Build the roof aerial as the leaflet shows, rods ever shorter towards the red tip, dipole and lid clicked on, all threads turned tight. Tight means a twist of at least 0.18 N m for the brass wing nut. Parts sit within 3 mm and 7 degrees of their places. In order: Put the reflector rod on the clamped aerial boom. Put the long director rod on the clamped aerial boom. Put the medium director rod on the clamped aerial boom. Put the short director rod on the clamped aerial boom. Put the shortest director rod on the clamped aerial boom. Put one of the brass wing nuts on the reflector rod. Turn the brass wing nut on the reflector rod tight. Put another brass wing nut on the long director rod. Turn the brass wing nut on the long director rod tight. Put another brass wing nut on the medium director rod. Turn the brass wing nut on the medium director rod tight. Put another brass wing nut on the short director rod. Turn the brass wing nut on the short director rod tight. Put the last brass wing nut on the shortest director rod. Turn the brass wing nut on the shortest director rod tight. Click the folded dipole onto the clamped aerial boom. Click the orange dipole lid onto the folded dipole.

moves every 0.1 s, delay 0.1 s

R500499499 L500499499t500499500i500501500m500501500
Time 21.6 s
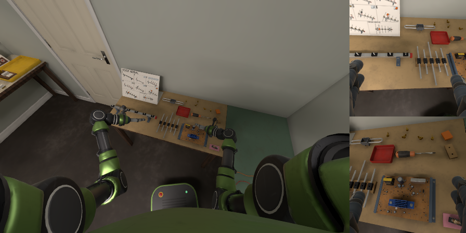C557 R562711364495575566598515491126t500425646i512574647m488574647e556658244 L433684369528571564592499461126t500575645i512426647m488426647e437655262

L506502497500499499500t500491500i500509500m500509500
L516505493499498498500t500488500i500512500m500512500
R505495495500501500500 L529510489498495497500t500489500i500511500m500511500
R514487489500502499500 L540514486496493495500t500489500i500511500m500511500
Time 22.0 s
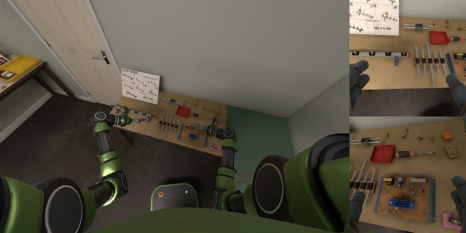C557 R563710363495575566598515490126t500425646i512574647m488574647e556658244 L437686367527572564593497464110t500564646i512437647m488437647e439656258

R524476481499504498500 L548518483495491493500t500489500i500511500m500511500
R532467475498506497500 L552519481495489492500t500489500i500511500m500511500
R537462471498508497500 L554519480494488491500t500489500i500511500m500511500
R540460469498509496500 L554520480494487490500t500489500i500511500m500511500
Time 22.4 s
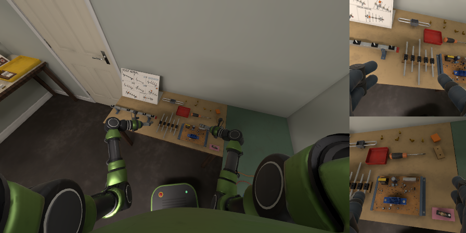C557 R573700356501576565598512484126t500425646i512574647m488574647e552658239 L455693361525574563596487476086t500552646i512449647m488449647e445658247

R541458468498510496500 L553520481494486490500t500489500i500511500m500511500
R541458468498511495500 L553521481494486490500t500489500i500512500m500512500
R541458468498511495500 L552520481495488491500t500489500i500512500m500512500
R541458468499511495500 L551519481496489492500t500488500i500512500m500512500
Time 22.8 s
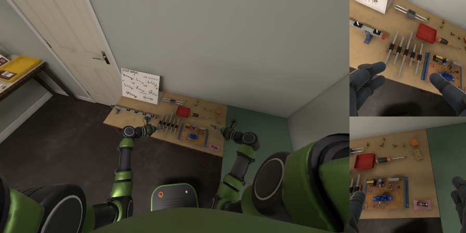C557 R588686345513577562596507472126t500425646i512574647m488574647e547657236 L474701355524576561596474494059t500539646i512463647m488463647e447658236

R541458469499510495500 L545517483497491494500t500488500i500512500m500512500
R540459469499509495500 L538514486497493495500t500487500i500512500m500512500
R536463472499508496500 L526509490t500487500i500513500m500513500
R531469476500506497500 L513505494499498498500t500495498i500504499m500504499
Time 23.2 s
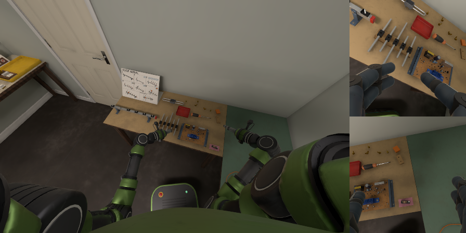C557 R602671334524577559592502461126t500425646i512574647m488574647e545657238 L488706350522577560595469505031t500524646i512476647m488476647e446658232

R521479483500504498500 L504501497t500484494i500513496m500513496
R511488491 Lt500496499i500503499m500503499
Lt500487496i500511497m500511497
Lt500504503i500499502m500499502
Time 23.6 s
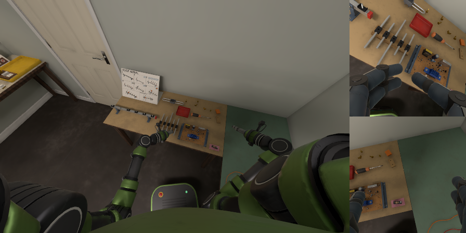C557 R607666330527576559591500458126t500425646i512574647m488574647e546657241 L489706350523577560595468506013t500514643i512484645m488484645e446658231

Lt500496499i500504499m500504499
Lt500507503i500496502m500496502
hold
Lt500505502
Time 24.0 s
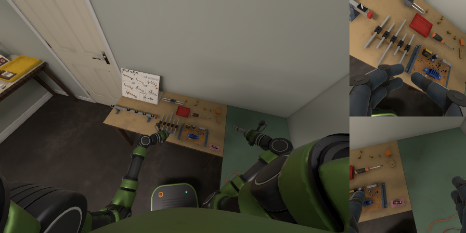C557 R607666330527576559591500458126t500425646i512574647m488574647e546657241 L489706350523577560595468505015t500516645i512484646m488485646e446658231

R500499498 L500499499
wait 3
B501502498
B505507493
B510515485
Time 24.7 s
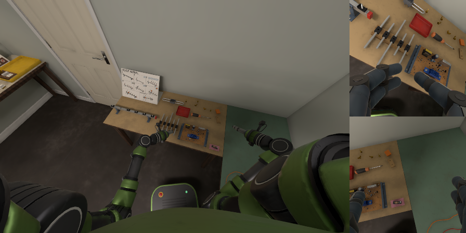C557 R607666330527576559591500458126t500425646i512574647m488574647e545657241 L489706350523577560595468505018t500518645i512483646m488483646e444658232

R497499500 B516523478
B521530471
B525536465
B529541460
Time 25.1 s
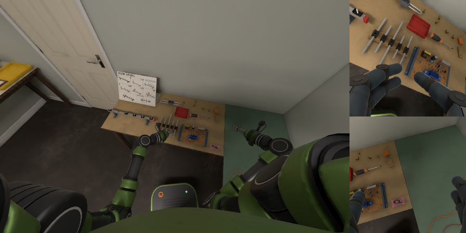C557 R607666330527576559591500458126t500425646i512574647m488574647e543657242 L488706350523577560595468505018t500518645i512483646m488483646e442658234

B533546455
B536550450
B538553447
B540554445
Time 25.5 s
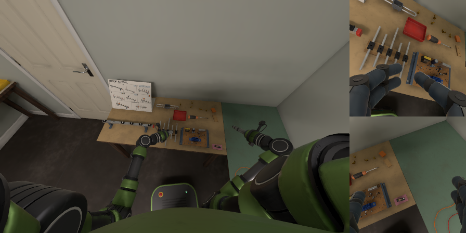C557 R607666330527576559591500458126t500425646i512574647m488574647e543657242 L489706350523577560595468505018t500518645i512483646m488483646e442658235

B541556444
B541556443
B541556444
B539554446
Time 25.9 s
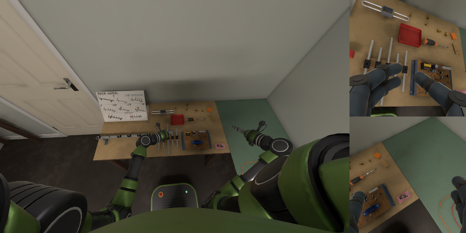C557 R608666330527576559591500458126t500425646i512574647m488574647e544657242 L490706350523577560595468505018t500518645i512483646m488483646e443658234

B537551448
B534548452
B531544457
B527538462
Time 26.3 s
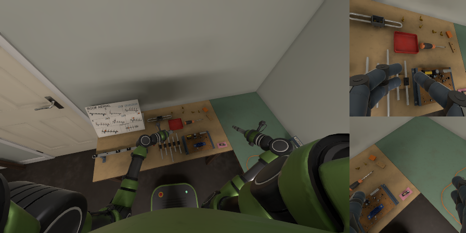C557 R608666330527576558591500458126t500425646i512574647m488574647e545657241 L490706350523577560594468505018t500518645i512483646m488483646e444658233

B523532468
B518526474
B513519481
B508512489
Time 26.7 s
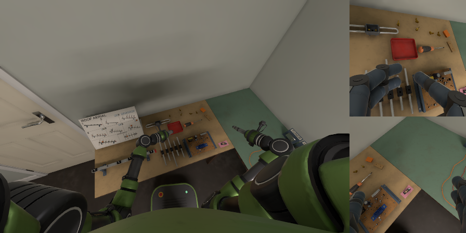C557 R608666329527576558591500458126t500425646i512574647m488574647e547657240 L490706349523577560594468505018t500518645i512483646m488483646e446658231

hold
hold
hold
R501500499
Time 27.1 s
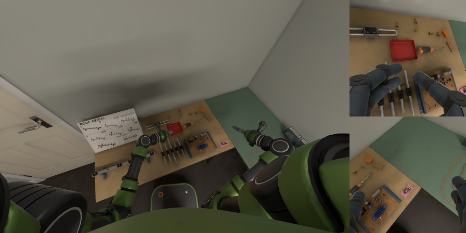C557 R608666329527576559591500458126t500425646i512574647m488574647e546657240 L490706349523577560595468505018t500518645i512483646m488483646e446658231

hold
hold
hold
hold
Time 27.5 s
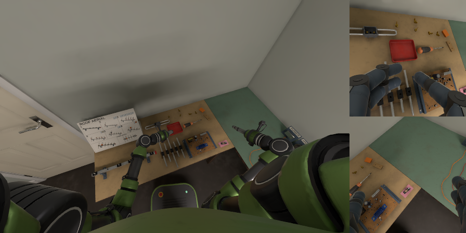C557 R607666330527576558591500458126t500425646i512574647m488574647e546657240 L489706350523577560595468505018t500518645i512483646m488483646e446658231

hold
L501500497
L503508493497499501500
L505518487494499501500
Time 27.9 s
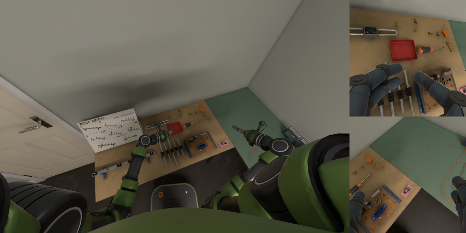C557 R607666330527576559591500458126t500425646i512574647m488574647e546657241 L489707350523577560595468505018t500518645i512483646m488483646e445658231

L508529480490498502500
L510536475486497503500
L512539473483496504500
L513540473481495504500
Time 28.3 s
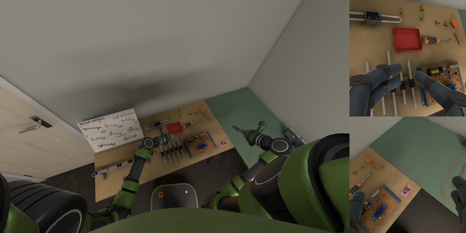C557 R607666330527576558591500458126t500425646i512574647m488574647e546657241 L493717342519585549595472512018t500518645i512483646m488483646e445658231

L513539474481495505500
L512539474480495505500
L511539475481495505500
L511541476481495506500
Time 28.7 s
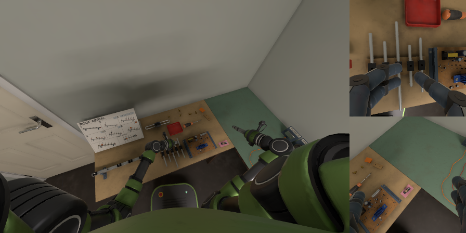C557 R607666330527576558591500458126t500425646i512574647m488574647e546657241 L497732333511595529595482524018t500518645i512483646m488483646e446658236

L510543477482495506500
L510544479483495506500
L508540483486496504500
L505533488490497503500
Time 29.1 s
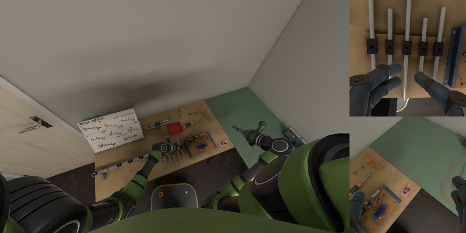C557 R607666330527576558591500458126t500425646i512574647m488574647e546657241 L500748325502600507594495532018t500518645i512483646m488483646e449658244

L502520493494499502500
hold
hold
L499500499
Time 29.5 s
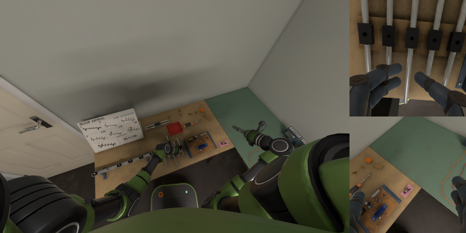C557 R607666330527576558591500458126t500425646i512574647m488574647e546657240 L501755322500600500594500534018t500518645i512483646m488483646e451658248

hold
L500501500
L501505500
L502510501
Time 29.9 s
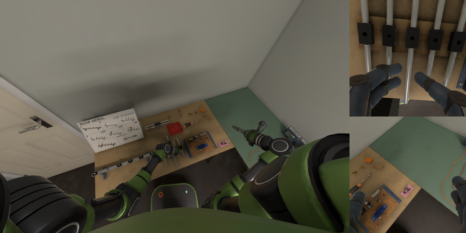C557 R607666330527576558591500458126t500425646i512574647m488574647e546657241 L501756322500600500594500534018t500518645i512483646m488483646e452658249

L502514501
L501516501
L500516499500500499500
L499515499
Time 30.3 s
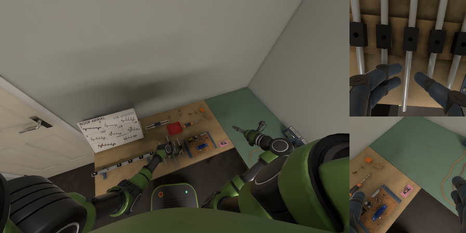C557 R607666330527576558591500458126t500425646i512574647m488574647e546657240 L502761323500600500594500534018t500518645i512483646m488483646e454657253

L499511499
L500508499
L500504500
hold
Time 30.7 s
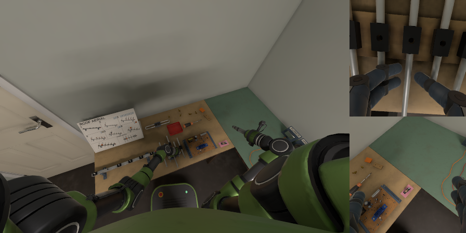C557 R607666330527576559591500458126t500425646i512574647m488574647e546657240 L502765323501600500594499534018t500518645i512483646m488483646e455657255

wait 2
Lt500496500i500504500m500504500
Lt500495500
Lt500495500i500505500m500505500
Lt500495500i500505500m500505500
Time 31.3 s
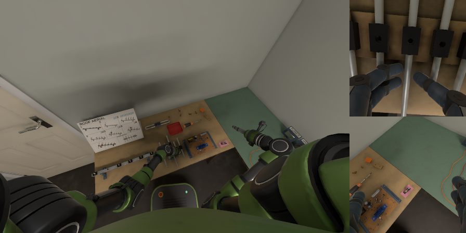C557 R607666330527576559591500458126t500425646i512574647m488574647e546657240 L502765323501600500594499534012t500515645i512486646m488486646e455657255

Lt500495500i500505500m500505500
Lt500499500i500502500m500505500
Lt500496498i500503499m500502499
Lt500490496i500507497m500507497
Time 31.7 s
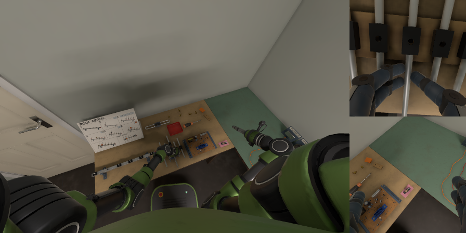C557 R607666330527576559591500458126t500425646i512574647m488574647e546657240 L502765323501600500594499534007t500513646i512488647m488489647e455657255

Lt500484492i500511495m500510495
Lt500484492i500512494m500511494
L500498499i500513494m500513494
L499487499
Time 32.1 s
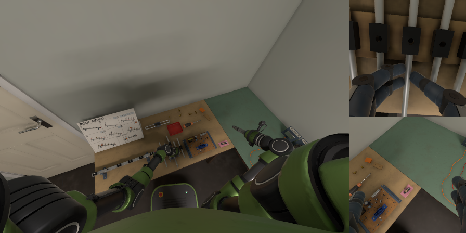C557 R607666330527576558591500458126t500425646i512574647m488574647e546657240 L502765323501600500594499534005t500510645i512489646m488489646e455657255

L498473498502500499500m500513495
L492458498505500497500
L484450497509499495500
L469451496513499493500
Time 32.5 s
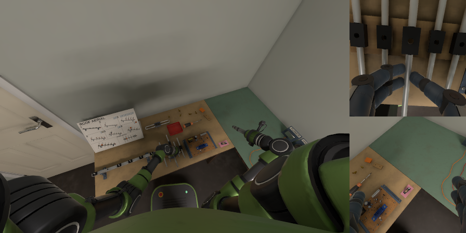C557 R607666329527576558591500458126t500425646i512574647m488574647e546657240 L500755323503600504594496534005t500511645i512489646m488489646e449658244

L456459495517500493500
L444472496519500494500
L438484499520500496500
L436493501519499499500
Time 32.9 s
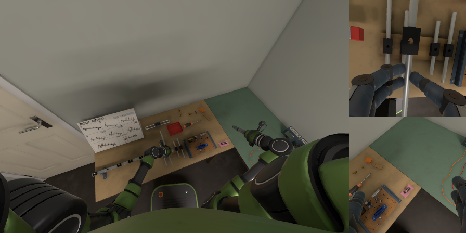C557 R607666330527576559591500458126t500425646i512574647m488574647e546657241 L485741322511597523593482532005t500511645i512489646m488489646e444657225

L435498502518498502500
L435500501516498505500
L435501499513498507500
L435501496510497509500
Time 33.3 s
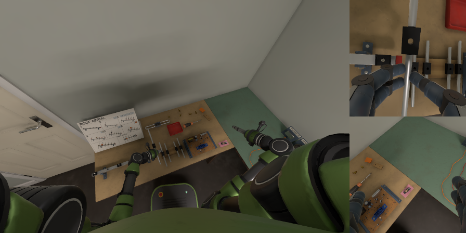C557 R607666330527576559591500458126t500425646i512574647m488574647e546657241 L462740323509590543593477529005t500510645i512489646m488489646e451656217

L435501492507497511500
L436501488503497512500
L437500485500497512500
L438500481497496512500
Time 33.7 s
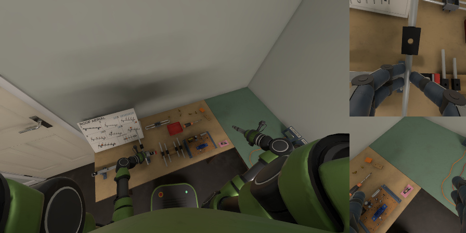C557 R607666330527576559591500458126t500425646i512574647m488574647e546657241 L439740321497587550594486530005t500511645i512489646m488489646e458655219

L439500477495496511500
L441501473492497510500
L442500470490497509500
L443500467487497507500
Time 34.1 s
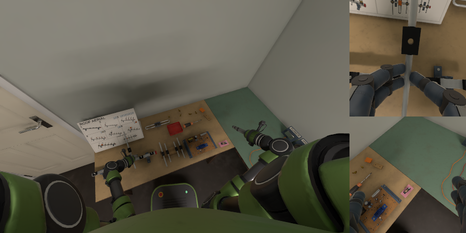C557 R607666330527576559591500458126t500425646i512574647m488574647e546657241 L418740313484588544594500534005t500511645i512489646m488489646e462656224

L444500465485497504500
L445500463484498501500
L447500461483499498500
L446500461482499494500
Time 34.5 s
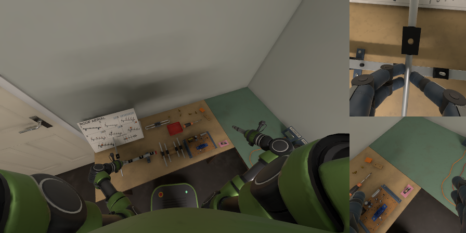C557 R607666330527576559591500458126t500425646i512574647m488574647e546657241 L398741300480594528593509536005t500511645i512489646m488489646e458657232

L445500462482499491500
L443501465484499489500
L444502469486500488500t500486494i500514494
L449505476489500489500
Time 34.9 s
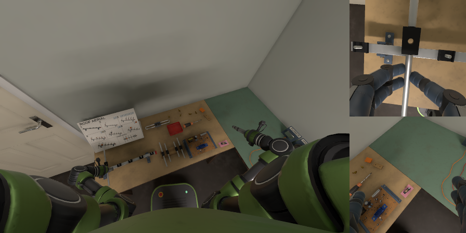C557 R607666330527576559591500458126t500425646i512574647m488574647e546657241 L379741287490599509593506535005t500511645i512489646m488489646e440658242

L457506482493500491500
L473505489496500495500
hold
hold
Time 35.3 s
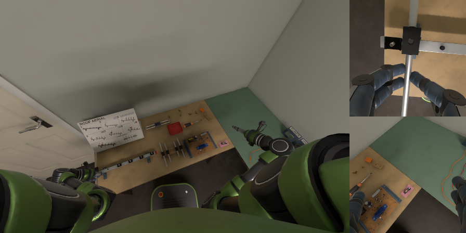C557 R608666330527576559591500458126t500425646i512574647m488574647e547657241 L367744281500600501594499535005t500511645i512489646m488489646e425655247

hold
hold
hold
hold
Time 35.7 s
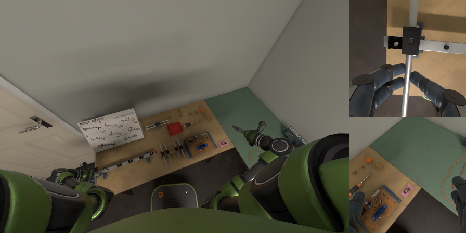C557 R607666330527576559591500458126t500425646i512574647m488574647e546657241 L366743280500600500594500535005t500511645i512489646m488489646e424655247

L495500496501500499500
L491501491
L489502488502500498500
L489503488
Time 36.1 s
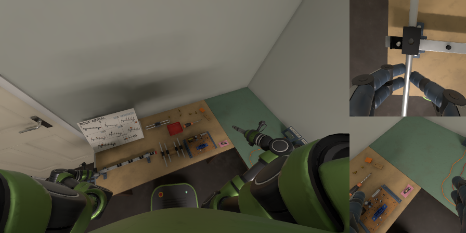C557 R608666330527576558591500458126t500425646i512574647m488574647e547657241 L364744279501600501594498535005t500511645i512489646m488489646e422654247

L493503492501501499500
L495504495
L498503498
L500504498
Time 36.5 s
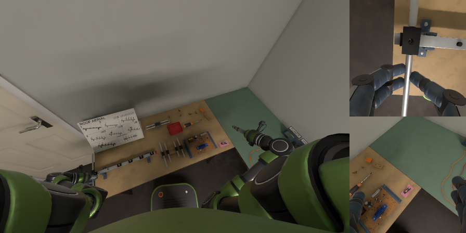C557 R608666330527576559591500458126t500425646i512574647m488574647e547657241 L361745276503600502594497534005t500511645i512489646m488489646e418653248

L501504499
L501504499
L501506500
L500507500
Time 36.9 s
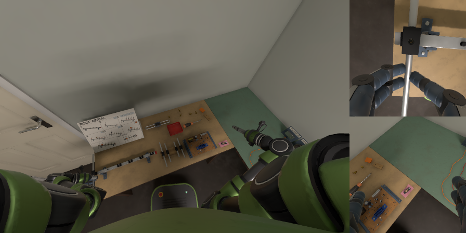C557 R608666330527576559591500458126t500425646i512574647m488574647e547657241 L361747276503600502594497534005t500511645i512489646m488489646e417653248

L501508499
L500508499
L501508499
L501506499
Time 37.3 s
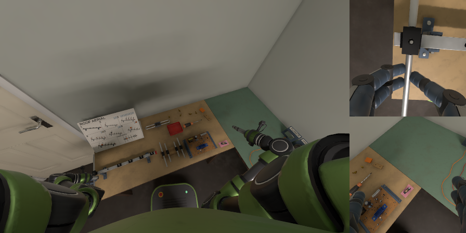C557 R608666330527576559591500458126t500425646i512574647m488574647e547657241 L361750276503600502594497534005t500511645i512489646m488489646e415652249

L501504499
hold
hold
hold
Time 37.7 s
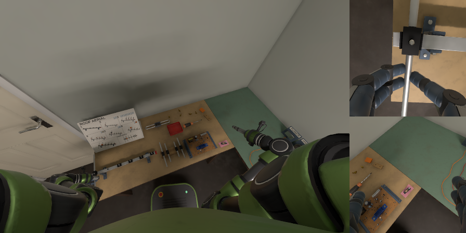C557 R608666330527576559591500458126t500425646i512574647m488574647e547657241 L361752276502600502594497534005t500511645i512489646m488489646e414652249

Lt500493497i500507497m500507497
Lt500499500i500501500m500501500
L500499500t500502500i500498500m500498500
Lt500502500i500497500m500497500
Lt500503500i500496500m500496500
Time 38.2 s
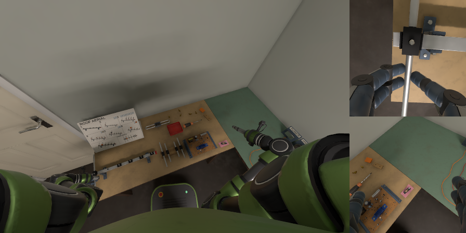C557 R608666330527576559591500458126t500425646i512574647m488574647e547657241 L361752276502600502594497534009t500513645i512487646m488487647e414652249

L501499499t500507500i500493500m500493500
hold
Li500496500m500496500
hold
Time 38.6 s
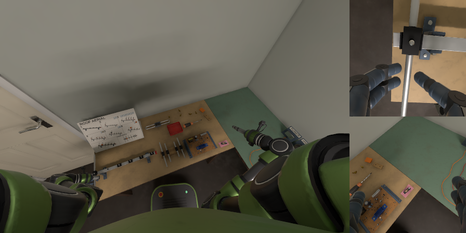C557 R608666330527576559591500458126t500425646i512574647m488574647e547657241 L361752276502600502594497534022t500520645i512481647m488481647e414652249

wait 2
L501498499
L502491500501500501500
L504479501501500502500
L512472506503500506500
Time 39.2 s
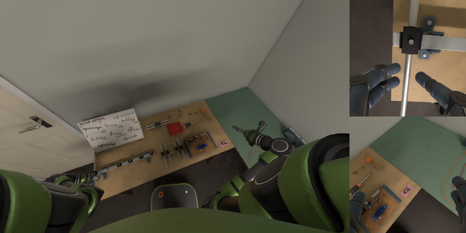C557 R608666330527576558591500458126t500425646i512574647m488574647e547657241 L362749277502600503594498534022t500520645i512481647m488481647e418653248

L524473514506500512500
L532480523509499516500
L533487531512499519500
L529492537514500518500
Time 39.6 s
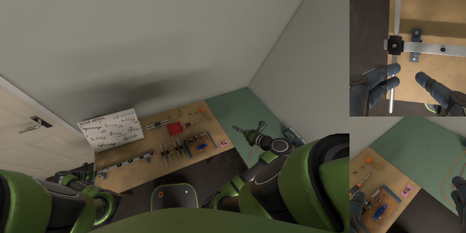C557 R608666330527576558591500458126t500425646i512574647m488574647e546657241 L370741284485598512593511535022t500520645i512481647m488481647e439658243

L526496542516500517500
L524498548518501514500
L527500553520501512500
L531500555520502508500
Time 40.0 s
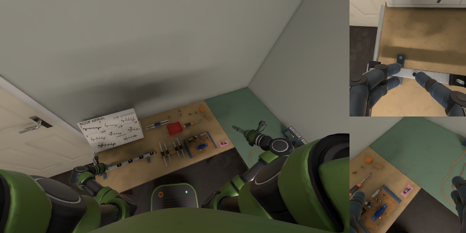C557 R607666330527576558591500458126t500425646i512574647m488574647e546657241 L379740301467589531591520537022t500520645i512481647m488481647e451658237

L536500554519502504500
L541500550518503500500
L546500546516504497500
L551500540514504494500
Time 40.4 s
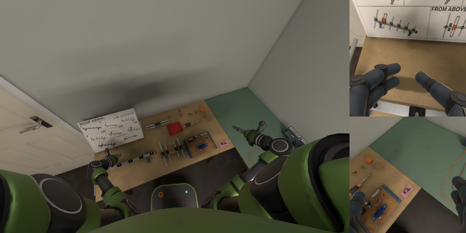C557 R607666330527576558591500458126t500425646i512574647m488574647e546657241 L392740320467580550591514538022t500520645i512481647m488481647e454658233

L555500535511504492500
L559500529509505490500
L562500522506505488500
L565500514503505487500
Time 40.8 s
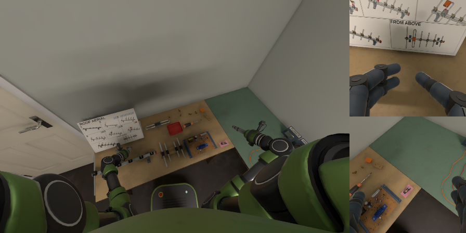C557 R607666330527576558591500458126t500425646i512574647m488574647e546657241 L413740332478577559594500535022t500520645i512481647m488481647e454658230

L566500507500505486500
L566500501497505486500
L566499494494504487500
L565499487491504487500
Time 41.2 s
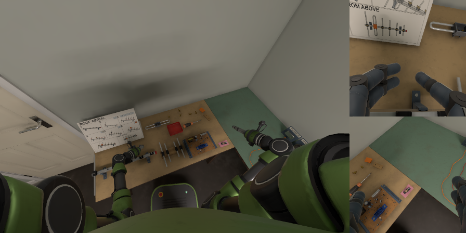C557 R607666330527576558591500458126t500425646i512574647m488574647e546657241 L437740333493581558594486530022t500520645i512481647m488481647e453657225

L564499481488504488500
L562500477485503490500
L559501473481503492500
L555503473479502495500
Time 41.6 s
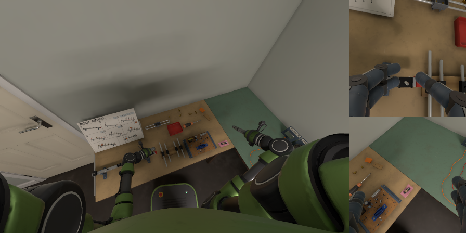C557 R607666330527576559591500458126t500425646i512574647m488574647e546657241 L459740326505590543593480530022t500520645i512481647m488481647e450656219

L550506475477501498500
L546512479477501501500
L541519485478500503500
L534527490480500504500
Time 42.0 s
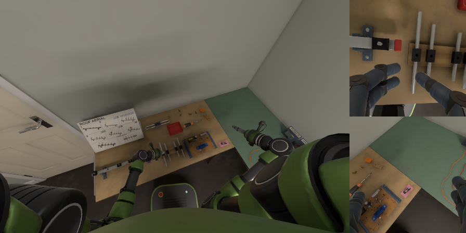C557 R607666330527576559591500458126t500425646i512574647m488574647e546657241 L476744318505599516594489534022t500520645i512481647m488481647e445657224

L524533495484500504500
L514529497489500503500
L506518499494500502500
hold
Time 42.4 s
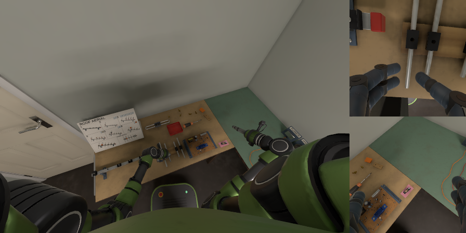C557 R607666330527576558591500458126t500425646i512574647m488574647e546657240 L482754316501600501594499535022t500520645i512481647m488481647e446658235

hold
hold
L499499499
hold
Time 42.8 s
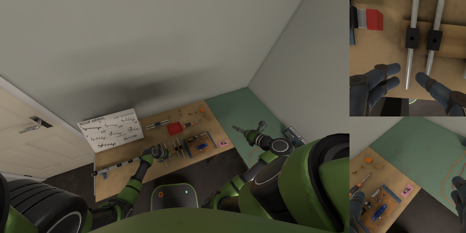C557 R607666330527576559591500458126t500425646i512574647m488574647e546657241 L482754316500600500594500535022t500520645i512481647m488481647e446658236

L500501499
L501506500t500496499i500503499m500503499
L502512500500501500500t500498500i500502500m500502500
L502516500t500496499i500504499m500504499
L501518499t500501500i500499500m500499500
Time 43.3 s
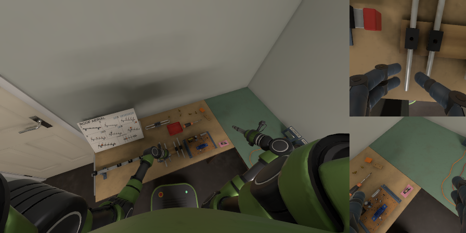C557 R607666330527576559591500458126t500425646i512574647m488574647e546657241 L483757316500600500594500534018t500518645i512483646m488483646e447658238

L500517499i500500501m500499500
L500515500t500501501i500499501m500499501
L500511499
L500508499
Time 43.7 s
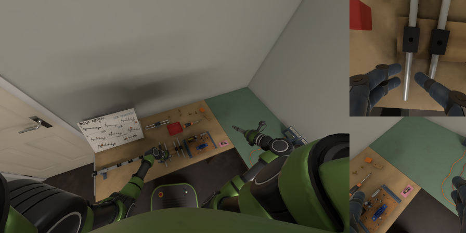C557 R607666330527576558591500458126t500425646i512574647m488574647e546657240 L483763316500600500594500534019t500519645i512482647m488482647e448658242

L500504499
hold
hold
hold
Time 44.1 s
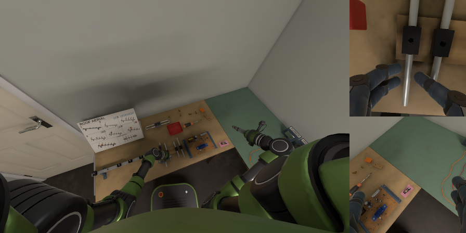C557 R607666330527576558591500458126t500425646i512574647m488574647e546657241 L483765316500600500594500534019t500518646i512482647m488483647e448658243

Lt500495500i500506500m500506500
hold
Lt500495500m500506500
Lt500495500i500506500m500506500
Lt500495500i500506500m500506500
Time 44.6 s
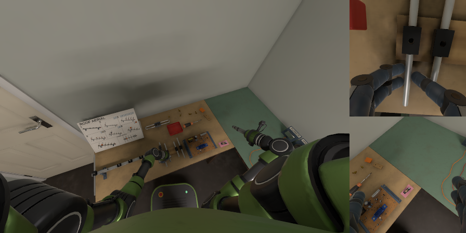C557 R607666330527576558591500458126t500425646i512574647m488574647e546657241 L483765316500600500594500534008t500513646i512488647m488488647e448658243

Lt500499499i500502499m500502499
Lt500493497i500505497m500506497
Lt500487493i500509495m500510495
Lt500483492i500512494m500512494
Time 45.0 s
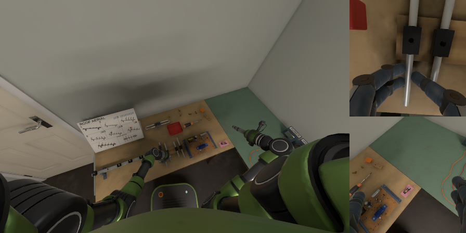C557 R607666330527576558591500458126t500425646i512574647m488574647e546657241 L483765316500600500594500534006t500512645i512489647m488490647e448658243

hold
L499493499i500512495m500512495
L499482499501500500500m500512495
L497469500504500498500
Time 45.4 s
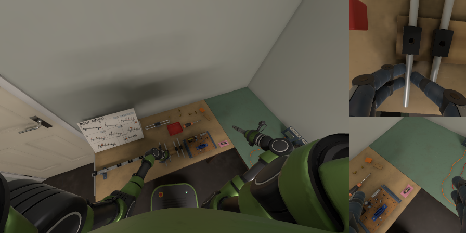C557 R607666330527576558591500458126t500425646i512574647m488574647e546657240 L483763316500600500594500534005t500511645i512490646m488490646e447658241

L494458503510500496500
L488456505515500494500
L481459508519500494500
L471467512520500494500
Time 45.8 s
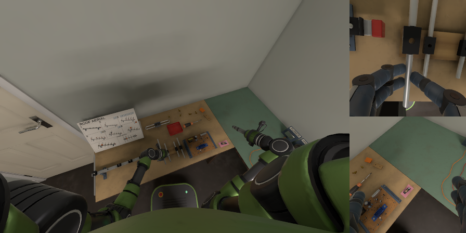C557 R607666330527576559591500458126t500425646i512574647m488574647e546657241 L480748318506599515594489533004t500511645i512490646m488490646e445658228

L462475515521499496500
L453483515520499499500
L446489512518498503500
L441494506513498506500
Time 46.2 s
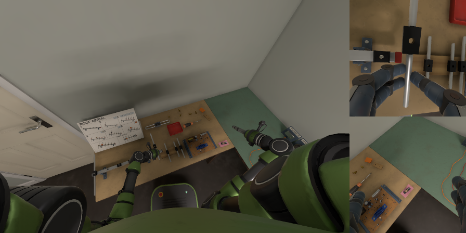C557 R607666330527576559591500458126t500425646i512574647m488574647e546657241 L464741324509592539593478530004t500511645i512490646m488490646e449656220

L440498498507498508500
L441499489501498509500
L443500480496498509500
L445500472492498509500
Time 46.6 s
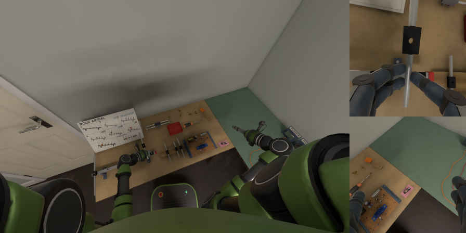C557 R607666330527576559591500458126t500425646i512574647m488574647e546657241 L443740322500590543594486531004t500511645i512490646m488490646e455656219

L448500466487498507500
L451500463483498505500
L453501461480499503500
L455502462479499500500
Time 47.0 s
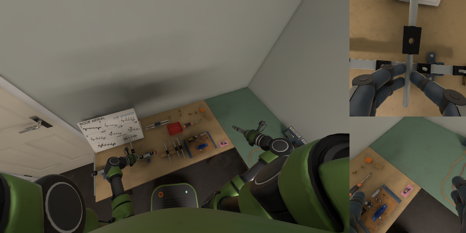C557 R607666330527576559591500458126t500425646i512574647m488574647e546657241 L425740309493596527594497534004t500511645i512490646m488490646e459656223

L457502465479499497500
L460504471481499495500
L464506478484500495500
L473506486489500496500
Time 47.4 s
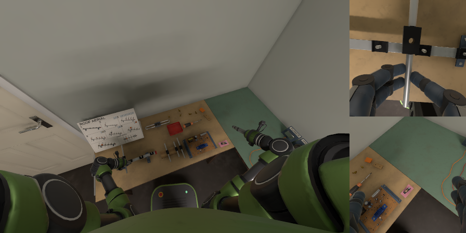C557 R607666330527576559591500458126t500425646i512574647m488574647e546657241 L411742298498600506594499534004t500511645i512490646m488490646e454658232

L485504493
L494501497
hold
hold
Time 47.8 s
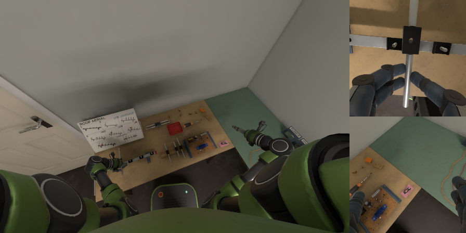C557 R608666330527576558591500458126t500425646i512574647m488574647e546657241 L407743296500600501594499534004t500511645i512490646m488490646e451658236

hold
L495502494501500497500
L490503489503501494500
L486505486504501492500
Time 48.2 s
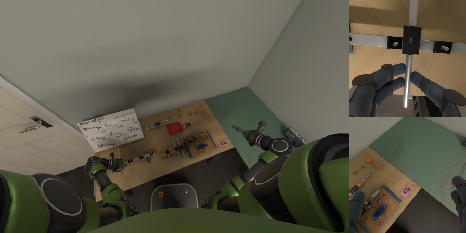C557 R607666330527576559591500458126t500425646i512574647m488574647e546657241 L406743295503600502594496534004t500511645i512490646m488490646e450658237

L487505486504501492500
L490504490503500494500
L495504493502500496500
L498504497
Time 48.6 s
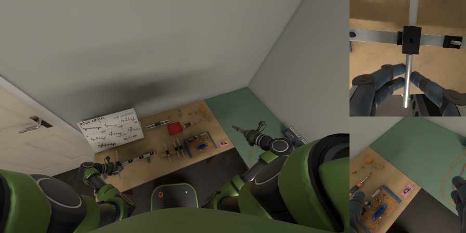C557 R608666330527576559591500458126t500425646i512574647m488574647e547657241 L402745291512599506593487533004t500511645i512490646m488490646e447658240

L500504498
L500504499
L500504499
L500506499
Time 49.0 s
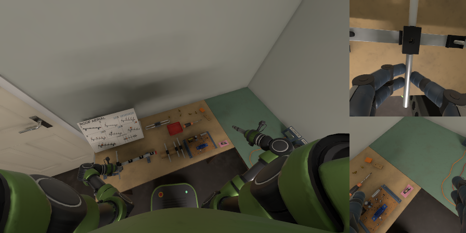C557 R607666330527576559591500458126t500425646i512574647m488574647e546657241 L402747291512599506593486533004t500511645i512490646m488490646e446658240

L500508499
L500509499
L500509499
L500508499
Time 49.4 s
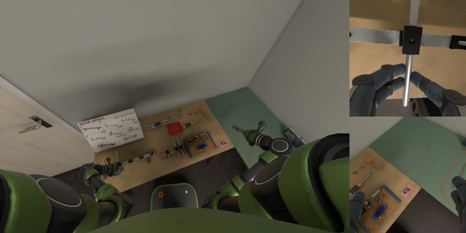C557 R608666330527576558591500458126t500425646i512574647m488574647e546657241 L402750291512599506593486533004t500511645i512490646m488490647e445658241

L500507499
hold
hold
L501500499
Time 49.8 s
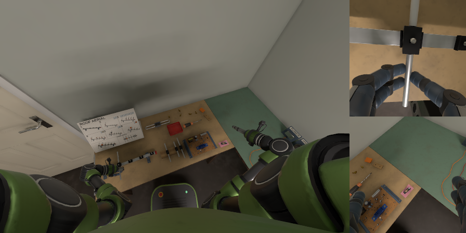C557 R608666330527576559591500458126t500425646i512574647m488574647e546657241 L402752291512599506593487533004t500511645i512490646m488490647e444658242

hold
hold
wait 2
L501500499t500486494i500513495m500513494
hold
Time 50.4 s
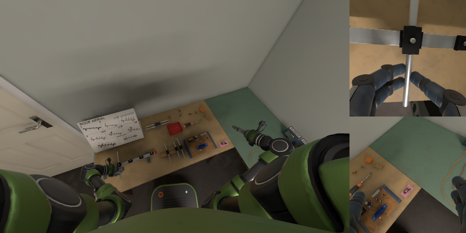C557 R608666330527576558591500458126t500425646i512574647m488574647e546657241 L402752291512599506593487533004t500511645i512490646m488490647e444658241

hold
Lt500493497i500507497m500507497
Lt500499500i500500499m500500501
Lt500501500i500498500m500498500
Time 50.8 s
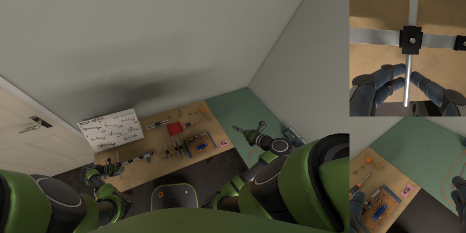C557 R608666330527576558591500458126t500425646i512574647m488574647e546657241 L402752291512599506593487533006t500512645i512489646m488490647e444658241

Lt500503500i500497500m500497500
Lt500504500i500497500m500496499
L500499499t500507500i500493500m500492500
Li500494500m500493500
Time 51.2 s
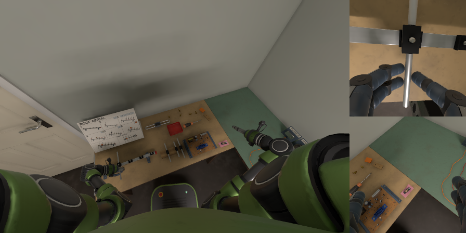C557 R608666330527576559591500458126t500425646i512574647m488574647e546657241 L402752291512599506593487533014t500516645i512485646m488485647e444658241

Lm500495500
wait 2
L500499499
L500498499
L502491500501500501500
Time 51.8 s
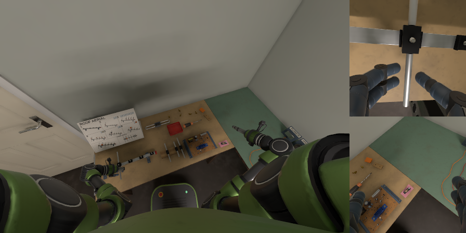C557 R608666330527576559591500458126t500425646i512574647m488574647e546657241 L402752291512599506593487533023t500520645i512481647m488480647e444658241

L504480501501500502500
L512474507504500505500
L524474516509499509500
L536480527514499512500
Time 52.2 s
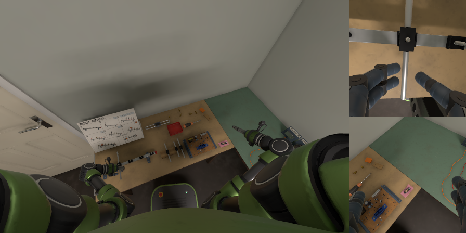C557 R608666330527576558591500458126t500425646i512574647m488574647e547657241 L405745293508599509594489533023t500520645i512481647m488480647e452658236

L541486537518499512500
L541492544519499509500
L539496548520499506500
L539499549519500503500
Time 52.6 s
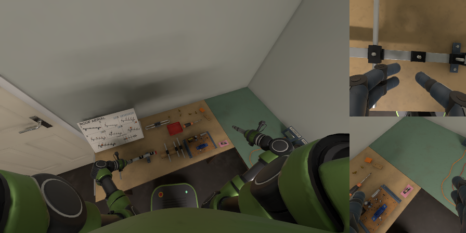C557 R607666330527576559591500458126t500425646i512574647m488574647e546657241 L418740307495596528594496533023t500520645i512481647m488480647e459657226

L540500549519500501500
L543501547517501498500
L545501545516501496500
L547501543514502494500
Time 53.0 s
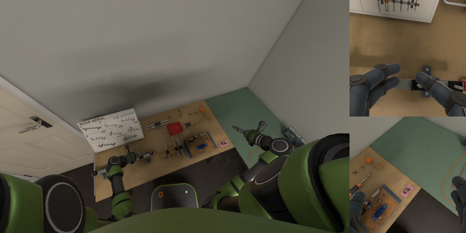C557 R607666330527576558591500458126t500425646i512574647m488574647e546657241 L433740324494588548595490531023t500520645i512481647m488480647e455657223

L550501540512502492500
L552501536510503491500
L555501533508503491500
L557500528506503490500
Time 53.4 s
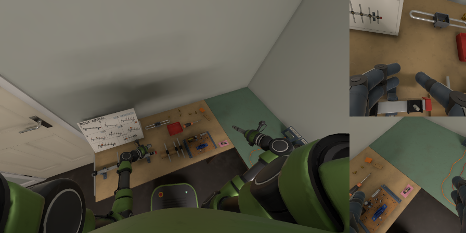C557 R607666330527576558591500458126t500425646i512574647m488574647e546657241 L451741339502581559594478527023t500520645i512481647m488480647e449658228

L560500523504503489500
L562500516501504489500
L564500509498504490500
L564499501494504491500
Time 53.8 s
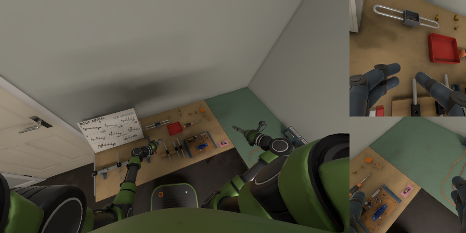C557 R607666330527576558591500458126t500425646i512574647m488574647e546657241 L472741347514577562591466522023t500520645i512481647m488480647e447658235

L563499491490504492500
L560498483486503494500
L556498475482503497500
L549499472480502501500
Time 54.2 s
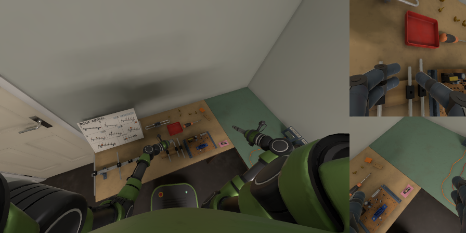C557 R607666330527576558591500458126t500425646i512574647m488574647e546657240 L495741343523583550589461524023t500520645i512481647m488480647e447658238

L542500472479502504500
L535502476479501507500
L531506480479500509500
L529512485480500510500
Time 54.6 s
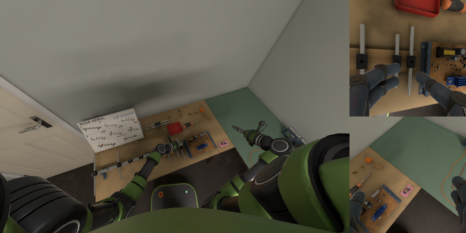C557 R607666330527576558591500458126t500425646i512574647m488574647e546657241 L510742333518595527592474530023t500520645i512481647m488480647e449658243

L528520489481500511500
L524527493483500511500
L517532496487500510500
L509527497491500507500
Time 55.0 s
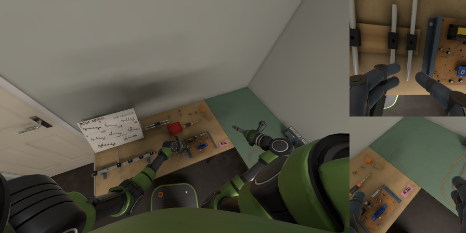C557 R607666330527576558591500458126t500425646i512574647m488574647e546657240 L519750330505600505594494534023t500520645i512481647m488480647e459656257

L503516498
hold
hold
L499499498500500500500
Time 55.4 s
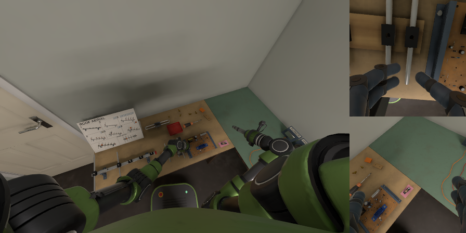C557 R607666329527576558591500458126t500425646i512574647m488574647e546657240 L520755329500600500594500534023t500520645i512481647m488480647e462654262

hold
hold
hold
hold
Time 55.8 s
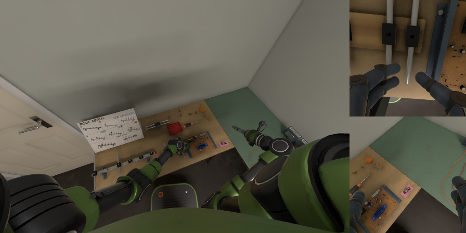C557 R607666330527576558591500458126t500425646i512574647m488574647e546657240 L520755329500600499594500535023t500520645i512481647m488480647e462654262

hold
hold
L498499499
hold
hold
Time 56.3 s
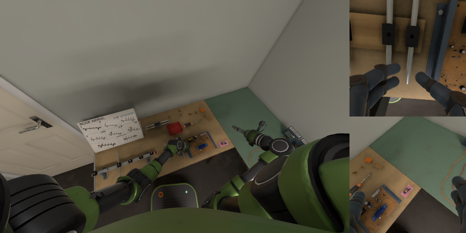C557 R607666330527576559591500458126t500425646i512574647m488574647e546657240 L520755329500600499594500534023t500520645i512481647m488480647e462654262

hold
L501505501
L501510502501501500500t500496499i500503499m500504499
L501514502t500498500i500502500m500502500
L501516501t500495499i500504499m500504499
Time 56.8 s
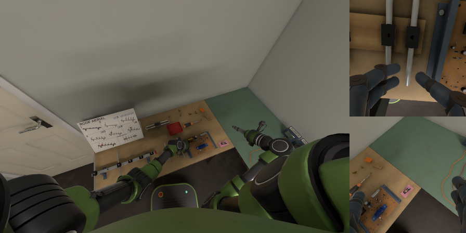C557 R607666330527576559591500458126t500425646i512574647m488574647e546657240 L520758330500600500594500534020t500519645i512482646m488482646e464653265

L501516500t500501500i500499500m500499500
L500514500t500501500i500500501m500500501
L499511499t500502501i500499501m500499501
L499508499
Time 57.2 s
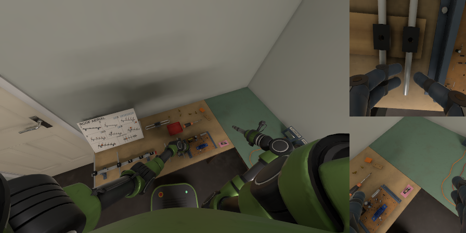C557 R607666329527576558591500458126t500425646i512574647m488574647e546657240 L521763330500600500594500534019t500518645i512482647m488482647e468651270

L499504499
hold
hold
hold
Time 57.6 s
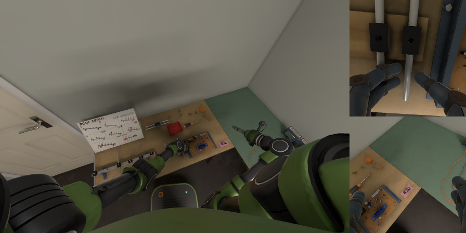C557 R607666329527576559591500458126t500425646i512574647m488574647e546657240 L520765330500600500594500534019t500519645i512482647m488482647e469650271

Lt500495500i500506500m500506500
hold
Lt500495500i500506500m500506500
Lt500495500i500506500m500506500
Lt500495500i500506500m500506500
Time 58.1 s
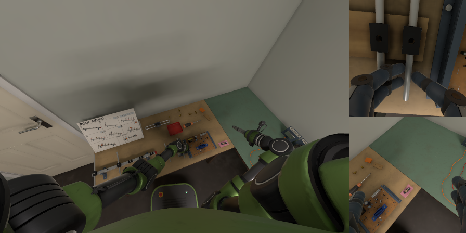C557 R607666329527576558591500458126t500425646i512574647m488574647e546657240 L520765330500600500594500534008t500513646i512488647m488488647e469650271

Lt500499500i500501500m500506500
Lt500494497i500505497m500505497
Lt500488494i500509495m500509495
Lt500482491i500513493m500512493
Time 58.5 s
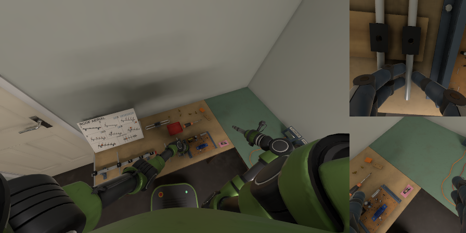C557 R607666329527576558591500458126t500425646i512574647m488574647e546657240 L520765330500600500594500534006t500513645i512490647m488490647e469650271

Lt500484492i500513494
L500492499m500512495
L499479499501500499500t500485493
L491468497504500497500
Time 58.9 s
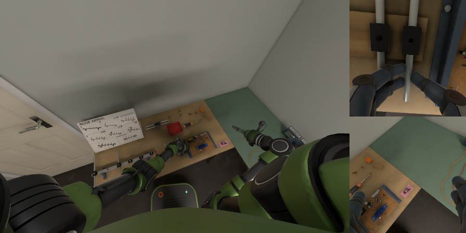C557 R607666329527576558591500458126t500425646i512574647m488574647e546657240 L521762330500600500594500534004t500511645i512490646m488490646e466651268

L478462493509500493500
L464463487513500490500
L451470483517500489500
L443478481519500489500
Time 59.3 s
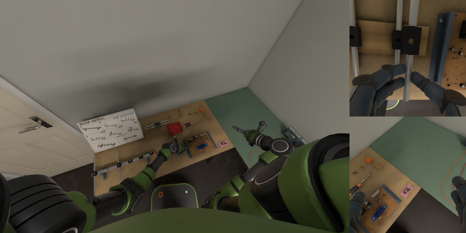C557 R607666329527576559591500458126t500425646i512574647m488574647e546657240 L510750327510598514593486533004t500511645i512490646m488490646e451658246

L437487480520499491500
L435492480520499494500
L434495480517498498500
L434496480513498501500
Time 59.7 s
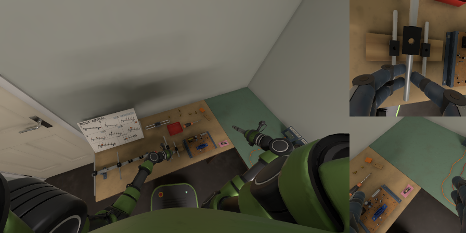C557 R607666330527576559591500458126t500425646i512574647m488574647e546657241 L488746321519592536591471528004t500511645i512490646m488490646e443657224

L434496480507498505500
L435497481501498508500
L435497482495498511500
L435497483489498512500
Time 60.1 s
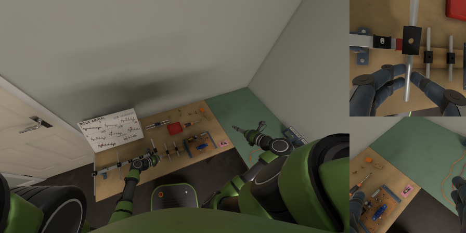C557 R607666330527576559591500458126t500425646i512574647m488574647e546657241 L465744314511591540593476529004t500511645i512490646m488490646e450655213

L436497483483498511500
L437497484479498509500
L438497485477499506500
L441497485478499504500
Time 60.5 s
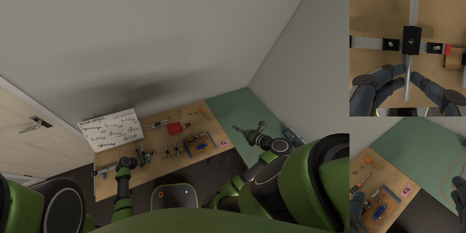C557 R607666330527576559591500458126t500425646i512574647m488574647e546657241 L443743308501598519594493533004t500511645i512490646m488490646e455656219

L447497487481500501500
L459497489486500500500
L476498493
hold
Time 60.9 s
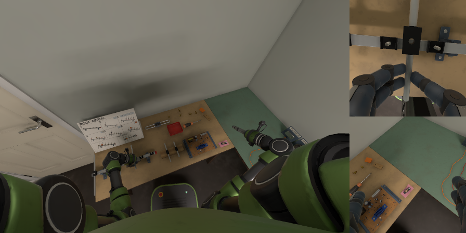C557 R608666330527576558591500458126t500425646i512574647m488574647e546657240 L428743304501600501594499534004t500511645i512490646m488490646e454657228

hold
hold
hold
hold
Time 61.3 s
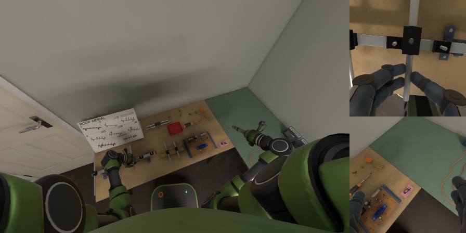C557 R607666330527576559591500458126t500425646i512574647m488574647e546657241 L427743304500600500594500534004t500511645i512490646m488490646e454658229

L499500500
hold
L500500500
hold
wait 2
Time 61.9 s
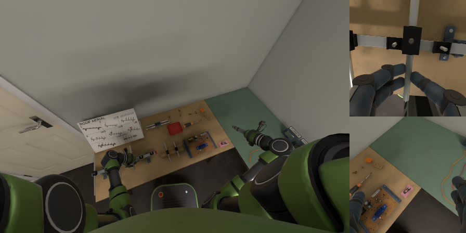C557 R607666330527576559591500458126t500425646i512574647m488574647e546657241 L427743304500600500594500534004t500511645i512490646m488490646e454658229

L495502494
L490504490501500499500
L487505486
L487505487502500499500
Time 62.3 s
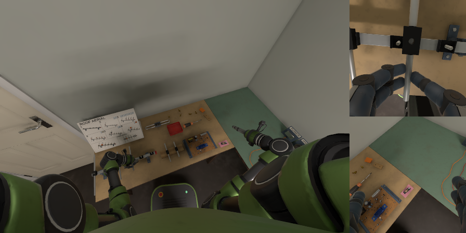C557 R607666330527576559591500458126t500425646i512574647m488574647e546657241 L425744301501600501594499534004t500511645i512490646m488490646e454657229

L490504490
L494504494501500499500
L497504497
L499504499500500500500
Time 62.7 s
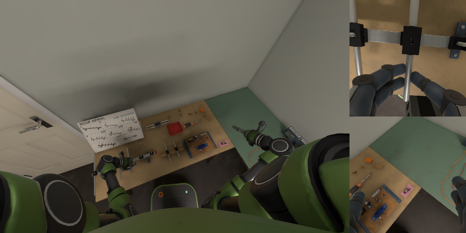C557 R607666330527576559591500458126t500425646i512574647m488574647e546657241 L422746299502600502594497534004t500511645i512490646m488490646e455658230

L500504500
L500505500
L500506499
L500508499
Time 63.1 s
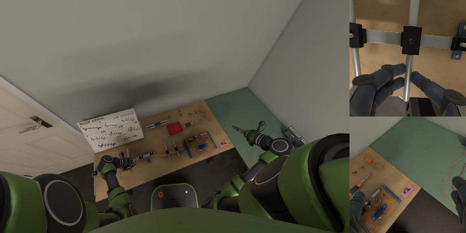C557 R607666330527576559591500458126t500425646i512574647m488574647e546657241 L422748299502600502594497534004t500511645i512490646m488490646e454658231

L500509499
L500509499
L500508499
L500506499
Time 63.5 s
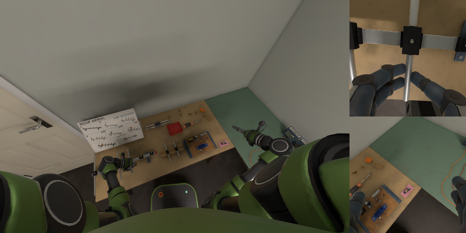C557 R607666330527576559591500458126t500425646i512574647m488574647e546657241 L422751299502600502594497534004t500511645i512490646m488490646e454658232

L500504499
hold
hold
hold
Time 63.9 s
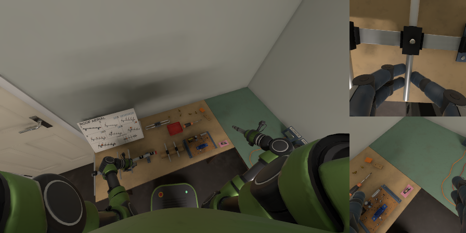C557 R607666330527576559591500458126t500425646i512574647m488574647e546657241 L422752299502600502594497534005t500512645i512490646m488490647e453658232

Lt500493497i500506498m500507497
Lt500499500i500501500m500501500
Lt500501500i500498500m500498500
Lt500502500i500497500m500497500
Lt500503500i500496500m500496500
Lt500507500i500493500m500492500
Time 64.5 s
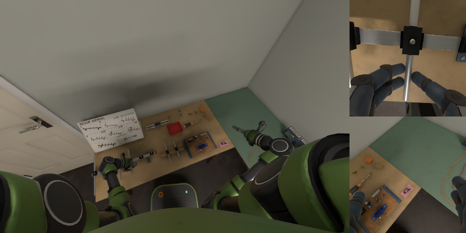C557 R607666330527576559591500458126t500425646i512574647m488574647e546657241 L422752299502600502594497534010t500514645i512487647m488487647e453658232

Lm500493500
hold
hold
hold
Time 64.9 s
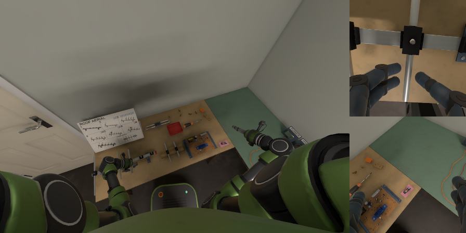C557 R607666330527576559591500458126t500425646i512574647m488574647e546657241 L422752299502600502594497534023t500520645i512481647m488480647e453658232

L500499500
L500498500
L503494500
L508488501501500500500
L520486504503500501500
L536490508506500502500
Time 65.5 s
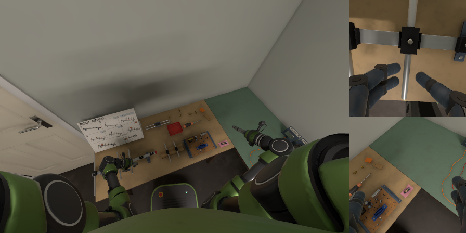C557 R608666330527576558591500458126t500425646i512574647m488574647e546657241 L424749299502600503594497534023t500520645i512481647m488480647e455657229

L550496512510500502500
L558499514512500501500
L560500515511500499500
L560499516509500497500
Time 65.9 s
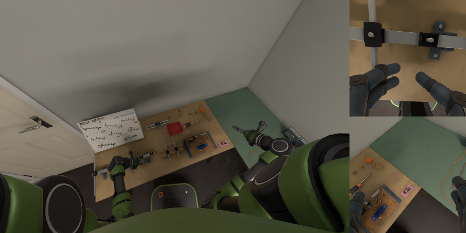C557 R607666330527576559591500458126t500425646i512574647m488574647e546657241 L441748304499599513594496534023t500520645i512481647m488480647e455656219

L560500517506500495500
L561500517502500495500
L561501518498500495500
L562502518493500497500
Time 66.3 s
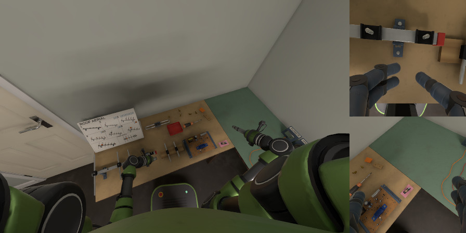C557 R607666330527576559591500458126t500425646i512574647m488574647e546657241 L462748311503598518594491533023t500520645i512481647m488480647e447656218

L561504519490500499500
L559507518489500502500
L551512516490500503500
L539517512492500503500
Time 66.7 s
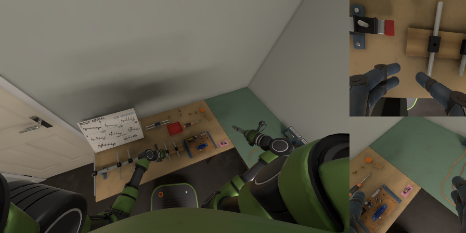C557 R607666330527576558591500458126t500425646i512574647m488574647e546657241 L483750317502600507594496534023t500520645i512481647m488480647e445658234

L525517507494500502500
hold
hold
L500500499
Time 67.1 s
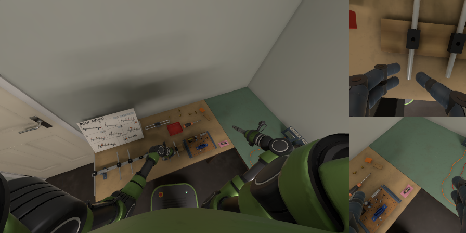C557 R607666330527576558591500458126t500425646i512574647m488574647e546657240 L492755319499600500594501535023t500520645i512481647m488480647e448658242

hold
hold
L501505500500500499500t500499499i500502499m500502499
L502511500t500494498i500506498m500506498
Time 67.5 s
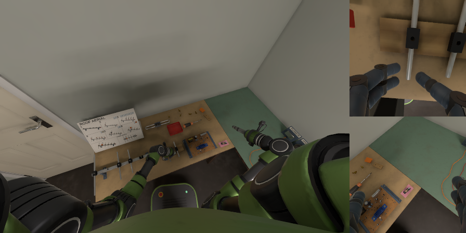C557 R607666330527576559591500458126t500425646i512574647m488574647e546657241 L492755319500600500594500535023t500520645i512481647m488480647e448658242

L502516500t500498499i500502499m500503499
L501517500t500493498i500506498m500506498
L500516500t500489496i500509497m500509497
L500515499t500488496m500509497
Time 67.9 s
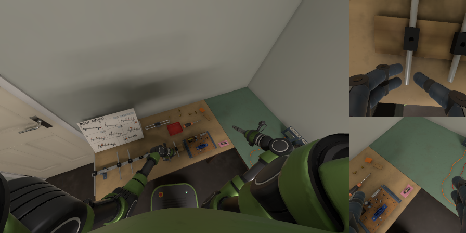C557 R607666330527576558591500458126t500425646i512574647m488574647e546657240 L492761320500600500594500535013t500515643i512485645m488485645e450658246

L500512499t500504502i500497502m500498502
L500508499t500510504i500492503m500492503
hold
Lt500505502
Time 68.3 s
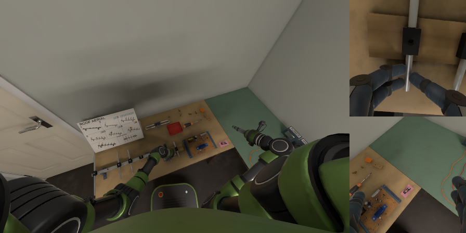C557 R607666330527576558591500458126t500425646i512574647m488574647e546657240 L493765320500600500594500535013t500515644i512485646m488486646e451658249

L500500499
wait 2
Lt500496500i500503500m500503500
Lt500495500i500504500m500504500
Lm500504500
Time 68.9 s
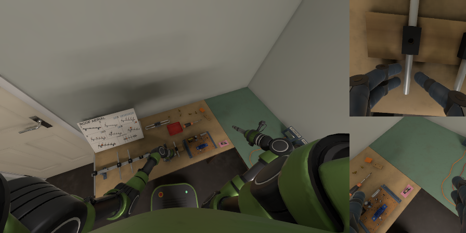C557 R607666330527576558591500458126t500425646i512574647m488574647e546657240 L493765320500600500594500535016t500517645i512484646m488484646e451658249

Lt500495500i500504500m500504500
Lt500495500i500504500m500504500
Lt500495500i500504500m500504500
Lt500499500i500501500m500501500
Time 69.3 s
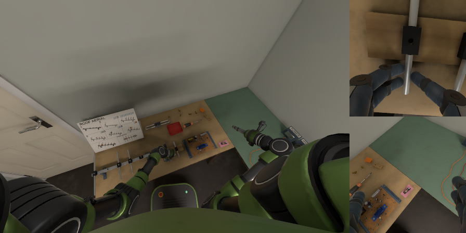C557 R607666330527576558591500458126t500425646i512574647m488574647e546657241 L493765320500600500594500535008t500512646i512487647m488487647e451658249

Lt500494497i500504498m500505498
Lt500488494i500509496m500509496
Lt500484492i500512495m500512495
L499498499
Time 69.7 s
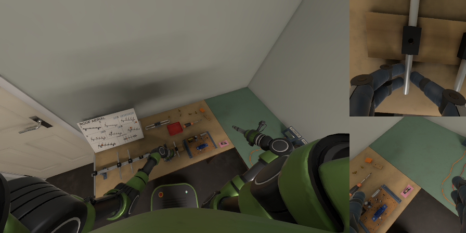C557 R607666330527576558591500458126t500425646i512574647m488574647e546657240 L493765320500600500594500535005t500511645i512488646m488488646e451658249

L499487499i500512495m500512495
L497473498
L491459497
L482451496
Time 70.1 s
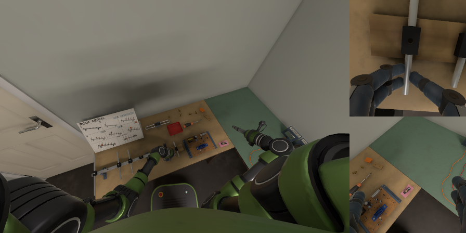C557 R607666330527576558591500458126t500425646i512574647m488574647e546657240 L492759319501600500594499534005t500510645i512488646m488488646e448658243

L470449494
L461450492
L454454490500500500500
L450458489
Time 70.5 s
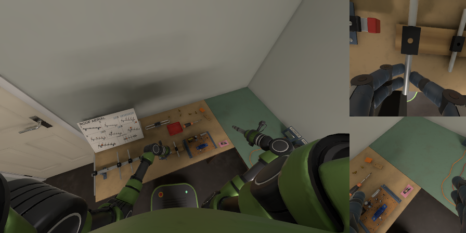C557 R607666330527576559591500458126t500425646i512574647m488574647e546657241 L482742317501600500594499535005t500510645i512488646m488488646e445658230

L447461489
L446462489
L447464489
L449466490
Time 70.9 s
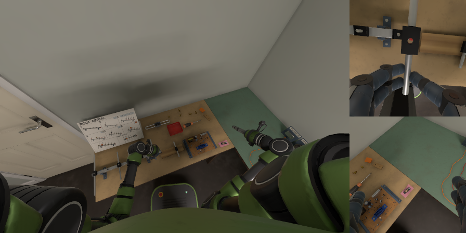C557 R607666330527576559591500458126t500425646i512574647m488574647e546657241 L463728314501600501594498535005t500510645i512488646m488488646e448657222

L456471491
L465476493
L478485495
hold
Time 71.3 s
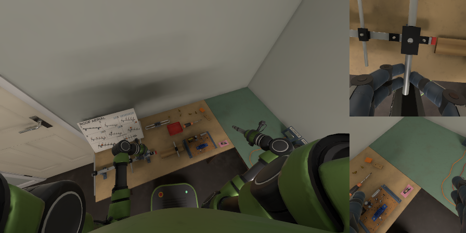C557 R607666330527576559591500458126t500425646i512574647m488574647e546657241 L448718311501600501594498535005t500510645i512488646m488488646e452656221

hold
hold
hold
R500501499 L500502499
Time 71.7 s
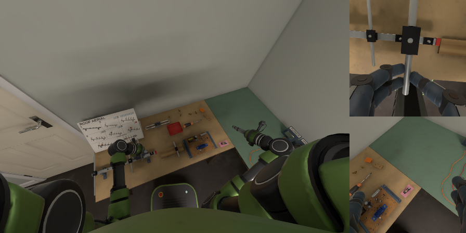C557 R607666330527576559591500458126t500425646i512574647m488574647e546657241 L447717311501600500594499535005t500510645i512488646m488488646e452656221

R500507499e500507500 L500507499e500507500
R500515499e500516500 L500515499e500516500
R500524499e499523500 L500523500e500523500
R500530499e498525498 L500530500e500525500
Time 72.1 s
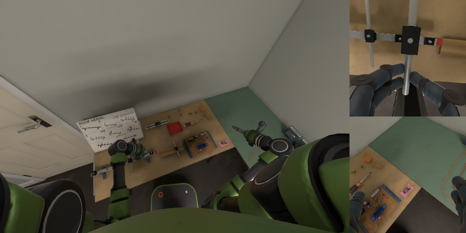C557 R608666330527576559591500458126t500425646i512574647m488574647e546657241 L447717311501600500594499535005t500510645i512488646m488488646e452656221

R500529499e498525499 L500529500e500525500
R499527499e499525499 L499527499e500525500
R499524499e500525500 L499524499e500525500
R499523499e500525500 L500524499e500525500
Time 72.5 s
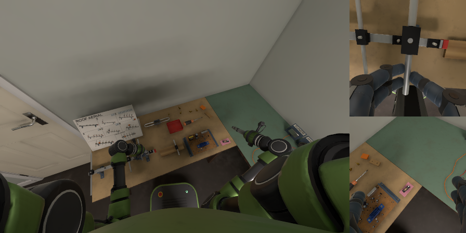C557 R607668330527576559591500458126t500425646i512574647m488574647e546657240 L447719311501600500594499534005t500510645i512488646m488488646e452656221

R500524499e500525500 L500524499e500525500
R500524499e501525501 L500524499e500525500
R500522499e501526501 L500521499e500525500
R500515499e503523502 L500515499e500523499
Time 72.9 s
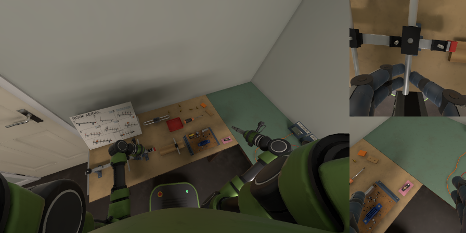C557 R607667330527576558591500458126t500425646i512574647m488574647e546657240 L447718311501600500594499535005t500510645i512488646m488488646e452656221

L500508499t500487494i500513495m500513495
hold
hold
hold
hold
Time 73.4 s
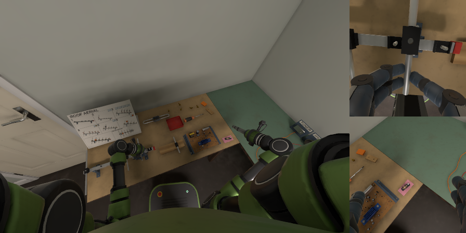C557 R607666330527576559591500458126t500425646i512574647m488574647e546657241 L447717311501600500594499535005t500510645i512489646m488489646e452656221

L495502495
L491504491501500501500
L489506488
L489506489501499501500
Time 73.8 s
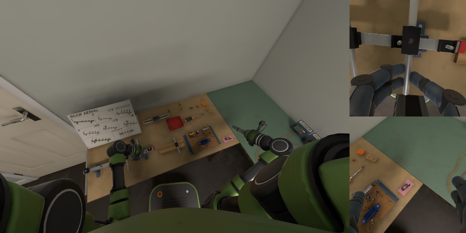C557 R607666330527576558591500458126t500425646i512574647m488574647e546657241 L445718308500600501594500535005t500510645i512489646m488489646e453656219

L492505492
L495504495501500501500
L498504497
L499504498
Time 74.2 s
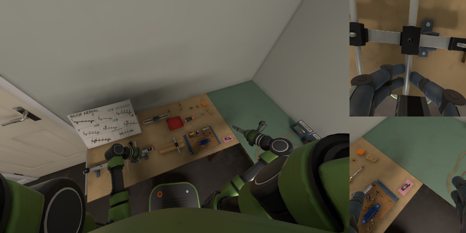C557 R607666330527576559591500458126t500425646i512574647m488574647e546657241 L442720306499600502594500535005t500510645i512489646m488489646e455656218

L500504499
L500505499
L500507500
L500508500
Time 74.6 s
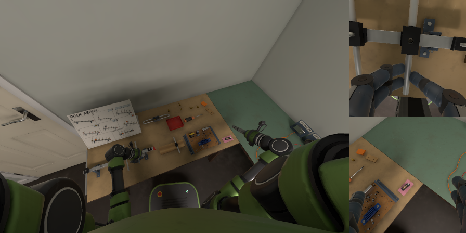C557 R607666330527576559591500458126t500425646i512574647m488574647e546657241 L442722306499600502594500535005t500510645i512489646m488489646e454656218

L500509500
L500509499
L500508499
L500507499
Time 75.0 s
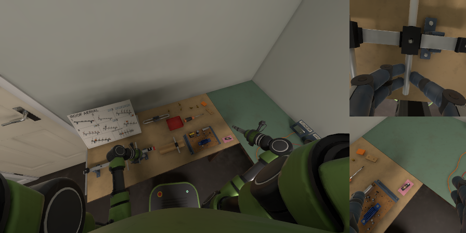C557 R607666330527576559591500458126t500425646i512574647m488574647e546657241 L442725306499600502594500535005t500510645i512489646m488489646e454656219

hold
hold
hold
Lt500490496i500510496m500509496
Lt500497499i500503499m500503499
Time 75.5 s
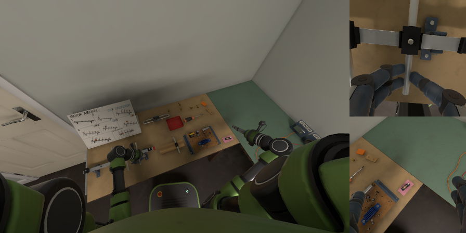C557 R607666330527576559591500458126t500425646i512574647m488574647e546657241 L442726306499600502594500535005t500510645i512489646m488489646e454656219

Lt500501500i500499500m500499500
Lt500502500i500498500m500498500
Lt500503500i500497500m500497500
Lt500504500i500496500m500496500
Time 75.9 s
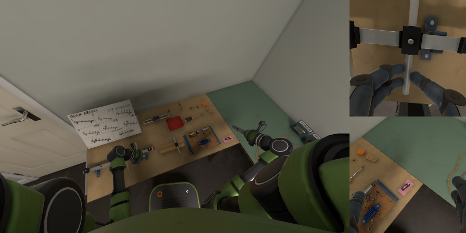C557 R607666330527576559591500458126t500425646i512574647m488574647e546657241 L442726306499600502594500535009t500513645i512487646m488487646e454656219

Lt500507500i500494500m500494500
hold
hold
Lt500502500
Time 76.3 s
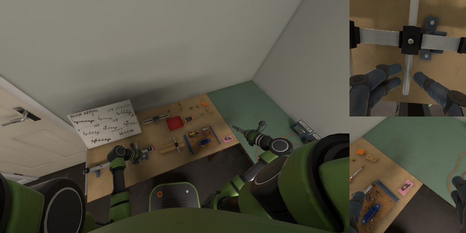C557 R607666330527576559591500458126t500425646i512574647m488574647e546657241 L442726306499600502594500535021t500519645i512481646m488482646e454656219

hold
L499498500
L500496500
L506491501502500500500
L514487503504500499500
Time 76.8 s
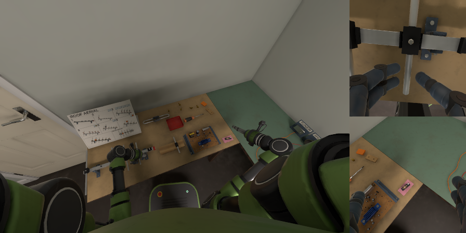C557 R607666330527576559591500458126t500425646i512574647m488574647e546657241 L442725306499600502594500535023t500520645i512481646m488481646e454656218

L528488506510500498500
L540493509516500497500
L549498511520500495500
L553500512521500492500
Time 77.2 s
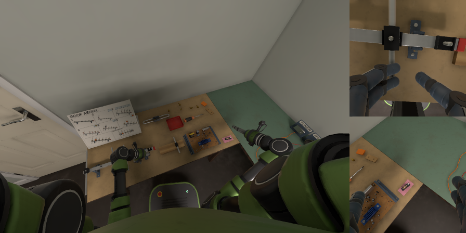C557 R607666330527576558591500458126t500425646i512574647m488574647e546657241 L453722309501599515594494534023t500520645i512480646m488481646e452654210

L557500514519501490500
L561500516514501489500
L563500518505501491500
L564500520497501494500
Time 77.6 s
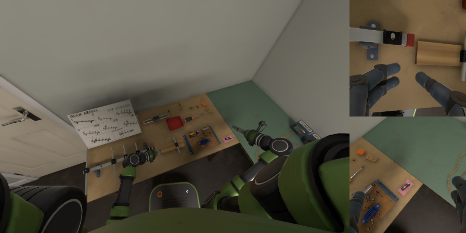C557 R607666330527576559591500458126t500425646i512574647m488574647e546657241 L474722316512593534592477531023t500520645i512480646m488481646e443653209

L564501520489501499500
L562502520483501504500
L557505518481501507500
L551508516481500509500
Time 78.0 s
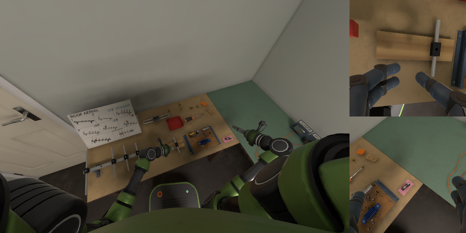C557 R607666330527576558591500458126t500425646i512574647m488574647e546657241 L496723322511597521593482533023t500520645i512480646m488481646e443658229

L540514512484500509500
L530517509487500507500
L517513504492500504500
L507506501497500502500
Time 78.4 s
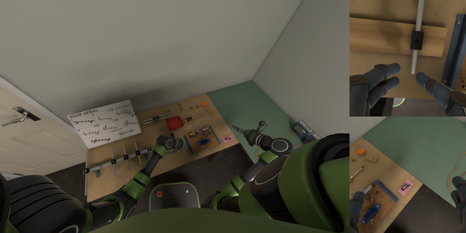C557 R607666330527576558591500458126t500425646i512574647m488574647e546657240 L509728326501600501594498535023t500520645i512480646m488481646e451658246

hold
hold
hold
L500499500
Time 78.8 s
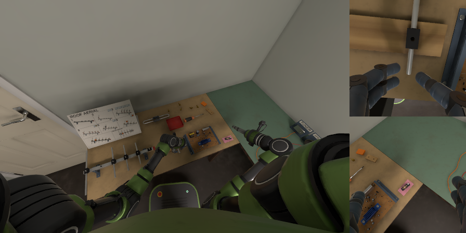C557 R607666330527576559591500458126t500425646i512574647m488574647e546657241 L510729326500600500594500535023t500520645i512480646m488481646e451658246

hold
hold
hold
hold
L501504499t500498500i500501500m500501500
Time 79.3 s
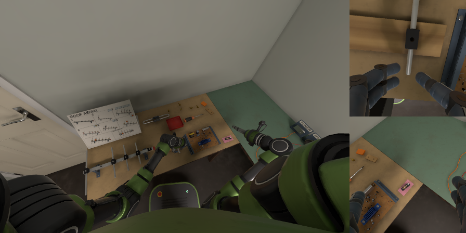C557 R607666330527576559591500458126t500425646i512574647m488574647e546657240 L510729326500600500594500535023t500520645i512480646m488481646e451658246

L502510499t500493498i500505499m500505499
L502515499500501500500t500497499i500502499m500502499
L501517499t500492497i500507498m500507498
L500517499t500503502i500500501m500499501
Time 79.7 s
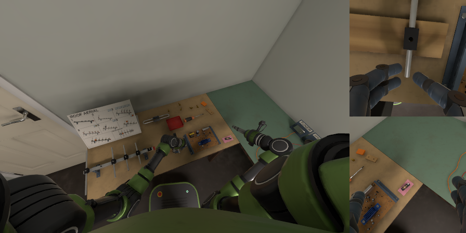C557 R607666330527576558591500458126t500425646i512574647m488574647e546657240 L511734326500600500594500534015t500515644i512484645m488484645e452658248

L499515499i500499501m500499501
L499511499t500505502
L500508499
hold
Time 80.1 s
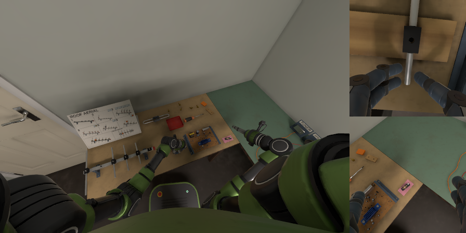C557 R607666330527576559591500458126t500425646i512574647m488574647e546657240 L511738326500600500594500534018t500518646i512483646m488483646e453658249

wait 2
Lt500496500i500504500m500504500
Lt500495500
Lt500495500i500505500m500505500
Lt500495500i500505500m500505500
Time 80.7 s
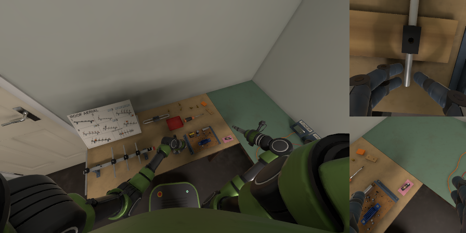C557 R607666330527576559591500458126t500425646i512574647m488574647e546657240 L511739326500600500594500534012t500515646i512486646m488486646e453658249

Lt500495500i500505500m500505500
Lt500495500i500505500m500505500
Lt500497499i500502499m500502499
Lt500491496i500507497m500506497
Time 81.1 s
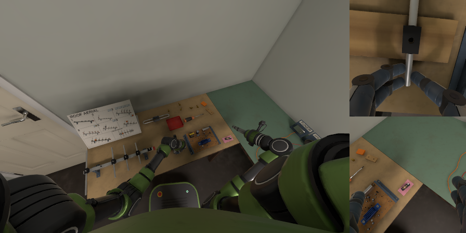C557 R607666330527576559591500458126t500425646i512574647m488574647e546657240 L511739326500600500594500534007t500512646i512489647m488489647e453658249

Lt500485492i500511494m500511494
Lt500484491i500512494m500512494
L499498499t500484492i500513494m500513494
L499487499t500485493i500513495m500513495
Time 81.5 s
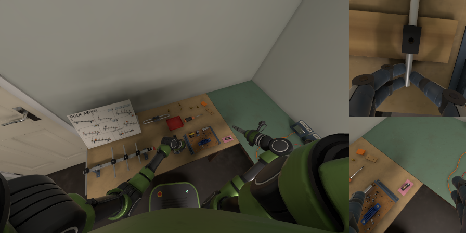C557 R607666330527576558591500458126t500425646i512574647m488574647e546657240 L511739326500600500594500534004t500510645i512489646m488489646e453658249

L497474499
L488462497
L476458495
L461462492
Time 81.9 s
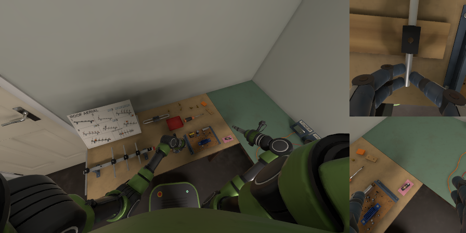C557 R607666330527576558591500458126t500425646i512574647m488574647e546657240 L509730326500600500594500534004t500510644i512489647m488489646e450658244

L449470490
L441480488
L438487487
L438492488
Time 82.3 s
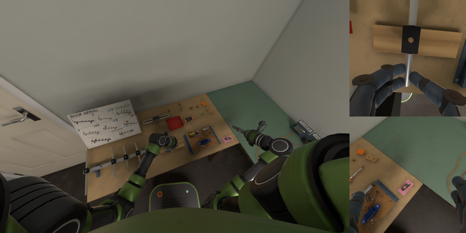C557 R607666330527576559591500458126t500425646i512574647m488574647e546657241 L491719323501600500594499534004t500510644i512489647m488489646e445658234

L441493488
L449495490
L460496492
L475498495
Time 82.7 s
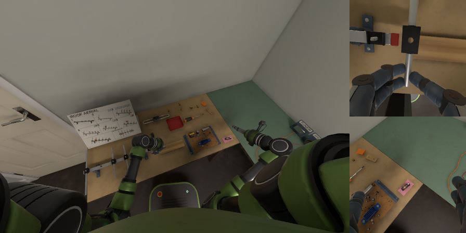C557 R607666330527576559591500458126t500425646i512574647m488574647e546657241 L472717319501600500594499534004t500510644i512489647m488489646e446657227

hold
Lt500486494i500514494
L500500499500499500500
hold
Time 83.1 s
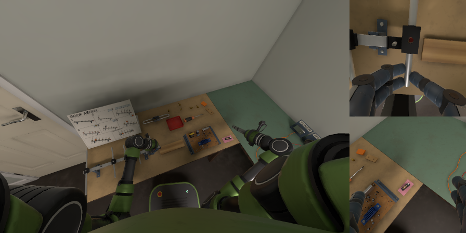C557 R607666330527576559591500458126t500425646i512574647m488574647e546657241 L467717318500600500594500534004t500510645i512489647m488490646e447657226

hold
L495501494499500502500
L490502490498500504500
L487503487498500506500
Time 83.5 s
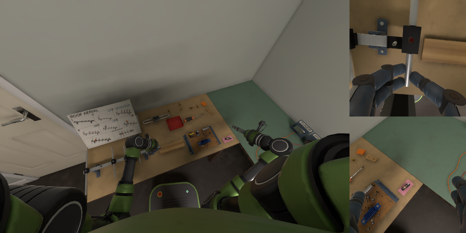C557 R607666330527576559591500458126t500425646i512574647m488574647e546657241 L466717317499600499594501535004t500511645i512490647m488490646e446657225

L488504488498500505500
L491504491498501504500
L495504495
L498504497
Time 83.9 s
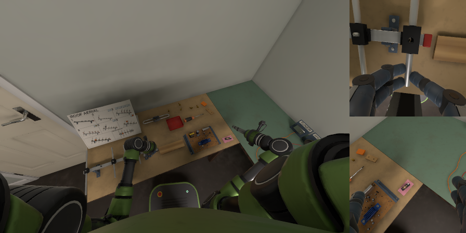C557 R607666330527576559591500458126t500425646i512574647m488574647e546657241 L462718314494600497594507534004t500511645i512490647m488490646e447657223

L499504499500500501500
L500504499
L500505499
L500507499
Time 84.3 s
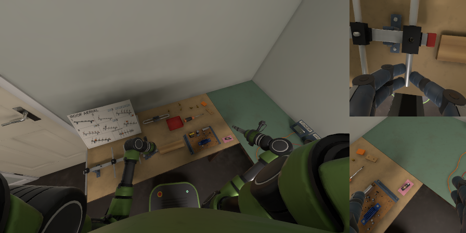C557 R607666330527576558591500458126t500425646i512574647m488574647e546657241 L462720313493600497594508534004t500511645i512490647m488490646e447657223

L500508499
L500509499
L500509499
L500508499
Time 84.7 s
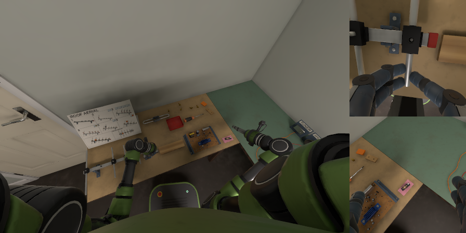C557 R607666330527576559591500458126t500425646i512574647m488574647e546657241 L462723313493600496594508534004t500511645i512490647m488490646e446657223

L500507500
hold
hold
L499500499
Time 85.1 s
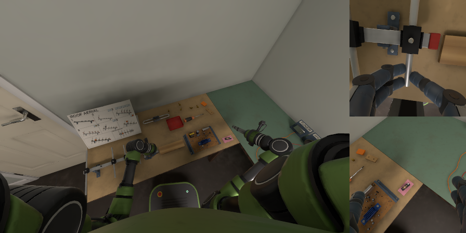C557 R607666330527576559591500458126t500425646i512574647m488574647e546657241 L462725313493600497594508534004t500511645i512490647m488490646e447657224

hold
hold
Lt500487495m500514494
hold
L500500498
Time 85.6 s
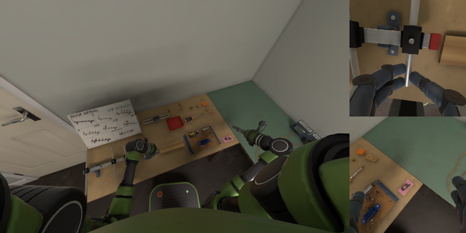C557 R607666330527576559591500458126t500425646i512574647m488574647e546657241 L462725313493600497594508534004t500511645i512490646m488490646e447657224

hold
hold
hold
Lt500489496i500510496m500510496
Lt500496499i500503499m500503499
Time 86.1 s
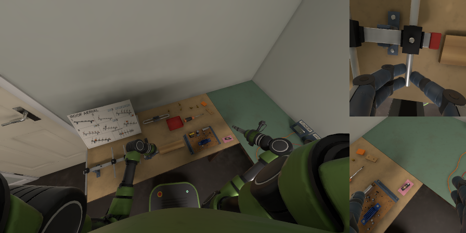C557 R607666330527576559591500458126t500425646i512574647m488574647e546657241 L462726313493600497594508534004t500511645i512490646m488490646e447657224

Lt500501500i500499500m500499500
L500499499t500502500i500498500m500498500
Lt500503500i500497500m500497500
Lt500504500i500496500m500496500
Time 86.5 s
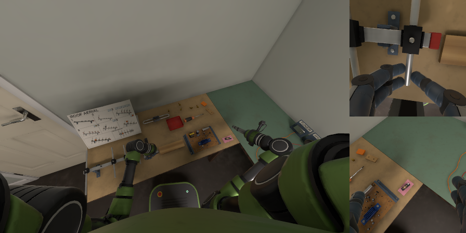C557 R607666330527576559591500458126t500425646i512574647m488574647e546657241 L462725313493600497594508534009t500514646i512488647m488488647e447657223

Lt500507500i500493500m500493500
hold
hold
hold
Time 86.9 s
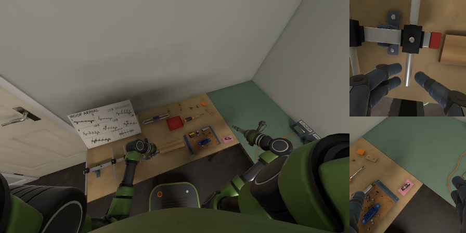C557 R607666330527576559591500458126t500425646i512574647m488574647e546657241 L462725313493600497594508534022t500520646i512481647m488481647e447657223

hold
L499499499
L499497500
L498490503502500499500
L495484509504499499500
L490484521509499499500
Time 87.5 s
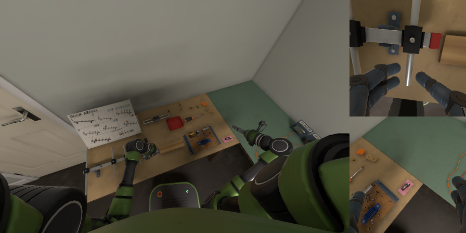C557 R607666330527576559591500458126t500425646i512574647m488574647e546657241 L462723314493600498594507534023t500521646i512481647m488481647e447657223

L484487532514498499500
L482490538519498499500
L481492537521497499500
L482493535522497498500
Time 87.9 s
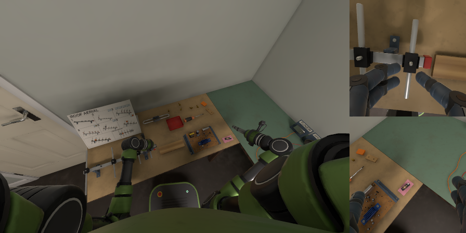C557 R607666330527576559591500458126t500425646i512574647m488574647e546657241 L456719325495599515593500537023t500521646i512481647m488481647e448657225

L482493533522497498500
L483493533522498498500
L483493534522498498500
L482493536521498498500
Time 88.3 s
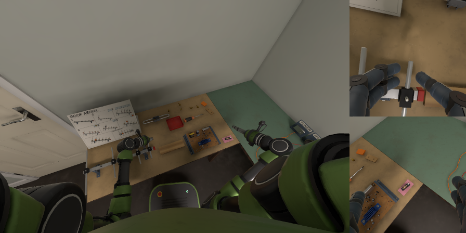C557 R607666330527576559591500458126t500425646i512574647m488574647e546657241 L450717339496591540592487538023t500521646i512481647m488481647e449657225

L482493536520498498500
L483494534517498498500
L485494529514498498500
L490496518
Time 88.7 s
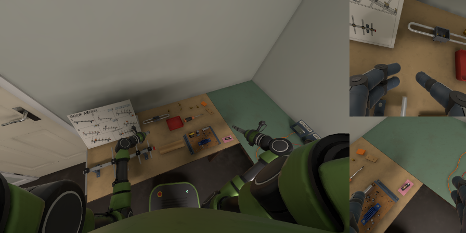C557 R607666330527576559591500458126t500425646i512574647m488574647e546657241 L444714352498580560590476536023t500521646i512481647m488481647e449658230

hold
hold
L500499499501500500500
hold
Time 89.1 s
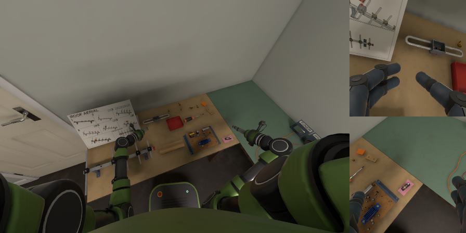C557 R607666330527576558591500458126t500425646i512574647m488574647e546657241 L442713355498577564590474535023t500521646i512481647m488481647e449658232

hold
hold
B507496494
B518490485
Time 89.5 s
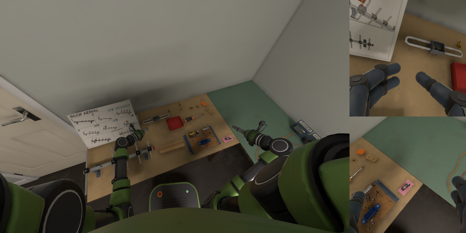C557 R607666330527576559591500458126t500425646i512574647m488574647e547657241 L442713356498577564590473535023t500521646i512481647m488481647e450658233

B530483474
B540477466
L503502505 B547472459
B551469456
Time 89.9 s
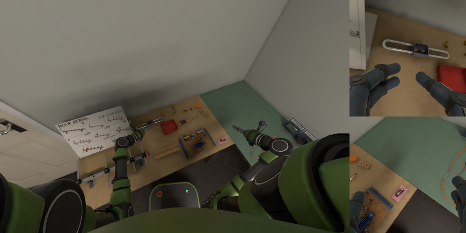C557 R608665330527576559591500458126t500425646i512574647m488574647e549657244 L443713356498576565590473535023t500521646i512481647m488481647e452658237

B552469456
B548471458
B541475463
B533481471
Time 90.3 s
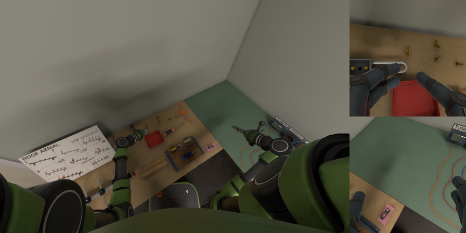C557 R607666329527577558591500458126t500425646i512574647m488574647e547657241 L442714355498577564590474535023t500521646i512481647m488481647e450658232

B522488481
B510495491
hold
hold
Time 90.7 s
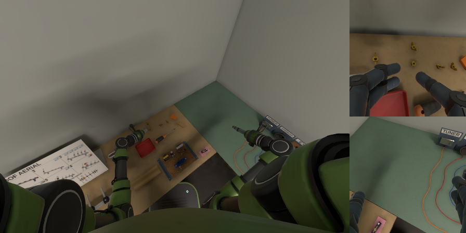C557 R607666328527577558591500458126t500425646i512574647m488574647e545657238 L442713354497577564590474535023t500521646i512481647m488481647e448658229

hold
hold
hold
hold
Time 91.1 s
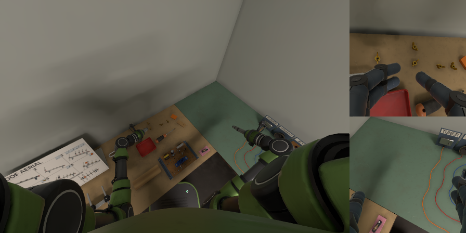C557 R607666330527576559591500458126t500425646i512574647m488574647e547657241 L443713356498577564590473535023t500521646i512481647m488481647e449658232

hold
hold
hold
hold
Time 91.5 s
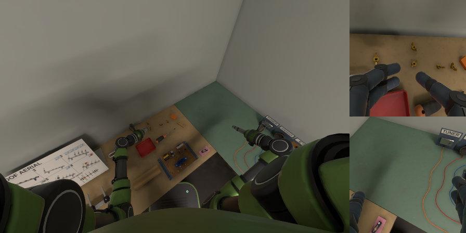C557 R607666330527576559591500458126t500425646i512574647m488574647e546657241 L442713355498577564590473535023t500521646i512481647m488481647e449658231

hold
Lm500499500
Lt500506502i500493502m500493502
Lt500523505i500476505m500476505
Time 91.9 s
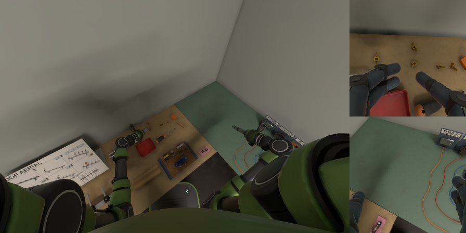C557 R607666330527576558591500458126t500425646i512574647m488574647e546657240 L442713355498577564590473535023t500521646i512481647m488481647e449658231

Lt500539503i500458503m500463503
Lt500546498i500455498m500453498
Lt500534495i500466495m500464495
Lt500520495i500481495
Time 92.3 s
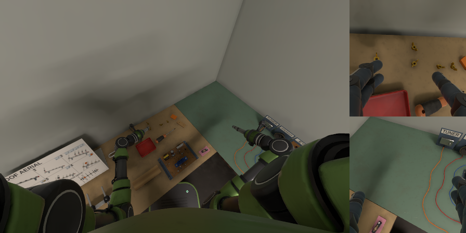C557 R607666330527576559591500458126t500425646i512574647m488574647e546657241 L442713356498577564590473535105t500562649i512439650m488440650e449658232

hold
hold
Lt500498500i500503500m500503500
Lt500488500i500512500m500512500
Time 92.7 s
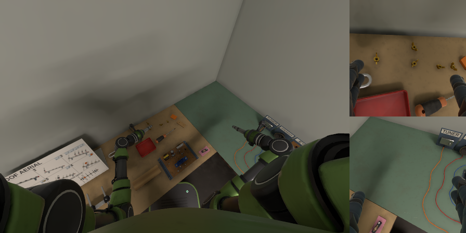C557 R607666330527576558591500458126t500425646i512574647m488574647e546657241 L442713355498577564590473535126t500574645i512427647m488427647e449658232

Lt500488500i500512500
Lt500489500i500511500m500510500
Lt500489500i500511500m500510500
Lt500488500i500511500m500511500
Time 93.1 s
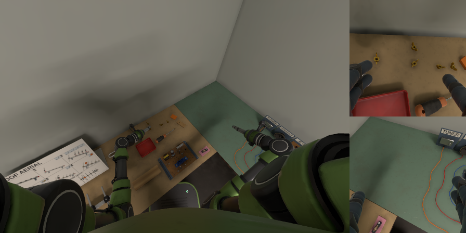C557 R607666330527576558591500458126t500425646i512574647m488574647e546657241 L442713355498577564590473535102t500560646i512442647m488440647e449658232

Lt500489500i500511500m500511500
Lt500489499i500511498m500510499
Lt500489494i500511494m500511496
Lt500488490i500512489m500511492
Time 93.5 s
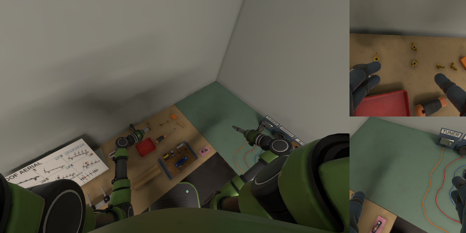C557 R607666330527576558591500458126t500425646i512574647m488574647e546657241 L442713355498577564590473535074t500546644i512456645m488454646e449658232

Lt500487485i500513485m500513486
Lt500488488i500511489m500512487
Lt500489493i500511494m500511491
Lt500489497i500510498m500510496
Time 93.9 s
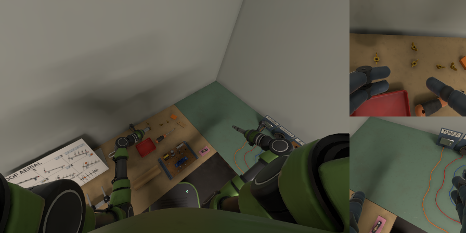C557 R607666330527576558591500458126t500425646i512574647m488574647e546657241 L442713355498577564590473535044t500531630i512471631m488470632e449658232

Lt500494499i500506499m500509499
Lt500495500i500505500m500505500
Lt500499500i500501500m500501500
Lt500495498i500504499m500502499
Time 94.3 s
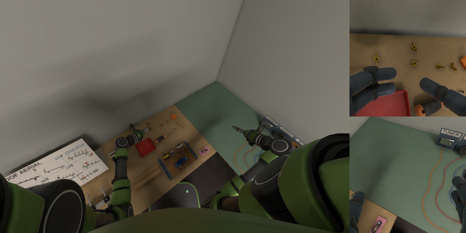C557 R607666330527576558591500458126t500425646i512574647m488574647e546657241 L442713355498577564590473535029t500524629i512478631m488477631e449658232

Lt500499499i500501499
Lt500495498i500504499m500504499
Lt500501501i500500501m500501500
Lm500500501
hold
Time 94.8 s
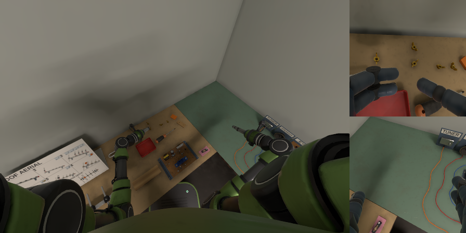C557 R607666330527576558591500458126t500425646i512574647m488574647e546657241 L442713355498577564590473535026t500522629i512479631m488479631e449658232

Li500499500
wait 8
L499500499
L493502502496500500500
L485506506492499499500
L477509511486498498500
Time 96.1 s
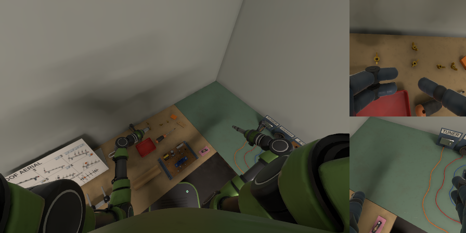C557 R607666330527576559591500458126t500425646i512574647m488574647e546657241 L441714356498578562590474536027t500522629i512479631m488479631e448658234

L472511513482497498500
L472513514479497498500
L474516512478497498500
L478519511477497498500
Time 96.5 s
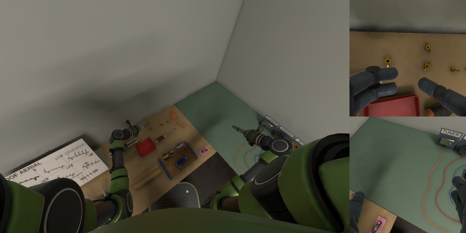C557 R607666330527576558591500458126t500425646i512574647m488574647e546657240 L432719360498590544588480543027t500522629i512479631m488479631e444658249

L481522509477497498500
L485526508478497498500
L489530506479497499500
L494530504481497499500
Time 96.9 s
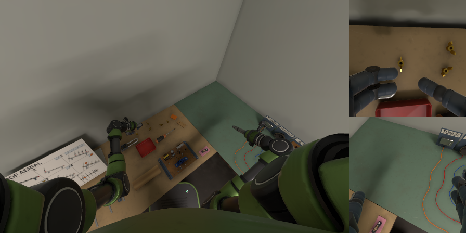C557 R607666330527576559591500458126t500425646i512574647m488574647e546657240 L425728363500598518586491551027t500522629i512479631m488479631e437653267

L497526502485497500500
L499517500491498500500
hold
L500501499499500500500
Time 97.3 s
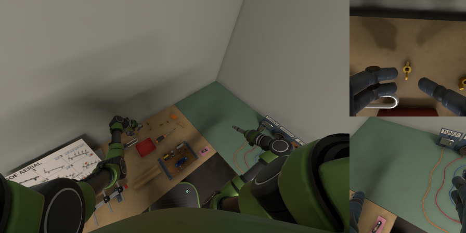C557 R608666329527576558591500458126t500425646i512574647m488574647e546657240 L424737363500600501584500554027t500522629i512479631m488479631e435649277

hold
hold
L501505499500501500500
L502510499
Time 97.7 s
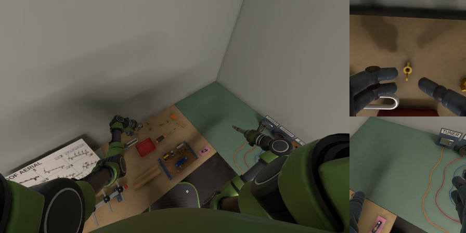C557 R607666329527576559591500458126t500425646i512574647m488574647e546657240 L424737364500600500584500554027t500522629i512479631m488479631e434649278

L502515500
L501516500
L501515500
L501513499
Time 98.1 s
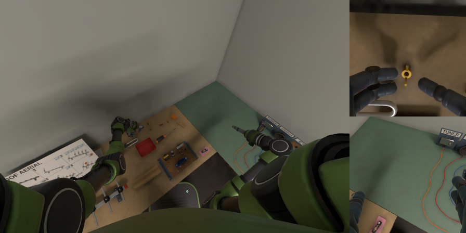C557 R607666329527576559591500458126t500425646i512574647m488574647e546657240 L425742364500600500585500553027t500522629i512479631m488479631e433647281

L501510499
L500507499
L500504499
hold
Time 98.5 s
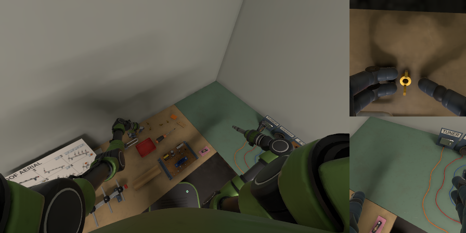C557 R607666329527576559591500458126t500425646i512574647m488574647e546657240 L425746364500600500585500553026t500522629i512479631m488479631e433646284

hold
hold
Lt500497501i500504500m500504500
Lt500496501i500505500m500505500
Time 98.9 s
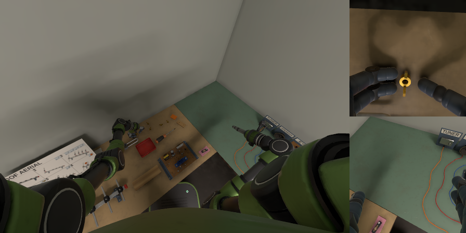C557 R607666330527576559591500458126t500425646i512574647m488574647e546657240 L425746364500600500585500553026t500522629i512479631m488479631e433646284

Li500505500m500505500
Lt500496501i500505500m500505500
Lt500496501i500505500m500505500
Lt500496501i500505500m500505500
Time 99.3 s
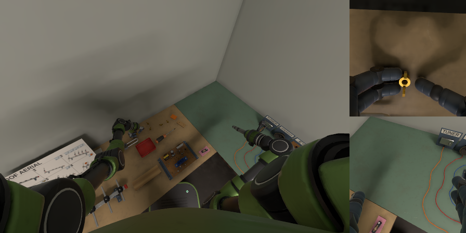C557 R607666329527576559591500458126t500425646i512574647m488574647e546657240 L425746364500600500585499553015t500517629i512485631m488485631e432646284

Lt500495500i500505500m500505500
Lt500495500i500505500m500505500
Lt500495500i500505500m500505500
Lt500501500i500501499m500501499
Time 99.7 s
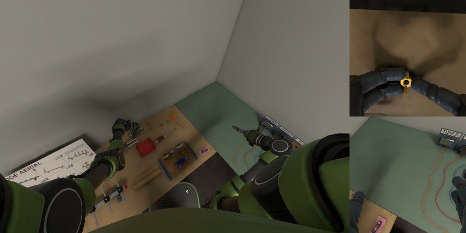C557 R607666329527576559591500458126t500425646i512574647m488574647e546657240 L425746364500600500585500553005t500512629i512490631m488490632e433646284

Lt500499499i500502498m500502498
Lt500497497i500503497m500503497
L500499498t500496498
L500490498
L500477498501500500500
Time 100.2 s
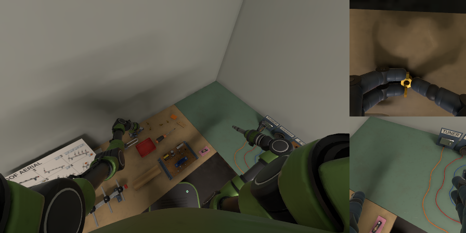C557 R607666329527576558591500458126t500425646i512574647m488574647e546657240 L425746364500600500585500553005t500512628i512490630m488490630e433646283

L500462496505497501500
L501453492510494501500i500503499
L504450485514491501500
L506451478516489501500
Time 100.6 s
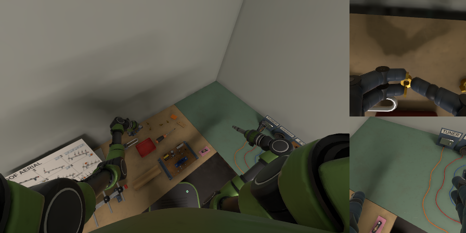C557 R608666329527576558591500458126t500425646i512574647m488574647e546657240 L425733362499600508582496557005t500512628i512490630m488490630e438654266

L508459469517489501500
L509467461517489500500
L510475455517489500500
L510480453516490499500
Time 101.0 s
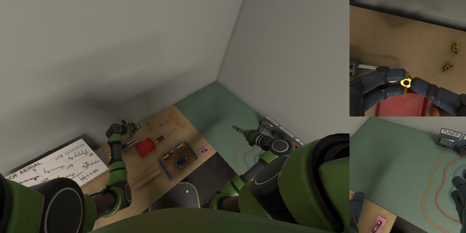C557 R607666330527576558591500458126t500425646i512574647m488574647e546657240 L428719352496596527574484565005t500512628i512490630m488490630e447658241

L510485457513492499500
L508488465509494499500
L505493478505496500500
hold
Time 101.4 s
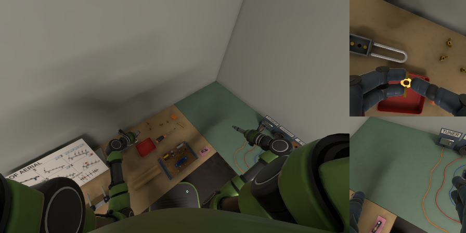C557 R607666330527576559591500458126t500425646i512574647m488574647e546657241 L431713339494591541568474569005t500512628i512490630m488490630e453657223

L501500497501500500500
hold
hold
hold
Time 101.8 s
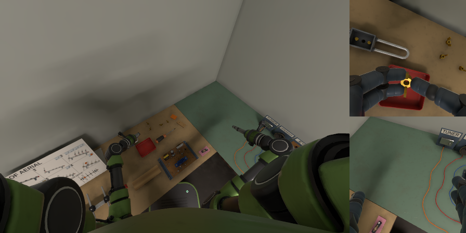C557 R607666330527576558591500458126t500425646i512574647m488574647e546657241 L431713337493591542567473569005t500512628i512490630m488490630e454656222

B500501505
B500503513
B500506523
B500509532
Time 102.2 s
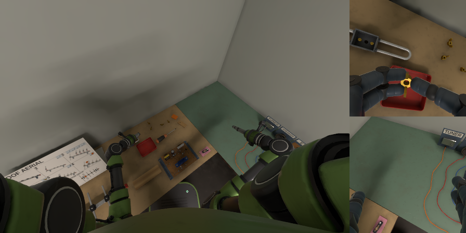C557 R607666330527576559591500458126t500425646i512574647m488574647e545657241 L431713337493591542567473569005t500512628i512490630m488490630e453656221

B500511540
B500513548
B499515556
L499499499 B499517563
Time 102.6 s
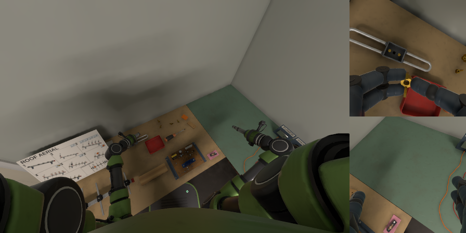C557 R607666330527576558591500458126t500425646i512574647m488574647e545657241 L431713337493591542567473569005t500512628i512490630m488490630e453656220

B499518569
B499519573
B499520577
B499521580
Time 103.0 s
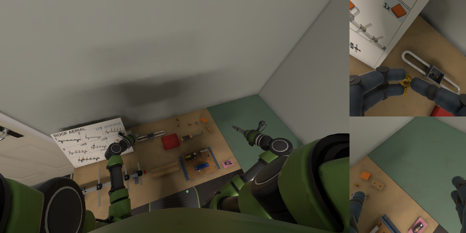C557 R607666330527576558591500458126t500425646i512574647m488574647e544657242 L431713337493591542567473569005t500512628i512490630m488490630e453656220

B499522581
B499522581
B499521580
B499520578
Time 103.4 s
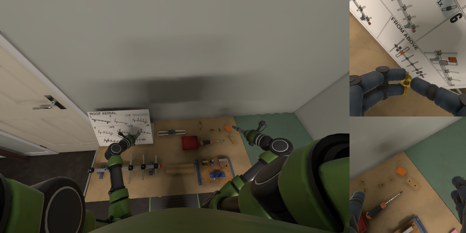C557 R607666330527576558591500458126t500425646i512574647m488574647e545657241 L431713337494591542567473569005t500512628i512490630m488490630e453656220

B499520575
B499519571
B499518566
B499516560
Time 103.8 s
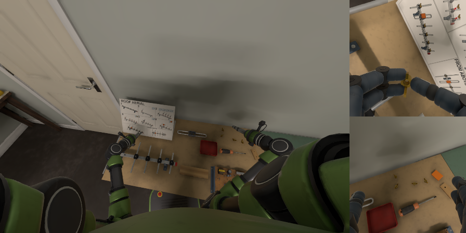C557 R608666330527576558591500458126t500425646i512574647m488574647e545657241 L431713337494591542567473569005t500512628i512490630m488490630e453656220

B500514553
B500512545
B500509537
B500507528
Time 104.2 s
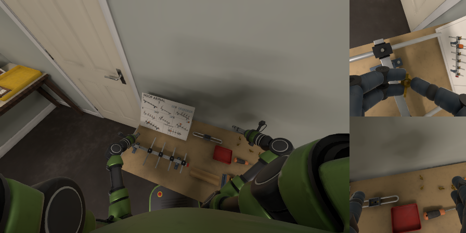C557 R608666330527576558591500458126t500425646i512574647m488574647e546657241 L431713337494591542567473569005t500512628i512490630m488490630e454656221

B500505518
B500503509
hold
hold
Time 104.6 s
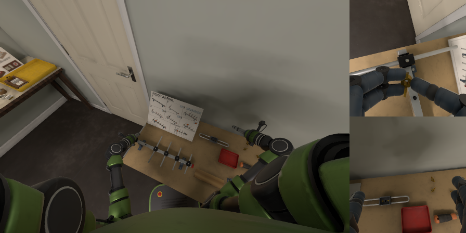C557 R608666330527576558591500458126t500425646i512574647m488574647e547657241 L431713337494591542567473569005t500512628i512490630m488490630e454656222

L500500502497498499500
L499501504494495497500
L498501507489492495500
L498502508486491494500
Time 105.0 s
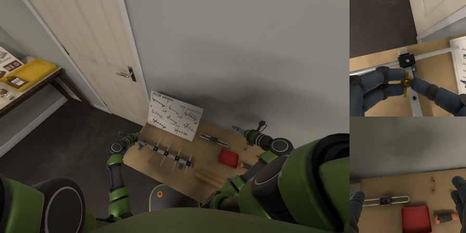C557 R607666330527576559591500458126t500425646i512574647m488574647e546657241 L431713338494593537564475572005t500512628i512490630m488490630e452657225

L498502509484490494500
L499502509483489495500
L499501509483488496500
L499501509484488496500t500497499i500504497m500503499
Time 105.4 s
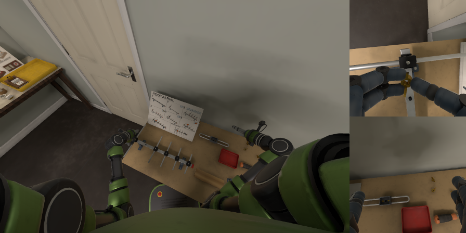C557 R607666330527576558591500458126t500425646i512574647m488574647e546657241 L431715341497598518553486584005t500512628i512490630m488490630e448658235

L498502508486490497500
L498502506489492498500
L499501503493495499500
hold
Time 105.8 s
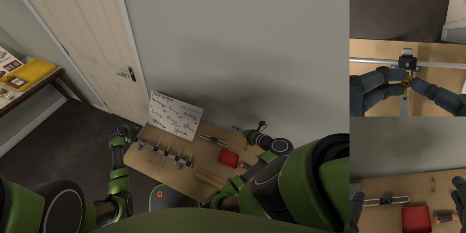C557 R607666330527576558591500458126t500425646i512574647m488574647e546657240 L430716343500600501542499591005t500512628i512491630m488490630e446658244

hold
hold
L498504500498500500500
L497510501496500500500
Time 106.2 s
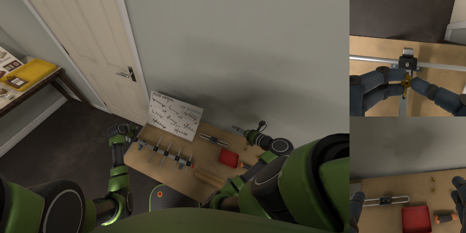C557 R607666330527576559591500458126t500425646i512574647m488574647e546657241 L430716344500600499541501591005t500512628i512491630m488490630e446658245

L496515501495500500500
L497516500496500500500
L498514500
L499510499
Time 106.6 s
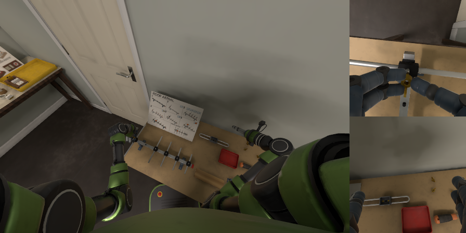C557 R607666330527576558591500458126t500425646i512574647m488574647e546657240 L429721344500600494541506591005t500512628i512491630m488490630e445658248

L500507499
L500505499
L500505499
L500505499
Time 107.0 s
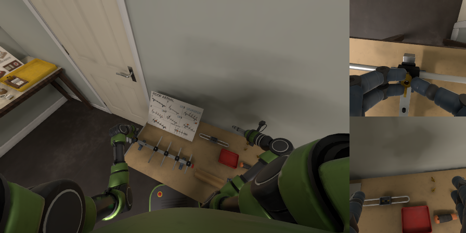C557 R607666330527576559591500458126t500425646i512574647m488574647e546657241 L429724344500600494541506591005t500512628i512491630m488490630e445658249

L500504499
L500503499500504500500
L500502499500522499500
L500501499500543498500t500497499i500502499m500502499
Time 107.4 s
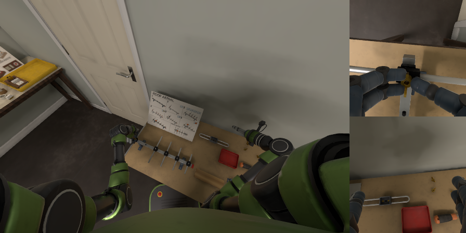C557 R607666330527576559591500458126t500425646i512574647m488574647e546657241 L429725344499600494548506588005t500512629i512491630m488491630e444658250

L500500500500558496500
L500500500500560495500t500496498i500503499
L500500500500543496500
L500500500500522498500m500502499
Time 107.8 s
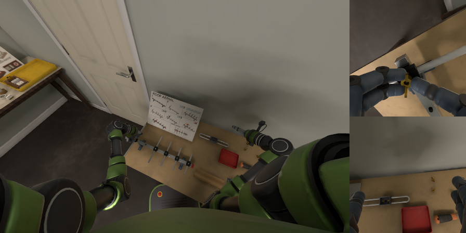C557 R607666330527576559591500458126t500425646i512574647m488574647e546657241 L429725344500600494592503540005t500512628i512490630m488490630e440656259

hold
hold
hold
Lt500498499i500502499m500501499
Lt500501500i500501500m500501500
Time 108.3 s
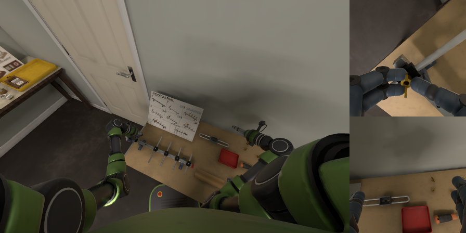C557 R607666330527576559591500458126t500425646i512574647m488574647e546657241 L429725344500600494594502534005t500512628i512490630m488490630e440656261

Lt500502500i500498500m500498500
Lt500503500i500497500m500497500
Lt500504500i500496500m500495500
Lt500508500i500491500m500490500
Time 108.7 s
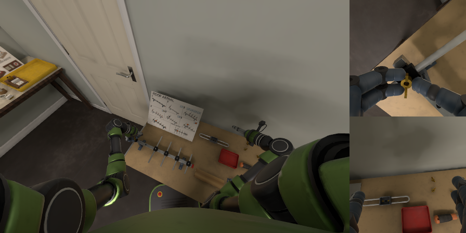C557 R607666330527576558591500458126t500425646i512574647m488574647e546657240 L429726344500600494594502534011t500515629i512488630m488488630e440656261

Lt500510501i500488501m500487500
Lm500490500
hold
hold
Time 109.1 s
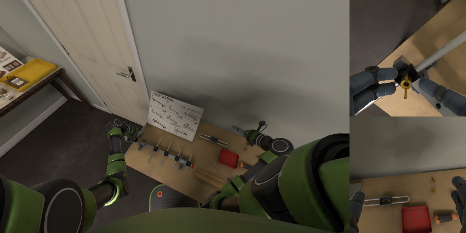C557 R607666330527576559591500458126t500425646i512574647m488574647e546657240 L429725344500600494594502534031t500524629i512477631m488476631e440656261

L499497496502500500500t500501500
L497494489506500500500
L494493483507500499500
L491496480
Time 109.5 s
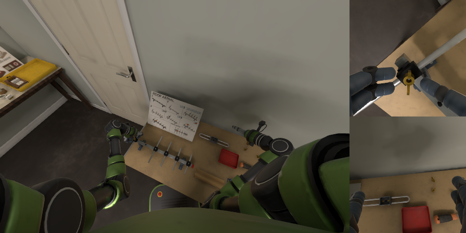C557 R607666329527576558591500458126t500425646i512574647m488574647e546657240 L428724341500600499594500534033t500525629i512476631m488475631e441657255

L486498484
L479500490
L477500500
L479500511
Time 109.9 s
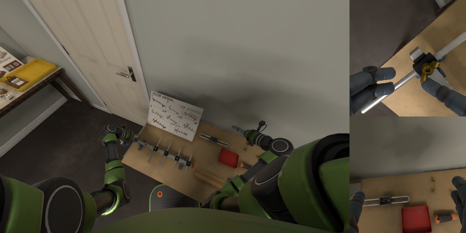C557 R607666330527576559591500458126t500425646i512574647m488574647e546657241 L422724338501600501594499534034t500527630i512476631m488475631e440657254

L487500519
L497499525t500498500
L509499521
L518499516
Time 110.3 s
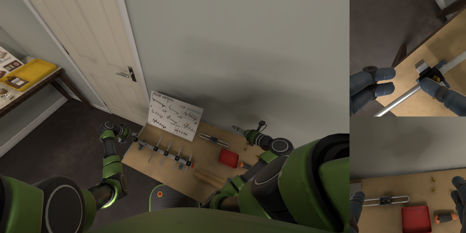C557 R607666330527576559591500458126t500425646i512574647m488574647e546657241 L420724345501600501594499534030t500523629i512476631m488475631e438655261

L524501503t500502501
L523500490t500503501
L515500480t500504501
L504499474
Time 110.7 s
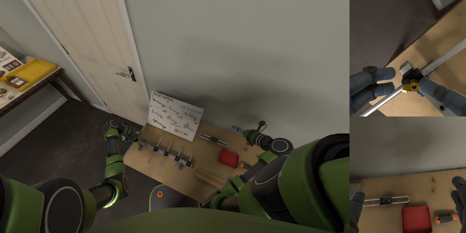C557 R608666329527576558591500458126t500425646i512574647m488574647e546657240 L427724343500600500594499534032t500524629i512476631m488475631e441656256

L492500477t500503501
L482500485
L477500497
L478500508t500498499
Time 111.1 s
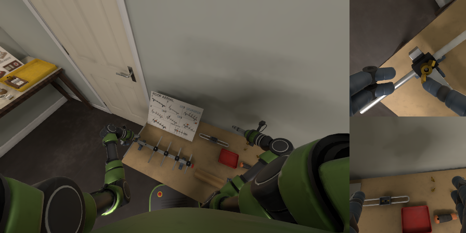C557 R607666330527576559591500458126t500425646i512574647m488574647e546657241 L422724338501600501594499534036t500529631i512476631m488475631e441657254

L485500517t500497499
L493499526501500501500t500496499
L505499527t500497500
L516500519
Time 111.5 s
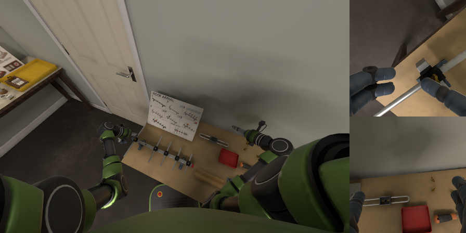C557 R607666330527576559591500458126t500425646i512574647m488574647e546657241 L420724344501600501594499533031t500524629i512476631m488475631e438656261

L523501506t500501501
L524500492t500503501
L517499481
L507499475t500503501
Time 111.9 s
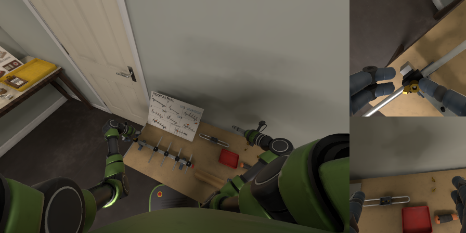C557 R608666329527576558591500458126t500425646i512574647m488574647e546657240 L427724343500600500594500534031t500524629i512476631m488475631e440656257

L494500476t500503501
L483501482
L477500494
L477500506
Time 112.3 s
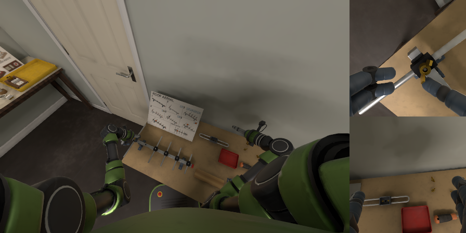C557 R607666330527576559591500458126t500425646i512574647m488574647e546657241 L423724337501600501594499534036t500529631i512476631m488475631e441657253

L483500516t500497499
L492499524
L504498525t500498499
L515499520t500498500
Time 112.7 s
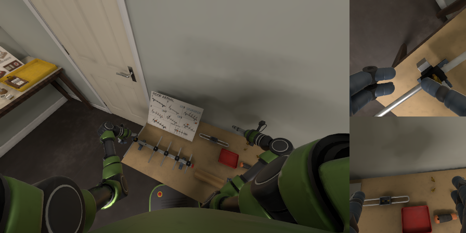C557 R607666330527576559591500458126t500425646i512574647m488574647e546657241 L419724344501600501594499533032t500524629i512476631m488475631e438656260

L522500510
L524501496t500502501
L519500484
L509499476t500503501
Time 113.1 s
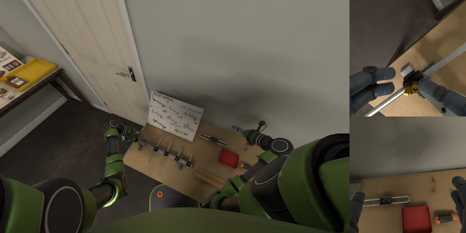C557 R608666329527576558591500458126t500425646i512574647m488574647e546657240 L426724344500600500594500534031t500523629i512476631m488475631e440656257

L497499475t500503501
L486500480t500502501
L479500491
L476500504
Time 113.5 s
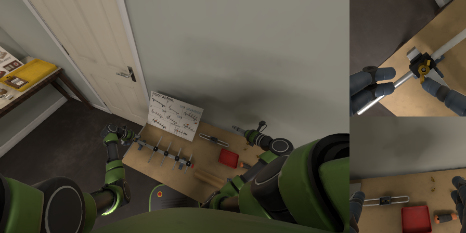C557 R607666330527576559591500458126t500425646i512574647m488574647e546657241 L423724337501600501594499534035t500528630i512476631m488475631e441657253

L481500514
L490500522t500497499
L502499525
L513499522t500498499
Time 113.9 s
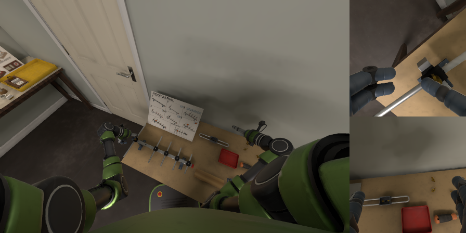C557 R607666330527576559591500458126t500425646i512574647m488574647e546657241 L419725343501600500594499533032t500524629i512476631m488475631e438656260

L520500513
L524501499t500502501
L520500488
L511499481t500503502
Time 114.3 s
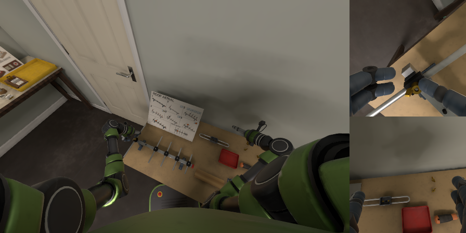C557 R608666329527576558591500458126t500425646i512574647m488574647e546657240 L426725344500600500594500534031t500524629i512476631m488475631e440656258

L500499481500504500500t500503501
L493499486500512500500
L488500492500518500500t500501500
L487500496500522500500
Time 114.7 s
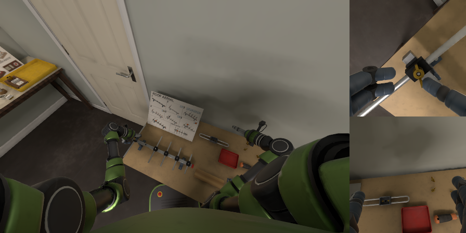C557 R607666330527576559591500458126t500425646i512574647m488574647e546657241 L425725340500600501597500523037t500529631i512476631m488475631e440656256

L487500498500523500500t500497499
L488500500500523500500t500494499
L489501500500519500500t500491498
Lt500489497
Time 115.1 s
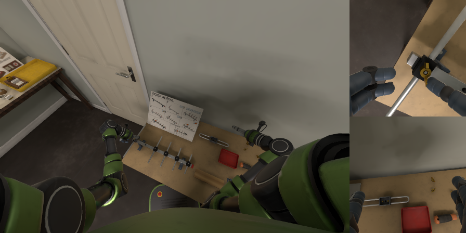C557 R607666329527576558591500458126t500425646i512574647m488574647e545657240 L422724340501600501600499497041t500534632i512476631m488475631e437655261

L493501498t500487496
L494501498t500485495
Lt500484495
Lt500482494
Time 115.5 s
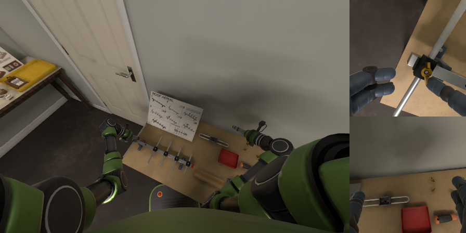C557 R607666329527576558591500458126t500425646i512574647m488574647e545657240 L421724340501600501600499493041t500533632i512476631m488475631e436655262

Lt500481494
Lt500481493
Lt500480492
Lt500480492
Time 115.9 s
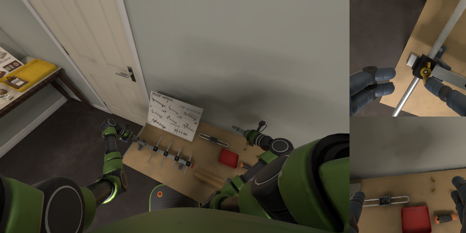C557 R607666329527577558591500458126t500425646i512574647m488574647e545657240 L422724340501600501600499493038t500531631i512476631m488475631e436655262

Lt500480491
Lt500480491
Lt500480490
Lt500479490
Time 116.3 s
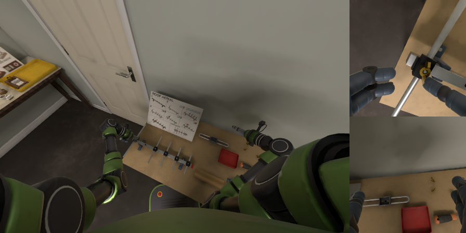C557 R607666329527577558591500458126t500425646i512574647m488574647e545657240 L422725340501600501600499493036t500529631i512476631m488475631e436655262

hold
Lt500479490
hold
R501503499499501501500t500507500i500493500m500493500 L495499499500500500500t500481490i500498500m500498500
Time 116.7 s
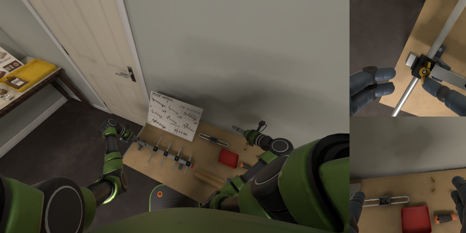C557 R607666329527577558591500458126t500425646i512574647m488574647e545657240 L422725340500600500600500493035t500527630i512476631m488475631e436655262

R507514499498503503500t500512500i500488500m500488500 L503499500
R515527500497507507500i500489500m500489500 L506494499t500482490
R523538500495510511500t500511499i500490499m500490499 L502483498501499500500
R527544500493513513500t500511500i500489500m500489500 L492470494503497501500t500489493
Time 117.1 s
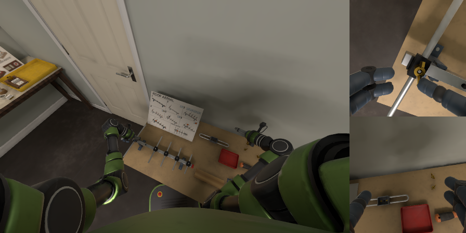C557 R612674330525581554587505452106t500438646i512561647m488561647e548658242 L425723340500600500600500493026t500517625i512474631m488474631e438655261

R529545500491514514500t500511500i500489500m500489500 L481462487507493503500t500495496
R527544501491515514500t500512500i500488500m500488500 L474459479510490505500t500509505
R527542501491516513500t500511498i500489498m500489498 L471459475512487507500t500515508
R525541501490517512500t500511494i500489494m500489494 L470459475513486507500t500514507
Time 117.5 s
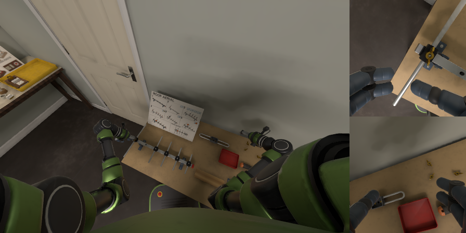C557 R622691330518590541575514436079t500451645i512547646m488547646e556658248 L417709334494599510600506504027t500518626i512474631m488474631e441657251

R524540501490517512500t500512488i500488488m500488488 L471461476514485507500t500509504
R523540501490517511500t500513486i500487486m500487486 L472463477514485506500
R523540501489518511500t500512489i500489489m500489489 L473465478515485505500
R522542501489518510500t500511494i500489494m500489494 L473465478515486505500
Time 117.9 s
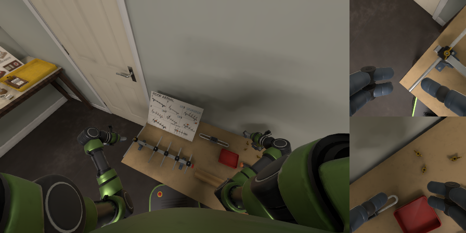C557 R631706331511596525558514420047t500467632i512531633m488531633e564658254 L407696327484595526597510524036t500527629i512474631m488474631e447658239

R521544502489518509500t500510498i500490498m500490498 L473465478516486505500
R520547501489518508500t500503498i500498499m500498499 L473465478516486504500
R518550501488517507500t500509496i500493498m500493498 L472464477516486504500
R515550501489516506500t500502500i500499500m500499500 L471463476516487503500
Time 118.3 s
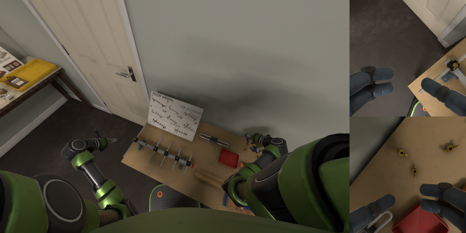C557 R638723331504599509537507407032t500475628i512524630m488524630e573656260 L397683320474588540590508542036t500527629i512474631m488474631e454658232

R510545500491513504500t500508497i500493498m500493498 L470461476516488503500
R506534500494509503500t500500502i500499501m500499501 L471463477515489502500
R502519499497505501500t500503499i500497499m500497499 L474467480512491502500
Rt500497502i500501501m500501501 L480476484508494501500
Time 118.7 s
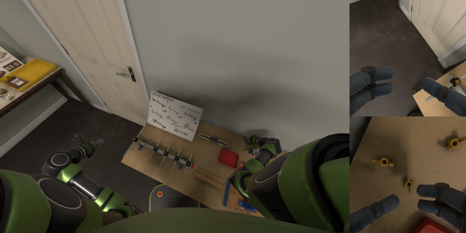C557 R641737331499600500525500403023t500480628i512520630m488520630e579654265 L386670312465579551584501555036t500527629i512474631m488474631e459657232

Ri500501501m500501501
L495495496
hold
hold
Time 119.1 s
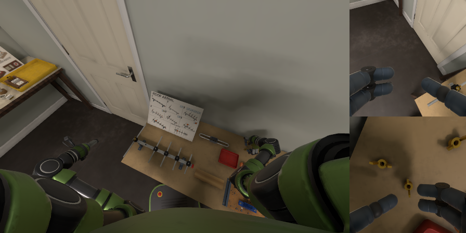C557 R641737331500600500524500403026t500478629i512521631m488521631e579654265 L384666310464577553582500557036t500527629i512474631m488474631e459657233

hold
hold
L499500498
R499499500
L498500498
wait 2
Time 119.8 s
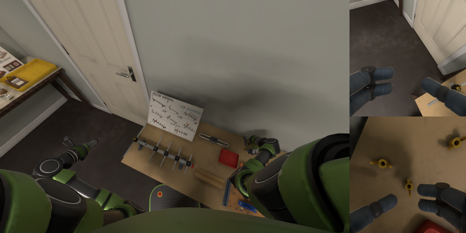C557 R641737331500600500524500403026t500478629i512521631m488521631e579654265 L383666310464577553582500557036t500527629i512474631m488474631e459657233

hold
R499503498
R499508498500499500500
R499513498
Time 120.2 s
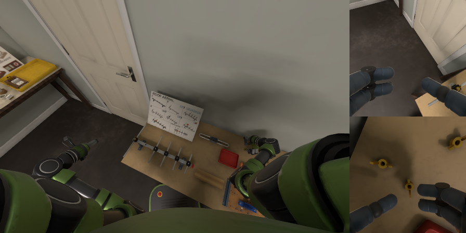C557 R641738331500600500525500403026t500478629i512521631m488521631e579654266 L383666310464577553582500557036t500527629i512474631m488474631e459657233

R500516499
R500515499
R500514499
R499510499
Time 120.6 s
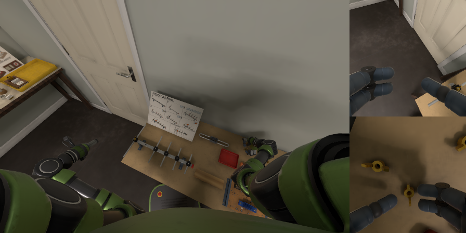C557 R641744331500600500525500403026t500478629i512521631m488521631e582653267 L383666310464577553582500557036t500527629i512474631m488474631e459657233

R500507499
R500504499
hold
hold
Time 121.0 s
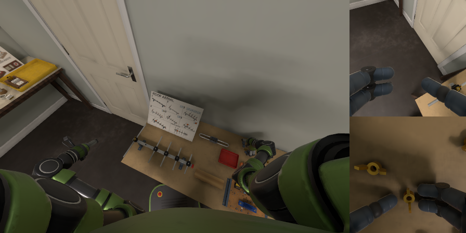C557 R641746331500600500525500403026t500478629i512521631m488521631e583653268 L383666310464577553582500557036t500527629i512474631m488474631e459657233

L500500499
Rt500500501
Rt500503501i500496500m500496500
Rt500504501i500495500m500495500
R499500499t500505500i500495500m500495500
Rt500505500i500495500m500495500
Rt500505500i500495500m500495500
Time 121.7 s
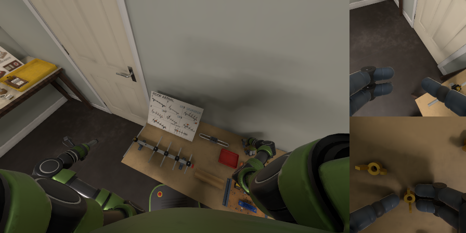C557 R641746331500600500525500403017t500482629i512516631m488516631e583653268 L383666310464577553582500557036t500527629i512474631m488474631e459657233

Rt500505500i500495500m500495500
Rt500505500i500495500m500495500
Rt500505500i500495500m500495500
Rt500502501i500495500m500495500
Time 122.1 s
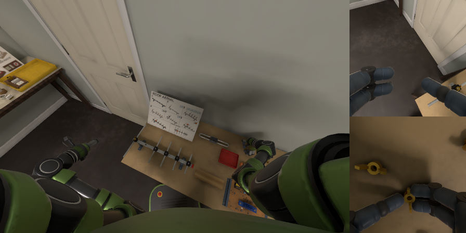C557 R641746331500600500525500403006t500488629i512511631m488511631e583653268 L383666310464577553582500557036t500527629i512474631m488474631e459657233

Rt500501499i500499499m500499499
Rt500503498i500498498m500498498
Rt500504497i500497497m500497497
R500497499m500497498
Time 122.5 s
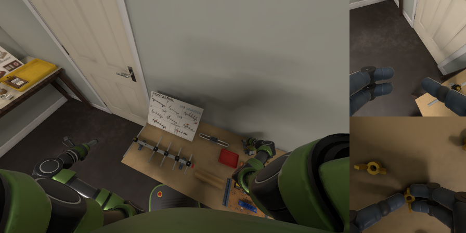C557 R641746331500600500525500403005t500488629i512511631m488510631e582653268 L383666310464577553582500557036t500527629i512474631m488474631e459657233

R500486499501499499500t500504498i500496498
R498471499502497499500
R492457500504493496500
R484451500507488493500
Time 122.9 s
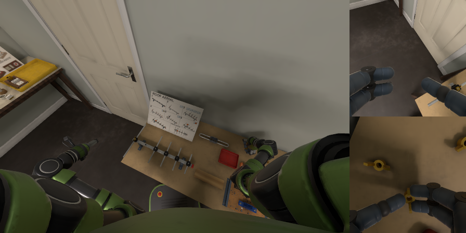C557 R640738331502600502529501404005t500488629i512510631m488510630e578655264 L383666310463577553582500557036t500527629i512474631m488474631e459657233

R473454502509485490500
R465462503511483489500
R460473504511483488500
R459481506511482488500
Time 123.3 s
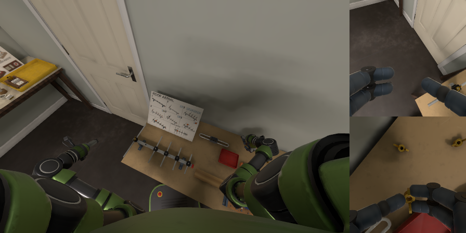C557 R630724333514598515547507412005t500488629i512510631m488510630e564658255 L383666310464577553582500557036t500527629i512474631m488474631e459657233

R458488507511482489500
R458493508511482490500
R457496509511482490500
R456497510511482491500
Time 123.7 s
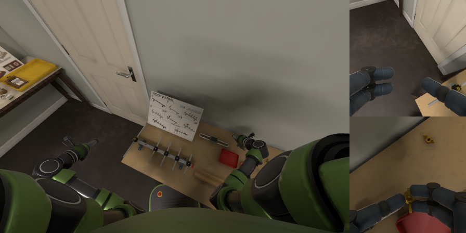C557 R615720336521592532566510426005t500488629i512510631m488510630e554658246 L383666310464577553582500557036t500527629i512474631m488474631e459657233

R456498510510481491500
R455498510510480492500
R453499510510480492500
R451499510509480493500
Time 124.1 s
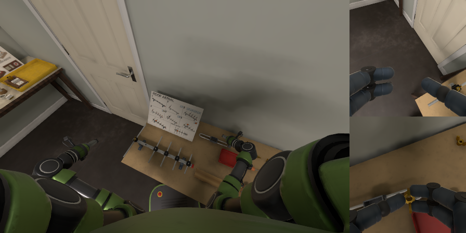C557 R599720340522585548583509445005t500488629i512510631m488510630e548657238 L384666310464577553582500557036t500527629i512474631m488474631e459657233

R449499510508479493500
R447498509507478494500
R444498507506478495500
R442498506505478496500
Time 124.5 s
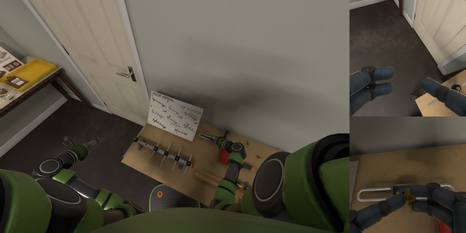C557 R580719344515579560595506469005t500488629i512510631m488510630e548656232 L384666310464577553582500557036t500527629i512474631m488474631e459657233

R440498503503477496500
R439498501502477497500
R439498498500476497500
R439498495498477497500
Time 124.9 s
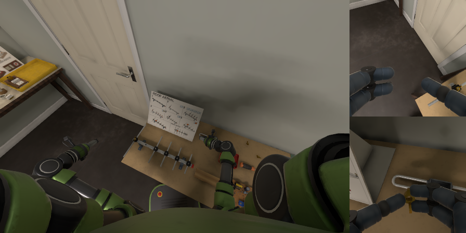C557 R558719345501577564600501497005t500488629i512510631m488510630e551656228 L384666310464577553582500557036t500527629i512474631m488474631e459657233

R440498492496477497500
R442497490495477497500
R444497489494477497500
R446497487493478496500
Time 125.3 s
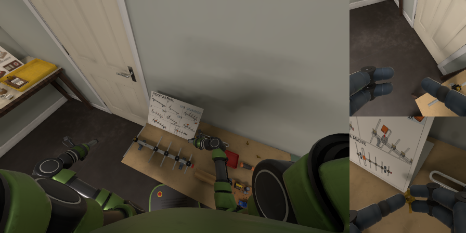C557 R536718342488580558597497524005t500488629i512510631m488510630e556656229 L384666310464577553582500557036t500527629i512474631m488474631e459657233

R448497485491479495500
R450497485490479494500
R452497485489480493500
R454497485489480493500
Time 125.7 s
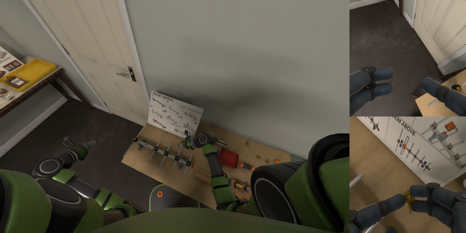C557 R518717337481587545587494549005t500488629i512510631m488510630e560657236 L384666310464577553582500557036t500527629i512474631m488474631e459657233

R456497485488481492500
R457497485488481492500
R457497486488482491500
R457497487488482490500
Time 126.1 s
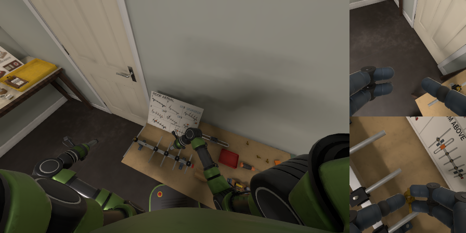C557 R502717331482594528573494568005t500488629i512510631m488510630e558658248 L384666310464577553582500557036t500527629i512474631m488474631e459657233

R457497489488483489500
R455497489488483489500
R453497491488483489500
R450496492488483490500
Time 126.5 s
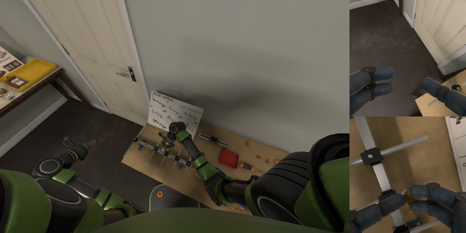C557 R486716327491599511556495583005t500488629i512510631m488510630e548657263 L384666310464577553582500557036t500527629i512474631m488474631e459657233

R451496494490485491500
R456496496493488493500
R471497497496492496500
R487498498 L501499499501500500500
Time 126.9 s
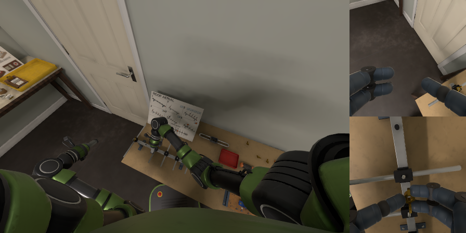C557 R471715325500600501542499591005t500488629i512510631m488510630e535651276 L384667310464577553582500557036t500527629i512474631m488474631e460657233

R498499498499499500500
R501499499
hold
R500500500
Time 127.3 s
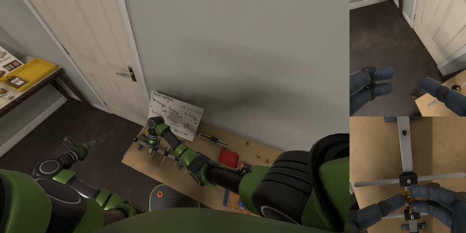C557 R470715325500600500541500591005t500488629i512510631m488510630e533651277 L384666310464576553582499557036t500527629i512474631m488474631e460657233

R499505501502500499500
R499511501503500499500
R499515500504500498500
R499515500
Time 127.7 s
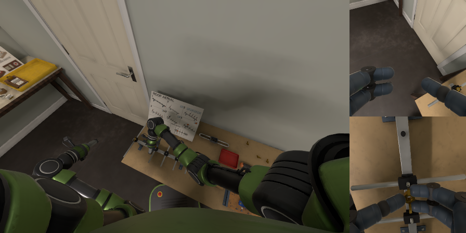C557 R469719325502600503541497591005t500488629i512510631m488510630e533651276 L384667310464576553582499557036t500527629i512474631m488474631e460657233

R500513500
R501510500501500500500
R501508499
R501505499
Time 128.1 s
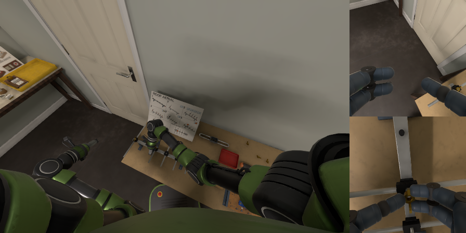C557 R469723326503600504541495591005t500488629i512510631m488510630e532650277 L384667310464576553582499557036t500527629i512474631m488474631e460657233

R501505499
R501504499
R501504499
R501503499500504500500
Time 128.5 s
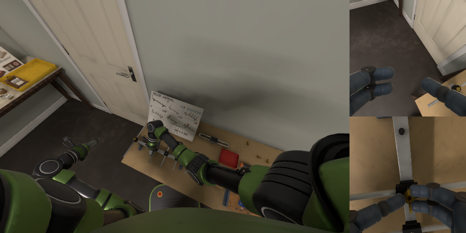C557 R469725326502600504541495591005t500488629i512510630m488510630e532650277 L384667310464576553582499557036t500527629i512474631m488474631e460657233

R501503499501522501500
R501501500502543502500
R501500500502558503500
R501500499501561503500
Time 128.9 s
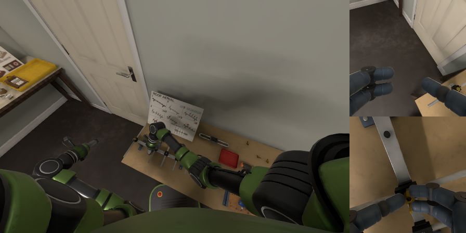C557 R469725326503600505574494567005t500488629i512510630m488510630e537653272 L384667310464576553582499557036t500527629i512474631m488474631e460657233

R501500499501543503500
R501500499501522502500 L501499499
hold
R501500499500502501500
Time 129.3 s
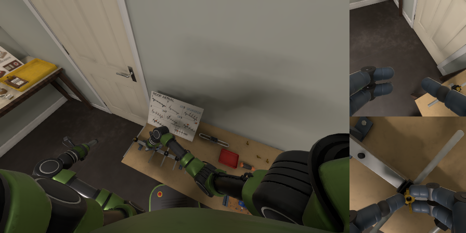C557 R469725326503600504594496535005t500488629i512510630m488510630e541655267 L384667310464576553582499557036t500527629i512474631m488474631e460657233

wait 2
Rt500503499m500497499
Rt500501500i500499500m500499500
Rt500499500i500501500m500501500
Rt500498500i500502500m500502500
Rt500497500i500504500m500504500
Rt500496500i500505500m500505500
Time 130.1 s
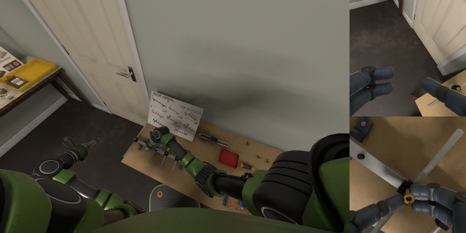C557 R469725326502600504594497534009t500486629i512511630m488512630e542655266 L384667310464576553582499557036t500527629i512474631m488474631e460657233

Rt500487500i500513500m500512500
Rt500490500
hold
hold
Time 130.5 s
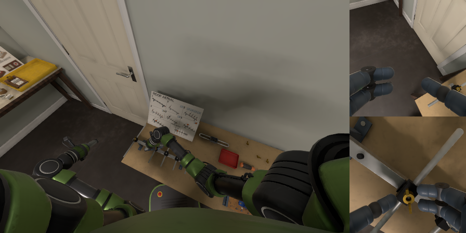C557 R469725326502600504594497534030t500476629i512523631m488523630e542655266 L384666310464576553582499557036t500527629i512474631m488474631e460657233

R501499500
R503496506498500501500
R505493513496500502500
R509494518496500502500
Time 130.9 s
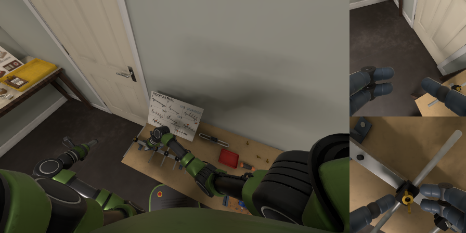C557 R469724328501600502594498534032t500475629i512524631m488524630e541655268 L384666310464576553582499557036t500527629i512474631m488474631e460657233

R513497518
R519499512
R523500504
R523500492
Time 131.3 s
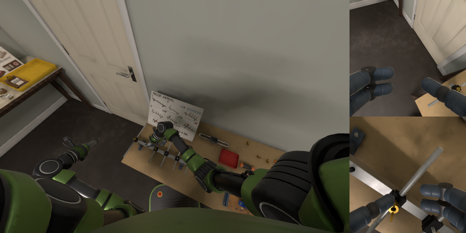C557 R475724332500600500594500534034t500473630i512524631m488524630e542655270 L384667310464576553582499557036t500527629i512474631m488474631e460657233

R519500483
R509500477
R497500475t500502500
R486501480
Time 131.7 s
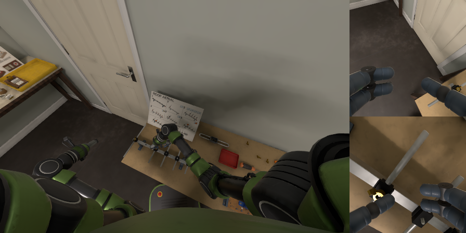C557 R478723327500600500594500534031t500476629i512524631m488524630e546656264 L384666310464576553582499557036t500527629i512474631m488474631e460657232

R479501488
R477501502t500497501
R481500514
R491499522t500496501
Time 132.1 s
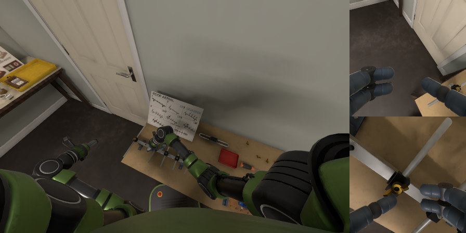C557 R471724326500600500594500534031t500476629i512524631m488524630e543656267 L384666310464576553582499557036t500527629i512474631m488474631e460657233

R503499524
R515499518t500498501
R522499509
R524500495t500501500
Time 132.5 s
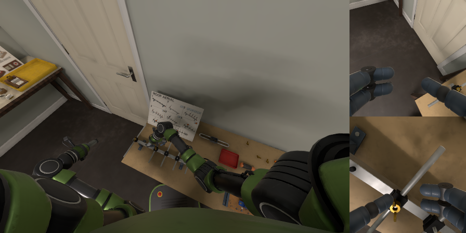C557 R475724332500600500594500534036t500471631i512524631m488524630e542655270 L384667310464576553582499557036t500527629i512474631m488474631e460657233

R520500485t500503499
R511500478
R500501474t500503499
R489501478t500503499
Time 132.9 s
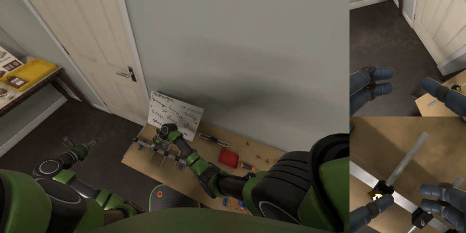C557 R478724327500600500594500533032t500475629i512524631m488524630e546656264 L384666310464576553582499557036t500527629i512474631m488474631e460657232

R481502485
R477501498
R479500511t500497502
R488500520
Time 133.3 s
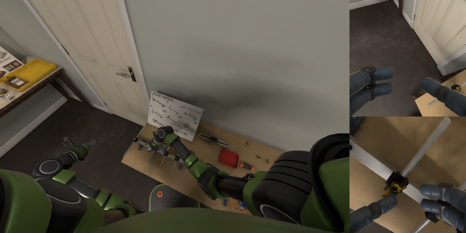C557 R472724326500600500594500534030t500477628i512524631m488524630e543656267 L384666310464576553582499557036t500527629i512474631m488474631e460657233

R500500524t500496502
R512499520
R521499512
R524499498
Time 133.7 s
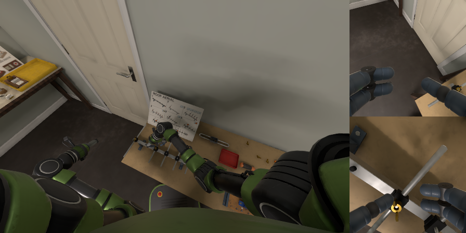C557 R474724332500600500594500534035t500472631i512524631m488524630e542654270 L384667310464576553582499557036t500527629i512474631m488474631e460657233

R522500487t500502499
R513500479t500503499
R503501474t500503498
R490500477
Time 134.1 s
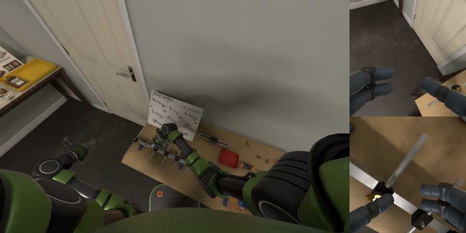C557 R478724328500600500594500533033t500474630i512524631m488524630e546656264 L384666310464576553582499557036t500527629i512474631m488474631e460657232

R482501482t500501499
R477501495
R478501508t500497502
R486500519
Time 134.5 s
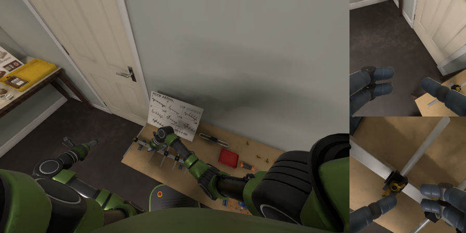C557 R472724325500600500594500534030t500477628i512524631m488524630e543656266 L384666310464576553582499557036t500527629i512474631m488474631e460657233

R497500524t500497502
R510499521t500498501
R520499514
R525499501
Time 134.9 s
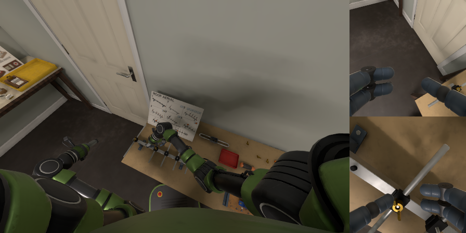C557 R474724332500600500594500534035t500472630i512524631m488524630e542654270 L384667310464576553582499557036t500527629i512474631m488474631e460657233

R523500490
R515500481t500503499
R505500475
R493501476t500503499
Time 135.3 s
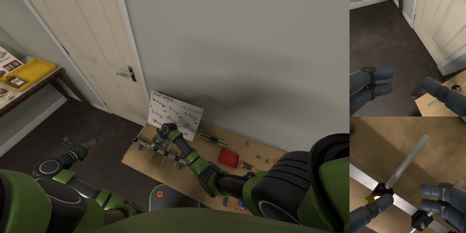C557 R479724328500600500594500534033t500474630i512524631m488524630e546656265 L384666310464576553582499557036t500527629i512474631m488474631e460657232

R484501481
R478501492
R477501504
R485500514t500497501
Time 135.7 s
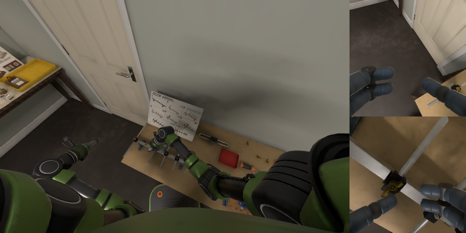C557 R472725325500600500594500534030t500477629i512524631m488524630e543656266 L383666310464576553582499557036t500527629i512474631m488474631e459657233

R495500518500501500500t500497501
R505499515500508500500t500497501
R511499510500515500500
R514499505500521501500
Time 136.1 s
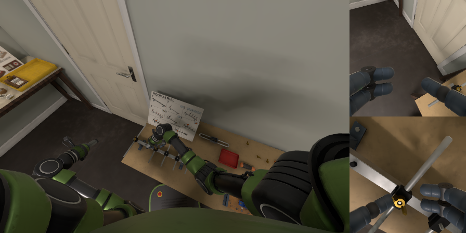C557 R472725330500600499596500527035t500472630i512524631m488524630e543655268 L384667310464576553582499557036t500527629i512474631m488474631e460657233

R514499502501523501500
R514500500501523500500t500505499
R513500499500522500500t500507498
R510500499500516500500t500510497
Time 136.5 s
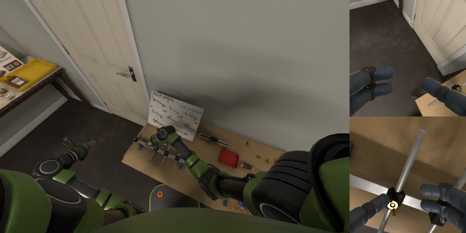C557 R476724330500600500600500501041t500466632i512524631m488524630e547657263 L384667310464576553582499557036t500527629i512474631m488474631e460657233

Rt500512496
Rt500515495
Rt500516495
Rt500518494
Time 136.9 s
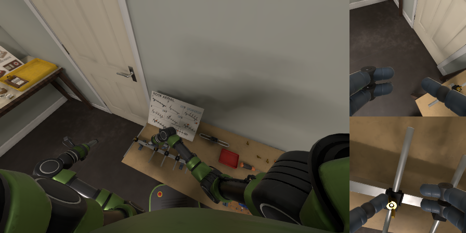C557 R476724329500600500600500494041t500466632i512524631m488524630e548657262 L384667310464576553582499557036t500527629i512474631m488474631e461657233

Rt500519493
Rt500520492
Rt500520492
Rt500521491
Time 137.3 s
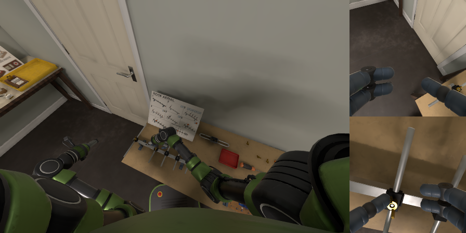C557 R476724329500600500600500494038t500469631i512524631m488524630e548657262 L384667310464576553582499557036t500527629i512474631m488474631e461657233

Rt500521491
Rt500521490
Rt500522489
Rt500522489
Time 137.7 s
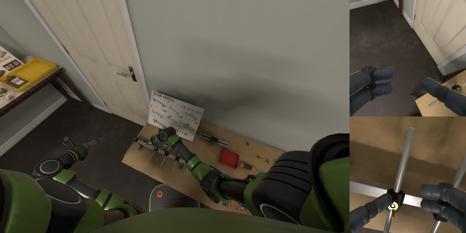C557 R476724329500600500600500494036t500471631i512524631m488524630e548657262 L384667310464576553582499557036t500527629i512474631m488474631e461657233

Rt500522489
R509500501t500521489i500502500m500502500
R504500500
R495499499t500520488
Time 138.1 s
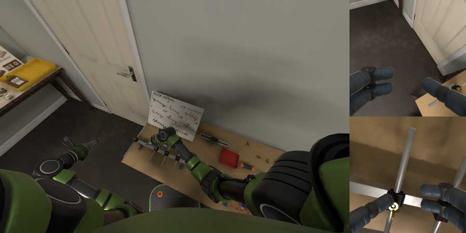C557 R476725329500600500600500493036t500472630i512525631m488525631e548657262 L385667310464576553582499557036t500527629i512474631m488474631e461657233

R496494499500500501500
R504485500501498501500
R522483500503494503500t500512493
R540490499506488505500t500507496
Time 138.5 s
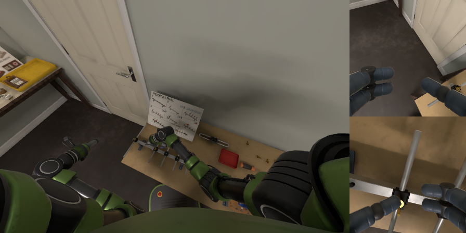C557 R476721329499600501600501496020t500489621i512526631m488526631e548657261 L384667310464576553582499557036t500527629i512474631m488474631e460657232

R548496500509484507500t500490506
R549500501511482506500t500484509
R547500502512482505500t500485508
R545500502513482504500t500491504
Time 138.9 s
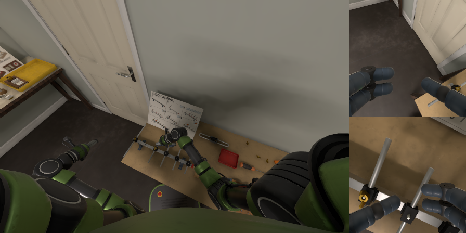C557 R492720331490599513598508517032t500477628i512526631m488526631e556658251 L383666310464576553582499557036t500527629i512474631m488474631e459657233

R543500501514483503500
R542501501515483501500
R540501501515483499500t500499500
R539500501515483497500
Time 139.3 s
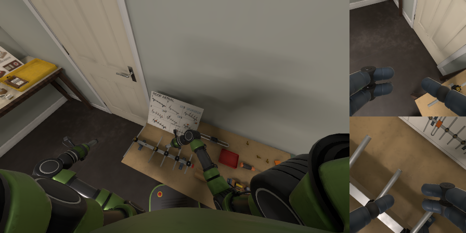C557 R507721332483595527592505539036t500473629i512526631m488526631e560658242 L384666310464576553582499557036t500527629i512474631m488474631e460657233

R538500501515483495500
R537501500515484494500
R536501501514484493500
R536501500514485491500
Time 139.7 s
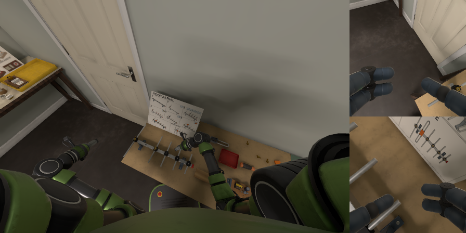C557 R520721333482590540582491557036t500473629i512526631m488526631e560657236 L384666310464576553582499557036t500527629i512474631m488474631e460657233

R536500501513485489500
R535500501513485488500
R534500501512486487500
R534500501511486486500
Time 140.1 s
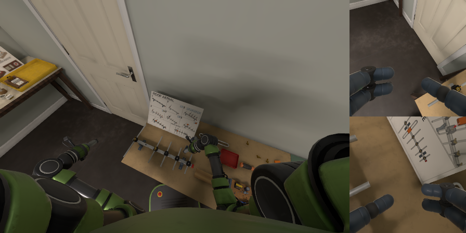C557 R533721334485584552568471568036t500473629i512526631m488526631e558657232 L384666310464576553582499557036t500527629i512474631m488474631e460657233

R533500501510487485500
R533500502509487484500
R532501501508487483500
R533500501507487482500
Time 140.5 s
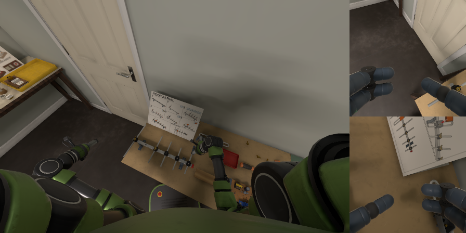C557 R545721335491580559548452573036t500473629i512526631m488526631e557656229 L384666310464576553582499557036t500527629i512474631m488474631e460657233

R532500501506488482500
R532500502505488481500
R532500502503488481500
R532500502502488481500
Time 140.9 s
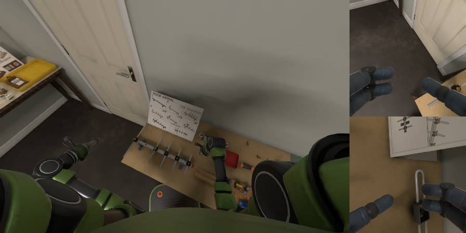C557 R556721335498577563524439575036t500473629i512526631m488526631e556656228 L384666310464576553582499557036t500527629i512474631m488474631e459657233

R532500502500488481500
R532500502499488480500
R532500502498488480500
R532500501497488481500
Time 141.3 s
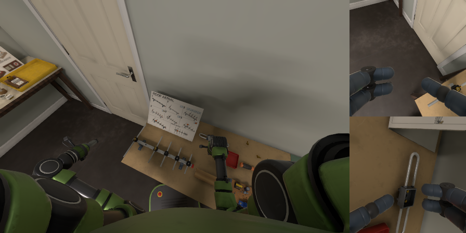C557 R568721336507577564497437577036t500473629i512526631m488526631e555656229 L384666310464576553582499557036t500527629i512474631m488474631e459657233

R532500501495488482500
R532500502494488482500
R533499503493488482500
R533499503492488483500
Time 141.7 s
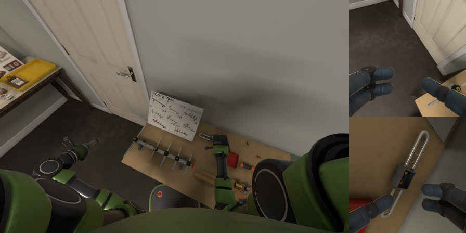C557 R580721337514579560471445579036t500473629i512526631m488526631e555657233 L384666310464576553582499557036t500527629i512474631m488474631e459657233

R533500502491487484500
R534499502490487485500
R534500502489486486500
R534499503488486487500
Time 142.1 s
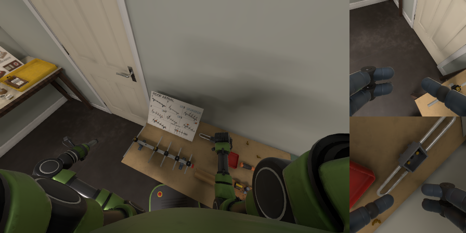C557 R592721338520582553449462577036t500473629i512526631m488526631e555658238 L384666310464576553582499557036t500527629i512474631m488474631e459657233

R534500503487486488500
R535499503487485490500
R536499502486485491500
R537499503486484492500
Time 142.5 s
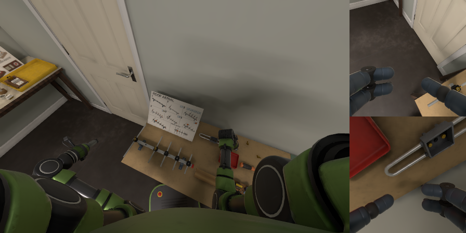C557 R604722339521588543431482571036t500473629i512526631m488526631e556658245 L383666310464576553582499557036t500527629i512474631m488474631e459657233

R537499503485484494500
R537499503485484495500
R538499503485484497500
R539500503486483498500
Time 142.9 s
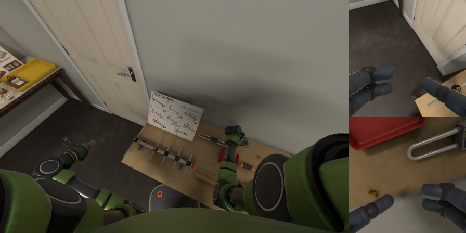C557 R618722340519593530418498557036t500473629i512526631m488526631e559658254 L383666310464576553582499557036t500527629i512474631m488474631e459657233

R540501503486483499500
R540502503486483501500
R541504503486483502500
R542507503487482504500
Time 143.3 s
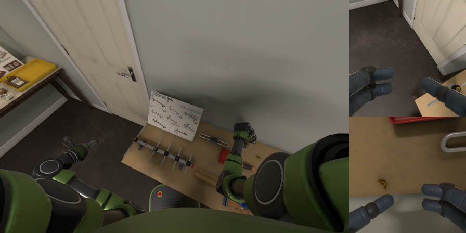C557 R632723341513598517407506537036t500473629i512526631m488526631e566657264 L383666310464576553582499557036t500527629i512474631m488474631e459657233

R542513503488482505500
R541520503489482506500
R534527503490483506500
R525532502492485505500
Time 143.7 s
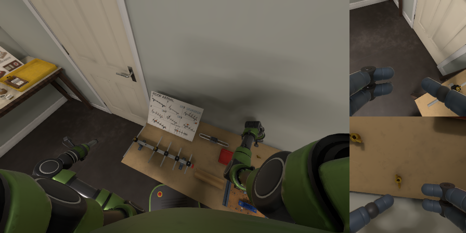C557 R646730342503600504401502515036t500473629i512526631m488526631e577652276 L383666310464576553582499557036t500527629i512474631m488474631e459657233

R514527500495489503500
R505515499
R501504499500498500500
hold
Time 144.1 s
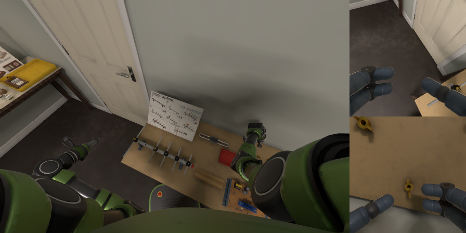C557 R649737342500600499400500505036t500473629i512526631m488526631e582649280 L383666310464576553582500557036t500527629i512474631m488474631e459657232

R499499499
hold
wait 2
R499500500
hold
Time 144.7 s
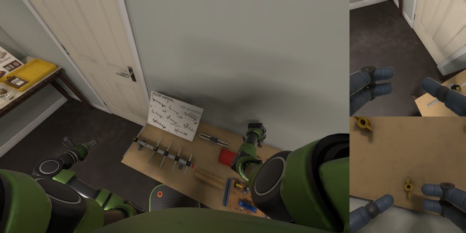C557 R649737342500600500400500506036t500473629i512526631m488526631e582649280 L383666310464576553582500557036t500527629i512474631m488474631e459657233

hold
hold
R500503499t500505500i500495500m500495500
R501507499t500505498i500496499m500496499
R501512499t500503500i500497500m500497500
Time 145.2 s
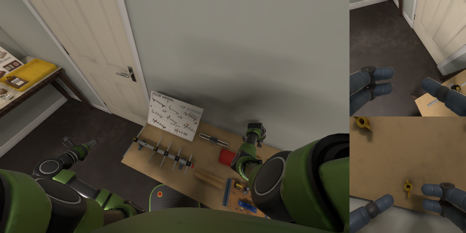C557 R649738343500600500400500506032t500475629i512524631m488524631e583649281 L383666310464576553582499557036t500527629i512474631m488474631e459657233

R500514500t500505498i500496499m500496499
R500514500t500511495i500492497m500492497
R500513500t500502500i500498500m500498500
R500511499t500497502i500501501m500501501
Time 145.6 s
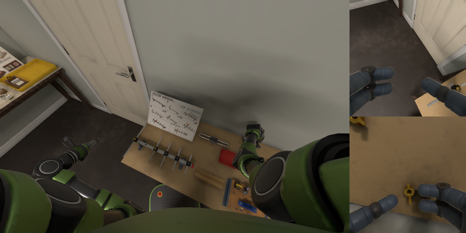C557 R650743343500600500400500506018t500483626i512519629m488518629e585647284 L383666310464576553582499557036t500527629i512474631m488474631e459657233

R500507499
hold
R499501499
hold
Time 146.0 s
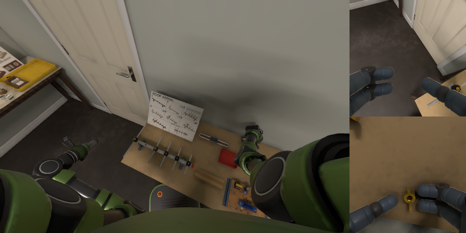C557 R650746343500600500400500506025t500478629i512521630m488521630e586646285 L383666310464576553582499557036t500527629i512474631m488474631e459657233

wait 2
Rt500504500i500495500m500495500
hold
Ri500495500
Rt500504501i500495500m500495500
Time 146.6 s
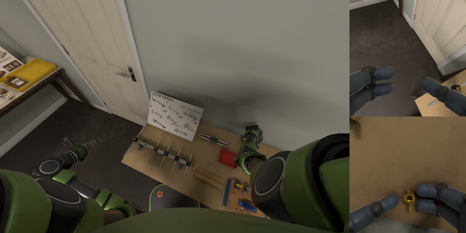C557 R650746343500600500400500506019t500481629i512517631m488517630e586646286 L383666310464576553582499557036t500527629i512474631m488474631e459657233

Rt500504501i500495500m500495500
Rt500504501i500495500m500495500
Rt500505500i500495500m500495500
Rt500505500i500495500m500495500
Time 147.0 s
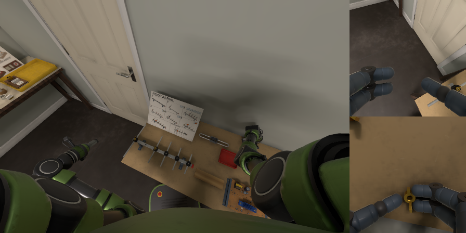C557 R650746343500600500400500506010t500485629i512512631m488512630e586646286 L383666310464576553582499557036t500527629i512474631m488474631e459657233

Rt500505500i500495500m500495500
Rt500501500i500499500m500500499
Rt500502498i500498498m500499498
Rt500504497i500497497m500497498
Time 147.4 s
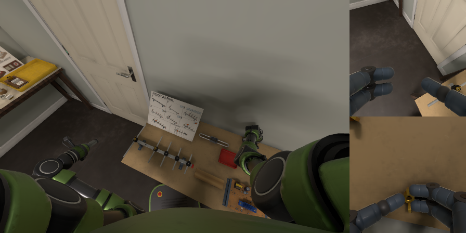C557 R650746343500600500400500506006t500487630i512510632m488510631e586646286 L383666310464576553582499557036t500527629i512474631m488474631e459657233

R500493499
R499480499501501499500i500496498
R495465498503504497500
R488454496506509495500
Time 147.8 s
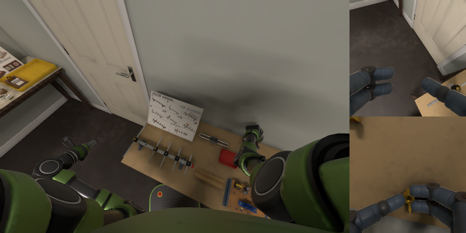C557 R650742343501600500400501506005t500488629i512510631m488509630e582649281 L383666310464576553582500557036t500527629i512474631m488474631e459657232

R478452494510513493500
R468458493512515492500
R460468492514515492500
R457476491515516493500
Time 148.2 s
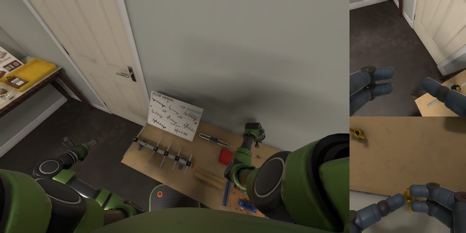C557 R642727341510599512403507522005t500488629i512510631m488509630e569656267 L383666310464576553582500557036t500527629i512474631m488474631e459657233

R456484490515516495500
R455489491516516496500
R455494491516515498500
R456496491517515499500
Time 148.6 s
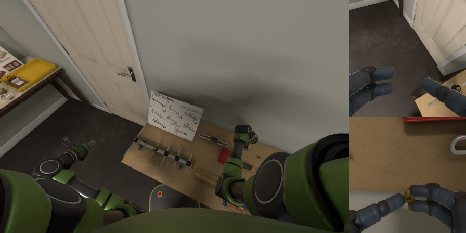C557 R626721339521594527409508542005t500488629i512510631m488509630e559658253 L383666310464576553582500557036t500527629i512474631m488474631e459657233

R457498491517515502500
R457499491517515503500
R458499491516514505500
R458499491516513507500
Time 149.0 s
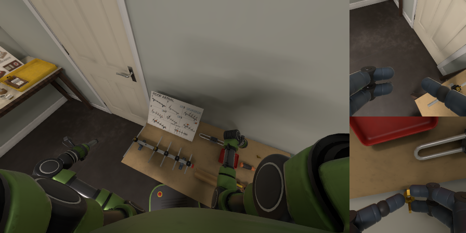C557 R611720336526587542419496558005t500488629i512510631m488509630e555658241 L383666310464576553582499557036t500527629i512474631m488474631e459657233

R459498491516513510500
R459498491515513511500
R460498492514513513500
R460499492512512514500
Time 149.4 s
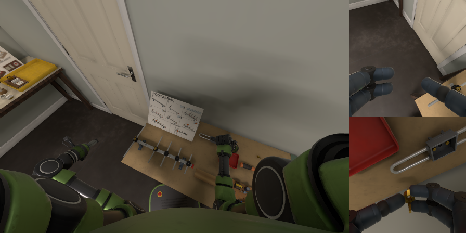C557 R596719334525581554431476568005t500488629i512510631m488509630e554657231 L383666310464576553582499557036t500527629i512474631m488474631e459657233

R460499492511512516500
R460499492509511517500
R461498493508511518500
R462499493506511519500
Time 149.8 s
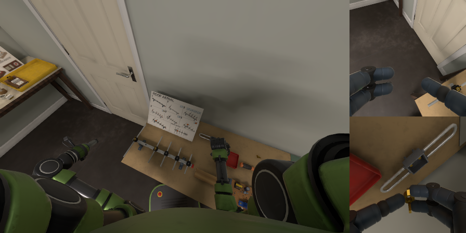C557 R581719331519577561449455573005t500488629i512510631m488509630e556655225 L384666310464576553582499557036t500527629i512474631m488474631e459657233

R462498494505511520500
R462498494503510521500
R462498494501510521500
R462498494499510520500
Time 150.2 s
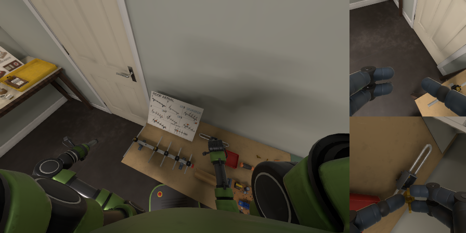C557 R568718329509577563472441576005t500488629i512510631m488509630e557654222 L384666310464576553582499557036t500527629i512474631m488474631e459657233

R462498494496510520500
R463498494494510520500
R463498495493510519500
R462497495492511518500
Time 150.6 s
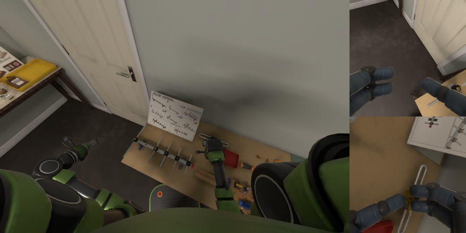C557 R554718327499581559496441581005t500488629i512510631m488509630e559655223 L384666310464576553582499557036t500527629i512474631m488474631e459657233

R462497495490511517500
R462498495488511516500
R461498495487512514500
R460498495485512512500
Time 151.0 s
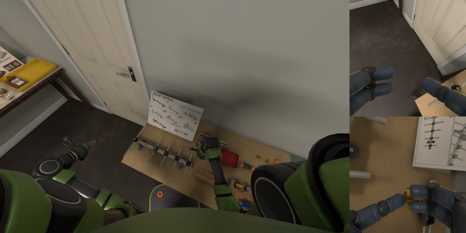C557 R540717325490586549519453586005t500488629i512510631m488509630e560656228 L384666310464576553582499557036t500527629i512474631m488474631e459657233

R460497495484513510500
R459497496484513508500
R458497496484514506500
R457497495483514504500
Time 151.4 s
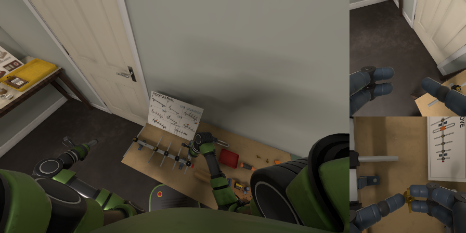C557 R525717322487593534538473588005t500488629i512510631m488509630e561657237 L384666310464576553582499557036t500527629i512474631m488474631e459657233

R455497495483514502500
R454498494483514500500
R451497494484515498500
R449497493485516496500
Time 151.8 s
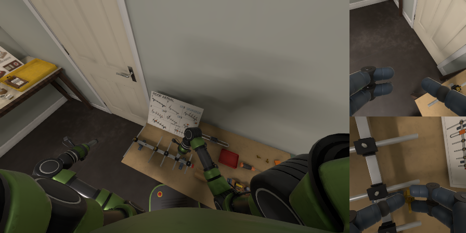C557 R510716320491598516554491584005t500488629i512510631m488509630e558658248 L384666310464576553582499557036t500527629i512474631m488474631e460657233

R449497493487515495500
R452497493490513495500
R463498495493509496500
R479498497
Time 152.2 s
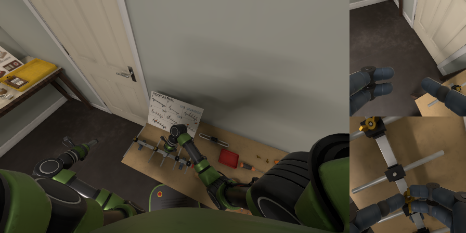C557 R492715317499600502567499574005t500488629i512510631m488509630e551658258 L384667310464576553582499557036t500527629i512474631m488474631e460657233

R492499498499502500500t500503499m500496498
R499499499
hold
hold
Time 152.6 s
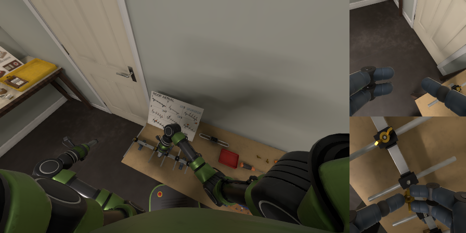C557 R489715316500600500570500572005t500488629i512510631m488509630e551658259 L384666310464576553582499557036t500527629i512474631m488474631e460657233

hold
hold
R502500499
hold
hold
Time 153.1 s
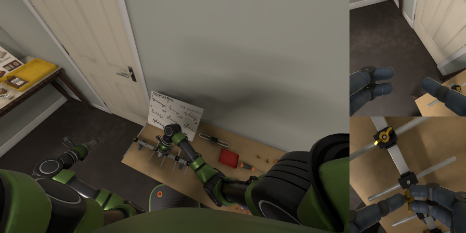C557 R489715316500600500570500572005t500488629i512510631m488509630e551658258 L384667310464576553582499557036t500527629i512474631m488474631e460657233

hold
hold
R499504500501500499500
R498509501502500498500
R498514501502500498500
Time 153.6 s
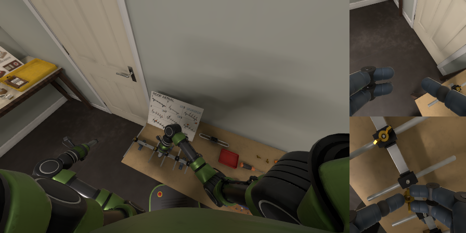C557 R489716317501600501570499572005t500488629i512510631m488509630e551658259 L384666310464576553582499557036t500527629i512474631m488474631e460657233

R499515501
R500513500501500499500
R500511499
R500508499
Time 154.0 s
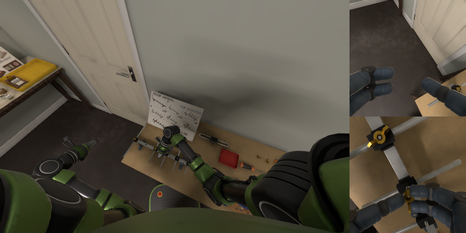C557 R488721317503600502570496572005t500488629i512510631m488509630e550657259 L384666310464576553582499557036t500527629i512474631m488474631e460657233

R501505499
R501504500
R501504500
R501504500
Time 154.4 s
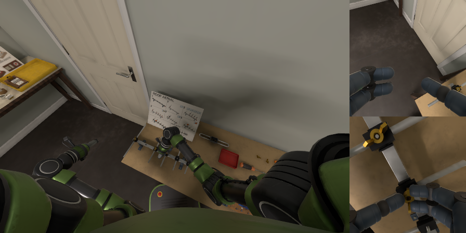C557 R488724317503600502569496572005t500488629i512510631m488509630e550657260 L384666310464576553582499557036t500527629i512474631m488474631e460657233

R501504499500504500500
R500502499501522501500
R500501499502543501500
R501500499502558502500
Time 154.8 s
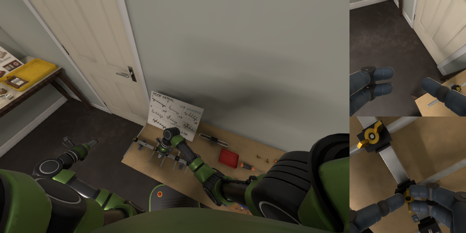C557 R488725317503600502579496561005t500487629i512509630m488509630e552658256 L384667310464576553582499557036t500527629i512474631m488474631e460657233

R501500499502560502500
R500500499501543502500
hold
hold
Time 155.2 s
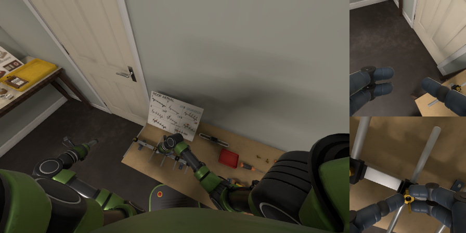C557 R488725318503600502600497502005t500487629i512509630m488509630e557658250 L384666310464576553582499557036t500527629i512474631m488474631e460657233

R500500499501501500500
hold
hold
Ri500498499m500498499
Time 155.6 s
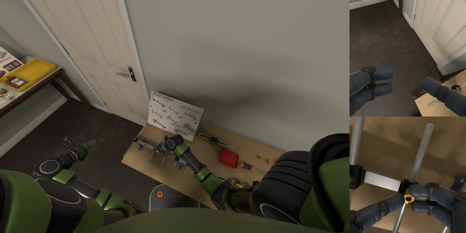C557 R488725317503600502600497500005t500487629i512509630m488509630e557658249 L384666310464576553582499557036t500527629i512474631m488474631e460657233

Rt500501500i500499500m500499500
Rt500499500i500501500m500501500
Rt500497500i500502500m500502500
R501500499t500496500i500504500m500503500
Rt500495500i500505500m500504500
Rt500489500i500513500m500513500
Rt500491500
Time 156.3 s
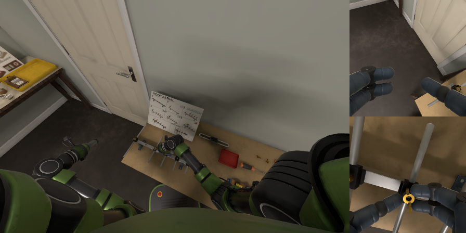C557 R488725317503600502600497500014t500483630i512514631m488513631e558658249 L384666310464576553582499557036t500527629i512474631m488474631e460657233

hold
hold
R501499500
R504496504499500502500
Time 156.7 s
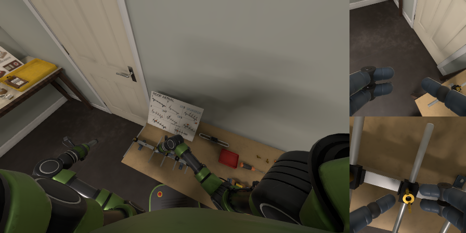C557 R488725317503600503600497500032t500475630i512524631m488524631e558658249 L384666310464576553582499557036t500527629i512474631m488474631e460657233

R509494510497500503500
R514494513
R518497512
R521499504
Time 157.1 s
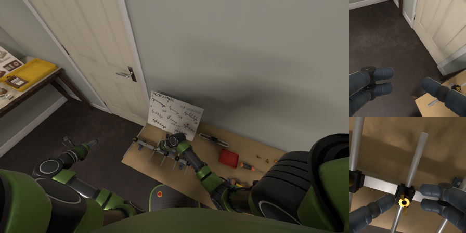C557 R491724321500600500600500500032t500475630i512524631m488524631e557658250 L384666310464576553582499557036t500527629i512474631m488474631e460657233

R523500496
R520500486
R512500478
R500500475t500502499
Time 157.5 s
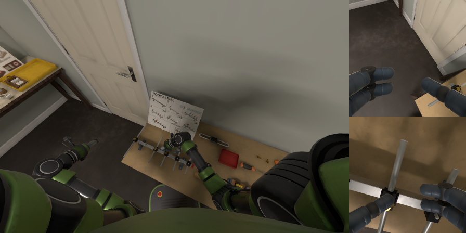C557 R498723319500600500600500500034t500473630i512524631m488524631e560658244 L384667310464576553582499557036t500527629i512474631m488474631e460657233

R489500477t500503499
R481501486
R477501497
R479501511t500498501
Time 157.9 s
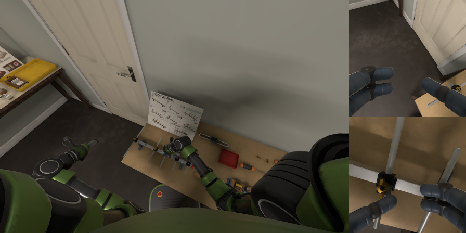C557 R494723313500600500600500500029t500478628i512524631m488524631e561658244 L383666310464576553582499557036t500527629i512474631m488474631e459657233

R486500520t500497502
R499500523t500496502
R511499521
R520500512t500498501
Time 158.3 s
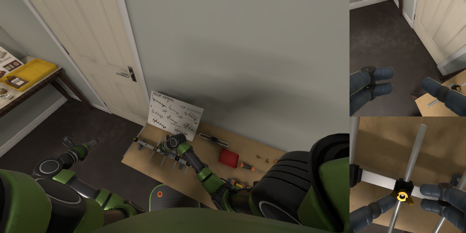C557 R491724319500600500600500500033t500474630i512524631m488524631e557658250 L384667310464576553582499557036t500527629i512474631m488474631e460657233

R525500501
R522500488
R515500480t500502499
R502500476
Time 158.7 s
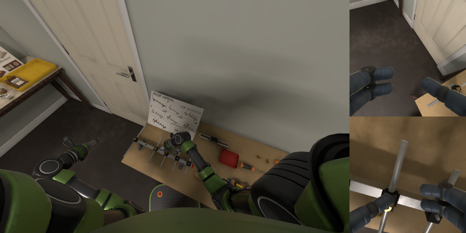C557 R498724320500600500600500500035t500472631i512524631m488524631e560658245 L384666310464576553582499557036t500527629i512474631m488474631e460657233

R491501476t500503498
R482501483
R477502492
R478501507t500498501
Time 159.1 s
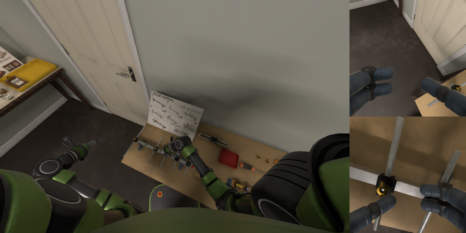C557 R495724313500600500600500500030t500477628i512524631m488524631e561658244 L383666310464576553582499557036t500527629i512474631m488474631e459657233

R484500518
R497500523t500497502
R508499523t500497502
R519499514
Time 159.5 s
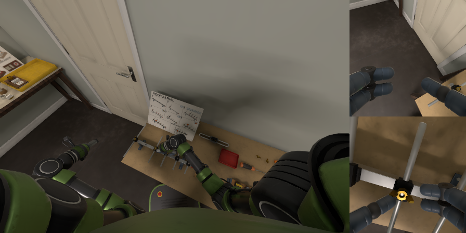C557 R491724319500600500600500500032t500475629i512524631m488524631e557658250 L384667310464576553582499557036t500527629i512474631m488474631e460657233

R524499503
R523500490
R516500481
R505501476t500503499
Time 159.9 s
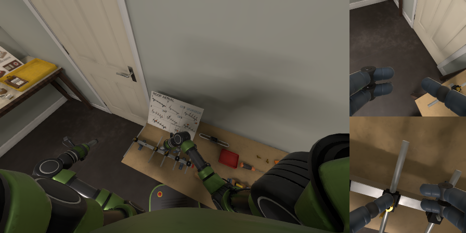C557 R498724320500600500600500500035t500472631i512524631m488524631e560658245 L384666310464576553582499557036t500527629i512474631m488474631e460657233

R494501475t500503499
R484501482t500503499
R478501490
R477501504
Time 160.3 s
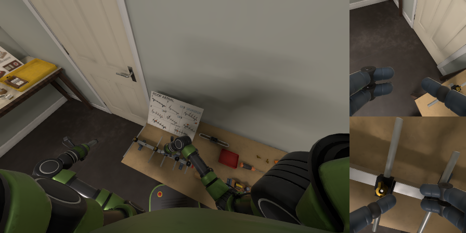C557 R495724313500600500600500500030t500477628i512524631m488524631e561658243 L383666310464576553582499557036t500527629i512474631m488474631e459657233

R482500516t500497501
R494500523
R505500523t500496501
R517500516
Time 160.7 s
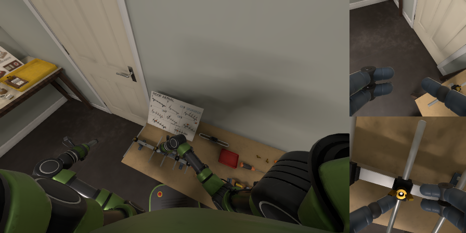C557 R491724319500600500600500500032t500475629i512524631m488524631e557658249 L384667310464576553582499557036t500527629i512474631m488474631e460657233

R523499506
R523500493
R518500483t500502500
R508500477t500503499
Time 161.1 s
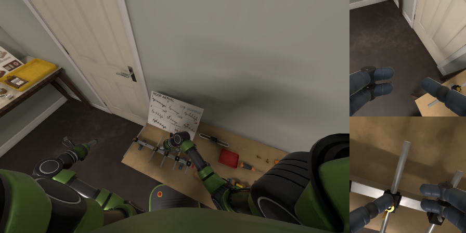C557 R497724320500600500600500500036t500471630i512524631m488524631e559658246 L384666310464576553582499557036t500527629i512474631m488474631e460657233

R497501474t500503499
R485501480t500503499
R478501488t500502500
R477501502
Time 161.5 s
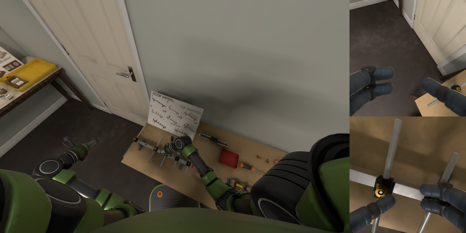C557 R496724314500600500600500499030t500477628i512524631m488524631e561658243 L383666310464576553582499557036t500527629i512474631m488474631e459657233

R481500513
R491500518t500497502
R502500518500501500500t500497501
R510500512500508500500t500497501
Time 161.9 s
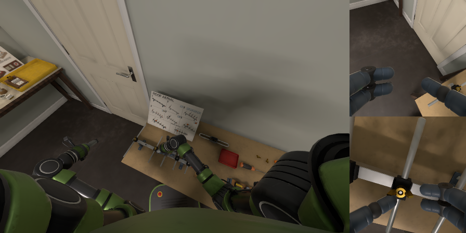C557 R490725318500600500600500500031t500476629i512524631m488524631e558658249 L384666310464576553582499557036t500527629i512474631m488474631e460657233

R513499506500516501500
R515499501501521500500
R514499498501522500500
R513500495501523500500t500504499
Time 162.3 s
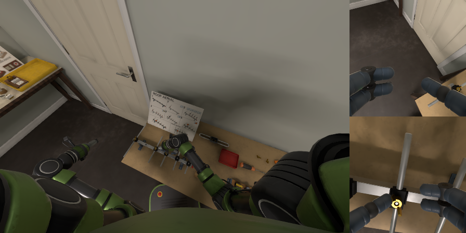C557 R494724320500600500598500482038t500469631i512524631m488524631e560658245 L384667310464576553582499557036t500527629i512474631m488474631e460657233

R511500494500522500500t500507498
R509501496500516500500t500510497
Rt500513496
R507501499t500515495
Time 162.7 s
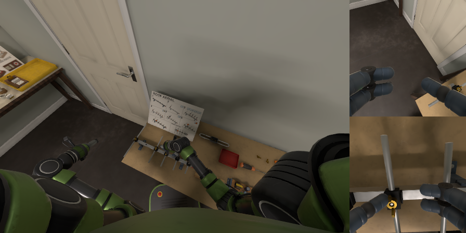C557 R496724318500600500592500461042t500466632i512524631m488524631e564658242 L384667310464576553582499557036t500527629i512474631m488474631e461657233

R507501499t500516494
Rt500517494
Rt500519493
Rt500520492
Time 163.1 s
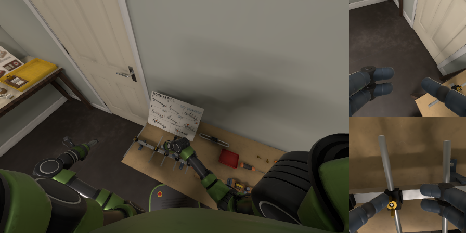C557 R496724318500600500592500460040t500467632i512524631m488524631e564658242 L384667310464576553582499557036t500527629i512474631m488474631e461657233

Rt500520492
Rt500521491
Rt500521491
Rt500521490
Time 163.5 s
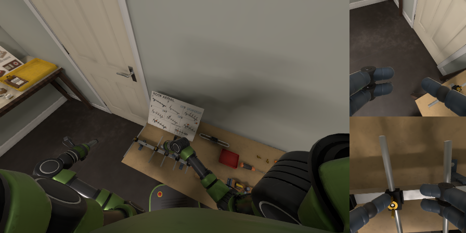C557 R496724318500600500592500460037t500470631i512524631m488524631e564658242 L384667310464576553582499557036t500527629i512474631m488474631e461657233

R504500499t500504498i500498499m500498499
R496500501t500507496i500502500m500502500
R495495502t500507496
R500487501501502501500t500508496
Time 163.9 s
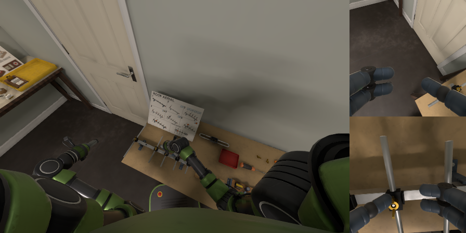C557 R495724319501600500592499460035t500472630i512524630m488524630e562658243 L384666310464576553582499557036t500527629i512474631m488474631e460657233

R516484501503505503500
R535489503507509506500t500501500
R548496507511513509500t500496502
R551500511514514510500
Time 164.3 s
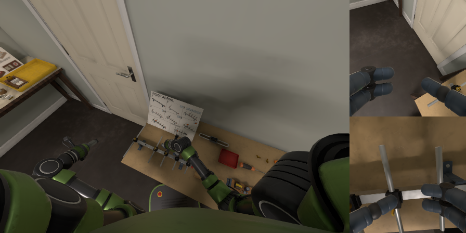C557 R501720320496600505588506453031t500478627i512526631m488526631e566657234 L384667310464576553582499557036t500527629i512474631m488474631e460657233

R549501517515515509500t500496502
R546501521516515508500
R546501526516516507500
R547501528516516505500
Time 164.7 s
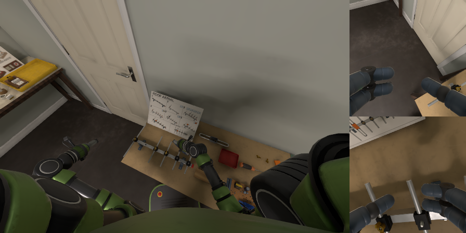C557 R518720327487596524577525441036t500473629i512526631m488526631e565654222 L383666310464576553582499557036t500527629i512474631m488474631e459657233

R549501531516517504500
R552501532516517503500
R556501532515518502500
R558501531513518500500
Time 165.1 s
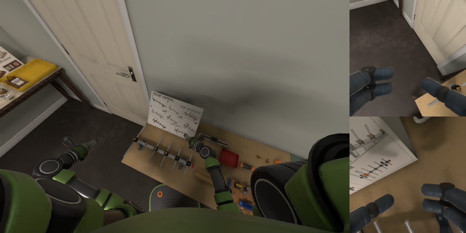C557 R535720339488589544562542433036t500473630i512526631m488526631e559654220 L384666310464576553582499557036t500527629i512474631m488474631e460657233

R560501528512517499500
R561501525510517499500
R563501521509517498500
R563500517507517498500
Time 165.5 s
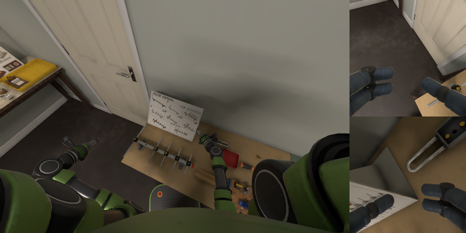C557 R557721349499582558547551428036t500473630i512526631m488526631e553655225 L384666310464576553582499557036t500527629i512474631m488474631e460657233

R564500512506517498500
R565500508505517498500
R566500503503517498500
R565500499502517498500
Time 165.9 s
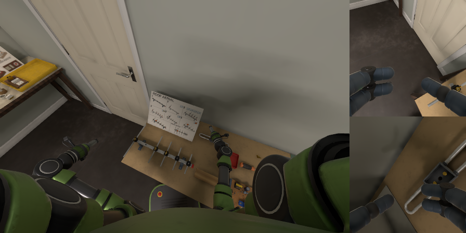C557 R580721353513577562532556424036t500473630i512526631m488526631e549656231 L384666310464576553582499557036t500527629i512474631m488474631e459657233

R565500494500517499500
R564500489499518500500
R563499483497518502500
R561500478496519503500
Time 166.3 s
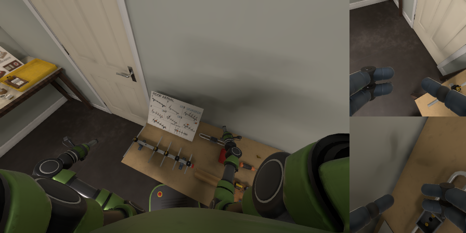C557 R604721350526577558516556418036t500473630i512526631m488526631e549657236 L383666310464576553582499557036t500527629i512474631m488474631e459657233

R559499474495519505500
R556499470493520507500
R551499467492520508500
R546499467491519509500
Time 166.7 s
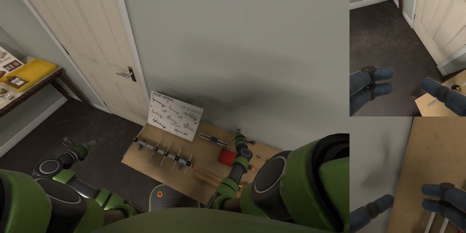C557 R625721341532583546492550414036t500473630i512526631m488526631e549658241 L383666310464576553582499557036t500527629i512474631m488474631e459657233

R541499468491518511500
R537499469490518512500
R534500471490517513500
R533501473489517513500
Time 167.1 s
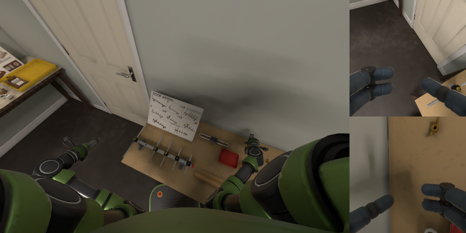C557 R639721329529591530467538414036t500473630i512526631m488526631e552658246 L383666310464576553582499557036t500527629i512474631m488474631e459657233

R533502476489516513500
R534505478489516514500
R534512482490515515500
R536520485490515515500
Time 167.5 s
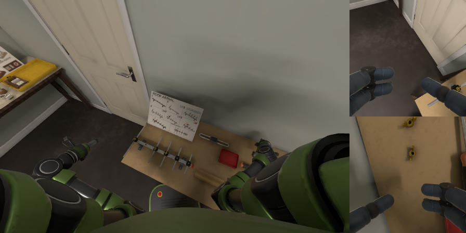C557 R651723320516598513446520418036t500473630i512526631m488526631e563658253 L383666310464576553582499557036t500527629i512474631m488474631e459657233

R531528489491514513500
R523534493492512510500
R513530496495509507500
R506517498
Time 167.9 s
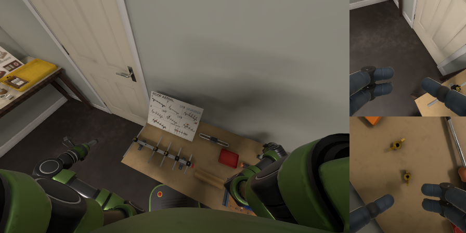C557 R660734317502600501431502427036t500473630i512526631m488526631e577655261 L383666310464576553582499557036t500527629i512474631m488474631e459657233

hold
R499500499
hold
hold
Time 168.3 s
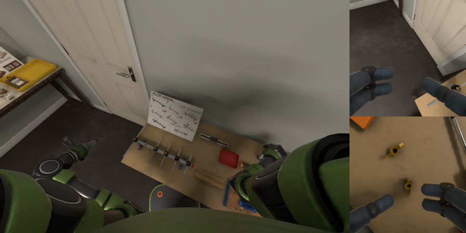C557 R662736316500600500429500429036t500473630i512526631m488526631e578655262 L383666310464576553582499557036t500527629i512474631m488474631e459657233

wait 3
R499499499
hold
hold
R500504499t500501500i500499500
R500510499t500506498i500496499m500496499
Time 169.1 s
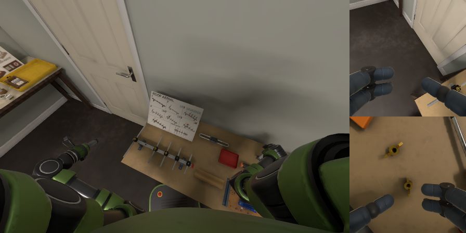C557 R661737316500600500429500429036t500473630i512526631m488526631e578655262 L383666310464576553582499557036t500527629i512474631m488474631e459657233

R500515500t500503500i500497500m500497500
R500516500t500505498i500496499m500496499
R500515500t500511495i500491497m500491497
R499514499t500502500i500499500m500499500
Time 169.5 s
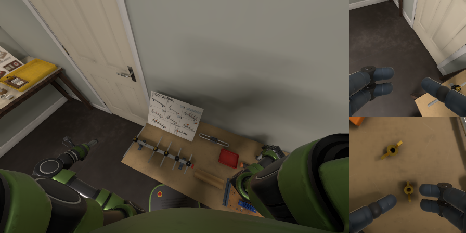C557 R661742317500600500429500429028t500478628i512522630m488523630e580654263 L383666310464576553582499557036t500527629i512474631m488474631e459657233

R500510499t500506498i500495499m500495499
R499507499t500495504i500503502m500502502
R500503499
hold
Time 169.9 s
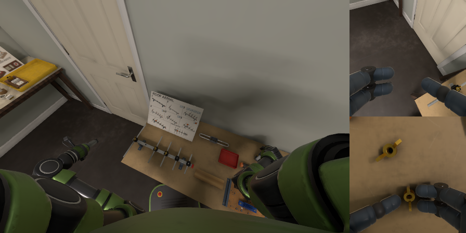C557 R661746317500600500429500429020t500482628i512519630m488519630e582654264 L383666310464576553582499557036t500527629i512474631m488474631e459657233

Rt500497501
Rm500501500
hold
Rt500503500i500496500m500496500
Rt500504500i500495500m500495500
Rt500505500i500495500
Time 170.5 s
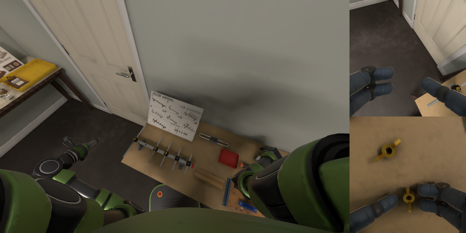C557 R661746317500600500429500429023t500480629i512520631m488519630e582654264 L383666310464576553582499557036t500527629i512474631m488474631e459657233

Rt500504500i500495500m500495500
Rt500504500i500495500m500495500
Rt500504500i500495500m500495500
Rt500504501i500495500m500495500
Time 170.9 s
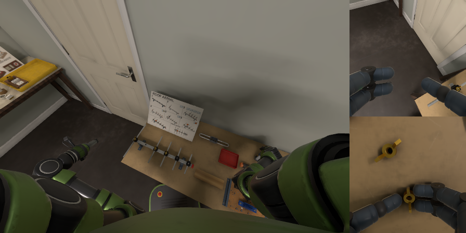C557 R661746317500600500429500429012t500485629i512514631m488514631e582654264 L383666310464576553582499557036t500527629i512474631m488474631e459657233

Rt500504501i500495500m500495500
Rt500504501i500495500m500495500
Rt500501500i500499500m500499500
Rt500502498i500498498m500499498
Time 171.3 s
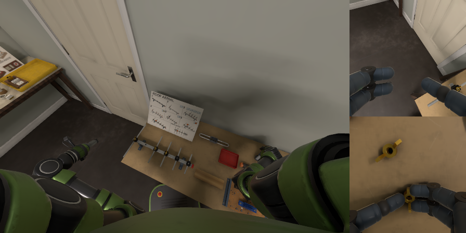C557 R662746317500600500429500429005t500488630i512511632m488510631e582654264 L383666310464576553582499557036t500527629i512474631m488474631e459657233

Rt500504496i500497497m500497497
R499499499i500496497
R498489500499499501500t500505498
R496479501499497502500
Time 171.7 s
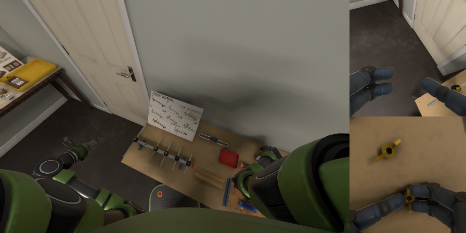C557 R661746316500600500429500429005t500488628i512510631m488510630e581654264 L383666310464576553582500557036t500527629i512474631m488474631e459657233

R490475503497492506500
R484477504496487510500t500504498
R479481506495483512500
R478482506495481513500
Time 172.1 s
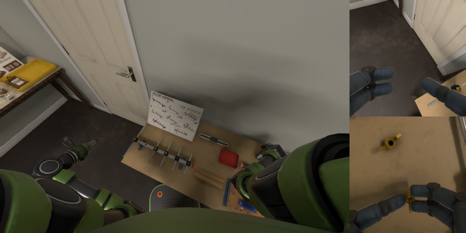C557 R657738318492600496438492422004t500489629i512511631m488510630e581654264 L383666310464576553582499557036t500527629i512474631m488474631e459657233

R477483507496481514500
R477484506497482514500
R476485506498482514500
R475485505498482514500
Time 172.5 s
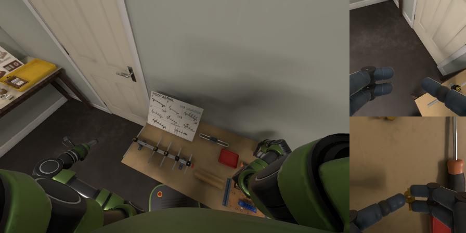C557 R649732320478597487459479411004t500489629i512511631m488510630e584653266 L383666310464576553582500557036t500527629i512474631m488474631e459657233

R474486505499481514500
R473487505500481515500
R472488505501481515500
R472489505502482514500
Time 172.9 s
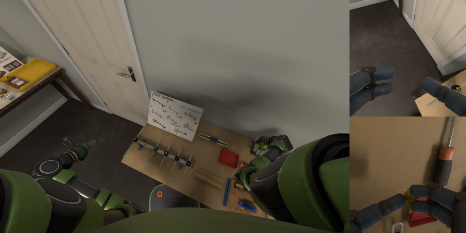C557 R639728322466592480485473405004t500489629i512511631m488510630e587651269 L383666310464576553582500557036t500527629i512474631m488474631e459657233

R470490504503482514500
R469491504504482514500
R467492504505482514500
R465494504506482513500
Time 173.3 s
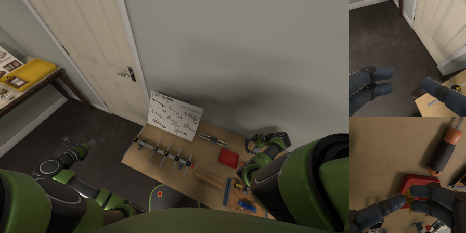C557 R628724324456586474512477403004t500489629i512511631m488510630e587650272 L383666310464576553582500557036t500527629i512474631m488474631e459657233

R463496504507482512500
R461497504507482512500
R457499504508482512500
R454500504509482511500
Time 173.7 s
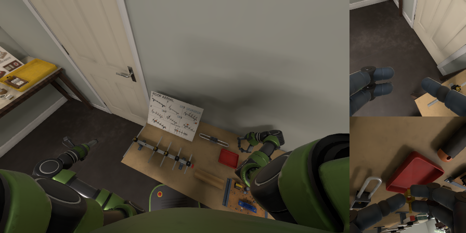C557 R615723325450582470536488408004t500489629i512511631m488510630e585651273 L383666310464576553582500557036t500527629i512474631m488474631e459657233

R448501505510482510500
R442500507510481509500
R438497507511481508500
R437494506511481507500
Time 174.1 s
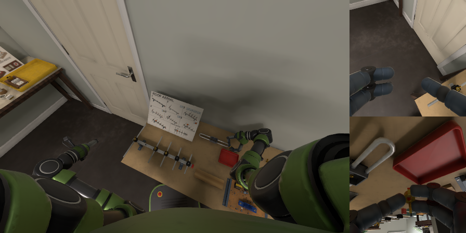C557 R596723328448579468557504418004t500489629i512511631m488510630e577653271 L383666310464576553582500557036t500527629i512474631m488474631e459657233

R441491503512482506500
R445489500513482505500
R450488497513482505500
R454489495513482504500
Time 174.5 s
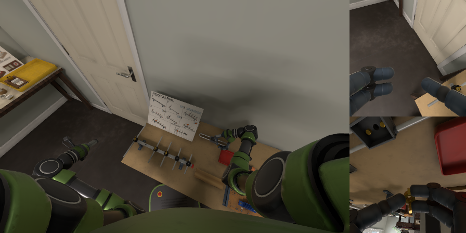C557 R575720329451581468574519435004t500489629i512511631m488510630e568656266 L383666310464576553582500557036t500527629i512474631m488474631e459657233

R457490493513482503500
R459491492514482502500
R461492491514482501500
R463493490513482501500
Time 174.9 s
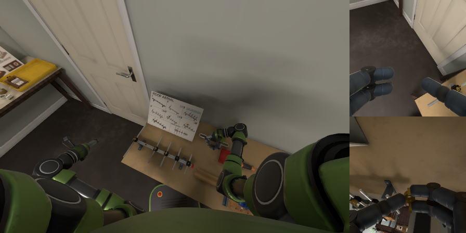C557 R560717327456585471586530458004t500489629i512511631m488510630e562658259 L383666310464576553582500557036t500527629i512474631m488474631e459657233

R464494489513481500500
R465495489513481499500
R466496488513481498500
R466497488512481498500
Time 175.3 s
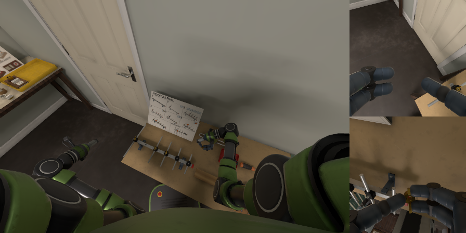C557 R547715324464590476593533484004t500489629i512511631m488510630e558658252 L383666310464576553582499557036t500527629i512474631m488474631e459657233

R467497487511481498500
R467497488511481497500
R468498487511481497500
R468499487511481496500
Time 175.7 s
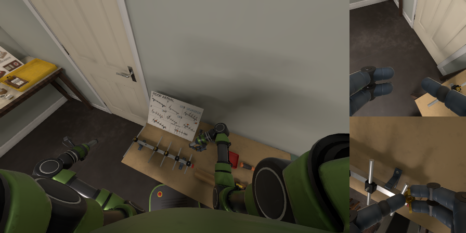C557 R536715320472594481595530512004t500489629i512511631m488510630e557658246 L384666310464576553582499557036t500527629i512474631m488474631e459657233

R469499486510480495500
R469499486510480495500
R470500486509480494500
R470500486509480494500
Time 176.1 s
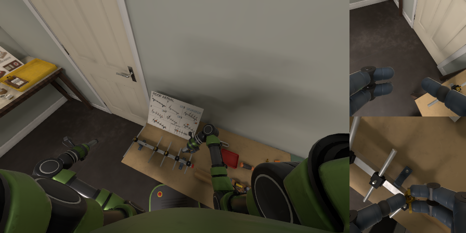C557 R524714315483598488590521538004t500489629i512511631m488510630e558658243 L384666310464576553582499557036t500527629i512474631m488474631e460657233

R470500486508480494500
R470500486508480493500
R470501486507480493500
R472501487507481493500i500495497m500497499
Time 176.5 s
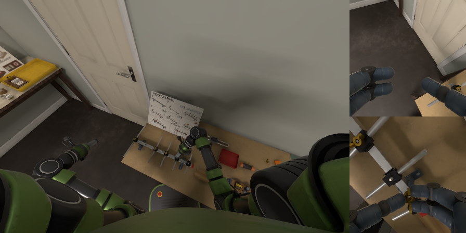C557 R514715311494600495579508561004t500489629i512511631m488510630e560658243 L384666310464576553582499557036t500527629i512474631m488474631e460657233

R481501491505487495500
hold
hold
hold
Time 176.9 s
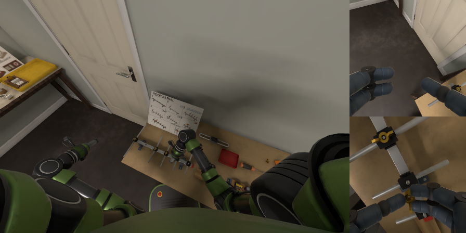C557 R508715308501600500569499572004t500489629i512511631m488510630e560658244 L384667310464576553582499557036t500527629i512474631m488474631e460657233

hold
hold
R501500498
hold
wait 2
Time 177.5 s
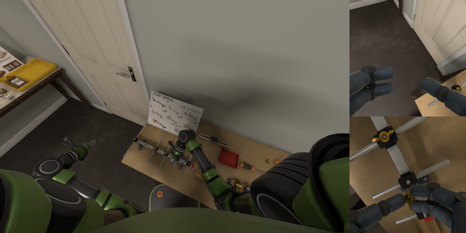C557 R508716308500600500570500572004t500489629i512511631m488510630e560658244 L384666310464576553582499557036t500527629i512474631m488474631e460657233

R500504499501500498500
R499509500503500497500
R498514500503500497500
R498515500503500498500
R500513500
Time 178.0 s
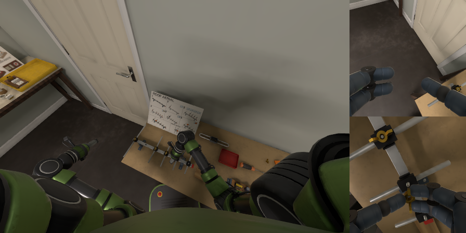C557 R508719308503600503569496572004t500489629i512511631m488510630e560658244 L384666310464576553582499557036t500527629i512474631m488474631e460657233

R500510500501500499500
R500508499
R500505499
R501505499
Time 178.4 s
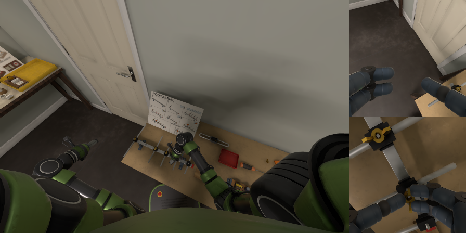C557 R507723308505600504569494572004t500489629i512511631m488510630e560658245 L384666310464576553582499557036t500527629i512474631m488474631e460657233

R501505499
R501505499
R500503499500504500500
R500502499501522501500
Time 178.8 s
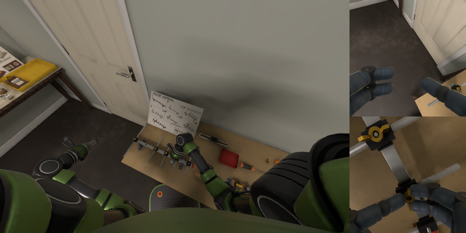C557 R507725308505600504570494572004t500489629i512510630m488510630e560658245 L384666310464576553582499557036t500527629i512474631m488474631e460657233

R500501499502543502500
R501500498503558502500
R501500498503560503500
R501500498502543503500
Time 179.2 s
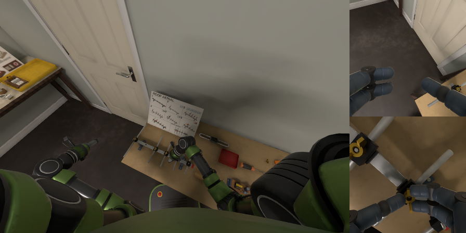C557 R507725309505600504596494528004t500488629i512510630m488510630e565657236 L384666310464576553582499557036t500527629i512474631m488474631e460657233

R501499498502522502500
hold
hold
hold
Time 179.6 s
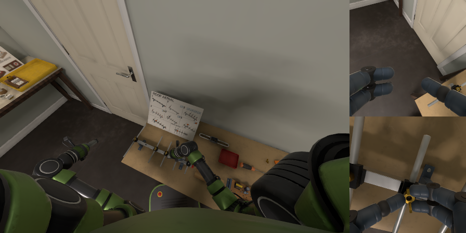C557 R507725309504600504600496500005t500488629i512510630m488510630e567656233 L384666310464576553582499557036t500527629i512474631m488474631e460657233

R501500498500500500500t500503499i500497498m500497499
Rt500501500i500499500m500499500
Rt500499500i500501500m500501500
Rt500498500i500502500m500502500
Rt500497500i500504500m500504500
Rt500496500i500505500m500505500
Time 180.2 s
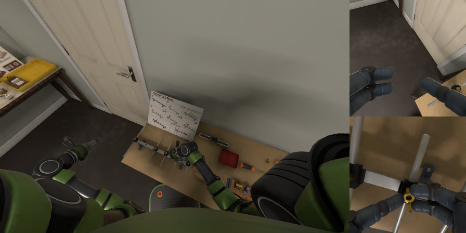C557 R507725308504600504600496500009t500486629i512512631m488512631e567656233 L384666310464576553582499557036t500527629i512474631m488474631e460657233

Rt500487500i500514500m500512500
Rt500489500i500511500m500511500
Rt500492500
hold
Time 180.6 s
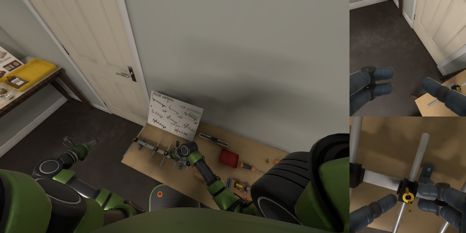C557 R507725308504600504600496500031t500475630i512523631m488523631e567656233 L384666310464576553582499557036t500527629i512474631m488474631e460657233

R501499500
R504496505498500502500
R509494510496500504500
R514495514496500504500
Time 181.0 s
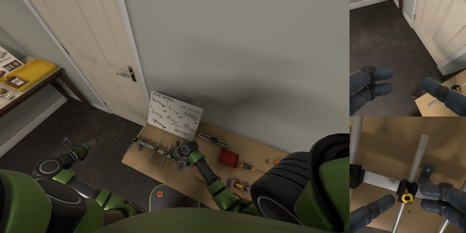C557 R509724310502600502600498500033t500474630i512524631m488524631e566657234 L384666310464576553582499557036t500527629i512474631m488474631e460657233

R518497512
R522499505
R523499496
R519500486
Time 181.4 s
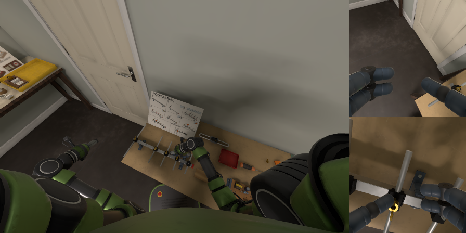C557 R516723313500600500600500500035t500472630i512524631m488524631e564657233 L384667310464576553582499557036t500527629i512474631m488474631e460657233

R512500478t500503499
R500500476
R489501477t500503499
R480501486500500500500
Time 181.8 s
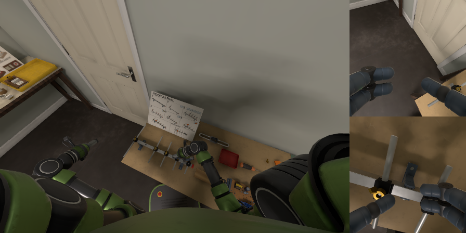C557 R517723306500600500600500500030t500477628i512524631m488524631e566655227 L383666310464576553582499557036t500527629i512474631m488474631e459657233

R477501497
R480500511
R487500520t500497502
R499500523t500496502
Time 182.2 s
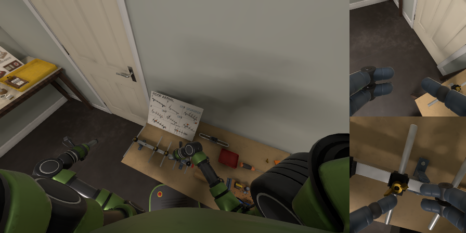C557 R510724308500600500600500500030t500477628i512524631m488524631e566656232 L384666310464576553582499557036t500527629i512474631m488474631e459657233

R510500521
R520500512t500498501
R524500501
R521500489
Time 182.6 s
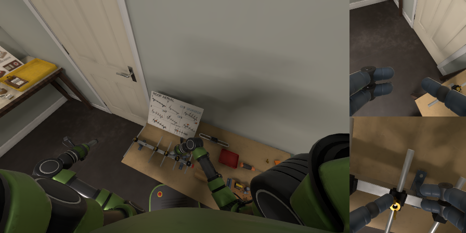C557 R515724313500600500600500500036t500472631i512524631m488524631e564657233 L384667310464576553582499557036t500527629i512474631m488474631e460657233

R515500480t500502499
R503500475t500503498
R492501475t500503499
R482501483t500503499
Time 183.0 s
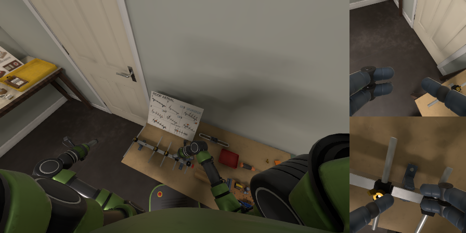C557 R517723306500600500600500499032t500475629i512524631m488524631e566655227 L383666310464576553582499557036t500527629i512474631m488474631e459657233

R477501493
R478501508
R484500519t500497501
R497500523
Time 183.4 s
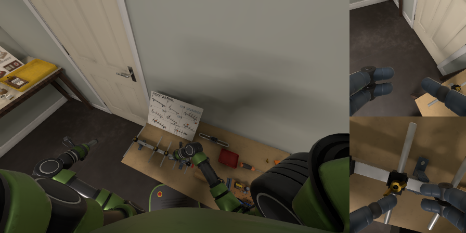C557 R510724307500600500600500500030t500477629i512524631m488524631e566656232 L383666310464576553582499557036t500527629i512474631m488474631e459657233

R508500523t500496501
R518500514
R524500504
R523500491t500501500
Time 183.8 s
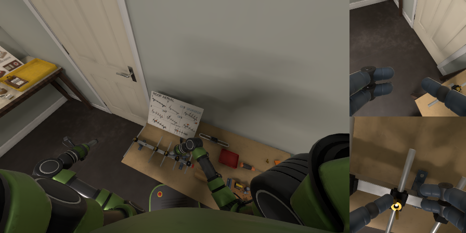C557 R515724313500600500600500500036t500472630i512524631m488524631e564657233 L384667310464576553582499557036t500527629i512474631m488474631e460657233

R517500481
R505500476t500504499
R494500475
R483501482t500503499
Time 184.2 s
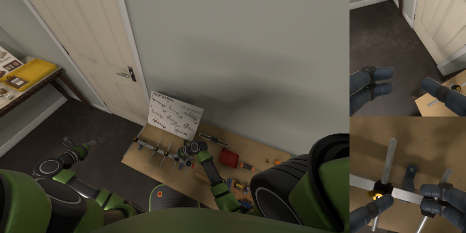C557 R517724307500600500600500499032t500475629i512524631m488524631e566655227 L383666310464576553582499557036t500527629i512474631m488474631e459657233

R478501490
R477501505t500499501
R483500516t500498502
R494500523t500497502
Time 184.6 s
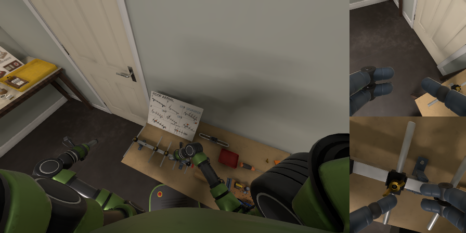C557 R510724307500600500600500500030t500477629i512524631m488524631e567656231 L383666310464576553582499557036t500527629i512474631m488474631e459657233

R506500523
R517500516t500497501
R523500506
R523500494
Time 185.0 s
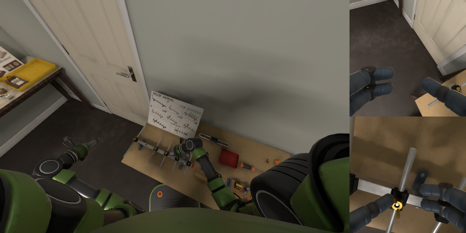C557 R514724313500600500600500500035t500472631i512524631m488524631e564657233 L384667310464576553582499557036t500527629i512474631m488474631e460657233

R518500484t500502499
R508500477t500503499
R497501473t500504499
R485501479t500504499
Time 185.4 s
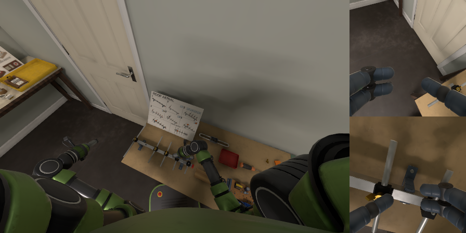C557 R517724307500600500600500499033t500474630i512524631m488524631e566655227 L384666310464576553582499557036t500527629i512474631m488474631e460657233

R479501487t500502499
R477501502
R481500514
R492500519t500497501
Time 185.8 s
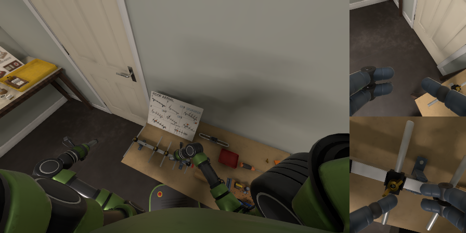C557 R510724307500600500600500500030t500478628i512524631m488524631e567656231 L383666310464576553582499557036t500527629i512474631m488474631e459657233

R502500518500501500500t500497501
R510500512500508500500t500497501
R513499506500515500500t500498501
R515499501500521500500
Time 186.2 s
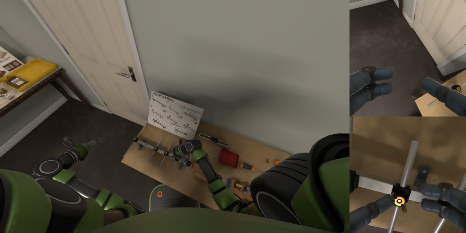C557 R512724311500600499600500492035t500472630i512524631m488524631e565656232 L384667310464576553582499557036t500527629i512474631m488474631e460657233

R514500498500523500500
R513500496500523500500t500504499
R512501495501522500500t500508498
R510501496501515500500t500510497
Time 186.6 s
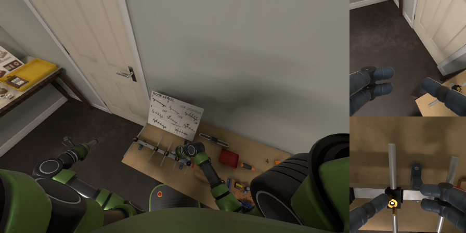C557 R516724310500600499594500466042t500465632i512524631m488524631e569655227 L384667310464576554582499557036t500527629i512474631m488474631e460657233

Rt500513496
R507502499500503499500t500516495
Rt500517495
Rt500519494
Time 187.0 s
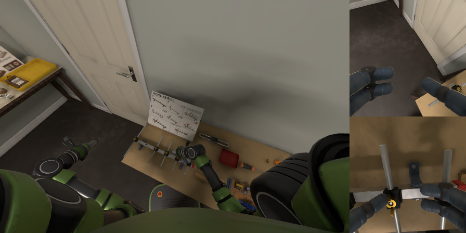C557 R516724309500600500592500460042t500465632i512524631m488524631e570655226 L384667310464576553582499557036t500527629i512474631m488474631e461657233

Rt500520493
Rt500521492
Rt500522491
Rt500522491
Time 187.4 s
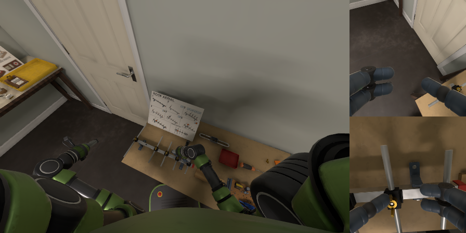C557 R516724309500600500592500460039t500468632i512524631m488524631e570655226 L384667310464576553582499557036t500527629i512474631m488474631e461657233

Rt500522490
Rt500523489
Rt500523489
Rt500523489
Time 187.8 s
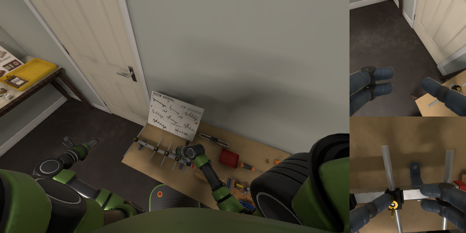C557 R516724310500600500592500460037t500471631i512524631m488524631e570655226 L384667310464576553582499557036t500527629i512474631m488474631e461657233

Rt500523488
Rt500523488
Rt500523487
Rt500523487
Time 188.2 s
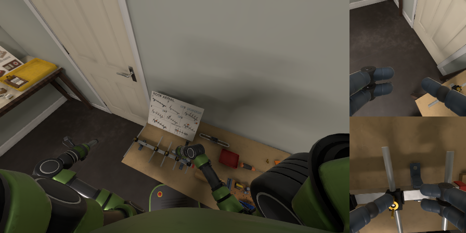C557 R516724310501600500592500460035t500472630i512524631m488524631e570655226 L384667310464576553582499557036t500527629i512474631m488474631e461657233

R506501497t500522488i500502500m500502500
R498500499t500521488
R495496500
R500488501501498500500
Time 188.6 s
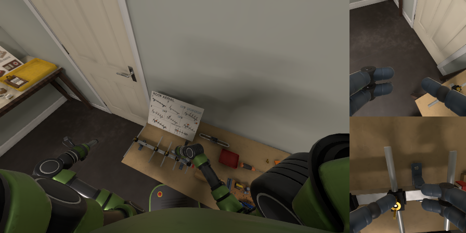C557 R513724310501600500592499460030t500479628i512526631m488526631e569655228 L384667310464576553582499557036t500527629i512474631m488474631e461657232

R511482501502495498500t500514491
R525487501504489494500t500507495
R533492505506485492500t500490506
R537497507507482490500t500483510
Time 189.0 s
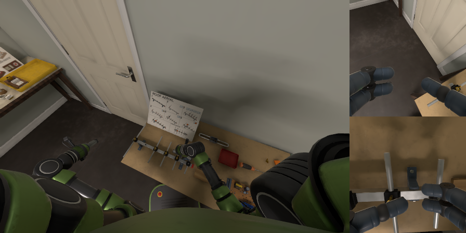C557 R519720312506600505595495470019t500490621i512526631m488526631e568655226 L383666310464576553582499557036t500527629i512474631m488474631e459657233

R538498507507481488500t500483509
R538499506506481488500
R539499506505481487500
R539500506504481487500
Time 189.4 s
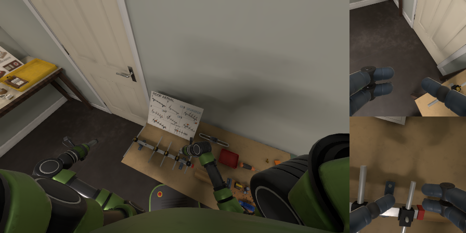C557 R533719315518597515598483492036t500474629i512526631m488526631e565654222 L384666310464576553582499557036t500527629i512474631m488474631e460657233

R539500506503481487500
R539501505502481487500
R539501505502482487500
R539502504501482486500
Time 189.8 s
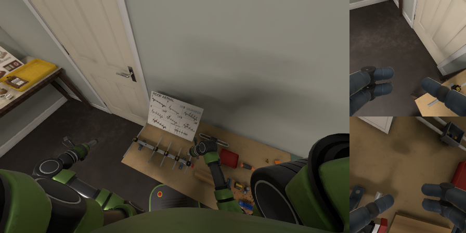C557 R547719317528593524594468514036t500473630i512526631m488526631e562654221 L384666310464576553582499557036t500527629i512474631m488474631e459657233

R539503503500482486500
R539503503499482486500
R539503502499482486500
R539504502498482486500
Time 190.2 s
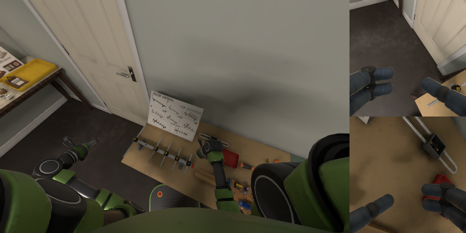C557 R562720319537588531582453534036t500473630i512526631m488526631e558654222 L384666310464576553582499557036t500527629i512474631m488474631e459657233

R539505501497482486500
R539505500496482486500
R539505499496482486500
R539506497495482486500
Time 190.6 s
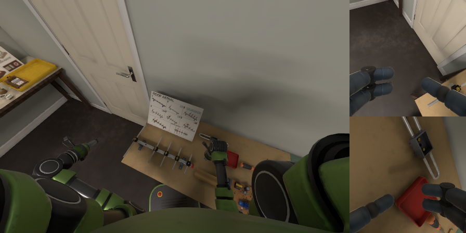C557 R576722319543582537563443553036t500473630i512526631m488526631e555654223 L384666310464576553582499557036t500527629i512474631m488474631e459657233

R540506496494482487500
R541505494493482487500
R544502494492482488500
R549496495490482489500
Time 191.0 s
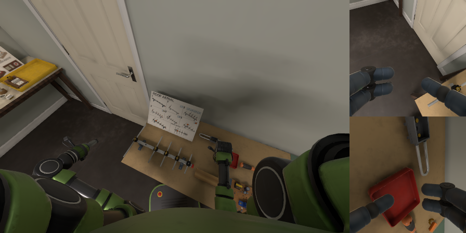C557 R591724318546579541539440570036t500473630i512526631m488526631e551655225 L384666310464576553582499557036t500527629i512474631m488474631e459657233

R551492497489483491500
R551491498488483492500
R548494499487483494500
R545496500486483495500
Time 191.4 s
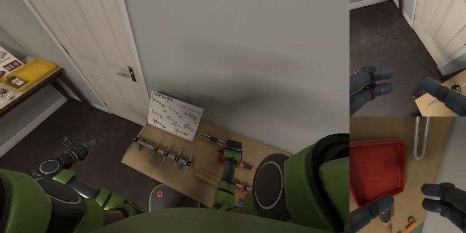C557 R608722317545580540517448584036t500473630i512526631m488526631e549656232 L384666310464576553582499557036t500527629i512474631m488474631e459657233

R542498499486483496500
R540500498486482496500
R539502498486482497500
R538503498486482498500
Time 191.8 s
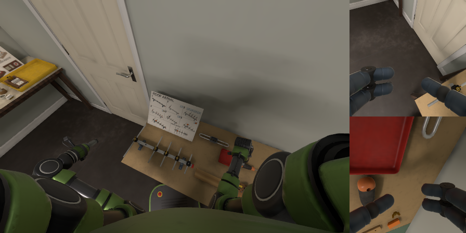C557 R623722316539585535495464593036t500473630i512526631m488526631e552658242 L383666310464576553582499557036t500527629i512474631m488474631e459657233

R537503497487482498500
R536504496487482499500
R535505495487482500500
R534506495487481500500
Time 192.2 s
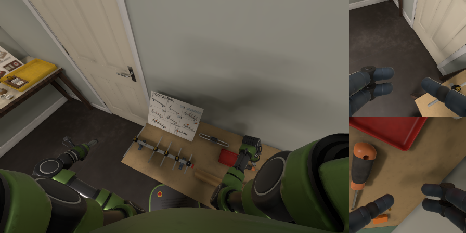C557 R636724315533590529473479594036t500473630i512526631m488526631e558658250 L383666310464576553582499557036t500527629i512474631m488474631e459657233

R533507495487481501500
R533507495488481501500
R533507495488481502500
R532507495489481502500
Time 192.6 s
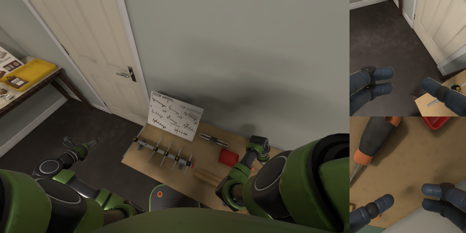C557 R647727313525594522451493587036t500473630i512526631m488526631e565658257 L383666310464576553582499557036t500527629i512474631m488474631e459657233

R531508494489480503500
R531508494490480503500
R530509494490480504500
R530509494490480504500
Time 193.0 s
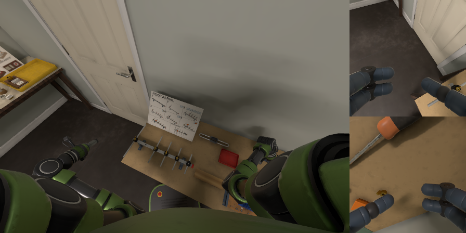C557 R658730311516598514431500573036t500473630i512526631m488526631e573656262 L383666310464576553582499557036t500527629i512474631m488474631e459657233

R530509493491480505500
R530509493491480505500
R530509493492480506500
R529509493492481507500
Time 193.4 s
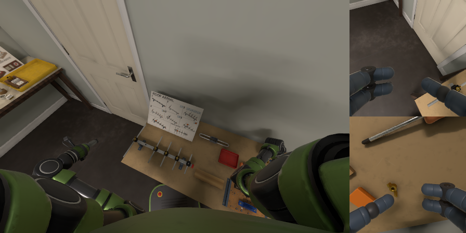C557 R669734309506600505415502553036t500473630i512526631m488526631e584653268 L383666310464576553582499557036t500527629i512474631m488474631e459657233

R525508494493483506500
R516505495496489503500
hold
R500499498500499500500
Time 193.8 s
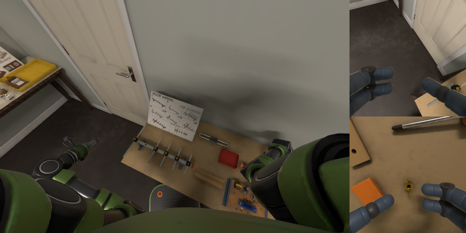C557 R675737307500600500408500539036t500473630i512526631m488526631e591649271 L383666310464576553582500557036t500527629i512474631m488474631e459657233

hold
hold
R499504500t500501500i500499500m500499500
R499510501t500505498i500496499m500496499
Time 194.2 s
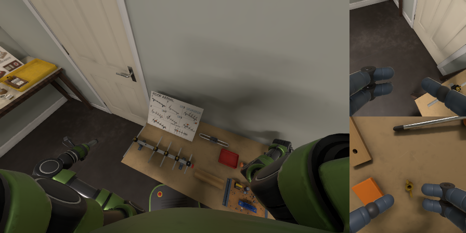C557 R675737307500600500408500539036t500473630i512526631m488526631e592649271 L383666310464576553582499557036t500527629i512474631m488474631e459657233

R499515502t500503500i500496500m500496500
R500516501t500505498i500496499m500496499
R500515500t500509496i500493497m500493497
R500513499t500500501i500499500m500499500
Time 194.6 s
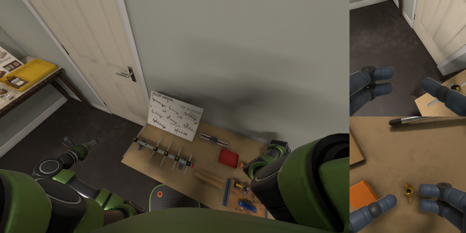C557 R675743308500600499408500539025t500479628i512521630m488521630e595647274 L383666310464576553582500557036t500527629i512474631m488474631e459657233

R500510499i500501501m500501501
R499507499
R499503499
R499501499
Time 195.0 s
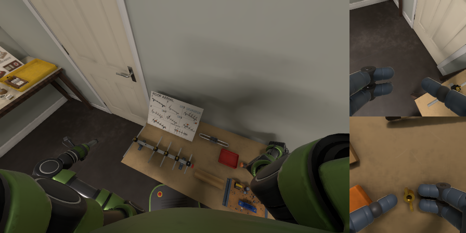C557 R675746308500600500408500539028t500477629i512522631m488522631e597645275 L383666310464576553582500557036t500527629i512474631m488474631e459657233

hold
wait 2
Rt500505500i500495500m500495500
hold
Rt500505500i500495500m500495500
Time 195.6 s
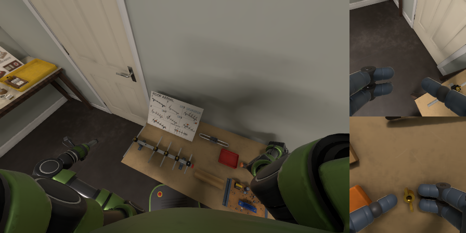C557 R676746308500600500408500539022t500480629i512519631m488519631e597645275 L383666310464576553582500557036t500527629i512474631m488474631e459657233

Rt500505500i500495500m500495500
Rt500505500i500495500m500495500
Ri500495500m500495500
Rt500504501i500495500m500495500
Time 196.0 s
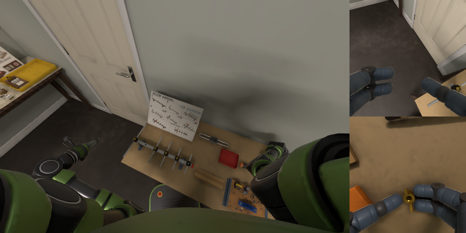C557 R675746308500600500408500539011t500486629i512514631m488514631e597645275 L383666310464576553582500557036t500527629i512474631m488474631e459657233

Rt500504501i500495500m500495500
Rt500504501i500495500m500495500
Rt500499500i500498500m500499500
Rt500502499i500499499m500499499
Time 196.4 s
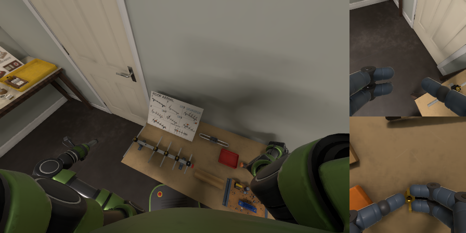C557 R676746308500600500408500539006t500488630i512510632m488510632e597645275 L383666310464576553582499557036t500527629i512474631m488474631e459657233

Rt500504497i500497498m500497498
Rt500505497i500497498m500497498
Rt500505497m500496498
R499494499
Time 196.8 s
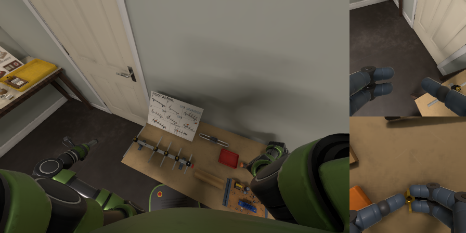C557 R675746308500600500408500539005t500488629i512510631m488510631e597645275 L383666310464576553582500557036t500527629i512474631m488474631e459657233

R497483499499498499500
R492475499496495497500t500504498i500496498
R484473499492490495500
R476476499489487494500
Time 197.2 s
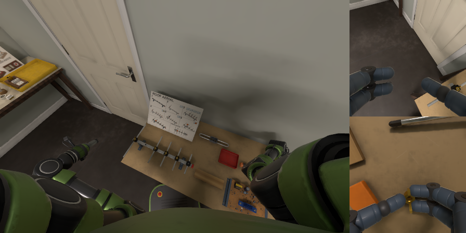C557 R673739308503600495406504534004t500489628i512510631m488510631e589650272 L383666310463576553582500557036t500527629i512474631m488474631e459657233

R472478499486485494500
R471479498485484494500
R471480497485484495500
R470481496485483496500
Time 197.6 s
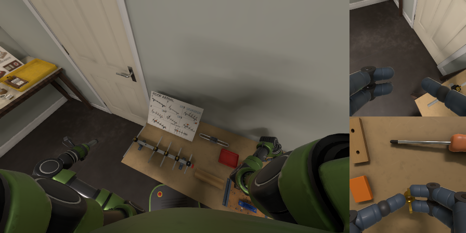C557 R663732307513597480402516514004t500489628i512510631m488510631e577654267 L383666310464576553582500557036t500527629i512474631m488474631e459657233

R468482496485483497500
R467483495485483498500
R465485495485484499500
R464487494485484500500
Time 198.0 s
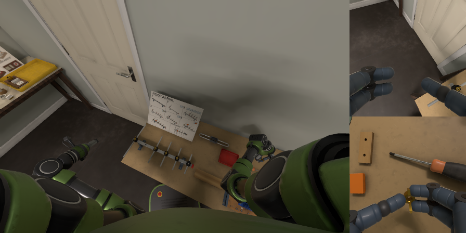C557 R652726305521591466402519490004t500489628i512510631m488510631e567657260 L383666310464576553582500557036t500527629i512474631m488474631e459657233

R463488492485484501500
R461490491485484503500
R459492489486484504500
R456495488486484505500
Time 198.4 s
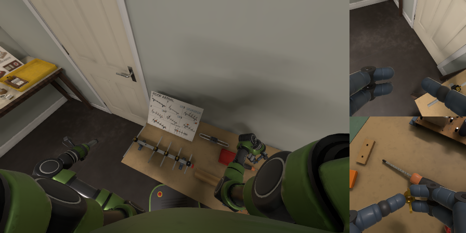C557 R638722302528585454406513468004t500489628i512510631m488510631e559658252 L383666310464576553582500557036t500527629i512474631m488474631e459657233

R454498486486483506500
R451503484487483507500
R448508482488483508500
R445508485490483509500
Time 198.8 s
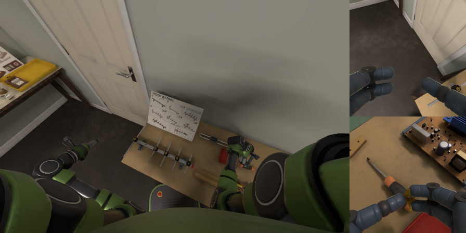C557 R621722297532579447415499447004t500489628i512510631m488510631e554658241 L383666310464576553582499557036t500527629i512474631m488474631e459657233

R444503492493483510500
R445496500496482512500
R447491505498483514500
R449489507500483515500
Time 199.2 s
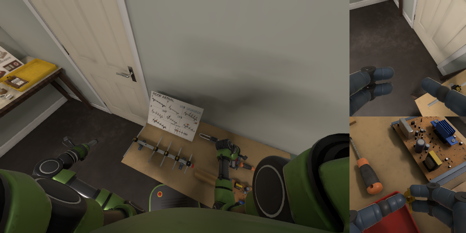C557 R602722296534579449430485430004t500489628i512510631m488510631e553656230 L384666310464576553582499557036t500527629i512474631m488474631e460657233

R450490507502484515500
R451491506503484515500t500503499
R451492505504484515500
R451492505505483515500
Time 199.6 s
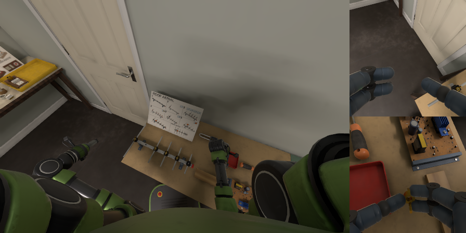C557 R584719299530586458449476417005t500488629i512510631m488510631e557654222 L384666310464576553582499557036t500527629i512474631m488474631e460657233

R451493504505483515500
R451494503506483515500
R451496502506484515500
R452496501507484514500
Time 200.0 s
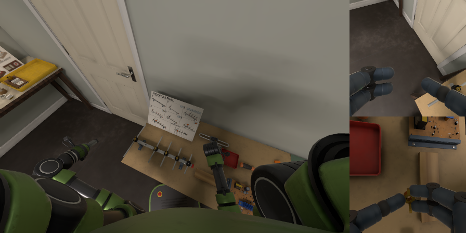C557 R566717300523592469473476407005t500488629i512510631m488510631e563652216 L384666310464576553582499557036t500527629i512474631m488474631e460657233

R452497502507483513500
R451497501508483513500
R451498501508483513500
R451499500509483512500
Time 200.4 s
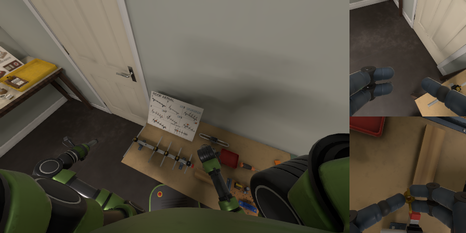C557 R549716301514597481497482402005t500488629i512510631m488510631e571650213 L384666310464576553582499557036t500527629i512474631m488474631e459657233

R451499501510483511500
R451499500510483511500
R452499499510483511500
R460500499508486509500
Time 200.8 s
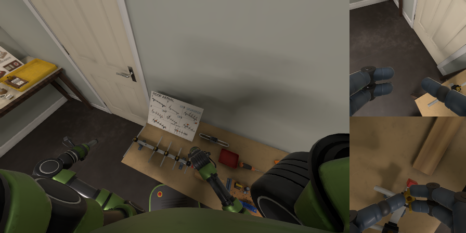C557 R532715301505600495520494402005t500488629i512510631m488510631e580649215 L383666310464576553582499557036t500527629i512474631m488474631e459657233

R476500500505491506500
R490500500
hold
hold
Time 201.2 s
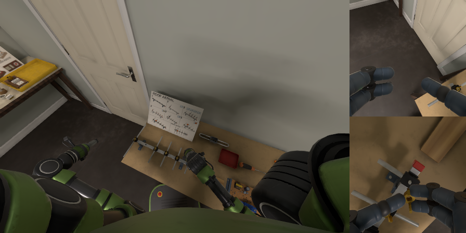C557 R526715301501600500528499404005t500488629i512510631m488510631e582649217 L384666310464576553582499557036t500527629i512474631m488474631e459657233

hold
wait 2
R499500501
hold
hold
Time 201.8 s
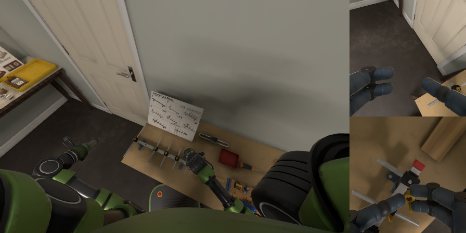C557 R525716301500600500527500404005t500488629i512510631m488510631e582649217 L383666310464576553582499557036t500527629i512474631m488474631e459657233

hold
R502505499498500500500
R504510498497500499500
R505514498496500499500
R504515498
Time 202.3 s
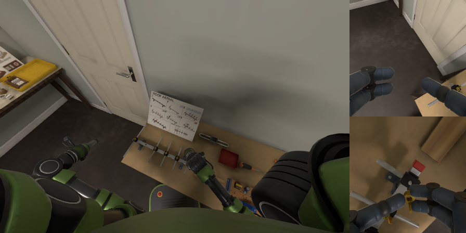C557 R526718301501600497527497404005t500488629i512510631m488510631e581649217 L383666310464576553582499557036t500527629i512474631m488474631e459657233

R502513499498500500500
R501511499
R500508500
R500506499
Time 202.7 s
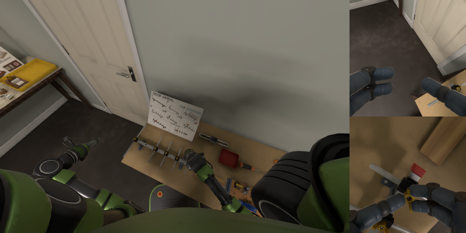C557 R527722301501600495527495404005t500488629i512510631m488510631e579650217 L384666310464576553582499557036t500527629i512474631m488474631e459657233

R500505500
R500504500
R500504500
R500504499500503499500
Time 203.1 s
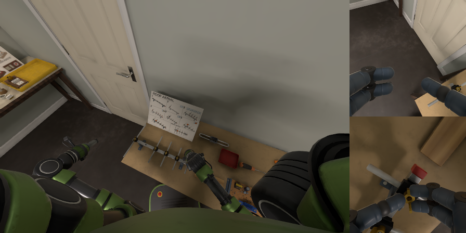C557 R527724301501600495527495404005t500488629i512510631m488510631e579650218 L384666310464576553582499557036t500527629i512474631m488474631e459657233

R501503499500518499500
R501503499500535498500
R500501500501549497500
R500500500501558496500
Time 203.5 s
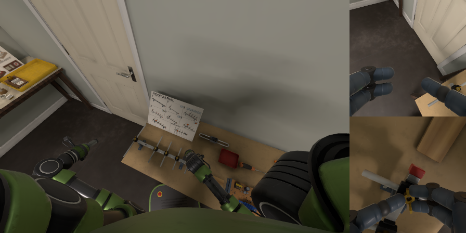C557 R527725301501600494502494400005t500488629i512509630m488510631e580651223 L384666310464576553582499557036t500527629i512474631m488474631e459657233

R500500501502551497500
R500500501502532498500
hold
hold
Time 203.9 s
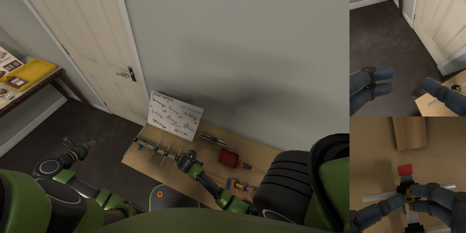C557 R527725301501600495451497413005t500488629i512510631m488510631e578654229 L384666310464576553582499557036t500527629i512474631m488474631e460657233

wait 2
Rt500502500i500498499m500498499
Rt500499500i500499500m500499500
Rt500498500i500502500m500501500
R499500500499500500500t500497500i500503500m500503500
Rt500496500i500504500m500504500
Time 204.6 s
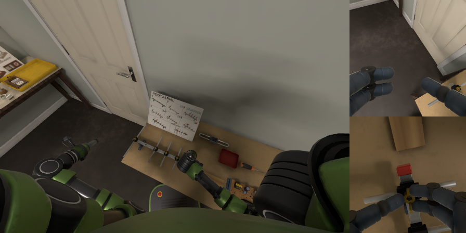C557 R527725301501600495449497414008t500486629i512511631m488512631e578654229 L383666310464576553582499557036t500527629i512474631m488474631e459657233

Rt500492500i500509500m500509500
Rt500490500i500515500m500512500
Rt500491500i500512500
Ri500506500m500506500
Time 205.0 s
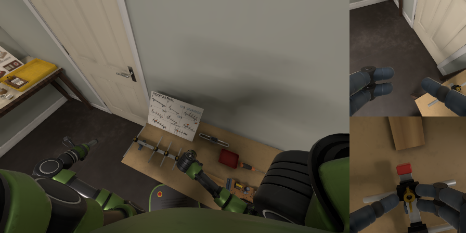C557 R527725301501600495449496414029t500477629i512524631m488522631e578654229 L384666310464576553582499557036t500527629i512474631m488474631e460657233

hold
R502498496502500500500
R505495490505500501500
R506494483506500501500
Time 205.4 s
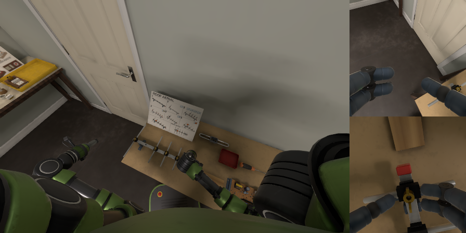C557 R528725300501600497449498414033t500474629i512525631m488524631e580653228 L384666310464576553582499557036t500527629i512474631m488474631e460657233

R505496479
R498499478
R490500479
R482500486
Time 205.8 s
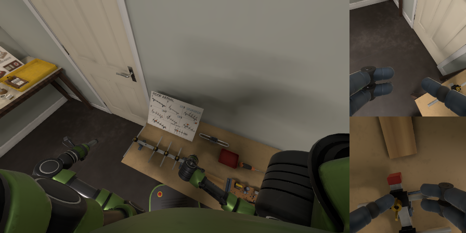C557 R527724293501600501449501414034t500473630i512525631m488524631e587651229 L383666310464576553582499557036t500527629i512474631m488474631e459657233

R477500495
R478500507t500503500
R482500517t500502500
R492500523t500502500
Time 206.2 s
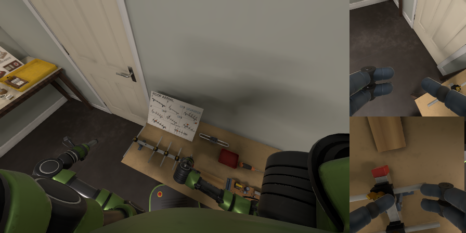C557 R521724293501600500449501414032t500475629i512525631m488524631e583653233 L383666310464576553582499557036t500527629i512474631m488474631e459657233

R503500524
R515501518
R523501507t500497501
R524501494
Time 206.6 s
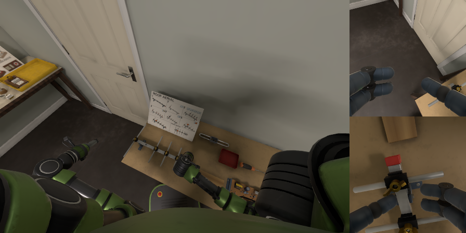C557 R524724299500600500449500414030t500477629i512525631m488524631e581653230 L384667310464576553582499557036t500527629i512474631m488474631e460657233

R519500483t500497501
R508500476t500497501
R496500476
R485500482
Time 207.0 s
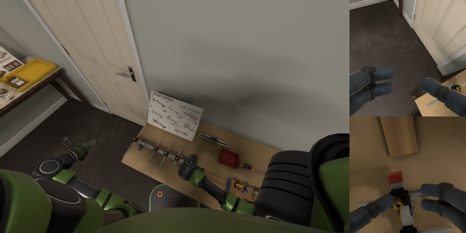C557 R527724293500600501449501414035t500472630i512525631m488524631e586651228 L383666310464576553582499557036t500527629i512474631m488474631e459657233

R478500492
R477500504t500503499
R479499516t500504499
R489499523
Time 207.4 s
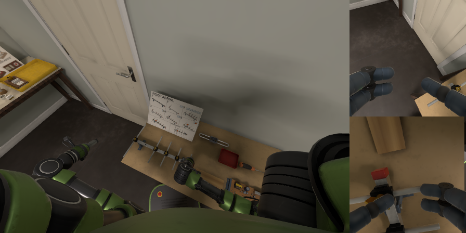C557 R521724293501600500449501414033t500474629i512525631m488524631e583653233 L383666310464576553582499557036t500527629i512474631m488474631e459657233

R500499525
R511501520
R522501510t500497501
R524501497
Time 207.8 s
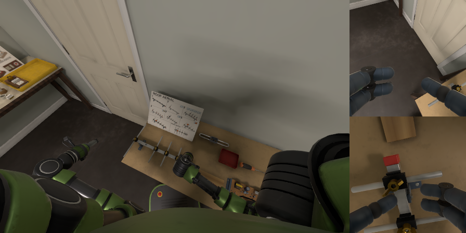C557 R524724299501600500449500414030t500477629i512525631m488524631e581654230 L384667310464576553582499557036t500527629i512474631m488474631e460657233

R521500485t500497501
R511500478t500497501
R499500476
R487500481
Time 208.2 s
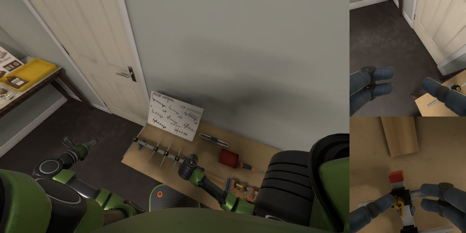C557 R528724294500600500449501414035t500472630i512525631m488524631e586651228 L383666310464576553582499557036t500527629i512474631m488474631e459657233

R479500489
R477500501t500503499
R478500513
R486499522t500502500
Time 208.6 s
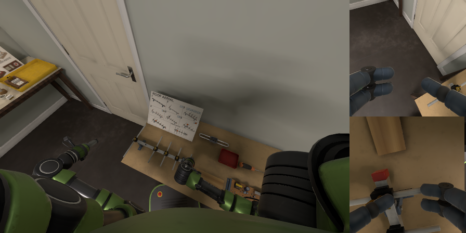C557 R521724292501600500449501414033t500474629i512525631m488524631e584653233 L383666310464576553582499557036t500527629i512474631m488474631e459657233

R498499525t500501500
R508500523
R520501513
R524501500t500497502
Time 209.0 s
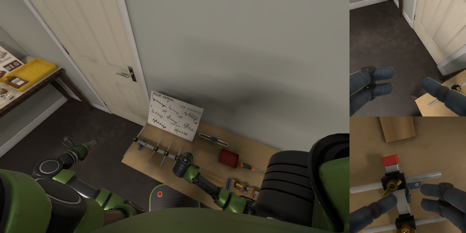C557 R523724299501600500449500414030t500477629i512525631m488524631e581654231 L384667310464576553582499557036t500527629i512474631m488474631e460657233

R522500487t500497501
R513500479t500497501
R502500475
R490500479
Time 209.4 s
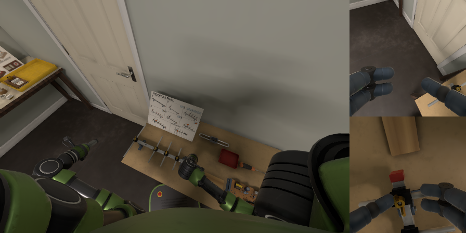C557 R528724294501600500449501414035t500472630i512525631m488524631e586651228 L383666310464576553582499557036t500527629i512474631m488474631e459657233

R480500487
R476500499t500502499
R478500511t500503499
R485499520t500502499
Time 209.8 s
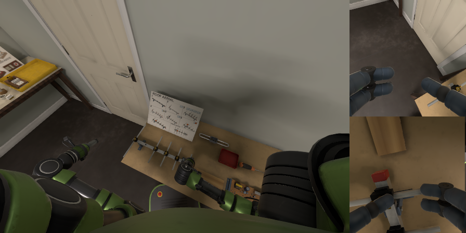C557 R521725292501600500449501414034t500474630i512525631m488524631e584653233 L383666310464576553582499557036t500527629i512474631m488474631e459657233

R496499525
R505500523
R517501516
R522501504t500497502
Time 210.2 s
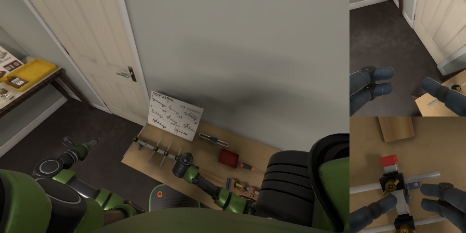C557 R523724299501600500449500414030t500477628i512525631m488524631e581654231 L384667310464576553582499557036t500527629i512474631m488474631e460657233

R519500493t500497502
R512500486500504500500t500497502
R504500484500511500500
R497500486500518500500
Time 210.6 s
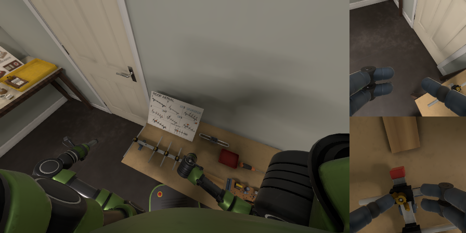C557 R527725296500600500445500416035t500473631i512525631m488524631e583652229 L383666310464576553582499557036t500527629i512474631m488474631e459657233

R493500488500522500500
R491500490500523500500t500503499
R491501492500523500500t500506498
R492501493500519500500t500509497
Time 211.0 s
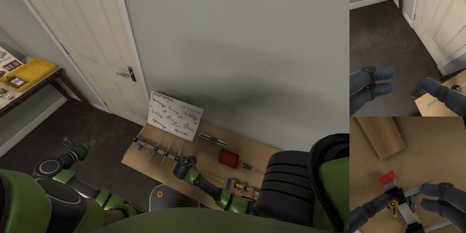C557 R524724293500600501425501433041t500466632i512525631m488524631e581654232 L383667310464576553582500557036t500527629i512474631m488474631e459657232

R495501494500512500500t500511497
Rt500514496
R498501494499502500500t500516495
Rt500517494
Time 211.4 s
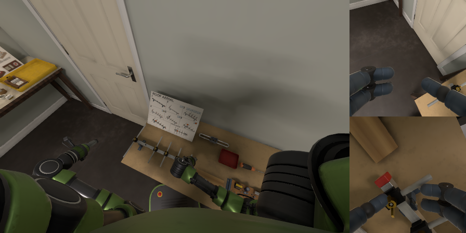C557 R523724293500600501419501441042t500465632i512525631m488524631e579655234 L383666309464576553582500557036t500527629i512474631m488474631e459657232

Rt500519494
Rt500520493
Rt500521493
Rt500521492
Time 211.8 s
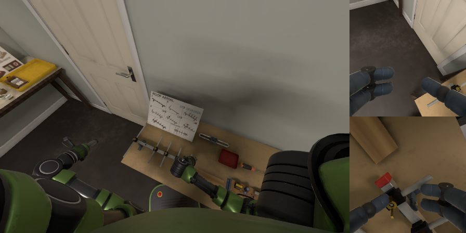C557 R523724293500600500419501441039t500468631i512525631m488524631e578655233 L383666309464576553582500557036t500527629i512474631m488474631e459657232

Rt500522491
Rt500522490
Rt500522490
Rt500522490
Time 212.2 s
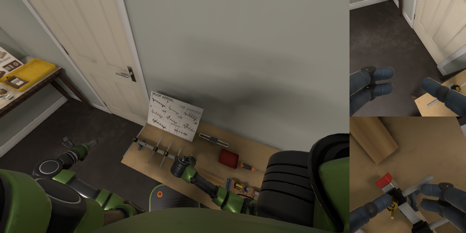C557 R523725293500600500419500441037t500470631i512525631m488524631e578654233 L383666309463576553582500557036t500527629i512474631m488474631e459657232

Rt500523489
hold
Rt500523489
Rt500523488
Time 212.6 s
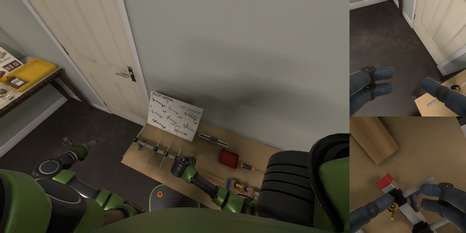C557 R524725293500600500419500442035t500472630i512525631m488524631e578654233 L383666309463576553582500557036t500527629i512474631m488474631e459657232

R494499494
hold
Rt500522488
R495499496t500521489i500501500m500502500
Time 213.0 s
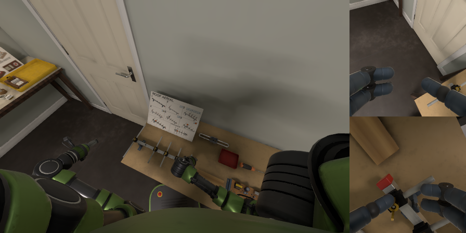C557 R524725293500600500419500442034t500473630i512525631m488524631e578654233 L383666309463576553582500557036t500527629i512474631m488474631e459657232

R501498502
R505495506t500520489
R504488505t500517489i500501500
R500482502t500512491
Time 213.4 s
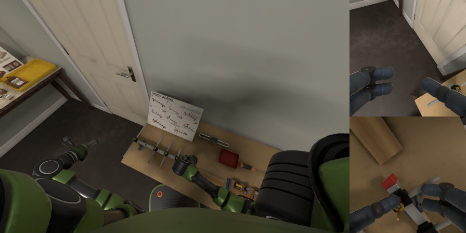C557 R526724295500600499419500442023t500486624i512526631m488526631e578654232 L383666310464576553582499557036t500527629i512474631m488474631e459657233

R498486500t500505496
R499493500t500491505
Rt500484509
Rt500483509
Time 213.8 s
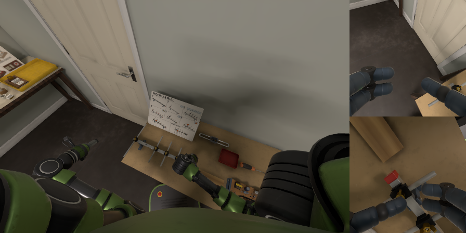C557 R526720296500600500419500442025t500484625i512526631m488526631e579654232 L384666310464576553582499557036t500527629i512474631m488474631e460657233

Rt500489505
Rt500494503i500501501m500501501
Rt500489508i500508507m500508507
Rt500474516i500524515m500524515
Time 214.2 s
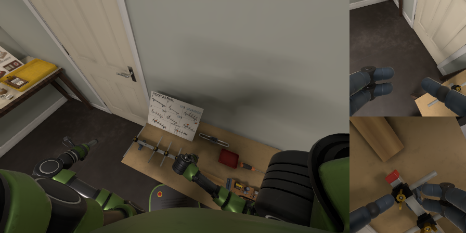C557 R526720296500600500419500442039t500472631i512528633m488528633e579654232 L383666310464576553582499557036t500527629i512474631m488474631e459657233

Rt500464516i500536515m500536515
Rt500464510i500539509m500539509
hold
Rt500486498i500513499m500513499
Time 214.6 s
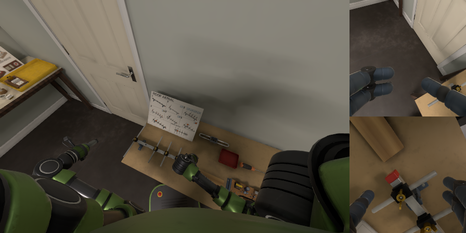C557 R526720296500600500419500442122t500431647i512570647m488570647e579654232 L384666310464576553582499557036t500527629i512474631m488474631e460657233

hold
hold
R507492506500498499500t500505500i500495500m500495500
R515485514499496498500t500512500i500488500m500488500
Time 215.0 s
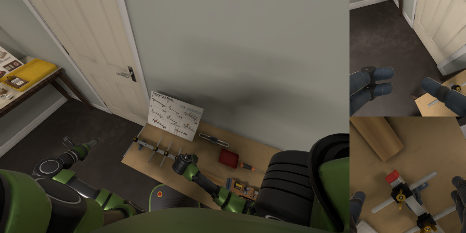C557 R527720296501600500419501441126t500426645i512572647m488573647e579654232 L384666310464576553582499557036t500527629i512474631m488474631e460657233

R527483526498494496500t500512500i500488500
R536487535497492494500t500511500i500489500m500489500
R542492542497490493500t500511500i500489500m500489500
R545495545496488492500t500512500i500489500m500489500
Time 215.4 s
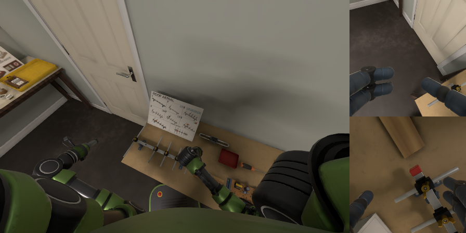C557 R538715308506600497425503434100t500441646i512558647m488558647e572655229 L384666310464576553582499557036t500527629i512474631m488474631e459657233

R547497546495487491500t500511500i500489500m500489500
R547499547495486491500t500511500i500489500m500489500
R547499547495486491500t500511500i500489500m500489500
R547500546494486491500t500511500i500489500m500489500
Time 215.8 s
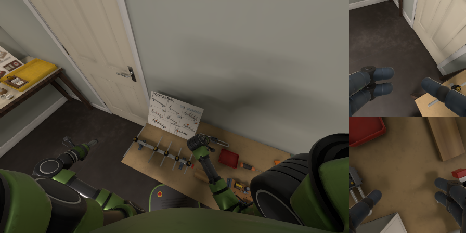C557 R555714324517598491437504422073t500455646i512545647m488545647e563657234 L384666310464576553582499557036t500527629i512474631m488474631e460657233

R547502546494486491500t500504500i500497500m500497500
R547505546494487491500t500515498i500488499m500488499
R545510544494488492500t500502500i500498500m500498500
R542516541494490494500t500513498i500489499m500490499
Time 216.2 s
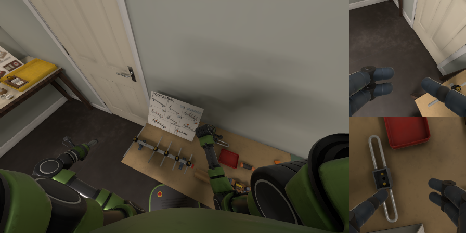C557 R572716340528595487451502413051t500467645i512535647m488535647e558658247 L384666310464576553582499557036t500527629i512474631m488474631e460657233

R532523531496492495500t500495500i500502500m500502500
R521526520497494496500t500496500
R510520509t500493501
R504510503500498499500m500502500
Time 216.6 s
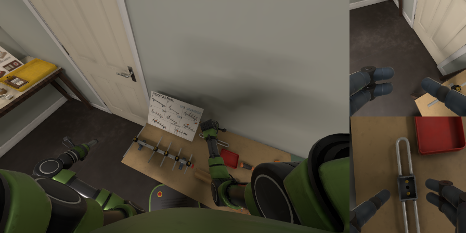C557 R581724349534593484458500409056t500463645i512536647m488536647e557658256 L383666310464576553582499557036t500527629i512474631m488474631e459657232

hold
hold
hold
R499506499500499500500
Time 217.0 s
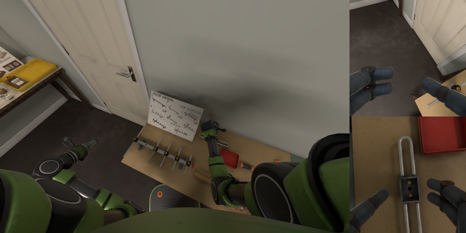C557 R581725349534593485458500409058t500462646i512537647m488537647e557658257 L384666310464576553582499557036t500527629i512474631m488474631e460657233

R499514498
R499520498
R500522498500499501500
R500521499
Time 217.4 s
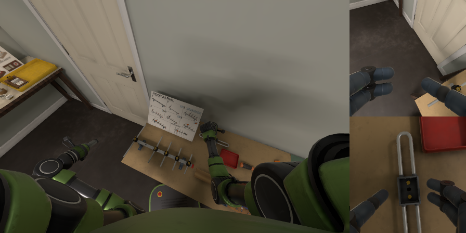C557 R581731349534593485459500409058t500462646i512537647m488537647e557658258 L384666310464576553582499557036t500527629i512474631m488474631e460657233

R500518499
R500514499
R500511498
R500506499
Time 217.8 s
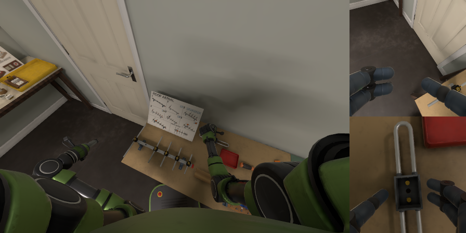C557 R581736349534593485460500408058t500462646i512537647m488537647e557658259 L384666310464576553582499557036t500527629i512474631m488474631e460657233

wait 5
R500499499
hold
hold
Rt500505500i500495500m500495500
hold
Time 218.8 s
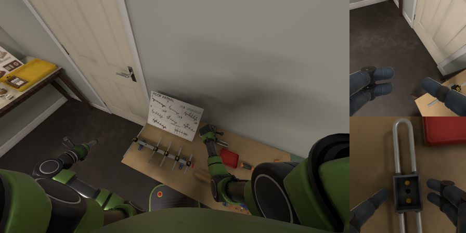C557 R581737349534593485460500408057t500463646i512536647m488536647e557658259 L384666310464576553582499557036t500527629i512474631m488474631e460657233

Rt500505500i500495500m500495500
Rt500505500i500495500m500495500
Rt500505500i500495500m500495500
Rt500505500i500495500m500495500
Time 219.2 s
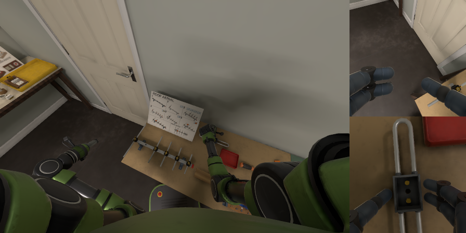C557 R581737349534593485460500408044t500469646i512530647m488530647e557658259 L384666310464576553582499557036t500527629i512474631m488474631e460657233

Rt500505500i500495500m500495500
Rt500506500i500495500m500495500
Rt500501500i500495500m500495500
Rt500507498i500495499m500495499
Rt500519493i500486496m500486496
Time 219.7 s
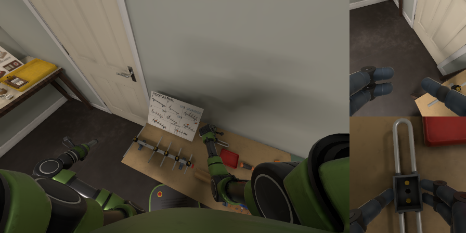C557 R581737349534593485460500408037t500472646i512526647m488526647e557658259 L384666310464576553582499557036t500527629i512474631m488474631e460657233

Rt500531486i500478492m500478492
R500493499501501500500t500532485i500475491m500475491
R500481499502502500500t500532486i500474490m500474490
R501469499506504500500t500530487i500473490
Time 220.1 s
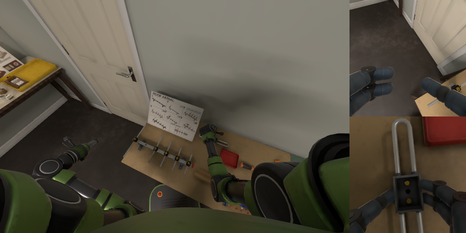C557 R581736349534593485459500409033t500475644i512526647m488526647e557658258 L384666310464576553582499557036t500527629i512474631m488474631e459657233

R503461499510508501500
R505458500514511503500
R506459501516513504500
R507461503516514504500
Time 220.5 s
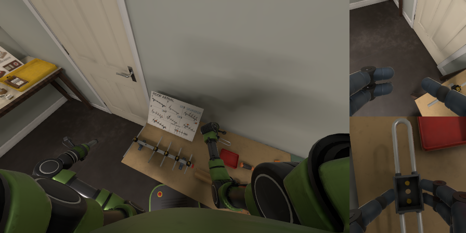C557 R582722349531595494450511414033t500475644i512526647m488526647e557658251 L384666310464576553582499557036t500527629i512474631m488474631e460657233

R508464503516515504500
R508465503516515505500
R508467503516514505500
R508467503516514506500
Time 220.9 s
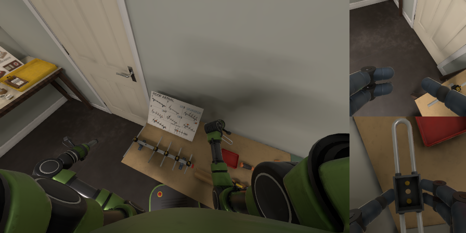C557 R584710351525596508435523428033t500475644i512526647m488526647e557658247 L384666310464576553582499557036t500527629i512474631m488474631e459657233

R509467503516514507500
R510466504515515507500
R510466505515515508500
R510465505515514508500
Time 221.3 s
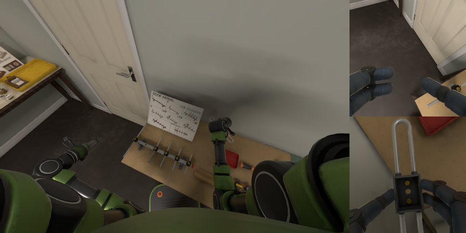C557 R587698353520595523421529446033t500475644i512526647m488526647e557658245 L384666310464576553582499557036t500527629i512474631m488474631e459657233

R511464505514513509500
R510464505513512508500
R510466504510510508500
R507474503507507505500
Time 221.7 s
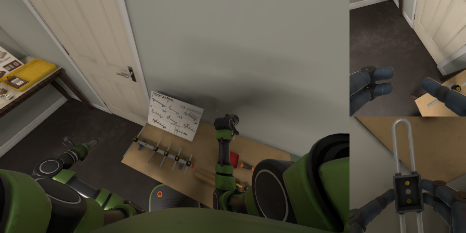C557 R590685355514592537411528465033t500475644i512526647m488526647e557658245 L383666310464576553582499557036t500527629i512474631m488474631e459657233

R504485501504504503500
R501494500
hold
hold
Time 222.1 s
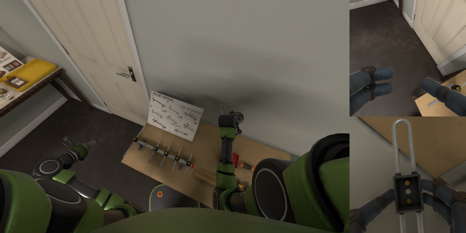C557 R592680356513591540408526471033t500475644i512526647m488526647e557658246 L383666310464576553582499557036t500527629i512474631m488474631e459657233

B500502501
B500506501
B499513500
B499521500
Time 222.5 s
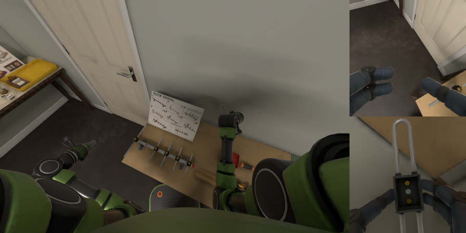C557 R591681356512591540408526470033t500475644i512526647m488526647e555658246 L383666310463576553582500557036t500527629i512474631m488474631e458657232

B499528500
B499534501
Ri500473489m500473489 B498540501
B498546501
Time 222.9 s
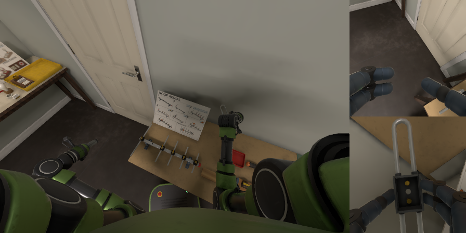C557 R591680356513591540408526470033t500475644i512526647m488526647e556658246 L383666310464576553582500557036t500527629i512474631m488474631e459657233

B498551500
B498555501
B497559501
B497563501
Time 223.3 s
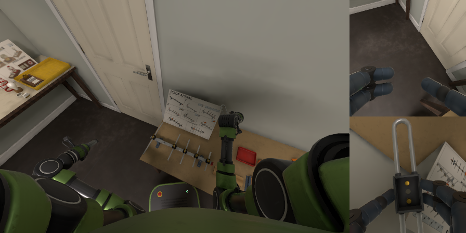C557 R591680356513591540408526470033t500475644i512526647m488526647e556658246 L383666310463576553582500557036t500527629i512474631m488474631e459657233

B497566501
B497568501
B497570501
B497570501
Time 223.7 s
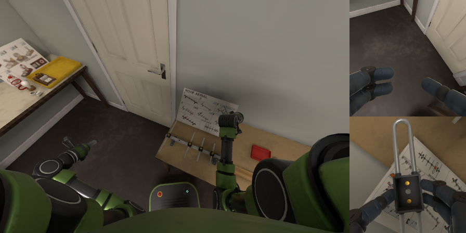C557 R592680356513591540408526470033t500475644i512526647m488526647e557658246 L383666310464576553582499557036t500527629i512474631m488474631e459657233

B497569501
B497568501
B497567501
Rt500529488 B497565501
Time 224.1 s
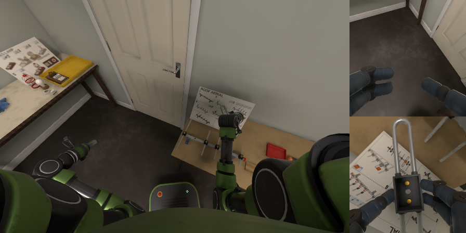C557 R592680356513591540408526470033t500475644i512526647m488526647e557658246 L384666310464576553582499557036t500527629i512474631m488474631e460657233

B497562501
R501499499 B498558501
B498554501
B498549501
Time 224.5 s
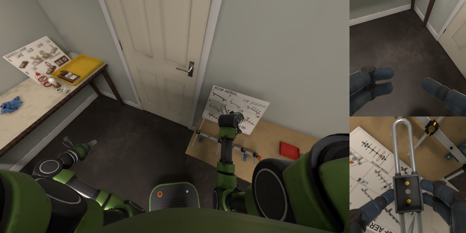C557 R592680356513591540408526470033t500475644i512525646m488525646e558658247 L384667310464576553582499557036t500527629i512474631m488474631e460657233

B498544500
B498538500
B498531501
B499524501
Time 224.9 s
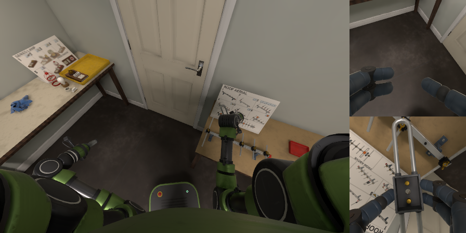C557 R592680356513591540408526471033t500475644i512525646m488525646e558658247 L384667310464576553582499557036t500527629i512474631m488474631e461657233

B500518500
B500511500
hold
hold
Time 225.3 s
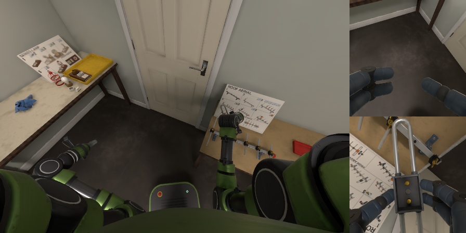C557 R592680356513591540408526470033t500475644i512525646m488525646e558658246 L384667310464576553582499557036t500527629i512474631m488474631e461657233

hold
hold
hold
hold
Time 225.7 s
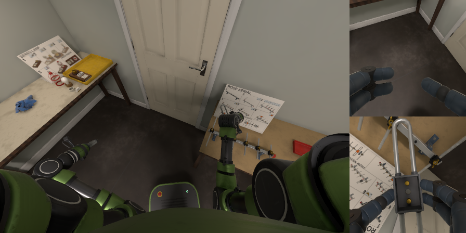C557 R592680356513591540408526470033t500475644i512525646m488525646e556658246 L383666310464576553582500557036t500527629i512474631m488474631e459657233

R501504501498503502500
R505511503495506505500
R508517505491510508500
R509519506488512509500
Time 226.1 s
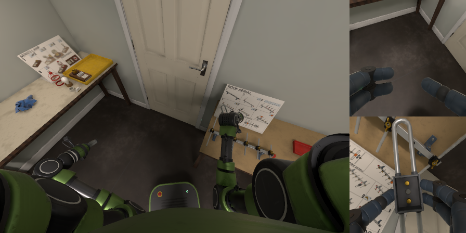C557 R593684357511593535405520475033t500475644i512525646m488525646e558658251 L384666310464576553582499557036t500527629i512474631m488474631e460657233

R508519507487514509500
R508519507486515509500
R508517506486515509500
R508517506485515509500
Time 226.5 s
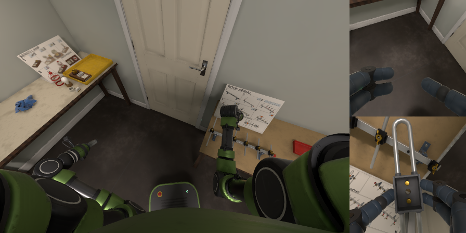C557 R596691359504598517401506490033t500475644i512525646m488525646e560657265 L383666310464576553582499557036t500527629i512474631m488474631e459657233

R507516506485516508500
R507516506484516507500
R507517506484516506500
R507517506484516505500
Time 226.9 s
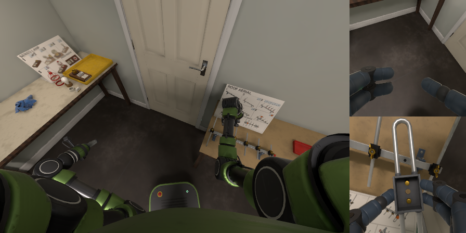C557 R598698361496600498401496510033t500475644i512525646m488525646e564653281 L383666310464576553582499557036t500527629i512474631m488474631e459657233

R508518506484515504500
R508518506484515503500
R508520507484515503500
R508520507484514502500
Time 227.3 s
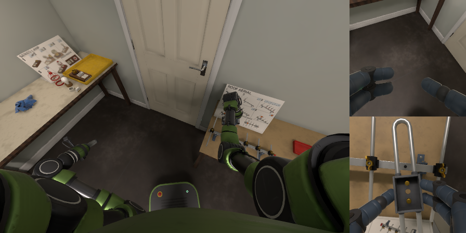C557 R601705363489597479405496529033t500475644i512525646m488525646e569644296 L383666310464576553582499557036t500527629i512474631m488474631e459657232

R508519506486512501500
R507516505489510501500
R504510502493506500500
hold
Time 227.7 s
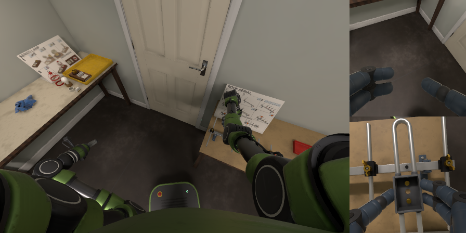C557 R603711365484593466409500542033t500475644i512525646m488525646e574631312 L383666309464576553582499557036t500527629i512474631m488474631e459657232

hold
hold
Rt500529489i500472489m500473489
hold
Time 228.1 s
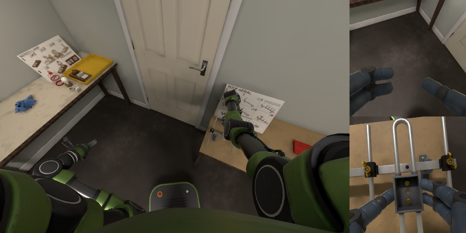C557 R603711365485593466409501542033t500475644i512525646m488525646e575631313 L383666309464576553582499557036t500527629i512474631m488474631e460657232

hold
R495504489501500501500
R491509479
R488513472502501502500
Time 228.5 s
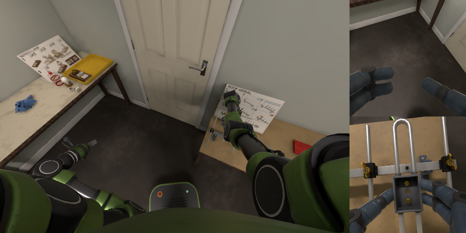C557 R602713362484593466409500542033t500474645i512525646m488525646e573635308 L383666309464576553582500557036t500527629i512474631m488474631e459657232

R488514473
R490513479
R493512485500500501500
R496509492
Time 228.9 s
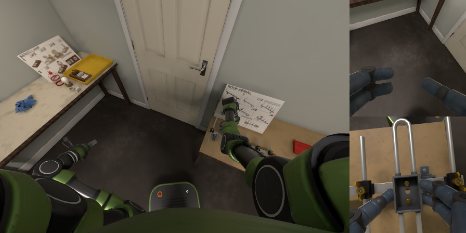C557 R598718355483593468410498543033t500474645i512525646m488525646e571642300 L383666310464576553582499557036t500527629i512474631m488474631e459657233

R498508496
R499507499
R500507499
R500508499
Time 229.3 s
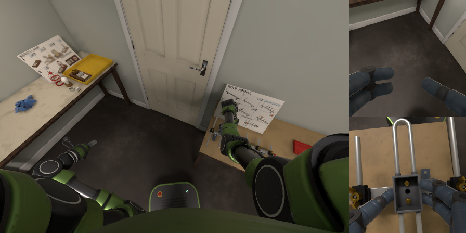C557 R598721354482593468410497543033t500474645i512525646m488525646e571642300 L383666310464576553582499557036t500527629i512474631m488474631e459657232

R500508499
R500509499
R500510499
R500509499
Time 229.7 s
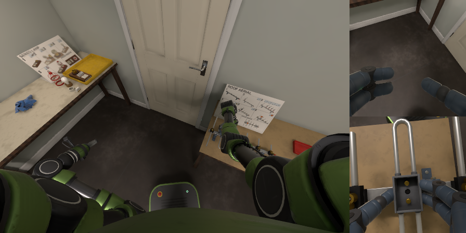C557 R598724354482593467410498543033t500474645i512525646m488525646e571641302 L383666310464576553582499557036t500527629i512474631m488474631e460657233

R500511499501500500500
R500513499
R500513499t500532485i500476491m500476491
hold
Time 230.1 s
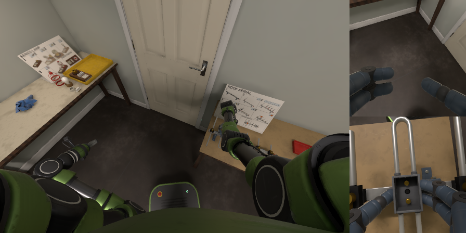C557 R599725356482593468410498543033t500474645i512524646m488524646e573639305 L384667310464576554582499557036t500527629i512474631m488474631e460657234

R500513498
hold
hold
R500508499
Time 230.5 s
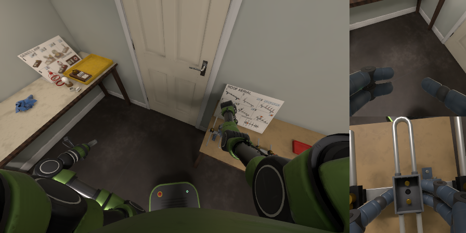C557 R599725356482593468410497543033t500475644i512525645m488525645e573640305 L384667310464576554582499557036t500527629i512474631m488474631e460657234

R500503499
R500498499
R499494499
R499494499
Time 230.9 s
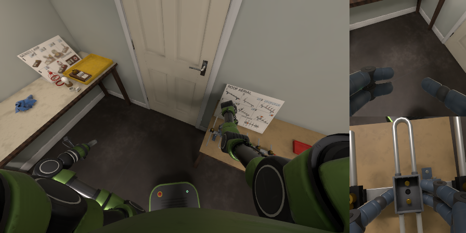C557 R598724354482593468410497543033t500475644i512525646m488525646e571641301 L383666310464576553582499557036t500527629i512474631m488474631e459657233

hold
hold
hold
hold
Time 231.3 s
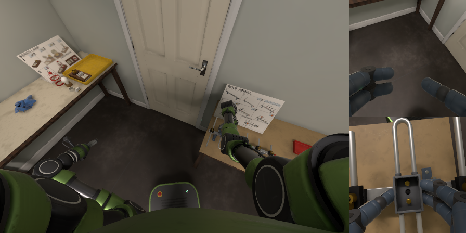C557 R598724354482593468410497543033t500475644i512526646m488525646e571642300 L383666309464576553582500557036t500527629i512474631m488474631e459657232

R499498499t500524491i500480494m500481494
R499500499t500508498i500493499m500493499
R499499499t500499500i500501500m500501500
R500496499t500498500i500502500m500502500
R501486498t500497500i500503500m500503500
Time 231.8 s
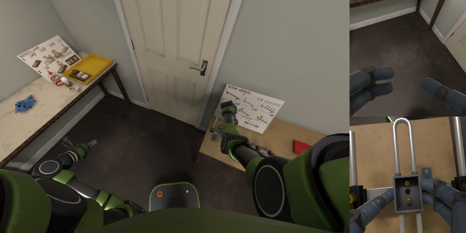C557 R598724354482593468410497543037t500473644i512527646m488527646e571641301 L383666309464576553582499557036t500527629i512474631m488474631e459657232

R505476496502499499500t500497500i500504500m500504500
R519472487505498496500t500492500i500508500m500508500
R535474476509496493500t500493501
R547480468512494490500t500494501
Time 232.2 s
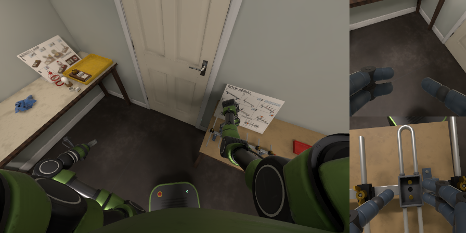C557 R602716352485595472409498541047t500468644i512532646m488532646e570647291 L384666309464576553582499557036t500527629i512474631m488474631e460657232

R552484464514492489500
R553488464514491487500
R552491465515491486500
R551492466515491485500
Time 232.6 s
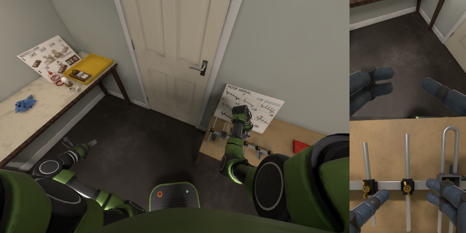C557 R620711341500599487406504533055t500464645i512536646m488535646e568655273 L383666310464576553582499557036t500527629i512474631m488474631e459657233

R550493466515491484500
R551492465514491484500
R552493464514491484500
R553493465513492484500
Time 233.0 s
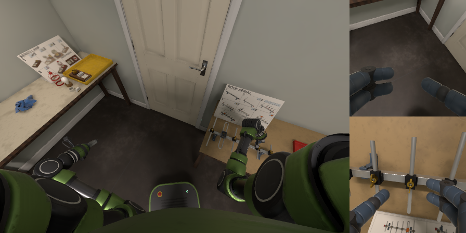C557 R639708329518598506404516524055t500464645i512536646m488536646e563658257 L383666310464576553582499557036t500527629i512474631m488474631e459657233

R551494466511493485500
R545494471509494488500
R536495476507496491500
R523497485
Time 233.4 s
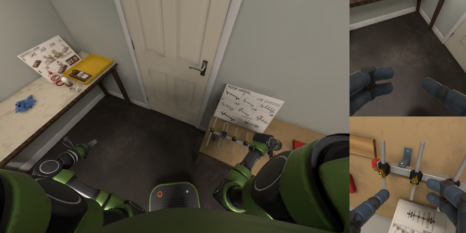C557 R657706319532592521406528519055t500463645i512536646m488536646e559658251 L383666310464576553582499557036t500527629i512474631m488474631e459657233

R510499493502499497500
hold
hold
R500499499
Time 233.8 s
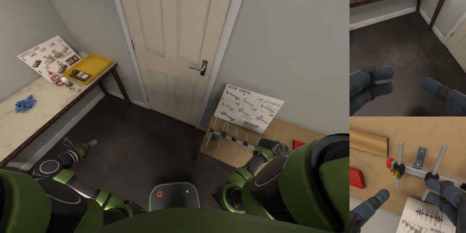C557 R661706316535591524407531518055t500464645i512536646m488536646e559658251 L383666310464576553582499557036t500527629i512474631m488474631e459657233

hold
B500497500
B500491500
B500484500
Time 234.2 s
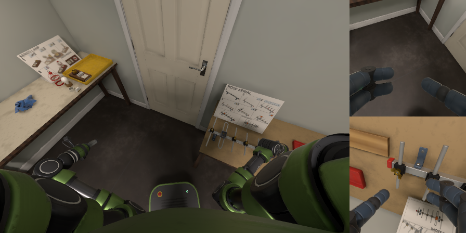C557 R662705316536590524407532518055t500464645i512536646m488536646e560658251 L384667310464576553582499557036t500527629i512474631m488474631e461657233

B500478500
B500471500
B500465500
B500460501
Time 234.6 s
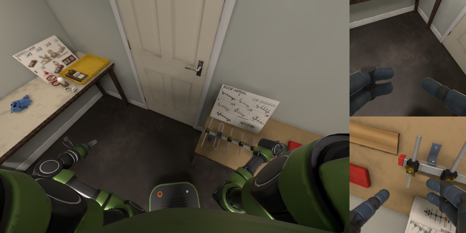C557 R662705316535590524407532518055t500464645i512536646m488536646e560658251 L384667310464576553582499557036t500527629i512474631m488474631e460657233

B500456501
B500451500
B500446500
B500442500
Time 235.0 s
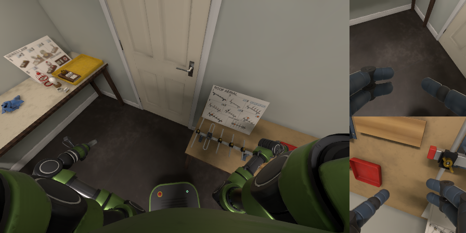C557 R662705316535590524407532518055t500464645i512536646m488536646e560658251 L384667310464576553582499557036t500527629i512474631m488474631e460657233

B500439500
B500436500
B499433501
B499432501
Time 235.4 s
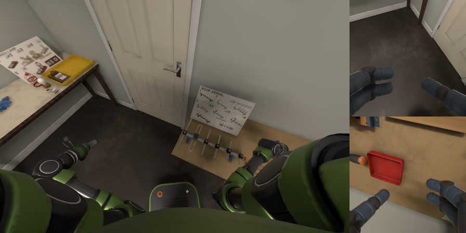C557 R661705316535591524407531518055t500464645i512536646m488536646e559658251 L384666310464576553582499557036t500527629i512474631m488474631e460657233

B500431500
B500431500
B500431500
B500432501
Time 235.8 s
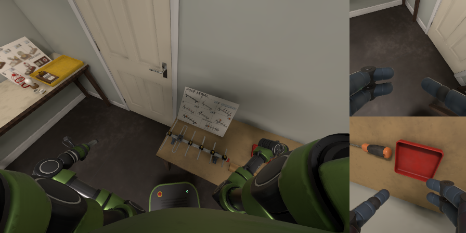C557 R661706316535591524407531518055t500464645i512536646m488536646e559658251 L383666310464576553582500557036t500527629i512474631m488474631e459657233

B500433501
B500435500
B500437500
B500441500
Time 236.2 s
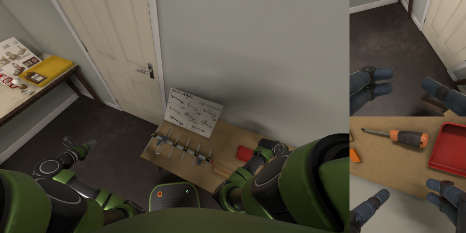C557 R661706316535591524407531518055t500463645i512536646m488536646e559658251 L383666310463576553582500557036t500527629i512474631m488474631e459657233

B500445500
B500449500
B500454501
B500459501
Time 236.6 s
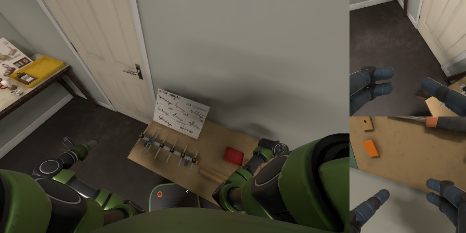C557 R661706316535591524407531518055t500464645i512536646m488536646e558658251 L383666310463576553582500557036t500527629i512474631m488474631e458657233

B500464500
B500470500
B500476500
B500482500
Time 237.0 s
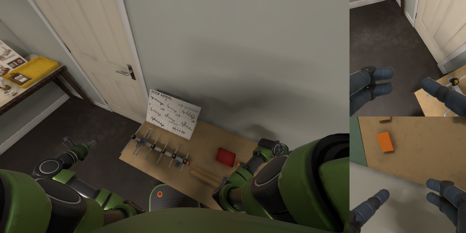C557 R660706316535591524407531518055t500463645i512536646m488536646e558658251 L383666310463576553582500557036t500527629i512474631m488474631e458657233

B500489500
B500496500
hold
hold
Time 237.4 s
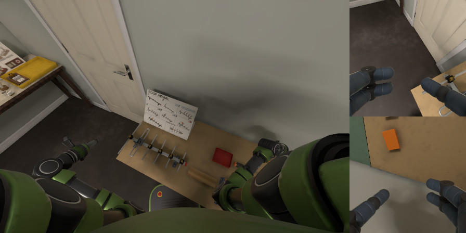C557 R661706316535591524407531518055t500464645i512536646m488536646e558658251 L383666310463576553582500557036t500527629i512474631m488474631e459657233

hold
hold
hold
R508506494498499502500
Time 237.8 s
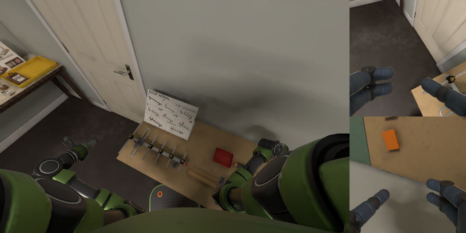C557 R661705316535591524407531518055t500464645i512536646m488536646e559658251 L383666310464576553582499557036t500527629i512474631m488474631e459657233

R515511489496499505500
R525518483494498508500
R530522479492497511500
R534526477490496514500
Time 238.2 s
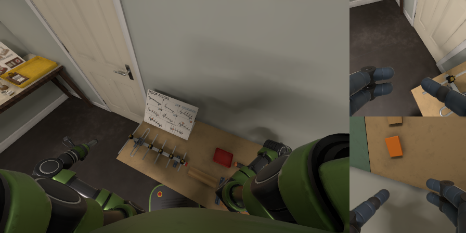C557 R669711311527595518404524514055t500464645i512536646m488536646e566658255 L384666310464576553582499557036t500527629i512474631m488474631e459657233

R534529478488496515500
R531533480488496515500
R526535482489496514500
R517533487492497512500
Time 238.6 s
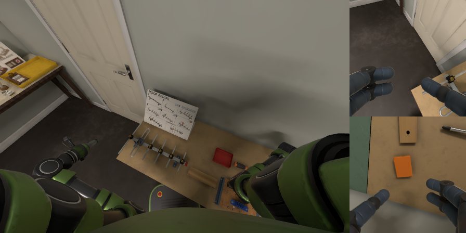C557 R679723304508600505401507507055t500463645i512536646m488536646e582654262 L383666310464576553582499557036t500527629i512474631m488474631e459657233

R510528492494498508500
R504518496497499504500
hold
R499501499500500500500
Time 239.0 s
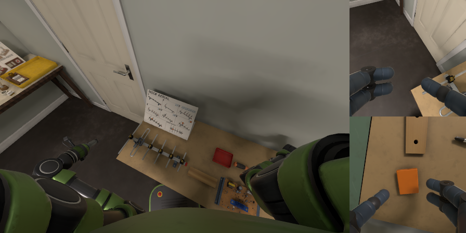C557 R682731302500600500400500505055t500463645i512536646m488536646e590651266 L383666310464576553582500557036t500527629i512474631m488474631e459657233

hold
hold
hold
R500504500
R500510500
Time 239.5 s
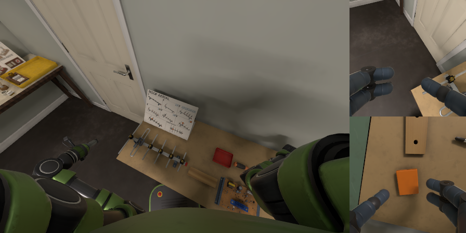C557 R682732302500600500400500505055t500463645i512536646m488536646e590651266 L383666310464576553582500557036t500527629i512474631m488474631e459657233

R500515500
R499517500
R499517499
R499515499
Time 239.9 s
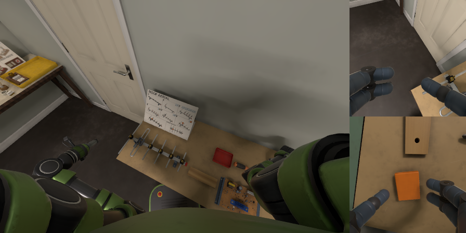C557 R682738302500600500400500505055t500464645i512536646m488536646e593649267 L383666310464576553582500557036t500527629i512474631m488474631e459657233

R500511499
R499508499500500500500
hold
hold
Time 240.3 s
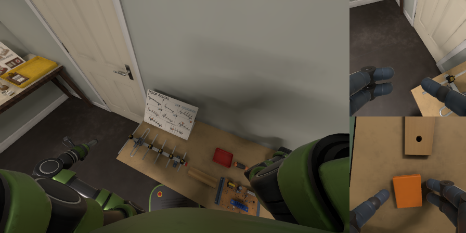C557 R682742302500600500400500505055t500464645i512536646m488536646e594648268 L383666310464576553582500557036t500527629i512474631m488474631e459657233

hold
Rt500504500i500496500m500496500
Rt500505500i500495500
Rm500495500
Rt500505500i500496500m500496500
Rt500505500i500496500m500496500
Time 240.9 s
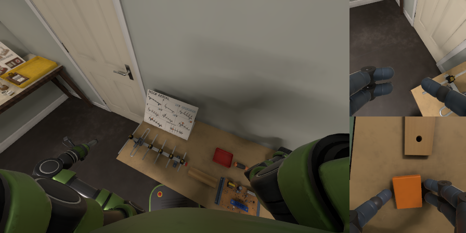C557 R682742302500600500400500505047t500468645i512532646m488532646e594648268 L383666310464576553582500557036t500527629i512474631m488474631e459657233

Rt500505500i500496500m500496500
Rt500505500i500496500m500496500
Rt500505500i500496500m500496500
Rt500499500i500496500m500499500
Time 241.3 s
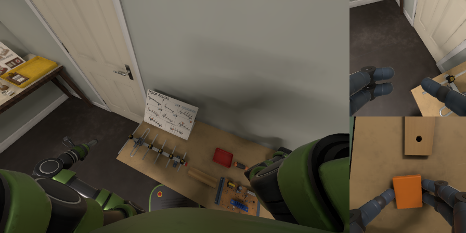C557 R682742302500600500400500505037t500473646i512528646m488528646e594648268 L383666310464576553582500557036t500527629i512474631m488474631e459657233

Rt500511496i500492498m500492498
Rt500523491i500483495m500482495
Rt500533484i500476491m500475491
R500497499t500530486
R499487500t500530487i500475491m500474491
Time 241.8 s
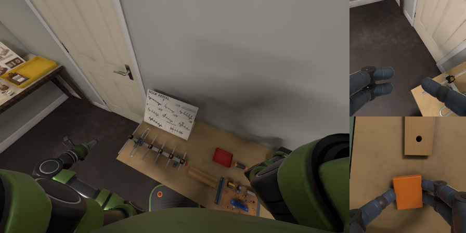C557 R682742302500600500400500505033t500476644i512527646m488527646e594648268 L383666310464576553582500557036t500527629i512474631m488474631e459657233

R497473501502500499500i500474491
R489459505504501497500t500529488
R478453510507502496500
R466454518510503494500
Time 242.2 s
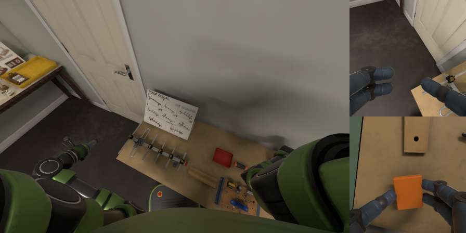C557 R680732304502600503400502506033t500476644i512527646m488527646e585653264 L383666310463576553582500557036t500527629i512474631m488474631e459657233

R456460524512504494500
R449469529514504493500
R446477531515505493500
R444482532516505493500
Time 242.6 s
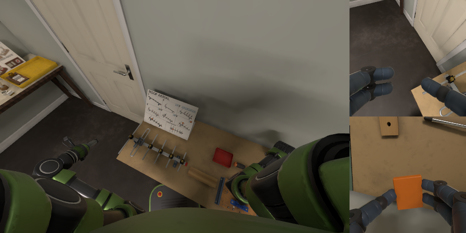C557 R665718313511598517401509511033t500476644i512526646m488527646e568657257 L383666310464576553582500557036t500527629i512474631m488474631e459657233

R443485533516505493500
R443487533516504494500
R443488533516504494500
R444488533516503494500
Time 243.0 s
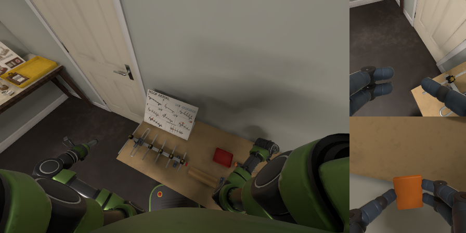C557 R645713325521592534403515519033t500476644i512526646m488527646e555658247 L383666310464576553582500557036t500527629i512474631m488474631e459657233

R444488533516503494500
R445487533514503495500
R447488531513503496500
R454489528511502497500
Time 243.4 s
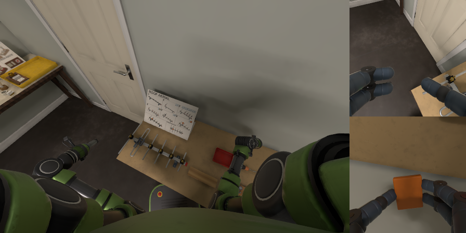C557 R626708338529582549405518526033t500476644i512526646m488527646e552658239 L384666310464576553582499557036t500527629i512474631m488474631e459657233

R463492522508501498500
R478495514
R490497506502500500500
R498499501
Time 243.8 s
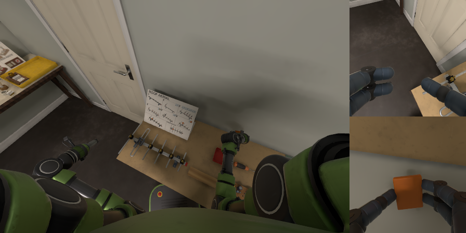C557 R614705345533577555406519530033t500476644i512526646m488527646e554658238 L384666310464576553582499557036t500527629i512474631m488474631e459657233

hold
hold
hold
hold
B499505500
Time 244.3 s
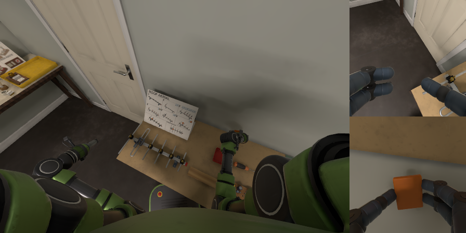C557 R613705345532577555406518530033t500476644i512526646m488527646e554658238 L383666310464576553582499557036t500527629i512474631m488474631e459657233

B496513500
B493522500
B491530500
B489539500
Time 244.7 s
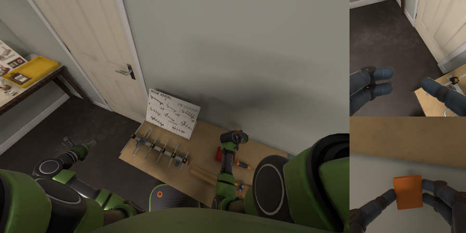C557 R612706345532577555406518530033t500476644i512526646m488527646e552657237 L383666309463576553582500557036t500527629i512474631m488474631e458657232

Rt500528489i500474490 B486546500
B484553500
B483558500
B482561500
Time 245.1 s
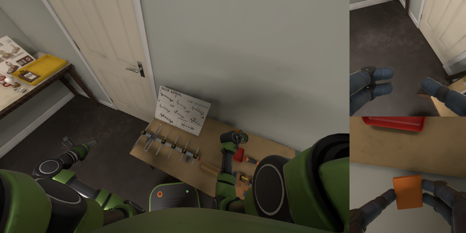C557 R613706345532577555406518530033t500476644i512526646m488526646e553658237 L383666310463576553582500557036t500527629i512474631m488474631e459657233

B481564500
B481566500
B481567500
B481566500
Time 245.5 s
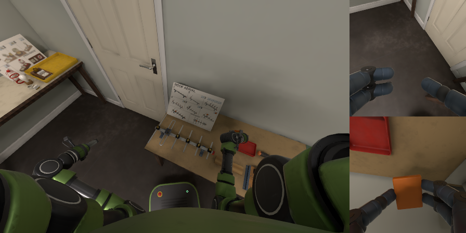C557 R613705345532577555406518530033t500476644i512526646m488526646e554658238 L384666310464576553582499557036t500527629i512474631m488474631e459657233

B481563500
B482560500
B483555500
B485550500
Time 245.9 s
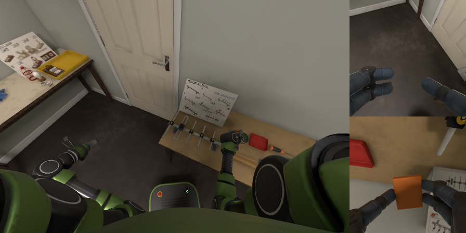C557 R614705345532577555406518530033t500476644i512526646m488526646e554658238 L384667310464576553582499557036t500527629i512474631m488474631e460657233

B488543500
B490536500
B492527500
B494518500
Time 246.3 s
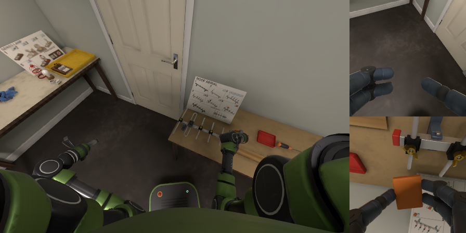C557 R614705345533577555406518530033t500476644i512526646m488526646e555658238 L384667310464576554582499557036t500527629i512474631m488474631e461657233

B497509500
hold
hold
hold
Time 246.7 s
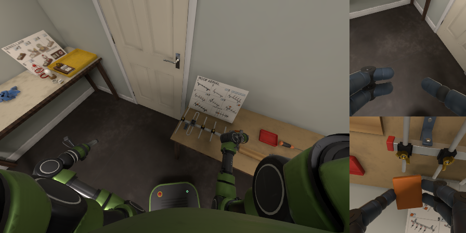C557 R614705345532577555406518530033t500476644i512526646m488526646e554658238 L384666310464576553582499557036t500527629i512474631m488474631e460657233

hold
hold
hold
hold
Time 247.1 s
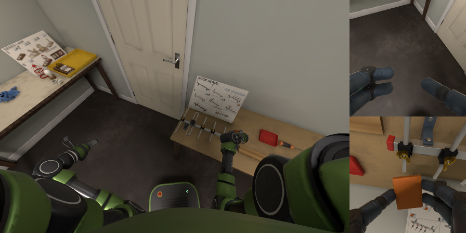C557 R614705345532577555406518530033t500476644i512526646m488526646e554658238 L384666310464576553582499557036t500527629i512474631m488474631e460657233

hold
R499500501
R490500506498500501500
R478500513496501503500
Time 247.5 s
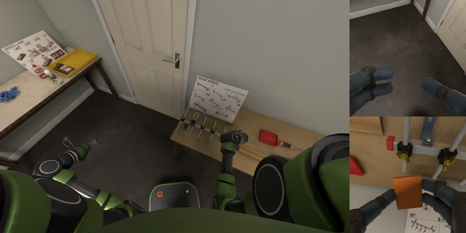C557 R612706346532577555406518530033t500476644i512526646m488526646e554658238 L383666310464576553582499557036t500527629i512474631m488474631e459657233

R465500522494502506500
R456501529492503508500
R450501533489503509500
R447501535487504510500
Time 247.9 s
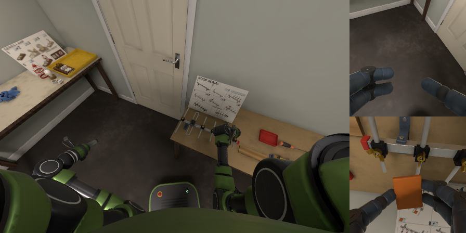C557 R598706355528584547406513531033t500476644i512526646m488526646e557658249 L383666310464576553582499557036t500527629i512474631m488474631e459657233

R446501535485504511500
R445501535485505512500
R446501535484505513500
R446500536484505512500
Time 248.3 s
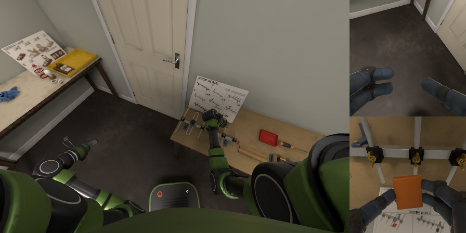C557 R579707367518594529407507535033t500476644i512526646m488526646e556656271 L384666310464576553582499557036t500527629i512474631m488474631e459657233

R446500536485505511500
R446500535485505511500
R448501534486504510500
R450500533488504509500
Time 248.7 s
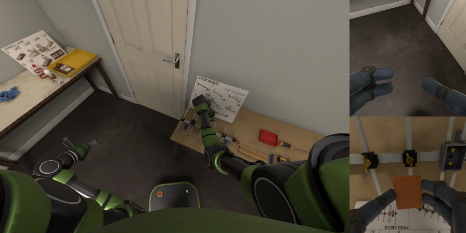C557 R559708380507599510408502540033t500476644i512526646m488526646e551646296 L384666310464576553582499557036t500527629i512474631m488474631e460657232

R457500528491503507500
R465499522493502505500
R479499512
hold
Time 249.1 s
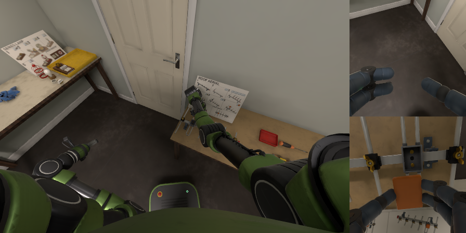C557 R546708388501600500410501543033t500476644i512526646m488526646e545632313 L384666309464576553582499557036t500527629i512474631m488474631e460657232

hold
R501499499
hold
R500501498
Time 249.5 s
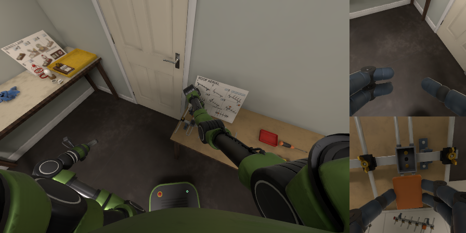C557 R545709388500600500410500543033t500476644i512526646m488526646e545631313 L384666309464576553582499557036t500527629i512474631m488474631e460657232

R497505491500501501500
R493510483
R491515478500502501500
R491517478500502501500
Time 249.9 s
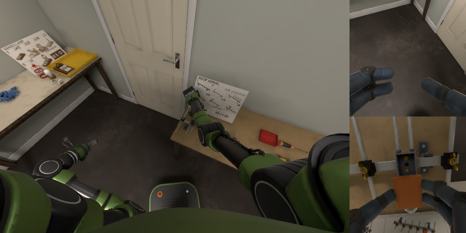C557 R543712384499600500410499544033t500476644i512526646m488526646e545635309 L384666309464576553582499557036t500527629i512474631m488474631e460657232

R493516482t500528489i500474490m500474490
R495515487500501501500
R498511493
R500509497
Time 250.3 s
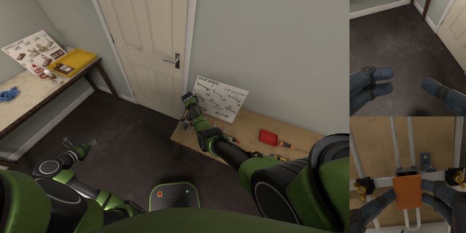C557 R541717379498600500411499545033t500475644i512526646m488526646e544638306 L384666310464576553582499557036t500527629i512474631m488474631e460657232

R501506498
R501505499
R500504499
R500505499
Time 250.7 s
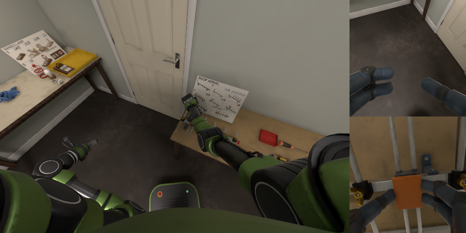C557 R541720379498600500411498545033t500475644i512526646m488526646e544637307 L384666310464576553582499557036t500527629i512474631m488474631e460657232

R500507499
R501509499
R501509499
R501511498
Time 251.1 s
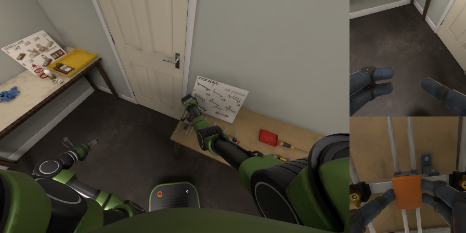C557 R541721380498600500411498545033t500475644i512525645m488525645e544636309 L384666310464576554582499557036t500527629i512474631m488474631e460657233

R501512498
R502513498t500531486i500477492m500477492
R502513498
hold
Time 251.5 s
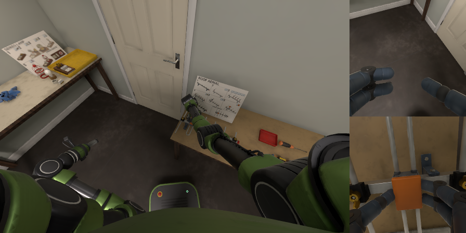C557 R541722381498600501411498545033t500475644i512526645m488526645e544635311 L384667310464576554582499557036t500527629i512474631m488474631e460657234

hold
R501508498
R501503498
R501499498
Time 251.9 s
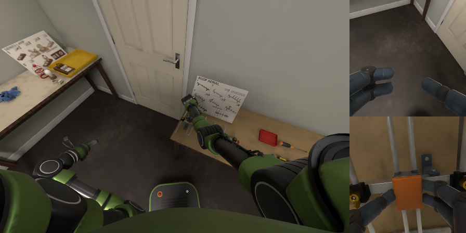C557 R541721380498600501411498545033t500476644i512526645m488526645e544636309 L384667310464576554582499557036t500527629i512474631m488474631e460657234

R501495498
R501495498
hold
hold
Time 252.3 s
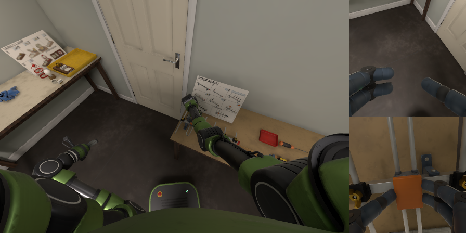C557 R541721379498600500411498545033t500476644i512526646m488527645e544637306 L384666309464576553582499557036t500527629i512474631m488474631e460657232

hold
hold
R500498499t500523491i500481494m500481494 Lt500504500i500496500m500496500
R500500499t500508498i500493499m500493499 Lt500513509i500488509m500488509
Rt500499500i500501500m500501500 Lt500521516i500484515m500485515
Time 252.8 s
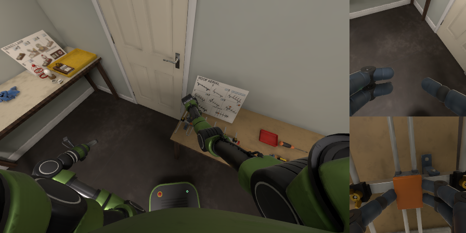C557 R541721379498600500411498545034t500476644i512527646m488527646e544637306 L384666309464576553582499557039t500528630i512472631m488472631e460657232

R501497499501500500500t500498500i500502500m500502500 Lt500525514i500479513m500480513
R501487497502500500500t500497500i500503500m500503500 Lt500523508i500474508m500475508
R502476494504500500500t500497500i500504500m500504500 Lt500527502i500471503m500471503
R502469487509500501500t500486501i500513500m500513500 Lt500521501i500476501m500475501
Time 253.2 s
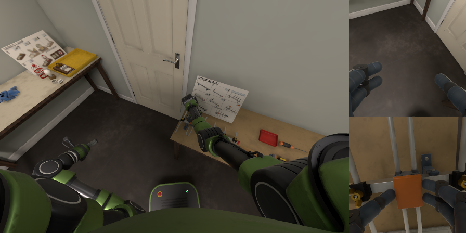C557 R541718379498600502411497545040t500473644i512529646m488530646e545640303 L384666309464576553582499557093t500556645i512446646m488446646e460657232

R502467480515500502500t500478501i500520500m500520500
R503468476519500502500t500472501i500526500m500526500 Lt500506500
R503469475522500502500t500471500i500525500m500525500
R503470476522500502500t500472500i500526500m500526500
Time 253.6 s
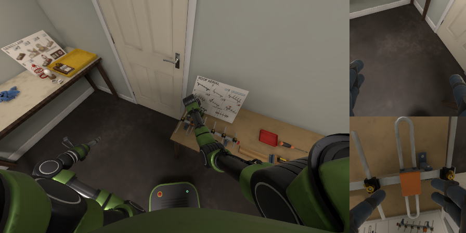C557 R542707373496598520411488544085t500449646i512551647m488551647e549651283 L384666309464576553582499557126t500575646i512426647m488426646e460657232

R503471477522500502500t500482500
R503472479519500501500t500489500i500511500m500511500
R503475481516500501500i500504500
R502482487510500501500
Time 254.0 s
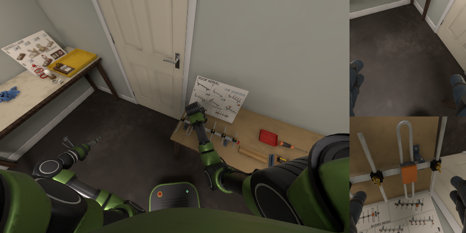C557 R543697367495590544411475539126t500426646i512573647m488574646e553657265 L384666310464576553582499557126t500575646i512426647m488426646e460657233

hold
hold
R500500499
hold
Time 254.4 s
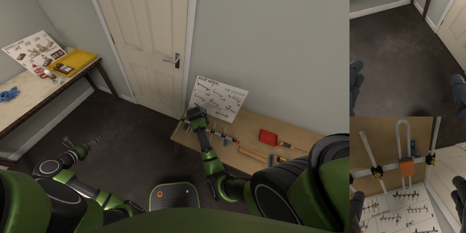C557 R543693365494587550412472538126t500425646i512574647m488574647e554657262 L384666310464576553582499557126t500575646i512426647m488426646e460657233

hold
hold
hold
R501500498 L502499499
hold
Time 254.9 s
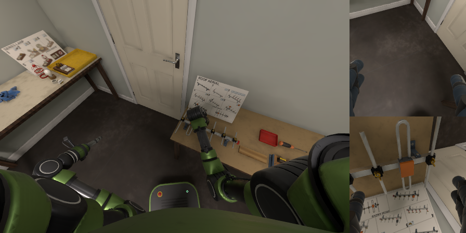C557 R543693364494587550412472538126t500425646i512574647m488574647e554657262 L384666310464576553582499557126t500575646i512426647m488426646e460657233

hold
hold
hold
hold
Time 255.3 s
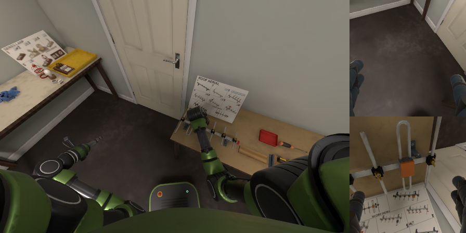C557 R543693364494587550412472538126t500425646i512574647m488574647e554657262 L384666310464576553582499557126t500575646i512426647m488426646e460657233

hold
hold
hold
hold
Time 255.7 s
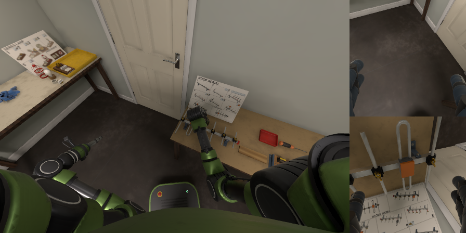C557 R543693364494587549412472538126t500425646i512574647m488574647e554657262 L384666310464576553582499557126t500575646i512426647m488426646e460657233

done
